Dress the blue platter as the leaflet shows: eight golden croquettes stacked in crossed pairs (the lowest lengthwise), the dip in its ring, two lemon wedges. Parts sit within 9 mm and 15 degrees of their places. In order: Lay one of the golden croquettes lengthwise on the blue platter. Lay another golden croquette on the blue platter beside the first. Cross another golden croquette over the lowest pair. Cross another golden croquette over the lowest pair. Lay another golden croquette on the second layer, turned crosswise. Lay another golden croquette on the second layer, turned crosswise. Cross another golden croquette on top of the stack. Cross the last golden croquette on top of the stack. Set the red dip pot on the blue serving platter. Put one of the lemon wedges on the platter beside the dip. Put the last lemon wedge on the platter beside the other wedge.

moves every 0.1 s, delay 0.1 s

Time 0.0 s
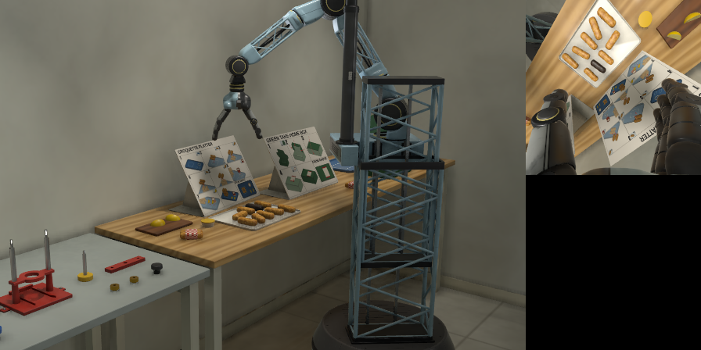C513 R473617950500600500400500493152t500408676i530590678m500590678r470590678e569487973

hold
R500500501
R500500502 B500500501
R501500501 B501500503
B501500504
R501499501500501500500 B501500505
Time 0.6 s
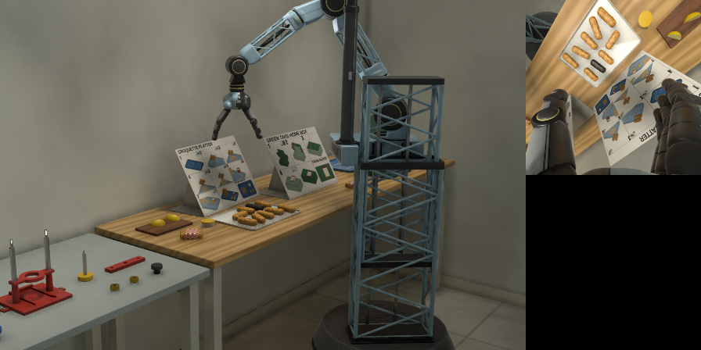C513 R473617950500600500400500493152t500408676i530590678m500590678r470590678e569487974

R500499503 B502500507
R500500504500501500500 B502500508
R501500505500501500500 B502500509
R501500505500502500500 B503500510
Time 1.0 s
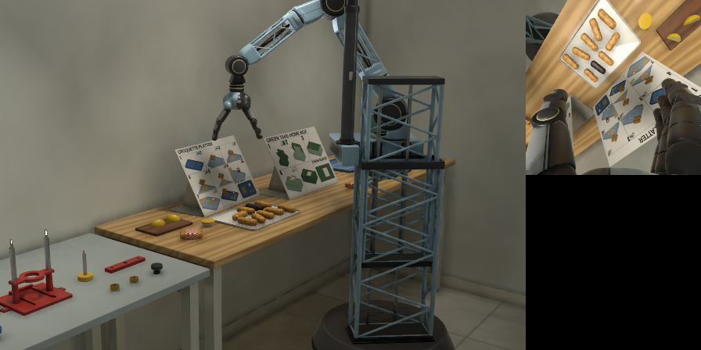C513 R473617949500600500400500492152t500408676i530590678m500590678r470590678e569487973

R501499506 B503500511
R501500509500502500500 B503500512
R501500509500502500500 B504500513
R501500509500502500500 B504500515
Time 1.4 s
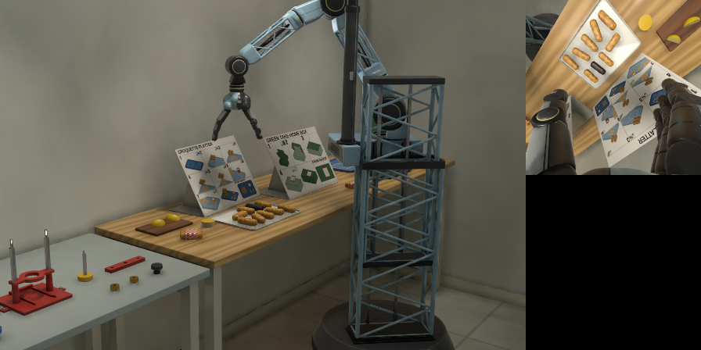C513 R473617948500600500400500492152t500408676i530590678m500590678r470590678e569487973

R501499511500503500500 B504500516
R501499511500503500500 B504500516
R501500513500503500500 B505500517
R501500515500503500500 B505500518
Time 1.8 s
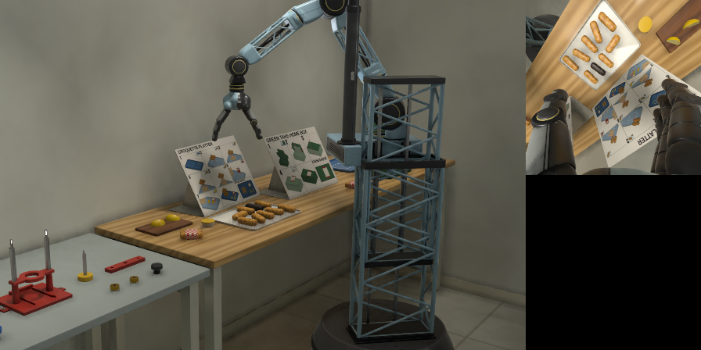C513 R473617947500600500400500491152t500408676i530590678m500590678r470590678e568486973

R501500514500504500500 B505500519
R502500514500504500500 B505500520
R502500516500504500500 B506500521
R502499518500504500500 B506500522
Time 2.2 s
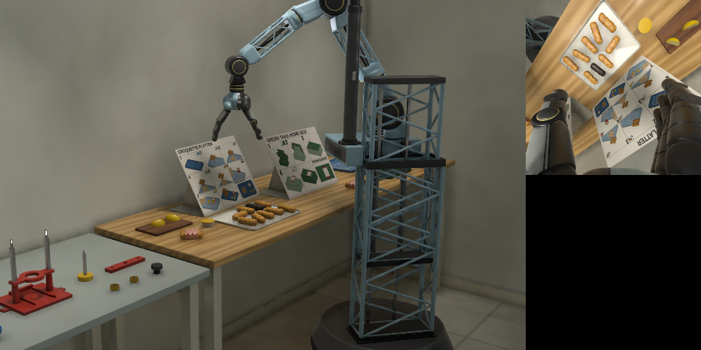C513 R473617946500600500400500491152t500408676i530590678m500590678r470590678e567486974

R502499518500504500500 B506500522
R502500517501504500500 B506500522
R501500519501504500500 B506500523
R501500520500505500500 B506500524
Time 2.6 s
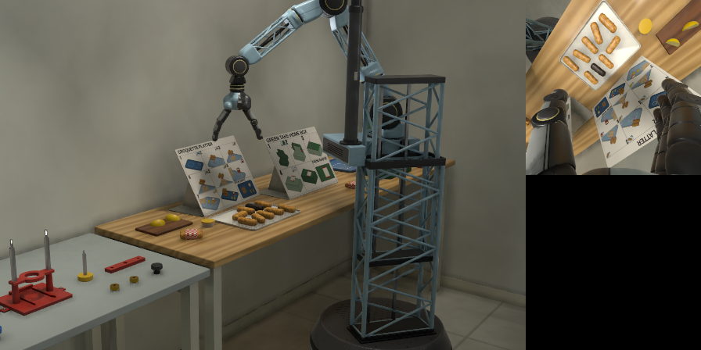C513 R473617946500600500400500490152t500408676i530590678m500590678r470590678e567485974

R502500520500505500500 B506500524
R502500520500505500500 B507500524
R501500520500505500500 B507500525
R501499521500505500500 B507500525
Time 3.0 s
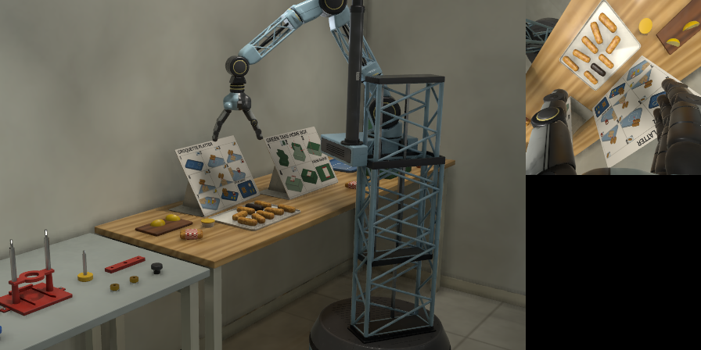C513 R473617946500600500400500490152t500408676i530590678m500590678r470590678e566484974

R502499521500505500500 B507500525
R502500521500505500500 B506500525
R501500522500505500500 B506500525
R501500522500505500500 B507500525
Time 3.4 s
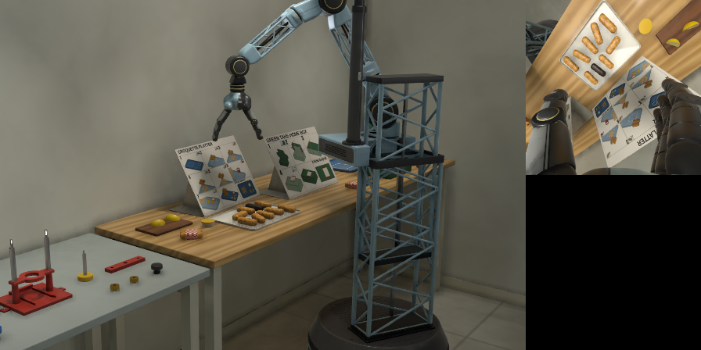C513 R474617945500600500400499490152t500408676i530590678m500590678r470590678e566483975

R502500522500505500500 B507500525
R502500522501505500500 B507500525
R502499521501505500500 B507500525
R501499521500505500500 B506500525
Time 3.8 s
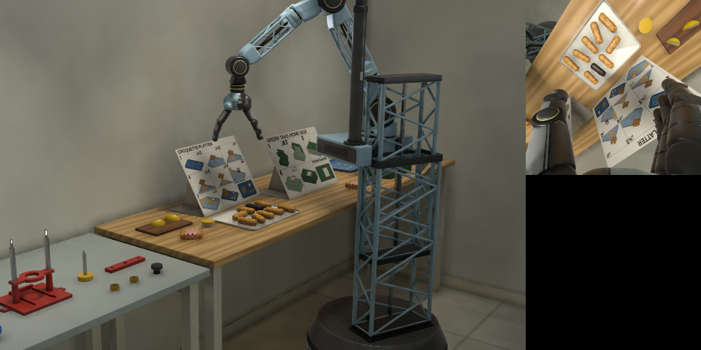C513 R474617946499600500400499491152t500408676i530590678m500590678r470590678e565483975

R501500522500505500500 B506500524
R502500521500505500500 B506500523
R502500521500504500500 B506500523
R501500522500504500500 B506500522
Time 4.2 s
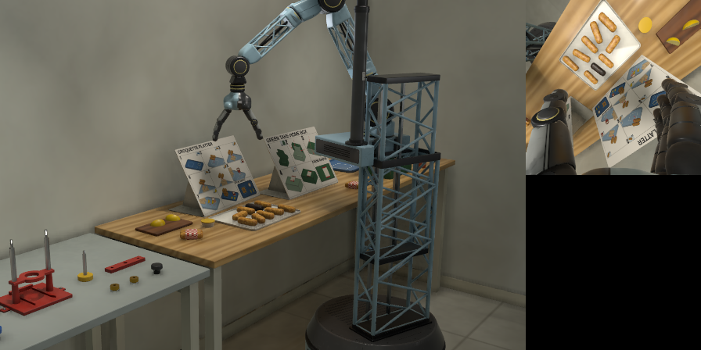C513 R474617946499600500400499491152t500408676i530590678m500590678r470590678e565482976

R501500521500505500500 B506500522
R501500520500505500500 B506500521
R501499519500504500500 B506500521
R501499518500504500500 B505500520
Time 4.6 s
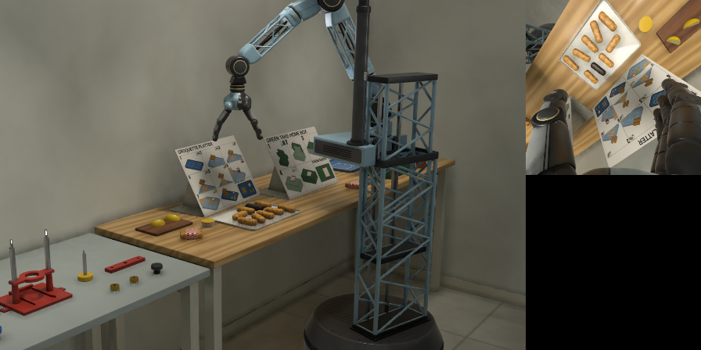C513 R474617947499600500400499491152t500408676i530590678m500590678r470590678e564481976

R501500518501504500500 B505500519
R502500518501504500500 B505500518
R501500518500504500500 B505500517
R501500517500504500500 B504500516
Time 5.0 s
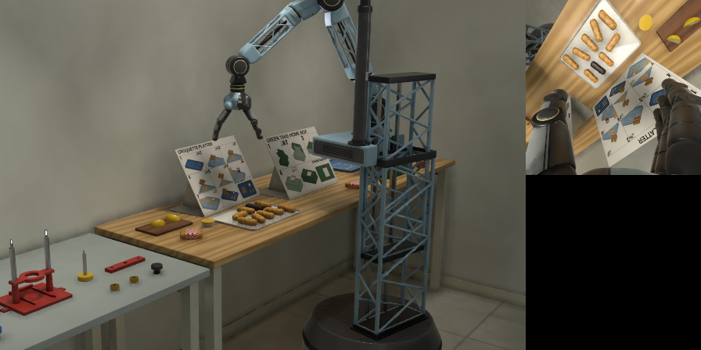C513 R473617948499600500400499491152t500408676i530590678m500590678r470590678e564480977

R501500515500504500500 B504500515
R501500514500503500500 B504500514
R501499514500503500500 B504500513
R501499513500503500500 B503500512
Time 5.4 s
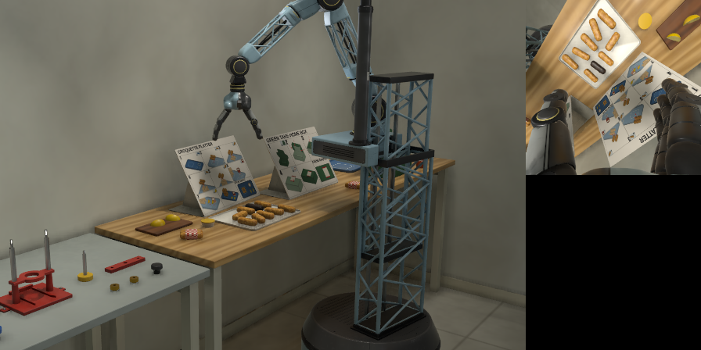C513 R473617949499600500400499492152t500408676i530590678m500590678r470590678e563480977

R501500511500503500500 B503500511
R500500511 B503500509
R499500511500502500500 B502500508
R500500510500502500500 B502500507
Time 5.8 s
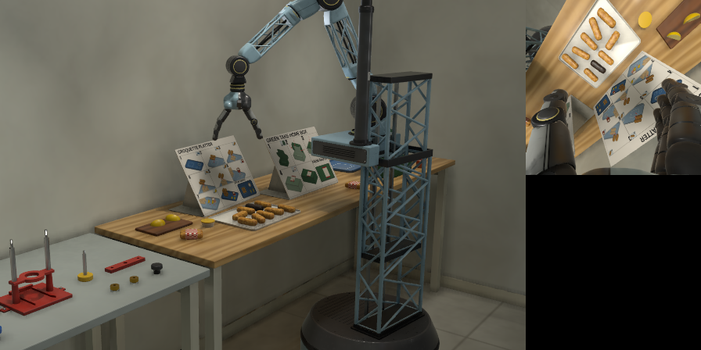C513 R473617950499600500400499493152t500408676i530590678m500590678r470590678e563479978

R501499507501502500500 B502500506
R500499506 B501500505
R500500505500501500500 B501500503
R501500505 B501500502
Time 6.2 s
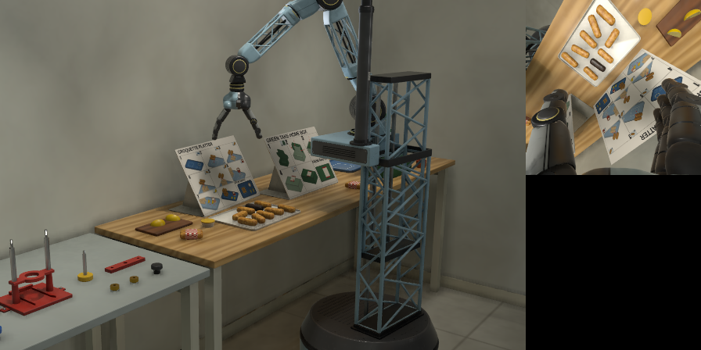C513 R473617952499600500400499494152t500408676i530590678m500590678r470590678e563479978

R500500505500501500500
R500500503
R500500502
hold
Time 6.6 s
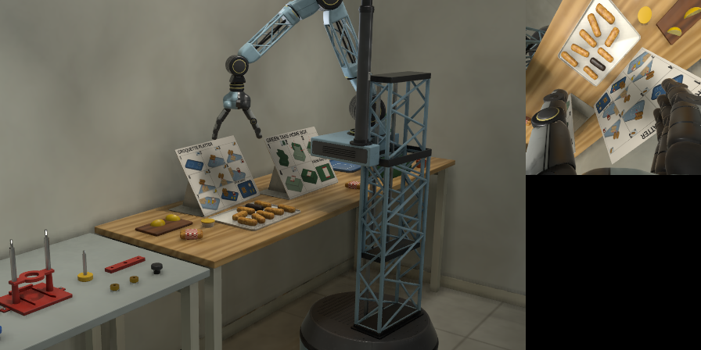C513 R473617953499600500400499495152t500408676i530590678m500590678r470590678e563479978

hold
hold
hold
Ri500505498r500505498
Ri500516492r500516492
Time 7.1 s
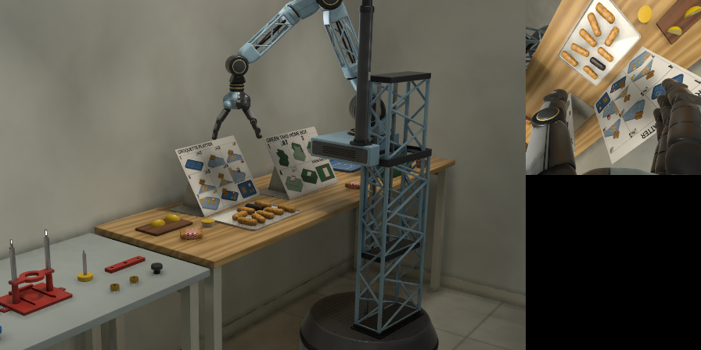C513 R473617953499600500400499495152t500408676i530590678m500590678r470590678e563479978

Ri500522488r500522488
Ri500522486r500522486
Ri500516489r500516489
Ri500512491r500512491
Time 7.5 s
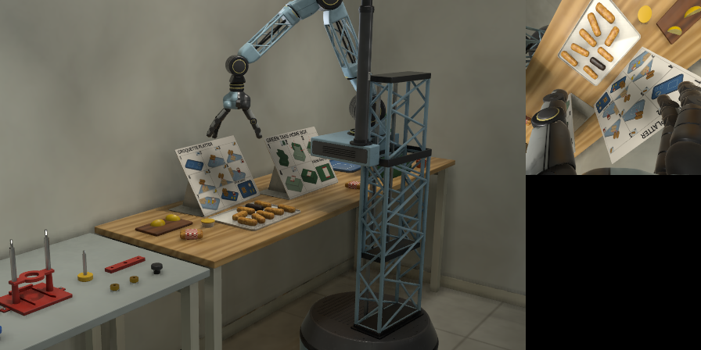C513 R473617954499600500400499495152t500407676i530614665m500590678r470614665e563479978

Ri500508494r500508494
Ri500505496r500505496
R501501500t500502500m500499500
R506508495500495500500t500505500m500495500
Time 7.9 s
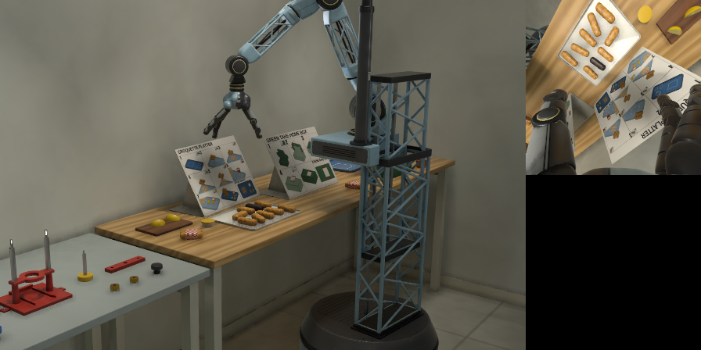C513 R473617954499600500400499495152t500407676i530624658m500590678r470624658e563479978

R513516488500490501500t500508500m500492500
R522527480500484502500t500509500m500491500
R528535475499479503500t500510500m500490500
R532542471498476505500t500509499m500490499
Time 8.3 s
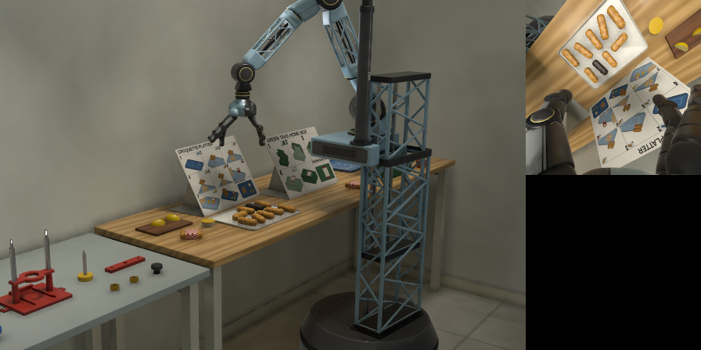C513 R480626947497600500403497476140t500417676i530624657m500580679r470624657e563479977

R534545470497475506500t500508499m500490499
R534546470497475506500t500506500m500490500
R532547472496476506500t500506500m500490500
R528547475496479504500t500507500m500489500
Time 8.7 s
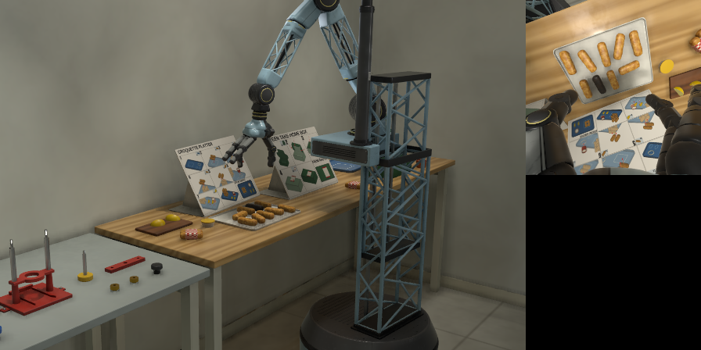C513 R494646935490599494419489442118t500426676i530624657m500567678r470624657e558481974

R523546480496484503500t500508500m500489500
R515538487497489502500t500508500m500489500
R508528494499494501500t500508500m500489500
R504515498t500509500m500488500
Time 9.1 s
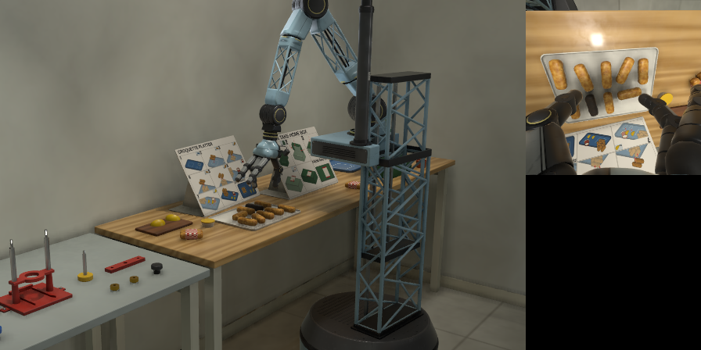C513 R502664927489599488434483427096t500434676i530624657m500554678r470624657e546488967

Rt500509500m500488500
R500500500t500509500m500488500
Rt500509500m500488500
Rt500509500m500489500
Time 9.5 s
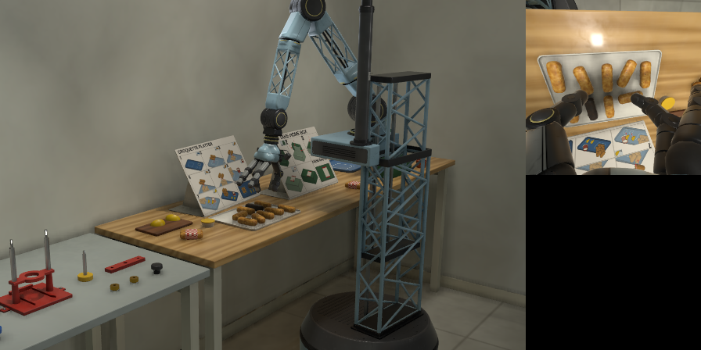C513 R503666927489599487435483426072t500444676i530624657m500539678r470624657e543491964

Rt500510500m500495500
Rt500510500m500495500
Rt500511500
R500502500t500512499m500498500
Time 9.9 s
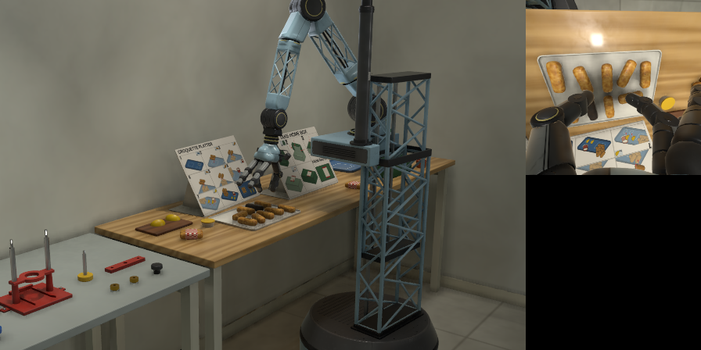C513 R503666927489599487434483426052t500455676i530624657m500531678r470624657e543491964

R501506500499499500500t500508500
R501508499t500502499i500499501m500495499r500499501
R501509499500499500500t500501500i500501500m500499500r500501500
R501508499t500504500m500501500
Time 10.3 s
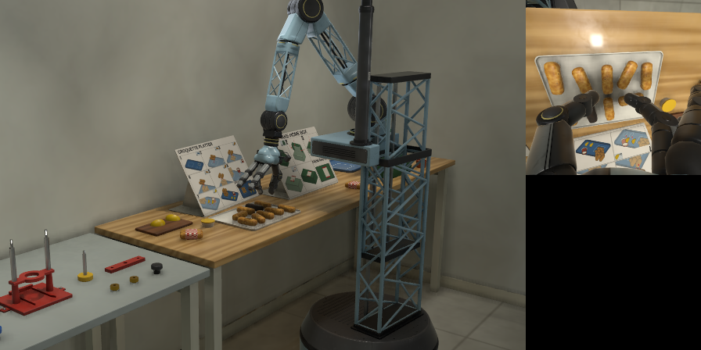C513 R503669926489598487435483426041t500463676i530624657m500528678r470624657e541492964

R501508500500499500500t500505500
R501508500t500501500m500501500
R502508499500499500500t500502499i500499501m500495499r500499501
R502508498t500502500i500501499m500501500r500501499
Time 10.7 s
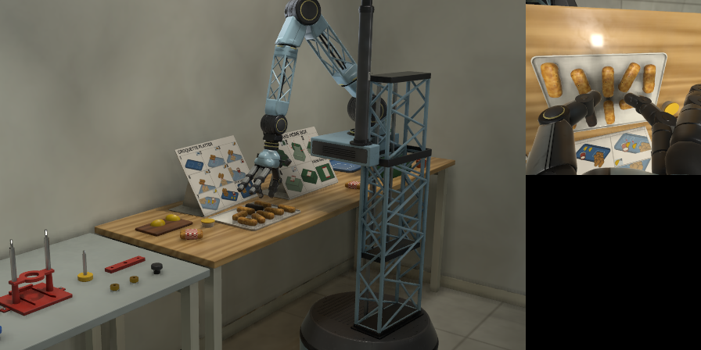C513 R504673926489599487436483425039t500466676i530624658m500529678r470624658e539494961

R501508499t500503499i500500499m500497499r500500499
R501508500500499500500t500501501i500501499m500503501r500501499
R501508500i500503497r500503497
R501508499500499501500i500503497m500502501r500503497
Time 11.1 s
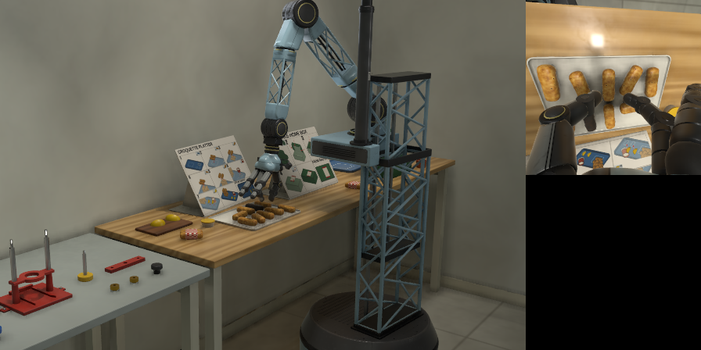C513 R504676926490599487437483424037t500468676i530621660m500528678r470621660e536497958

R501508499i500504496r500504496
R502508499500499500500
R501508499
R501513500
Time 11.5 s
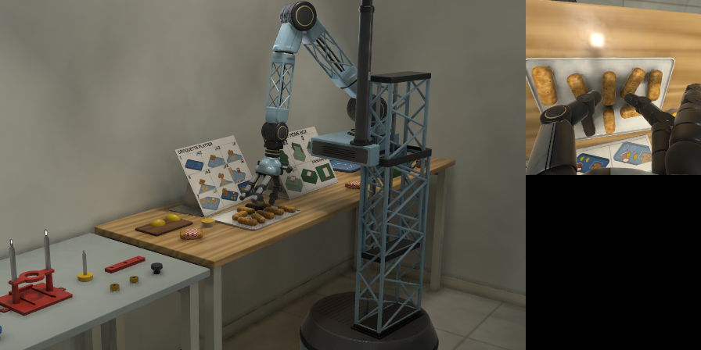C513 R504680925489598486438483423038t500468676i530621660m500529678r470621660e534499955

R501518500
R500520500
R500518500t500502500i500504497m500498500r500503497
R501514500t500503499i500503497m500497499
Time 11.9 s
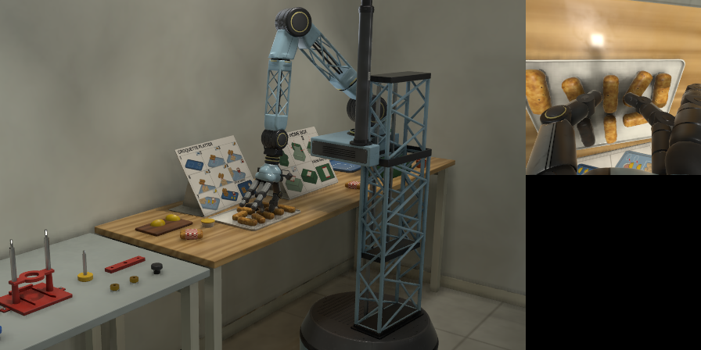C513 R504688925490599486438483423038t500468676i530621660m500529678r470621660e529505951

R500510501t500506498i500500499m500492498r500501499
R500505501t500501500i500501499m500499500r500504496
Rt500503499i500500501m500496499r500504497
Rt500500501i500502499m500502501r500503497
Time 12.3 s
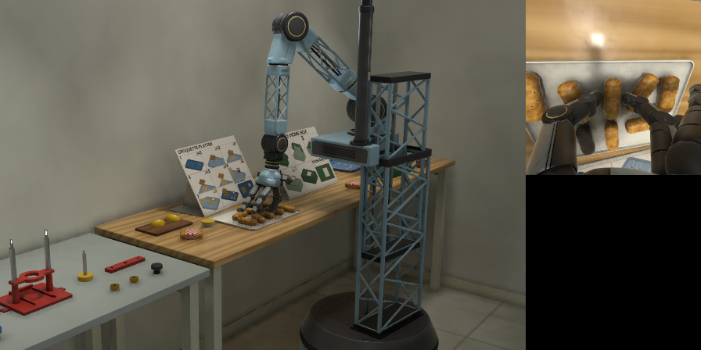C513 R504691925489598486438483423030t500471675i530624658m500525677r470620661e526509948

R500500500t500502501m500499501r500504496
Rt500504501m500497501
Rt500505500m500496500
Rt500501500m500499500
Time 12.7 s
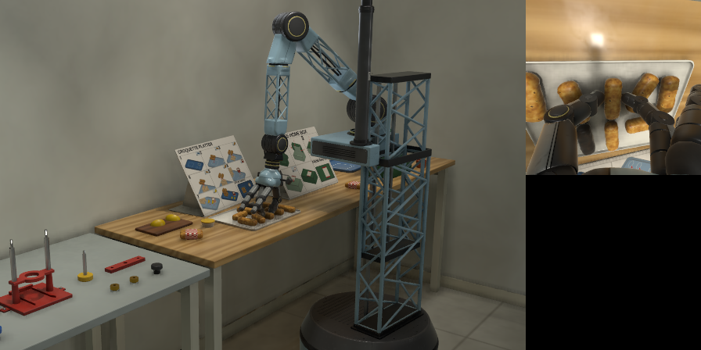C513 R504691925489598486438483423027t500473676i530624657m500524678r470624657e526509948

Rt500503498i500499500m500495498r500499501
Rt500506498i500496503m500490497r500494505
Rt500508497i500493506m500487495r500493506
Ri500492506m500488496r500492506
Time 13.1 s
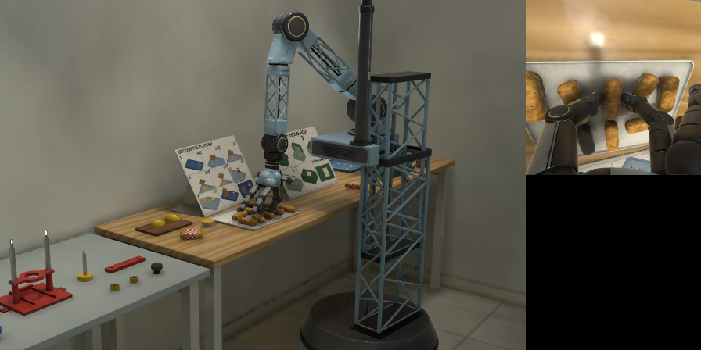C513 R504691925489598486438483423024t500474676i530622659m500522678r470621660e526509948

Rt500508497i500492506r500492506
Rt500508498i500492506r500492506
Ri500492505r500492505
Ri500492505r500492505
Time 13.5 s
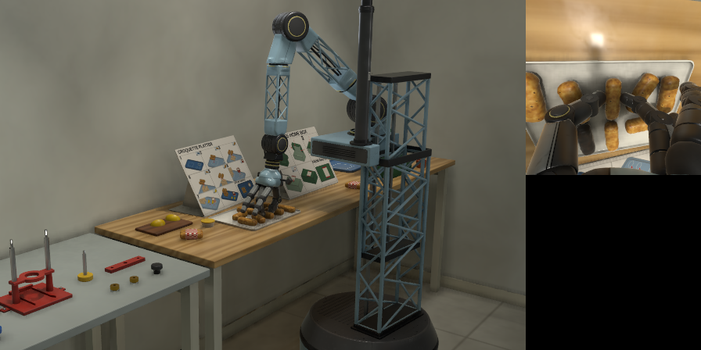C513 R504691925489598486438483423022t500476675i530612667m500521678r470612667e526509948

Rt500506498i500492505r500492505
R500496500i500492505r500492505
R500486500t500506498i500492504m500489496r500492504
R501472502500499500500
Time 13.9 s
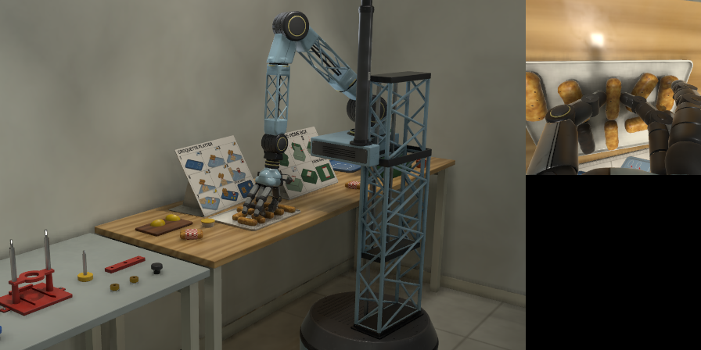C513 R504690925489599487438483423021t500477675i530602673m500521677r470602673e526509948

R501457507i500495502r500495502
R502452513500498500500
R502457522500497500500
R503464528500496499500e526475546
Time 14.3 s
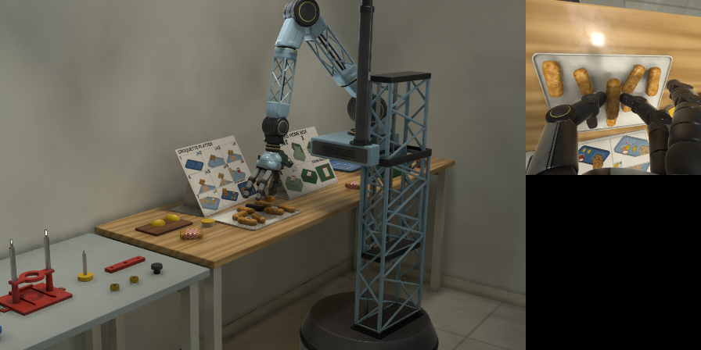C513 R505672929489598486440482422020t500477675i530596675m500521677r470596675e537496960

R503468531500495499500e526479543
R504472532500495499500e526482539
R504475534500495500500e527484535
R504476534499495500500e529486530
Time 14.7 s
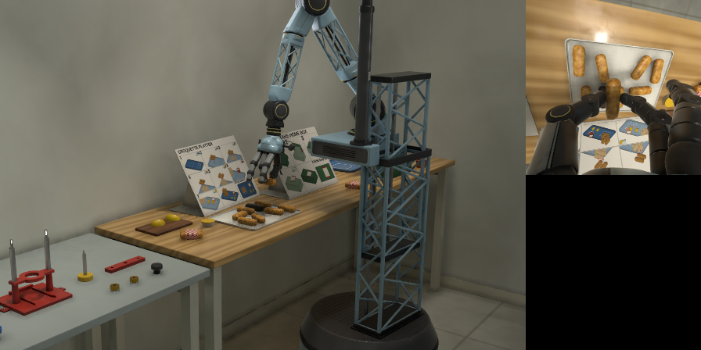C513 R506659943490598486446483418020t500477675i530596676m500520677r470596676e549486978

R504476537500495499500e531486526
R504476539500495499500e533487520
R505476542500495499500e535487514
R507475546500494499500e538487506
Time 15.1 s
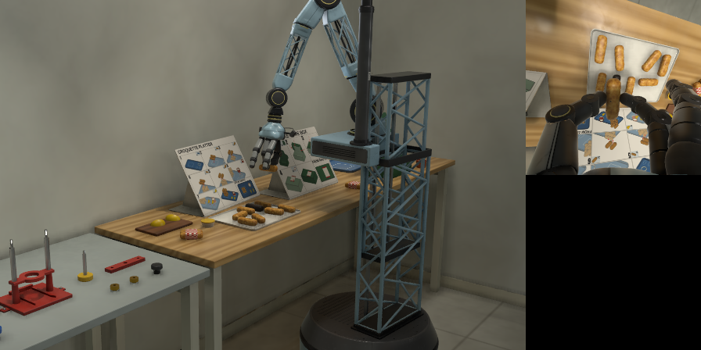C513 R508648959491598485452482414020t500477675i530596676m500520677r470596676e563479990

R508473550500494500500e539487499
R509471553500494500500e539488497
R510470556501495499500
R512471559501496499500
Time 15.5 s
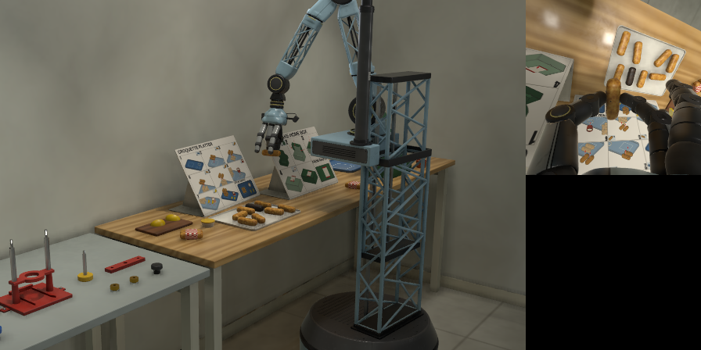C513 R511636981492598483461482410020t500477675i530596676m500520677r470596676e580473992

R516472560501497499500
R520473561501500499500
R523474561501503499500
R526478560501506499500
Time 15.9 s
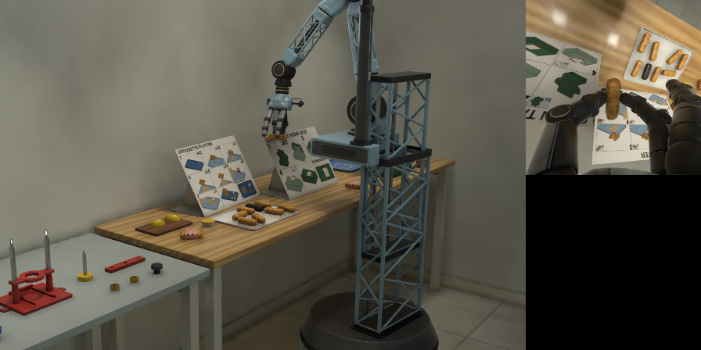C513 R518624999493598483463482409020t500477675i530596676m500520677r470596676e594471991

R529481560501509499500
R532485560501513499500
R535488560501515499500
R536491559501517499500
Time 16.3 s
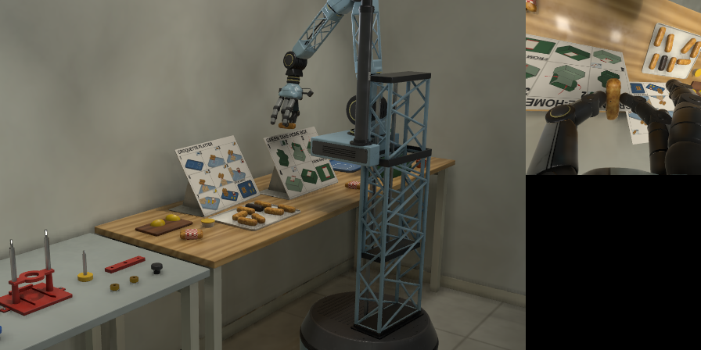C513 R530616999490598484450481416020t500477675i530596676m500520677r470596676e602470989

R537493559501519498500
R537495559501520498500
R538497559501521499500
R538498560501521499500
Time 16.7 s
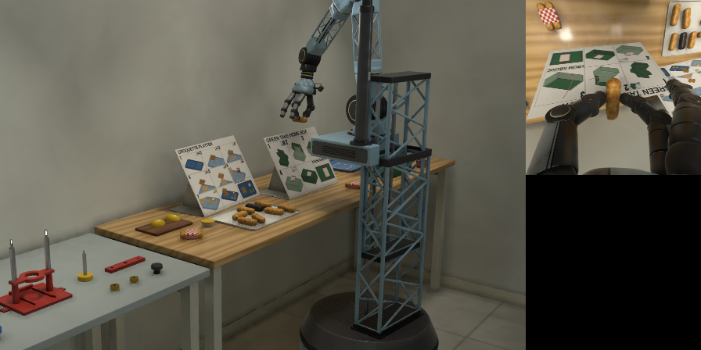C513 R545613999486598487428481433020t500477675i530596676m500520677r470596676e603470993

R539499560501521498500
R538502559501522498500
R538505559501522499500
R537509559501522499500
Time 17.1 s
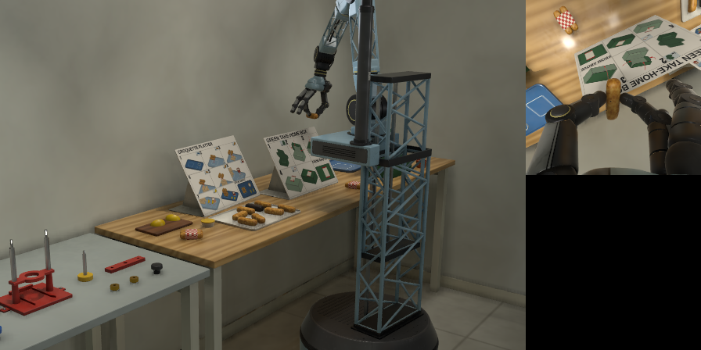C513 R561613999483598491411481459020t500477675i530596676m500520677r470596676e600471999

R536513560501522498500
R533520558501522498500
R530527557501521499500
R528533556501520499500
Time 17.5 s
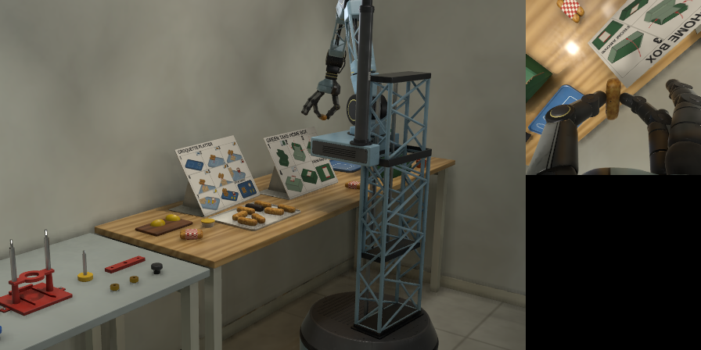C513 R575620999482598497402482489020t500477675i530596676m500520677r470596676e596476999

R526537554502519499500
R525540552502518499500e489529553
R524542550501518499500
R522545550501518499500
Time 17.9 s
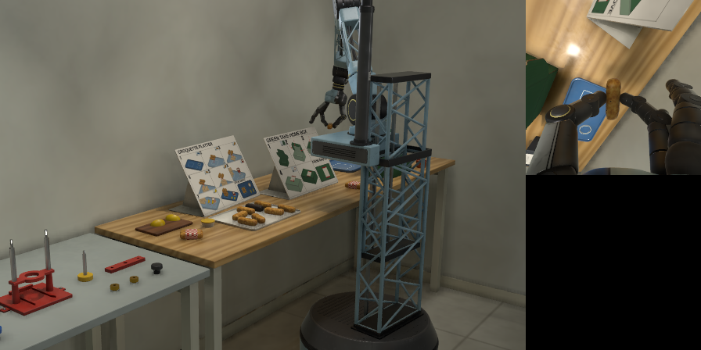C513 R586635999482598501403482516020t500477675i530596676m500520677r470596676e591487999

R522546549502517499500
R522547547502516499500
R521549546502516500500
R518550542501515500500
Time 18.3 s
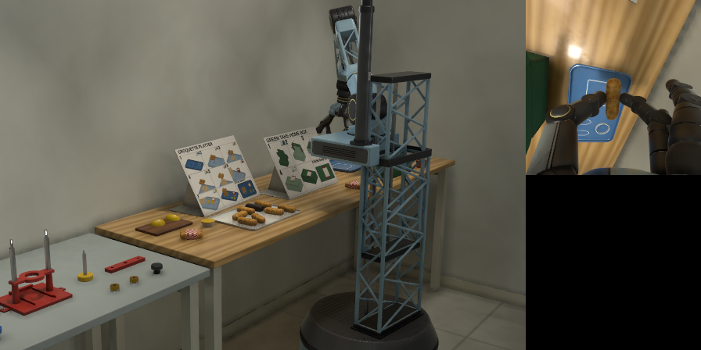C513 R595655999484599506410483540020t500477675i530596676m500520677r470596676e589503999

R516549537501513499500
R511543527502510499500
R506534516502506499500
R504521508
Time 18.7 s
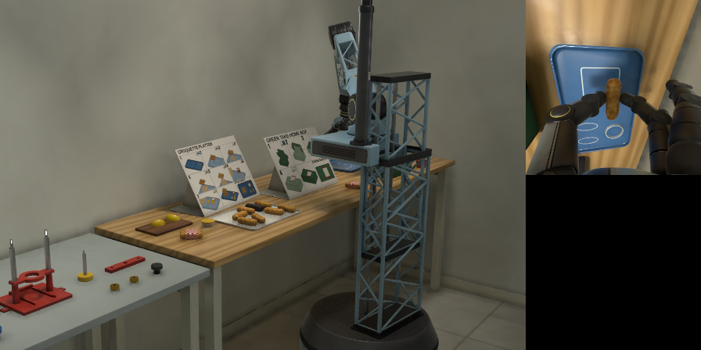C513 R601674999485599508418483554020t500477675i530596676m500520677r470596676e591522999

R501509503501501500500
hold
hold
R499500500
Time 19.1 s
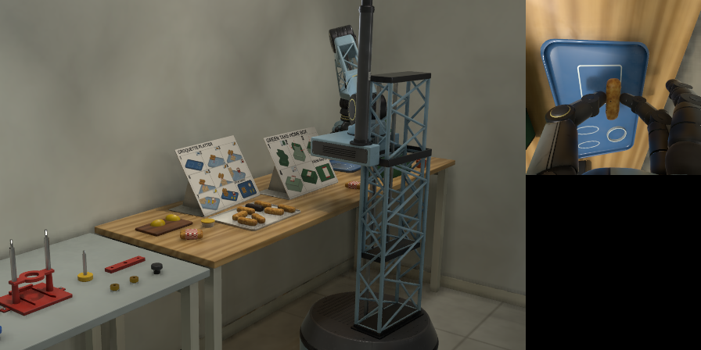C513 R601678999485598509419483556020t500477675i530596676m500520677r470596676e592526999

hold
hold
R499500500
hold
hold
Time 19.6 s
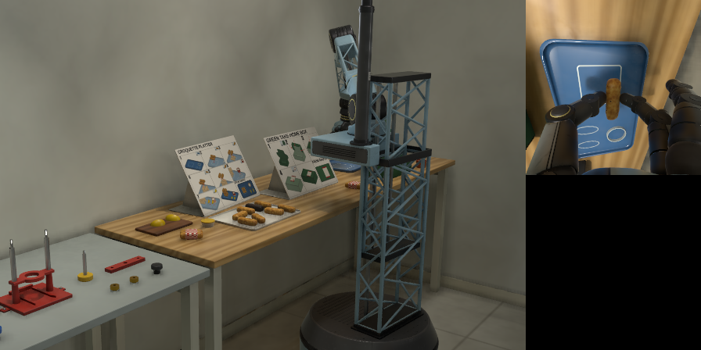C513 R601678999485598509419483556020t500477675i530596676m500520677r470596676e592526999

hold
R498510501500499500500
R495521502500497500500
R496525502
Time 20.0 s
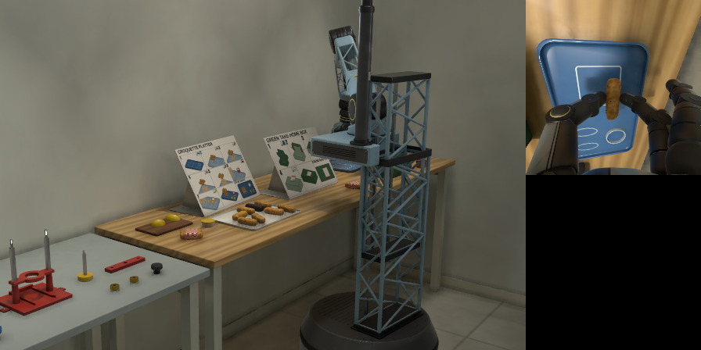C513 R600681999485598509418483555020t500477675i530596676m500520677r470596676e592527999

R499522500
R500515499
R500511500t500505499i500499501m500492498
R500505500t500502499i500499500m500497499
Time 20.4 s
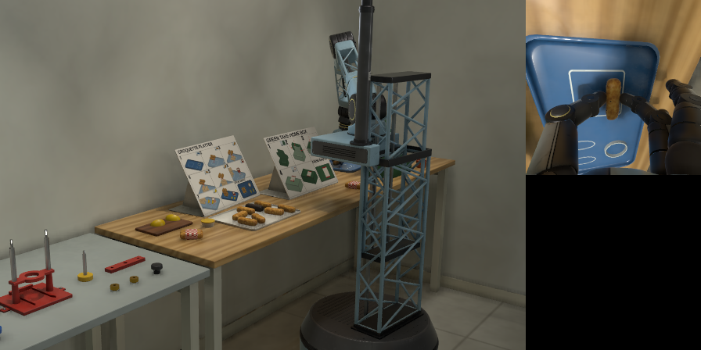C513 R600690999485599509417483553020t500477675i530596676m500520677r470596676e593533999

R500501499t500499500i500500499m500501500
Ri500501500
Rt500499500i500501500m500501500
Rt500499500
R500500500t500497500m500502500
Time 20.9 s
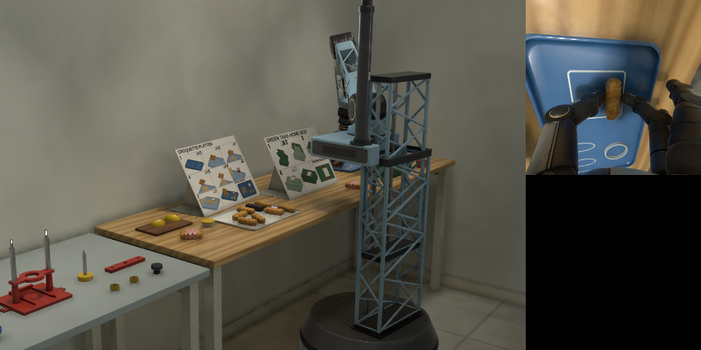C513 R600691999485598509417483553024t500475675i530596676m500522678r470596676e593534999

hold
hold
hold
Ri500505497r500505498
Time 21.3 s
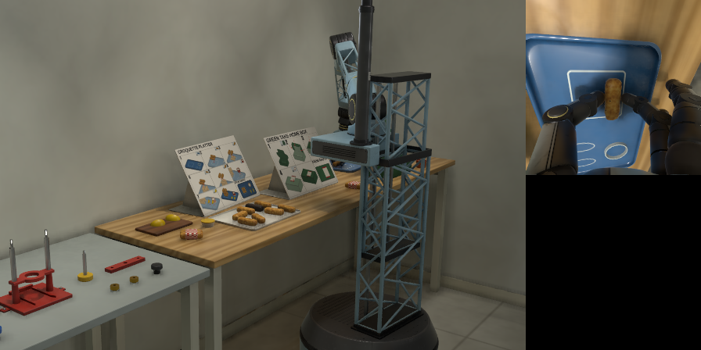C513 R600691999485598509417483553028t500473676i530596676m500524678r470596676e593534999

Ri500515492m500501500r500514492
Rr500514492
hold
hold
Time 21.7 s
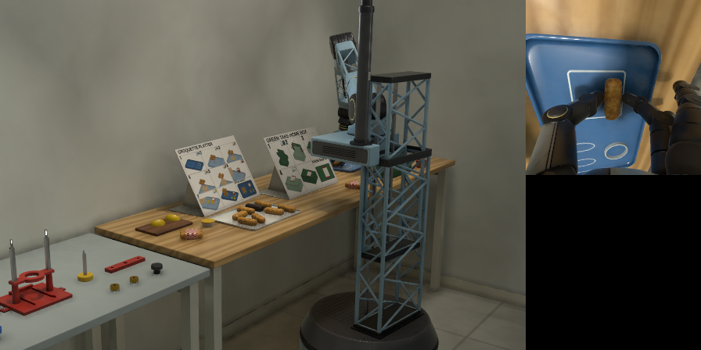C513 R600691999485598509417483553029t500472676i530608670m500525678r470607670e593534999

hold
hold
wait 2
R500489499
R500477499t500499500m500502500
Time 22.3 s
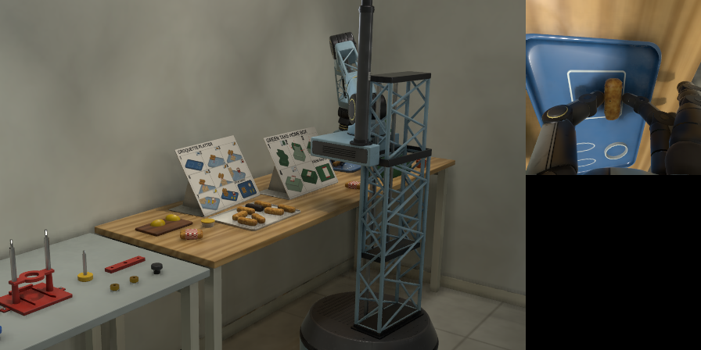C513 R600690999485598509417483553030t500472676i530610668m500525678r470610668e593534999

R497462495t500495500i500507495m500506500r500507496e492474483
R494453489500499500500t500493500i500510492m500507500r500510493e489466476
R488447478i500511492r500510492
R483447468i500508494
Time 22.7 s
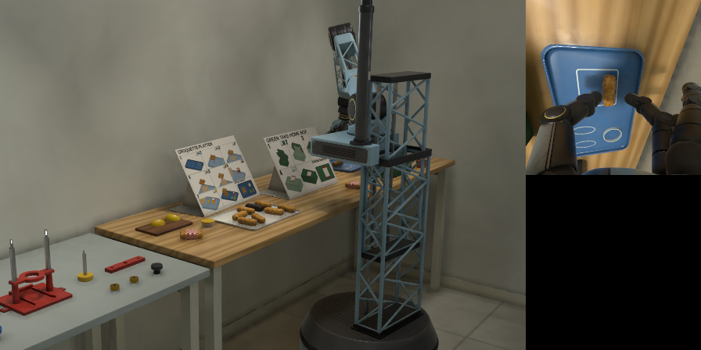C513 R598673999485598510417482553040t500468676i530618663m500531678r470618663e591523999

R480449462499499499500i500505496r500506494
R477452458r500507494
R475455456499499500500
R475457454499499500500r500504497e489463448
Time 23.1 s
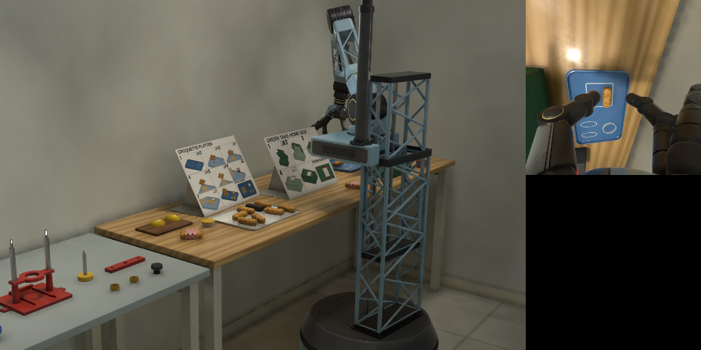C513 R589652999485598510416482552044t500465676i530623658m500532678r470620661e587503999

R475459453i500502498r500503497e490466446
R472460452499499500500e494468445
R472462451e499470445
R471464450498498499500
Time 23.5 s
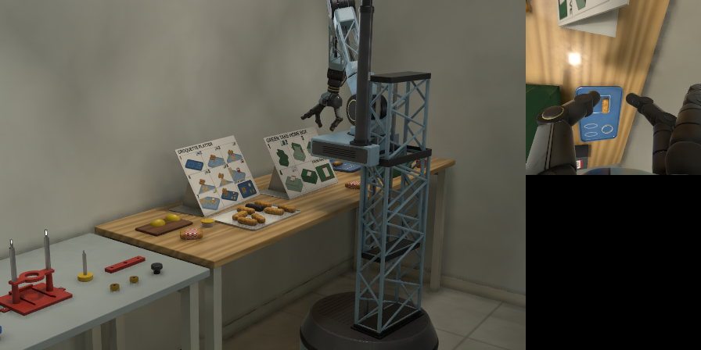C513 R578634999485598510416481551044t500465676i530623659m500532678r470624657e585487999

R469468449
R468473448499498500500
R466478447499498500500
R463483446
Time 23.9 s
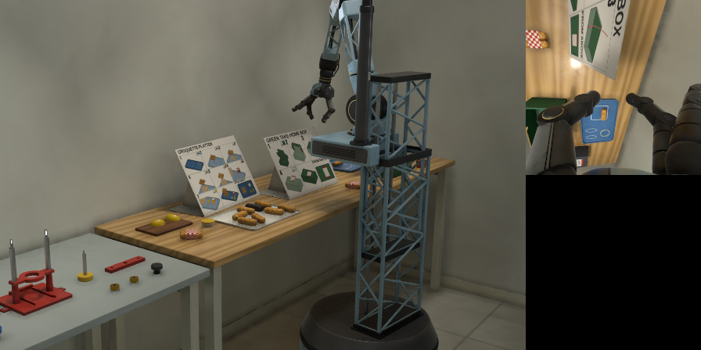C513 R565621999485598510415482549044t500465676i530623659m500532678r470625657e589476999

R460489446499498500500
R460492446499497500500
R460494446
R460496447499498500500
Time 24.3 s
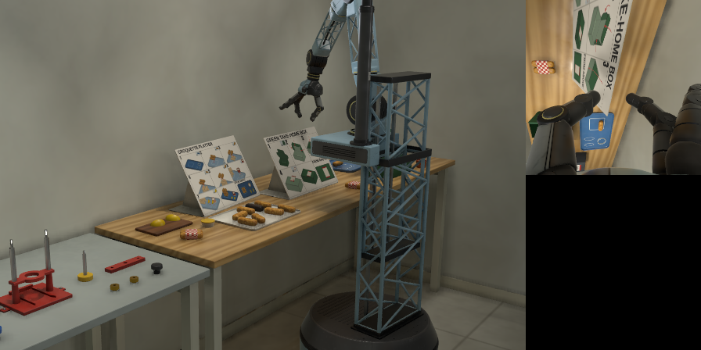C513 R549616999485598509413482546044t500465676i530623659m500532678r470625657e597471999

R459498447499497500500
R460499447
R461500446499498500500
R461501445499498500500
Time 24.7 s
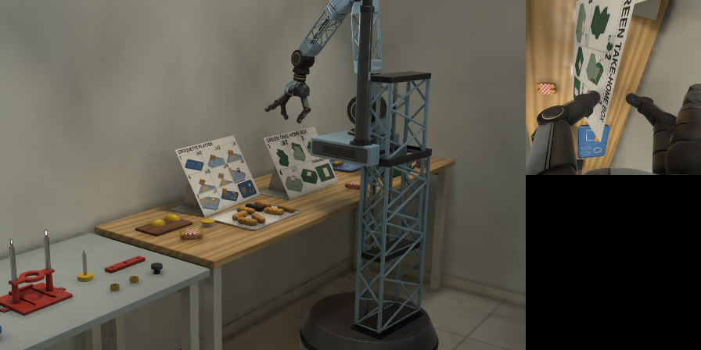C513 R532615999485599509412483544044t500465676i530623659m500532678r470625657e602470992

R462502444499498501500
R464503444499498501500
R467504443499498501500
R469507441499498501500
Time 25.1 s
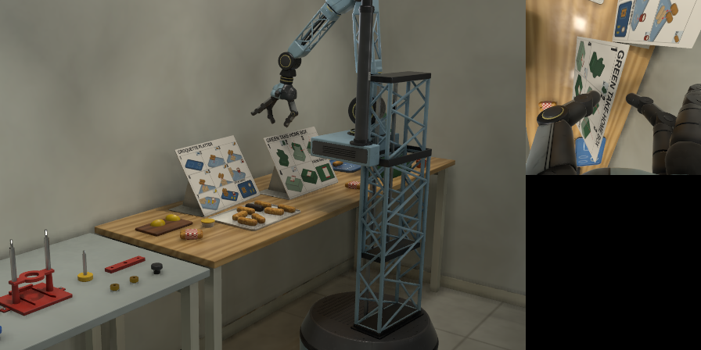C513 R516616999485599508411483542044t500465676i530623659m500532678r470625657e603470988

R472511440
R474515440499499500500
R476519440
R478523441
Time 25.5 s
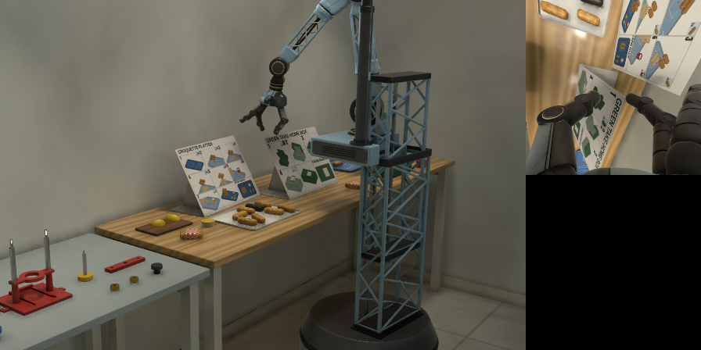C513 R505621999485599508410483540044t500465676i530623659m500532678r470625657e596470987

R479525441499500501500
R479527442
R480528442e457511484
R480529443499500501500
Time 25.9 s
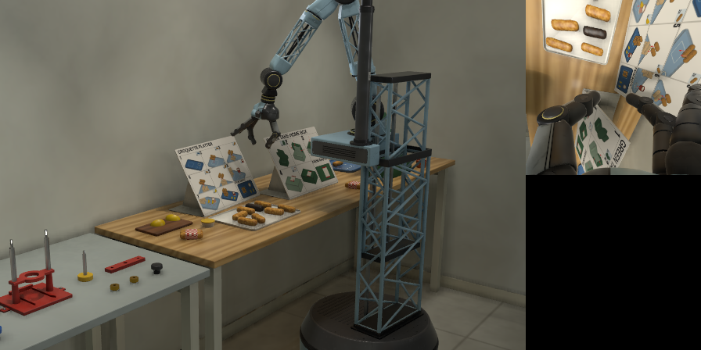C513 R496632982485599508410483541044t500465676i530623659m500532678r470625657e581473984

R480532439499501501500
R479534439
R481533443
R482532445499501501500
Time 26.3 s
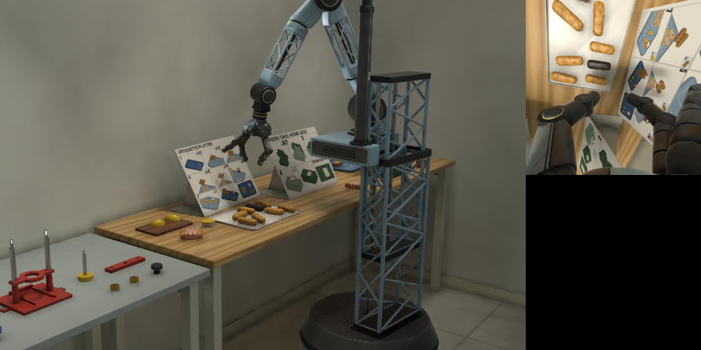C513 R488646956485599508411483542044t500465676i530623659m500532678r470625657e562480972

R482534446
R482536448
R484537453500501501500
R486536460
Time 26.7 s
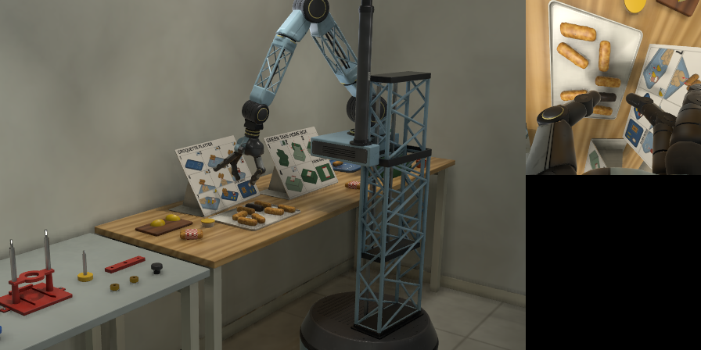C513 R481661933485599508411483543044t500465676i530623659m500532678r470625657e546491954

R490532472
R495525485
R498513495
hold
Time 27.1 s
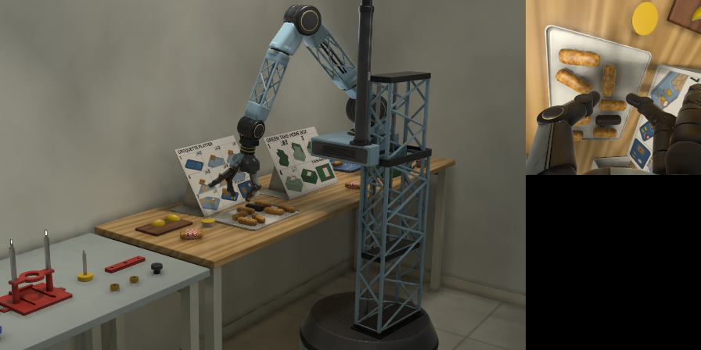C513 R478674922485598508412483544044t500465676i530623659m500532678r470625657e537502940

hold
hold
hold
hold
R500514501500504500500
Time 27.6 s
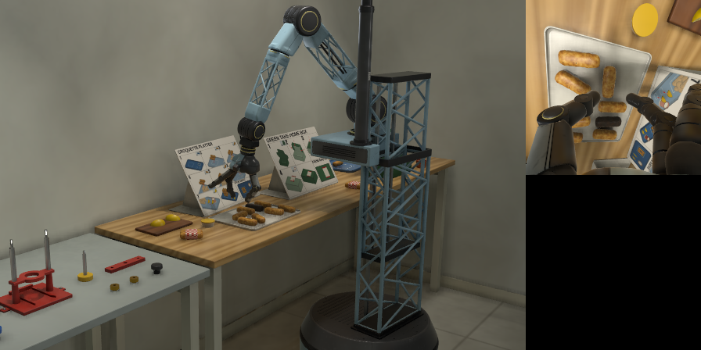C513 R478674922484598508412482543044t500465676i530623659m500532678r470625657e537503940

R500529501500507500500
R499536500500505500500
R499532500t500501500i500502498m500499500
R501523501
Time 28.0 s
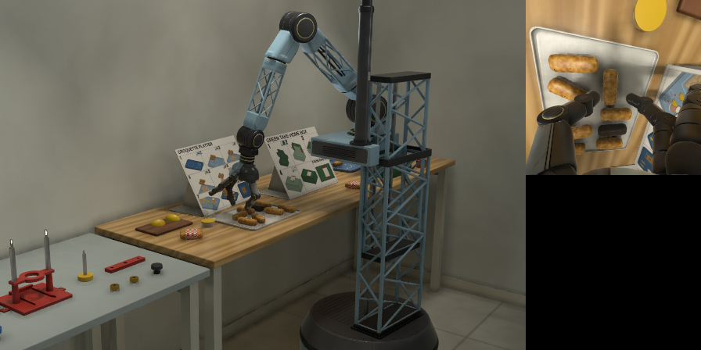C513 R478684922485598509415483549044t500465676i530623659m500533678r470625657e532510934

R501515500t500504500i500500499m500494499r500497503
R500507500t500502500i500502498m500498500r500500501
Rt500502500m500497500
Rt500505499i500502498m500493499r500498502
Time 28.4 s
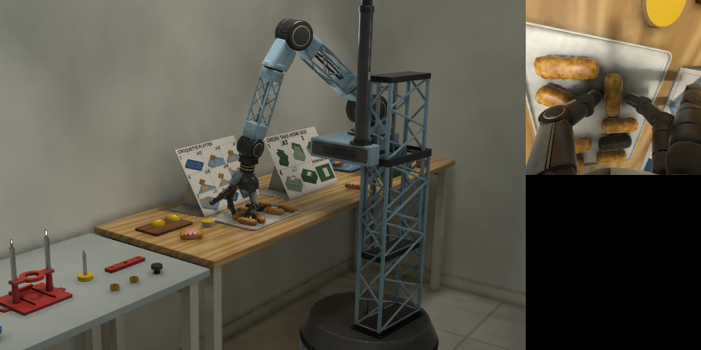C513 R478691922485598509415482549038t500468676i530620661m500529677r470624658e529516930

Rt500502500i500504496m500499500r500501499
Rt500504501m500497501
Rt500503501m500497501
Rt500504500
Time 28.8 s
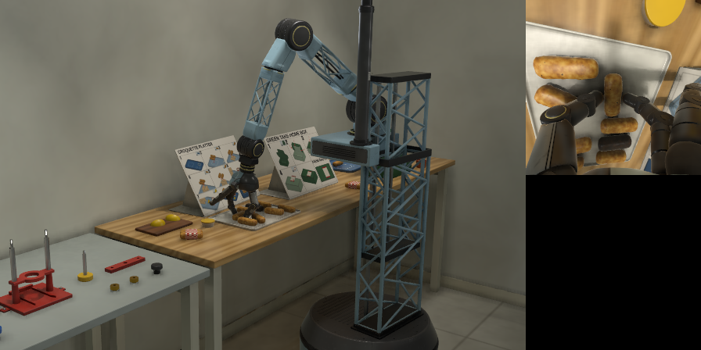C513 R478691922485598509415482549032t500470676i530619662m500526678r470623658e529516930

Rt500505500m500495500
Rt500501500m500499500
Rt500503499i500504496m500495498r500501499
Rt500505498i500501499m500490496r500497502
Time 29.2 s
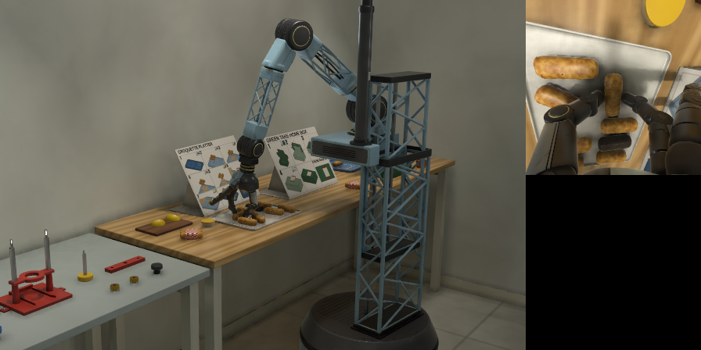C513 R478691922485598509415482549027t500473676i530619662m500524679r470623658e529516930

Rt500508497i500497503m500488495r500493506
Ri500494504m500489496r500491507
Ri500494504m500489497r500493505
Ri500493505r500494504
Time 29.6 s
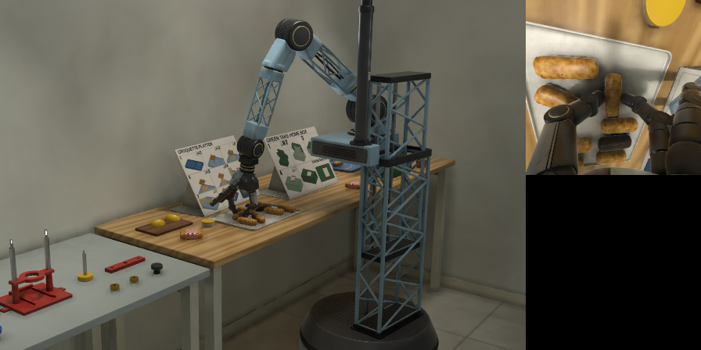C513 R478691922485598509415482549023t500475675i530615665m500521677r470615665e529516930

Ri500492505r500494504
R501498500t500507498i500492505r500493504
R501489500
R500477501i500495503r500495503
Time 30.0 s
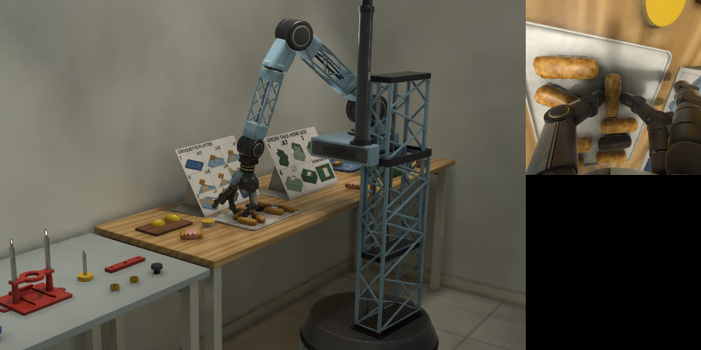C513 R478691922485598509415482549022t500475675i530606671m500520677r470607670e529516930

R501462505i500496502r500494503
R504451511
R509447524500501499500
R514449538500502499500i500497501m500490496r500497501e529460546
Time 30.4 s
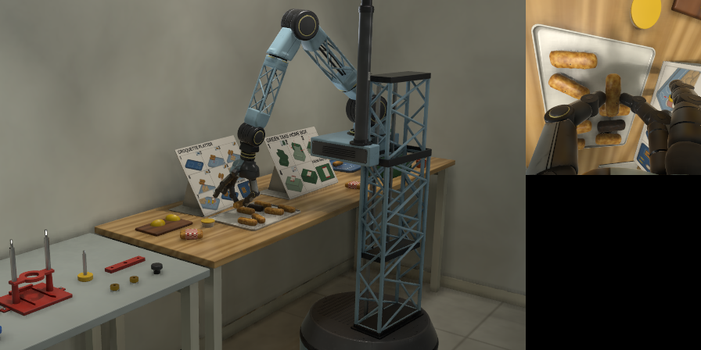C513 R478676924484598509415482549021t500476675i530600674m500520677r470600674e537504938

R516454547500503499500r500497501e531463548
R518458552i500497501m500490497r500496501e534467546
R519461554500502499500i500497501e536470544
R520463555500503500500e538473541
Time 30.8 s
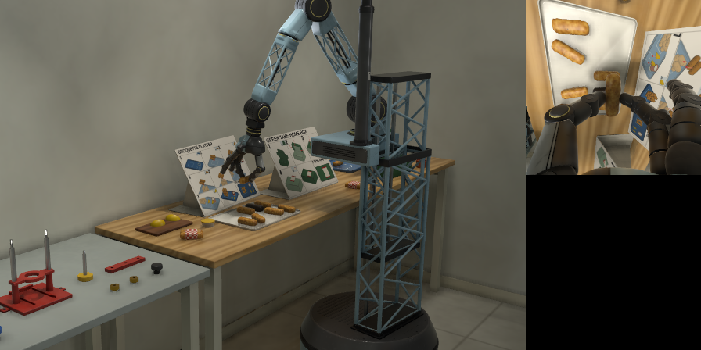C513 R485656943485598509416482552020t500476675i530597675m500520677r470596676e550488957

R520466557501503499500
R521467557501503499500
R520468557
R521468558500503499500
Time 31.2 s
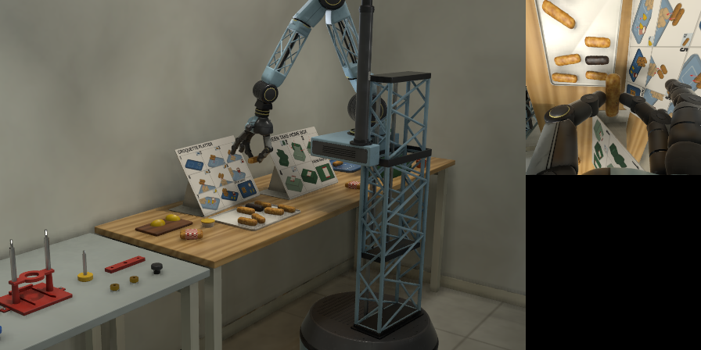C513 R493641967485598509418482555020t500476675i530595676m500520678r470594676e568477974

R521469559500503499500
R521471559501503499500
R521472559
R521474560501502499500
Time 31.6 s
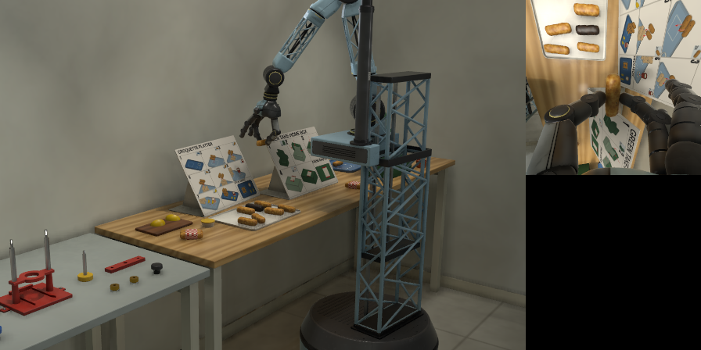C513 R501627993485598509420483558020t500476675i530595676m500519678r470594676e587472984

R522478562501502499500
R523481562501502499500
R525485562
R529489562501501500500
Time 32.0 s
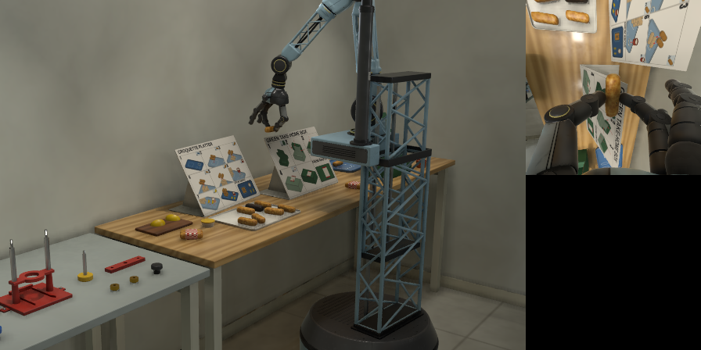C513 R510617999486599510422483560020t500476675i530595676m500519678r470594676e600470987

R533494561
R537497558
R541499555501500499500
R544501553
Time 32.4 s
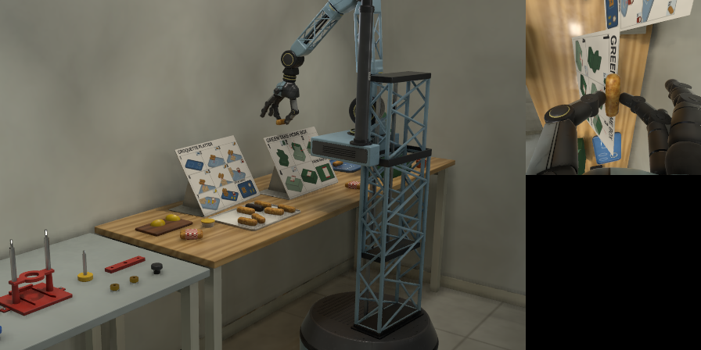C513 R524614999485598510422482560020t500476675i530595676m500519678r470594676e605470988

R547502551501499499500
R550503548
R551504546
R551506546501499500500
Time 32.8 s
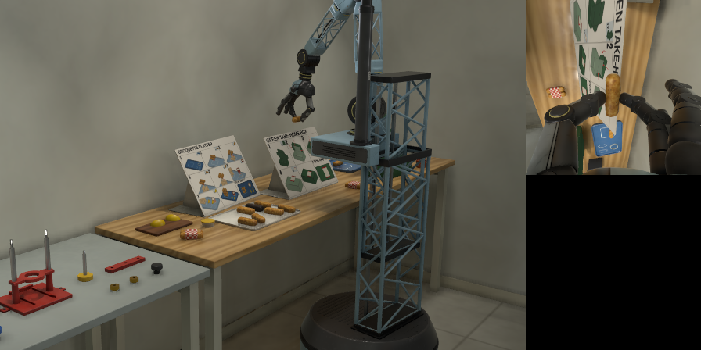C513 R544615999486598510421483559020t500476675i530595676m500519678r470594676e605470991

R551508547
R551510547500499499500
R548513547
R544516546501499499500e472511539
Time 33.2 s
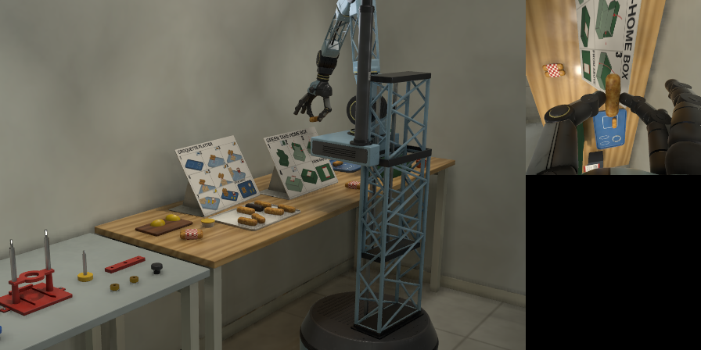C513 R565618999485598509420482558020t500476675i530595676m500519678r470594676e599471999

R539521546
R535524546501499499500
R532529547
R530532548
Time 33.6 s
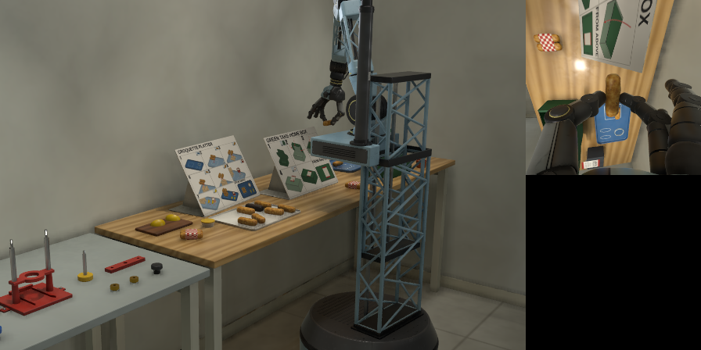C513 R582626999485599509419483556020t500476675i530595676m500519678r470594676e588477999

R527534549501499500500
R526537550
R526539550501499500500e501536559
R525541549e504538556
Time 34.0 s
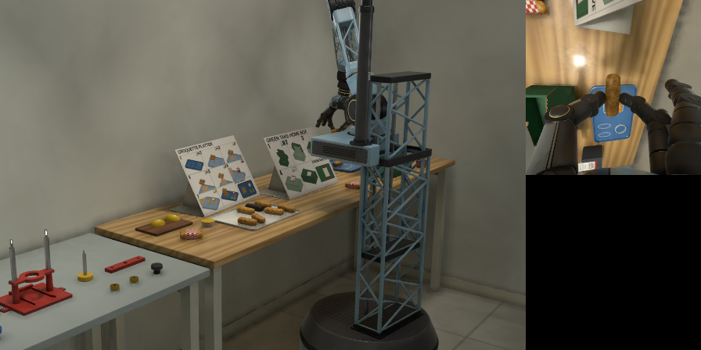C513 R594641999486599508418483555020t500476675i530595676m500519678r470594676e584490999

R524542548e509540553
R524544547502499500500e513542550
R522545543e514543546
R519545537
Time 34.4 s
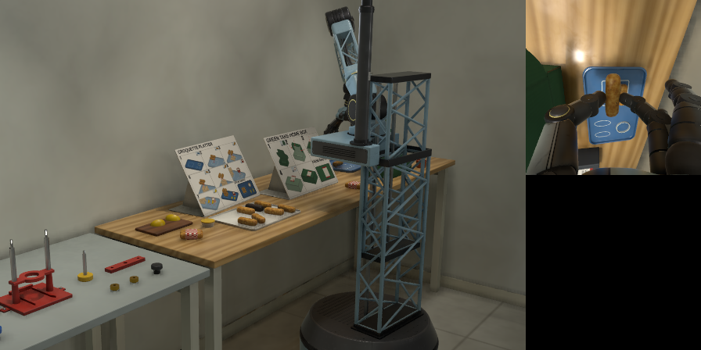C513 R605659999486599508417484554020t500476675i530595676m500519678r470594676e587508999

R514539527
R508531517
R502519508
R500507503501500500500
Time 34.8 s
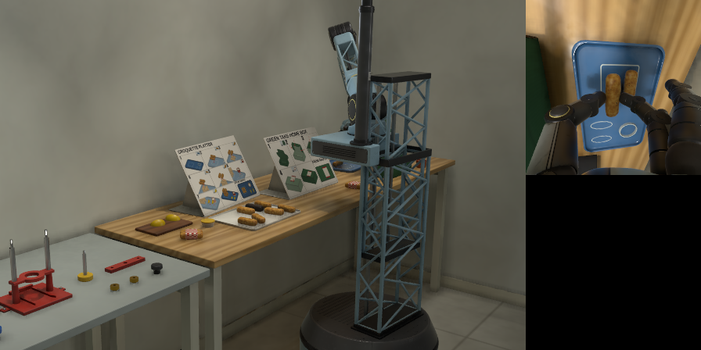C513 R612676999486599508417483553020t500476675i530595676m500519678r470594676e592524999

hold
hold
hold
hold
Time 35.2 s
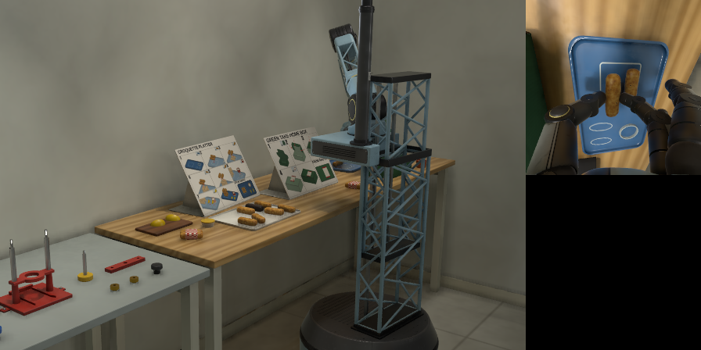C513 R612678999486599509417483553020t500476675i530595676m500519678r470594676e592525999

R499511500
R499522501
R499526501e501517511
R500522501e501514509
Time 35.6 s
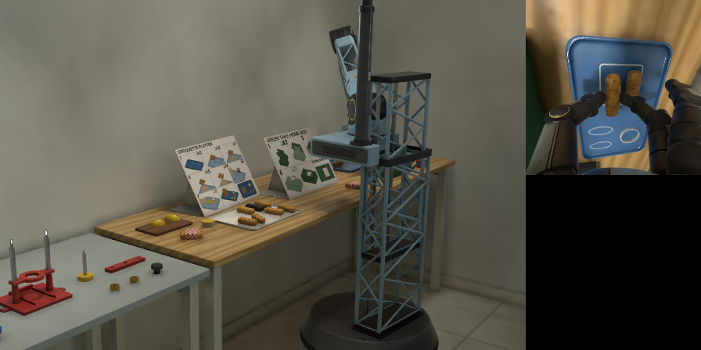C513 R612683999486599509417483553020t500476675i530595676m500519678r470594676e593528999

R500516499e502510507
R501511499t500505499m500492497
R500505500t500502500m500497499
R499501500t500499500m500501500
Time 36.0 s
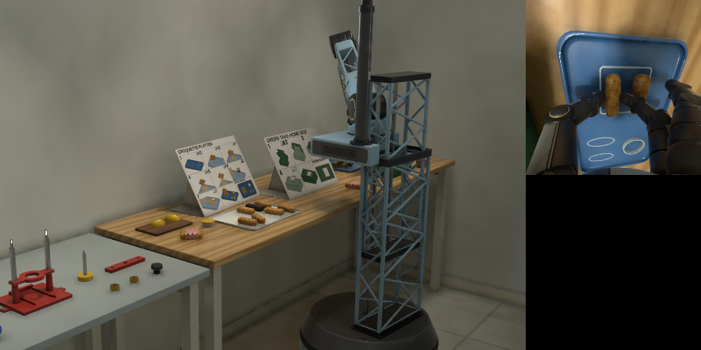C513 R612691999486599509417483553020t500476675i530595676m500520678r470594676e593533999

hold
Rt500499500m500501500
Rt500499500m500501500
Rt500497500i500502499m500503500r500502499
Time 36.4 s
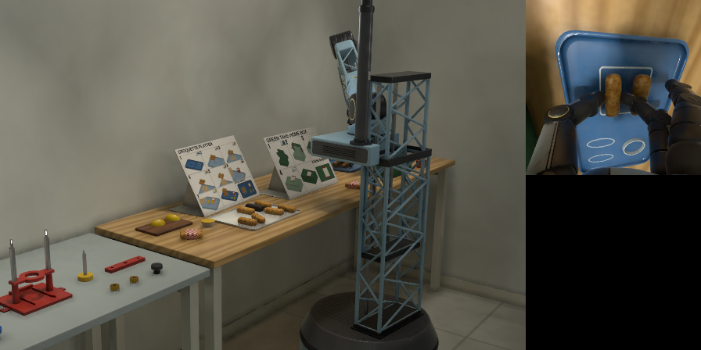C513 R612691999486599509417483553024t500474675i530595676m500522678r470594676e594533999

hold
Rt500497500m500502500
hold
hold
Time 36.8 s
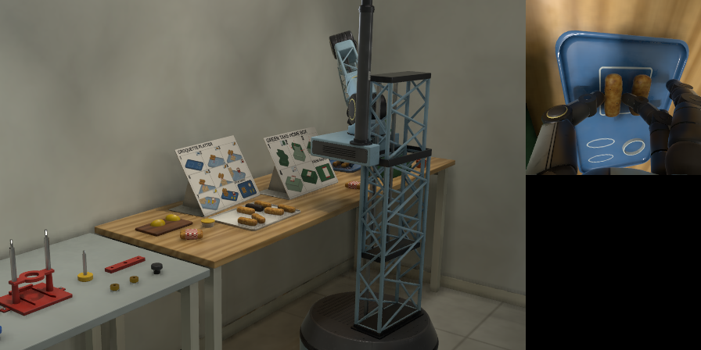C513 R611691999486599509417483553029t500472675i530596675m500524678r470596675e593533999

Rt500498500
Rt500498500m500499500
hold
hold
R500489500
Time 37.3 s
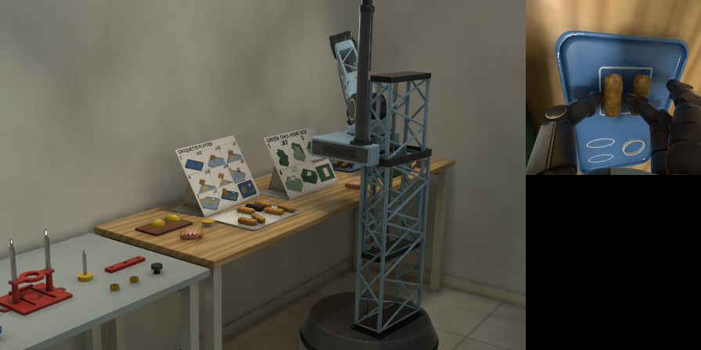C513 R611691999486599509417483553030t500471675i530596675m500525678r470596675e593533999

R500477499t500496500i500504498m500503500r500504498
R497462494500504500500t500494500i500514492m500508500r500514493
R492454486500508500500t500495501i500517490r500521488e484465473
R485450473500515500500t500498501i500516490r500519488e476458463
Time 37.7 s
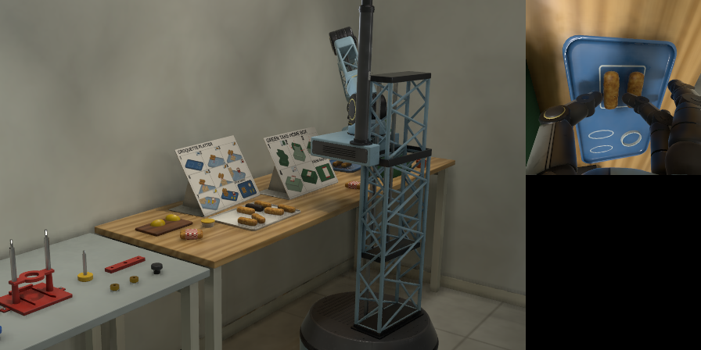C513 R611682999486598510418483555036t500468675i530601673m500527678r470601673e592526999

R479453462499521500500i500512492r500513491e470455456
R477460457499524500500i500510493m500501500r500509493
R476467456499525500500i500508494
R478473458499524499500
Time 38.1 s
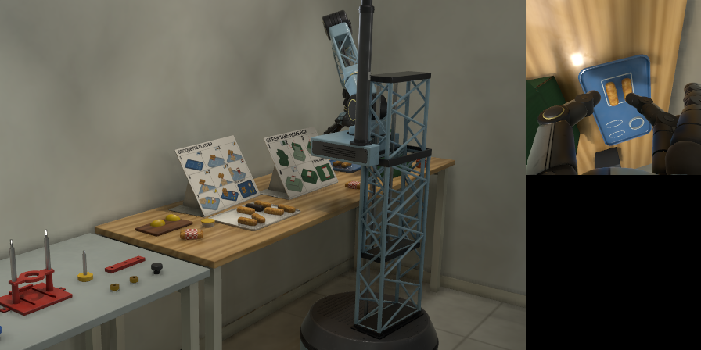C513 R604662999488598514437482576043t500466676i530620661m500532678r470622660e582507999

R480476460499522499500i500502498r500502498
R481478461498520500500r500501499e483476458
R482480462498520500500e493476459
R483481462499520499500t500499500i500502498e498476459
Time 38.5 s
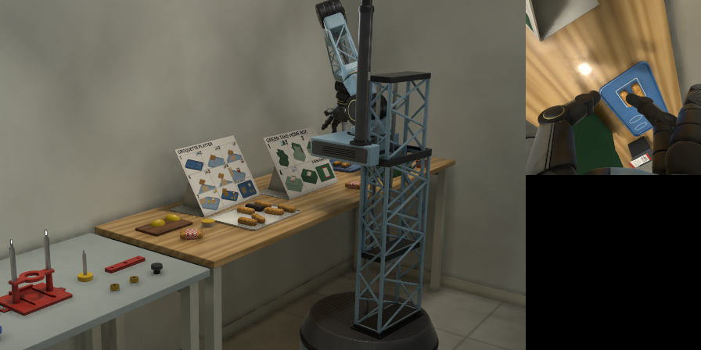C513 R595651999493598517466482592043t500466676i530623659m500532678r470624657e574495999

R482481462499520499500i500503497e499478458
R482482463499519499500e499481460
R483484466499518499500e499484462
R483485467499518500500e500486464
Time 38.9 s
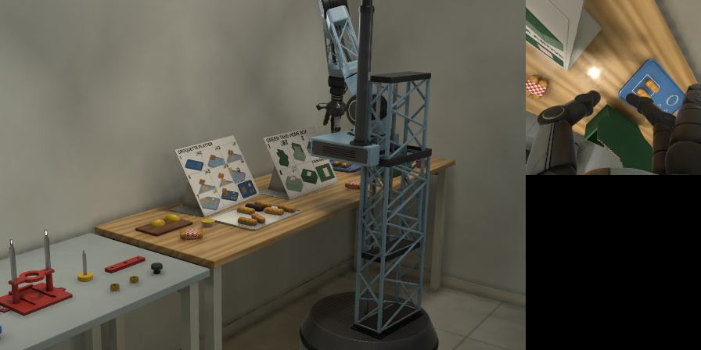C513 R588643999499598518495482598044t500465676i530622659m500532678r470624657e575485999

R483486468499517500500e501487465
R482487469499516499500e502489467
R482488470499516499500i500504496e504490469
R482489471499516499500e507491471
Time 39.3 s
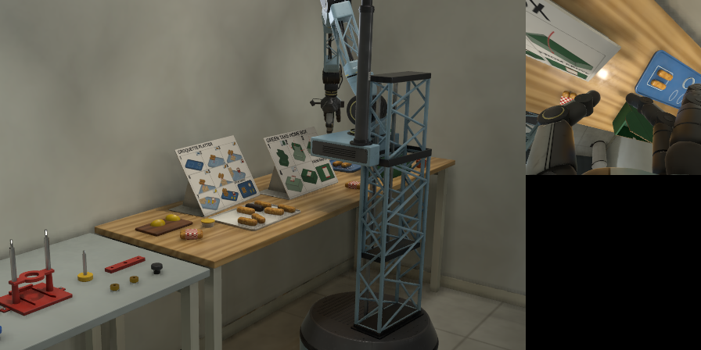C513 R581636999503598517521482596044t500465676i530622659m500532678r470624657e576479999

R482489471499515499500e511492473
R481490472499513499500e513492477
R480491473500512500500e515493480
R480492473500513500500e515494482
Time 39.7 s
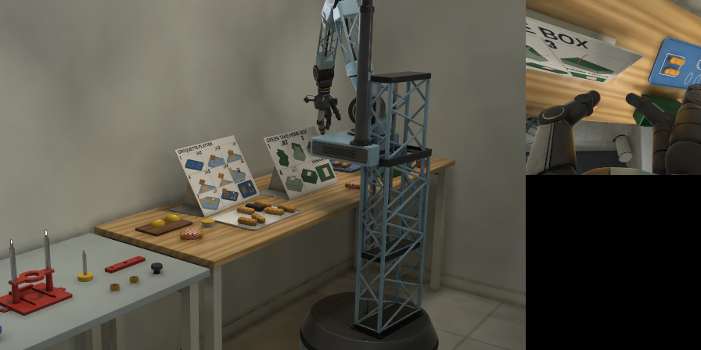C513 R574632999507598516542482589044t500465676i530622659m500532678r470624657e581475999

R478492471499512500500
R475492470499511500500
R474493470500511500500
R471494467500511500500
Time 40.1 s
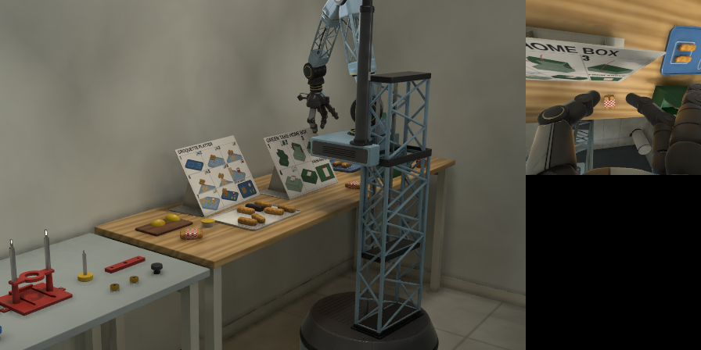C513 R564628999510598515557482580044t500465676i530622659m500532678r470624657e588472995

R466495460499511500500
R461496454499510500500
R459499450499508500500
R460503447499507500500
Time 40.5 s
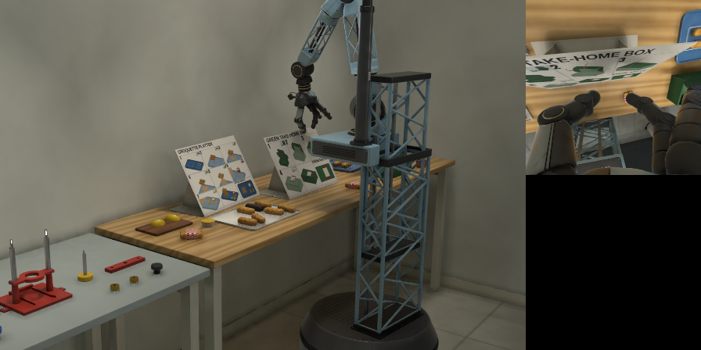C513 R550626999513598513570482570044t500465676i530622659m500532678r470624657e592471990

R463507444
R466511442
R470515441499499501500
R473519440498497501500
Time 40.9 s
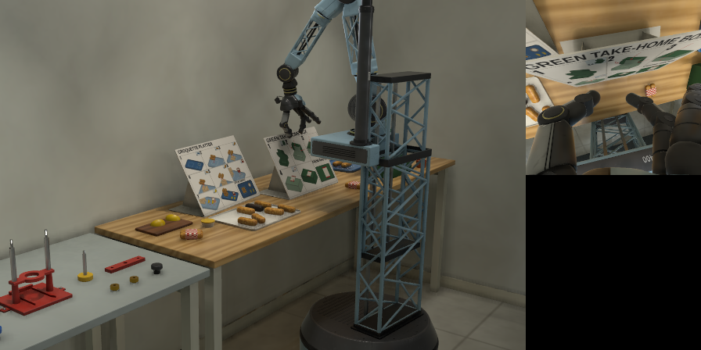C513 R534628999514598513574481565044t500465676i530622659m500532678r470624657e588472985

R477521439498494501500
R480522439499493501500
R483523438499492501500e476508473
R485525438498491501500
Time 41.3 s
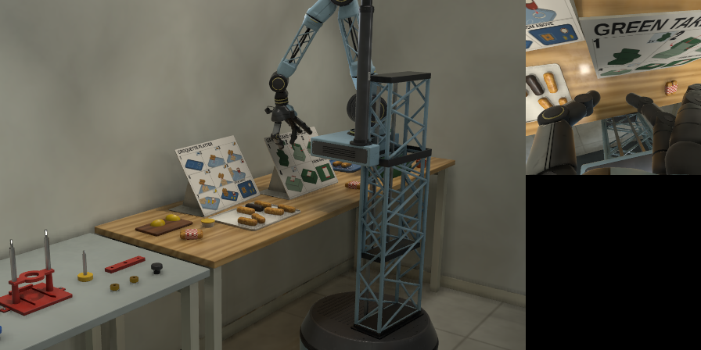C513 R524637999513598514569481570044t500465676i530622659m500532678r470624657e578474977

R486526438498490501500
R487526439498490500500
R487526438498490500500
R487528438498489501500
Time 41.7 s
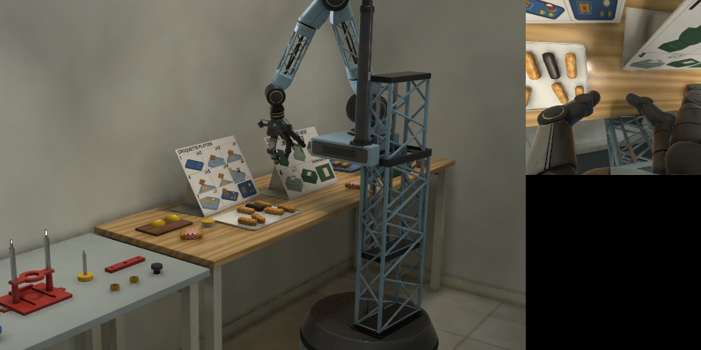C513 R519648979511598515558481579044t500465676i530622659m500532678r470624657e567479963

R489530439498489501500
R489532442499490500500
R490534448499491500500
R492534457498492501500
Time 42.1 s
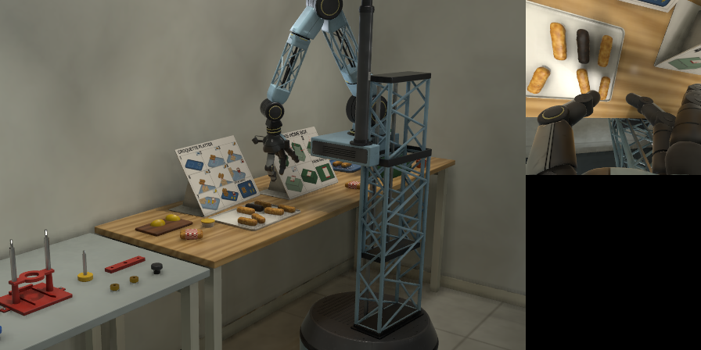C513 R514660953509598517545481587044t500465676i530622659m500532678r470624657e557488945

R495530471498495501500
R497522484498497501500
R498512493
hold
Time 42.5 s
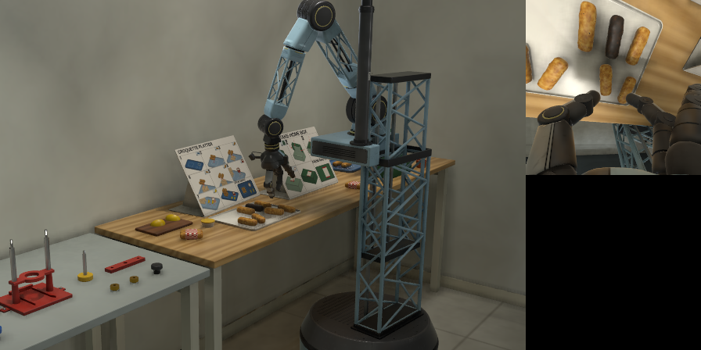C513 R512673939507598517538482591044t500465676i530622659m500532678r470624657e549497934

hold
hold
R499514500
R498529501
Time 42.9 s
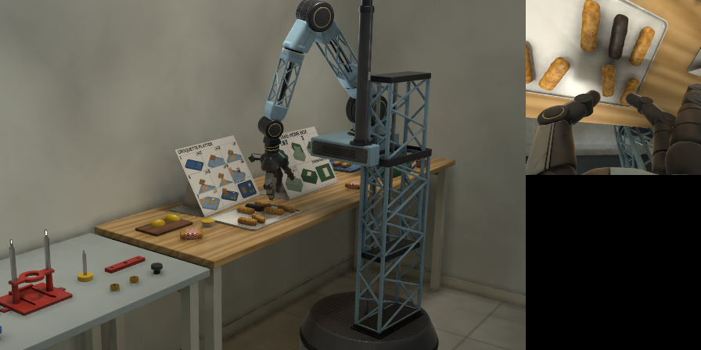C513 R512674939506599516538483591044t500465676i530622659m500532678r470624657e549498934

R498535501
R499532500t500502500i500503498m500499500
R501523501500500500500m500498500
R501515500t500505499i500500499m500494499r500497503
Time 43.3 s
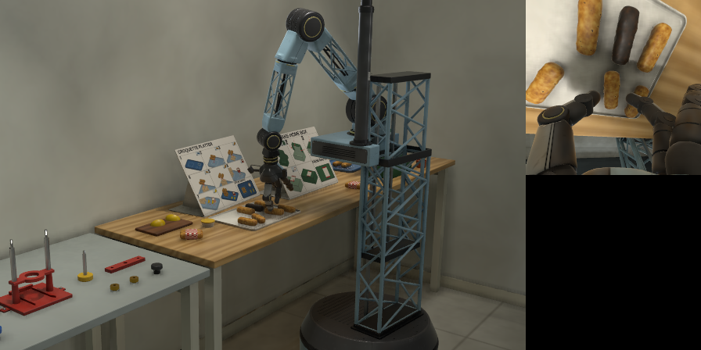C513 R511687939507598516538483591044t500465676i530623659m500532678r470624657e539508929

R500507500t500502500i500501499m500498500r500500499
Rt500503499i500501500m500497499r500499500
Rt500500501i500501499m500501500r500502498
Rt500501500m500500501r500504497
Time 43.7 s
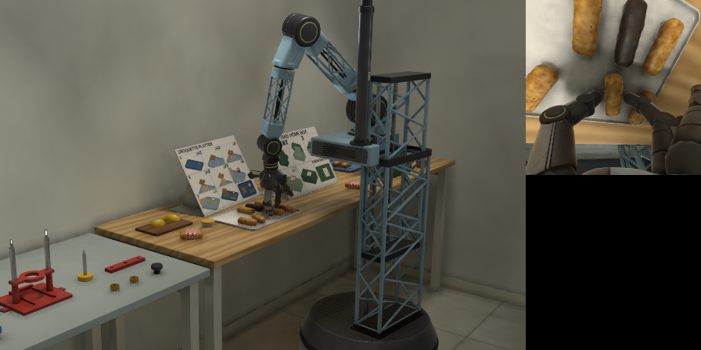C513 R511691939507598516538482591037t500468676i530625657m500528677r470621660e536511927

Rt500504500m500497501
Rt500505500
Rt500505500m500495500
Rt500505500m500495500
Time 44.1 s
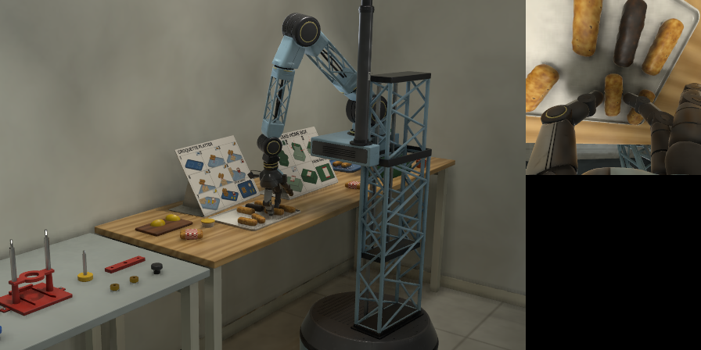C513 R511691939507598516538483591032t500471676i530619662m500526678r470624657e536511927

Rt500505500m500495500
R501500500t500501500m500499500
Rt500503499i500504496m500494498r500498502
Rt500505498i500501499m500490496r500494505
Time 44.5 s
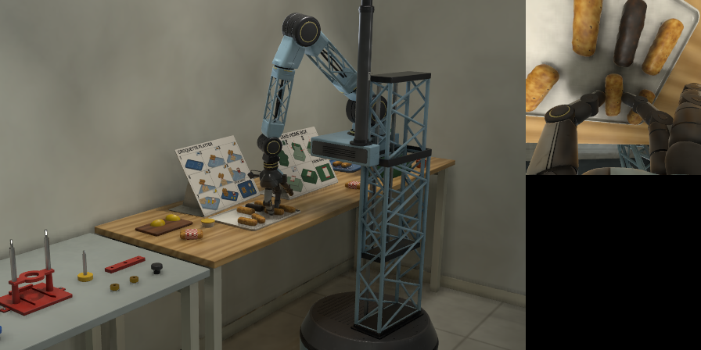C513 R511691939507598516538483591026t500475676i530619662m500524679r470625657e536511927

Rt500507497i500496503m500488495r500493506
Ri500494504m500489496r500492506
Rt500507498i500495504m500489497r500492506
Rt500507498i500498502r500492506
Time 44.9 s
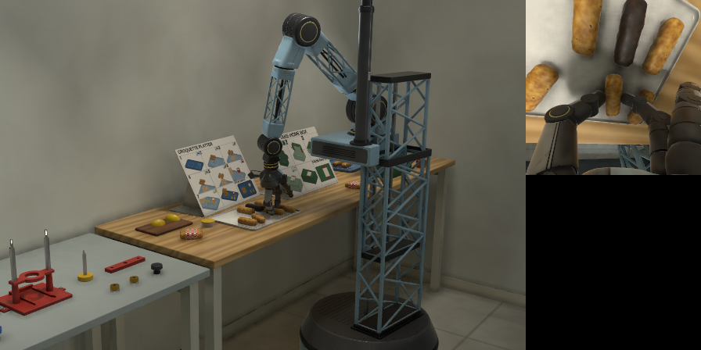C513 R512691939507598516538483591023t500476675i530612668m500522677r470618663e536511927

Rr500492505
Ri500499500r500492505
R500498500i500498501r500492505
R500489500t500507498i500496502r500492505
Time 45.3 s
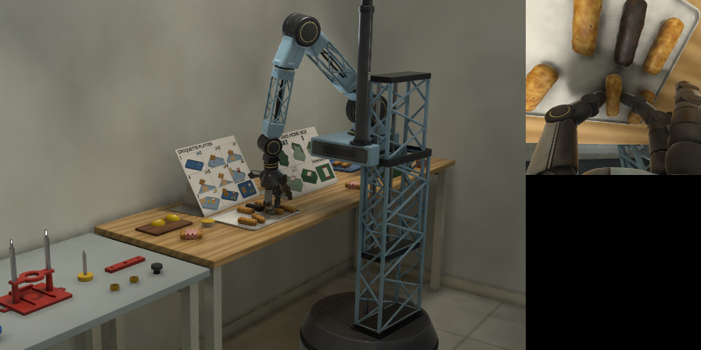C513 R512691939507598516538483591021t500476675i530608670m500521678r470607670e536511927

R500478501i500494503r500493504
R501464504500501500500
R502454510500503500500i500494503m500489496e531464523
R506450525500508500500i500494503r500498500e532462533
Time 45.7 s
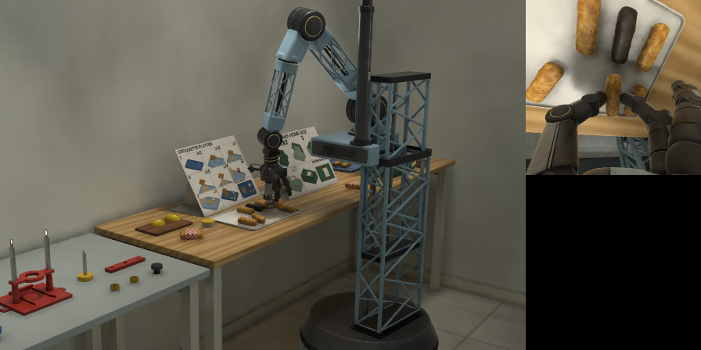C513 R511682940507599516538483591020t500477675i530602673m500521678r470599675e542504930

R509452539500512500500e532464538
R512458549500515499500i500496502r500498501e529469539
R513464555501517499500i500497501r500497501e526474538
R514468558501517499500
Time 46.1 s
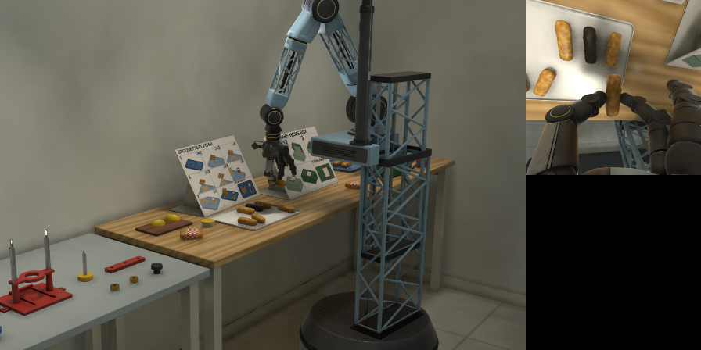C513 R515662954508599514553484584020t500477675i530597676m500520677r470597675e556488947

R514470559501517499500
R515472560501518499500
R515473560501518499500
R516474560501517499500
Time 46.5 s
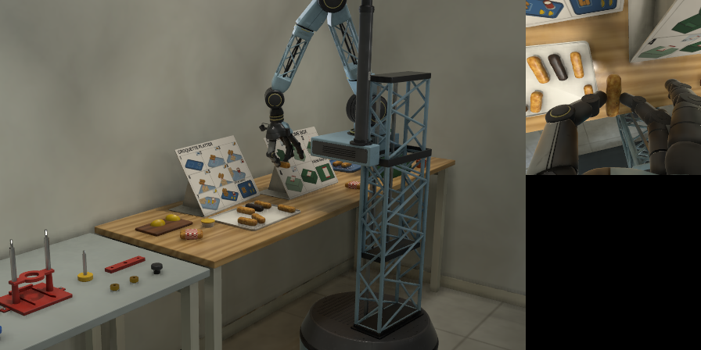C513 R520648980512599511572484567020t500477675i530595676m500520677r470594676e567479963

R517475560501517499500
R519476561502516499500
R520477561502515499500
R523479560501513499500
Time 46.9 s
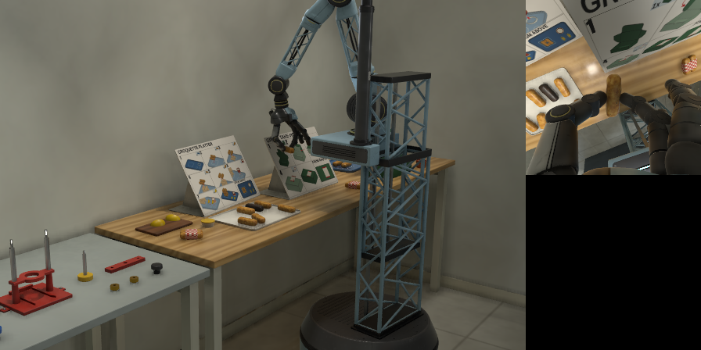C513 R527637999515599507587484547020t500477675i530595676m500520677r470594676e578474976

R527481559501510499500
R530483558502507499500
R533486557502504499500
R536489556501500499500
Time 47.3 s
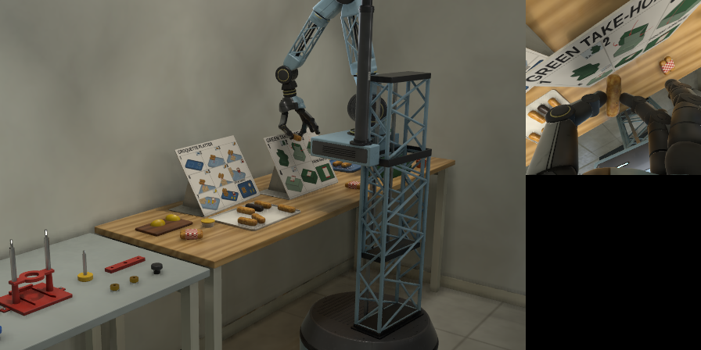C513 R538629999516599505593484533020t500477675i530595676m500520677r470594676e588472985

R539493555501497499500
R541496553501495499500
R541498552502493499500
R538500548502492499500
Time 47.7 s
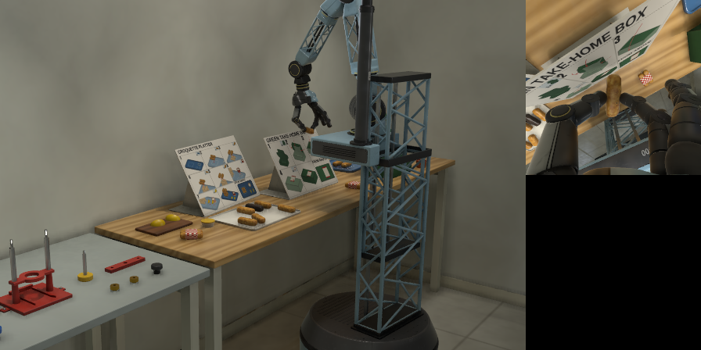C513 R554625999515599505592484536020t500477675i530595676m500520677r470594676e591471991

R535502544501492499500e481504509
R531504541501492499500e475506511
R528505539501491499500e471508513
R527506539501491499500e467510516
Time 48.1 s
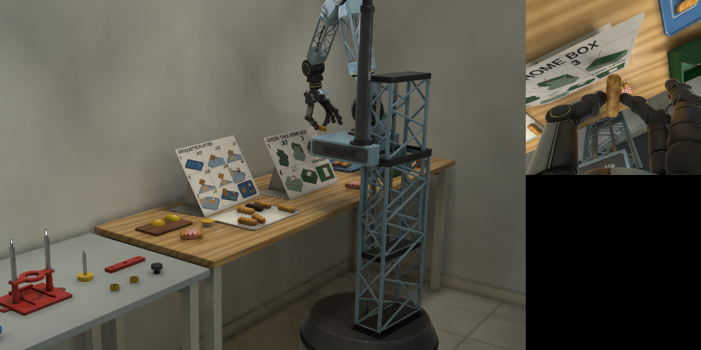C513 R568626999515599507587484546020t500477675i530595676m500520677r470594676e585473995

R526508540501492500500e464513521
R525509543501491500500e462516527
R525511545501491500500e464519533
R523514548502490500500e466522539
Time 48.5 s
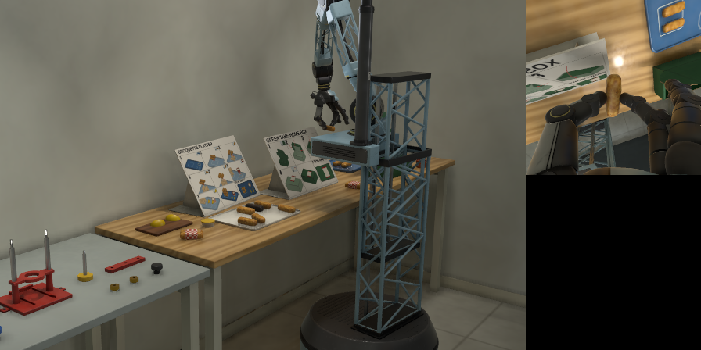C513 R579629999514599509580484558020t500477675i530595676m500520677r470594676e570478999

R522516550502490500500e467526544
R520517549501491500500e471529545
R517517546501492500500e481527544
R516517543501493500500e495522542
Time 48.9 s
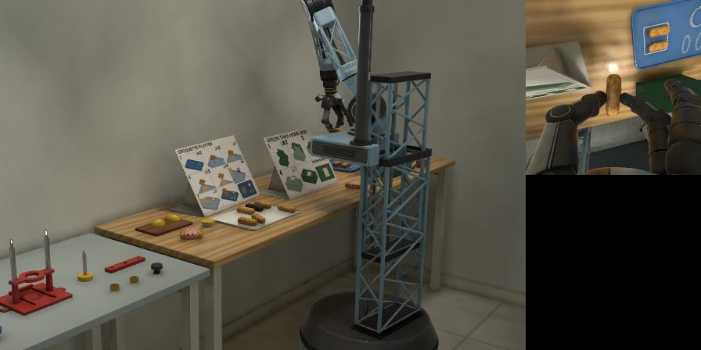C513 R588636999512599511571484568020t500477675i530595676m500520677r470594676e556489999

R517518544501493500500e504520544
R517520547501494500500
R518523550501494500500
R519526554502494500500
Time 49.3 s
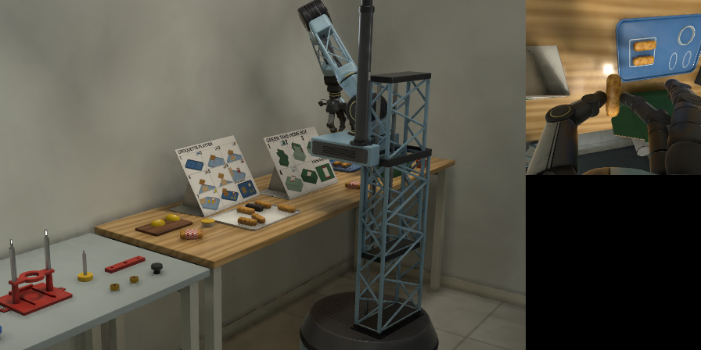C513 R595643999512599512564483575020t500477675i530595676m500520677r470594676e555500999

R520528556502494501500
R520530556501495501500
R519532553501495500500
R516535547502495500500
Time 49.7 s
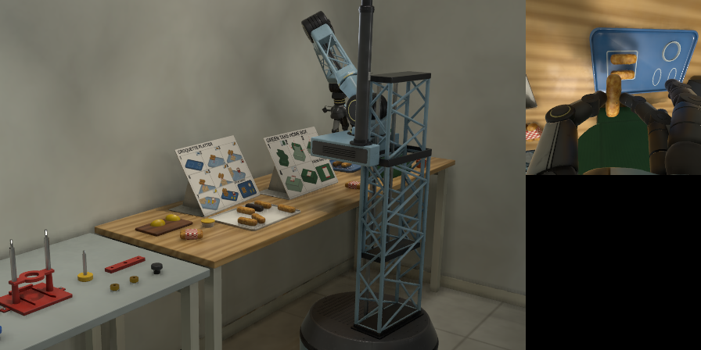C513 R603655999510599513557484581020t500477675i530595676m500520677r470594676e561514999

R513533537502497501500
R509528524502498501500e509527524
R504520513e504517513
Re502506505
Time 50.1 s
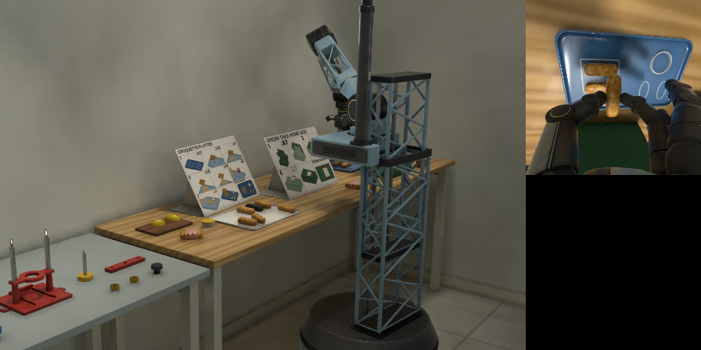C513 R609669999509599513553484583020t500477675i530595676m500520677r470594676e566529999

R500502500501500500500
hold
hold
hold
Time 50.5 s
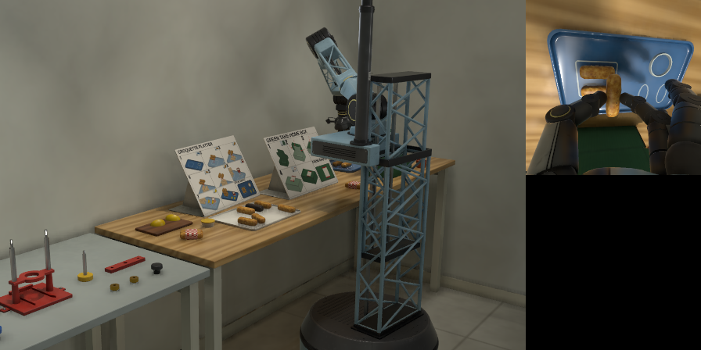C513 R609672999509599515552483583020t500477675i530595676m500520677r470594676e567531999

R499510500
R498521501
R498526501
R499522500
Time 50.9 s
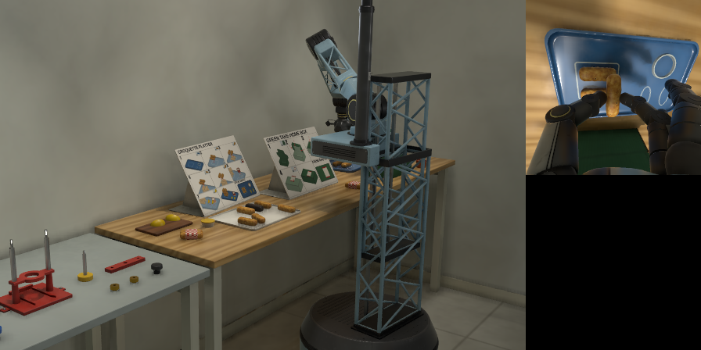C513 R608676999509599515552483583020t500477675i530595676m500520677r470594676e567533999

R499516499
R499510500t500505499m500492498
R500505500t500502499m500497499
Rt500499500m500501500
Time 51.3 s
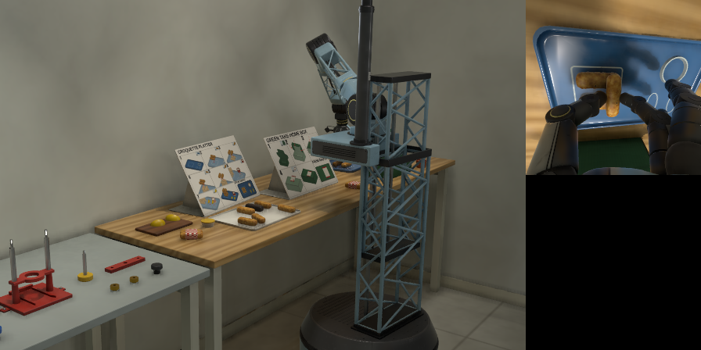C513 R608684999509598515552483584020t500477675i530595676m500520677r470594676e567537999

hold
Rt500499500m500501500
Rt500499500
Rt500497500i500502499m500503500r500502499
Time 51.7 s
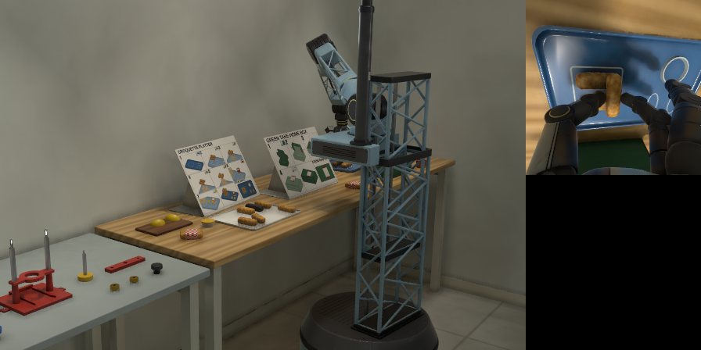C513 R608684999509598515552483583023t500476675i530595676m500522678r470594676e567538999

Rt500497500
Rt500497500m500503500
Rt500499500m500501500
Ri500513493m500501500r500513494
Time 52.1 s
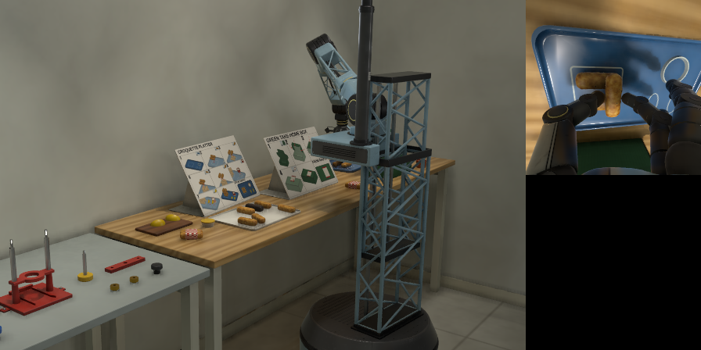C513 R608684999509598515552483583029t500473675i530596676m500525678r470595675e567538999

Ri500517491r500520489
Rt500499500i500516490
Ri500515489r500515489
Ri500512491r500511491
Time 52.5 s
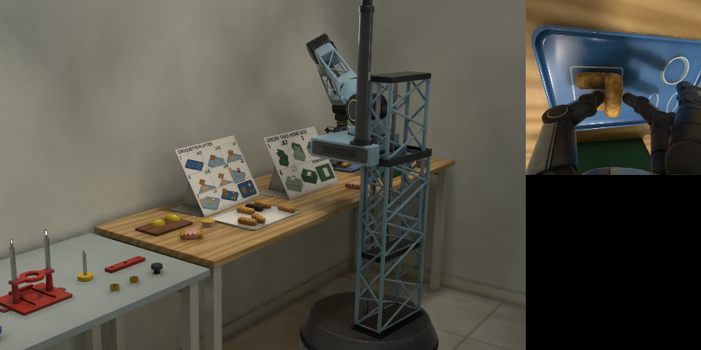C513 R608684999509598515552483583030t500472675i530611667m500526678r470612667e567538999

R500498500i500509493r500508493
R500490500
R500478498t500498500i500501499m500503500r500502498
R498464492t500494500i500503497m500506500
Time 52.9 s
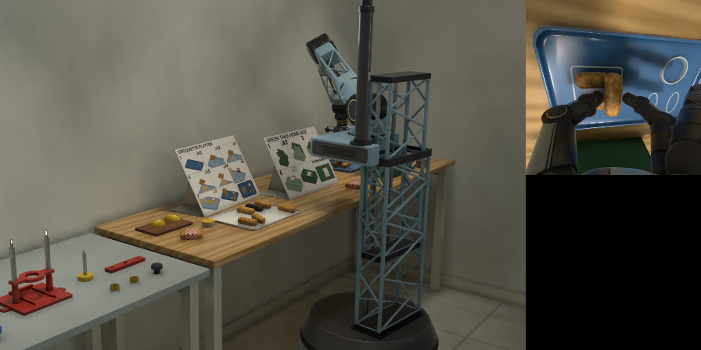C513 R608683999509598515552483583031t500471675i530623659m500526678r470623658e567537999

R494454485m500506500
R489452470r500501500
R486455456
R483461448e484457453
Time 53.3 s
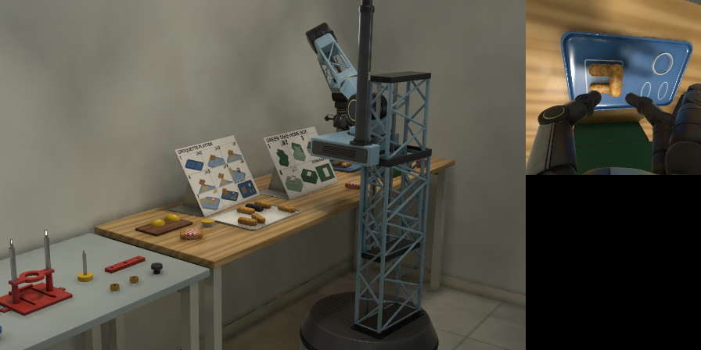C513 R606665999509598516552482583042t500466675i530622659m500532678r470625657e565522999

R482466444
R480470442
R480472442498501499500
R480475445
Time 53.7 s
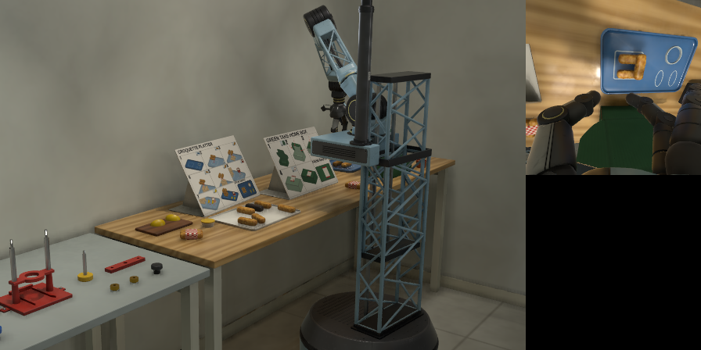C513 R599649999509598516552482583043t500466675i530622659m500532678r470625657e561503999

R480479448498501500500
R481481450e503474452
R480481451499502499500e515472452
R477482450499502499500e525471453
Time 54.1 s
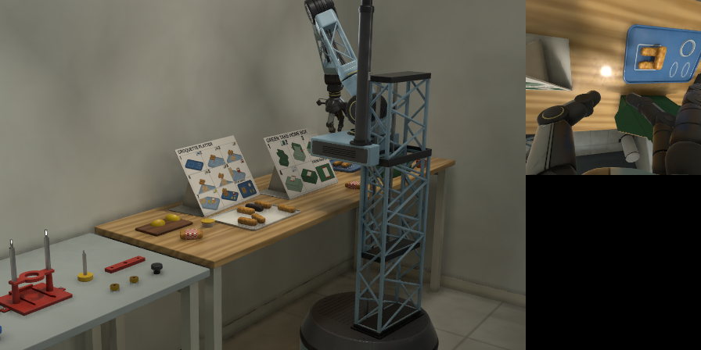C513 R591639999509598516554482583043t500466675i530622659m500532678r470625657e562490999

R474483449498503500500e530473454
R472485449498504500500e533477456
R469487451499504499500e534481461
R468488453499504499500e535485468
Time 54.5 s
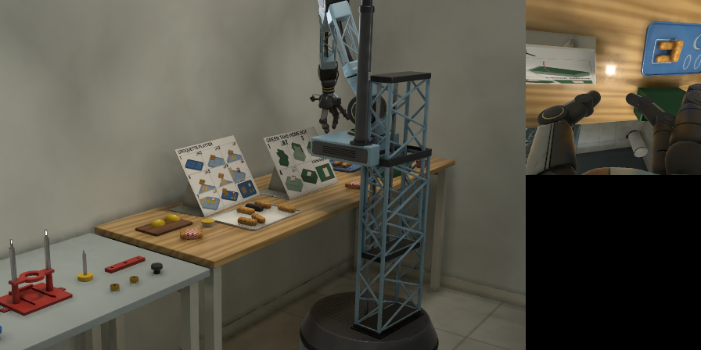C513 R580632999509598515557482580043t500466675i530622659m500532678r470625657e575478999

R468490457499505499500e530489474
R468492460499505500500e521493479
R467493461499505500500
R463494457499505500500
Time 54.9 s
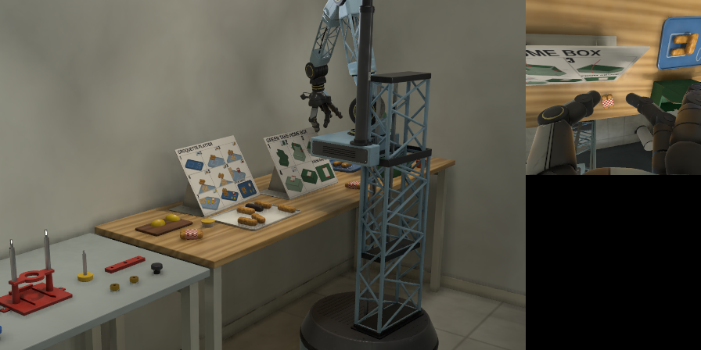C513 R567628999511598514563482576043t500466675i530622659m500532678r470625657e588472998

R460496453499506500500
R458497450499506500500
R457499448499505500500
R459503446499504501500
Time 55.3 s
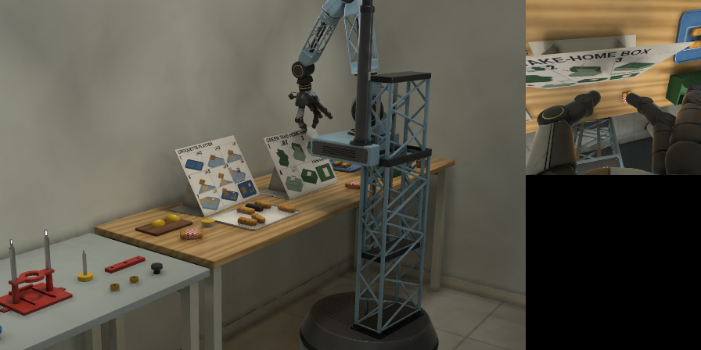C513 R551626999513598513569482570043t500466675i530622659m500532678r470625657e593471992

R461507445
R463510444
R465513443
R466516442499498500500
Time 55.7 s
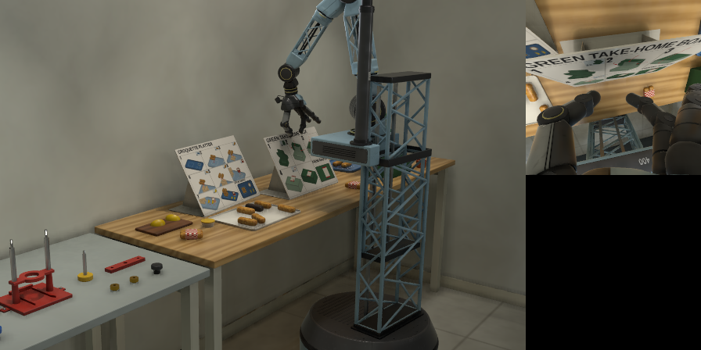C513 R535628999513598513572482567043t500466675i530622659m500532678r470625657e590471987

R466518443499497500500
R467520443498497501500
R468521443498497501500
R468522444499496501500e465512474
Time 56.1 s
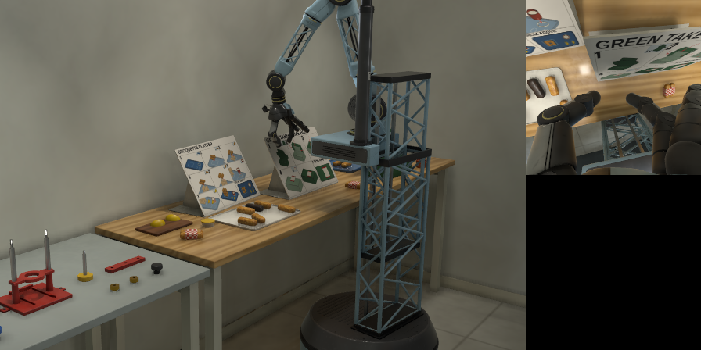C513 R521636999513598513569481569043t500466675i530622659m500532678r470625657e577474980

R467523443499495501500
R467524443499495501500
R468524445498495501500
R468525445498495501500
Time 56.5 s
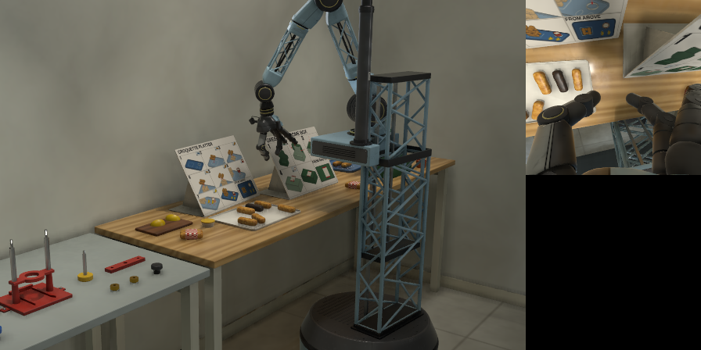C513 R507645985512598514565481574043t500466675i530622659m500532678r470625657e562480968

R467526445499495500500
R468528445499495500500
R468530447499495501500
R471532452499495501500
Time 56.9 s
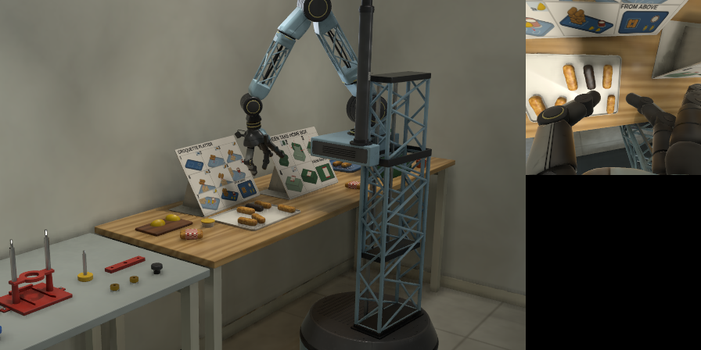C513 R494656961512598515559481578043t500466675i530622659m500532678r470625657e548490954

R475534457499496501500
R481532469499497501500
R488526481
R495516491498499501500
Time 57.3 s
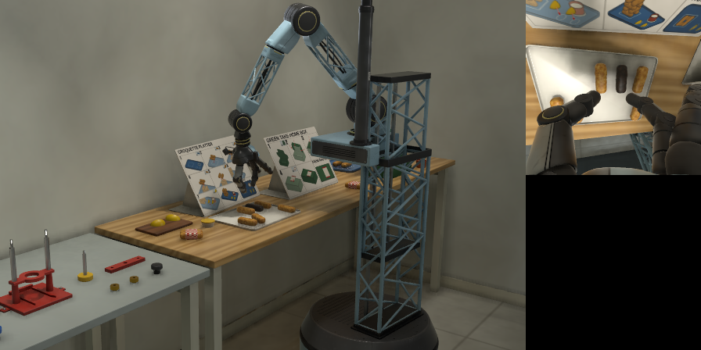C513 R484670943511598516554481582043t500466675i530622659m500532678r470625657e536503941

hold
hold
R500499501500500501500
hold
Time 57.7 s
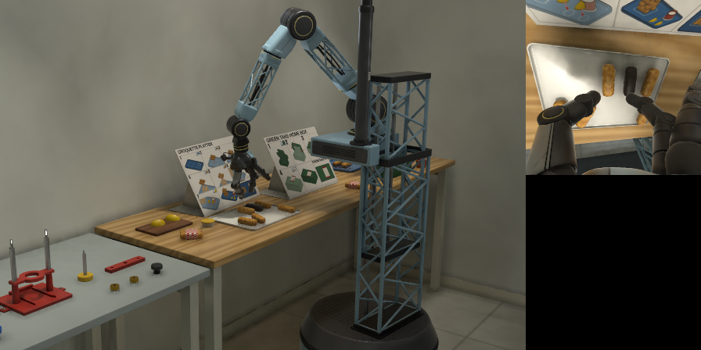C513 R483674940510598514554482583043t500466675i530622659m500532678r470625657e533506940

R500501500i500502498m500499500
R499512501t500501500m500498500
R498525502t500504499i500500499m500493498r500497502
R498533502t500501500i500503497m500499500r500500499
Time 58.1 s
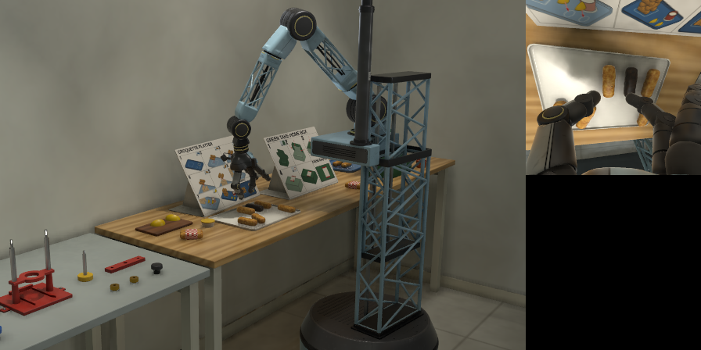C513 R483676940509598515554483583043t500466675i530622660m500532678r470625657e532507939

R499533501t500502500i500503497m500497500r500499500
R501526500t500499501i500505495m500502501r500502498
R501517500t500502501m500499501
R500508500t500502500i500504496m500497500r500500501
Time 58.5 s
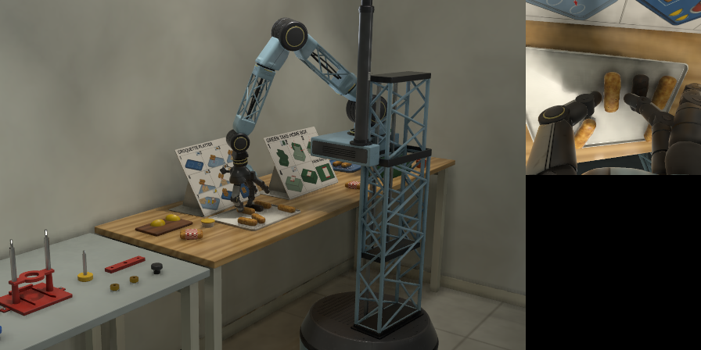C513 R482689941510598515554482582038t500467675i530620662m500529678r470623658e524517936

R500502500t500501500i500505495m500499500r500501500
Rt500501500i500503497
R501500500t500503500i500506495m500498500
Rt500505500m500495500
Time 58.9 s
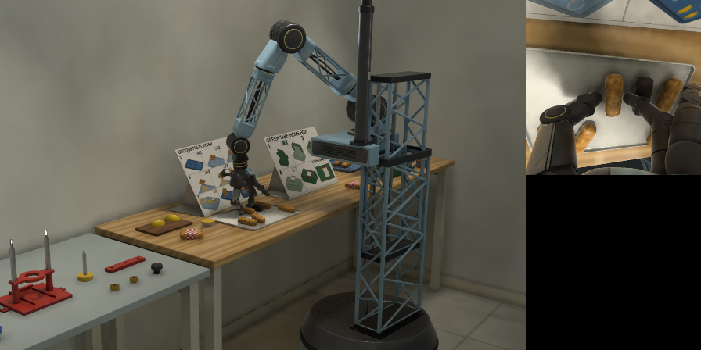C513 R482691941509598515554482582036t500469676i530618662m500528678r470625657e523518936

Rt500505500
Rt500505500m500495500
Rt500505500m500500501
Rt500502499m500496498r500499501
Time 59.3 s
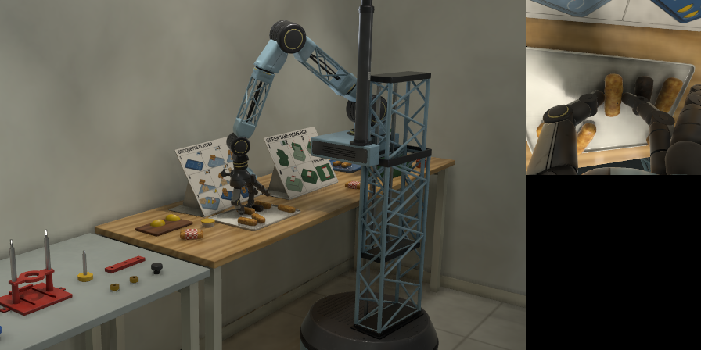C513 R482691941509598515554483582027t500473676i530624658m500524678r470625657e523518936

Rt500504499i500497502m500491497r500497503
Rt500506498i500492506m500487495r500492507
Ri500493506r500491508
Rt500508498i500492506m500489497r500491507
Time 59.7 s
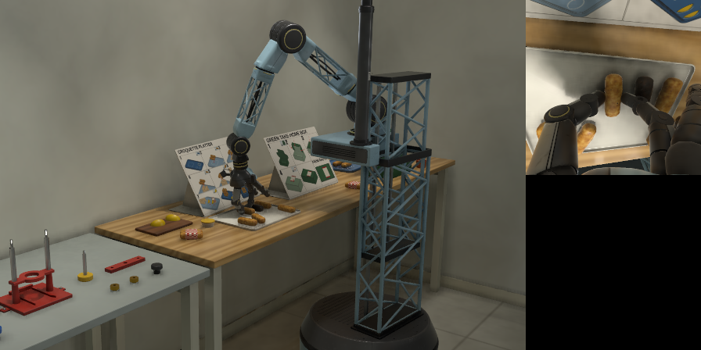C513 R482692941509598515554483582025t500474676i530620660m500522678r470622660e523518936

Ri500492506r500491506
Ri500492506r500493505
Ri500492505m500489497r500492505
R500496500t500507497i500492505m500488496r500492505
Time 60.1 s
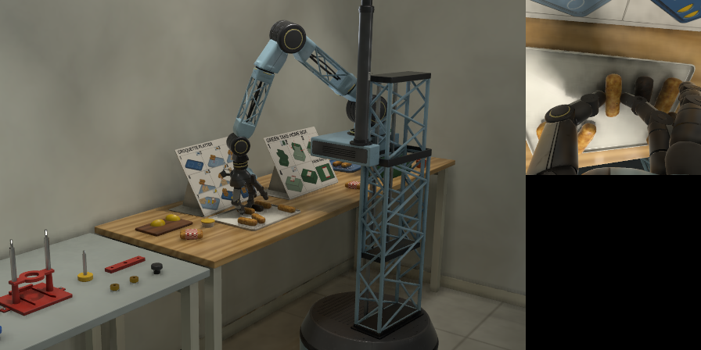C513 R482692941509598515554483582022t500476676i530611668m500521678r470610668e523518936

R500487500
R501474502500501500500i500494503r500495502
R503460505e521471515
R508452512500503500500t500507498i500495502r500497501
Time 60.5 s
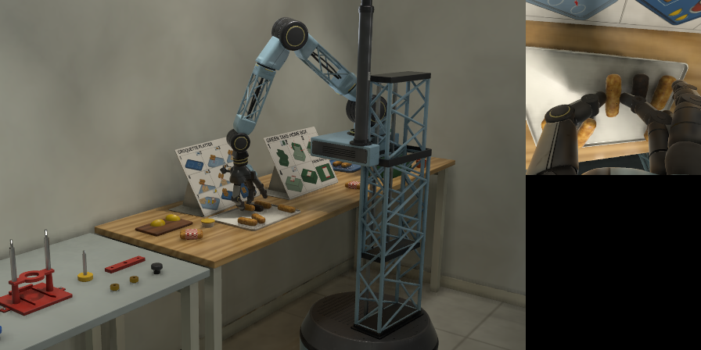C513 R482686941509598515554483582021t500476675i530603673m500520678r470602673e526514937

R516450525500506500500i500495502r500495502
R524454536500509499500
R529460543500510499500i500497502r500496502
R531465548500511499500
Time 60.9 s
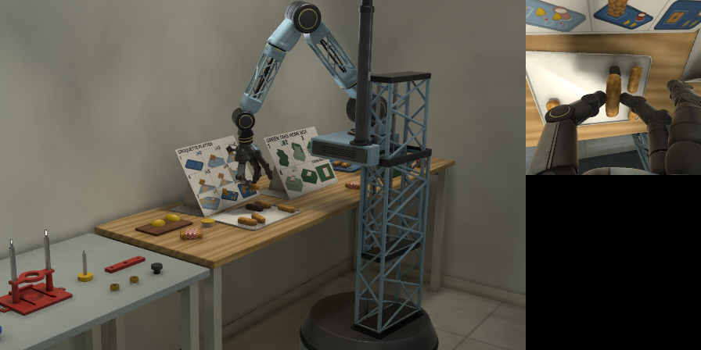C513 R488665951510599513561483578020t500477675i530597675m500520678r470597675e540497948

R533469549500512499500
R533471551501512499500
R533473551501512499500
R534474551501512499500
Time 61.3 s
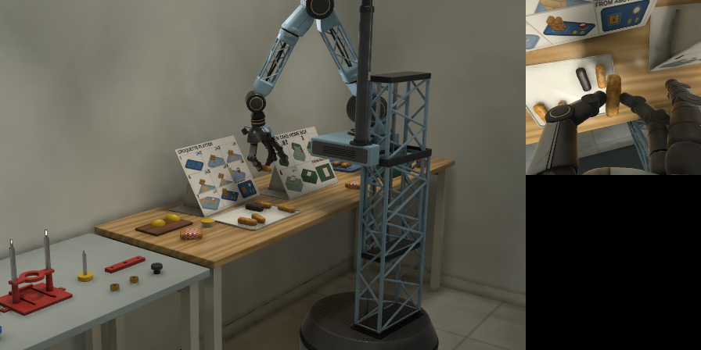C513 R502651972512599511573484566020t500477675i530595677m500520678r470595676e555485961

R534475552501512499500
R534476553501511499500
R534477553501511499500
R533478553501511499500
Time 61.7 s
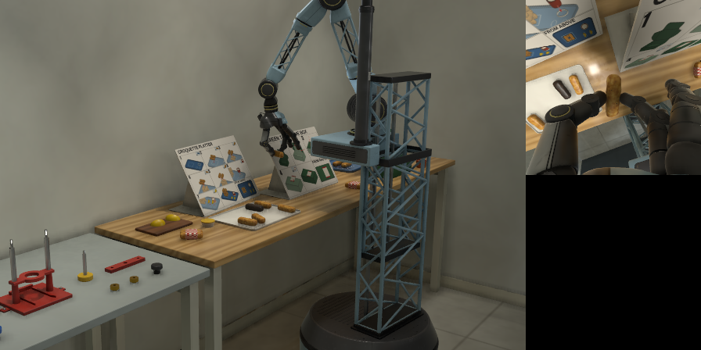C513 R516640995514599509584484552020t500477675i530595677m500520678r470595676e570477974

R533479554501510499500
R533480555501509499500
R533483556501508499500
R533485557501506499500
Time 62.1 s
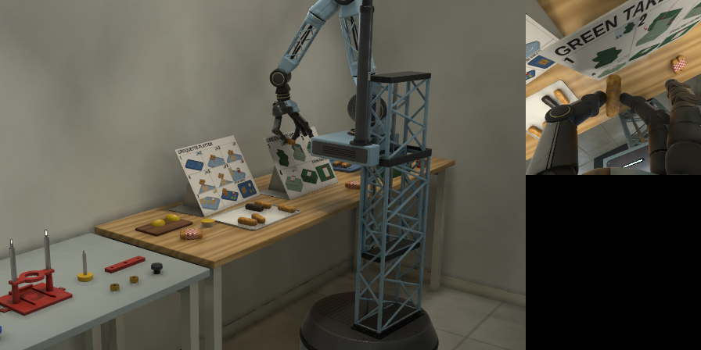C513 R530631999515599506591484539020t500477675i530595677m500520678r470595676e585472984

R534488557
R535490555
R538494554501498499500
R540497553501495499500
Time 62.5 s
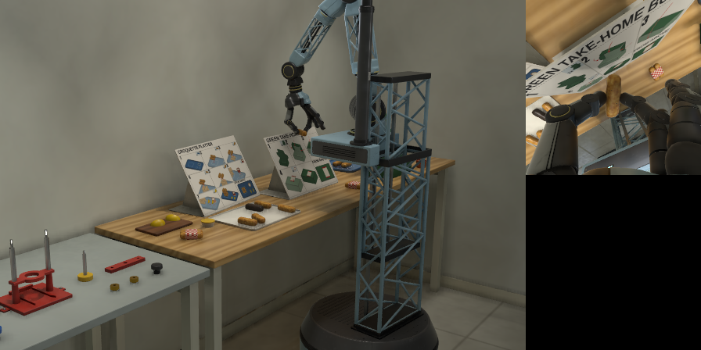C513 R545626999515599505593484534020t500477675i530595677m500520678r470595676e593471989

R542499553502493499500
R542501551502491499500
R540504548501491499500
R537505547501491499500
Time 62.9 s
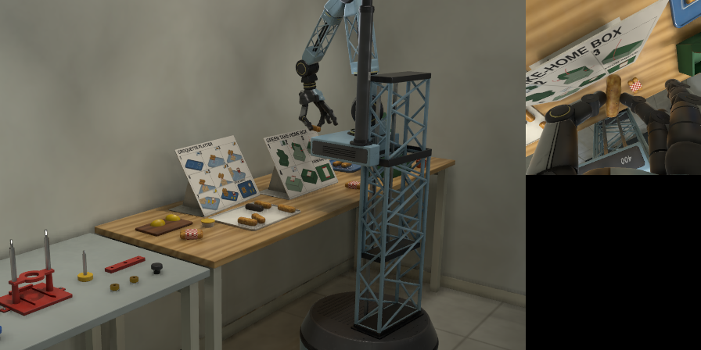C513 R562625999515599506589484543020t500477675i530595677m500520678r470595676e593471994

R533507545502490499500e473507518
R530509543502490499500e466510520
R527510543501491499500e461514524
R525512545501491500500e461517530
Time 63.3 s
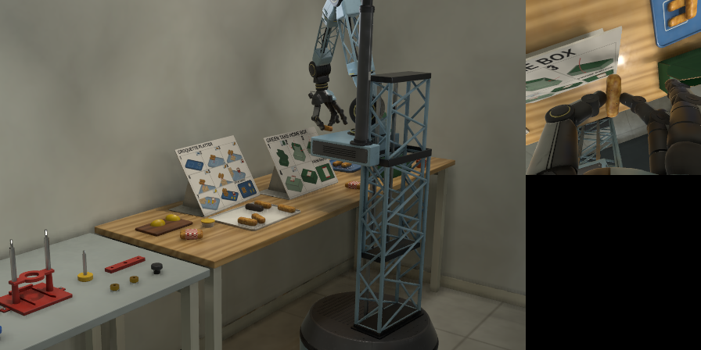C513 R576628999514599509582484555020t500477675i530595677m500520678r470595676e582474999

R523514546501490500500e463519535
R521517549501490499500e465524542
R520520552502490500500e467528547
R518521552502490500500e472530548
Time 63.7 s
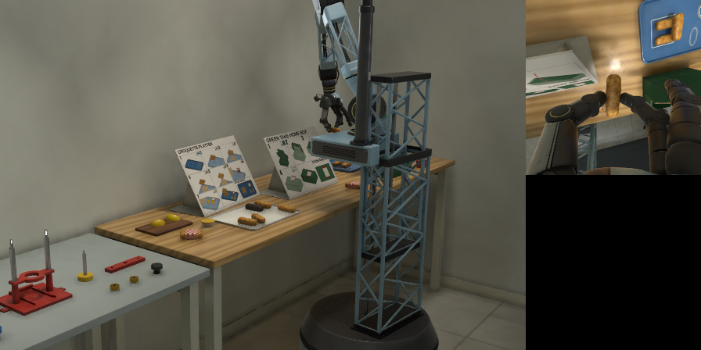C513 R586634999513599510573484566020t500477675i530595677m500520678r470595676e566483999

R516521548501492500500e485526546
R514521545501493500500
R514524547502493500500
R514527550502494500500
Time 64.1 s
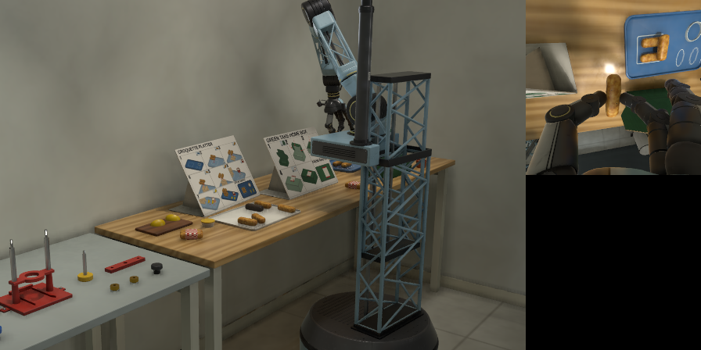C513 R592643999511599512564484575020t500477675i530595677m500520678r470595676e558495999

R513530553501494500500
R514533555501494501500
R513536551501495501500
R511538545502495500500
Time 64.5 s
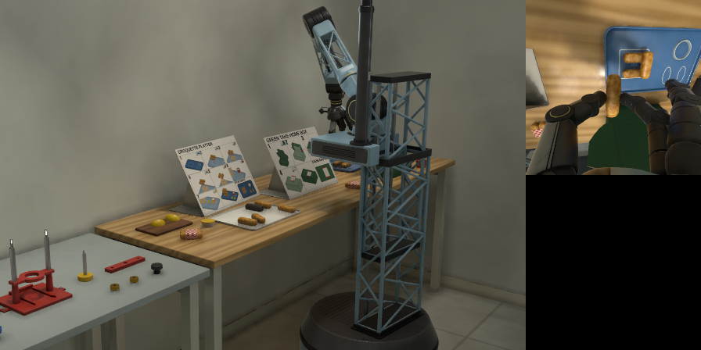C513 R598656999510599513557483581020t500477675i530595677m500520678r470595676e562508999

R507534533502496500500
R504527520
R502516510
R500507503
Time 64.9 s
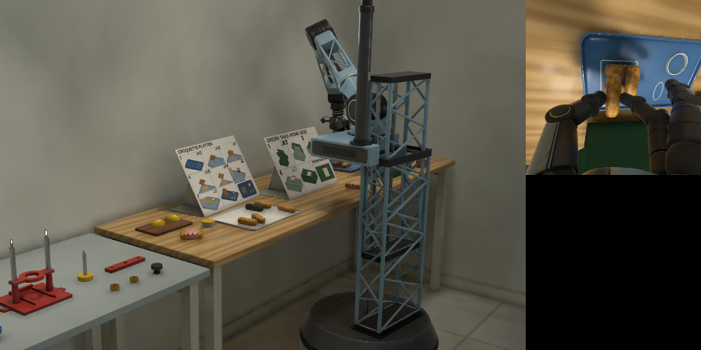C513 R601670999510599514553483583020t500477675i530595677m500520678r470595676e565521999

hold
hold
R500511500
R499522500e500514510
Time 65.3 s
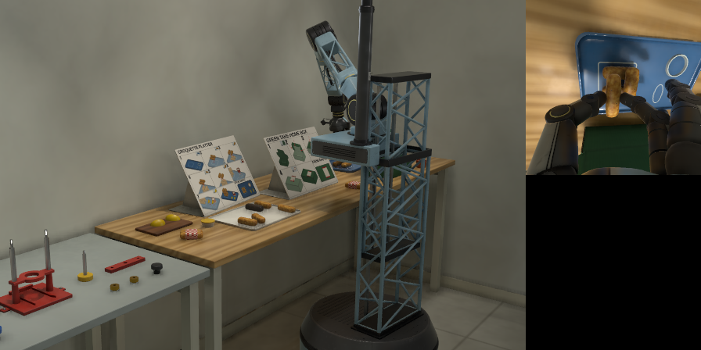C513 R601672999510598515553483583020t500477675i530595677m500520678r470595676e566522999

R500526501e500516511
R499522500e501513510
R500515500e502509508
R500511500t500504499m500491497e502506505
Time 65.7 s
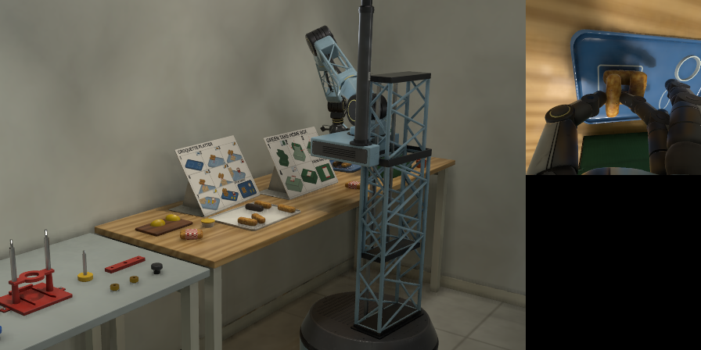C513 R601681999510598514553483583020t500477675i530595677m500520678r470595676e566528999

Rt500501500m500497499e501503502
R500501499t500499500m500501500
hold
Rt500499500m500501500
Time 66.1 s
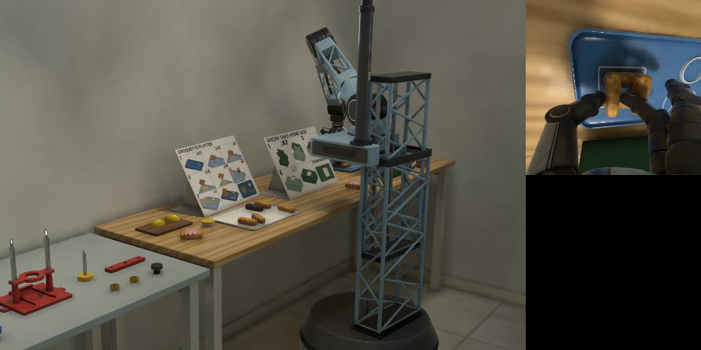C513 R601684999510598515553482583022t500476675i530595677m500521678r470595676e566530999

hold
Rt500497500m500503500
hold
Rt500497499
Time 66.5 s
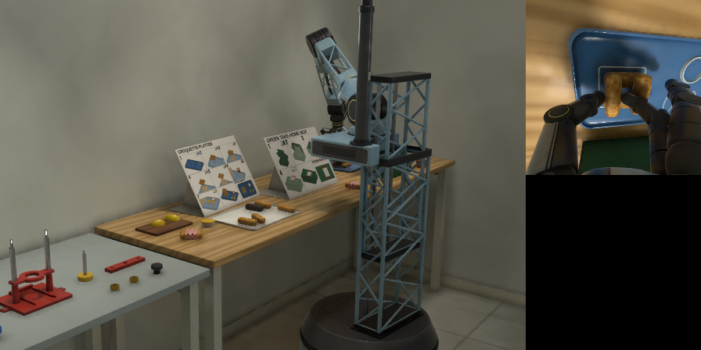C513 R601684999510598515553482583027t500473676i530595677m500524678r470595676e566530999

Rt500499500
Ri500502499r500502499
Ri500515491m500501500r500515492
Ri500517490r500517491
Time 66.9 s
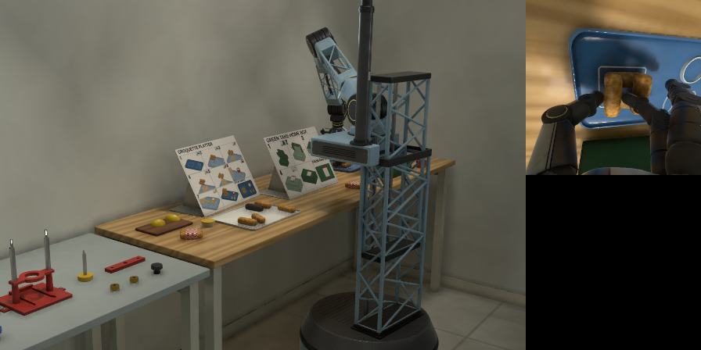C513 R601684999510598515553482583030t500472675i530596676m500525678r470596676e566530999

Ri500516490m500501500r500516490
Ri500513491r500513491
R500498500
R500489500
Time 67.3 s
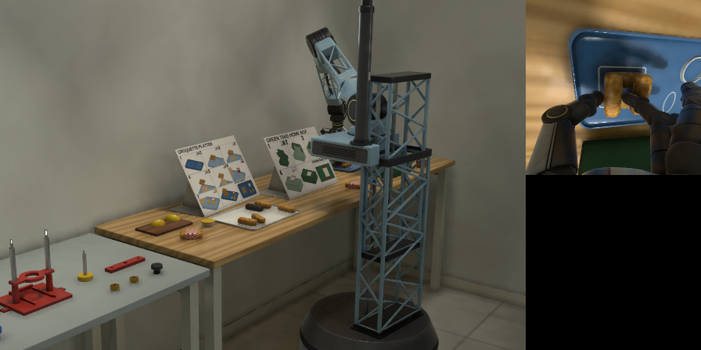C513 R601684999510598515553482583031t500472675i530616664m500526678r470617664e566530999

R500478499t500498500m500502500
R498463493t500495500i500504497m500506500r500503497
R496453483t500494500i500504496m500506500r500504496
R492450469499499500500i500504497r500504496
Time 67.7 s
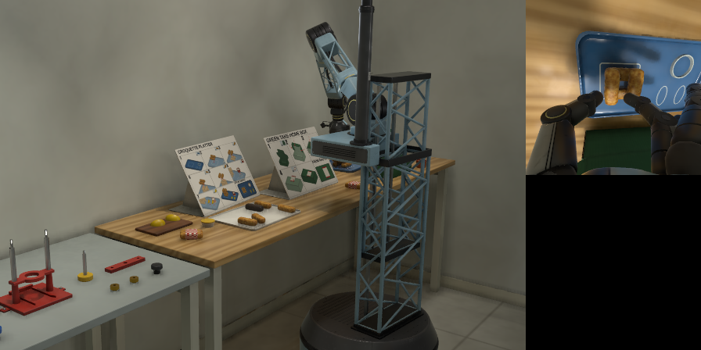C513 R601672999509598515553482583037t500469676i530621660m500529678r470620661e566524999

R489453456499499500500i500503498r500503497
R487458448499499500500e492457449
R485462443r500501499e492460446
R484467442i500501499e495464445
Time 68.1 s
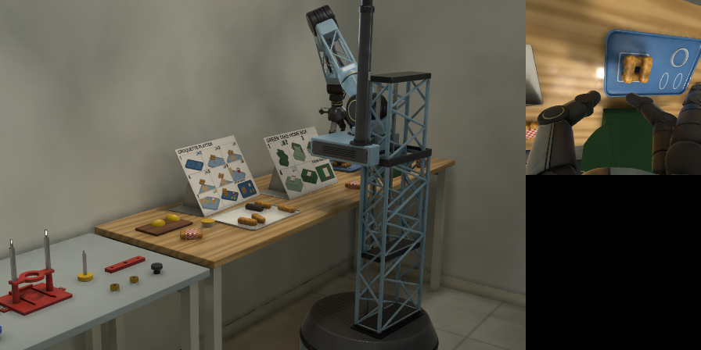C513 R596653999509598516552482584043t500466676i530623658m500532678r470624657e564504999

R484471443r500501500e497467446
R484476449498500500500e498473451
R483480455e504477456
R483483457498501500500e508480458
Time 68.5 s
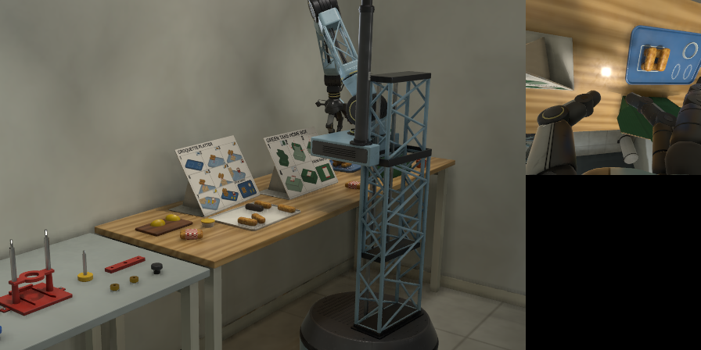C513 R590641999508598515552483584043t500466676i530623659m500532678r470626656e564489999

R480482454498502500500e516478456
R475482451498503499500e526477455
R474485455498503499500e530480461
R475488461498503500500e528485470
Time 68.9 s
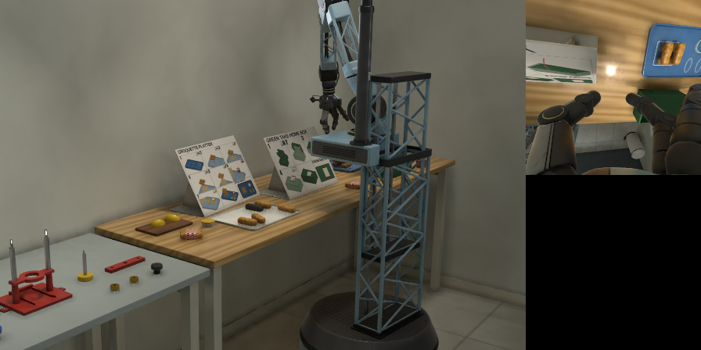C513 R581633999509599514554483582043t500466676i530623659m500532678r470625657e573479999

R475490465498503500500e522489474
R474491466499504500500e517492476
R472492466499504500500
R471493465499504500500
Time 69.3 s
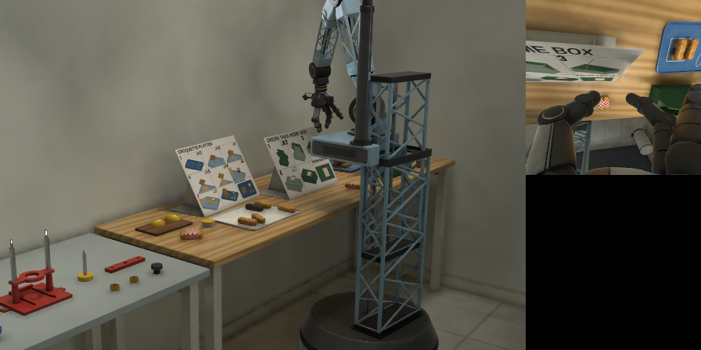C513 R570629999509599513559484579043t500466676i530623659m500532678r470625657e584474999

R468494464499504500500
R464494459498505501500
R460495456498505501500
R458496453499505501500
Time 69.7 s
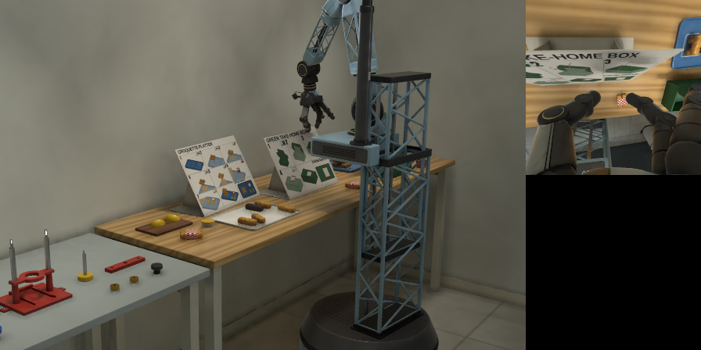C513 R556626999509599511565485575043t500466676i530623659m500532678r470625657e591471994

R456498449499504501500
R457501445498503501500
R460505444498502501500
R464509442
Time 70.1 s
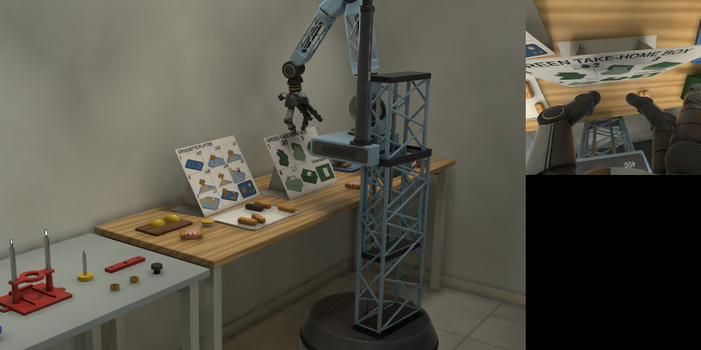C513 R538626999510599510569486571043t500466676i530623659m500532678r470625657e593471989

R467511441
R470513440498499501500
R472515439498498502500
R474516438498497502500
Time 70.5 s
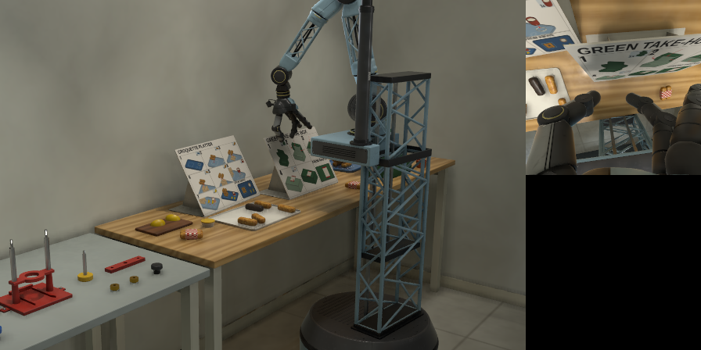C513 R524631999509599510569486571043t500466676i530623659m500532678r470625657e586472984

R475517437498496501500e476507477
R475517437498496501500e474508474
R475518437498496501500e475509474
R476518438498496501500e474511473
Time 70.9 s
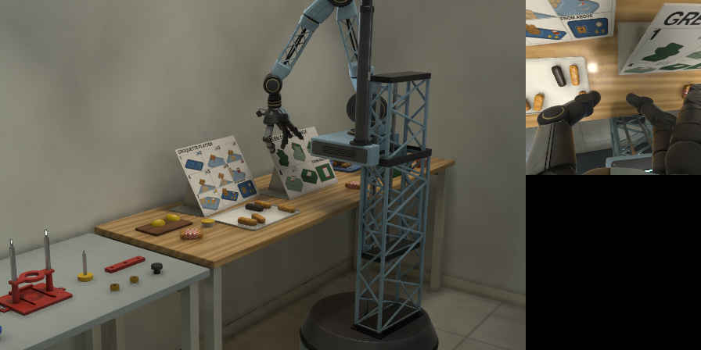C513 R514638989508599510565487575043t500466676i530623659m500532678r470625657e576475974

R477519438498497501500
R477519437498497501500
R477519437498496501500
R477519437498495501500
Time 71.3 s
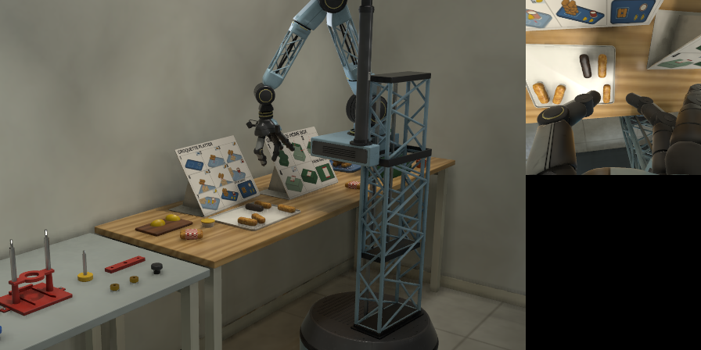C513 R505646961507599510561488578043t500466676i530623659m500532678r470625657e565480960

R477520437498496501500
R477521438498496501500
R477522438498496501500
R477524438498496501500
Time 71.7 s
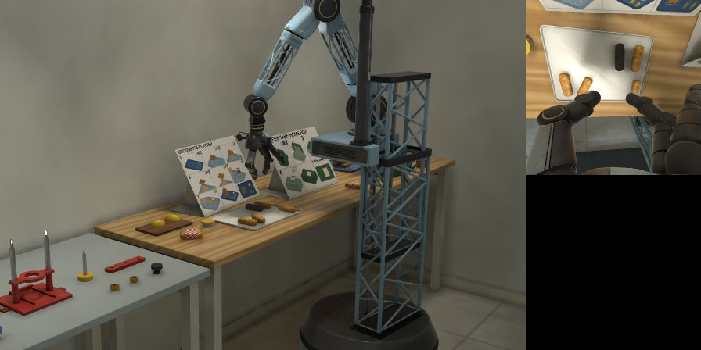C513 R496654934506599509557489582043t500466676i530623659m500532678r470625657e556489945

R478526441498496501500
R480529446498496501500
R483530455
R488527469499498501500
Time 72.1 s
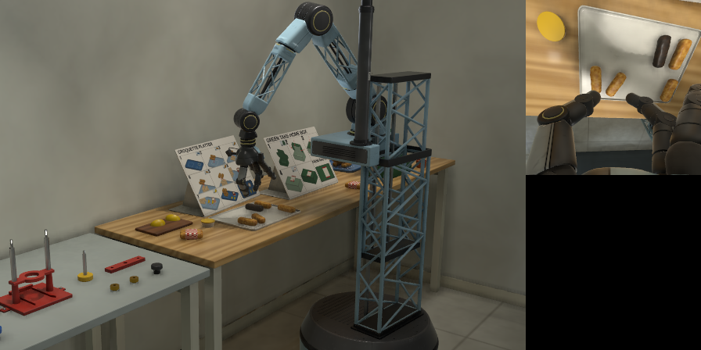C513 R488666910506599509552490585043t500466676i530623659m500532678r470625657e547501929

R493522483
R497512494
hold
hold
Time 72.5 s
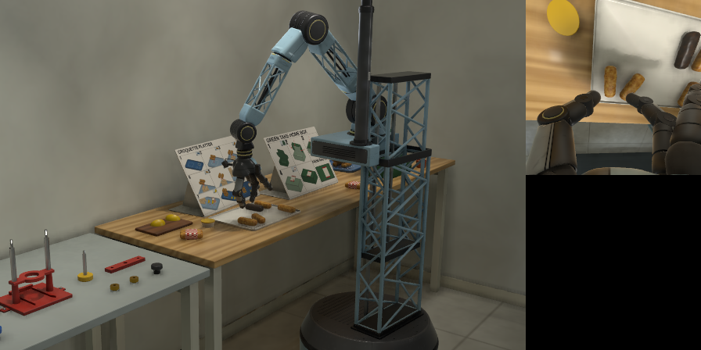C513 R485673903505600508551490585043t500466676i530623659m500532678r470625657e543509922

hold
R500515500
R501529499
R500536499
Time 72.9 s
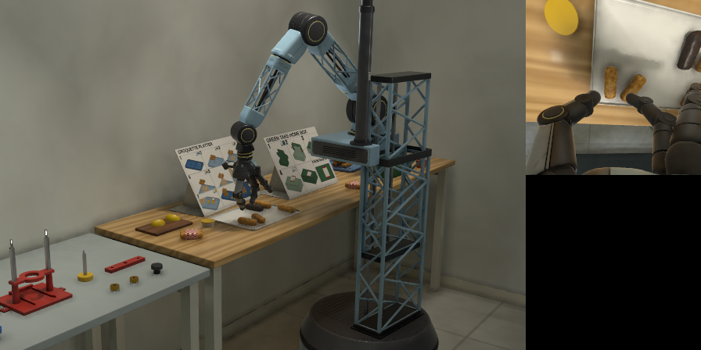C513 R486677903505600508551491585043t500466676i530623659m500532678r470625657e541510922

R500533500t500501500m500498500
R501525501
R501516500t500504499i500499500m500493498r500498502
R501507500t500502500i500502498m500498500r500499500
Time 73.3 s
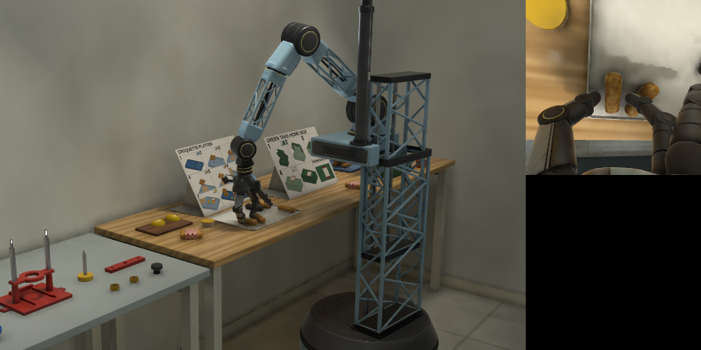C513 R485690903505600508551491585041t500466676i530623659m500531678r470625657e535520917

Rt500502500i500502498m500497499
Rt500500501m500502501r500502498
R500500500t500501500m500498500r500504497
Rt500504499i500501499m500494499r500502498
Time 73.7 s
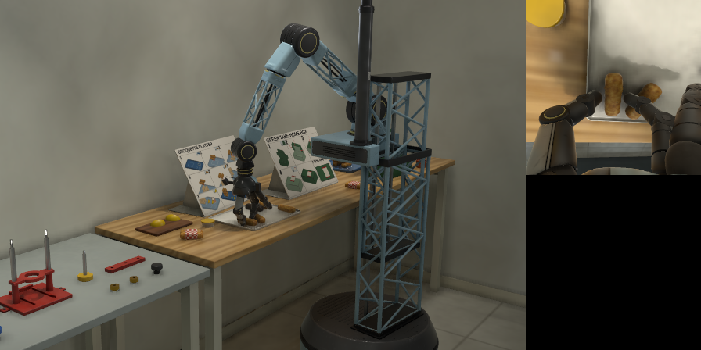C513 R486691903505600508551491585037t500468676i530621660m500528678r470621661e534521917

Rt500502500i500504496m500498500r500503497
Rt500504501i500504496m500497501
Rt500503501m500497501
Rt500504500m500496500
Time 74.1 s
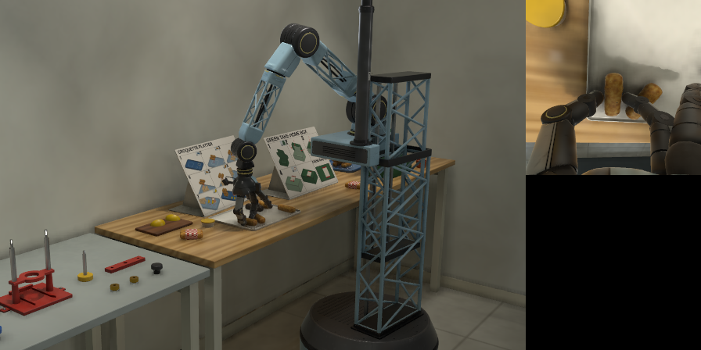C513 R485691902505600508551491585030t500471676i530620661m500525678r470624657e534521917

Rt500505500m500500499
Rt500502499i500504496m500497499
Rt500504498i500502498m500492497r500496504
Rt500506498i500498502m500486496r500493506
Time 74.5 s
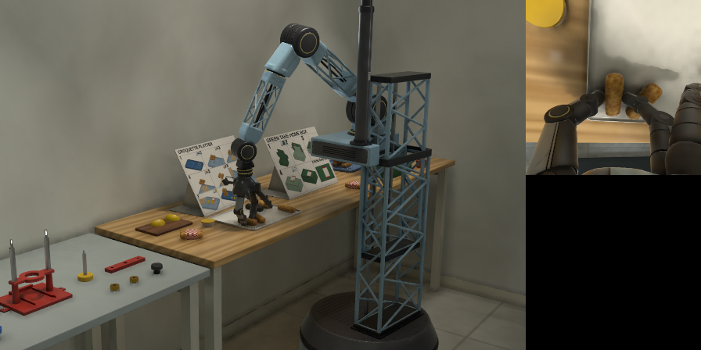C513 R485691902505600508551491585027t500474676i530620661m500524678r470624657e534521917

Rt500507498i500495504r500493506
Ri500493505r500492506
Rt500507498i500493505m500490497r500492506
Ri500493505r500492506
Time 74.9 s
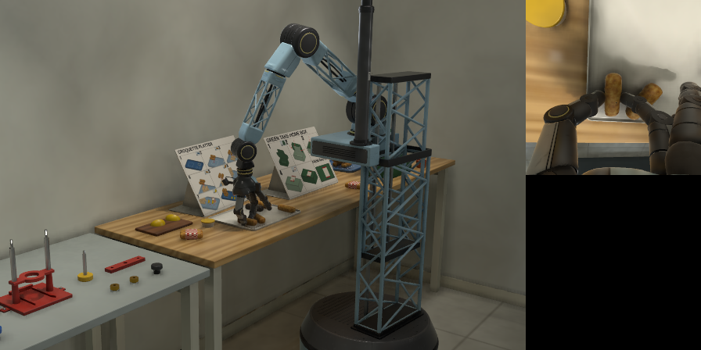C513 R485691902505600508551491585023t500474675i530613667m500521677r470616664e534521917

Rt500507498i500493505m500490497r500492505
R500498500i500495503r500492505
R500489500t500507498i500499500m500490497r500493504
R500476501r500493504
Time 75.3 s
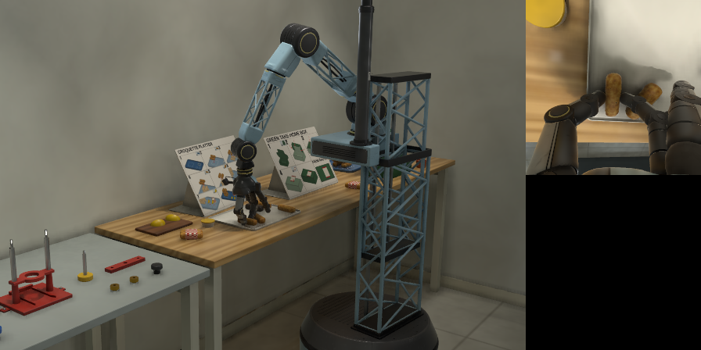C513 R485691902505600508551491585022t500475675i530604673m500520677r470606671e534521917

R502461505
R505451512
R509448527500499500500t500507498m500489496r500497501
R514451542500498500500
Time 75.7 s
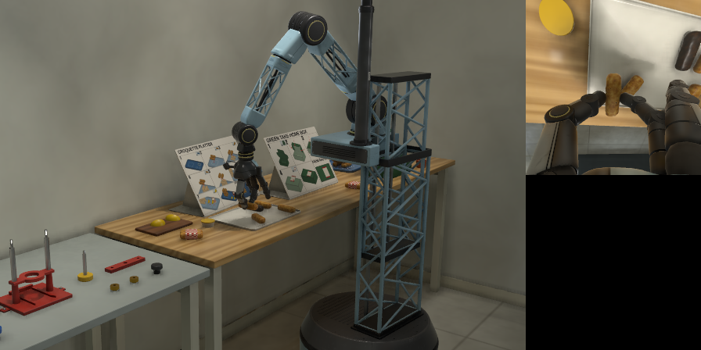C513 R487673906504600507551492586021t500476675i530601674m500520678r470600674e542510922

R517457552500498499500r500497501e523461543
R519463555500498499500r500496501
R519467558501498499500
R520469559501498499500
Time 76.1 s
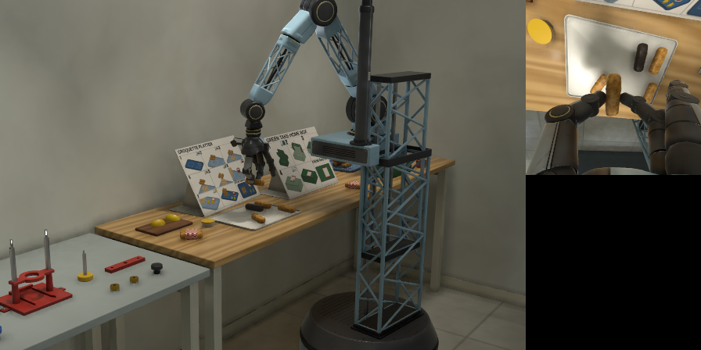C513 R493655929503600507548492587021t500476675i530601674m500520678r470595676e552492940

R520471561501498499500
R521473561501498499500
R521473561501497499500
R521473561501497499500
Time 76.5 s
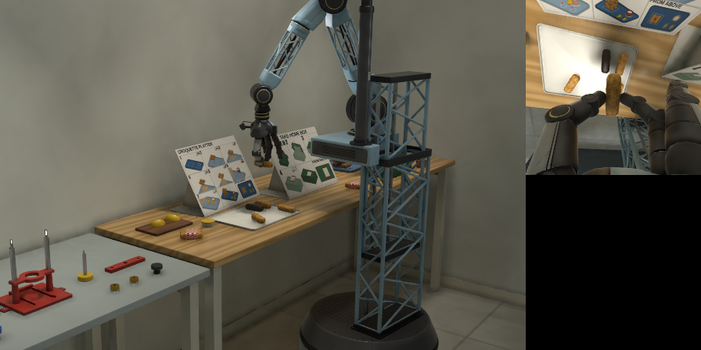C513 R502643955503600507545492589021t500476675i530601674m500520678r470594676e564481957

R520474562501498499500
R520475562501497499500
R521475562501497500500
R521476562501497500500
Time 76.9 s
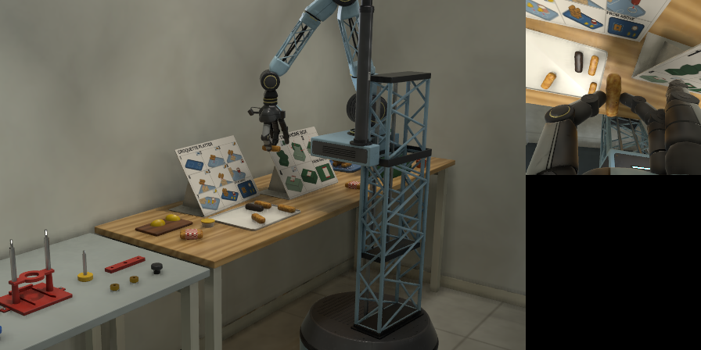C513 R510632981503600507541492591021t500476675i530601674m500520678r470594676e579474973

R521477563501496499500
R521479563501495499500
R522481564501494499500
R524483564501492499500
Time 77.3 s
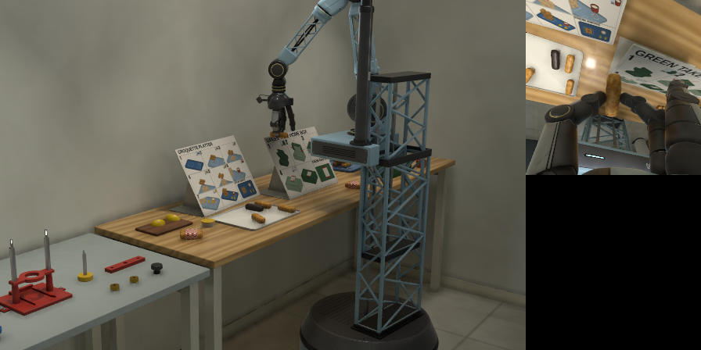C513 R518622999502600507535493593021t500476675i530601674m500520678r470594676e594471984

R525485564501490499500
R527488563502489499500
R532492562502488500500
R536495559501486500500
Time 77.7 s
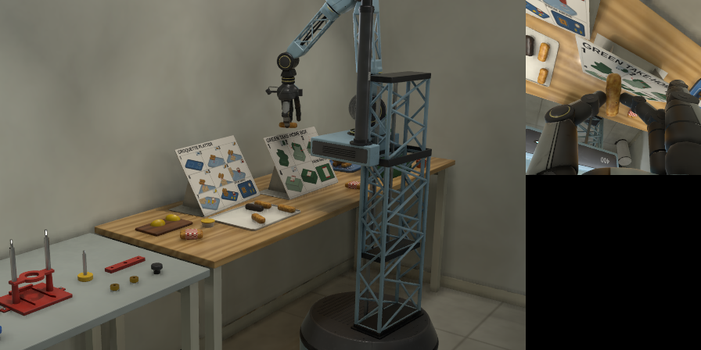C513 R529616999501600507520492598021t500476675i530601674m500520678r470594676e603470989

R539498556501485499500
R541500553501484499500
R540503548502485499500
R538504543502486500500
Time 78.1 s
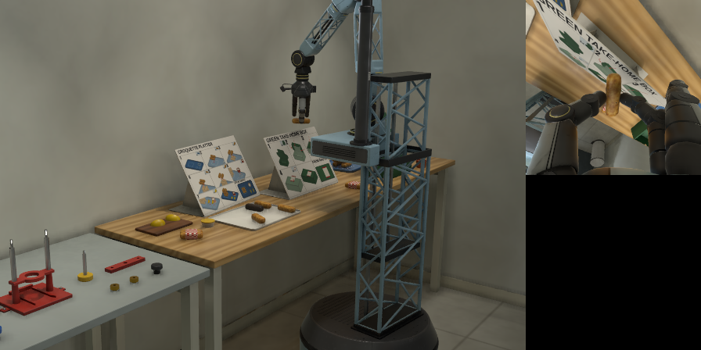C513 R546615999499600507497493600021t500476675i530601674m500520678r470594676e606470991

R536504540501486500500
R534505538501487499500
R533506536501488499500e474503509
R531506534501488499500
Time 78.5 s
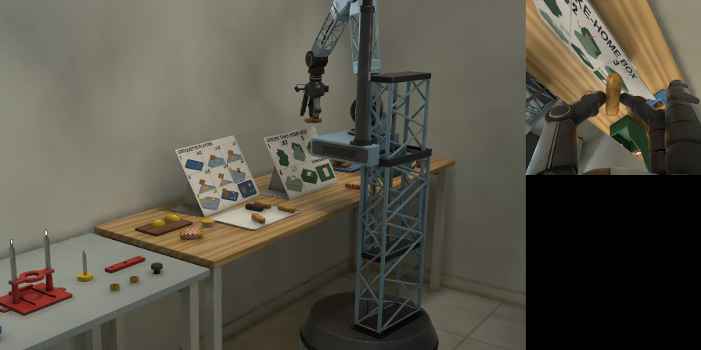C513 R561618999497600508477492597021t500476675i530601674m500520678r470594676e600470994

R527506532501489500500
R526507530501490500500e472507518
R525507530501491500500
R522507529501491499500
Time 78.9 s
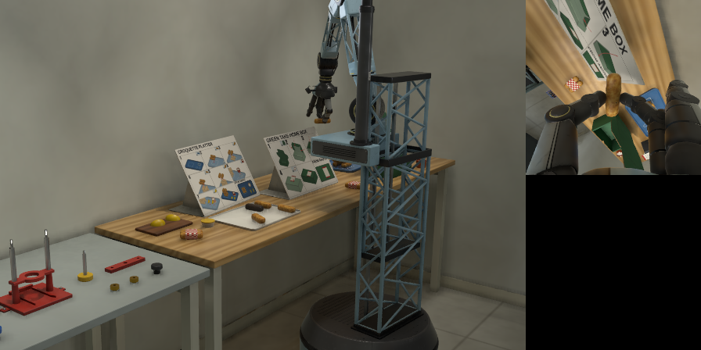C513 R573620999496600507462492592021t500476675i530601674m500520678r470594676e588473999

R521508531501491499500
R520510531500491500500
R518511531500492500500
R517512534501492500500
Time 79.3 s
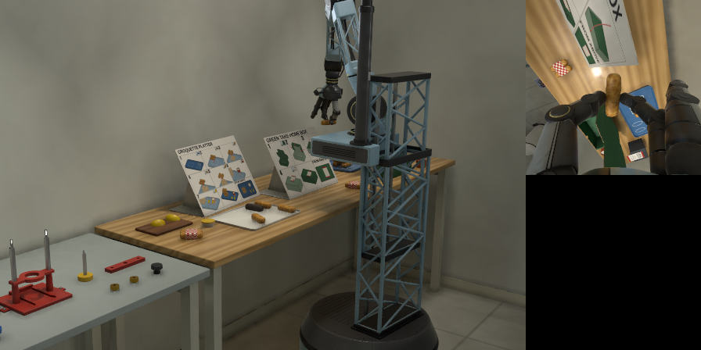C513 R581624999496600507449492586021t500476675i530601674m500520678r470594676e579477999

R517514537501491500500
R517516539501491500500
R516519545501491500500
R516522550501490501500e495527551
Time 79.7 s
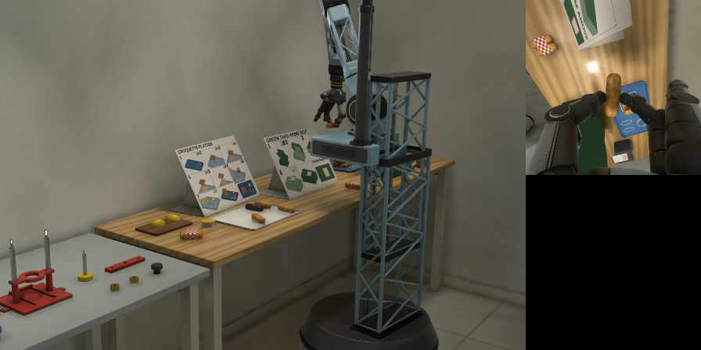C513 R588631999495600506438492578021t500476675i530601674m500520678r470594676e575484999

R516526555501489501500
R516529558501489500500
R516532558501489500500
R514534558501489501500
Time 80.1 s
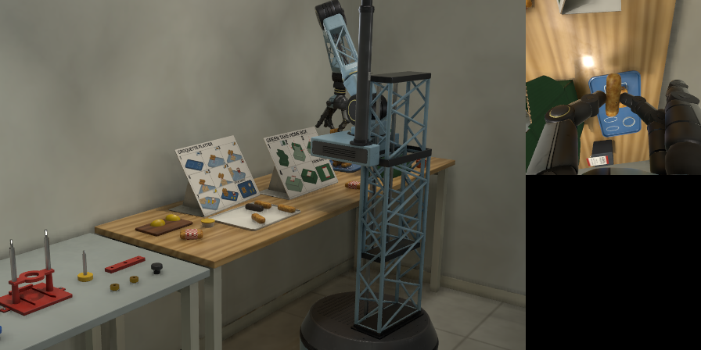C513 R594643999494600505426492567021t500476675i530601674m500520678r470594676e574498999

R513536554501490501500
R512537548502491500500e510542543
R508533535502493500500e507535532
R503527522502496500500e506524521
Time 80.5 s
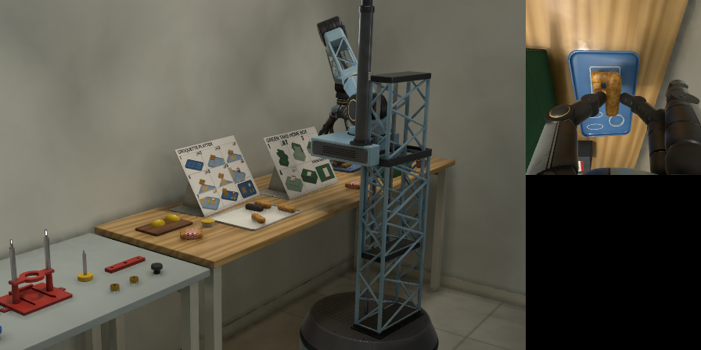C513 R599659999493600503417493555021t500476675i530601674m500520678r470594676e578517999

R501516510e504512511
R500505503e501503503
Re500499499
hold
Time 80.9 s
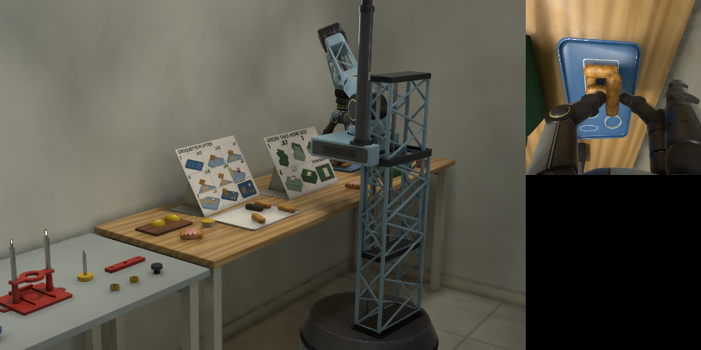C513 R600665999493600504416492553021t500476675i530601674m500520678r470594676e579524999

R500500499
R500508500
R501518500
R501524500
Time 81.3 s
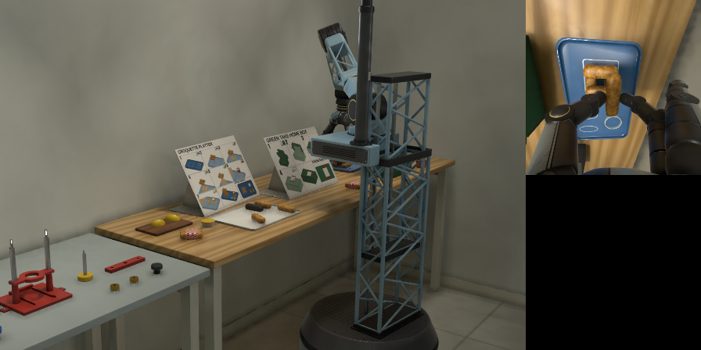C513 R600667999493600505416492553021t500476675i530601674m500520678r470594676e580524999

R500523500
R500518500
R500513500t500505499i500506497m500490497e499508505
R500506500t500502500i500503498m500495499e498504502
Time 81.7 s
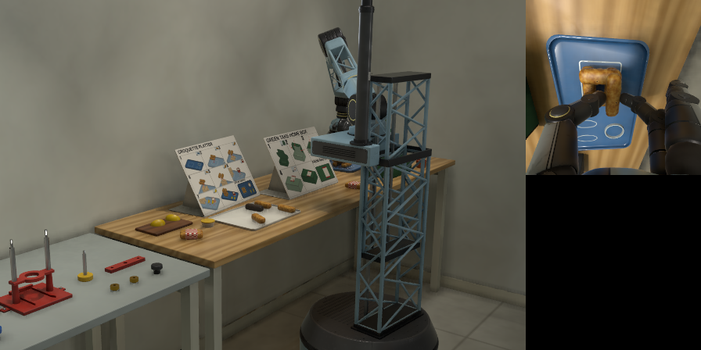C513 R600676999493600504416492553021t500476675i530601674m500520678r470594676e580530999

Rt500500499i500499500m500501500e499501501
R500500499t500500499i500496503
Rt500499500i500499501
Rm500500499
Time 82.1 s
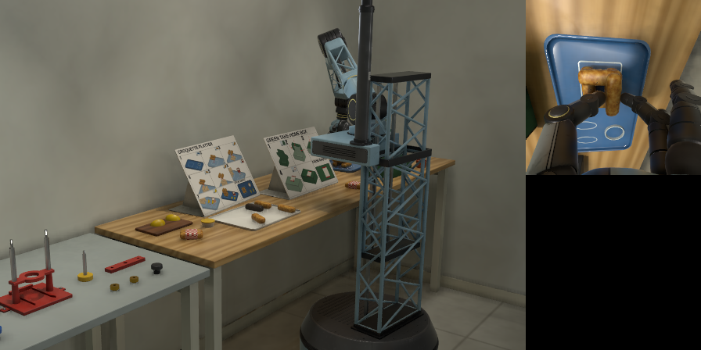C513 R600677999493600505416492553023t500475675i530601674m500522678r470594676e580531999

Rt500497500i500503498m500503500r500506498
Rt500497500i500503498m500504500
Rt500497500r500504498
Rt500499500
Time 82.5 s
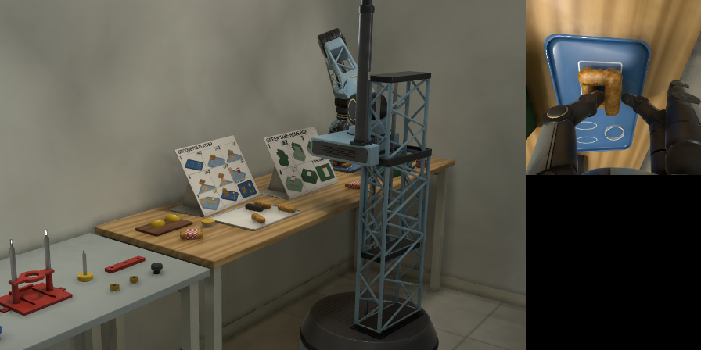C513 R600677999493600505416492553029t500472675i530602674m500525678r470599674e580531999

hold
hold
R500489500
R499476499t500498500i500505497m500502500r500502499
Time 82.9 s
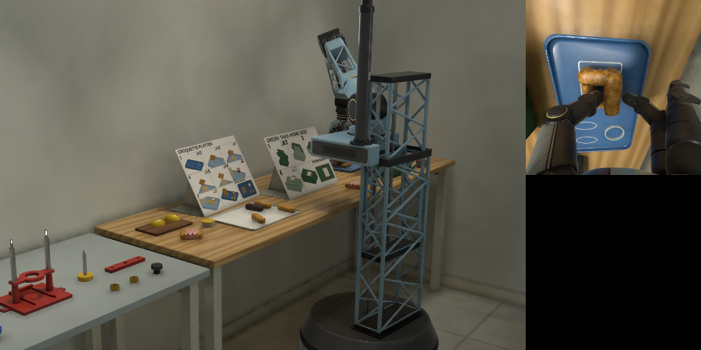C513 R600677999493600505416492553031t500472675i530602674m500526678r470599674e580531999

R496461494500498500500t500494500i500508495m500506500r500513493
R492452486500497500500i500514490r500515491e494468474
R485448474500495500500i500510493r500516490e491460465
R478450463499492500500i500513490m500502500r500513490e491456459
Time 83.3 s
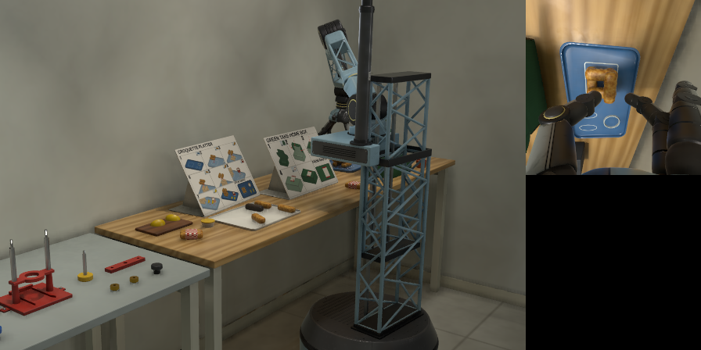C513 R598660999493600505414491551041t500467676i530611668m500531678r470612667e579520999

R473454456499490500500r500510492e493456454
R472459452499490500500i500509492e494459452
R470463450499490500500e496461450
R469464449499489500500i500504496e499464449
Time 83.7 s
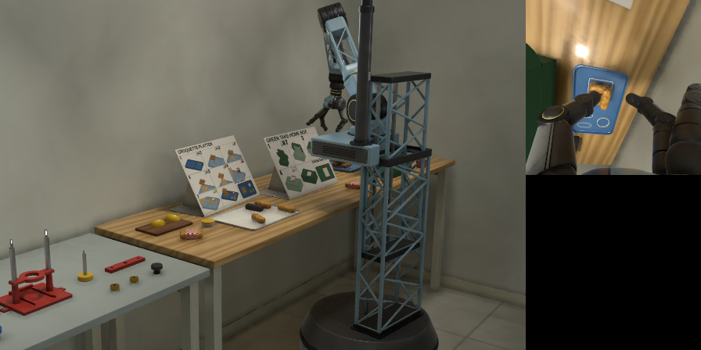C513 R587640999492600505408490538043t500466676i530621660m500532678r470624658e577501999

R469467447499488500500i500505496r500501499e503467448
R469469446499488501500e506469448
R468471446499488501500i500503497e510472449
R468474445498488500500e514476449
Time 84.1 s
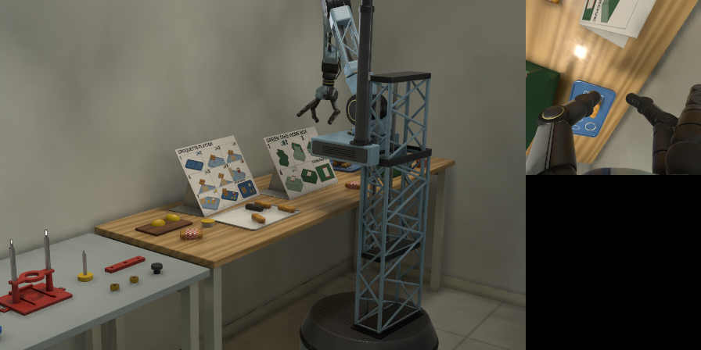C513 R574626999490599504403489521043t500466676i530625657m500532678r470624657e578486999

R467478443498488500500e516479451
R467482442499487500500
R466488441499487501500
R466493441499486501500
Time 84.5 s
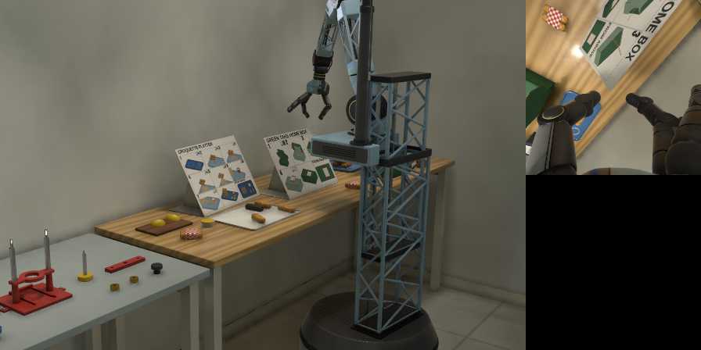C513 R560618999489599502401489503043t500466676i530625657m500532678r470625657e586476999

R465496441498486501500
R464498440498486501500
R465500440499486501500
R465501441499486501500
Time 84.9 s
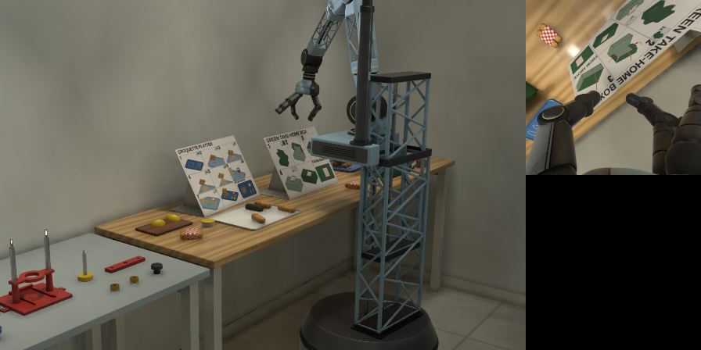C513 R546616999488599499402488482043t500466676i530625657m500532678r470625657e595471999

R465502441499487501500
R464504441499487501500
R465506441499487501500
R466508441498488501500
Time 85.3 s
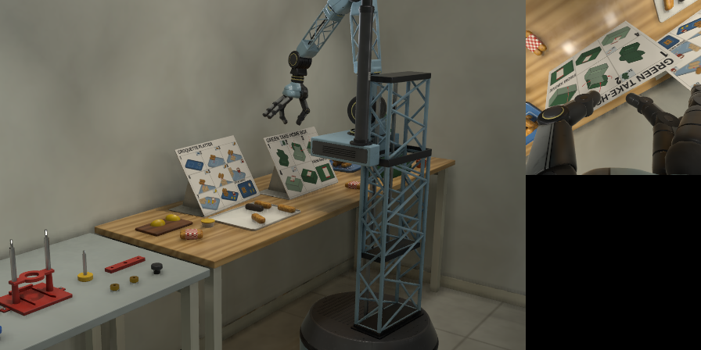C513 R531617999488599496408488463043t500466676i530625657m500532678r470625657e601470992

R466511441498489501500
R467514441498491502500
R469518440498493502500
R472519440499494502500
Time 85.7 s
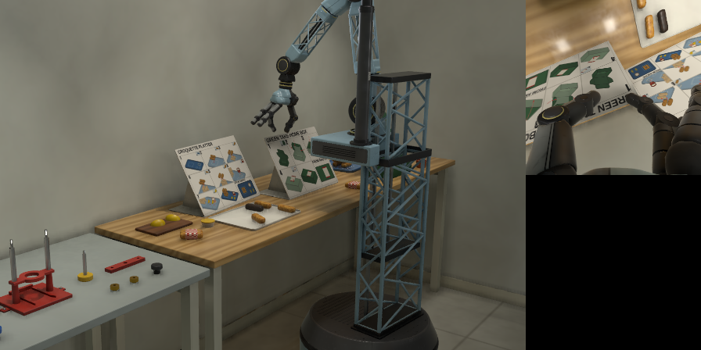C513 R517623999488599493414487450043t500466676i530625657m500532678r470625657e598470990

R476521439
R480523438
R483524437
R484524437498500502500e470506488
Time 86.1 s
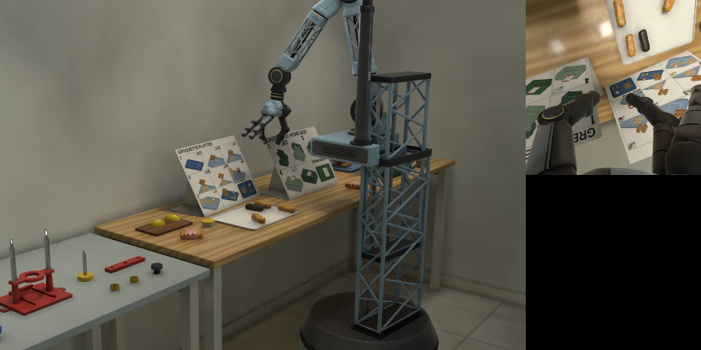C513 R508632994488599493417486447043t500466676i530625657m500532678r470625657e587472988

R487524438498501502500
R488525436498502501500
R489525437499502501500e464511485
R490525439499502501500e464513487
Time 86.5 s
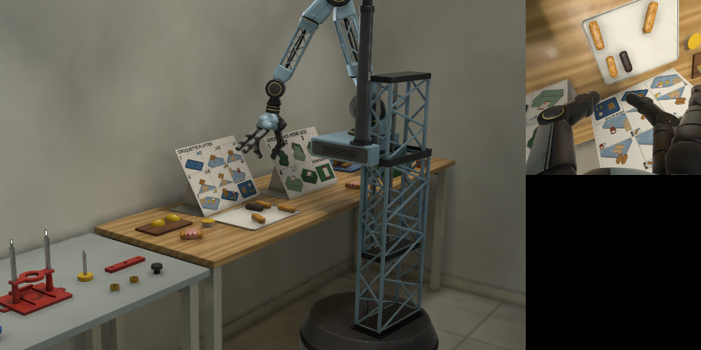C513 R503643968487599492416485448043t500466676i530625657m500532678r470625657e574475981

R491525440499503502500e463515483
R491526439499503501500e463517475
R490528438498503501500e463520467
R491531439499503501500e465524461
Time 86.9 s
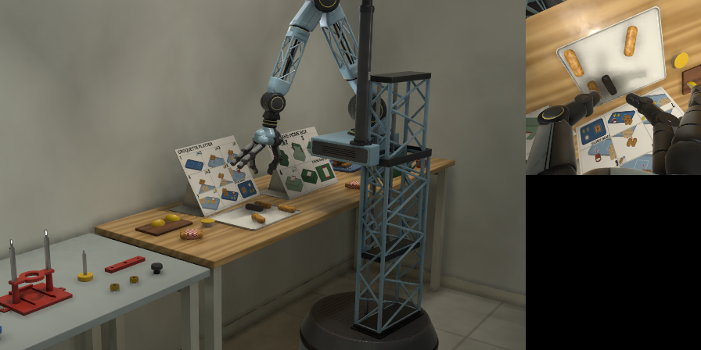C513 R500654941486599493414484452043t500466676i530625657m500532678r470625657e559481972

R493532445499503501500e468525460
R493533452e473526459
R495530463499501501500e480524461
R497527476499501501500e485521467
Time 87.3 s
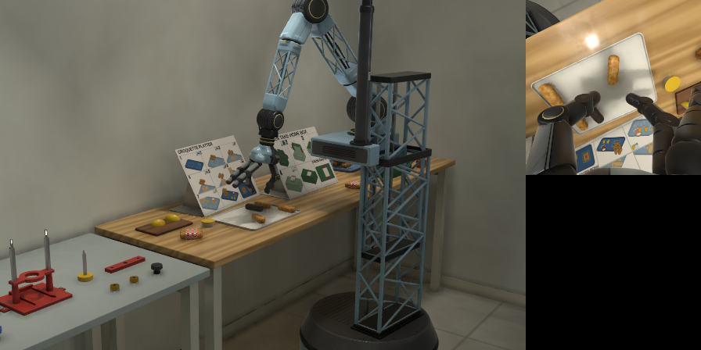C513 R497668919486599493412484455043t500466676i530625657m500532678r470625657e545492954

R498519488499501501500e491514478
R499508496e496506490
R500501500e500501498
hold
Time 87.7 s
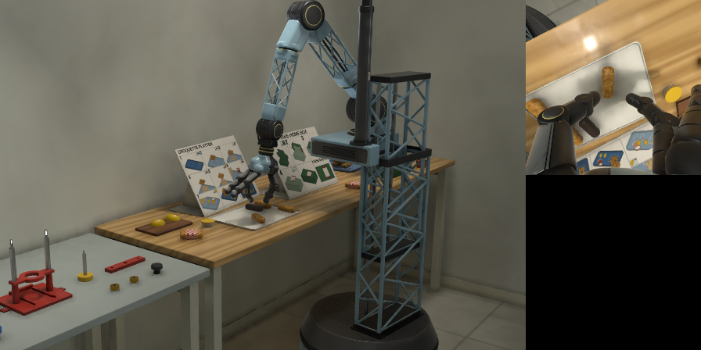C513 R496674913485599492412483456043t500466676i530625657m500532678r470625657e541498944

hold
R500514501
R501528501500499500500
R501534500
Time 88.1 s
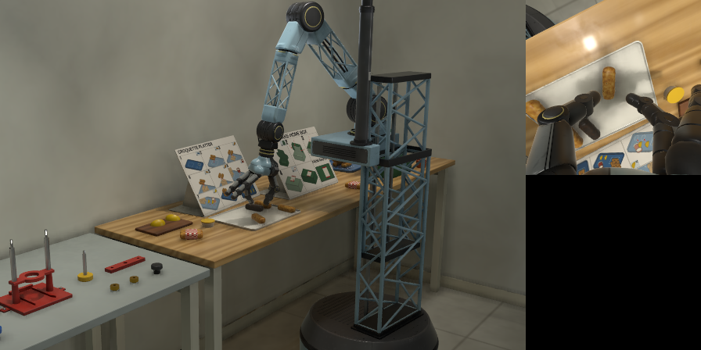C513 R497678914485599492412483456043t500466676i530625657m500532678r470625657e540500943

R500531500t500501500m500499500
R501523500m500498500
R500515500t500504500i500497503m500494499r500497503
R500507500t500502500i500500501m500498500r500500501
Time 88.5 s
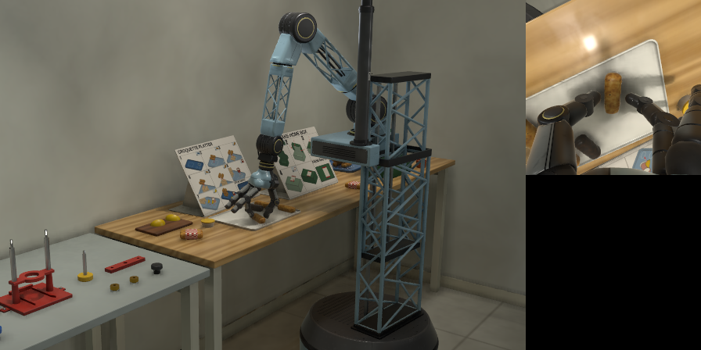C513 R497690914485599492412483455041t500466676i530625657m500531678r470625657e533509934

R501502501t500502500i500499501m500497500r500499501
Ri500501499m500501501r500501499
Rm500500501
Rt500504500m500496500
Rm500495500
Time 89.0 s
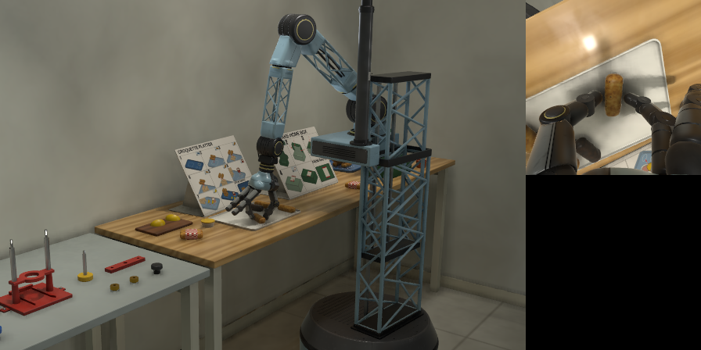C513 R497691914485599492412483455037t500469675i530623659m500529678r470622659e532511933

Rt500504501m500494500
Rt500504501m500495500
Rt500504500m500494500
Rt500501499m500498499
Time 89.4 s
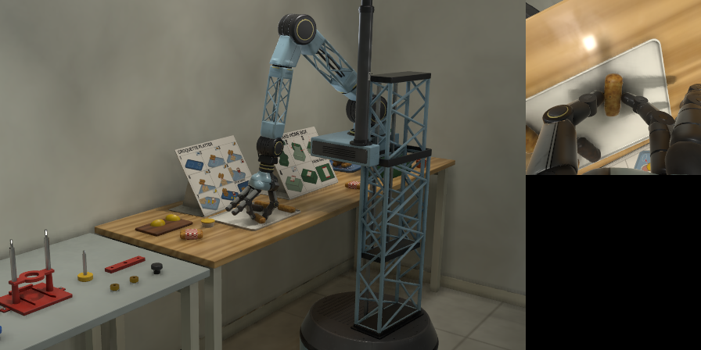C513 R497691914485599492412483455028t500473676i530623659m500524678r470622659e532511933

Rt500503499i500501499m500494498r500501499
Rt500506498i500497503m500489496r500497502
Rt500508498i500493506m500488496r500493506
Ri500491507r500492506
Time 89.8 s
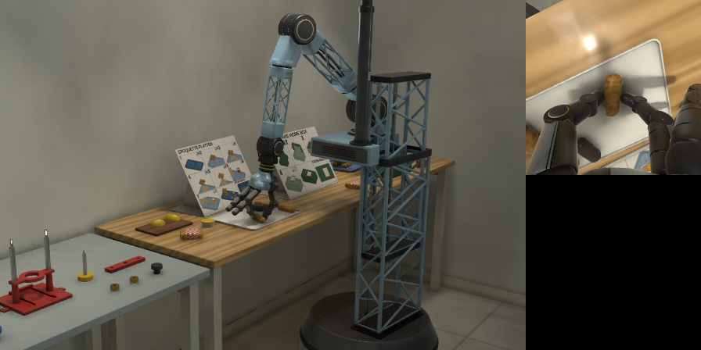C513 R497691914485599492412483455025t500473676i530622660m500522678r470620661e532511933

Rt500509497i500491507m500489496r500494505
Ri500493505m500488496r500495504
Ri500494504r500494504
Rt500507498r500496502
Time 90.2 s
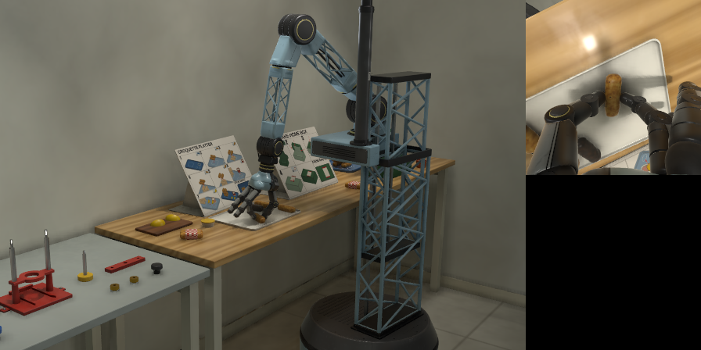C513 R497691914485599492412483455022t500475675i530612668m500521678r470612668e532511933

R500498500i500496502
R500489500i500496502
R500478501i500495503
R501463504i500494503
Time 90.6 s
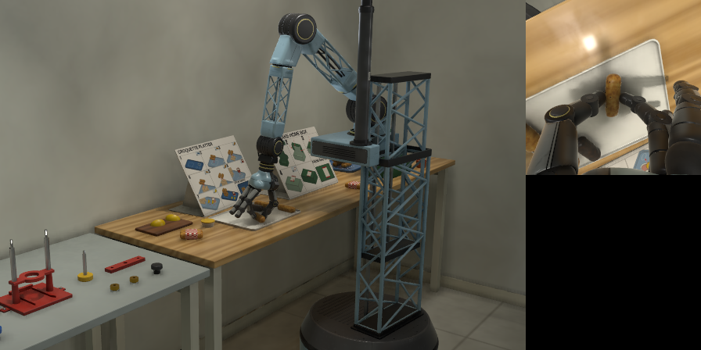C513 R497690914485598492412483455021t500476675i530605671m500520678r470602674e533509934

R502452510500499500500
R504448525500497500500
R505450538500496500500i500497501e530462555
R506455547500495499500i500496501e532467553
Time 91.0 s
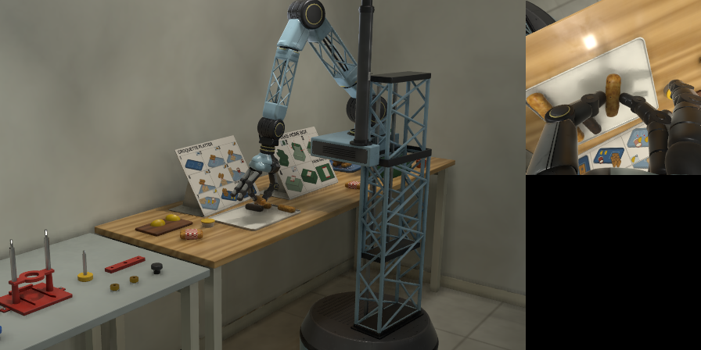C513 R497671919484598492413482454020t500476675i530599674m500520678r470602674e543495949

R508460551500494499500e534471550
R508464554500494499500e536475545
R508467555500494499500e538479538
R508470552500495499500i500499501e538483528
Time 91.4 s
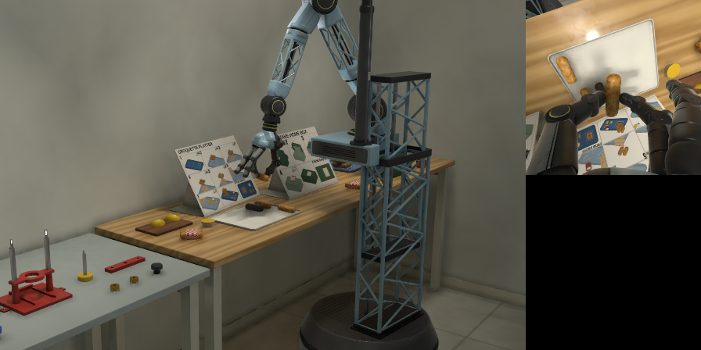C513 R500653940485598490417482447020t500476675i530595676m500520678r470602674e558482971

R508473549500495499500e536486519
R507474548501495499500e534488516
R508475550501496499500e534490516
R508475551500496499500e533492514
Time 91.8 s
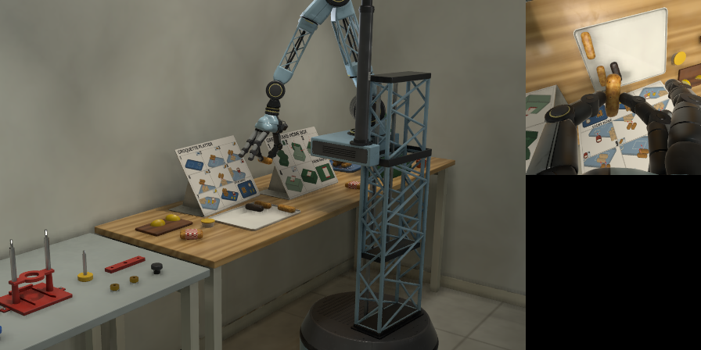C513 R503640962486598489422482440020t500476675i530595676m500520678r470602674e574475982

R510474554500495500500
R511472558501495500500
R514472560501497499500
R515474561501498499500
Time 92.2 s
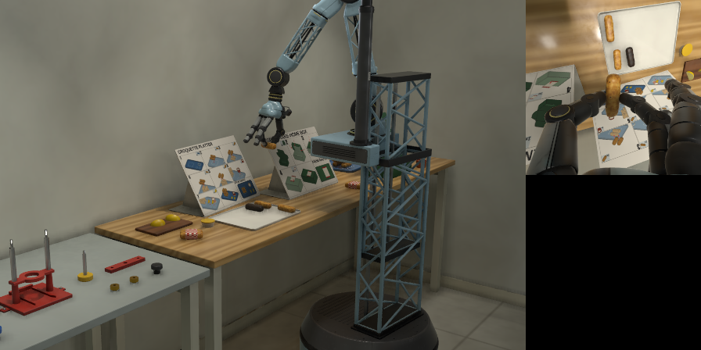C513 R506629986486598488426482435020t500476675i530594676m500520678r470602674e589471987

R518477561501500499500
R522480561501502499500
R526483560501505499500
R530487560501507499500
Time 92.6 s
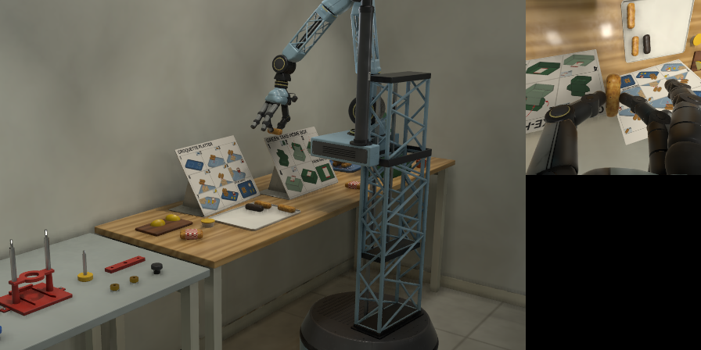C513 R514618999486598488427482434020t500476675i530594676m500520678r470602674e600470988

R533491558501509499500
R536494557501511499500
R539496556501513499500
R541498555501515499500
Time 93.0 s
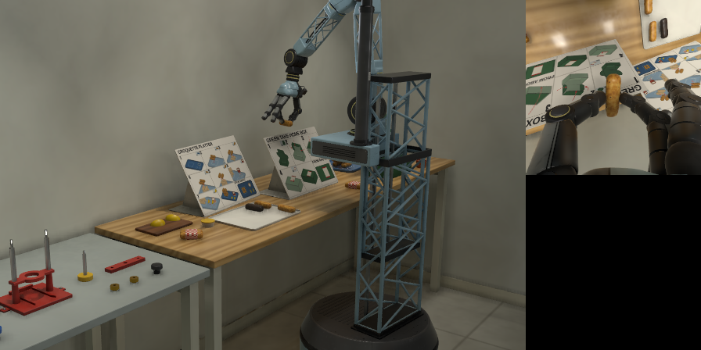C513 R527614999485598489419482444020t500476675i530594676m500520678r470602674e605470989

R542500554501516499500
R542501554501516499500
R543502553501516499500
R543502553501516499500
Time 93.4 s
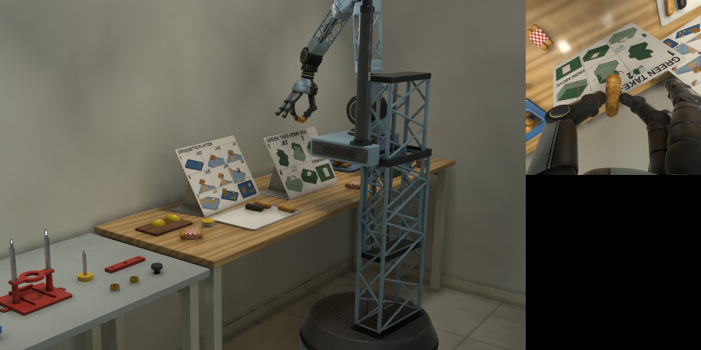C513 R545613999483598493409481464020t500476675i530594676m500520678r470602674e605470992

R543504553501517499500
R543506554501517498500
R542509554501517498500
R540511554501516499500
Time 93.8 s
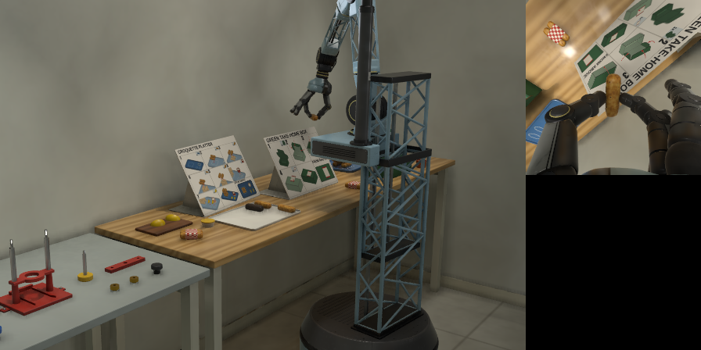C513 R563615999482598497403482487020t500476675i530594676m500520678r470602674e600471999

R539516555501515499500e477512544
R537520555501515499500e477516549
R534524555501515499500e480520552
R534526554501514499500
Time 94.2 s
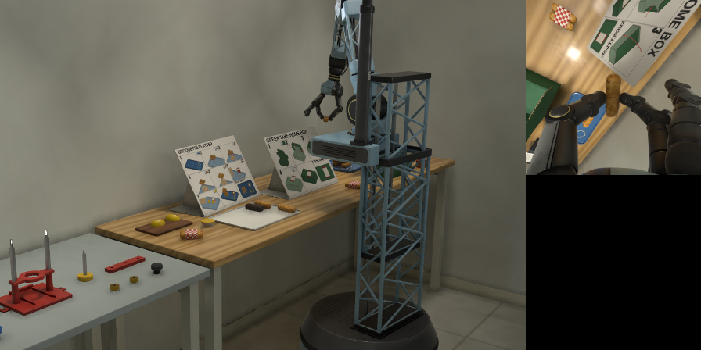C513 R579621999482598501402482510020t500476675i530594676m500520678r470602674e591477999

R534529552501513499500
R532532552501513500500
R531534551501512500500
R531536550501512499500e498535553
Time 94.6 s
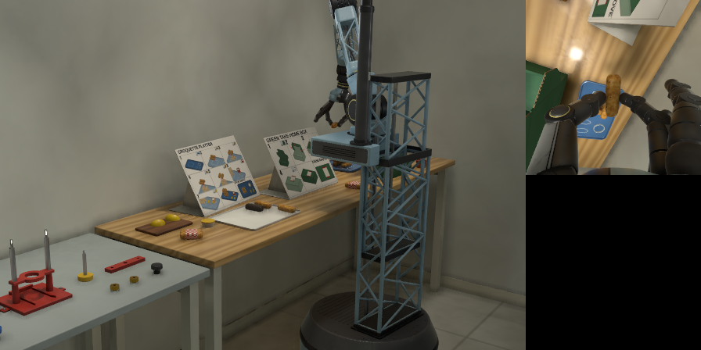C513 R592633999483598504406483529020t500476675i530594676m500520678r470602674e586488999

R530538549501512499500e500538551
R528540548502511500500e504540549
R526541543502510500500
R523541536501508499500
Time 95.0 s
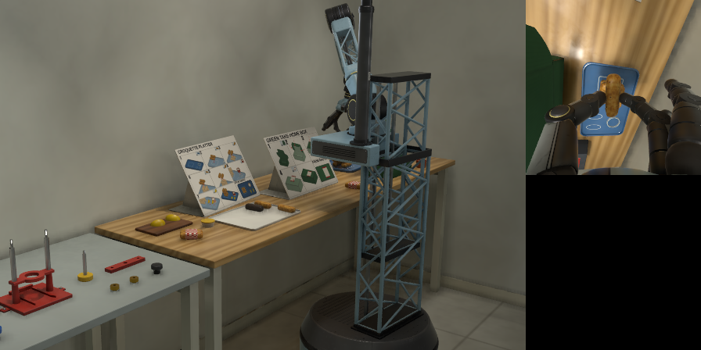C513 R604649999484599507412483545020t500476675i530594676m500520678r470602674e586504999

R515535525501506499500
R509528516502504500500
R504516507
hold
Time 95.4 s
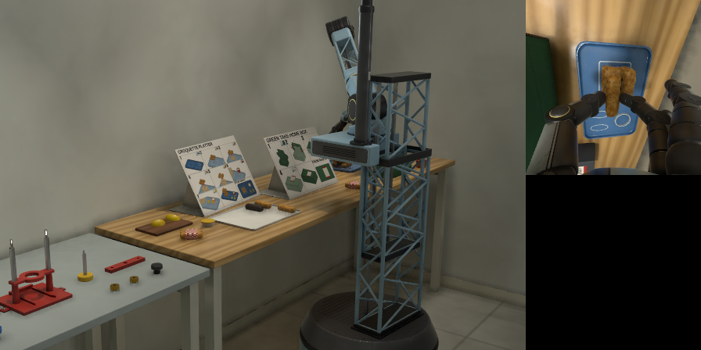C513 R611663999485599508417483553020t500476675i530594676m500520678r470602674e589517999

hold
hold
R501512499
R501523499
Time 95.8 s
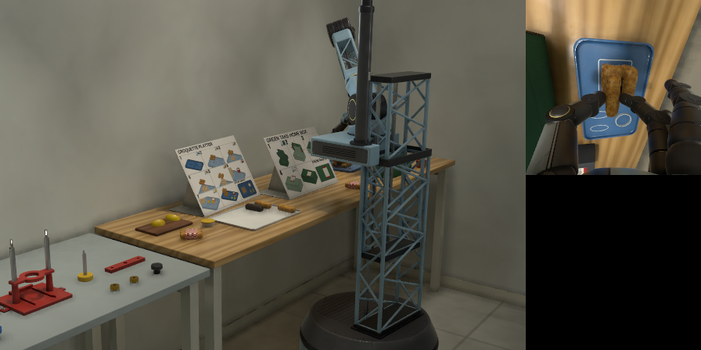C513 R612665999485598509417482552020t500476675i530594676m500520678r470602674e589518999

R500526499
R500522500e499514510
R500517499e498511508
R499512500t500505499m500492497r500505497e501507505
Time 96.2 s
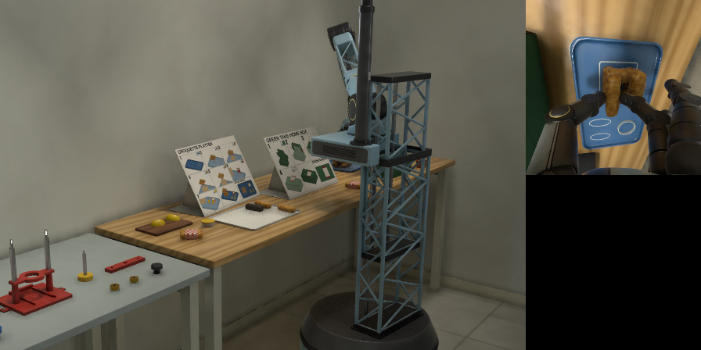C513 R612675999485598509417483553020t500476675i530594676m500520678r470602674e590524999

Rt500502499m500497499r500502499
Rt500499500m500501500r500501500
Rr500499500
Rt500499500m500501500
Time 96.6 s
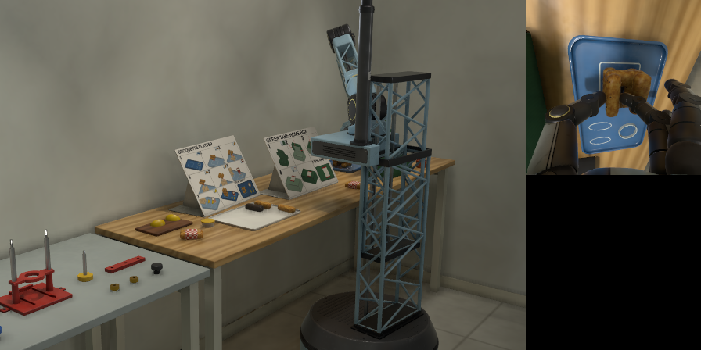C513 R612678999485598509417482552022t500475675i530594676m500521678r470603674e590525999

Rt500499500r500498502
Rt500496500i500506497m500504500r500501500
Rm500504500
Rt500497500r500503498
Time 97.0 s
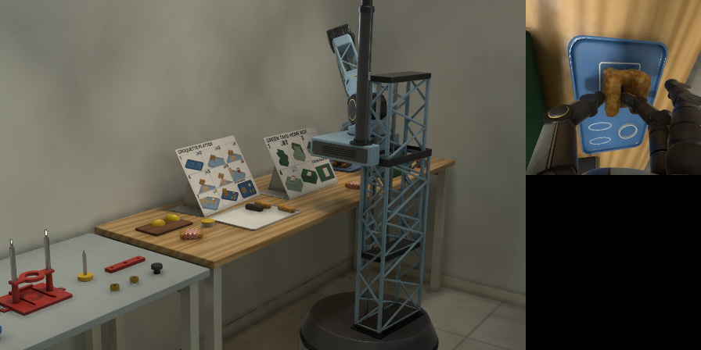C513 R612678999485598509417482553026t500473675i530595676m500523678r470601674e590525999

R500500500t500499500i500510495r500510494
Rt500501500i500514492r500509494
Rt500501500i500513492
Rm500501500r500507495
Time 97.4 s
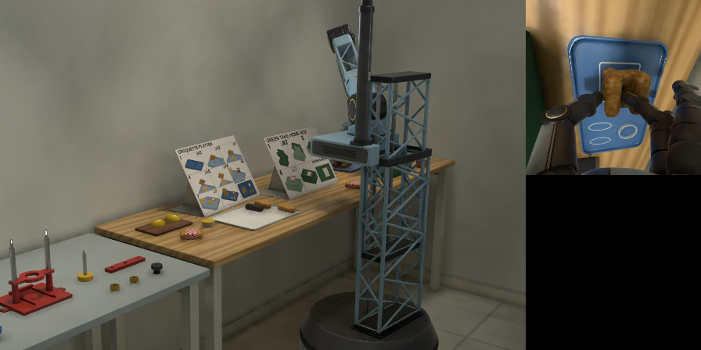C513 R612678999485598509417482552031t500471675i530607670m500526678r470607671e590525999

Rr500507495
Rr500507495
R500498500r500506495
R500490500
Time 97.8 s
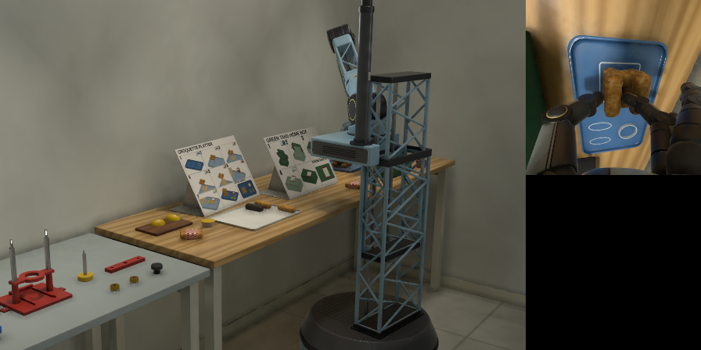C513 R612678999485598509417482552031t500472675i530614665m500526678r470614666e590525999

R500478499t500498500i500502499m500502500r500503497
R497464493500503500500t500494500i500506496m500506500r500505496
R492454485500508500500i500507494
R483452471499516500500i500506495r500504497e475461461
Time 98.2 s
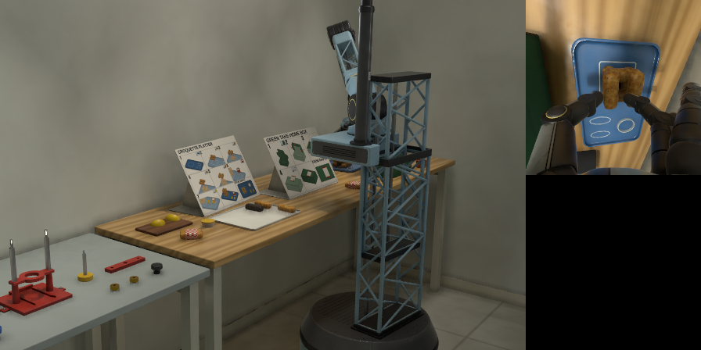C513 R611669999485598510418482554035t500470675i530618663m500528678r470613667e589519999

R477457460499523499500r500511491e468460453
R475466457499524499500i500505496e470465452
R477474458499523500500i500503497r500508493e477470455
R479479461499522500500e481474458
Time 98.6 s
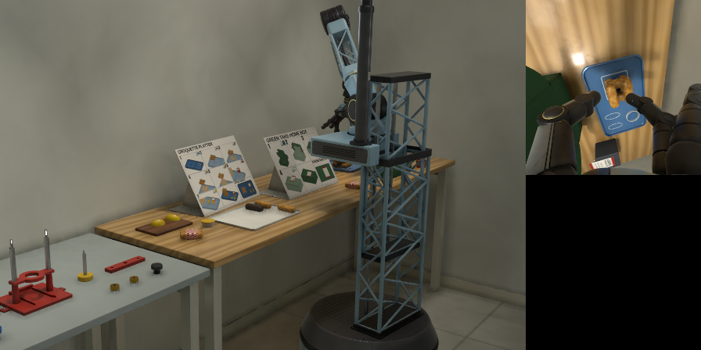C513 R603650999489598514437482576043t500466675i530623659m500532678r470622660e579502999

R479482463499521499500
R479484464499520499500
R480485465499519500500e488482462
R481486465499519500500e497481462
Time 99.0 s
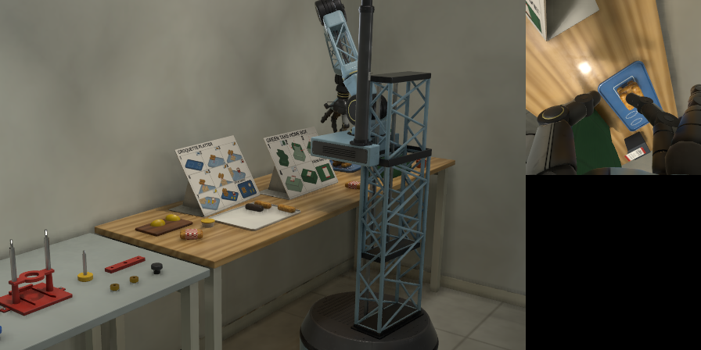C513 R595642999494598517464482592043t500466675i530624657m500532678r470625657e572492999

R481486464499519499500e502481462
R480487465499519499500e503482462
R481487467499518499500e504485464
R482488468499517500500e505487466
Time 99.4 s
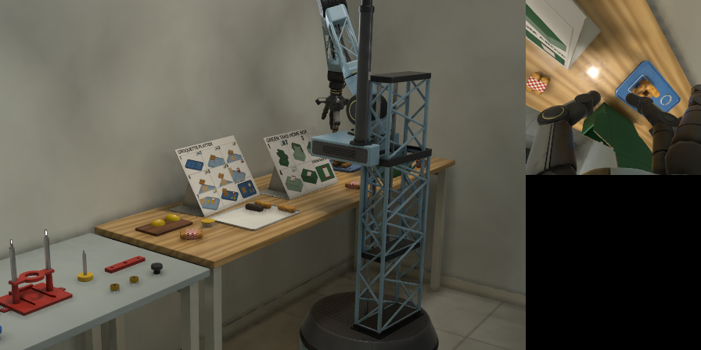C513 R587636999498598518492482598043t500466675i530624657m500532678r470625657e573483999

R482489469499516500500e506488468
R481490469499516499500e507490470
R481490470499516499500e510491472
R481490470499515499500e513491474
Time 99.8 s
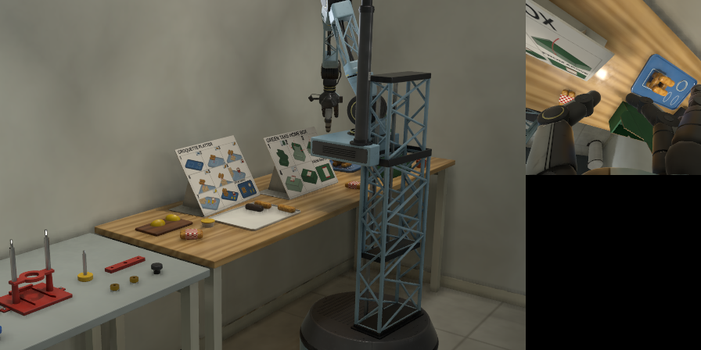C513 R579631999503598518518482597043t500466675i530624657m500532678r470625657e576478999

R482491470499515500500e515491476
R482492471499514500500e514493479
R482494473499512500500
R481495474500511499500
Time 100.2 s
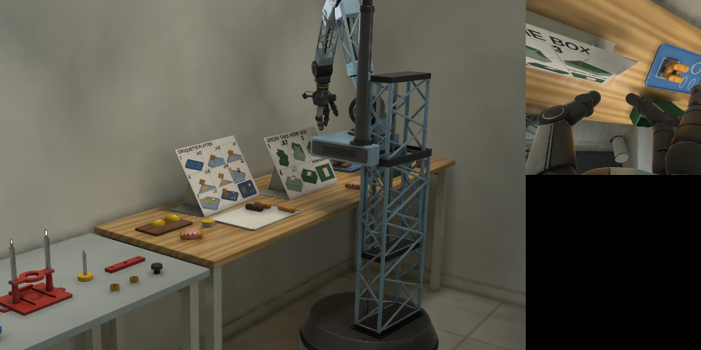C513 R572627999507598516539483590043t500466675i530624657m500532678r470625657e583474999

R482495474500511499500
R480495472499511500500
R477496469499511500500
R475497467500512500500
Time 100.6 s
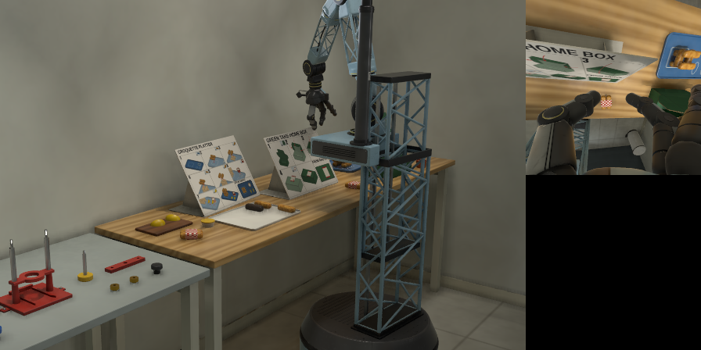C513 R563625999510598515553482583043t500466675i530624657m500532678r470625657e588472994

R471498463500512500500
R467500456499512500500
R463503450499512500500
R462505446499511501500
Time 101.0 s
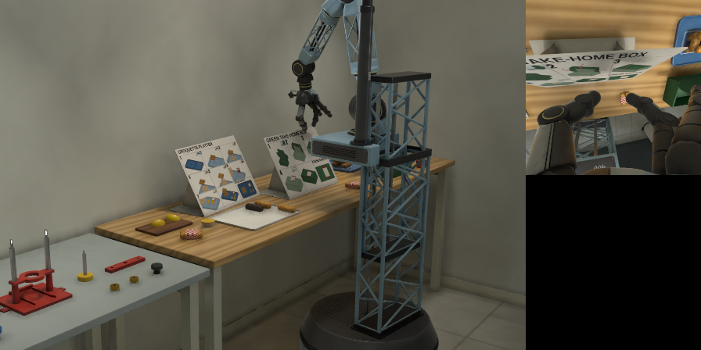C513 R551624999512598513567482572043t500466675i530624657m500532678r470625657e592471990

R464508444499509501500
R467513443499507500500
R470517441499505500500
R473520440499503501500
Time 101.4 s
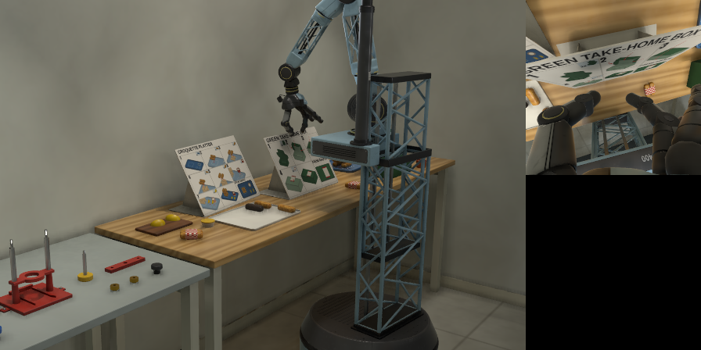C513 R536628999514598512577481561043t500466675i530624657m500532678r470625657e588472984

R478522440e476506476
R482525440498499501500e475508473
R485527439498497501500e476509472
R491527439498496501500
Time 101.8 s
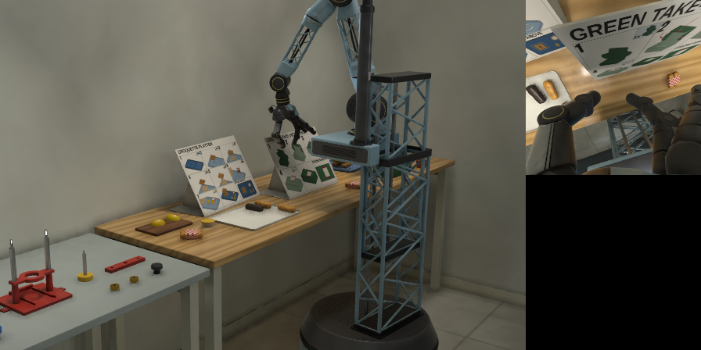C513 R527637999514598512578481559043t500466675i530624657m500532678r470625657e577474973

R494528439498495501500
R496529439499494501500
R497531439499493500500
R499532440498493500500
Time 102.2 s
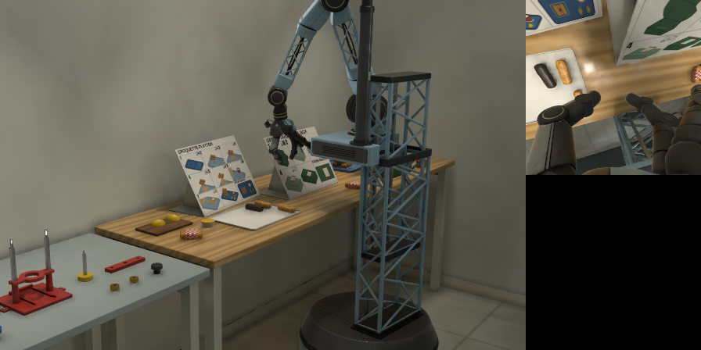C513 R524649983513598513574481565043t500466675i530624657m500532678r470625657e568480958

R500534443498493501500
R501536449498493501500
R501535457498494500500
R500530471498496500500
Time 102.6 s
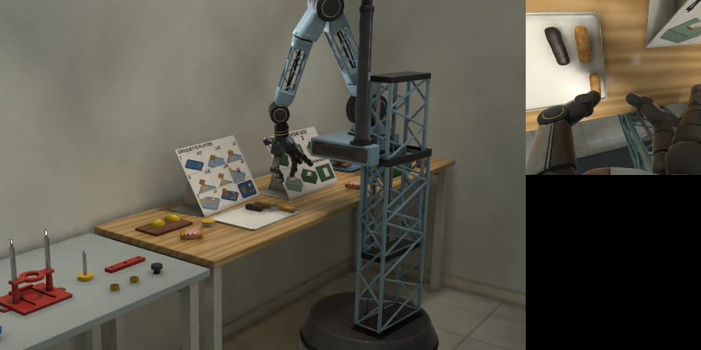C513 R525664958512598514567481572043t500466675i530624657m500532678r470625657e558489941

R500523485
R500512494
hold
hold
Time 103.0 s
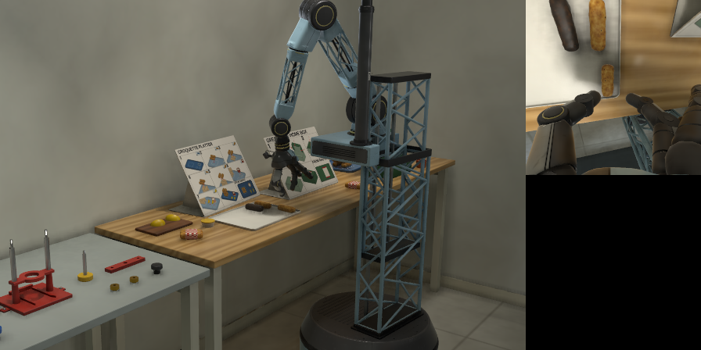C513 R525674949512598514564482575043t500466675i530624657m500532678r470625657e551496934

hold
R499514502
R499528503500499500500
R498534502
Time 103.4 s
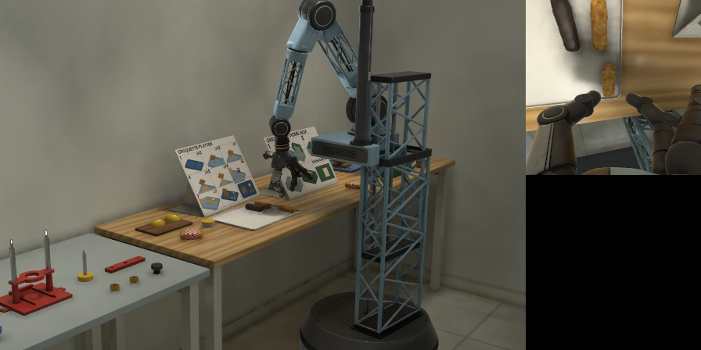C513 R525676950512598513564482575043t500466675i530624657m500532678r470625657e549497934

R499531500t500501500m500499500
R501523500m500498500
R501515501t500504500i500497503m500493499r500498502
R501507500t500502500i500501500m500498500r500500499
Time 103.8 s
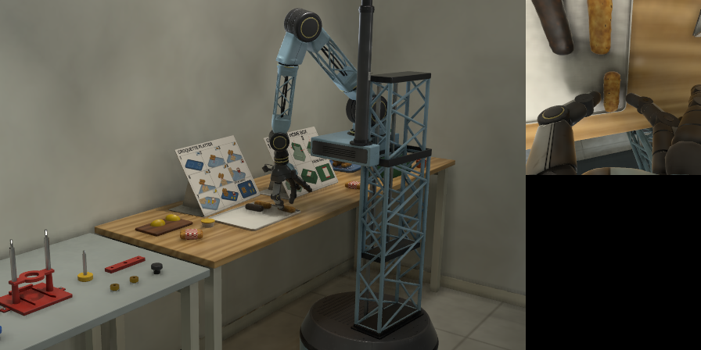C513 R524689950512598514563482575042t500466675i530624657m500531678r470625657e537508931

Rt500502500i500499500m500497500r500499500
Ri500501499m500502501r500501499
Rm500499500
Rt500504500m500496500
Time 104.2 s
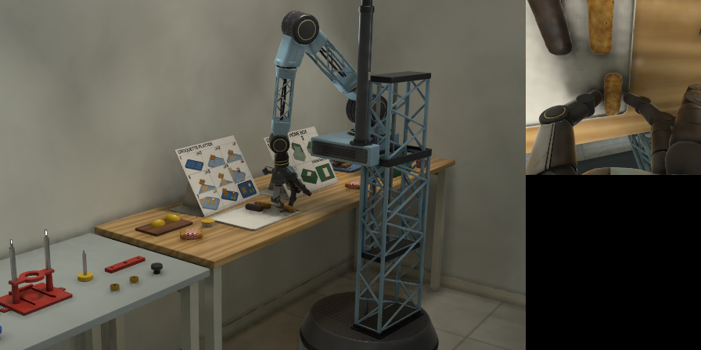C513 R525691950512598514563482575036t500469675i530621660m500528678r470620661e535509932

Rm500495500
R500500500t500504500m500495500
Rt500504500m500495500
Rt500504500m500495500
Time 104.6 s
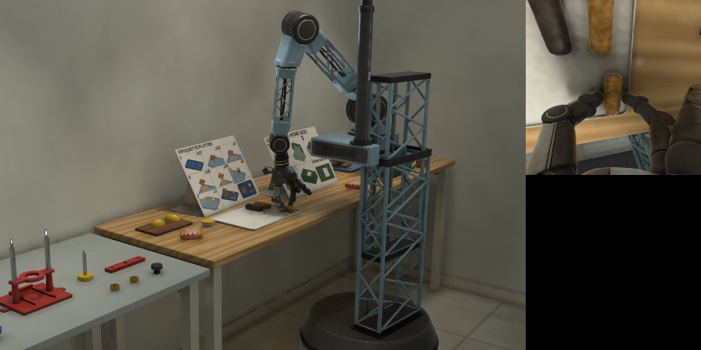C513 R525691950511598514563482575029t500472675i530623659m500524678r470623659e535509932

Rt500499500m500499499
Rt500502499i500500499m500495498r500500499
Rt500505498i500497503m500490496r500497503
Rt500507498i500493506m500489497r500493506
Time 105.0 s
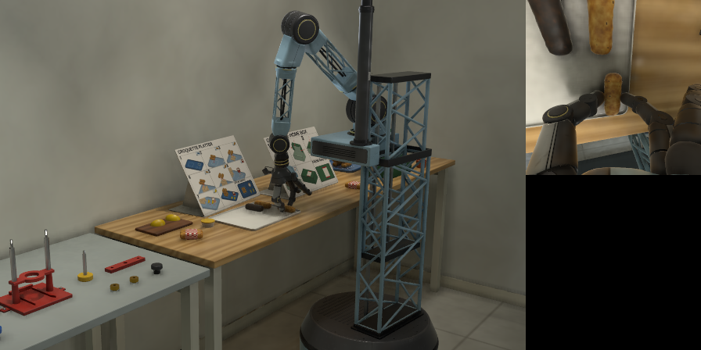C513 R525691950511598514563482575025t500473675i530621660m500522678r470621660e535509932

Ri500492506r500492506
Rt500507498i500492506r500492506
Rt500507498i500493505r500493505
Rt500507498i500493504m500491497r500493504
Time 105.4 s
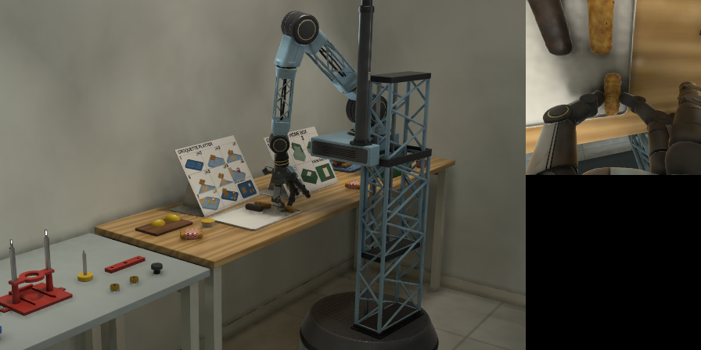C513 R525691950511598514563482575022t500474675i530612667m500520677r470612667e535509932

Rt500507498i500494504m500490497r500495503
R500498500i500495503r500495503
R500489500i500494503r500494503
R500477501t500507498i500497502
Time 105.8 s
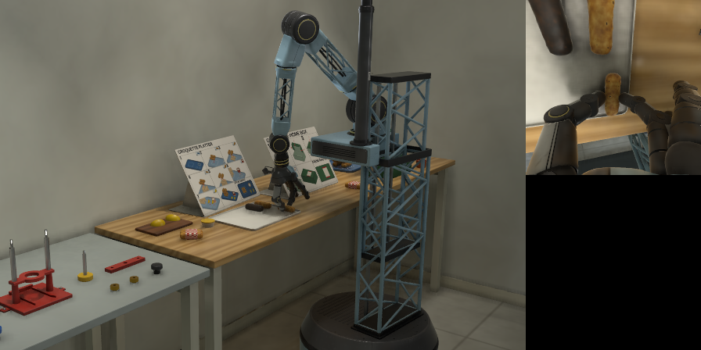C513 R524690950512598514563482575021t500475675i530605672m500519678r470605672e535509932

R500462506500501500500i500497502r500495502
R501451513500504500500i500497501r500495502e542461519
R501448528500509500500i500499500r500495502
R501451543500513500500i500499500m500490496r500496502
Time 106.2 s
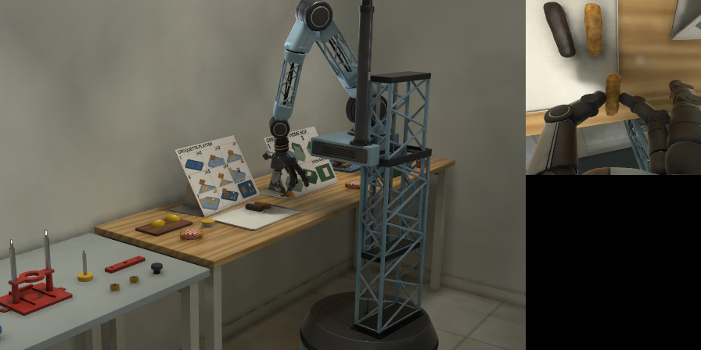C513 R524673954511599512567483573020t500476675i530600675m500519678r470598675e548497937

R502457553501516499500i500497501
R503463558501517499500
R504467562501518499500i500496502m500490497
R505469563501518500500
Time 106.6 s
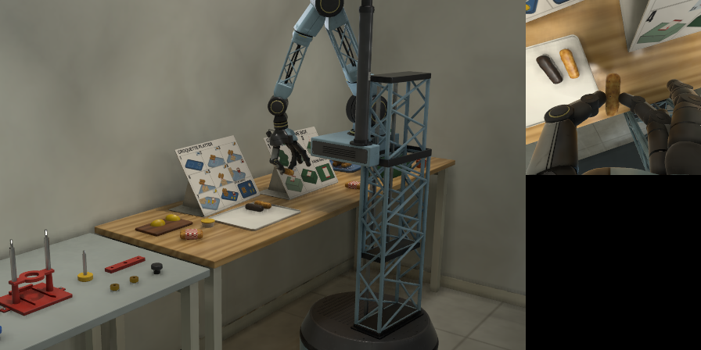C513 R525655977514599509582483555019t500476675i530597675m500519677r470595676e562483954

R508471563501517500500
R511472563501517499500
R514474564502516499500
R519475563502513499500
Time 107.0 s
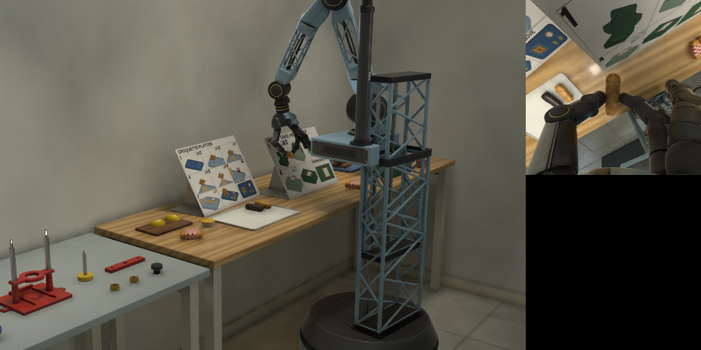C513 R528642999516599504593484532019t500476675i530595676m500519678r470595676e570477969

R525476561501510499500
R529477560501508499500
R532480559502505499500
R536483557502501499500
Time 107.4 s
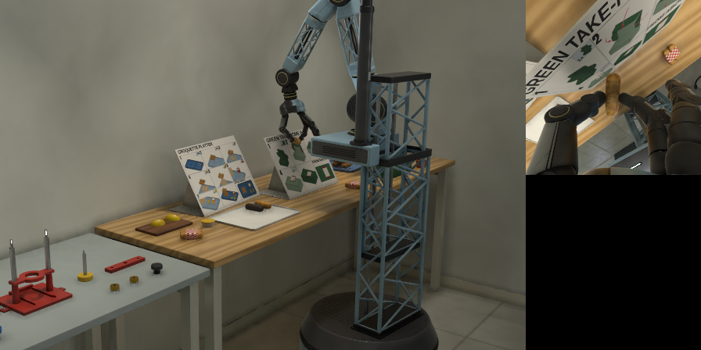C513 R539632999516599502597484519019t500476675i530595676m500519678r470595676e580473980

R539487557501497499500
R540490556501494499500
R538493552502493499500e497501509
R535495547502492499500e490502508
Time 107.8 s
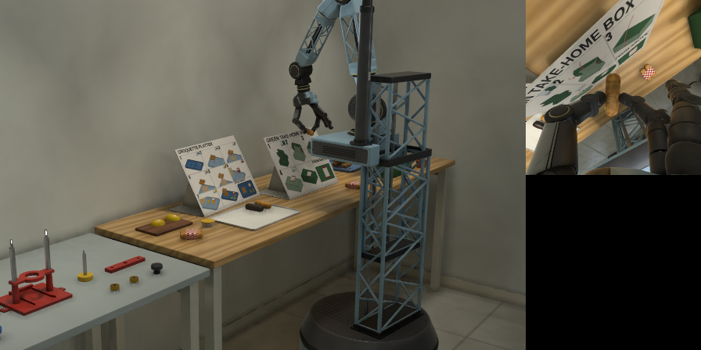C513 R555627999516599503596484523019t500476675i530595676m500519678r470595676e587472988

R531497543501491499500
R528499541501491499500
R527500539501492499500
R526501540501492499500e475508514
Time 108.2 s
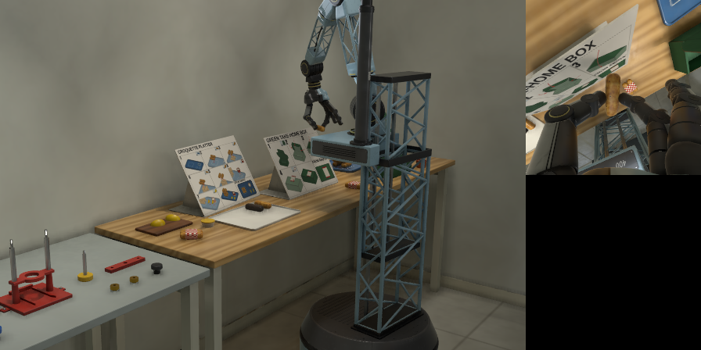C513 R568625999516599505592484536019t500476675i530595676m500519678r470595676e583473993

R526503543501490499500e465512517
R526504546501489500500e462515523
R526506548501489500500e462518530
R524508550501489500500e464521535
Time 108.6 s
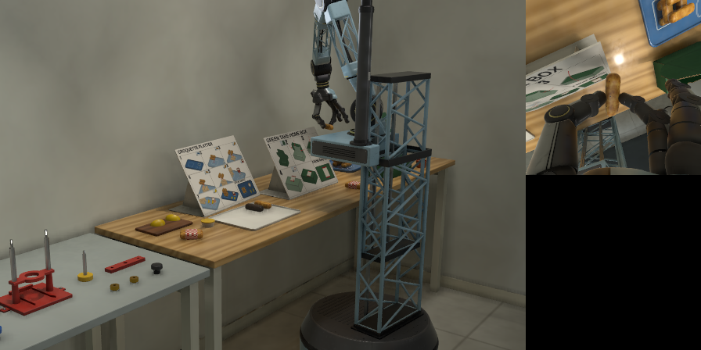C513 R578627999515599507586484549019t500476675i530595676m500519678r470595676e570478999

R522510552501489500500e467524541
R522512554501488500500e468528546
R522514556502488500500e473531549
R519514552502490500500e488526547
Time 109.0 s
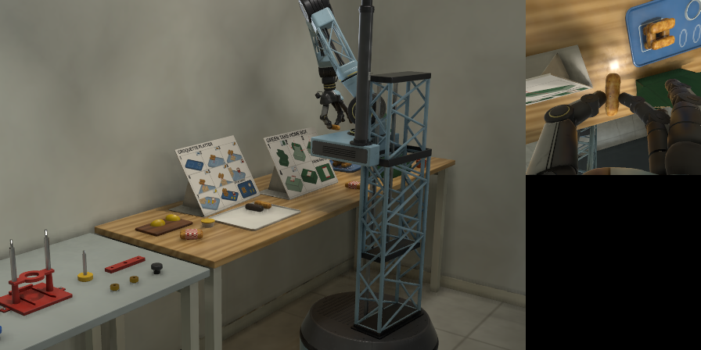C513 R588631999513599510576484563019t500476675i530595676m500519678r470595676e554489999

R518513547501492500500e502520544
R519513546501493500500e510518543
R519516549502493500500e513520544
R519518551502492501500e514522545
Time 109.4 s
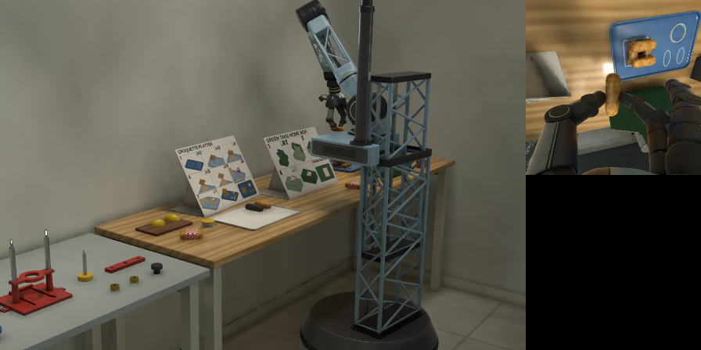C513 R595637999512599511568483572019t500476675i530595676m500519678r470595676e552499999

R521521554501492501500e517527549
R523524557501492500500
R522528555501493500500
R519530549502494501500
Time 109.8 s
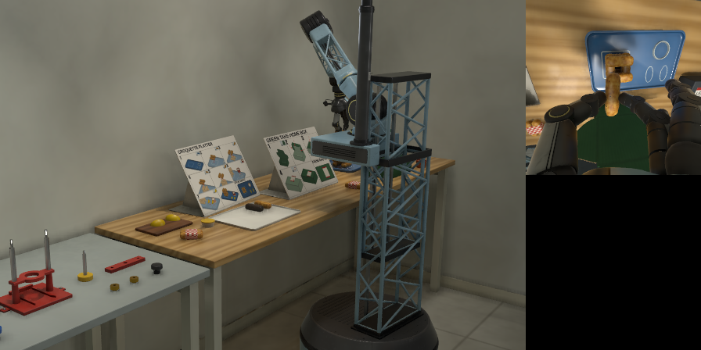C513 R604647999511599512558483579019t500476675i530595676m500519678r470595676e558511999

R514528535502495501500
R508524521
R502514509
R500505502501499500500
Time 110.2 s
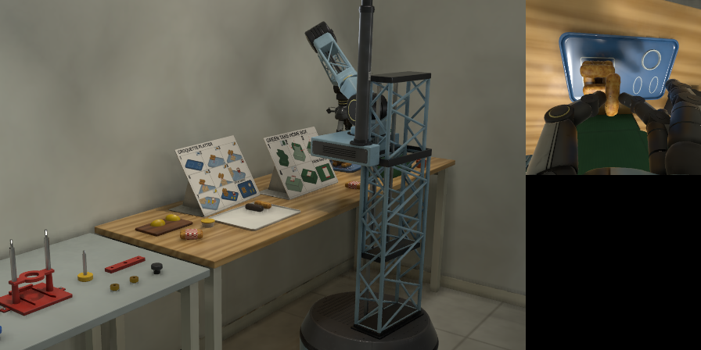C513 R609658999510599513554483582019t500476675i530595676m500519678r470595676e565524999

hold
R500499500501500500500
R499501500
R499510499
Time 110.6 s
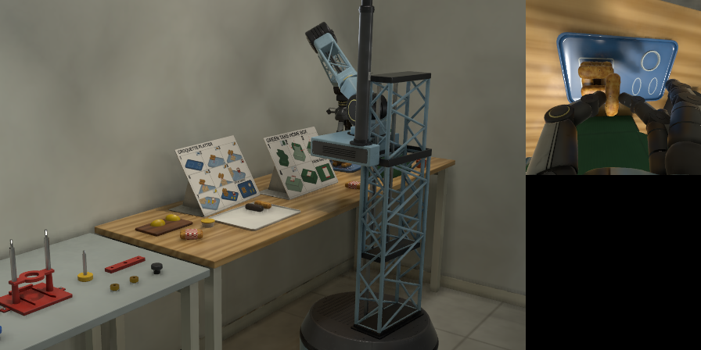C513 R609659999510598515553483583019t500476675i530595676m500519678r470595676e566524999

R499520499
R499525500
R500522500e498514509
R499517499
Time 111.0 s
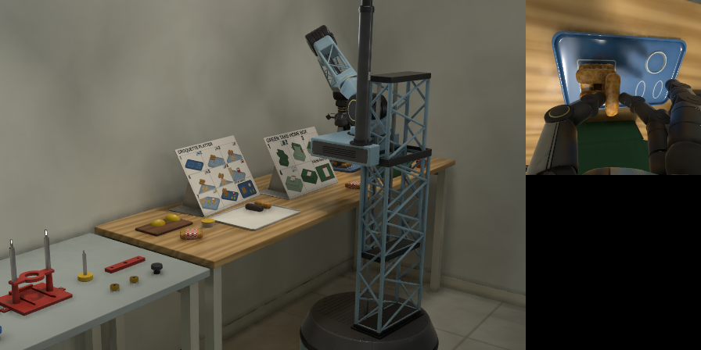C513 R609667999510598514554483583019t500476675i530595676m500519678r470595676e566528999

R499511500t500505499i500499500m500492497
R500506500t500502500m500497499
Rt500499500i500501500m500501500
Ri500501500
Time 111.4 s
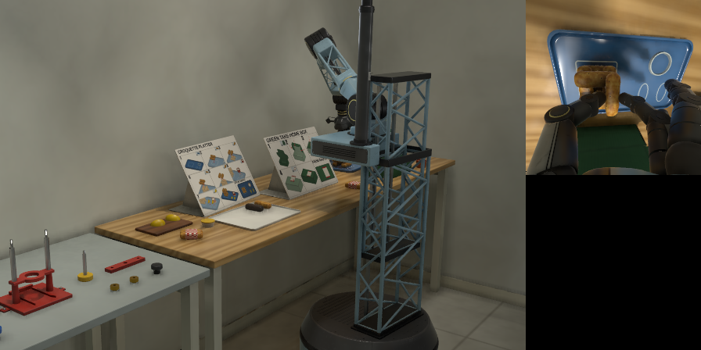C513 R609671999510598515553482583020t500475675i530594677m500519678r470595676e565531999

Rt500499500m500501500
Rt500499500
Rt500497500m500502500
Rt500496500m500503500
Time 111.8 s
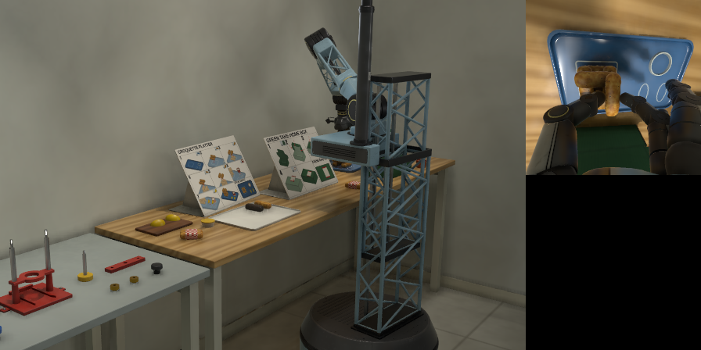C513 R609671999510598515553482583024t500474675i530596676m500521678r470595676e565531999

Rm500503500
Rt500499500
Rt500501500i500502499r500502499
Ri500515491m500502500r500515492
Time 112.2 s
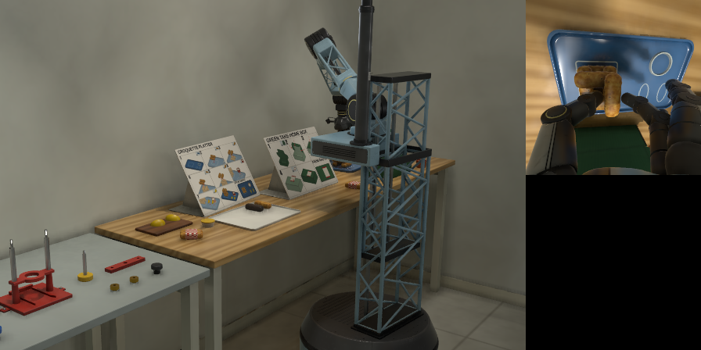C513 R609671999510598515554482583030t500471675i530596676m500524678r470595676e565531999

Ri500517490m500502500r500517491
Ri500516490r500516490
Ri500513491r500513491
R500499500
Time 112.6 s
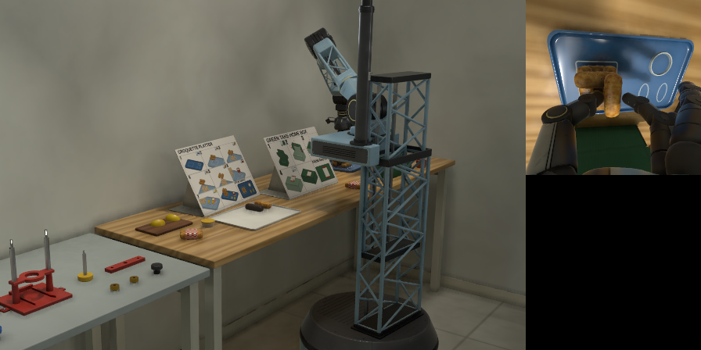C513 R609671999510598515554482583031t500472675i530613666m500526678r470612667e565531999

R500491500
R500480499t500498500m500502500r500502498
R497466495500497500500t500497500i500503497m500503500r500503497
R493456489500493500500i500504497m500503500r500504496e498469476
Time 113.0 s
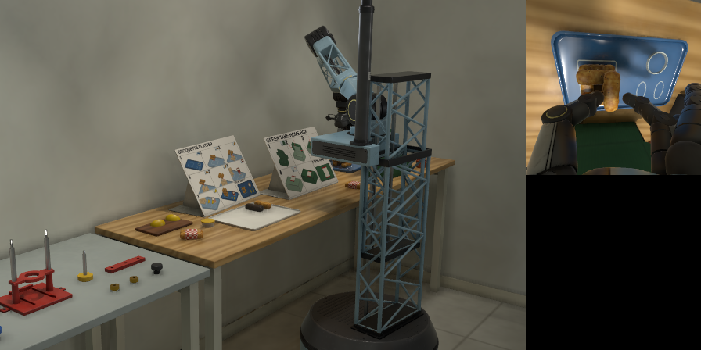C513 R608666999510598515553482583032t500471675i530620661m500527678r470619661e565528999

R486453478500487500500i500504497r500504496e495463467
R480457467499481500500i500503498r500503498e498457461
R475462461499477500500r500502499e505455457
R473467458499475500500e511456455
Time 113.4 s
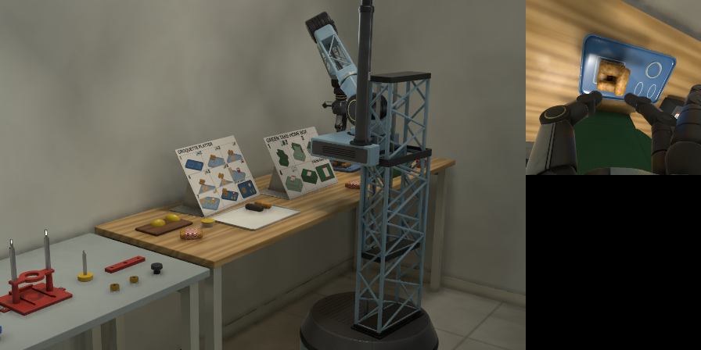C513 R602646999506598517533482593037t500469675i530624658m500529678r470625657e565512999

R471471455499473500500e514458454
R470472453499472500500i500502498e516460453
R469473451499471500500e519463452
R468475449499470500500e522467452
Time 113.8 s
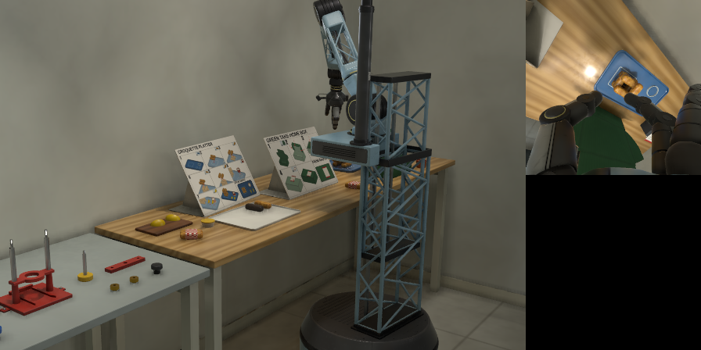C513 R590634999499598519494481598037t500469675i530623659m500529678r470625657e571493999

R467476448499469500500e523471452
R466477447498468500500
R465479447498469500500i500503497
R465482447499469500500
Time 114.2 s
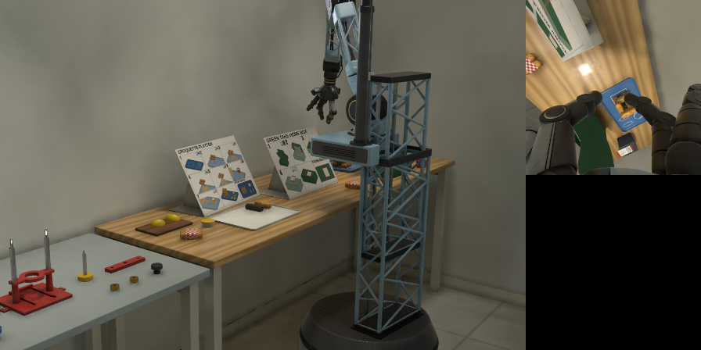C513 R575623999491598516450482585037t500469675i530623659m500529678r470625657e582480999

R464485447499469500500
R464488446498469500500
R464492446498469500500
R464495445499469500500
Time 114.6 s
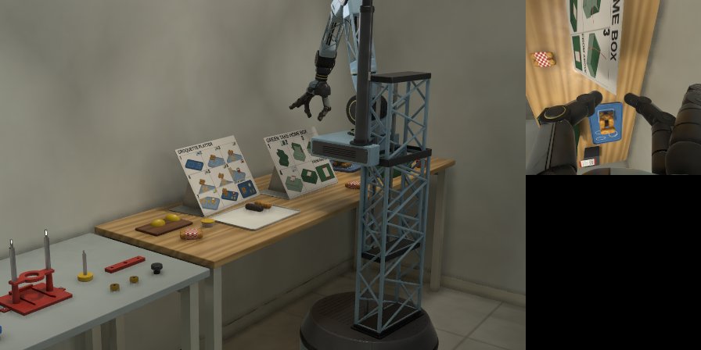C513 R560617999486598510417483553037t500469675i530622659m500529678r470625657e593473999

R463497445499469501500
R463498444499469501500
R463500445498470500500
R464501445499470500500
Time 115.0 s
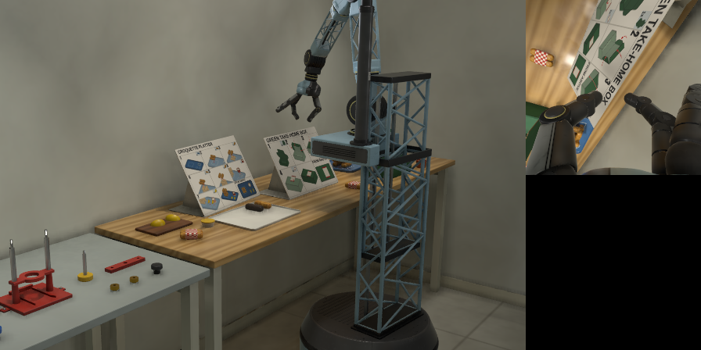C513 R545616999483598503402483511037t500469675i530622659m500529678r470624657e601471996

R464503445499471500500
R464504443499472500500
R464507443498473501500
R466510444498474501500
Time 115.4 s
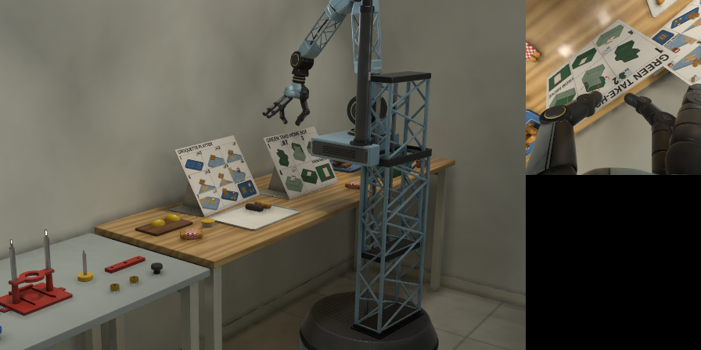C513 R530618999484599496406484469037t500469675i530622659m500529678r470624657e602470991

R468514444499477501500
R470519443499481501500
R472524443499484500500
R475529445499487500500
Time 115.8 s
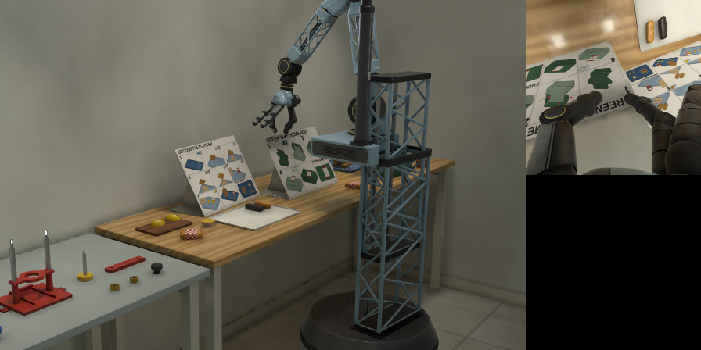C513 R518625999487599491421484441037t500469675i530622659m500529678r470624657e597471991

R478533446499490501500
R481535446499492501500
R483537447499494501500e455511499
R484540448499496501500e450514497
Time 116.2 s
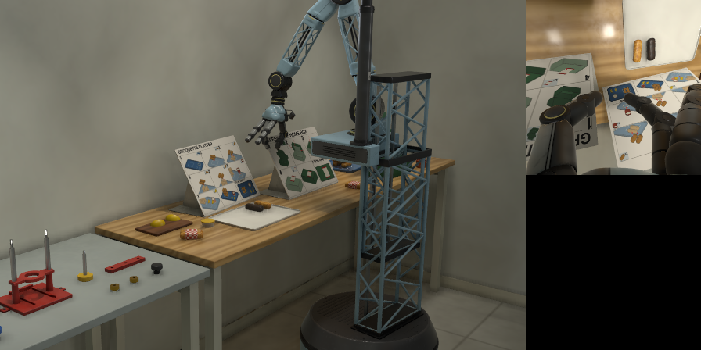C513 R509639998489599489430484430037t500469675i530622659m500529678r470624657e581473992

R485542449499496501500e447518497
R486543451499497501500e445522496
R487544454499498501500e444526496
R488544459499498501500e445529498
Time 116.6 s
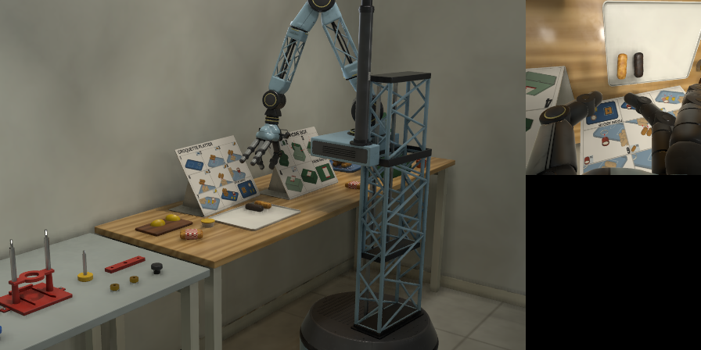C513 R503657977489599488434484427037t500469675i530622659m500529678r470624657e559481989

R491540468499498501500e452529502
R495532480e462525506
R498521489e475517508
R499510495e488509508
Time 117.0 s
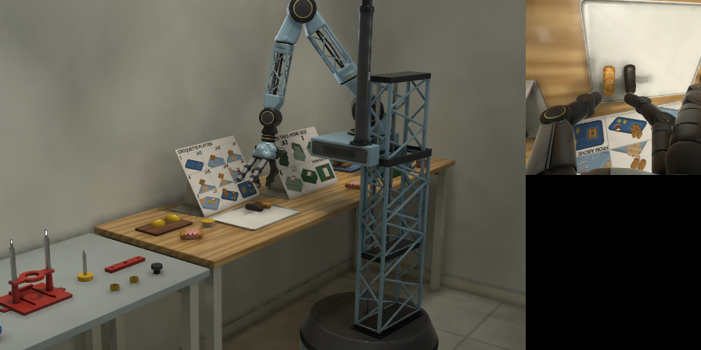C513 R500673965490599488435484425037t500469675i530622659m500529678r470624657e538492986

R499503499499500501500e497503505
Re499501503
hold
hold
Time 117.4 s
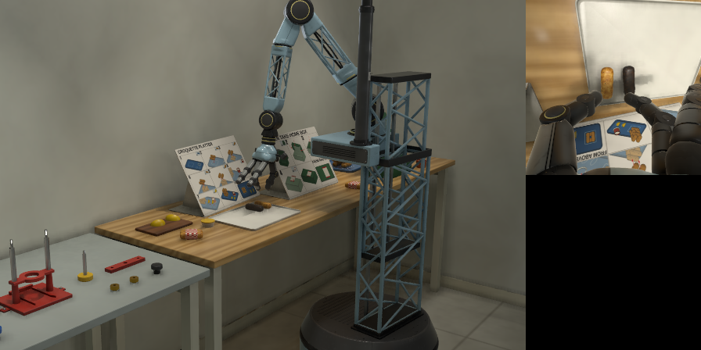C513 R500674964489598487435483426037t500469675i530622659m500529678r470624657e535494988

hold
R501514502
R501528503
R500534503
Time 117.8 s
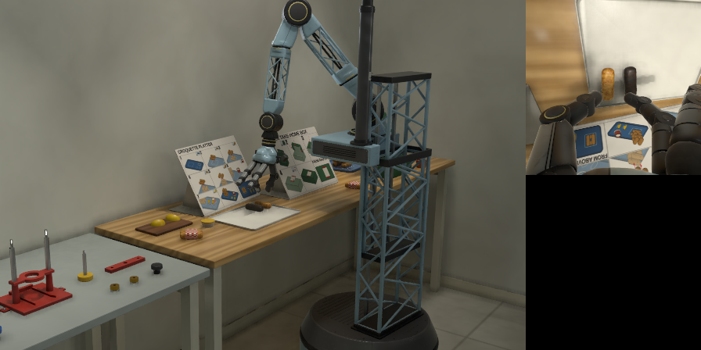C513 R501678965489599487435483426037t500469675i530622659m500529678r470624657e533496989

R500531501i500502498m500498500
R501523500
R501515500t500503500i500501499m500494499r500499501
R501507500t500502500i500503497m500498500r500500499
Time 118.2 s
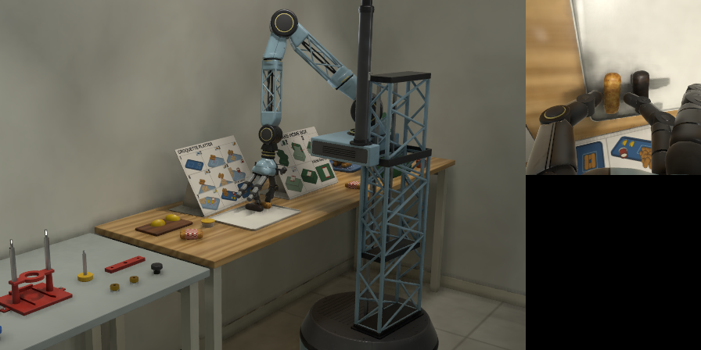C513 R500690965489599487435483426035t500469675i530621660m500528678r470624657e520508996

Ri500503497m500497499r500500499
Rt500504499i500501499m500493498r500498501
Rt500500501i500504496m500499501r500503497
Rt500503501m500498501
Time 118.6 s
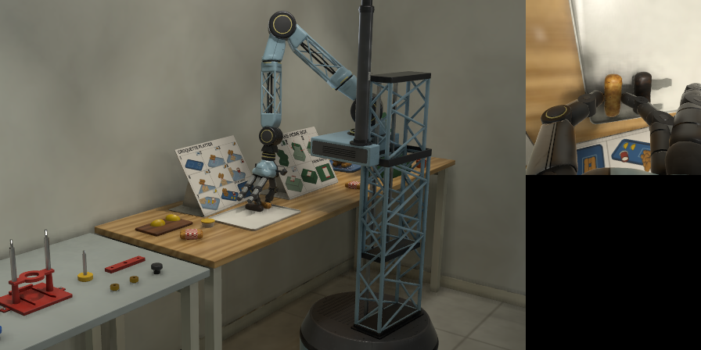C513 R500691965489598487435483426027t500472675i530620661m500522677r470618662e519510997

Rt500500501i500504496m500500501
R500500500t500505499i500502498m500493498r500503497
Rt500507497i500498502m500489496r500498502
Ri500494504r500494504
Rt500508498i500493505m500489497r500494505
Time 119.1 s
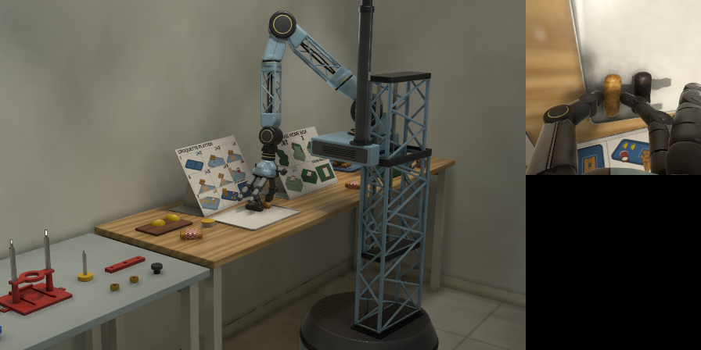C513 R500691965489598487435483426024t500474675i530618663m500521677r470617664e519510997

Ri500493505r500494505
Ri500492505r500492505
Ri500492505r500495503
Rt500507498i500493504m500489496
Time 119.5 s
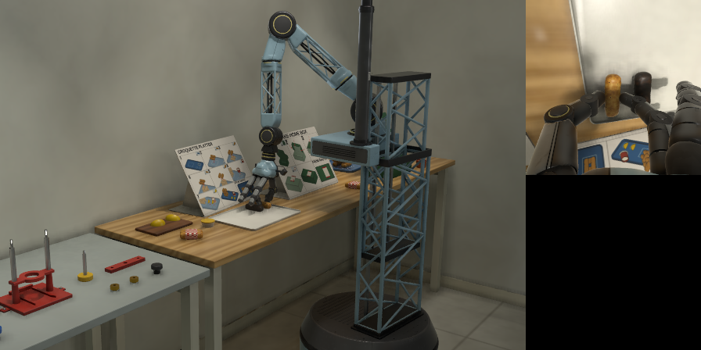C513 R500691965489598487435483426022t500475675i530608670m500520678r470607671e519510997

R500498500i500493504
R500489500
R501477501i500495502
R502464503
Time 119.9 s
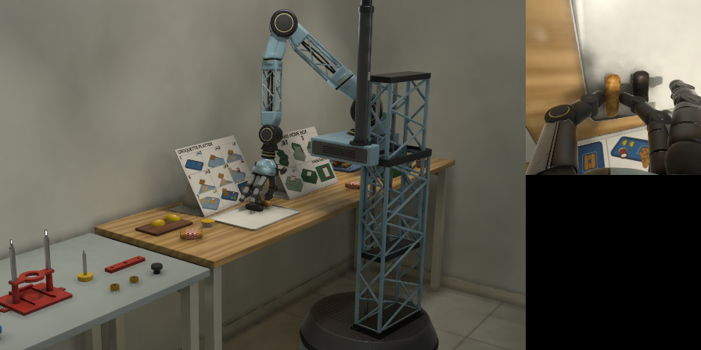C513 R500688965489598487435483426020t500476675i530600674m500519677r470602674e520508996

R502456505500499500500i500497501
R504452512500498500500i500497501
R507452520500497499500
R509452526500496499500
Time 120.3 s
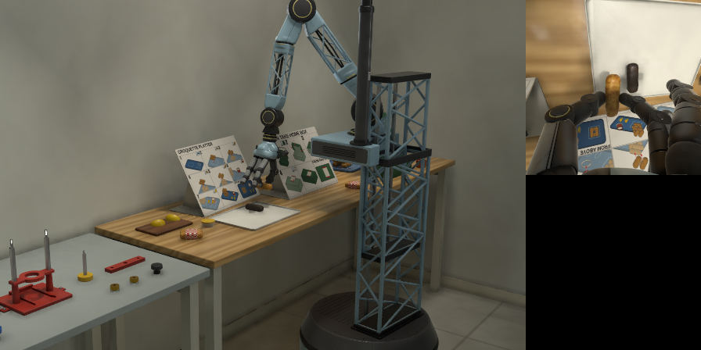C513 R502669969488598487437482424020t500476675i530596675m500519677r470602674e538492991

R511452532500495500500
R513452536500495500500
R515451542500495499500
R516451545500495499500
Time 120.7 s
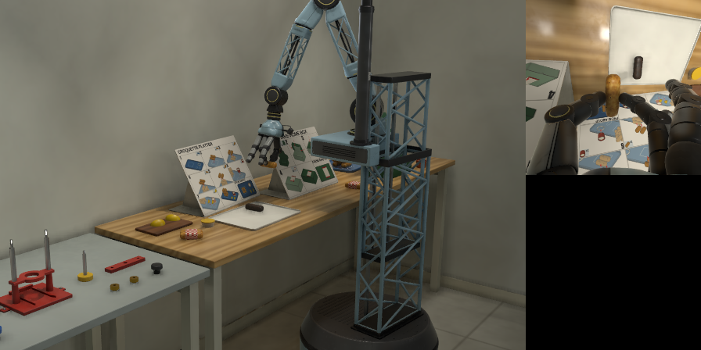C513 R506648983489598485443482420020t500476675i530595676m500519677r470602674e564479993

R517454548501497499500
R519457550501498499500
R521461553500501499500
R522465555500505499500
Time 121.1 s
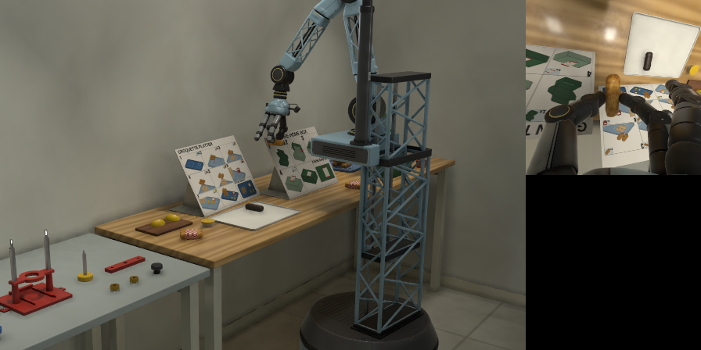C513 R514628999489598485447482417020t500476675i530595676m500519677r470602674e589472991

R525472558500510499500
R528478559501514498500
R531485560501519498500
R535490559501523499500
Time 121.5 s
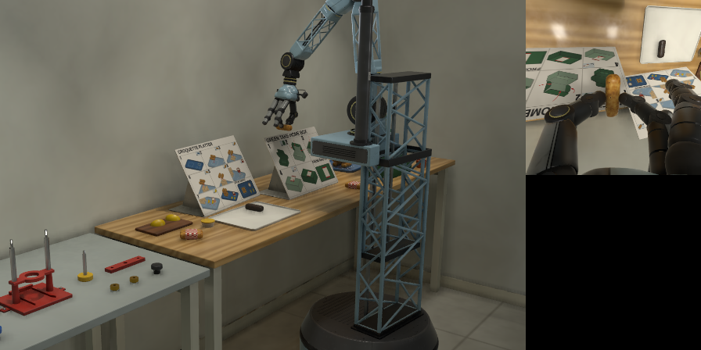C513 R525617999488598487433482428020t500476675i530595676m500519677r470602674e602470989

R539496558501527499500
R541499556501530499500
R543501554501533499500
R544503554501534499500
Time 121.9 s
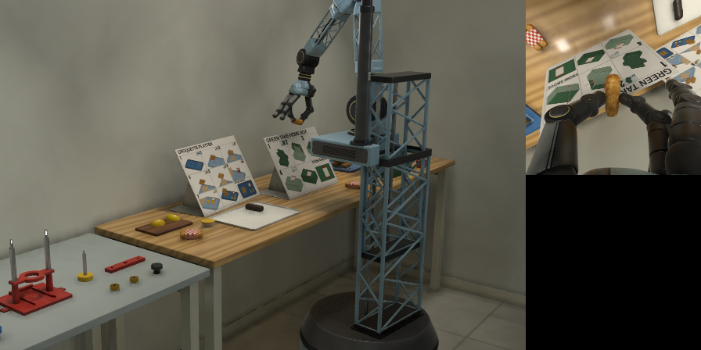C513 R541615999483598492410481461020t500476675i530595676m500519677r470602674e605470990

R545504553501535499500
R546506553501536498500
R546507552501537498500
R545509552501538499500
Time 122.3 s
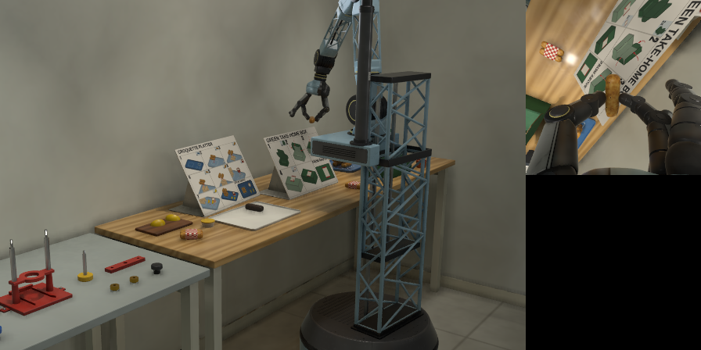C513 R560617999482598501402482512020t500476675i530595676m500519677r470602674e604470995

R543511554501538499500e483506529
R541513555501538499500
R537516556501539499500
R535519557501540499500
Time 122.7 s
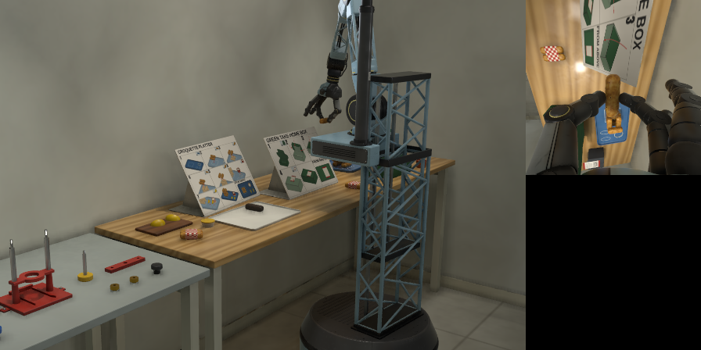C513 R577621999486598510424482562020t500476675i530595676m500519677r470602674e597473999

R530522557501539498500
R525524556501537498500e474522550
R522525553501536499500e484524551
R521526552501536499500e491525550
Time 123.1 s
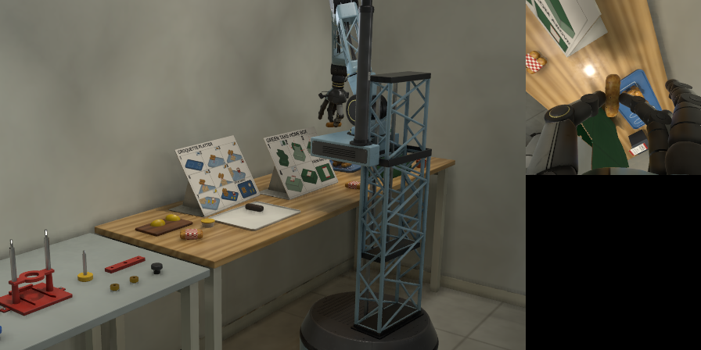C513 R589631999494599515469484594020t500476675i530595676m500519677r470602674e586481999

R519528552502535499500e491528549
R517530551502534499500e493531549
R516531549501533499500e497534549
R516534546501531500500e495537547
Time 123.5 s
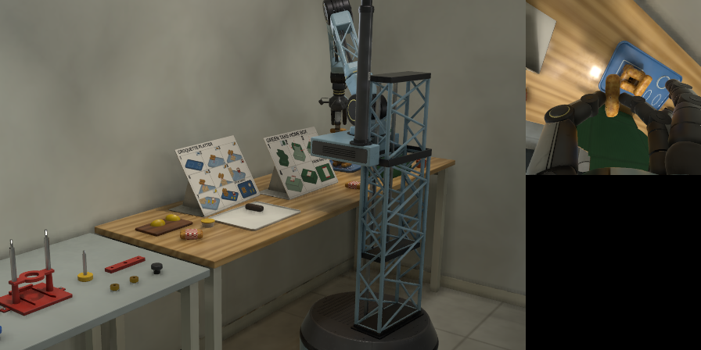C513 R597642999504599516520484597020t500476675i530595676m500519677r470602674e581493999

R513536541502527500500e496537543
R508533528502518499500e497530532
R505525516501510499500
R502514507501505500500
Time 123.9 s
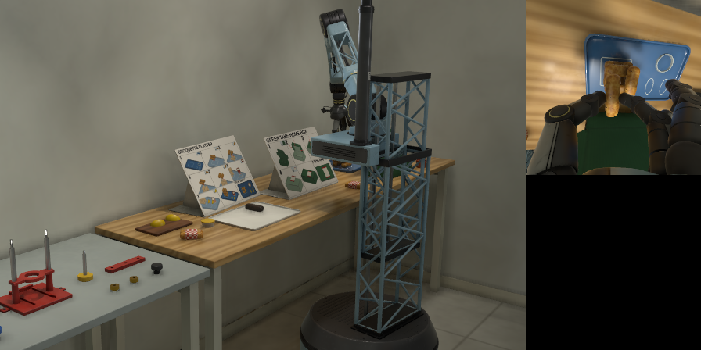C513 R602656999509599514551484585020t500476675i530595676m500519677r470602674e580508999

hold
hold
hold
R499511500501500500500
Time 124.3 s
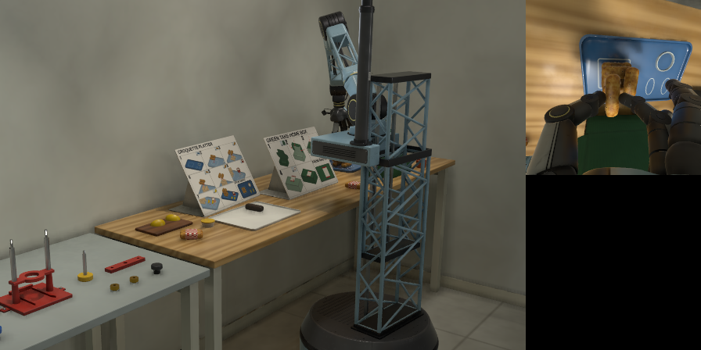C513 R602659999509599514553483583020t500476675i530595676m500519677r470602674e579511999

R499522500
R499526500
R499523500
R500517500
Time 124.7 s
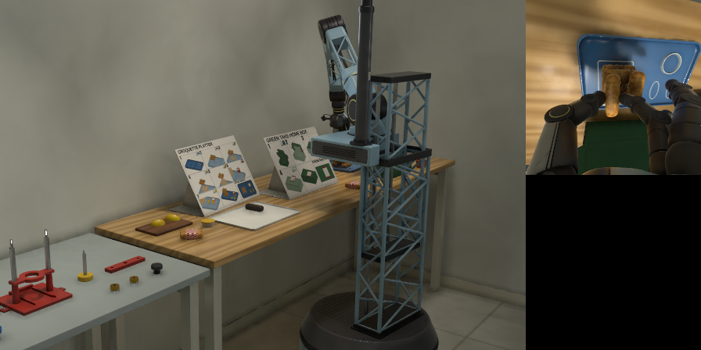C513 R601667999509598514554483583020t500476675i530595676m500519677r470602674e579514999

R500511500t500505499m500492498r500505497
R500505500t500502499m500497499r500502499
Rt500499500m500501500r500501500
hold
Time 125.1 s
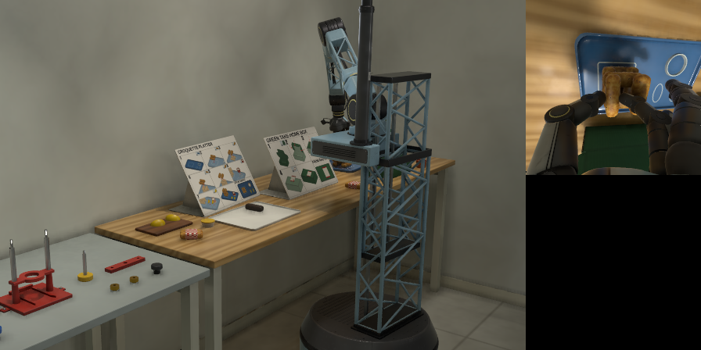C513 R601671999509598515553482583021t500475675i530595676m500520677r470603673e579517999

Rt500499500m500501500r500499500
Rt500499500m500501500r500498501
Rt500497500i500505498m500504500r500502499
Rt500496500m500504500r500501500
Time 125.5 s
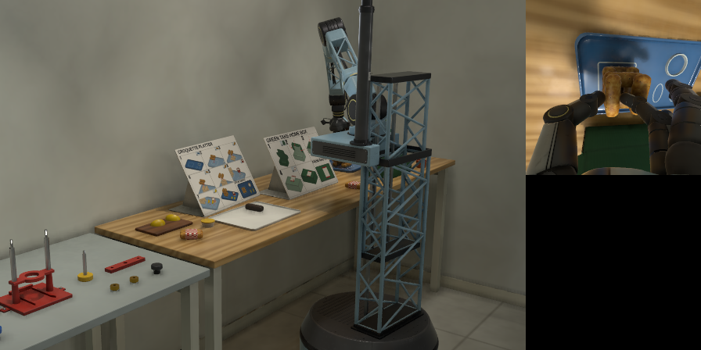C513 R601671999509598515553482583024t500474675i530595676m500522677r470601674e579517999

Rr500502499
Rt500499500i500506497r500506496
Ri500515491m500501500r500509494
Rt500501500i500516490r500515489
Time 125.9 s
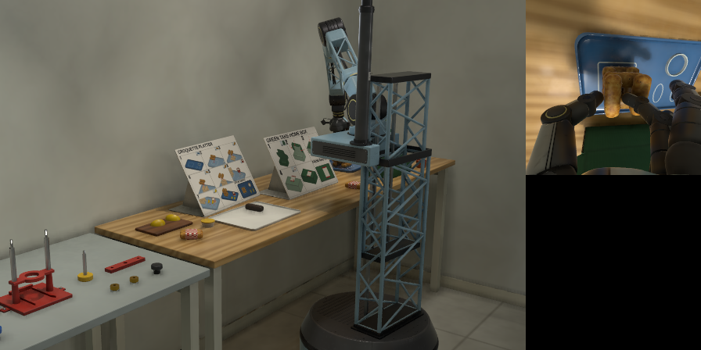C513 R601672999509598515553483583031t500471675i530603673m500525678r470605672e579517999

Ri500516489r500511492
Ri500511491m500501500
Ri500507494r500505496
R500498500i500503497r500505496
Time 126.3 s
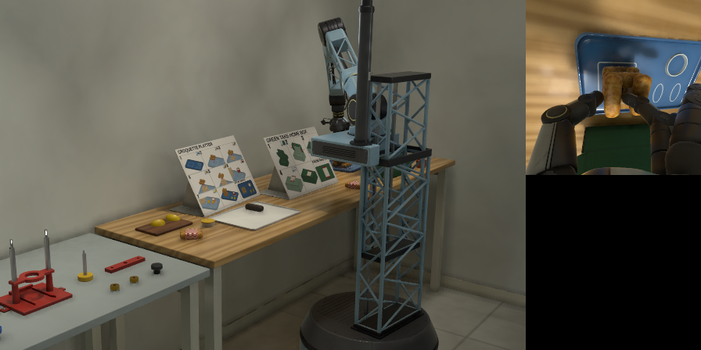C513 R601671999509598515553483583031t500471675i530621661m500526678r470615666e579517999

R500489500i500503498r500505496
R501477501t500497501m500503501r500505496
R508464505t500494501i500504496m500506501r500505496
R517456511500501500500t500491500m500509500r500505495
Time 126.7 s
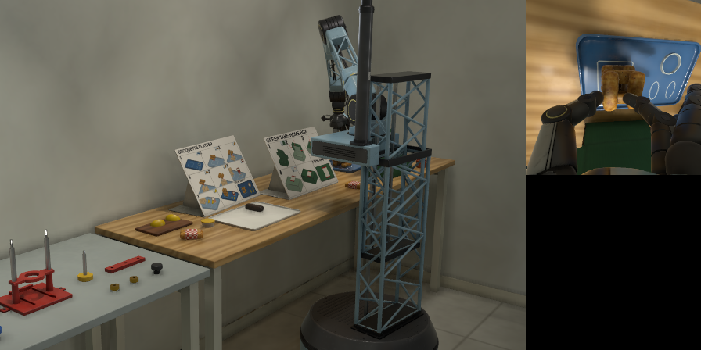C513 R602665999509598515553482583034t500470676i530622660m500528678r470619662e579515999

R531456520499502500500t500489500m500511500r500505496
R543461527499503500500t500488500m500512500r500505496
R551467532499503500500t500488500m500512500r500503497
R554471533500503500500t500490500m500509500r500503497
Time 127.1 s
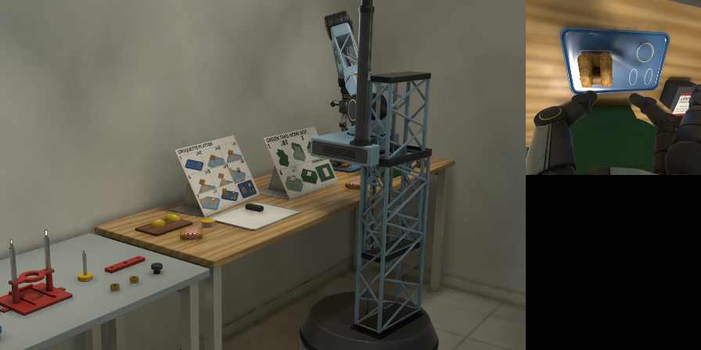C513 R616647999510599514556483581058t500458676i530624657m500540678r470623659e585510999

R556475533500503500500
R557478533500502500500
R558480532500502500500
R559481530
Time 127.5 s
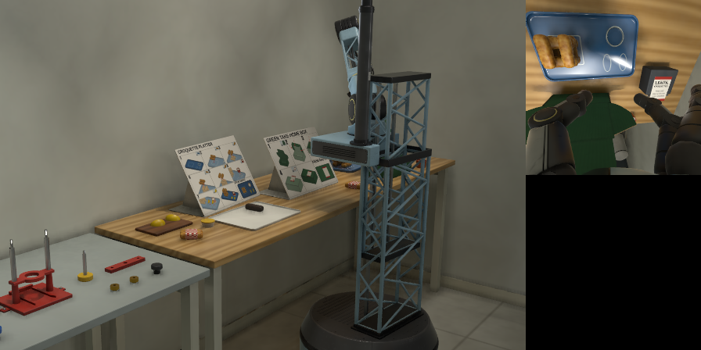C513 R641636999510599513559484579073t500451676i530624657m500547678r470625657e598515999

R561484526501500500500
R563488522501498500500
R566493513501495501500
R566500503501492501500
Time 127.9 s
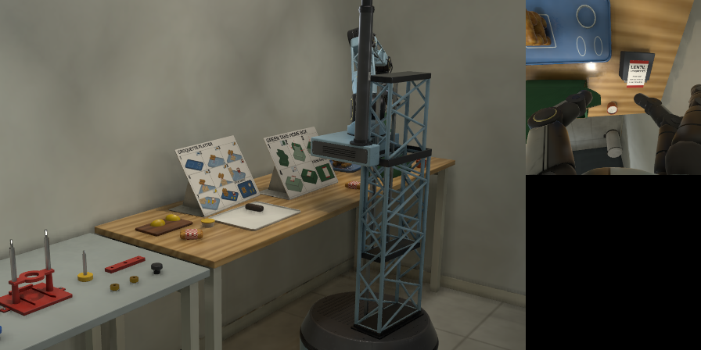C513 R667629999510599512558484580073t500451676i530624657m500547678r470625657e615526999

R564511489501489500500
R557523477501487500500
R548533468501486500500
R541540464501487500500
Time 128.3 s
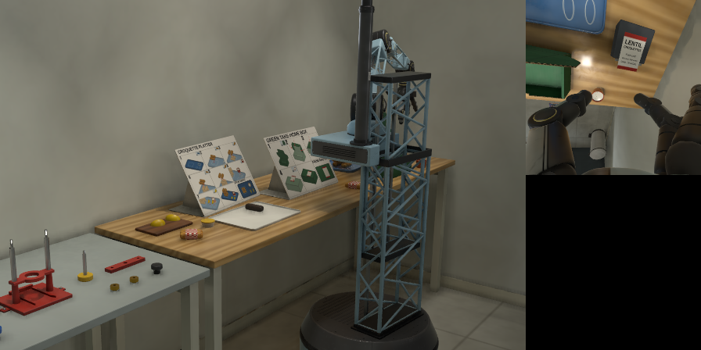C513 R694636999507599514543485589073t500451676i530624657m500547678r470625657e634531999

R534545462500488500500
R529548462500489500500
R524548466500491500500
R519546471500492500500
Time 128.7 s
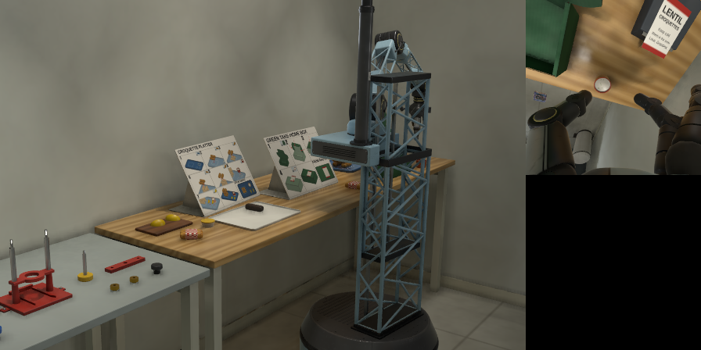C513 R709656999504599515526484595073t500451676i530624657m500547678r470625657e647531999

R513538479500495500500
R508527487500497500500
R503513495
R500504499
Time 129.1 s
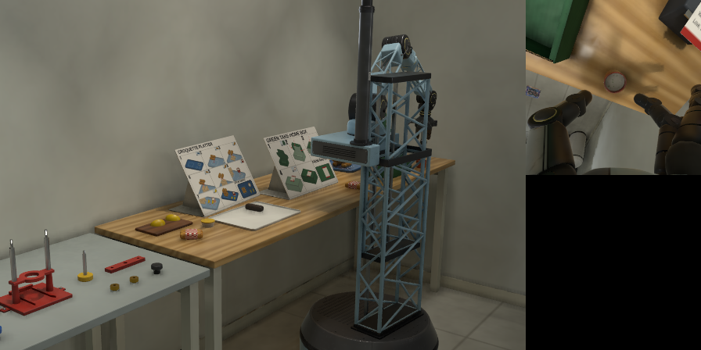C513 R714671999503599515519485597073t500450676i530624657m500547678r470625657e656535999

R499500500
hold
R500501501
R500509504
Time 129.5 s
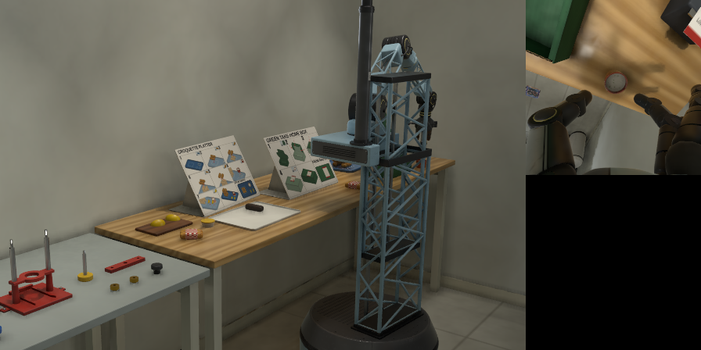C513 R714671999503599515519485597073t500450676i530624657m500547678r470625657e656536999

R501519508
R501528509
R500531508
R500527504e501520509
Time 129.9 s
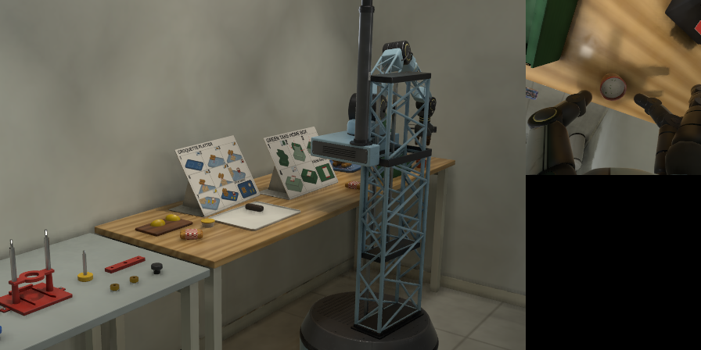C513 R714681999503599515519485597073t500451676i530624657m500547678r470625657e658542999

R500522501t500502500m500498500
R500516500m500497500r500500501
R500510500t500505499i500497503m500492499r500496503
Rt500501500i500501500m500499500r500499500
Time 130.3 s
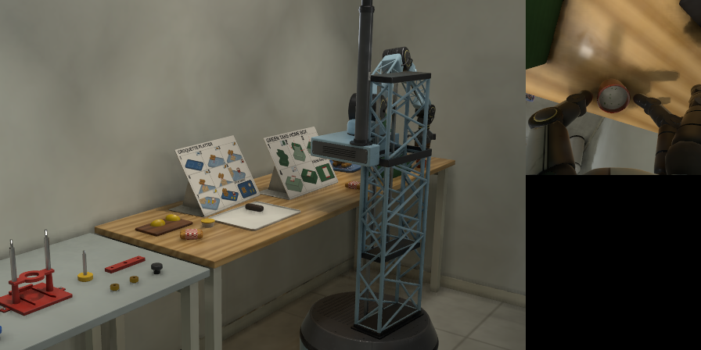C513 R714690999503599515519485597070t500452676i530624657m500545678r470625656e658550999

R499501499t500501500r500501499
Ri500501499
Rt500502500m500498500
Rt500505500m500495500r500503497
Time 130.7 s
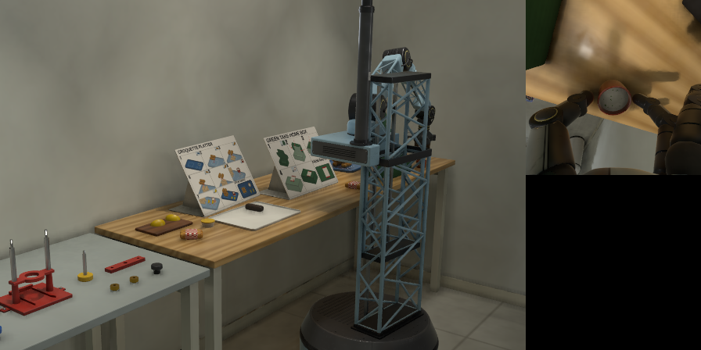C513 R714690999503599515519485597068t500453676i530623658m500544678r470622659e659550999

hold
Rt500505500m500495500
Rt500505500m500495500
Rt500505500m500495500
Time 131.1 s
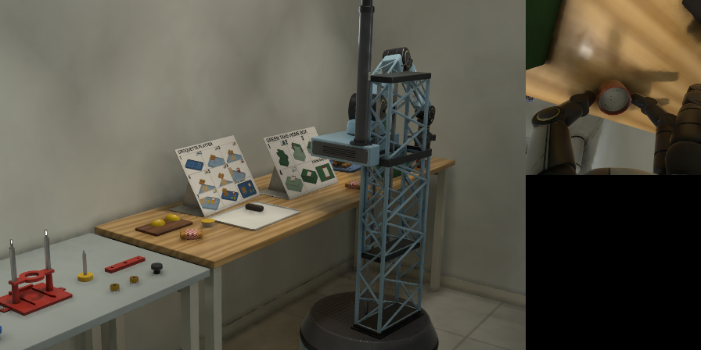C513 R714690999503599515519485597057t500458676i530622659m500539678r470621660e659550999

Rt500505500m500499500
Rt500505500m500501500
Rt500502500m500496499
Rt500504499i500499500m500489498r500501499
Rt500507498i500495504m500483496r500497503
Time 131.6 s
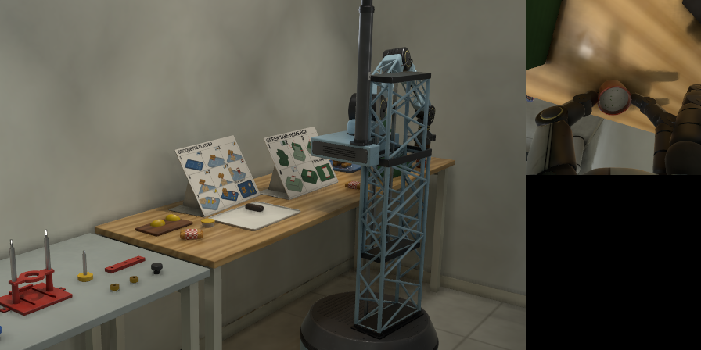C513 R714690999503599515519485597052t500462676i530622659m500538678r470621660e659550999

Rt500509498i500492506m500483496r500493505
Rt500510498i500494505r500492506
Ri500496503r500492506
Ri500498501r500492505
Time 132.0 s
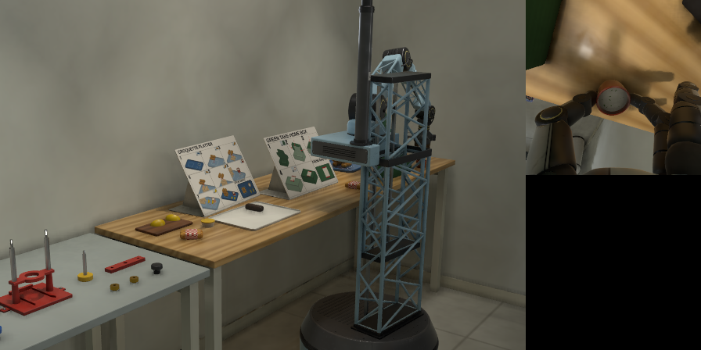C513 R714690999503599515519485597049t500462676i530611668m500535678r470614666e659550999

Rr500493504
Ri500498501
R500498500i500495503r500494503
R500490500i500494503r500493504
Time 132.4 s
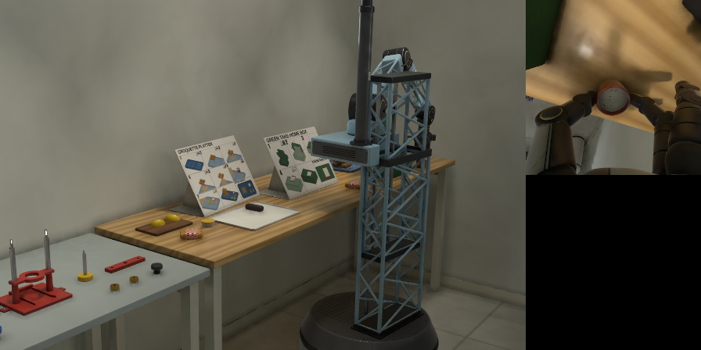C513 R714690999503599515519485597049t500462676i530608670m500535678r470605671e659550999

R500479500
R499464503i500496502r500495502
R496453508500499500500i500495502
R490449520500497500500
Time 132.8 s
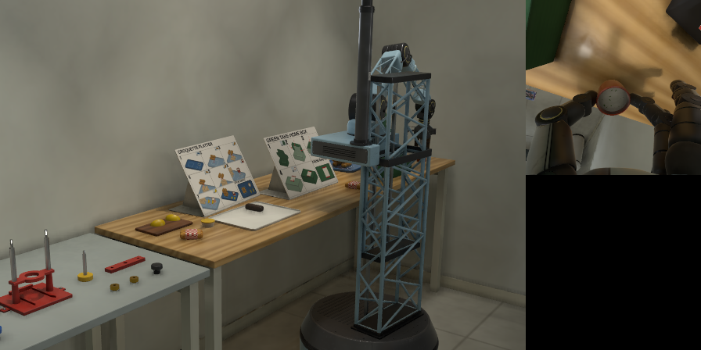C513 R714679999503599515519484597049t500462676i530601673m500535678r470597675e657545999

R484451531500495500500i500495502r500498501
R477457540500495500500
R472462545500495500500
R468468547500495500500
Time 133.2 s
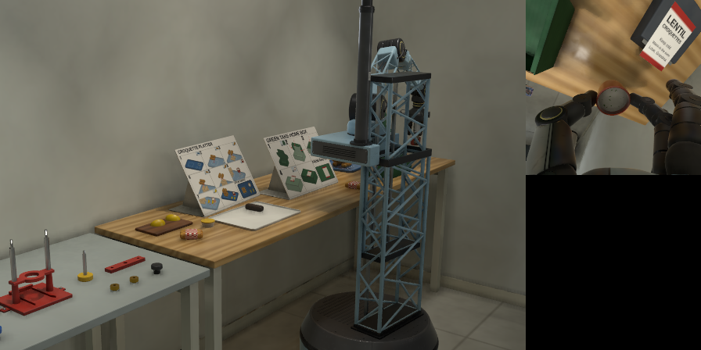C513 R705659999502599516512484598049t500462676i530596676m500535678r470595676e651540999

R465473546500496500500
R459479543
R453484540500499500500
R446494532500501500500
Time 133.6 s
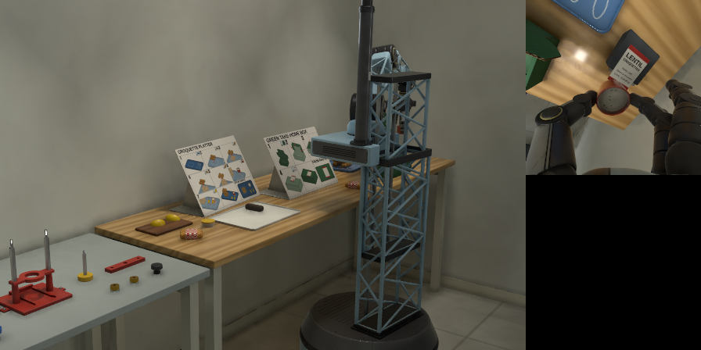C513 R688648999501599515508485599049t500462676i530596676m500535678r470595676e644548999

R441503522501503500500
R438510512501504500500
R438515505501505500500
R439521500500506500500
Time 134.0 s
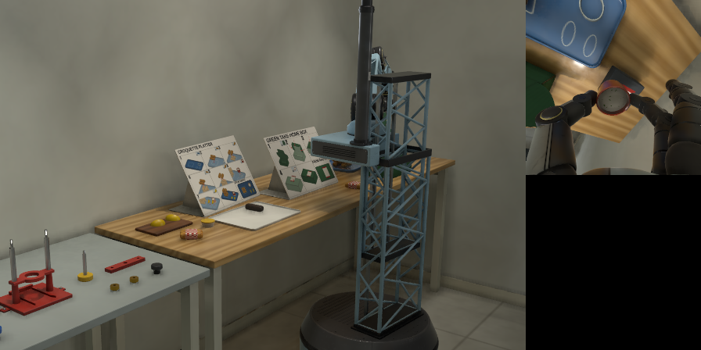C513 R662651999502599515512485598049t500462676i530596676m500535678r470595676e631551999

R440525496500506500500
R442528494500506500500
R444530493500506500500
R450532493500505500500
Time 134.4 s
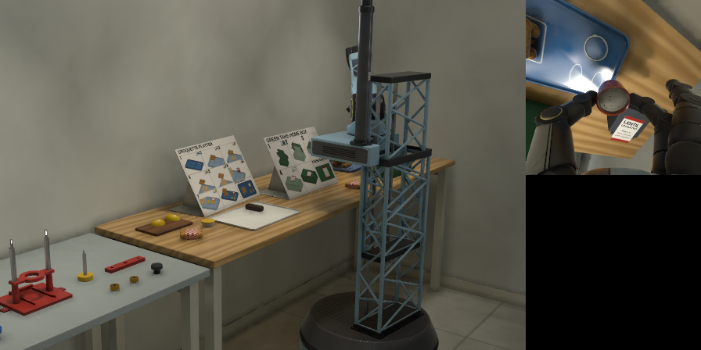C513 R637662999503599515522484596049t500462676i530596676m500535678r470595676e614548999

R458532494500504500500e469509503
R472527495500503500500
R483521497500502500500
R494511498
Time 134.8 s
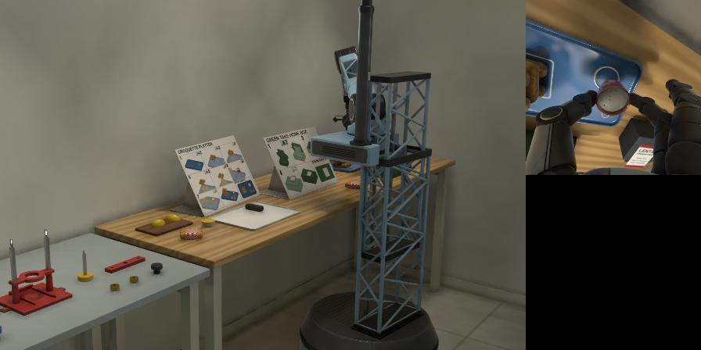C513 R621675999504599515527484595049t500462676i530596676m500535678r470595676e601551999

hold
hold
R499499500
hold
hold
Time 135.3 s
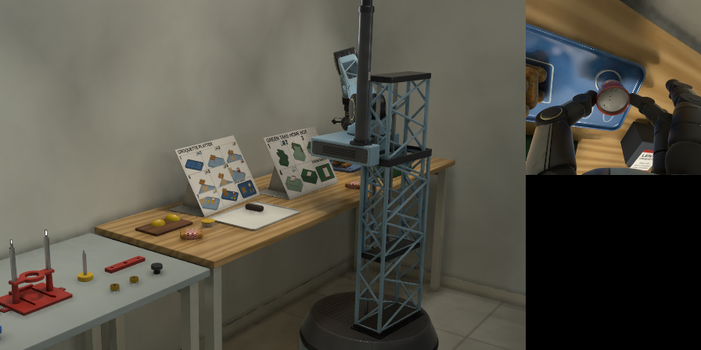C513 R620677999504599515528484595049t500462676i530596676m500535678r470595676e600553999

R500510500
R499520500
R498525500
R499520500
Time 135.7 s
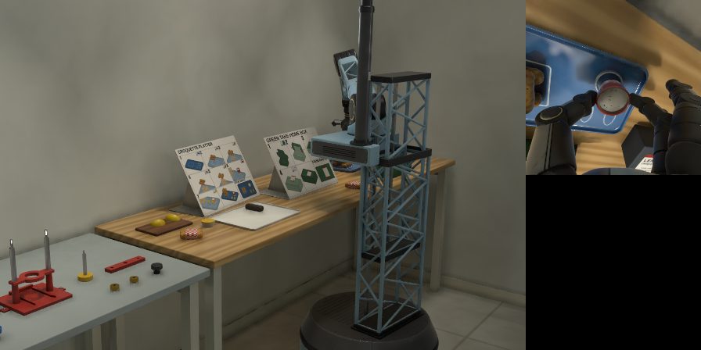C513 R620682999504599515528485595049t500462676i530596676m500535678r470595676e600556999

R500514499
R500509500t500508498i500499500m500489498
R500505500t500503499m500496499
Rt500499500i500501500m500501500
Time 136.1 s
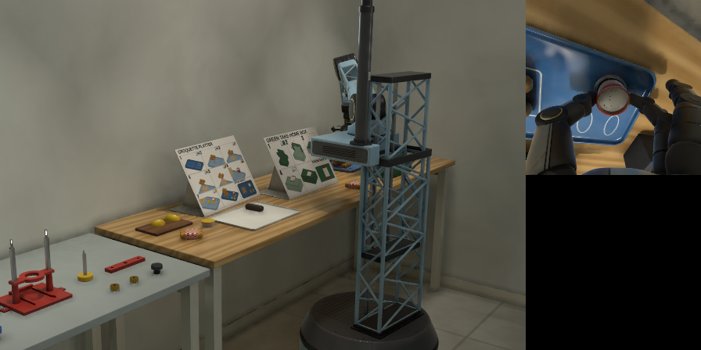C513 R619689999504599515527484595049t500462676i530595676m500535678r470595676e600560999

Ri500501500
Rt500499500
Rt500498500m500501500
Rt500496500m500502500
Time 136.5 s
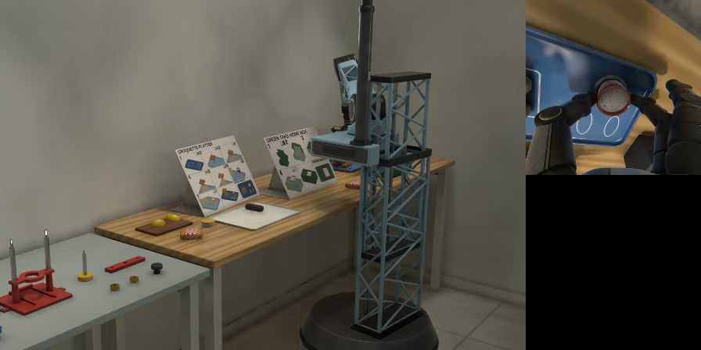C513 R620689999504599515528484595053t500461676i530596676m500537678r470595676e600560999

Rt500493500i500509495m500507500r500510495
Ri500517491r500517491
Rt500496500i500517490m500504500r500517490
Ri500516489r500516489
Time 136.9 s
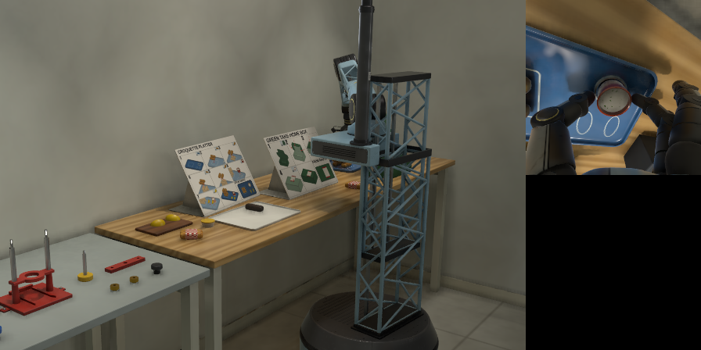C513 R620689999504599515528484595064t500455676i530608670m500543678r470607670e600560999

Ri500512490r500514490
Ri500510492r500510492
Rr500506495
hold
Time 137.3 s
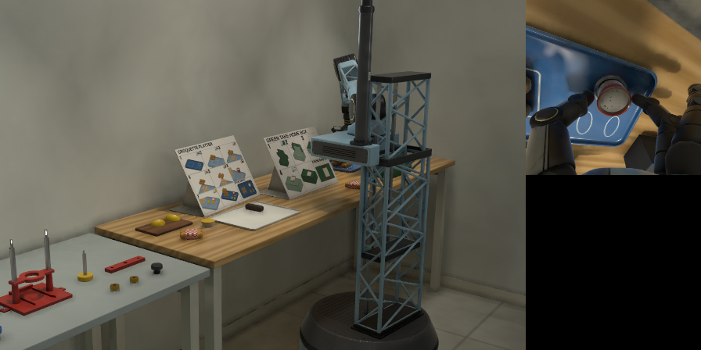C513 R620689999504599515528484595065t500454676i530623658m500543678r470622659e600560999

hold
R500490500r500501499
R500479500
R500466499
R499461500
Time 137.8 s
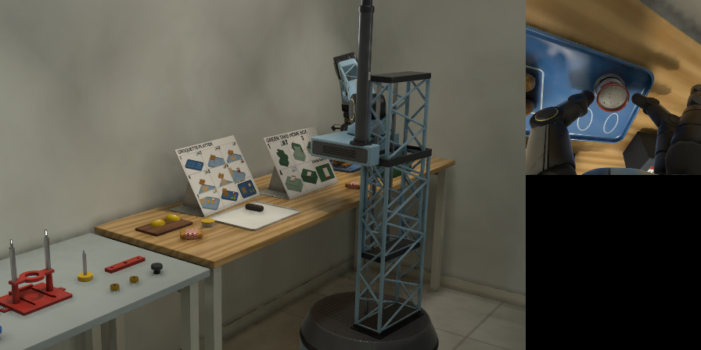C513 R620685999504599515528484595065t500454676i530624657m500543678r470624657e600557999

R499467500
R500478500
R500489500
R500496500
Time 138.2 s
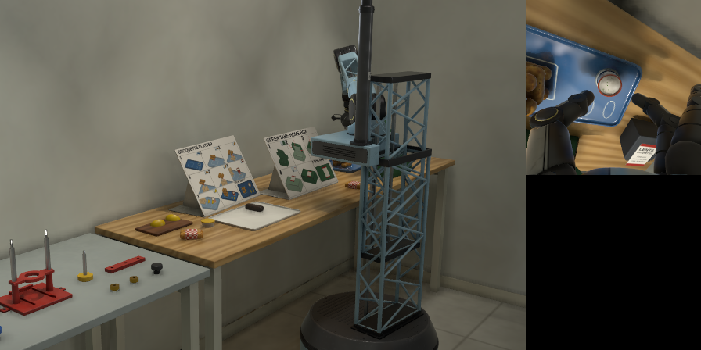C513 R619671999504599515528484595065t500454676i530624657m500543678r470625657e600549999

hold
hold
Rm500501500
Rt500493503i500496504m500507502r500495504
Rt500478505i500485511m500517503r500485512
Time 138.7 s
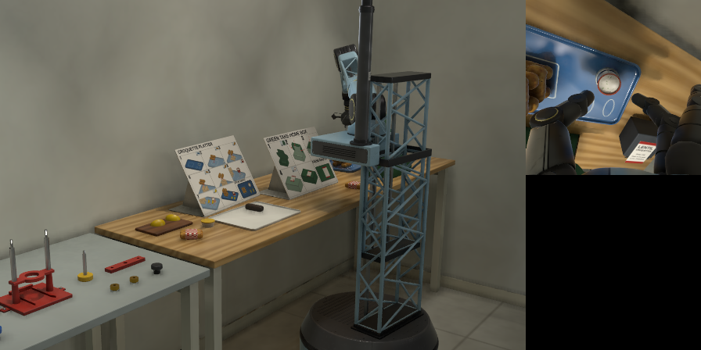C513 R619670999504599515528484595065t500454676i530624657m500543678r470625657e600549999

Rt500464502i500474517m500534502r500474517
Rt500462498i500476515m500535499r500473516
Rt500475497i500480510r500480510
Ri500489505m500514497
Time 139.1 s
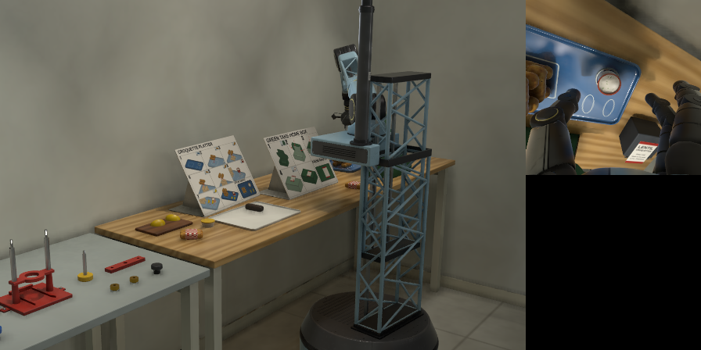C513 R619670999504599515528484595129t500422680i530602673m500575681r470601673e600549999

Rt500492497m500508498
Rt500495498
R499498499500499500500t500499499i500497501m500499500r500497501
R497488493500495500500t500504499i500494500m500494500r500494500
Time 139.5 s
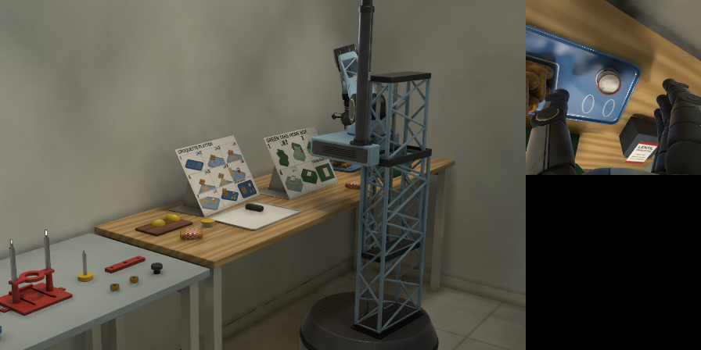C513 R619670999504599515528484595152t500408676i530591678m500589678r470591678e600549999

R494477486500490500500t500508500i500491500m500491500r500491500
R488466475500485500500t500509500i500490500m500490500r500490500e494458479
R482462466500482500500t500510500i500490500m500490500r500490500e491450473
R476464457499482500500t500509500i500490500m500490500r500490500e489448468
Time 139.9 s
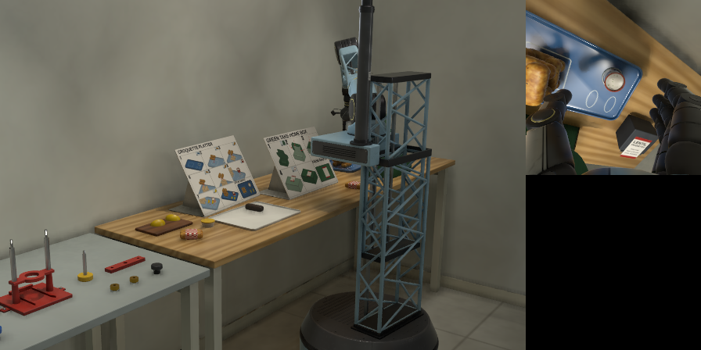C513 R617662999502599516514484598140t500416676i530581678m500580678r470581678e599537999

R474469451499482500500t500507500i500490500m500489500r500490500e491449465
R471476446499482500500t500506500i500490500m500489500r500489500e493452463
R469480443498483500500t500506499i500489500m500489500r500489500
R467484441498484500500t500507499i500489500m500489500r500489500
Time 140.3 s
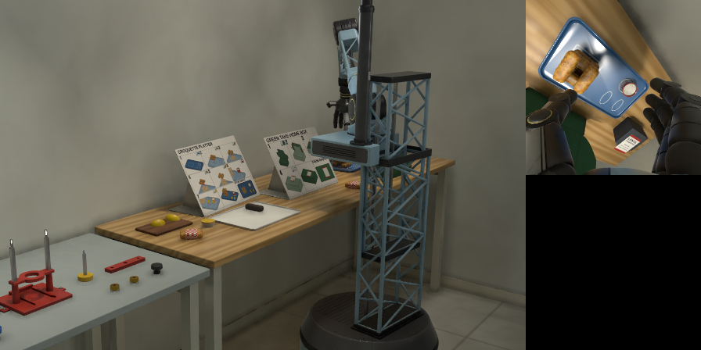C513 R606649999498599517487483598118t500425677i530568678m500566678r470568678e596514999

R467487442498484500500t500508499i500489500m500489500r500489500
R467489441498485500500t500509500i500489500m500489500r500489500
R466489441498485500500t500510500i500489500m500489500r500488500
R466490441498485500500t500510500i500489500m500489500r500488500
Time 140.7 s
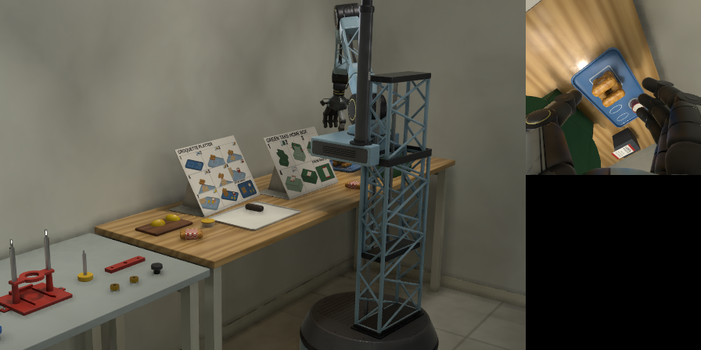C513 R592643999495599515464484592096t500434676i530555678m500553678r470555678e594498999

R466491441498485500500t500511500i500488500m500489500r500488500
R466492442498485500500t500510500i500488500m500488500r500489500
R465492442498486500500t500510500i500488500m500488500r500489500
R464493442498486499500t500510500i500489500m500489500r500489500
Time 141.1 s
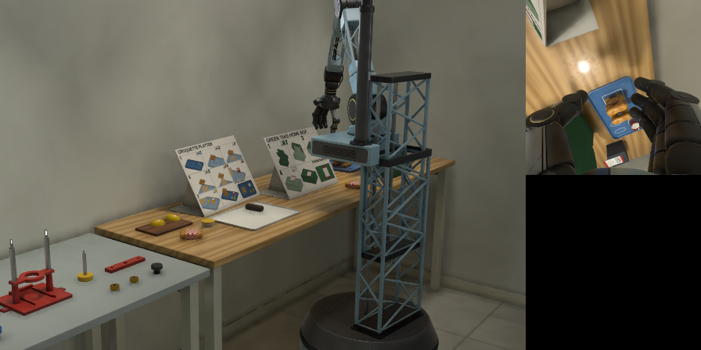C513 R578639999492599513444485581071t500445676i530541678m500540679r470540678e594487999

R463494442498487499500t500511500i500494500m500494500r500495500
R462495444498487500500t500512500i500495500m500496500r500495500
R461495445498487500500t500512500
R460496445498488499500t500512500
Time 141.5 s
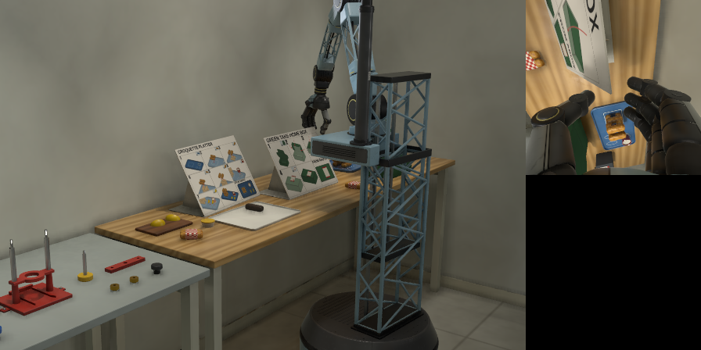C513 R563636999491599510428487569049t500457676i530531678m500530678r470531678e592479999

R458497445498489499500t500502499i500497499m500498499r500497499
R458498446498489499500t500501500i500499500m500500499r500499500
R459498447499488500500t500503500
R459498447499488500500t500503500i500499500m500499500
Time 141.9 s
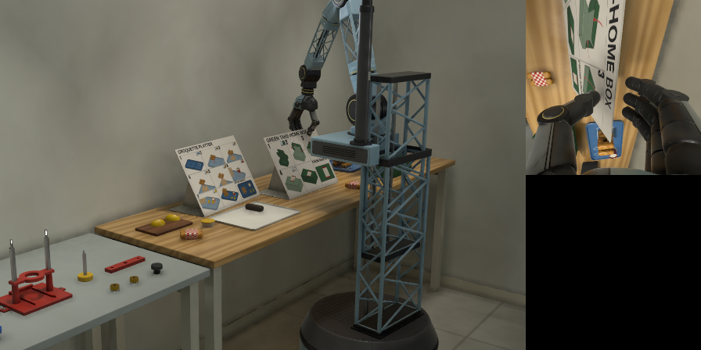C513 R545635999491599507417489555039t500465676i530528678m500528678r470528678e590476999

R458498447499488500500t500506498i500497499m500497499r500497499
R458499446498488499500t500502500i500501500m500501501r500501500
R458499447498488499500i500501500r500501500
R459499446499488500500t500500501m500502501
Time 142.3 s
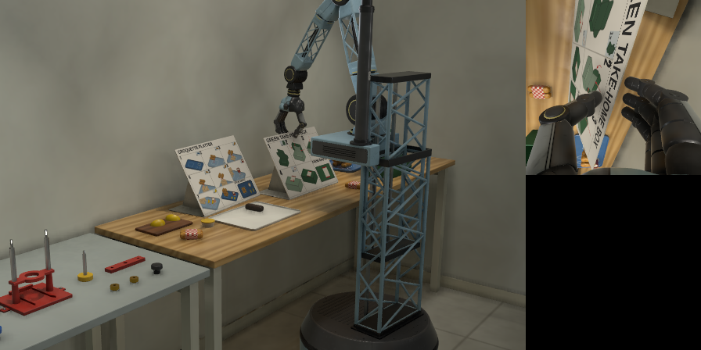C513 R528634999491600505409490539034t500469675i530527678m500527677r470527678e587474999

R460500445499487500500
R462500444499485500500
R463502443499484499500
R464503442499483499500
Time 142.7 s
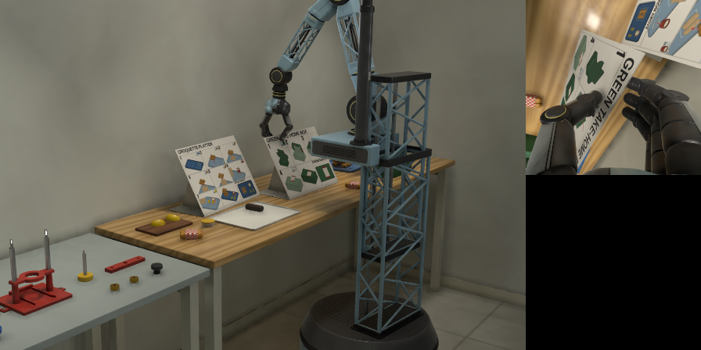C513 R511634999492600503402492520036t500469676i530528678m500528678r470528678e582474999

R465504442498483500500
R466506442499482500500
R466506442499482500500
R464508443499482500500
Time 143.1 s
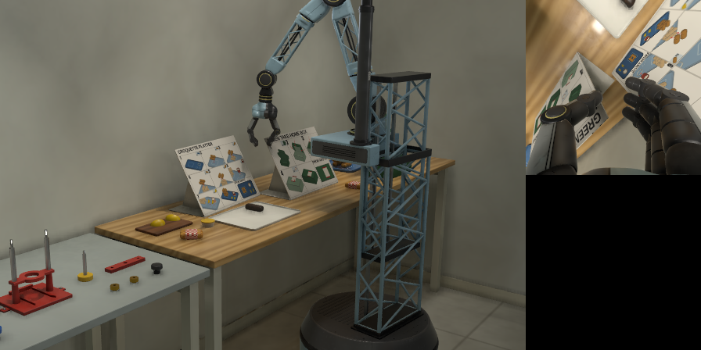C513 R497636999493600501400494494036t500469676i530528678m500528678r470528678e573476999

R462508445499482500500
R460509446499483499500
R459509445499483499500
R459509446500483500500
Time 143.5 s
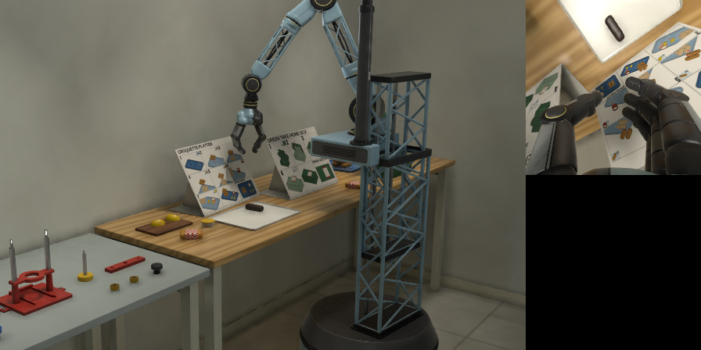C513 R481639984495600499405495468036t500469676i530528678m500528678r470528678e558481996

R460509447500484501500
R459510447500484500500
R458510447500483500500
R458510447499483500500
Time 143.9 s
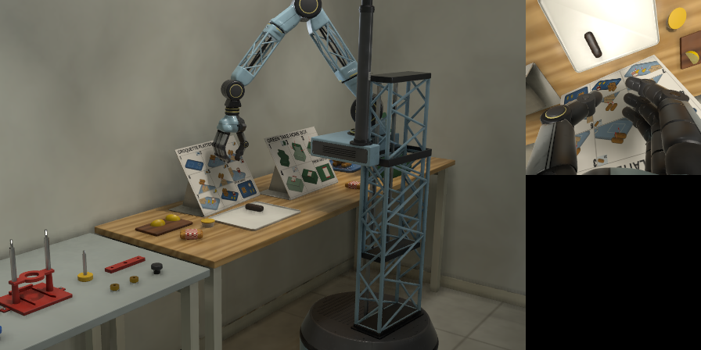C513 R464643960497600498416497445036t500469676i530528678m500528678r470528678e541491991

R459510447499484501500
R458510449500484501500
R458510448500483501500
R457511448500482501500
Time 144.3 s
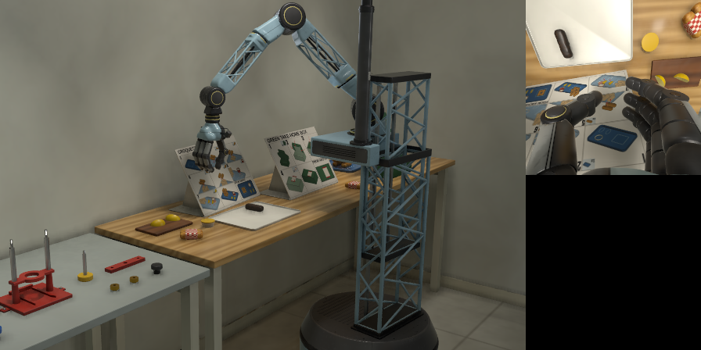C513 R446648936499600498433498426036t500469676i530528678m500528678r470528678e524504983

R457512449500482501500
R456514451500481501500
R456515454500481501500
R457517459500480501500e475548466
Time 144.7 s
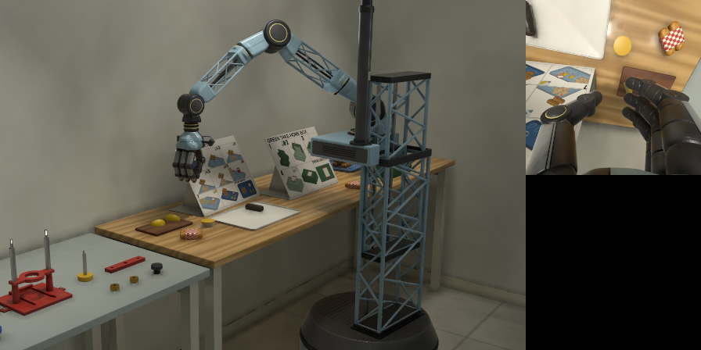C513 R428653914500600498456498410036t500469676i530528678m500528678r470528678e508523972

R459520464499479501500e481546457
R461522467499480501500e486547453
R463524473500481502500e489549455
R467525477500482502500e491551459
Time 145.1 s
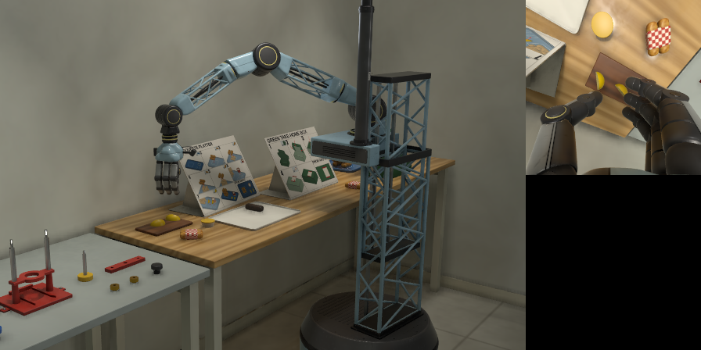C513 R410661897501600498484498401036t500469676i530528678m500528678r470528678e499545955

R475524483500486502500e492546471
R484522489500491502500e493536484
R492514496e496519495
R497504500499499501500e499504499
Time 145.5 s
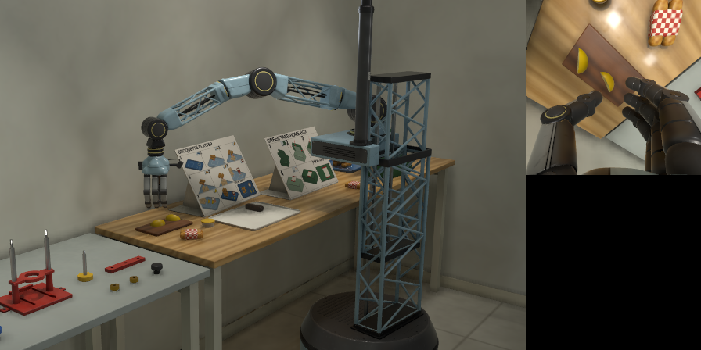C513 R400672888501600499506499400036t500469676i530528678m500528678r470528678e496566942

hold
hold
R501507503500492501500
R502514505500483500500
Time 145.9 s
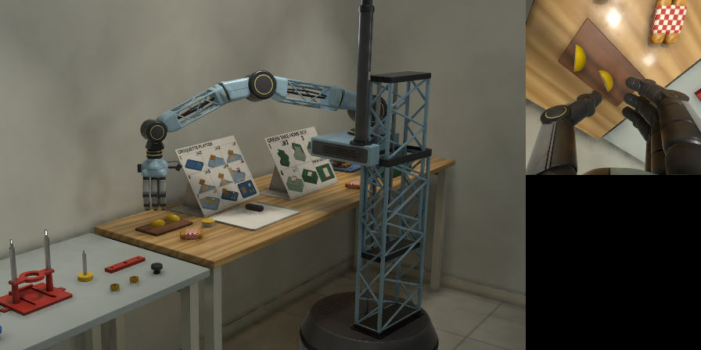C513 R399673888501600498507498400036t500469676i530528678m500528678r470528678e495567942

R503520507500478500500
R502523506500476500500
R502526505500481500500
R502525503500489500500t500502500i500498500m500498500r500499500
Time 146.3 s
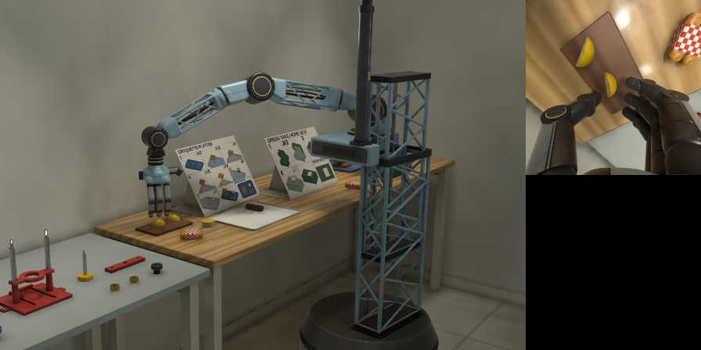C513 R400681890501600499537498407036t500469676i530528678m500528678r470528678e494570944

R501520502i500499500m500499500r500499500
R500513500t500504499i500498500m500497499r500498500
R501506500t500503500i500498500m500497500r500498500
Rt500505500i500495500m500495500r500496500
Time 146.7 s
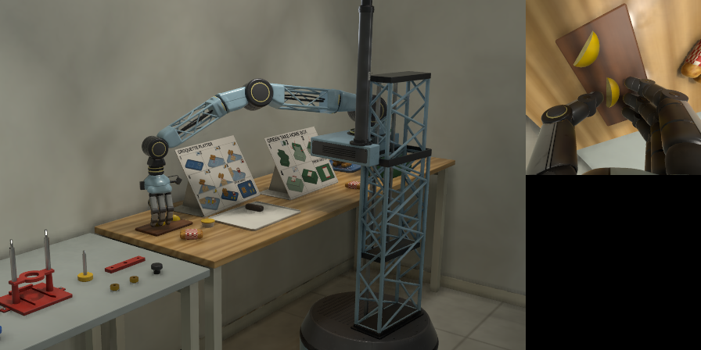C513 R400690891501600499546498411033t500471676i530527678m500527678r470527678e493576944

Rm500496500r500496500
Rt500505500i500495500m500495500r500496500
Rt500505500i500495500m500495500r500496500
Rt500505500i500495500m500495500r500496500
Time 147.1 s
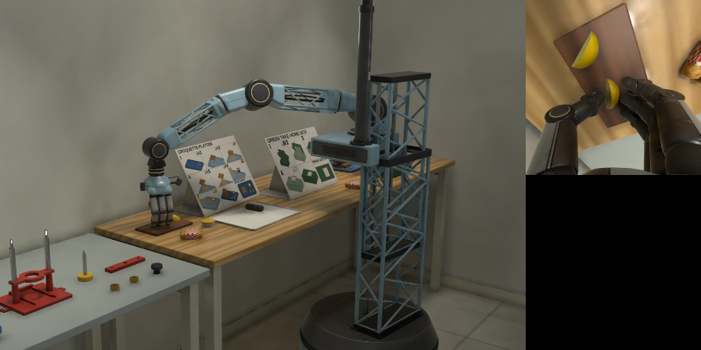C513 R400691891501600499545498411023t500476676i530522678m500522678r470523678e493576944

Rt500505500i500495500m500495500r500496500
Rt500505500i500495500m500495500r500496500
Rt500499500i500495500m500499500r500496500
Rt500499500i500495500r500496500
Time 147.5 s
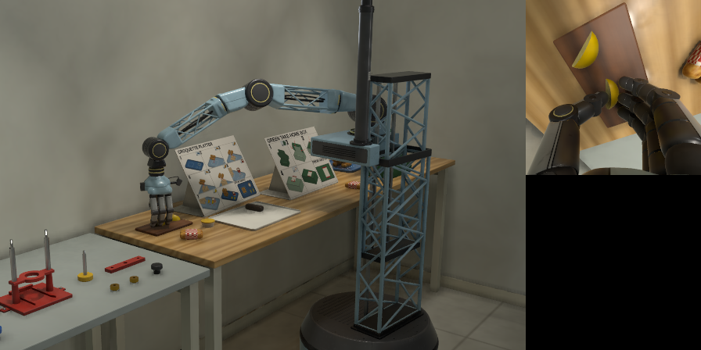C513 R400690891501600499545498411014t500480676i530516678m500518679r470519678e493576944

R500500500i500495500m500500499r500496500
Ri500495500r500496500
Ri500495500r500496500
Ri500496500r500496500
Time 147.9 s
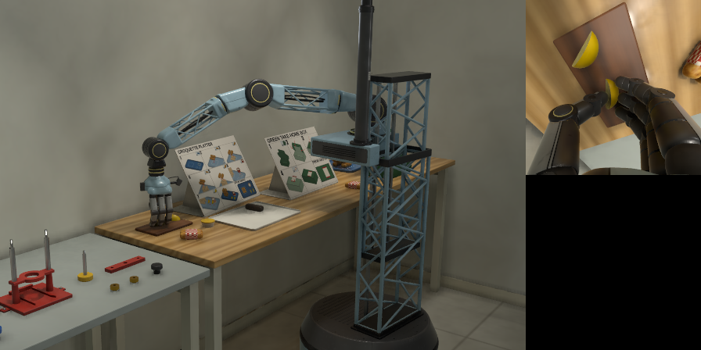C513 R400691891501600499545498411015t500479676i530511678m500518678r470514678e493576944

Rr500495500
Rr500495500
Rt500502499r500501500
Rt500505498i500498499m500498499r500500499
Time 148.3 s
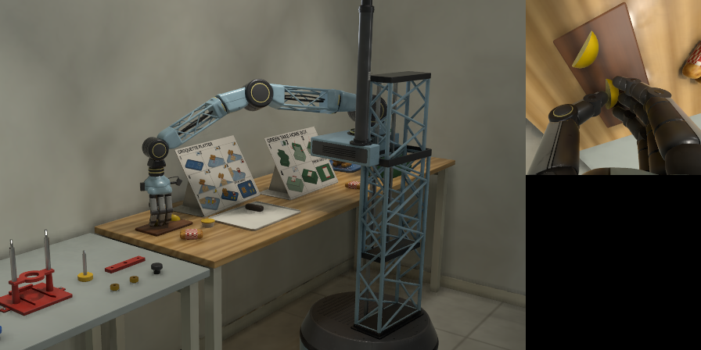C513 R400691891501600499545498411015t500479676i530507678m500518678r470509678e493576944

Rt500506498i500497499m500497499
hold
Rm500496499
Rr500499500
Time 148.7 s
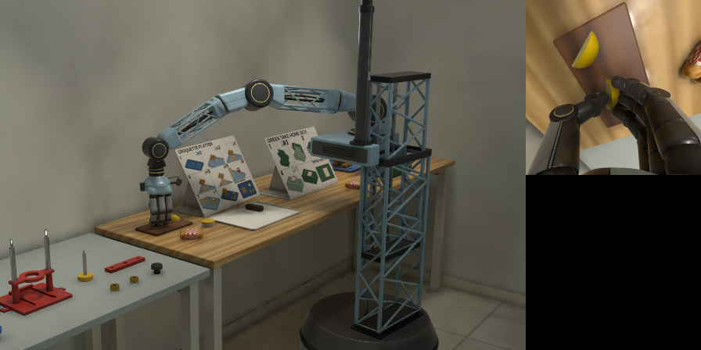C513 R400691891501600499545498411013t500482675i530505677m500518678r470509677e493576944

Rm500495499
hold
R500498500
R500489500
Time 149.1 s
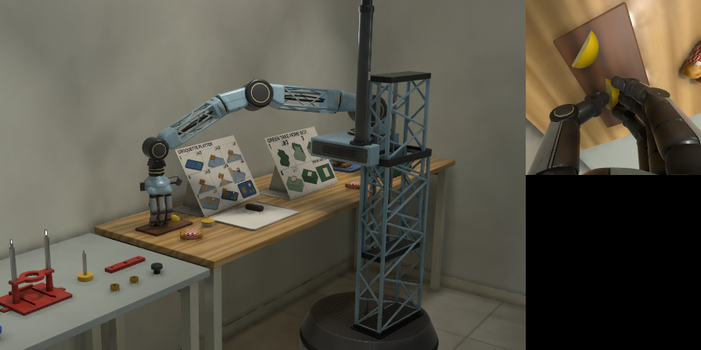C513 R400690891501600499545498411013t500482675i530504677m500518678r470508677e493576944

R501477501m500495498
R504461505500501500500
R509451510500503500500
R517452518500508500500e508446528
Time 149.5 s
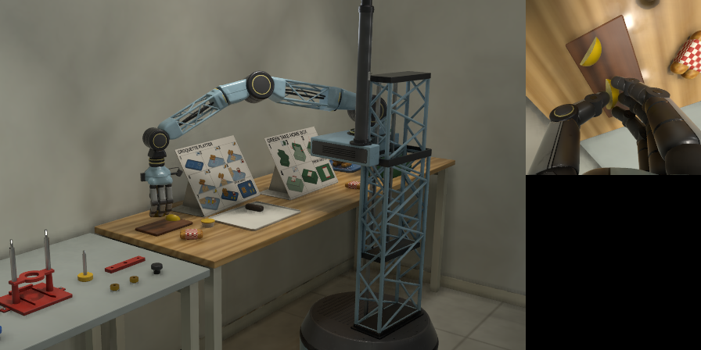C513 R401679892501600499544498410013t500482675i530504677m500518678r470508677e494568945

R525458525500511500500e508446542
R529462532500513500500e510448550
R534464536500515499500e514450552
R537467540500517499500e520449545
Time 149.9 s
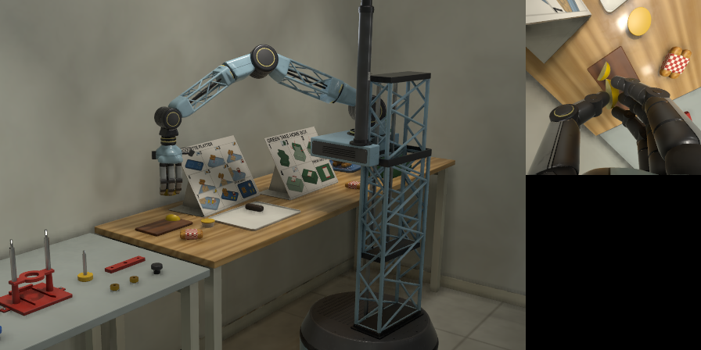C513 R412661904499600499528499404013t500482675i530504677m500518678r470508677e498544962

R538470544500518499500e527448535
R539472546500519498500
R540474549500519498500
R539476552500519499500
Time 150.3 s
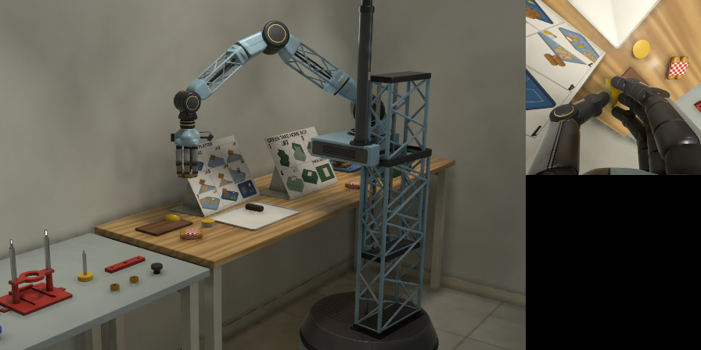C513 R428648923499600498501498400013t500482675i530504677m500518678r470508677e509521978

R538478555500520499500
R536479557500520498500
R534481558500520498500
R534482558500520499500
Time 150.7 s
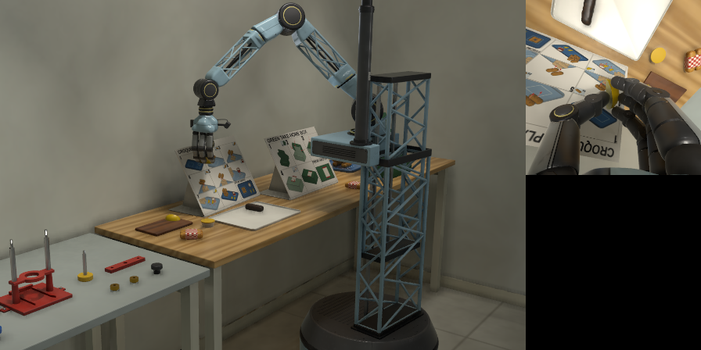C513 R443639947499600498472498404013t500482675i530504677m500518678r470508677e526503989

R534482559500520499500
R533482559500520499500
R532484559500520499500
R531485560500520499500
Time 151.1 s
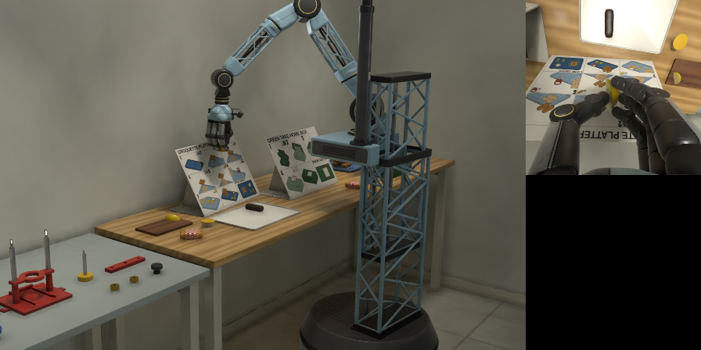C513 R457631973498600498445497417013t500482675i530504677m500518678r470508677e543490997

R530486561500520499500
R529487562501520499500
R529489562501520498500
R529490561500520499500
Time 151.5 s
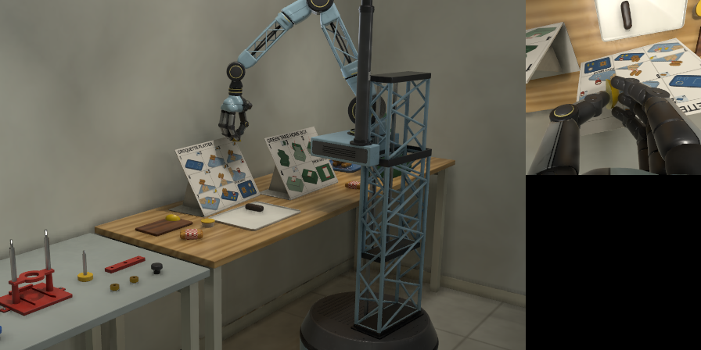C513 R470626999498600499422497437013t500482675i530504677m500518678r470508677e558482999

R529491562500520499500
R531493562500520499500
R532495560501520499500
R534497560501521499500
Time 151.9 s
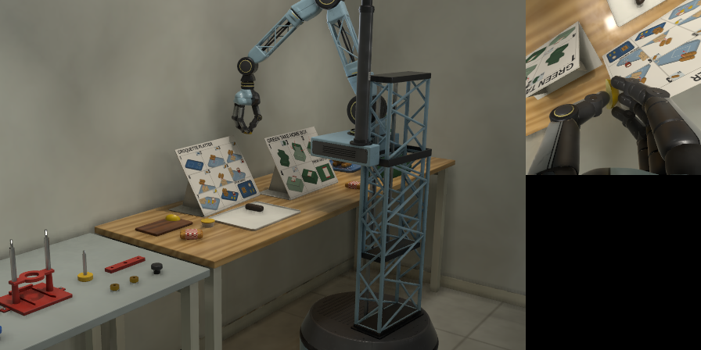C513 R482622999498600499407498463013t500482675i530504677m500518678r470508677e569479999

R536499559501520500500
R537501558501520500500
R538502557500520499500m500494498
R539503556500520499500
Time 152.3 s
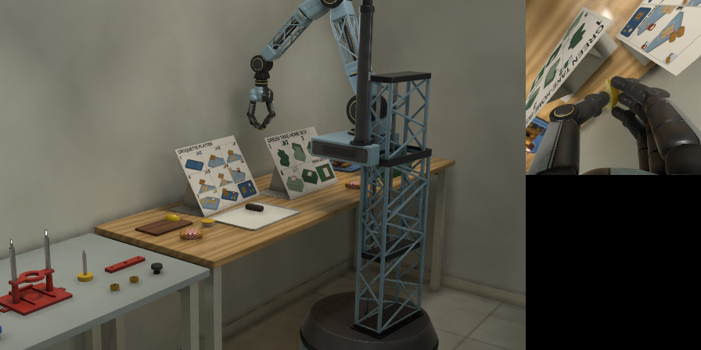C513 R498622999498600499400498493013t500482675i530504677m500518678r470508677e575477999

R540503556501520500500
R541503555501521500500
R541504554501520499500
R541505555501520499500
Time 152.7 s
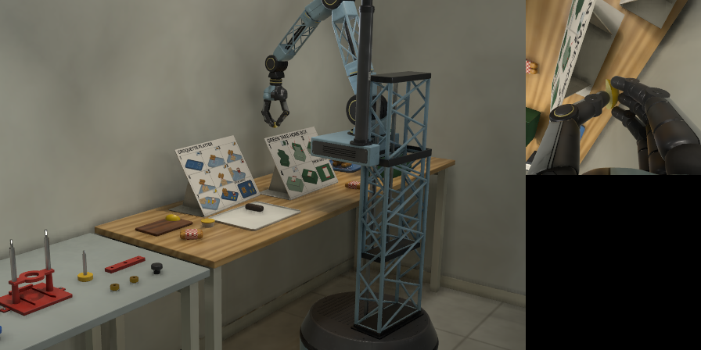C513 R515623999498600500403498524013t500482675i530504677m500518678r470508677e579478999

R541505555500520499500
R542505554500520500500
R542505554501520500500
R543506553501520499500
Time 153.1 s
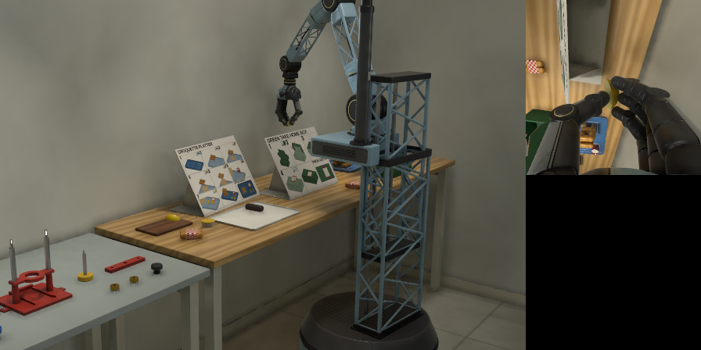C513 R532626999498600500415498552013t500482675i530504677m500518678r470508677e580481999

R544508552501520499500
R545510551501520500500
R547511548501520500500
R549512546501520500500
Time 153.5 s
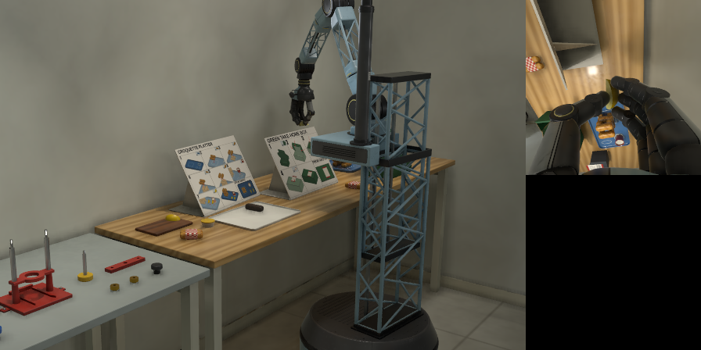C513 R551629999499600500434499575013t500482675i530504677m500518678r470508677e581486999

R549514545501520500500
R550515545501520499500
R550516544501519499500
R550516543501519500500
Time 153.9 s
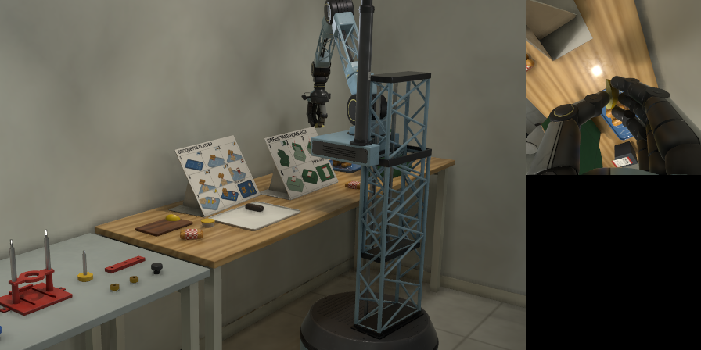C513 R573635999500600501460499591013t500482675i530504677m500518678r470508677e584494999

R551517543501520500500e508526533
R551517543501520500500e508528534
R550518543501519500500
R551519542501519500500
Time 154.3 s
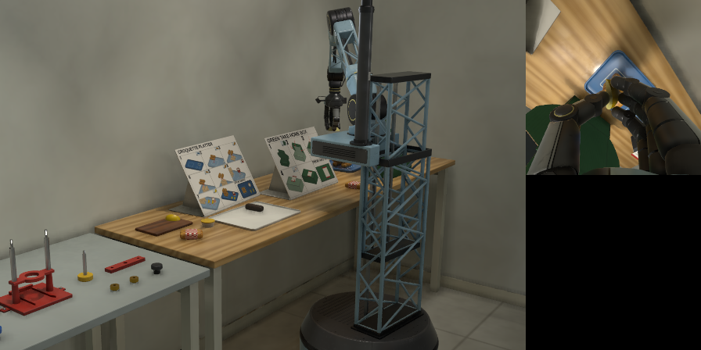C513 R594643999499600501488499599013t500482675i530504677m500518678r470508677e587505999

R551522541501520499500
R550524541501520499500
R549527540501519500500
R548530538501519500500
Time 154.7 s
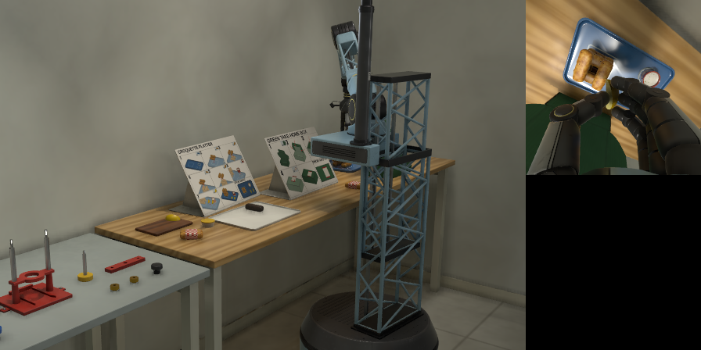C513 R616653999500600500518499598013t500482675i530504677m500518678r470508677e594521999

R547534536501519500500
R543538535502518499500
R539540531502516499500
R532539525501513500500
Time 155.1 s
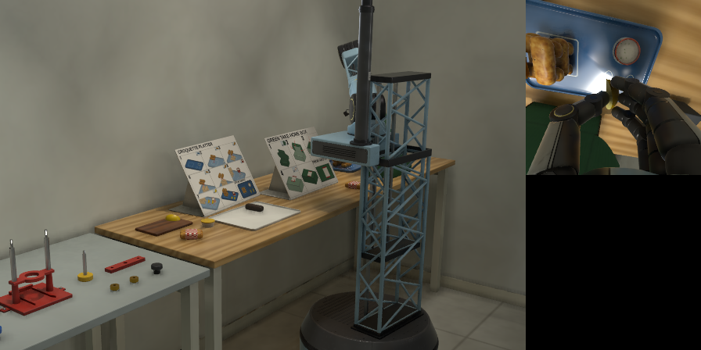C513 R635668999501600500544499590013t500482675i530504677m500518678r470508677e605544999

R521532517501509500500
R512524510502505500500
R503511504
hold
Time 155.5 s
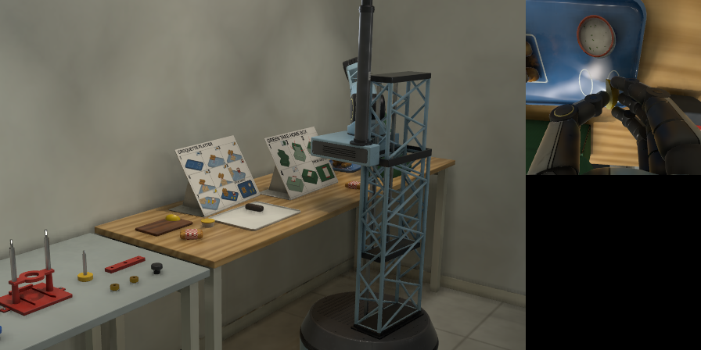C513 R644681999501600501555499584013t500482675i530504677m500518678r470508677e613563999

hold
hold
R500500500
hold
R500507499
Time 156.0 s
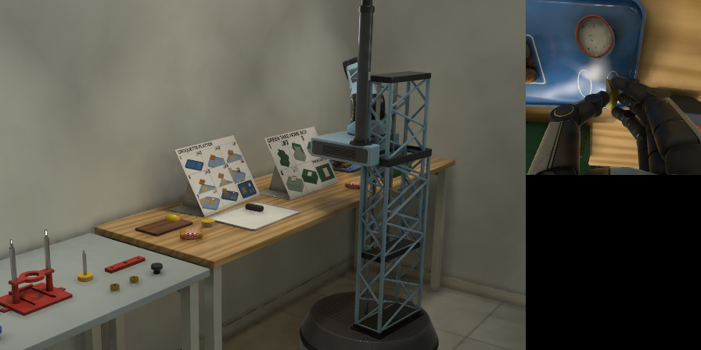C513 R644681999501600501555498584013t500482675i530504677m500518678r470508677e613563999

R500517500
R500522500
R500521500
R500515499
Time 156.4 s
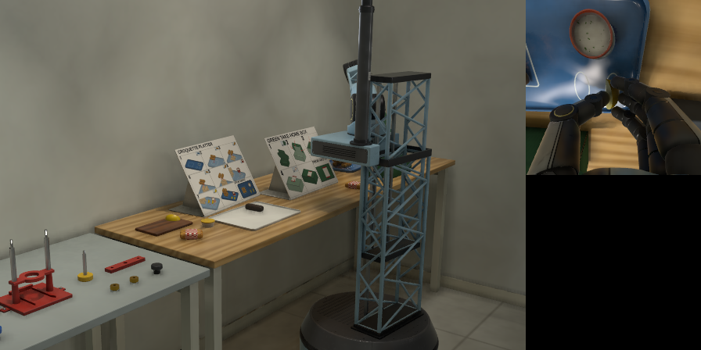C513 R644687999501600501554499584013t500482675i530504677m500518678r470508677e613567999

R500511499t500503500
R500506500t500501500m500497499
Rt500500499m500501500
Rt500500499i500501500r500501500
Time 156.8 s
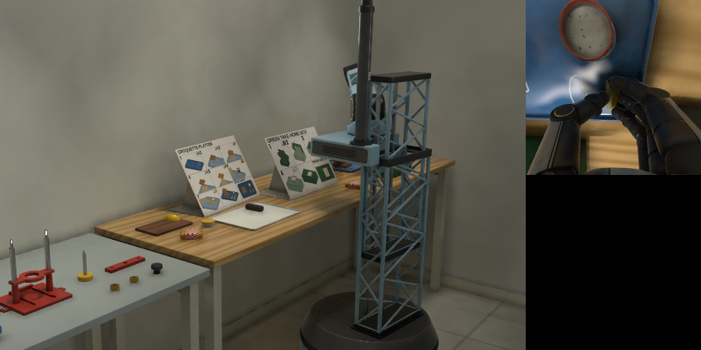C513 R644692999501600501555498584013t500481676i530504677m500518678r470508677e614570999

Rt500499499i500502500
Rt500499500m500501500r500502500
R500500500t500498500i500503500m500503500r500503500
Rt500494500i500507500m500506500r500507500
Rt500490501i500514501m500509500r500514501
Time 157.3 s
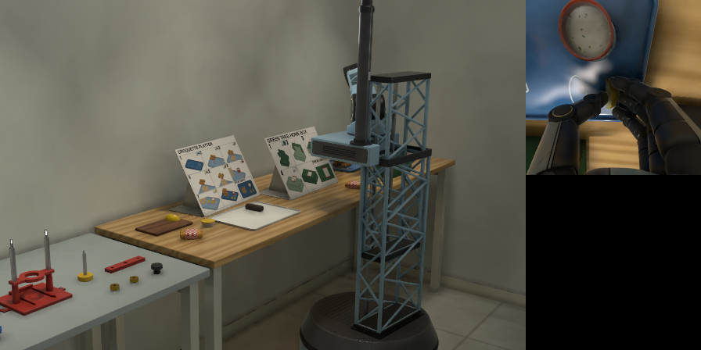C513 R644692999501600502555498584017t500480675i530506677m500520678r470510677e614570999

Rt500490501i500516501m500508500r500515501
Rt500494501i500514501m500504500
Rt500498500i500509500m500501500
Rm500498500
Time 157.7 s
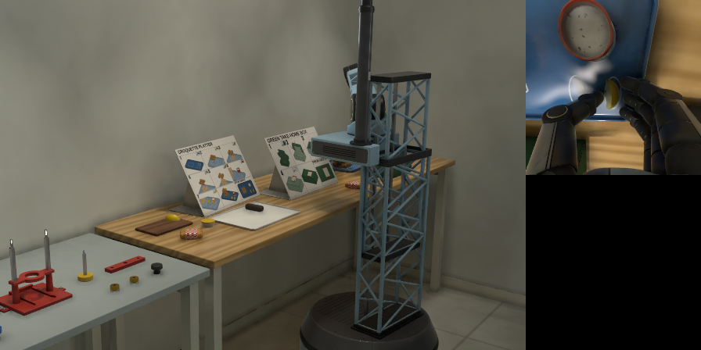C513 R644692999501600502555498584035t500471676i530522678m500529678r470524678e614570999

hold
Rt500501500
hold
hold
R500489500
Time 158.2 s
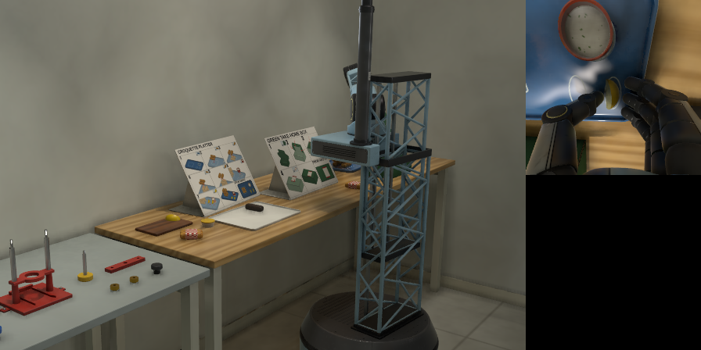C513 R644692999501600502555498584032t500471676i530526678m500527678r470526678e614570999

R499477499t500498500i500502500m500502500r500502500
R494462495500498500500
R487454490500495500500e483460489
R476451482500491500500e473452485
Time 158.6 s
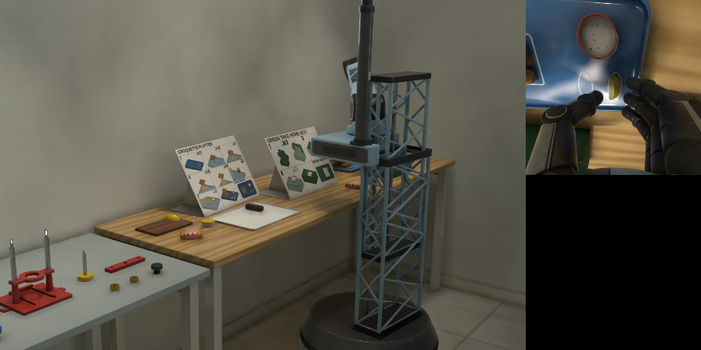C513 R642680999501600502553498585035t500470676i530528678m500528678r470528678e612562999

R465455474499487500500
R458460469499484499500
R453465465499482499500
R450470462499482500500
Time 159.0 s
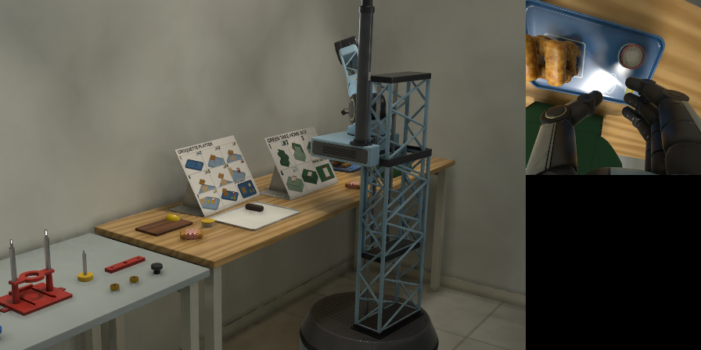C513 R627662999501600503535497594036t500469676i530528678m500529678r470528678e601539999

R449473461499482500500
R449476461498481500500
R447478460498481500500
R447480459499481500500
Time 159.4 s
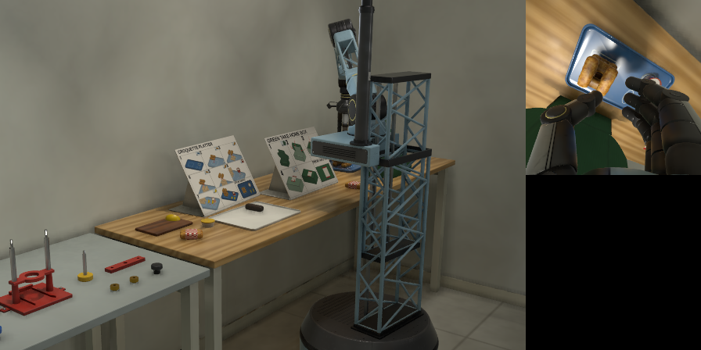C513 R606650999500600503508497600036t500469676i530528678m500529678r470528678e591519999

R448481459499481500500
R447482459499481500500
R447483460499481500500
R448483458498481500500
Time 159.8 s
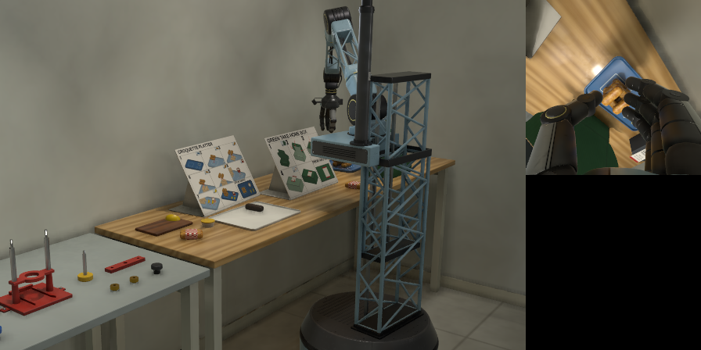C513 R584642999500600503479497598036t500469676i530528678m500529678r470528678e584504999

R449483458498482500500
R449484458499482500500
R449485457499481500500
R450485456499481500500
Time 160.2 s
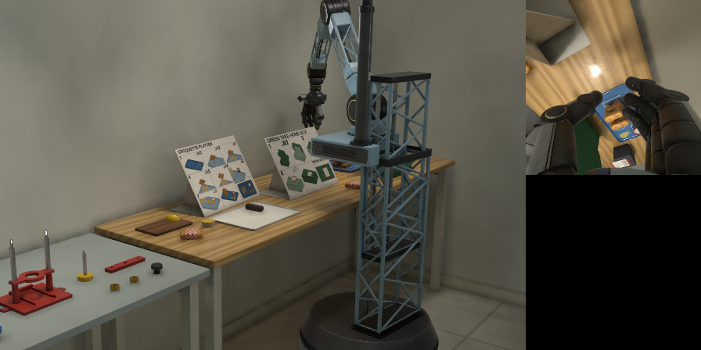C513 R562635999499600502453498588036t500469676i530528678m500529678r470528678e579494999

R452486455499481500500
R454487452499481500500e493484469
R456489450499481500500e495485469
R457491448499481501500e498487470
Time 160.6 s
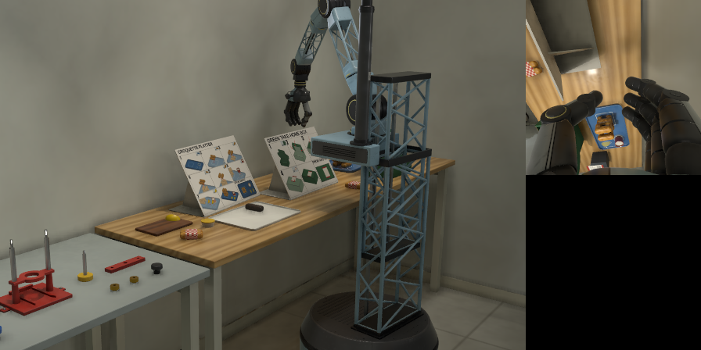C513 R542630999499600502430498571036t500469676i530528678m500529678r470528678e576486999

R459492447499481501500e500489471
R461492446499482500500e501489473
R461492445499481500500
R462493445499481500500
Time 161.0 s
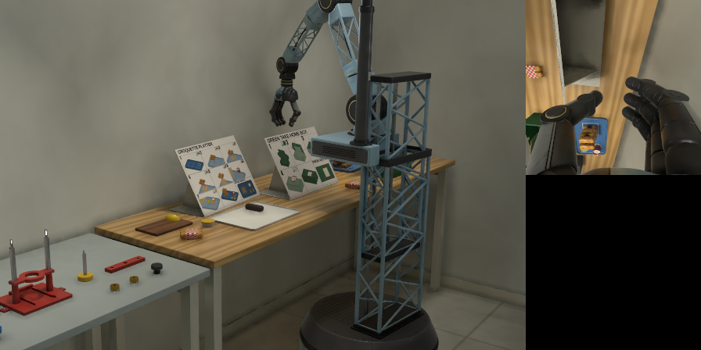C513 R524626999499600501413498549036t500469676i530528678m500529678r470528678e576481999

R463493444499481500500
R462493444499481500500
R463494444499481500500
R463495444499482500500
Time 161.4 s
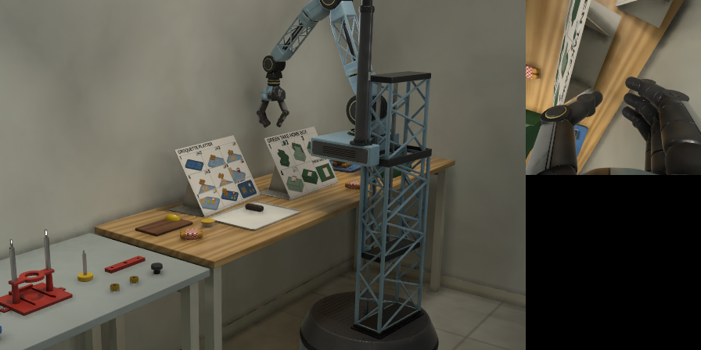C513 R508623999499600501402499521036t500469676i530528678m500529678r470528678e576478999

R464495444499482501500
R464496443499481501500
R465497443500481500500
R465499442500482500500
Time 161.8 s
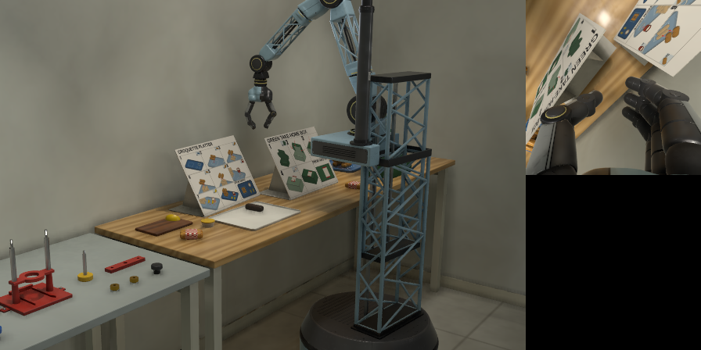C513 R493621999498600500400498493036t500469676i530528678m500529678r470528678e575477999

R466502441499482500500
R468504441499483500500
R470506441499483501500
R471509440499483501500
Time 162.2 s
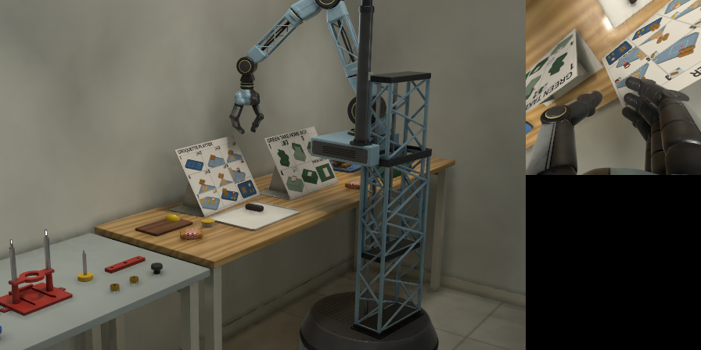C513 R479622999499600500406499467036t500469676i530528678m500529678r470528678e568478999

R472511440499484501500
R471512440499484501500
R471513440499484500500
R471515441500485500500
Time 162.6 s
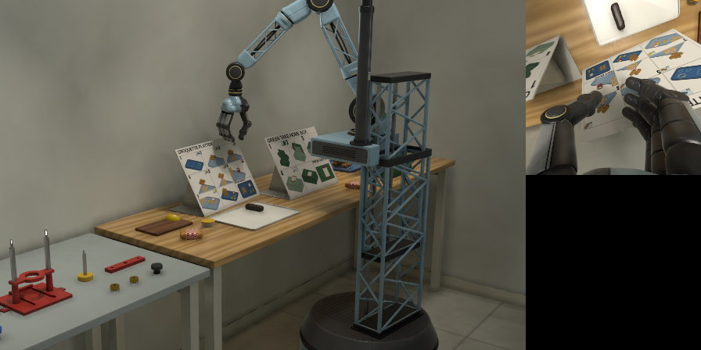C513 R467627991499600499417499444036t500469676i530528678m500529678r470528678e558482998

R470516442500485501500
R469517442499485501500
R469518444499485501500
R468519444499485501500e463524480
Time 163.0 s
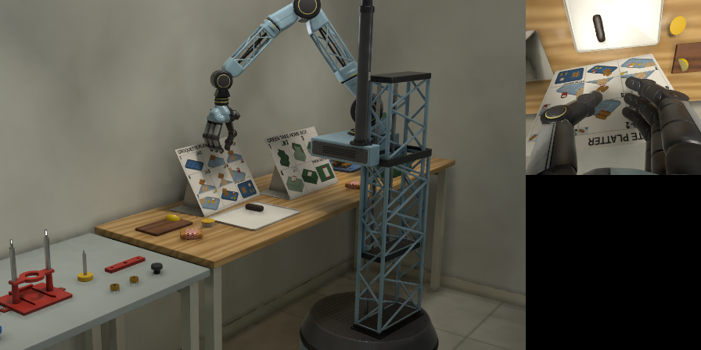C513 R455634965500600499431499427036t500469676i530528678m500529678r470528678e542490993

R467519444499485501500
R466520445500485501500
R464522448500486501500
R463524449499486501500
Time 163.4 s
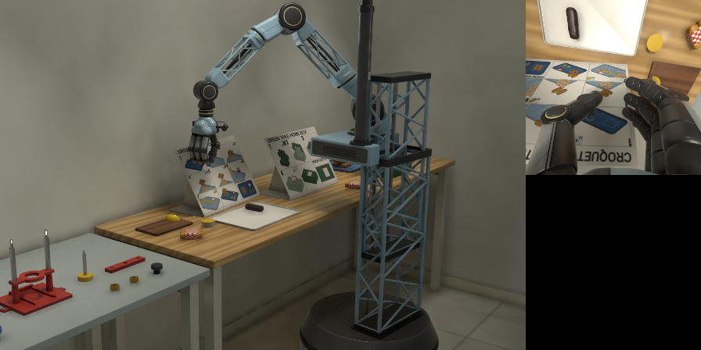C513 R441643940500600499450499414036t500469676i530528678m500529678r470528678e526502983

R463526451499486501500
R462530456499485501500
R461533460500485501500e468548474
R462536467500486502500e471549473
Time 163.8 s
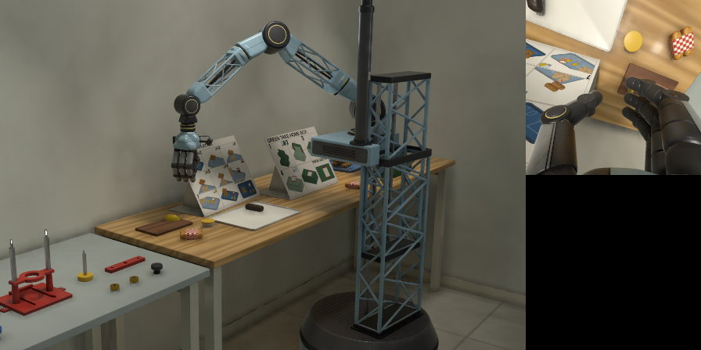C513 R425655919501600499470499405036t500469676i530528678m500529678r470528678e509521973

R466538473499488502500e475549478
R475534485499491501500
R486527496500494501500
R495515501500497502500
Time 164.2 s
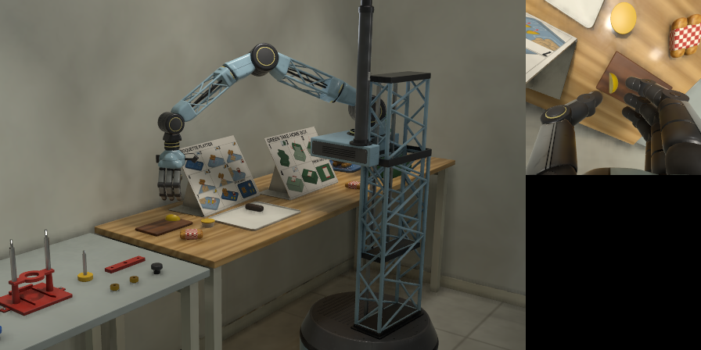C513 R412670909502600499486499401036t500469676i530528678m500529678r470528678e498542963

R499505502499499502500
hold
hold
R498513499
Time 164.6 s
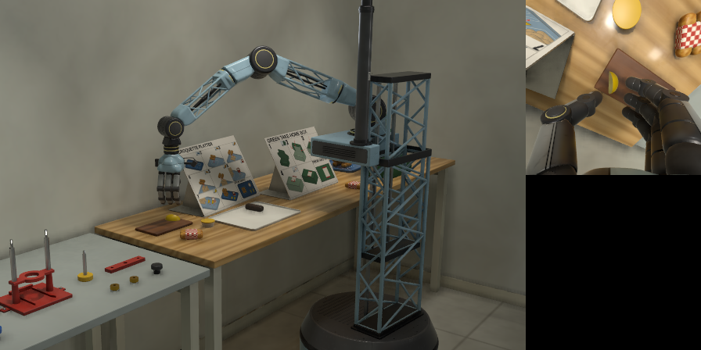C513 R412673909500600498488498401036t500469676i530528678m500529678r470528678e497545963

R497528498500501500500
R498536499
R499532499t500502500i500499500m500498500r500498500
R500522500m500499500r500499500
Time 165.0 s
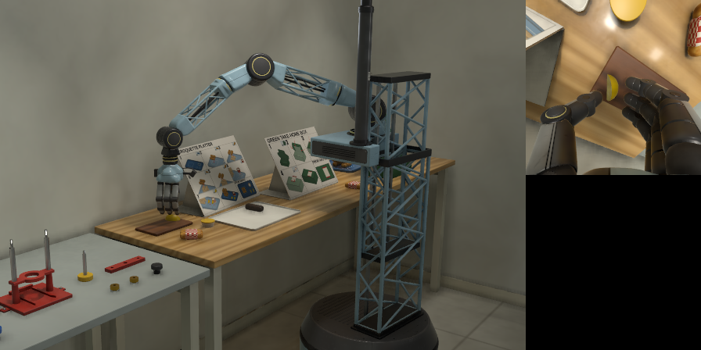C513 R411685908501600498487498401036t500469676i530528678m500529678r470528678e494552961

R501515501t500504499i500498500m500497500r500498500
R501507501t500502500i500498500
Rt500502500i500499500
R500499500t500500501r500499500
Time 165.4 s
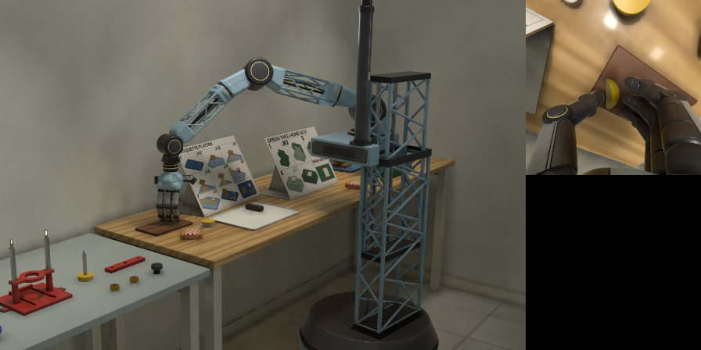C513 R411690908500600498487498401030t500472676i530526678m500526678r470526678e493557961

Rt500502500i500499500m500498500r500499500
Rt500505498i500497499m500497499r500497499
Rt500503500i500498500m500497500r500497500
Rt500504500i500496500m500495500r500496500
Rt500503501r500496501
Rt500504500i500496500m500495500r500496500
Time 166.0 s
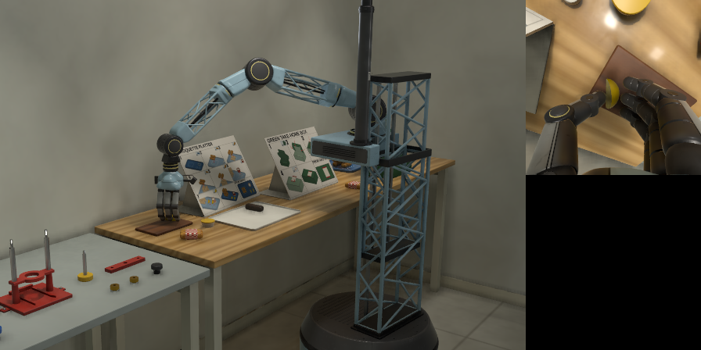C513 R411690908500600498487498401023t500476675i530524678m500522678r470523678e493557961

Rt500504500i500496500m500495500r500495500
Rt500505500i500496500m500495500r500495500
Ri500496500m500495500r500495500
Rt500499500i500496500m500500499r500495500
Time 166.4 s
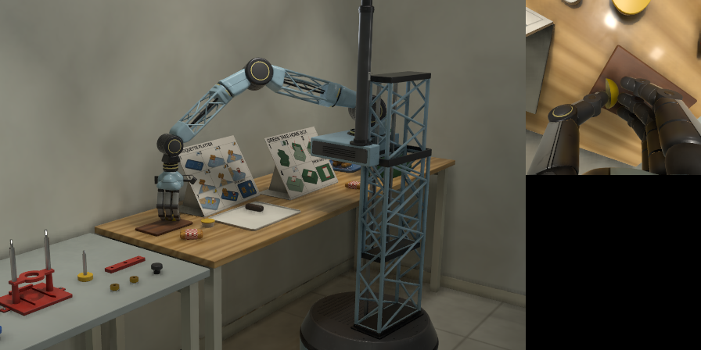C513 R411690908500600498487498401013t500480676i530519678m500517678r470518678e493557961

Ri500496501r500495500
Ri500496501r500495500
Ri500495500r500495500
Ri500494500m500501501r500495500
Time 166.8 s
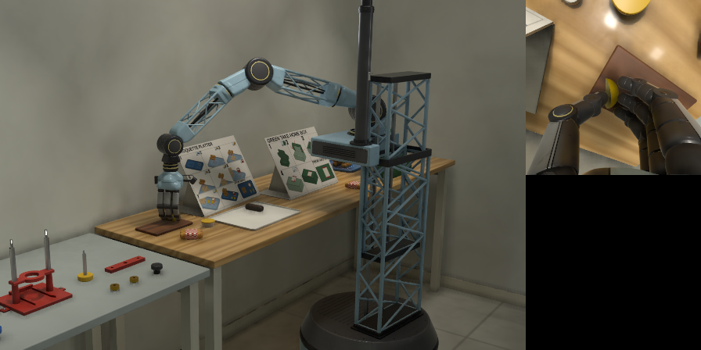C513 R411690908500600498487498401014t500479676i530515679m500517678r470512678e493557961

Ri500494500
Rt500501499i500499499r500499499
Rt500505499i500499499m500497499r500498499
Rt500501500i500498500m500498500r500499500
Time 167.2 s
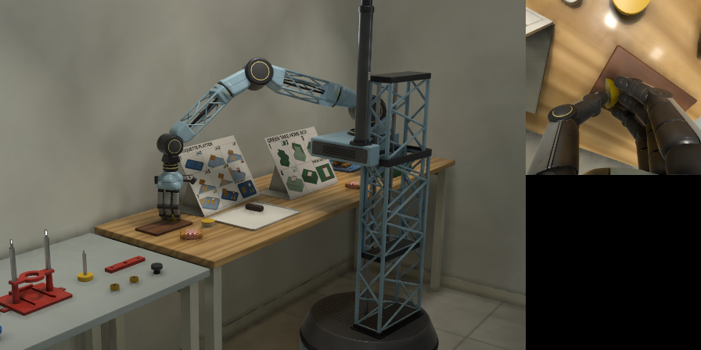C513 R411690908500600498487498401015t500479676i530509678m500518678r470507678e493557961

Rt500503501m500494500
Rt500501500i500500499m500498499
Rt500504498i500499499m500497498r500499499
hold
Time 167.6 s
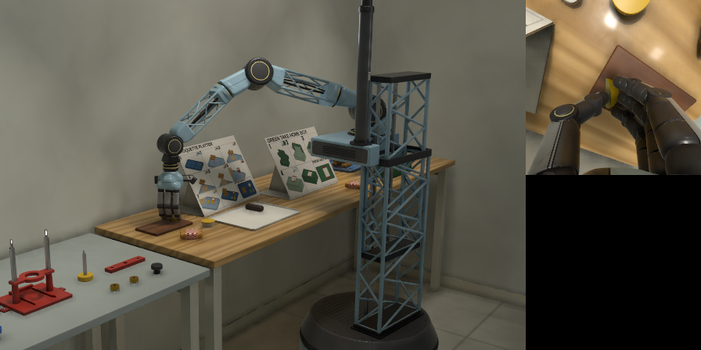C513 R411690908500600498487498401013t500481676i530507677m500517679r470506678e493557961

Rt500505498i500498500m500495499r500497499
Rt500504499
Rt500503499r500499500
hold
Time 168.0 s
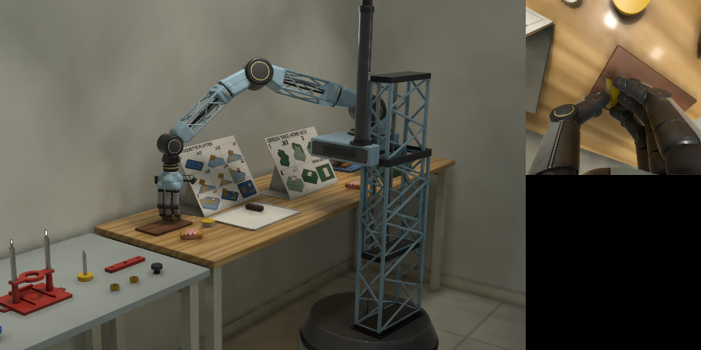C513 R411690908500600498487498401011t500483675i530506677m500517679r470504677e493557961

hold
R500490500
R501478501500501500500
R504462502500502500500
R508451504500503500500
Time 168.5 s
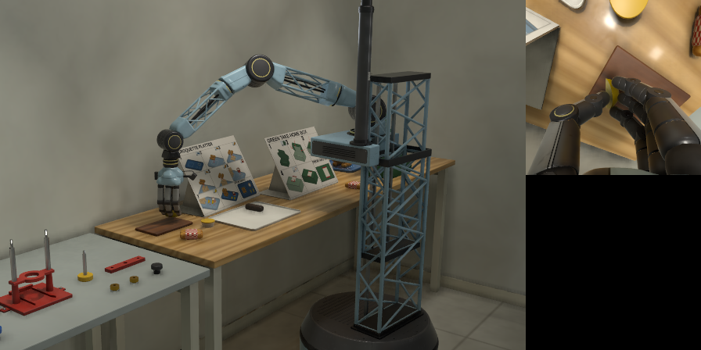C513 R411684909500600498486498401011t500483675i530506677m500517679r470504677e494554961

R518447510500508500500e516456524
R528448517500512500500e520452533
R535452527500514499500e525449533
R539458531500516499500e530449527
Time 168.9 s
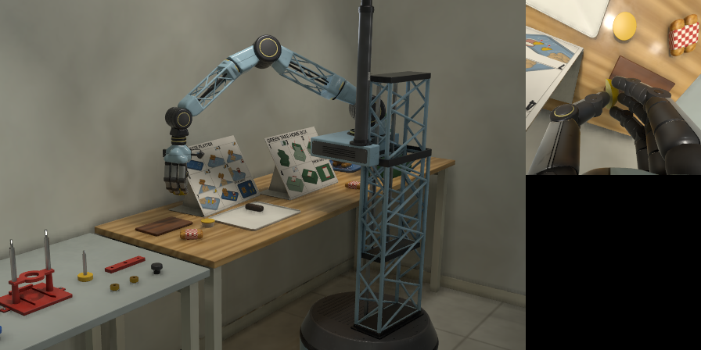C513 R420662914498600498473497404011t500483675i530506677m500517679r470504677e501535970

R539464537500517499500
R539468544500518499500
R538471549500518498500
R536475553501518498500
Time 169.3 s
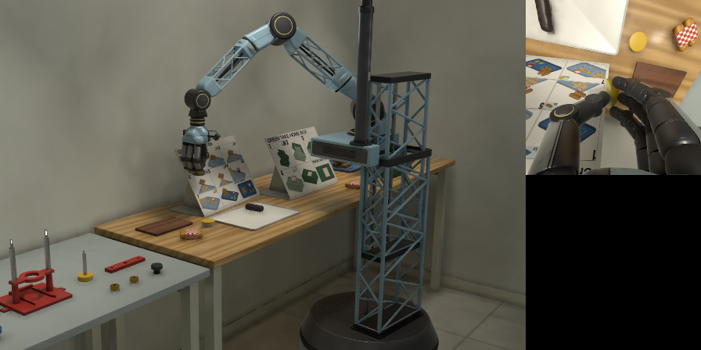C513 R436647932498600498449497414011t500483675i530506677m500517679r470504677e516512981

R534478555501518498500
R533480556500519498500
R532481557500519499500
R531482558500518499500
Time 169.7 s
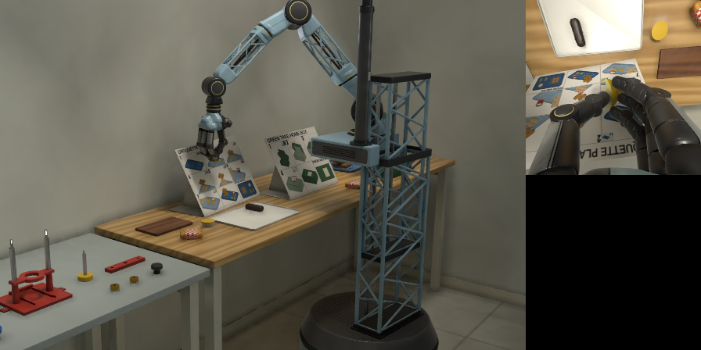C513 R450638956498600498427497431011t500483675i530506677m500517679r470504677e533497990

R530483558500518499500
R530484559500518499500
R529485560500518499500
R528486560501518499500
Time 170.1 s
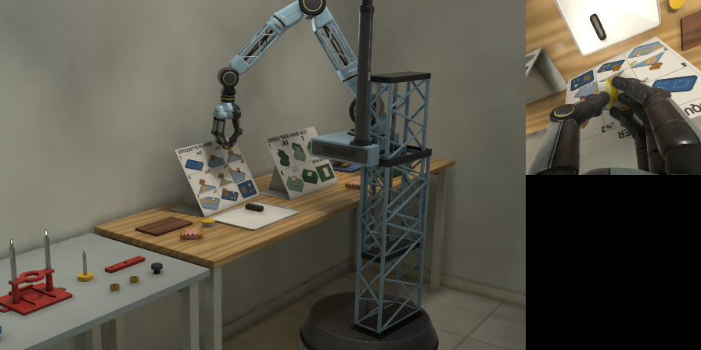C513 R463630981497600499412497453011t500483675i530506677m500517679r470504677e549487997

R527488561501519499500
R526489561500518499500
R526490561500518499500
R527492561500518499500
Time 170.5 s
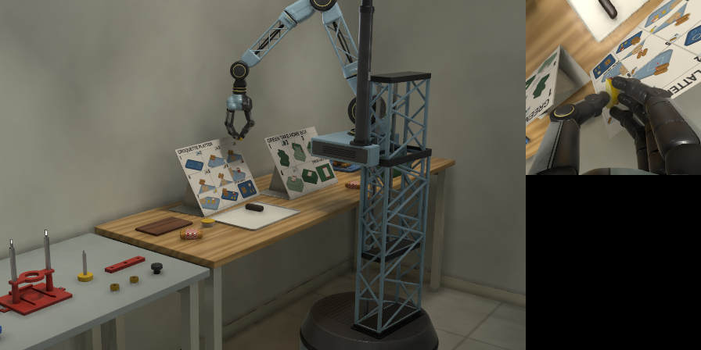C513 R474625999497600499402497479011t500483675i530506677m500517679r470504677e562481999

R528494560501518499500
R530495560501518499500
R532497559500518499500
R535499558500518500500
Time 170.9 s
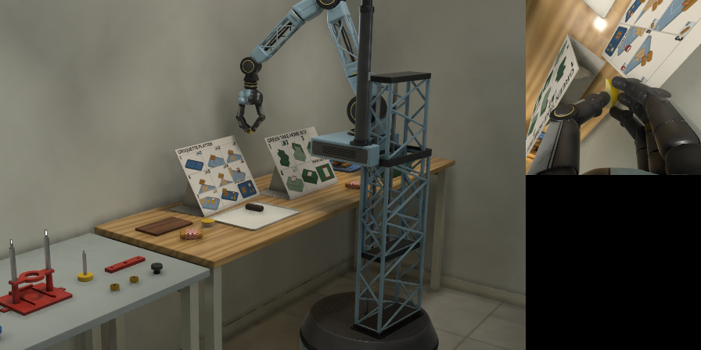C513 R486623999498600500400498507011t500483675i530506677m500517679r470504677e570479999

R536501556501518500500
R538501555501518499500
R539502554501518499500t500502500m500494498
R539503554501517499500
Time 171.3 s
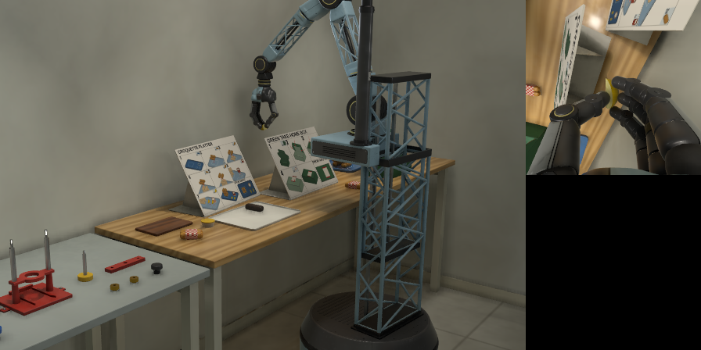C513 R501623999498600500406498533011t500483675i530506677m500517679r470504677e575478999

R540503553501517500500
R540503553501518500500t500504499r500499500
R541503553500518499500
R540504553500518499500
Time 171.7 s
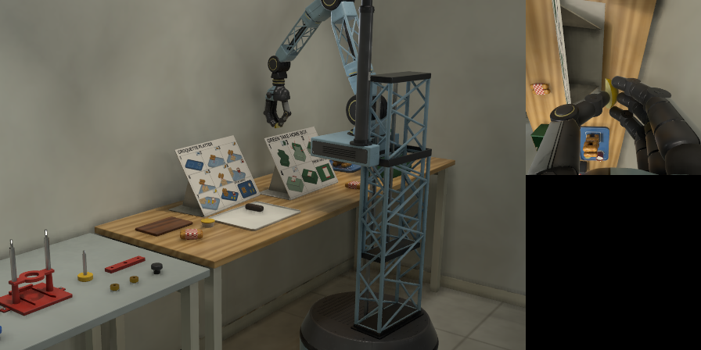C513 R518624999498600501418498557011t500482676i530506677m500516679r470504677e579479999

R541505552501518500500i500499500
R542505552501517500500
R543506551501517500500m500494498
R543507551501517499500
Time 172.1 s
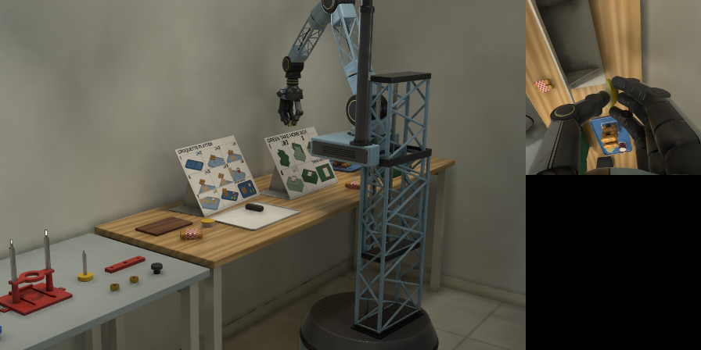C513 R536626999498600501436499577010t500482676i530505677m500516679r470503677e580482999

R544507549501518499500
R546508547501518500500
R548510546501517500500
R549512544500516500500
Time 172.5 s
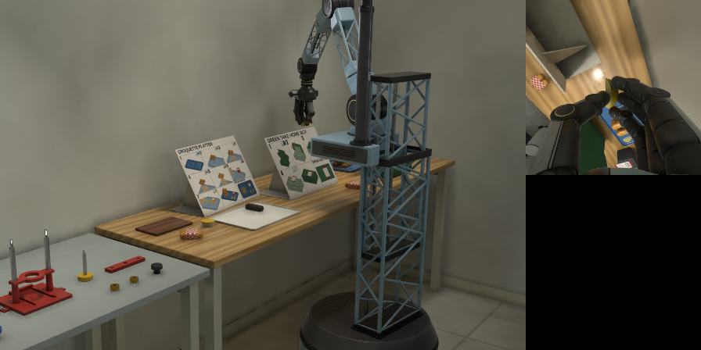C513 R555630999499600501459499591010t500482676i530505677m500516679r470503677e581487999

R550513543501516500500
R550514542501517500500
R551515541501517499500
R550516541501517499500
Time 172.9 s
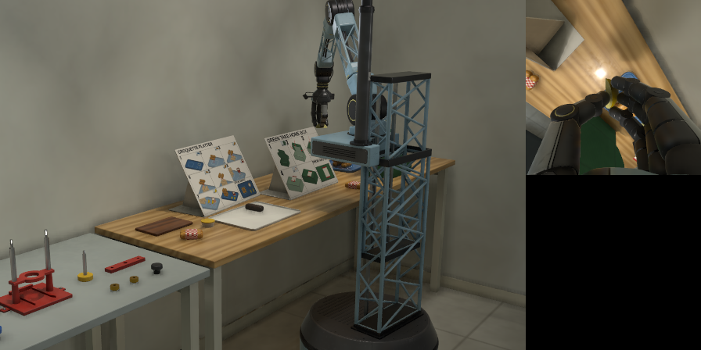C513 R576636999499600501483499599010t500482676i530505677m500516679r470503677e585495999

R550516541501517500500
R550516540501516500500
R551519539501516500500
R550521539501517500500
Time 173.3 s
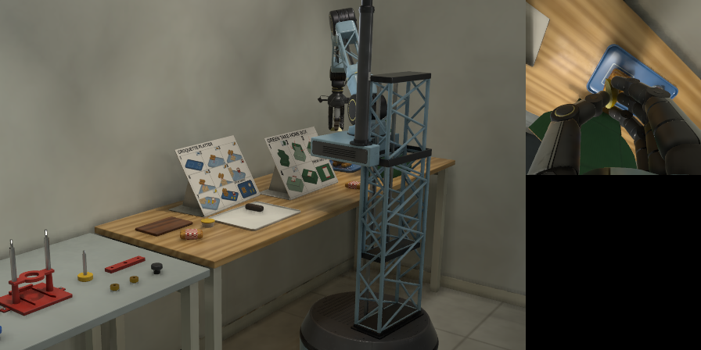C513 R598643999500600501508499600010t500482676i530505677m500516679r470503677e590506999

R550524538501517500500
R549528536501517499500
R546535532501516499500
R542542528501516500500
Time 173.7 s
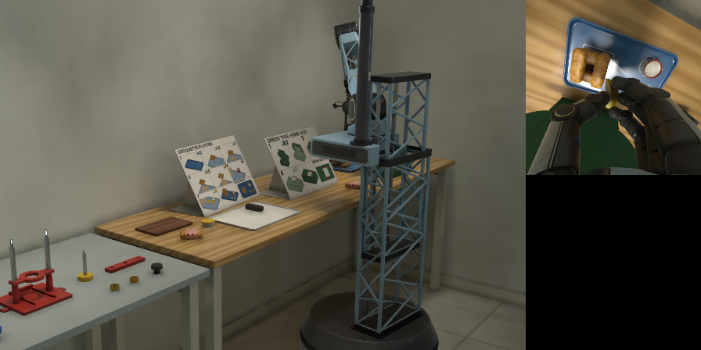C513 R619654999501600501533499594010t500482676i530505677m500516679r470503677e597522999

R535547521501515500500
R528548515501512500500
R517541509502508499500
R509531504502505499500
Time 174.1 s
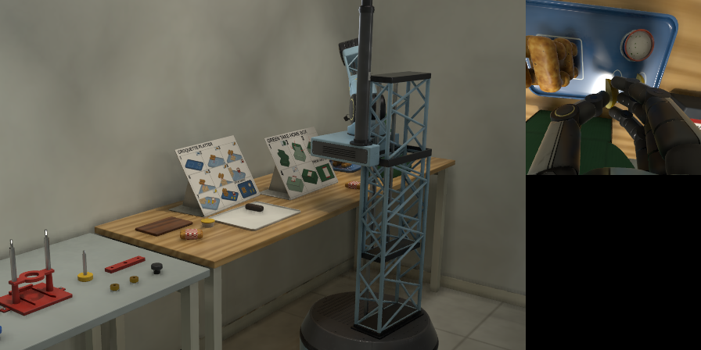C513 R634674999501600500551500586010t500482676i530505677m500516679r470503677e605541999

R503517501
hold
hold
hold
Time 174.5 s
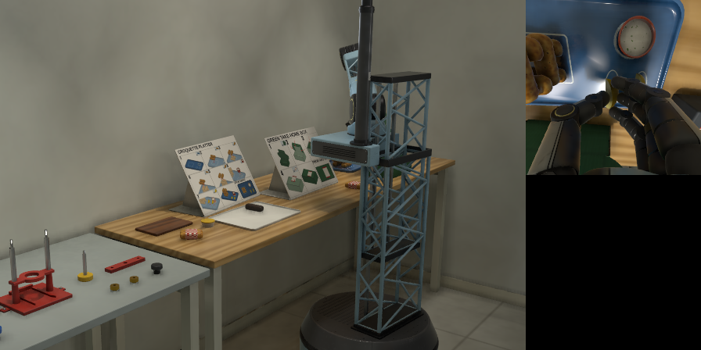C513 R635681999501600501554498584010t500482676i530505677m500516679r470503677e607547999

hold
hold
R500510499
R499520499
R499523500
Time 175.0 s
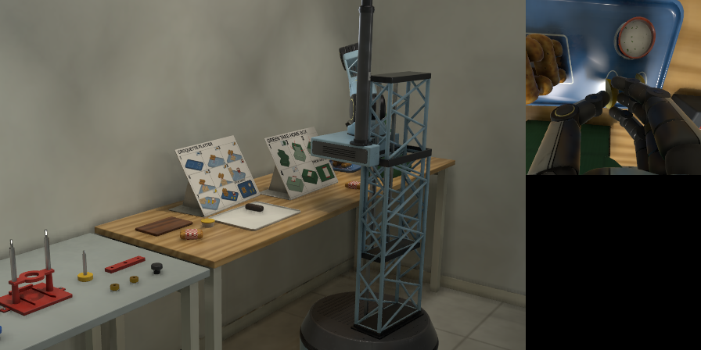C513 R635682999501600502554498584010t500482676i530505677m500516679r470503677e607548999

R500519500
R500514499
R500510500t500503499m500496499
R500505500t500501500m500499500
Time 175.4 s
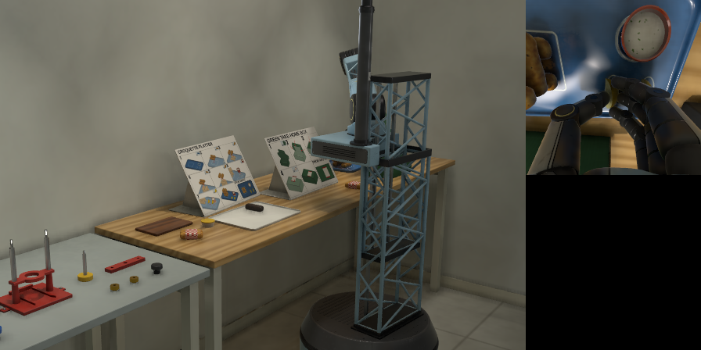C513 R635690999501600501554498584010t500482676i530505677m500516679r470503677e607553999

Rt500499500m500501500
Ri500501500m500501500r500501500
Rt500499500i500502500m500502500r500502500
Rt500499500
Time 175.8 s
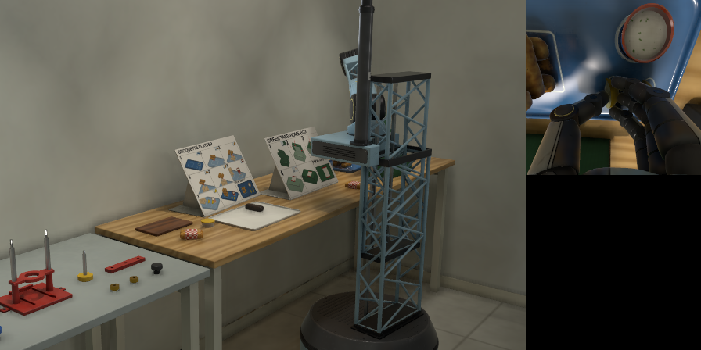C513 R635691999501600502554498584012t500481676i530505677m500517678r470503677e607554999

Rt500497500i500504500m500504500r500504500
Rt500492500i500509501m500507500r500510501
Rt500488500i500516501m500510500r500516501
Rt500489500i500517501r500516501
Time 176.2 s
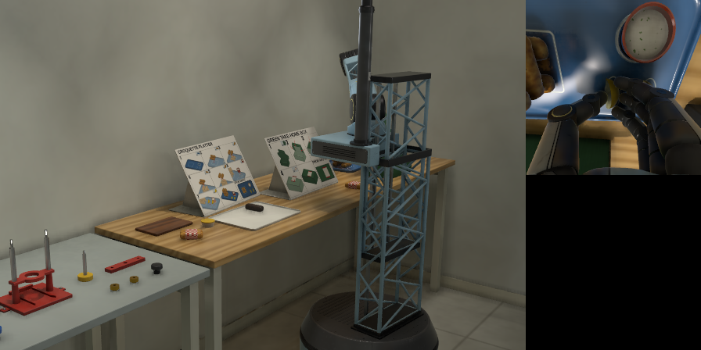C513 R635692999501600502554498584023t500476676i530512678m500522678r470510677e607554999

Rt500494500m500504500r500513501
Rt500499500m500500499r500508500
Rt500502500
Rm500499500
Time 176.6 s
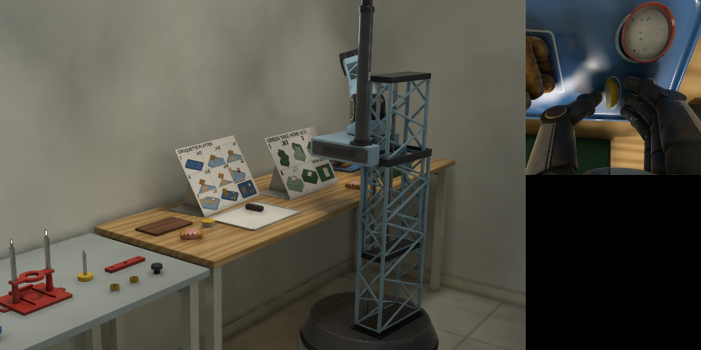C513 R635692999501600502554498584035t500469676i530526678m500527678r470525678e607554999

Rt500502500
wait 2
R500492500
R500482500t500499500i500502500m500501500r500502500
R500469500t500495500i500505500m500505500r500505500
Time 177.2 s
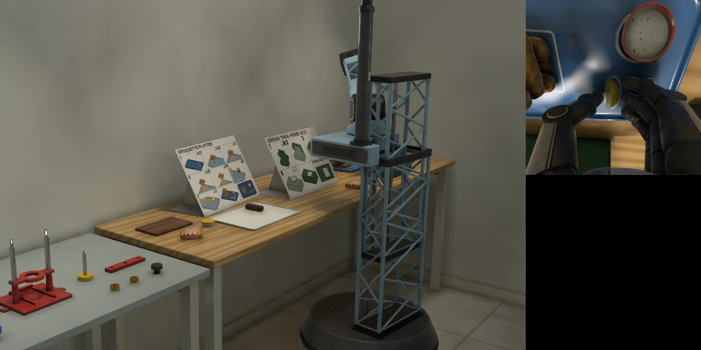C513 R635691999501600502554498584032t500471676i530526678m500527678r470526678e607553999

R500459501t500492500i500509500m500508500r500508500
R500449504t500489500i500511500m500511500r500510500
R500444506t500490500i500510500m500510500r500510500
R501442509
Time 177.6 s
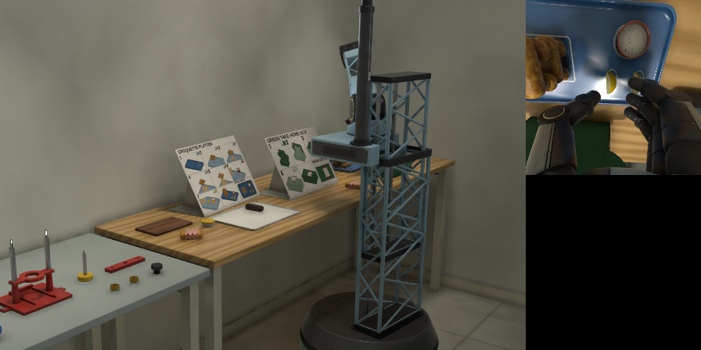C513 R635674999501600502554498584047t500464676i530534678m500534678r470534678e606543999

R502443511
R501448512
R501454512
R501466509
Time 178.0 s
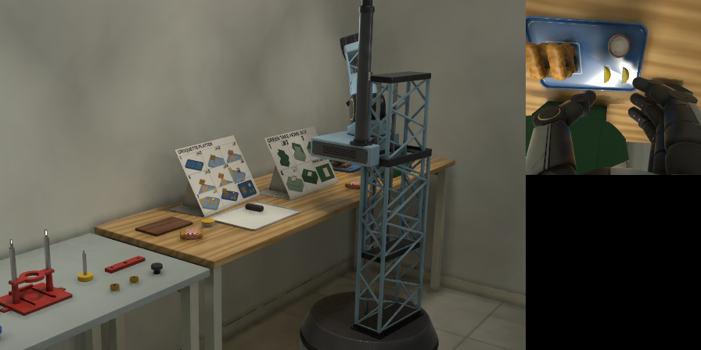C513 R635649999501600502554498584059t500458676i530540678m500541678r470540678e607534999

R501477506
R500488503
hold
hold
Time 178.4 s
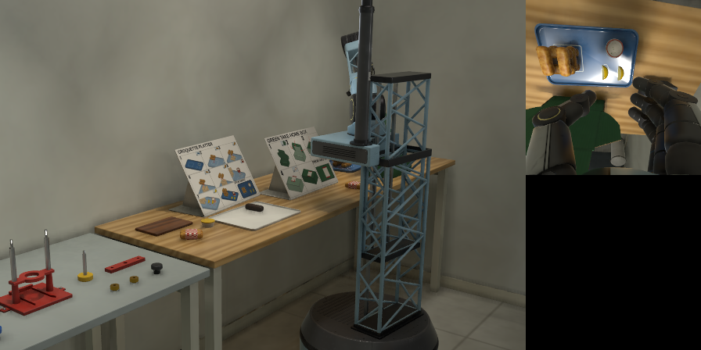C513 R636638999501600502554498584059t500458676i530541678m500541678r470541678e608533999

hold
hold
hold
hold
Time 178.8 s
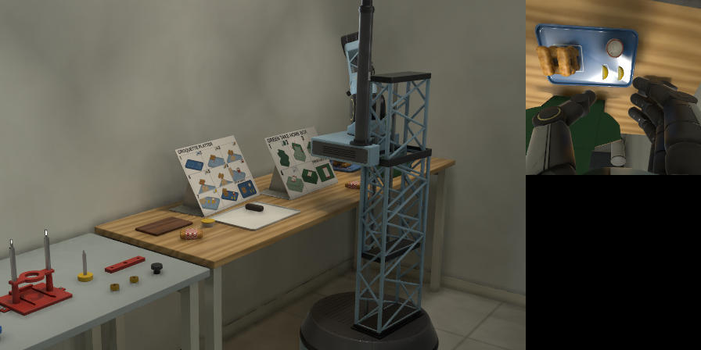C513 R636638999501600502554498584059t500458676i530541678m500541678r470541678e608533999

hold
hold
hold
hold
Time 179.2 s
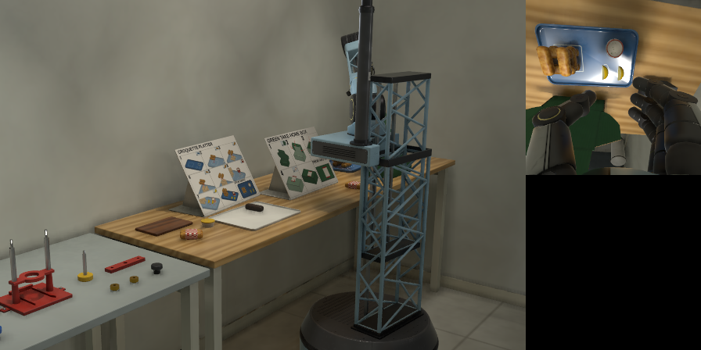C513 R636638999501600502554498584059t500458676i530541678m500541678r470541678e608533999

done
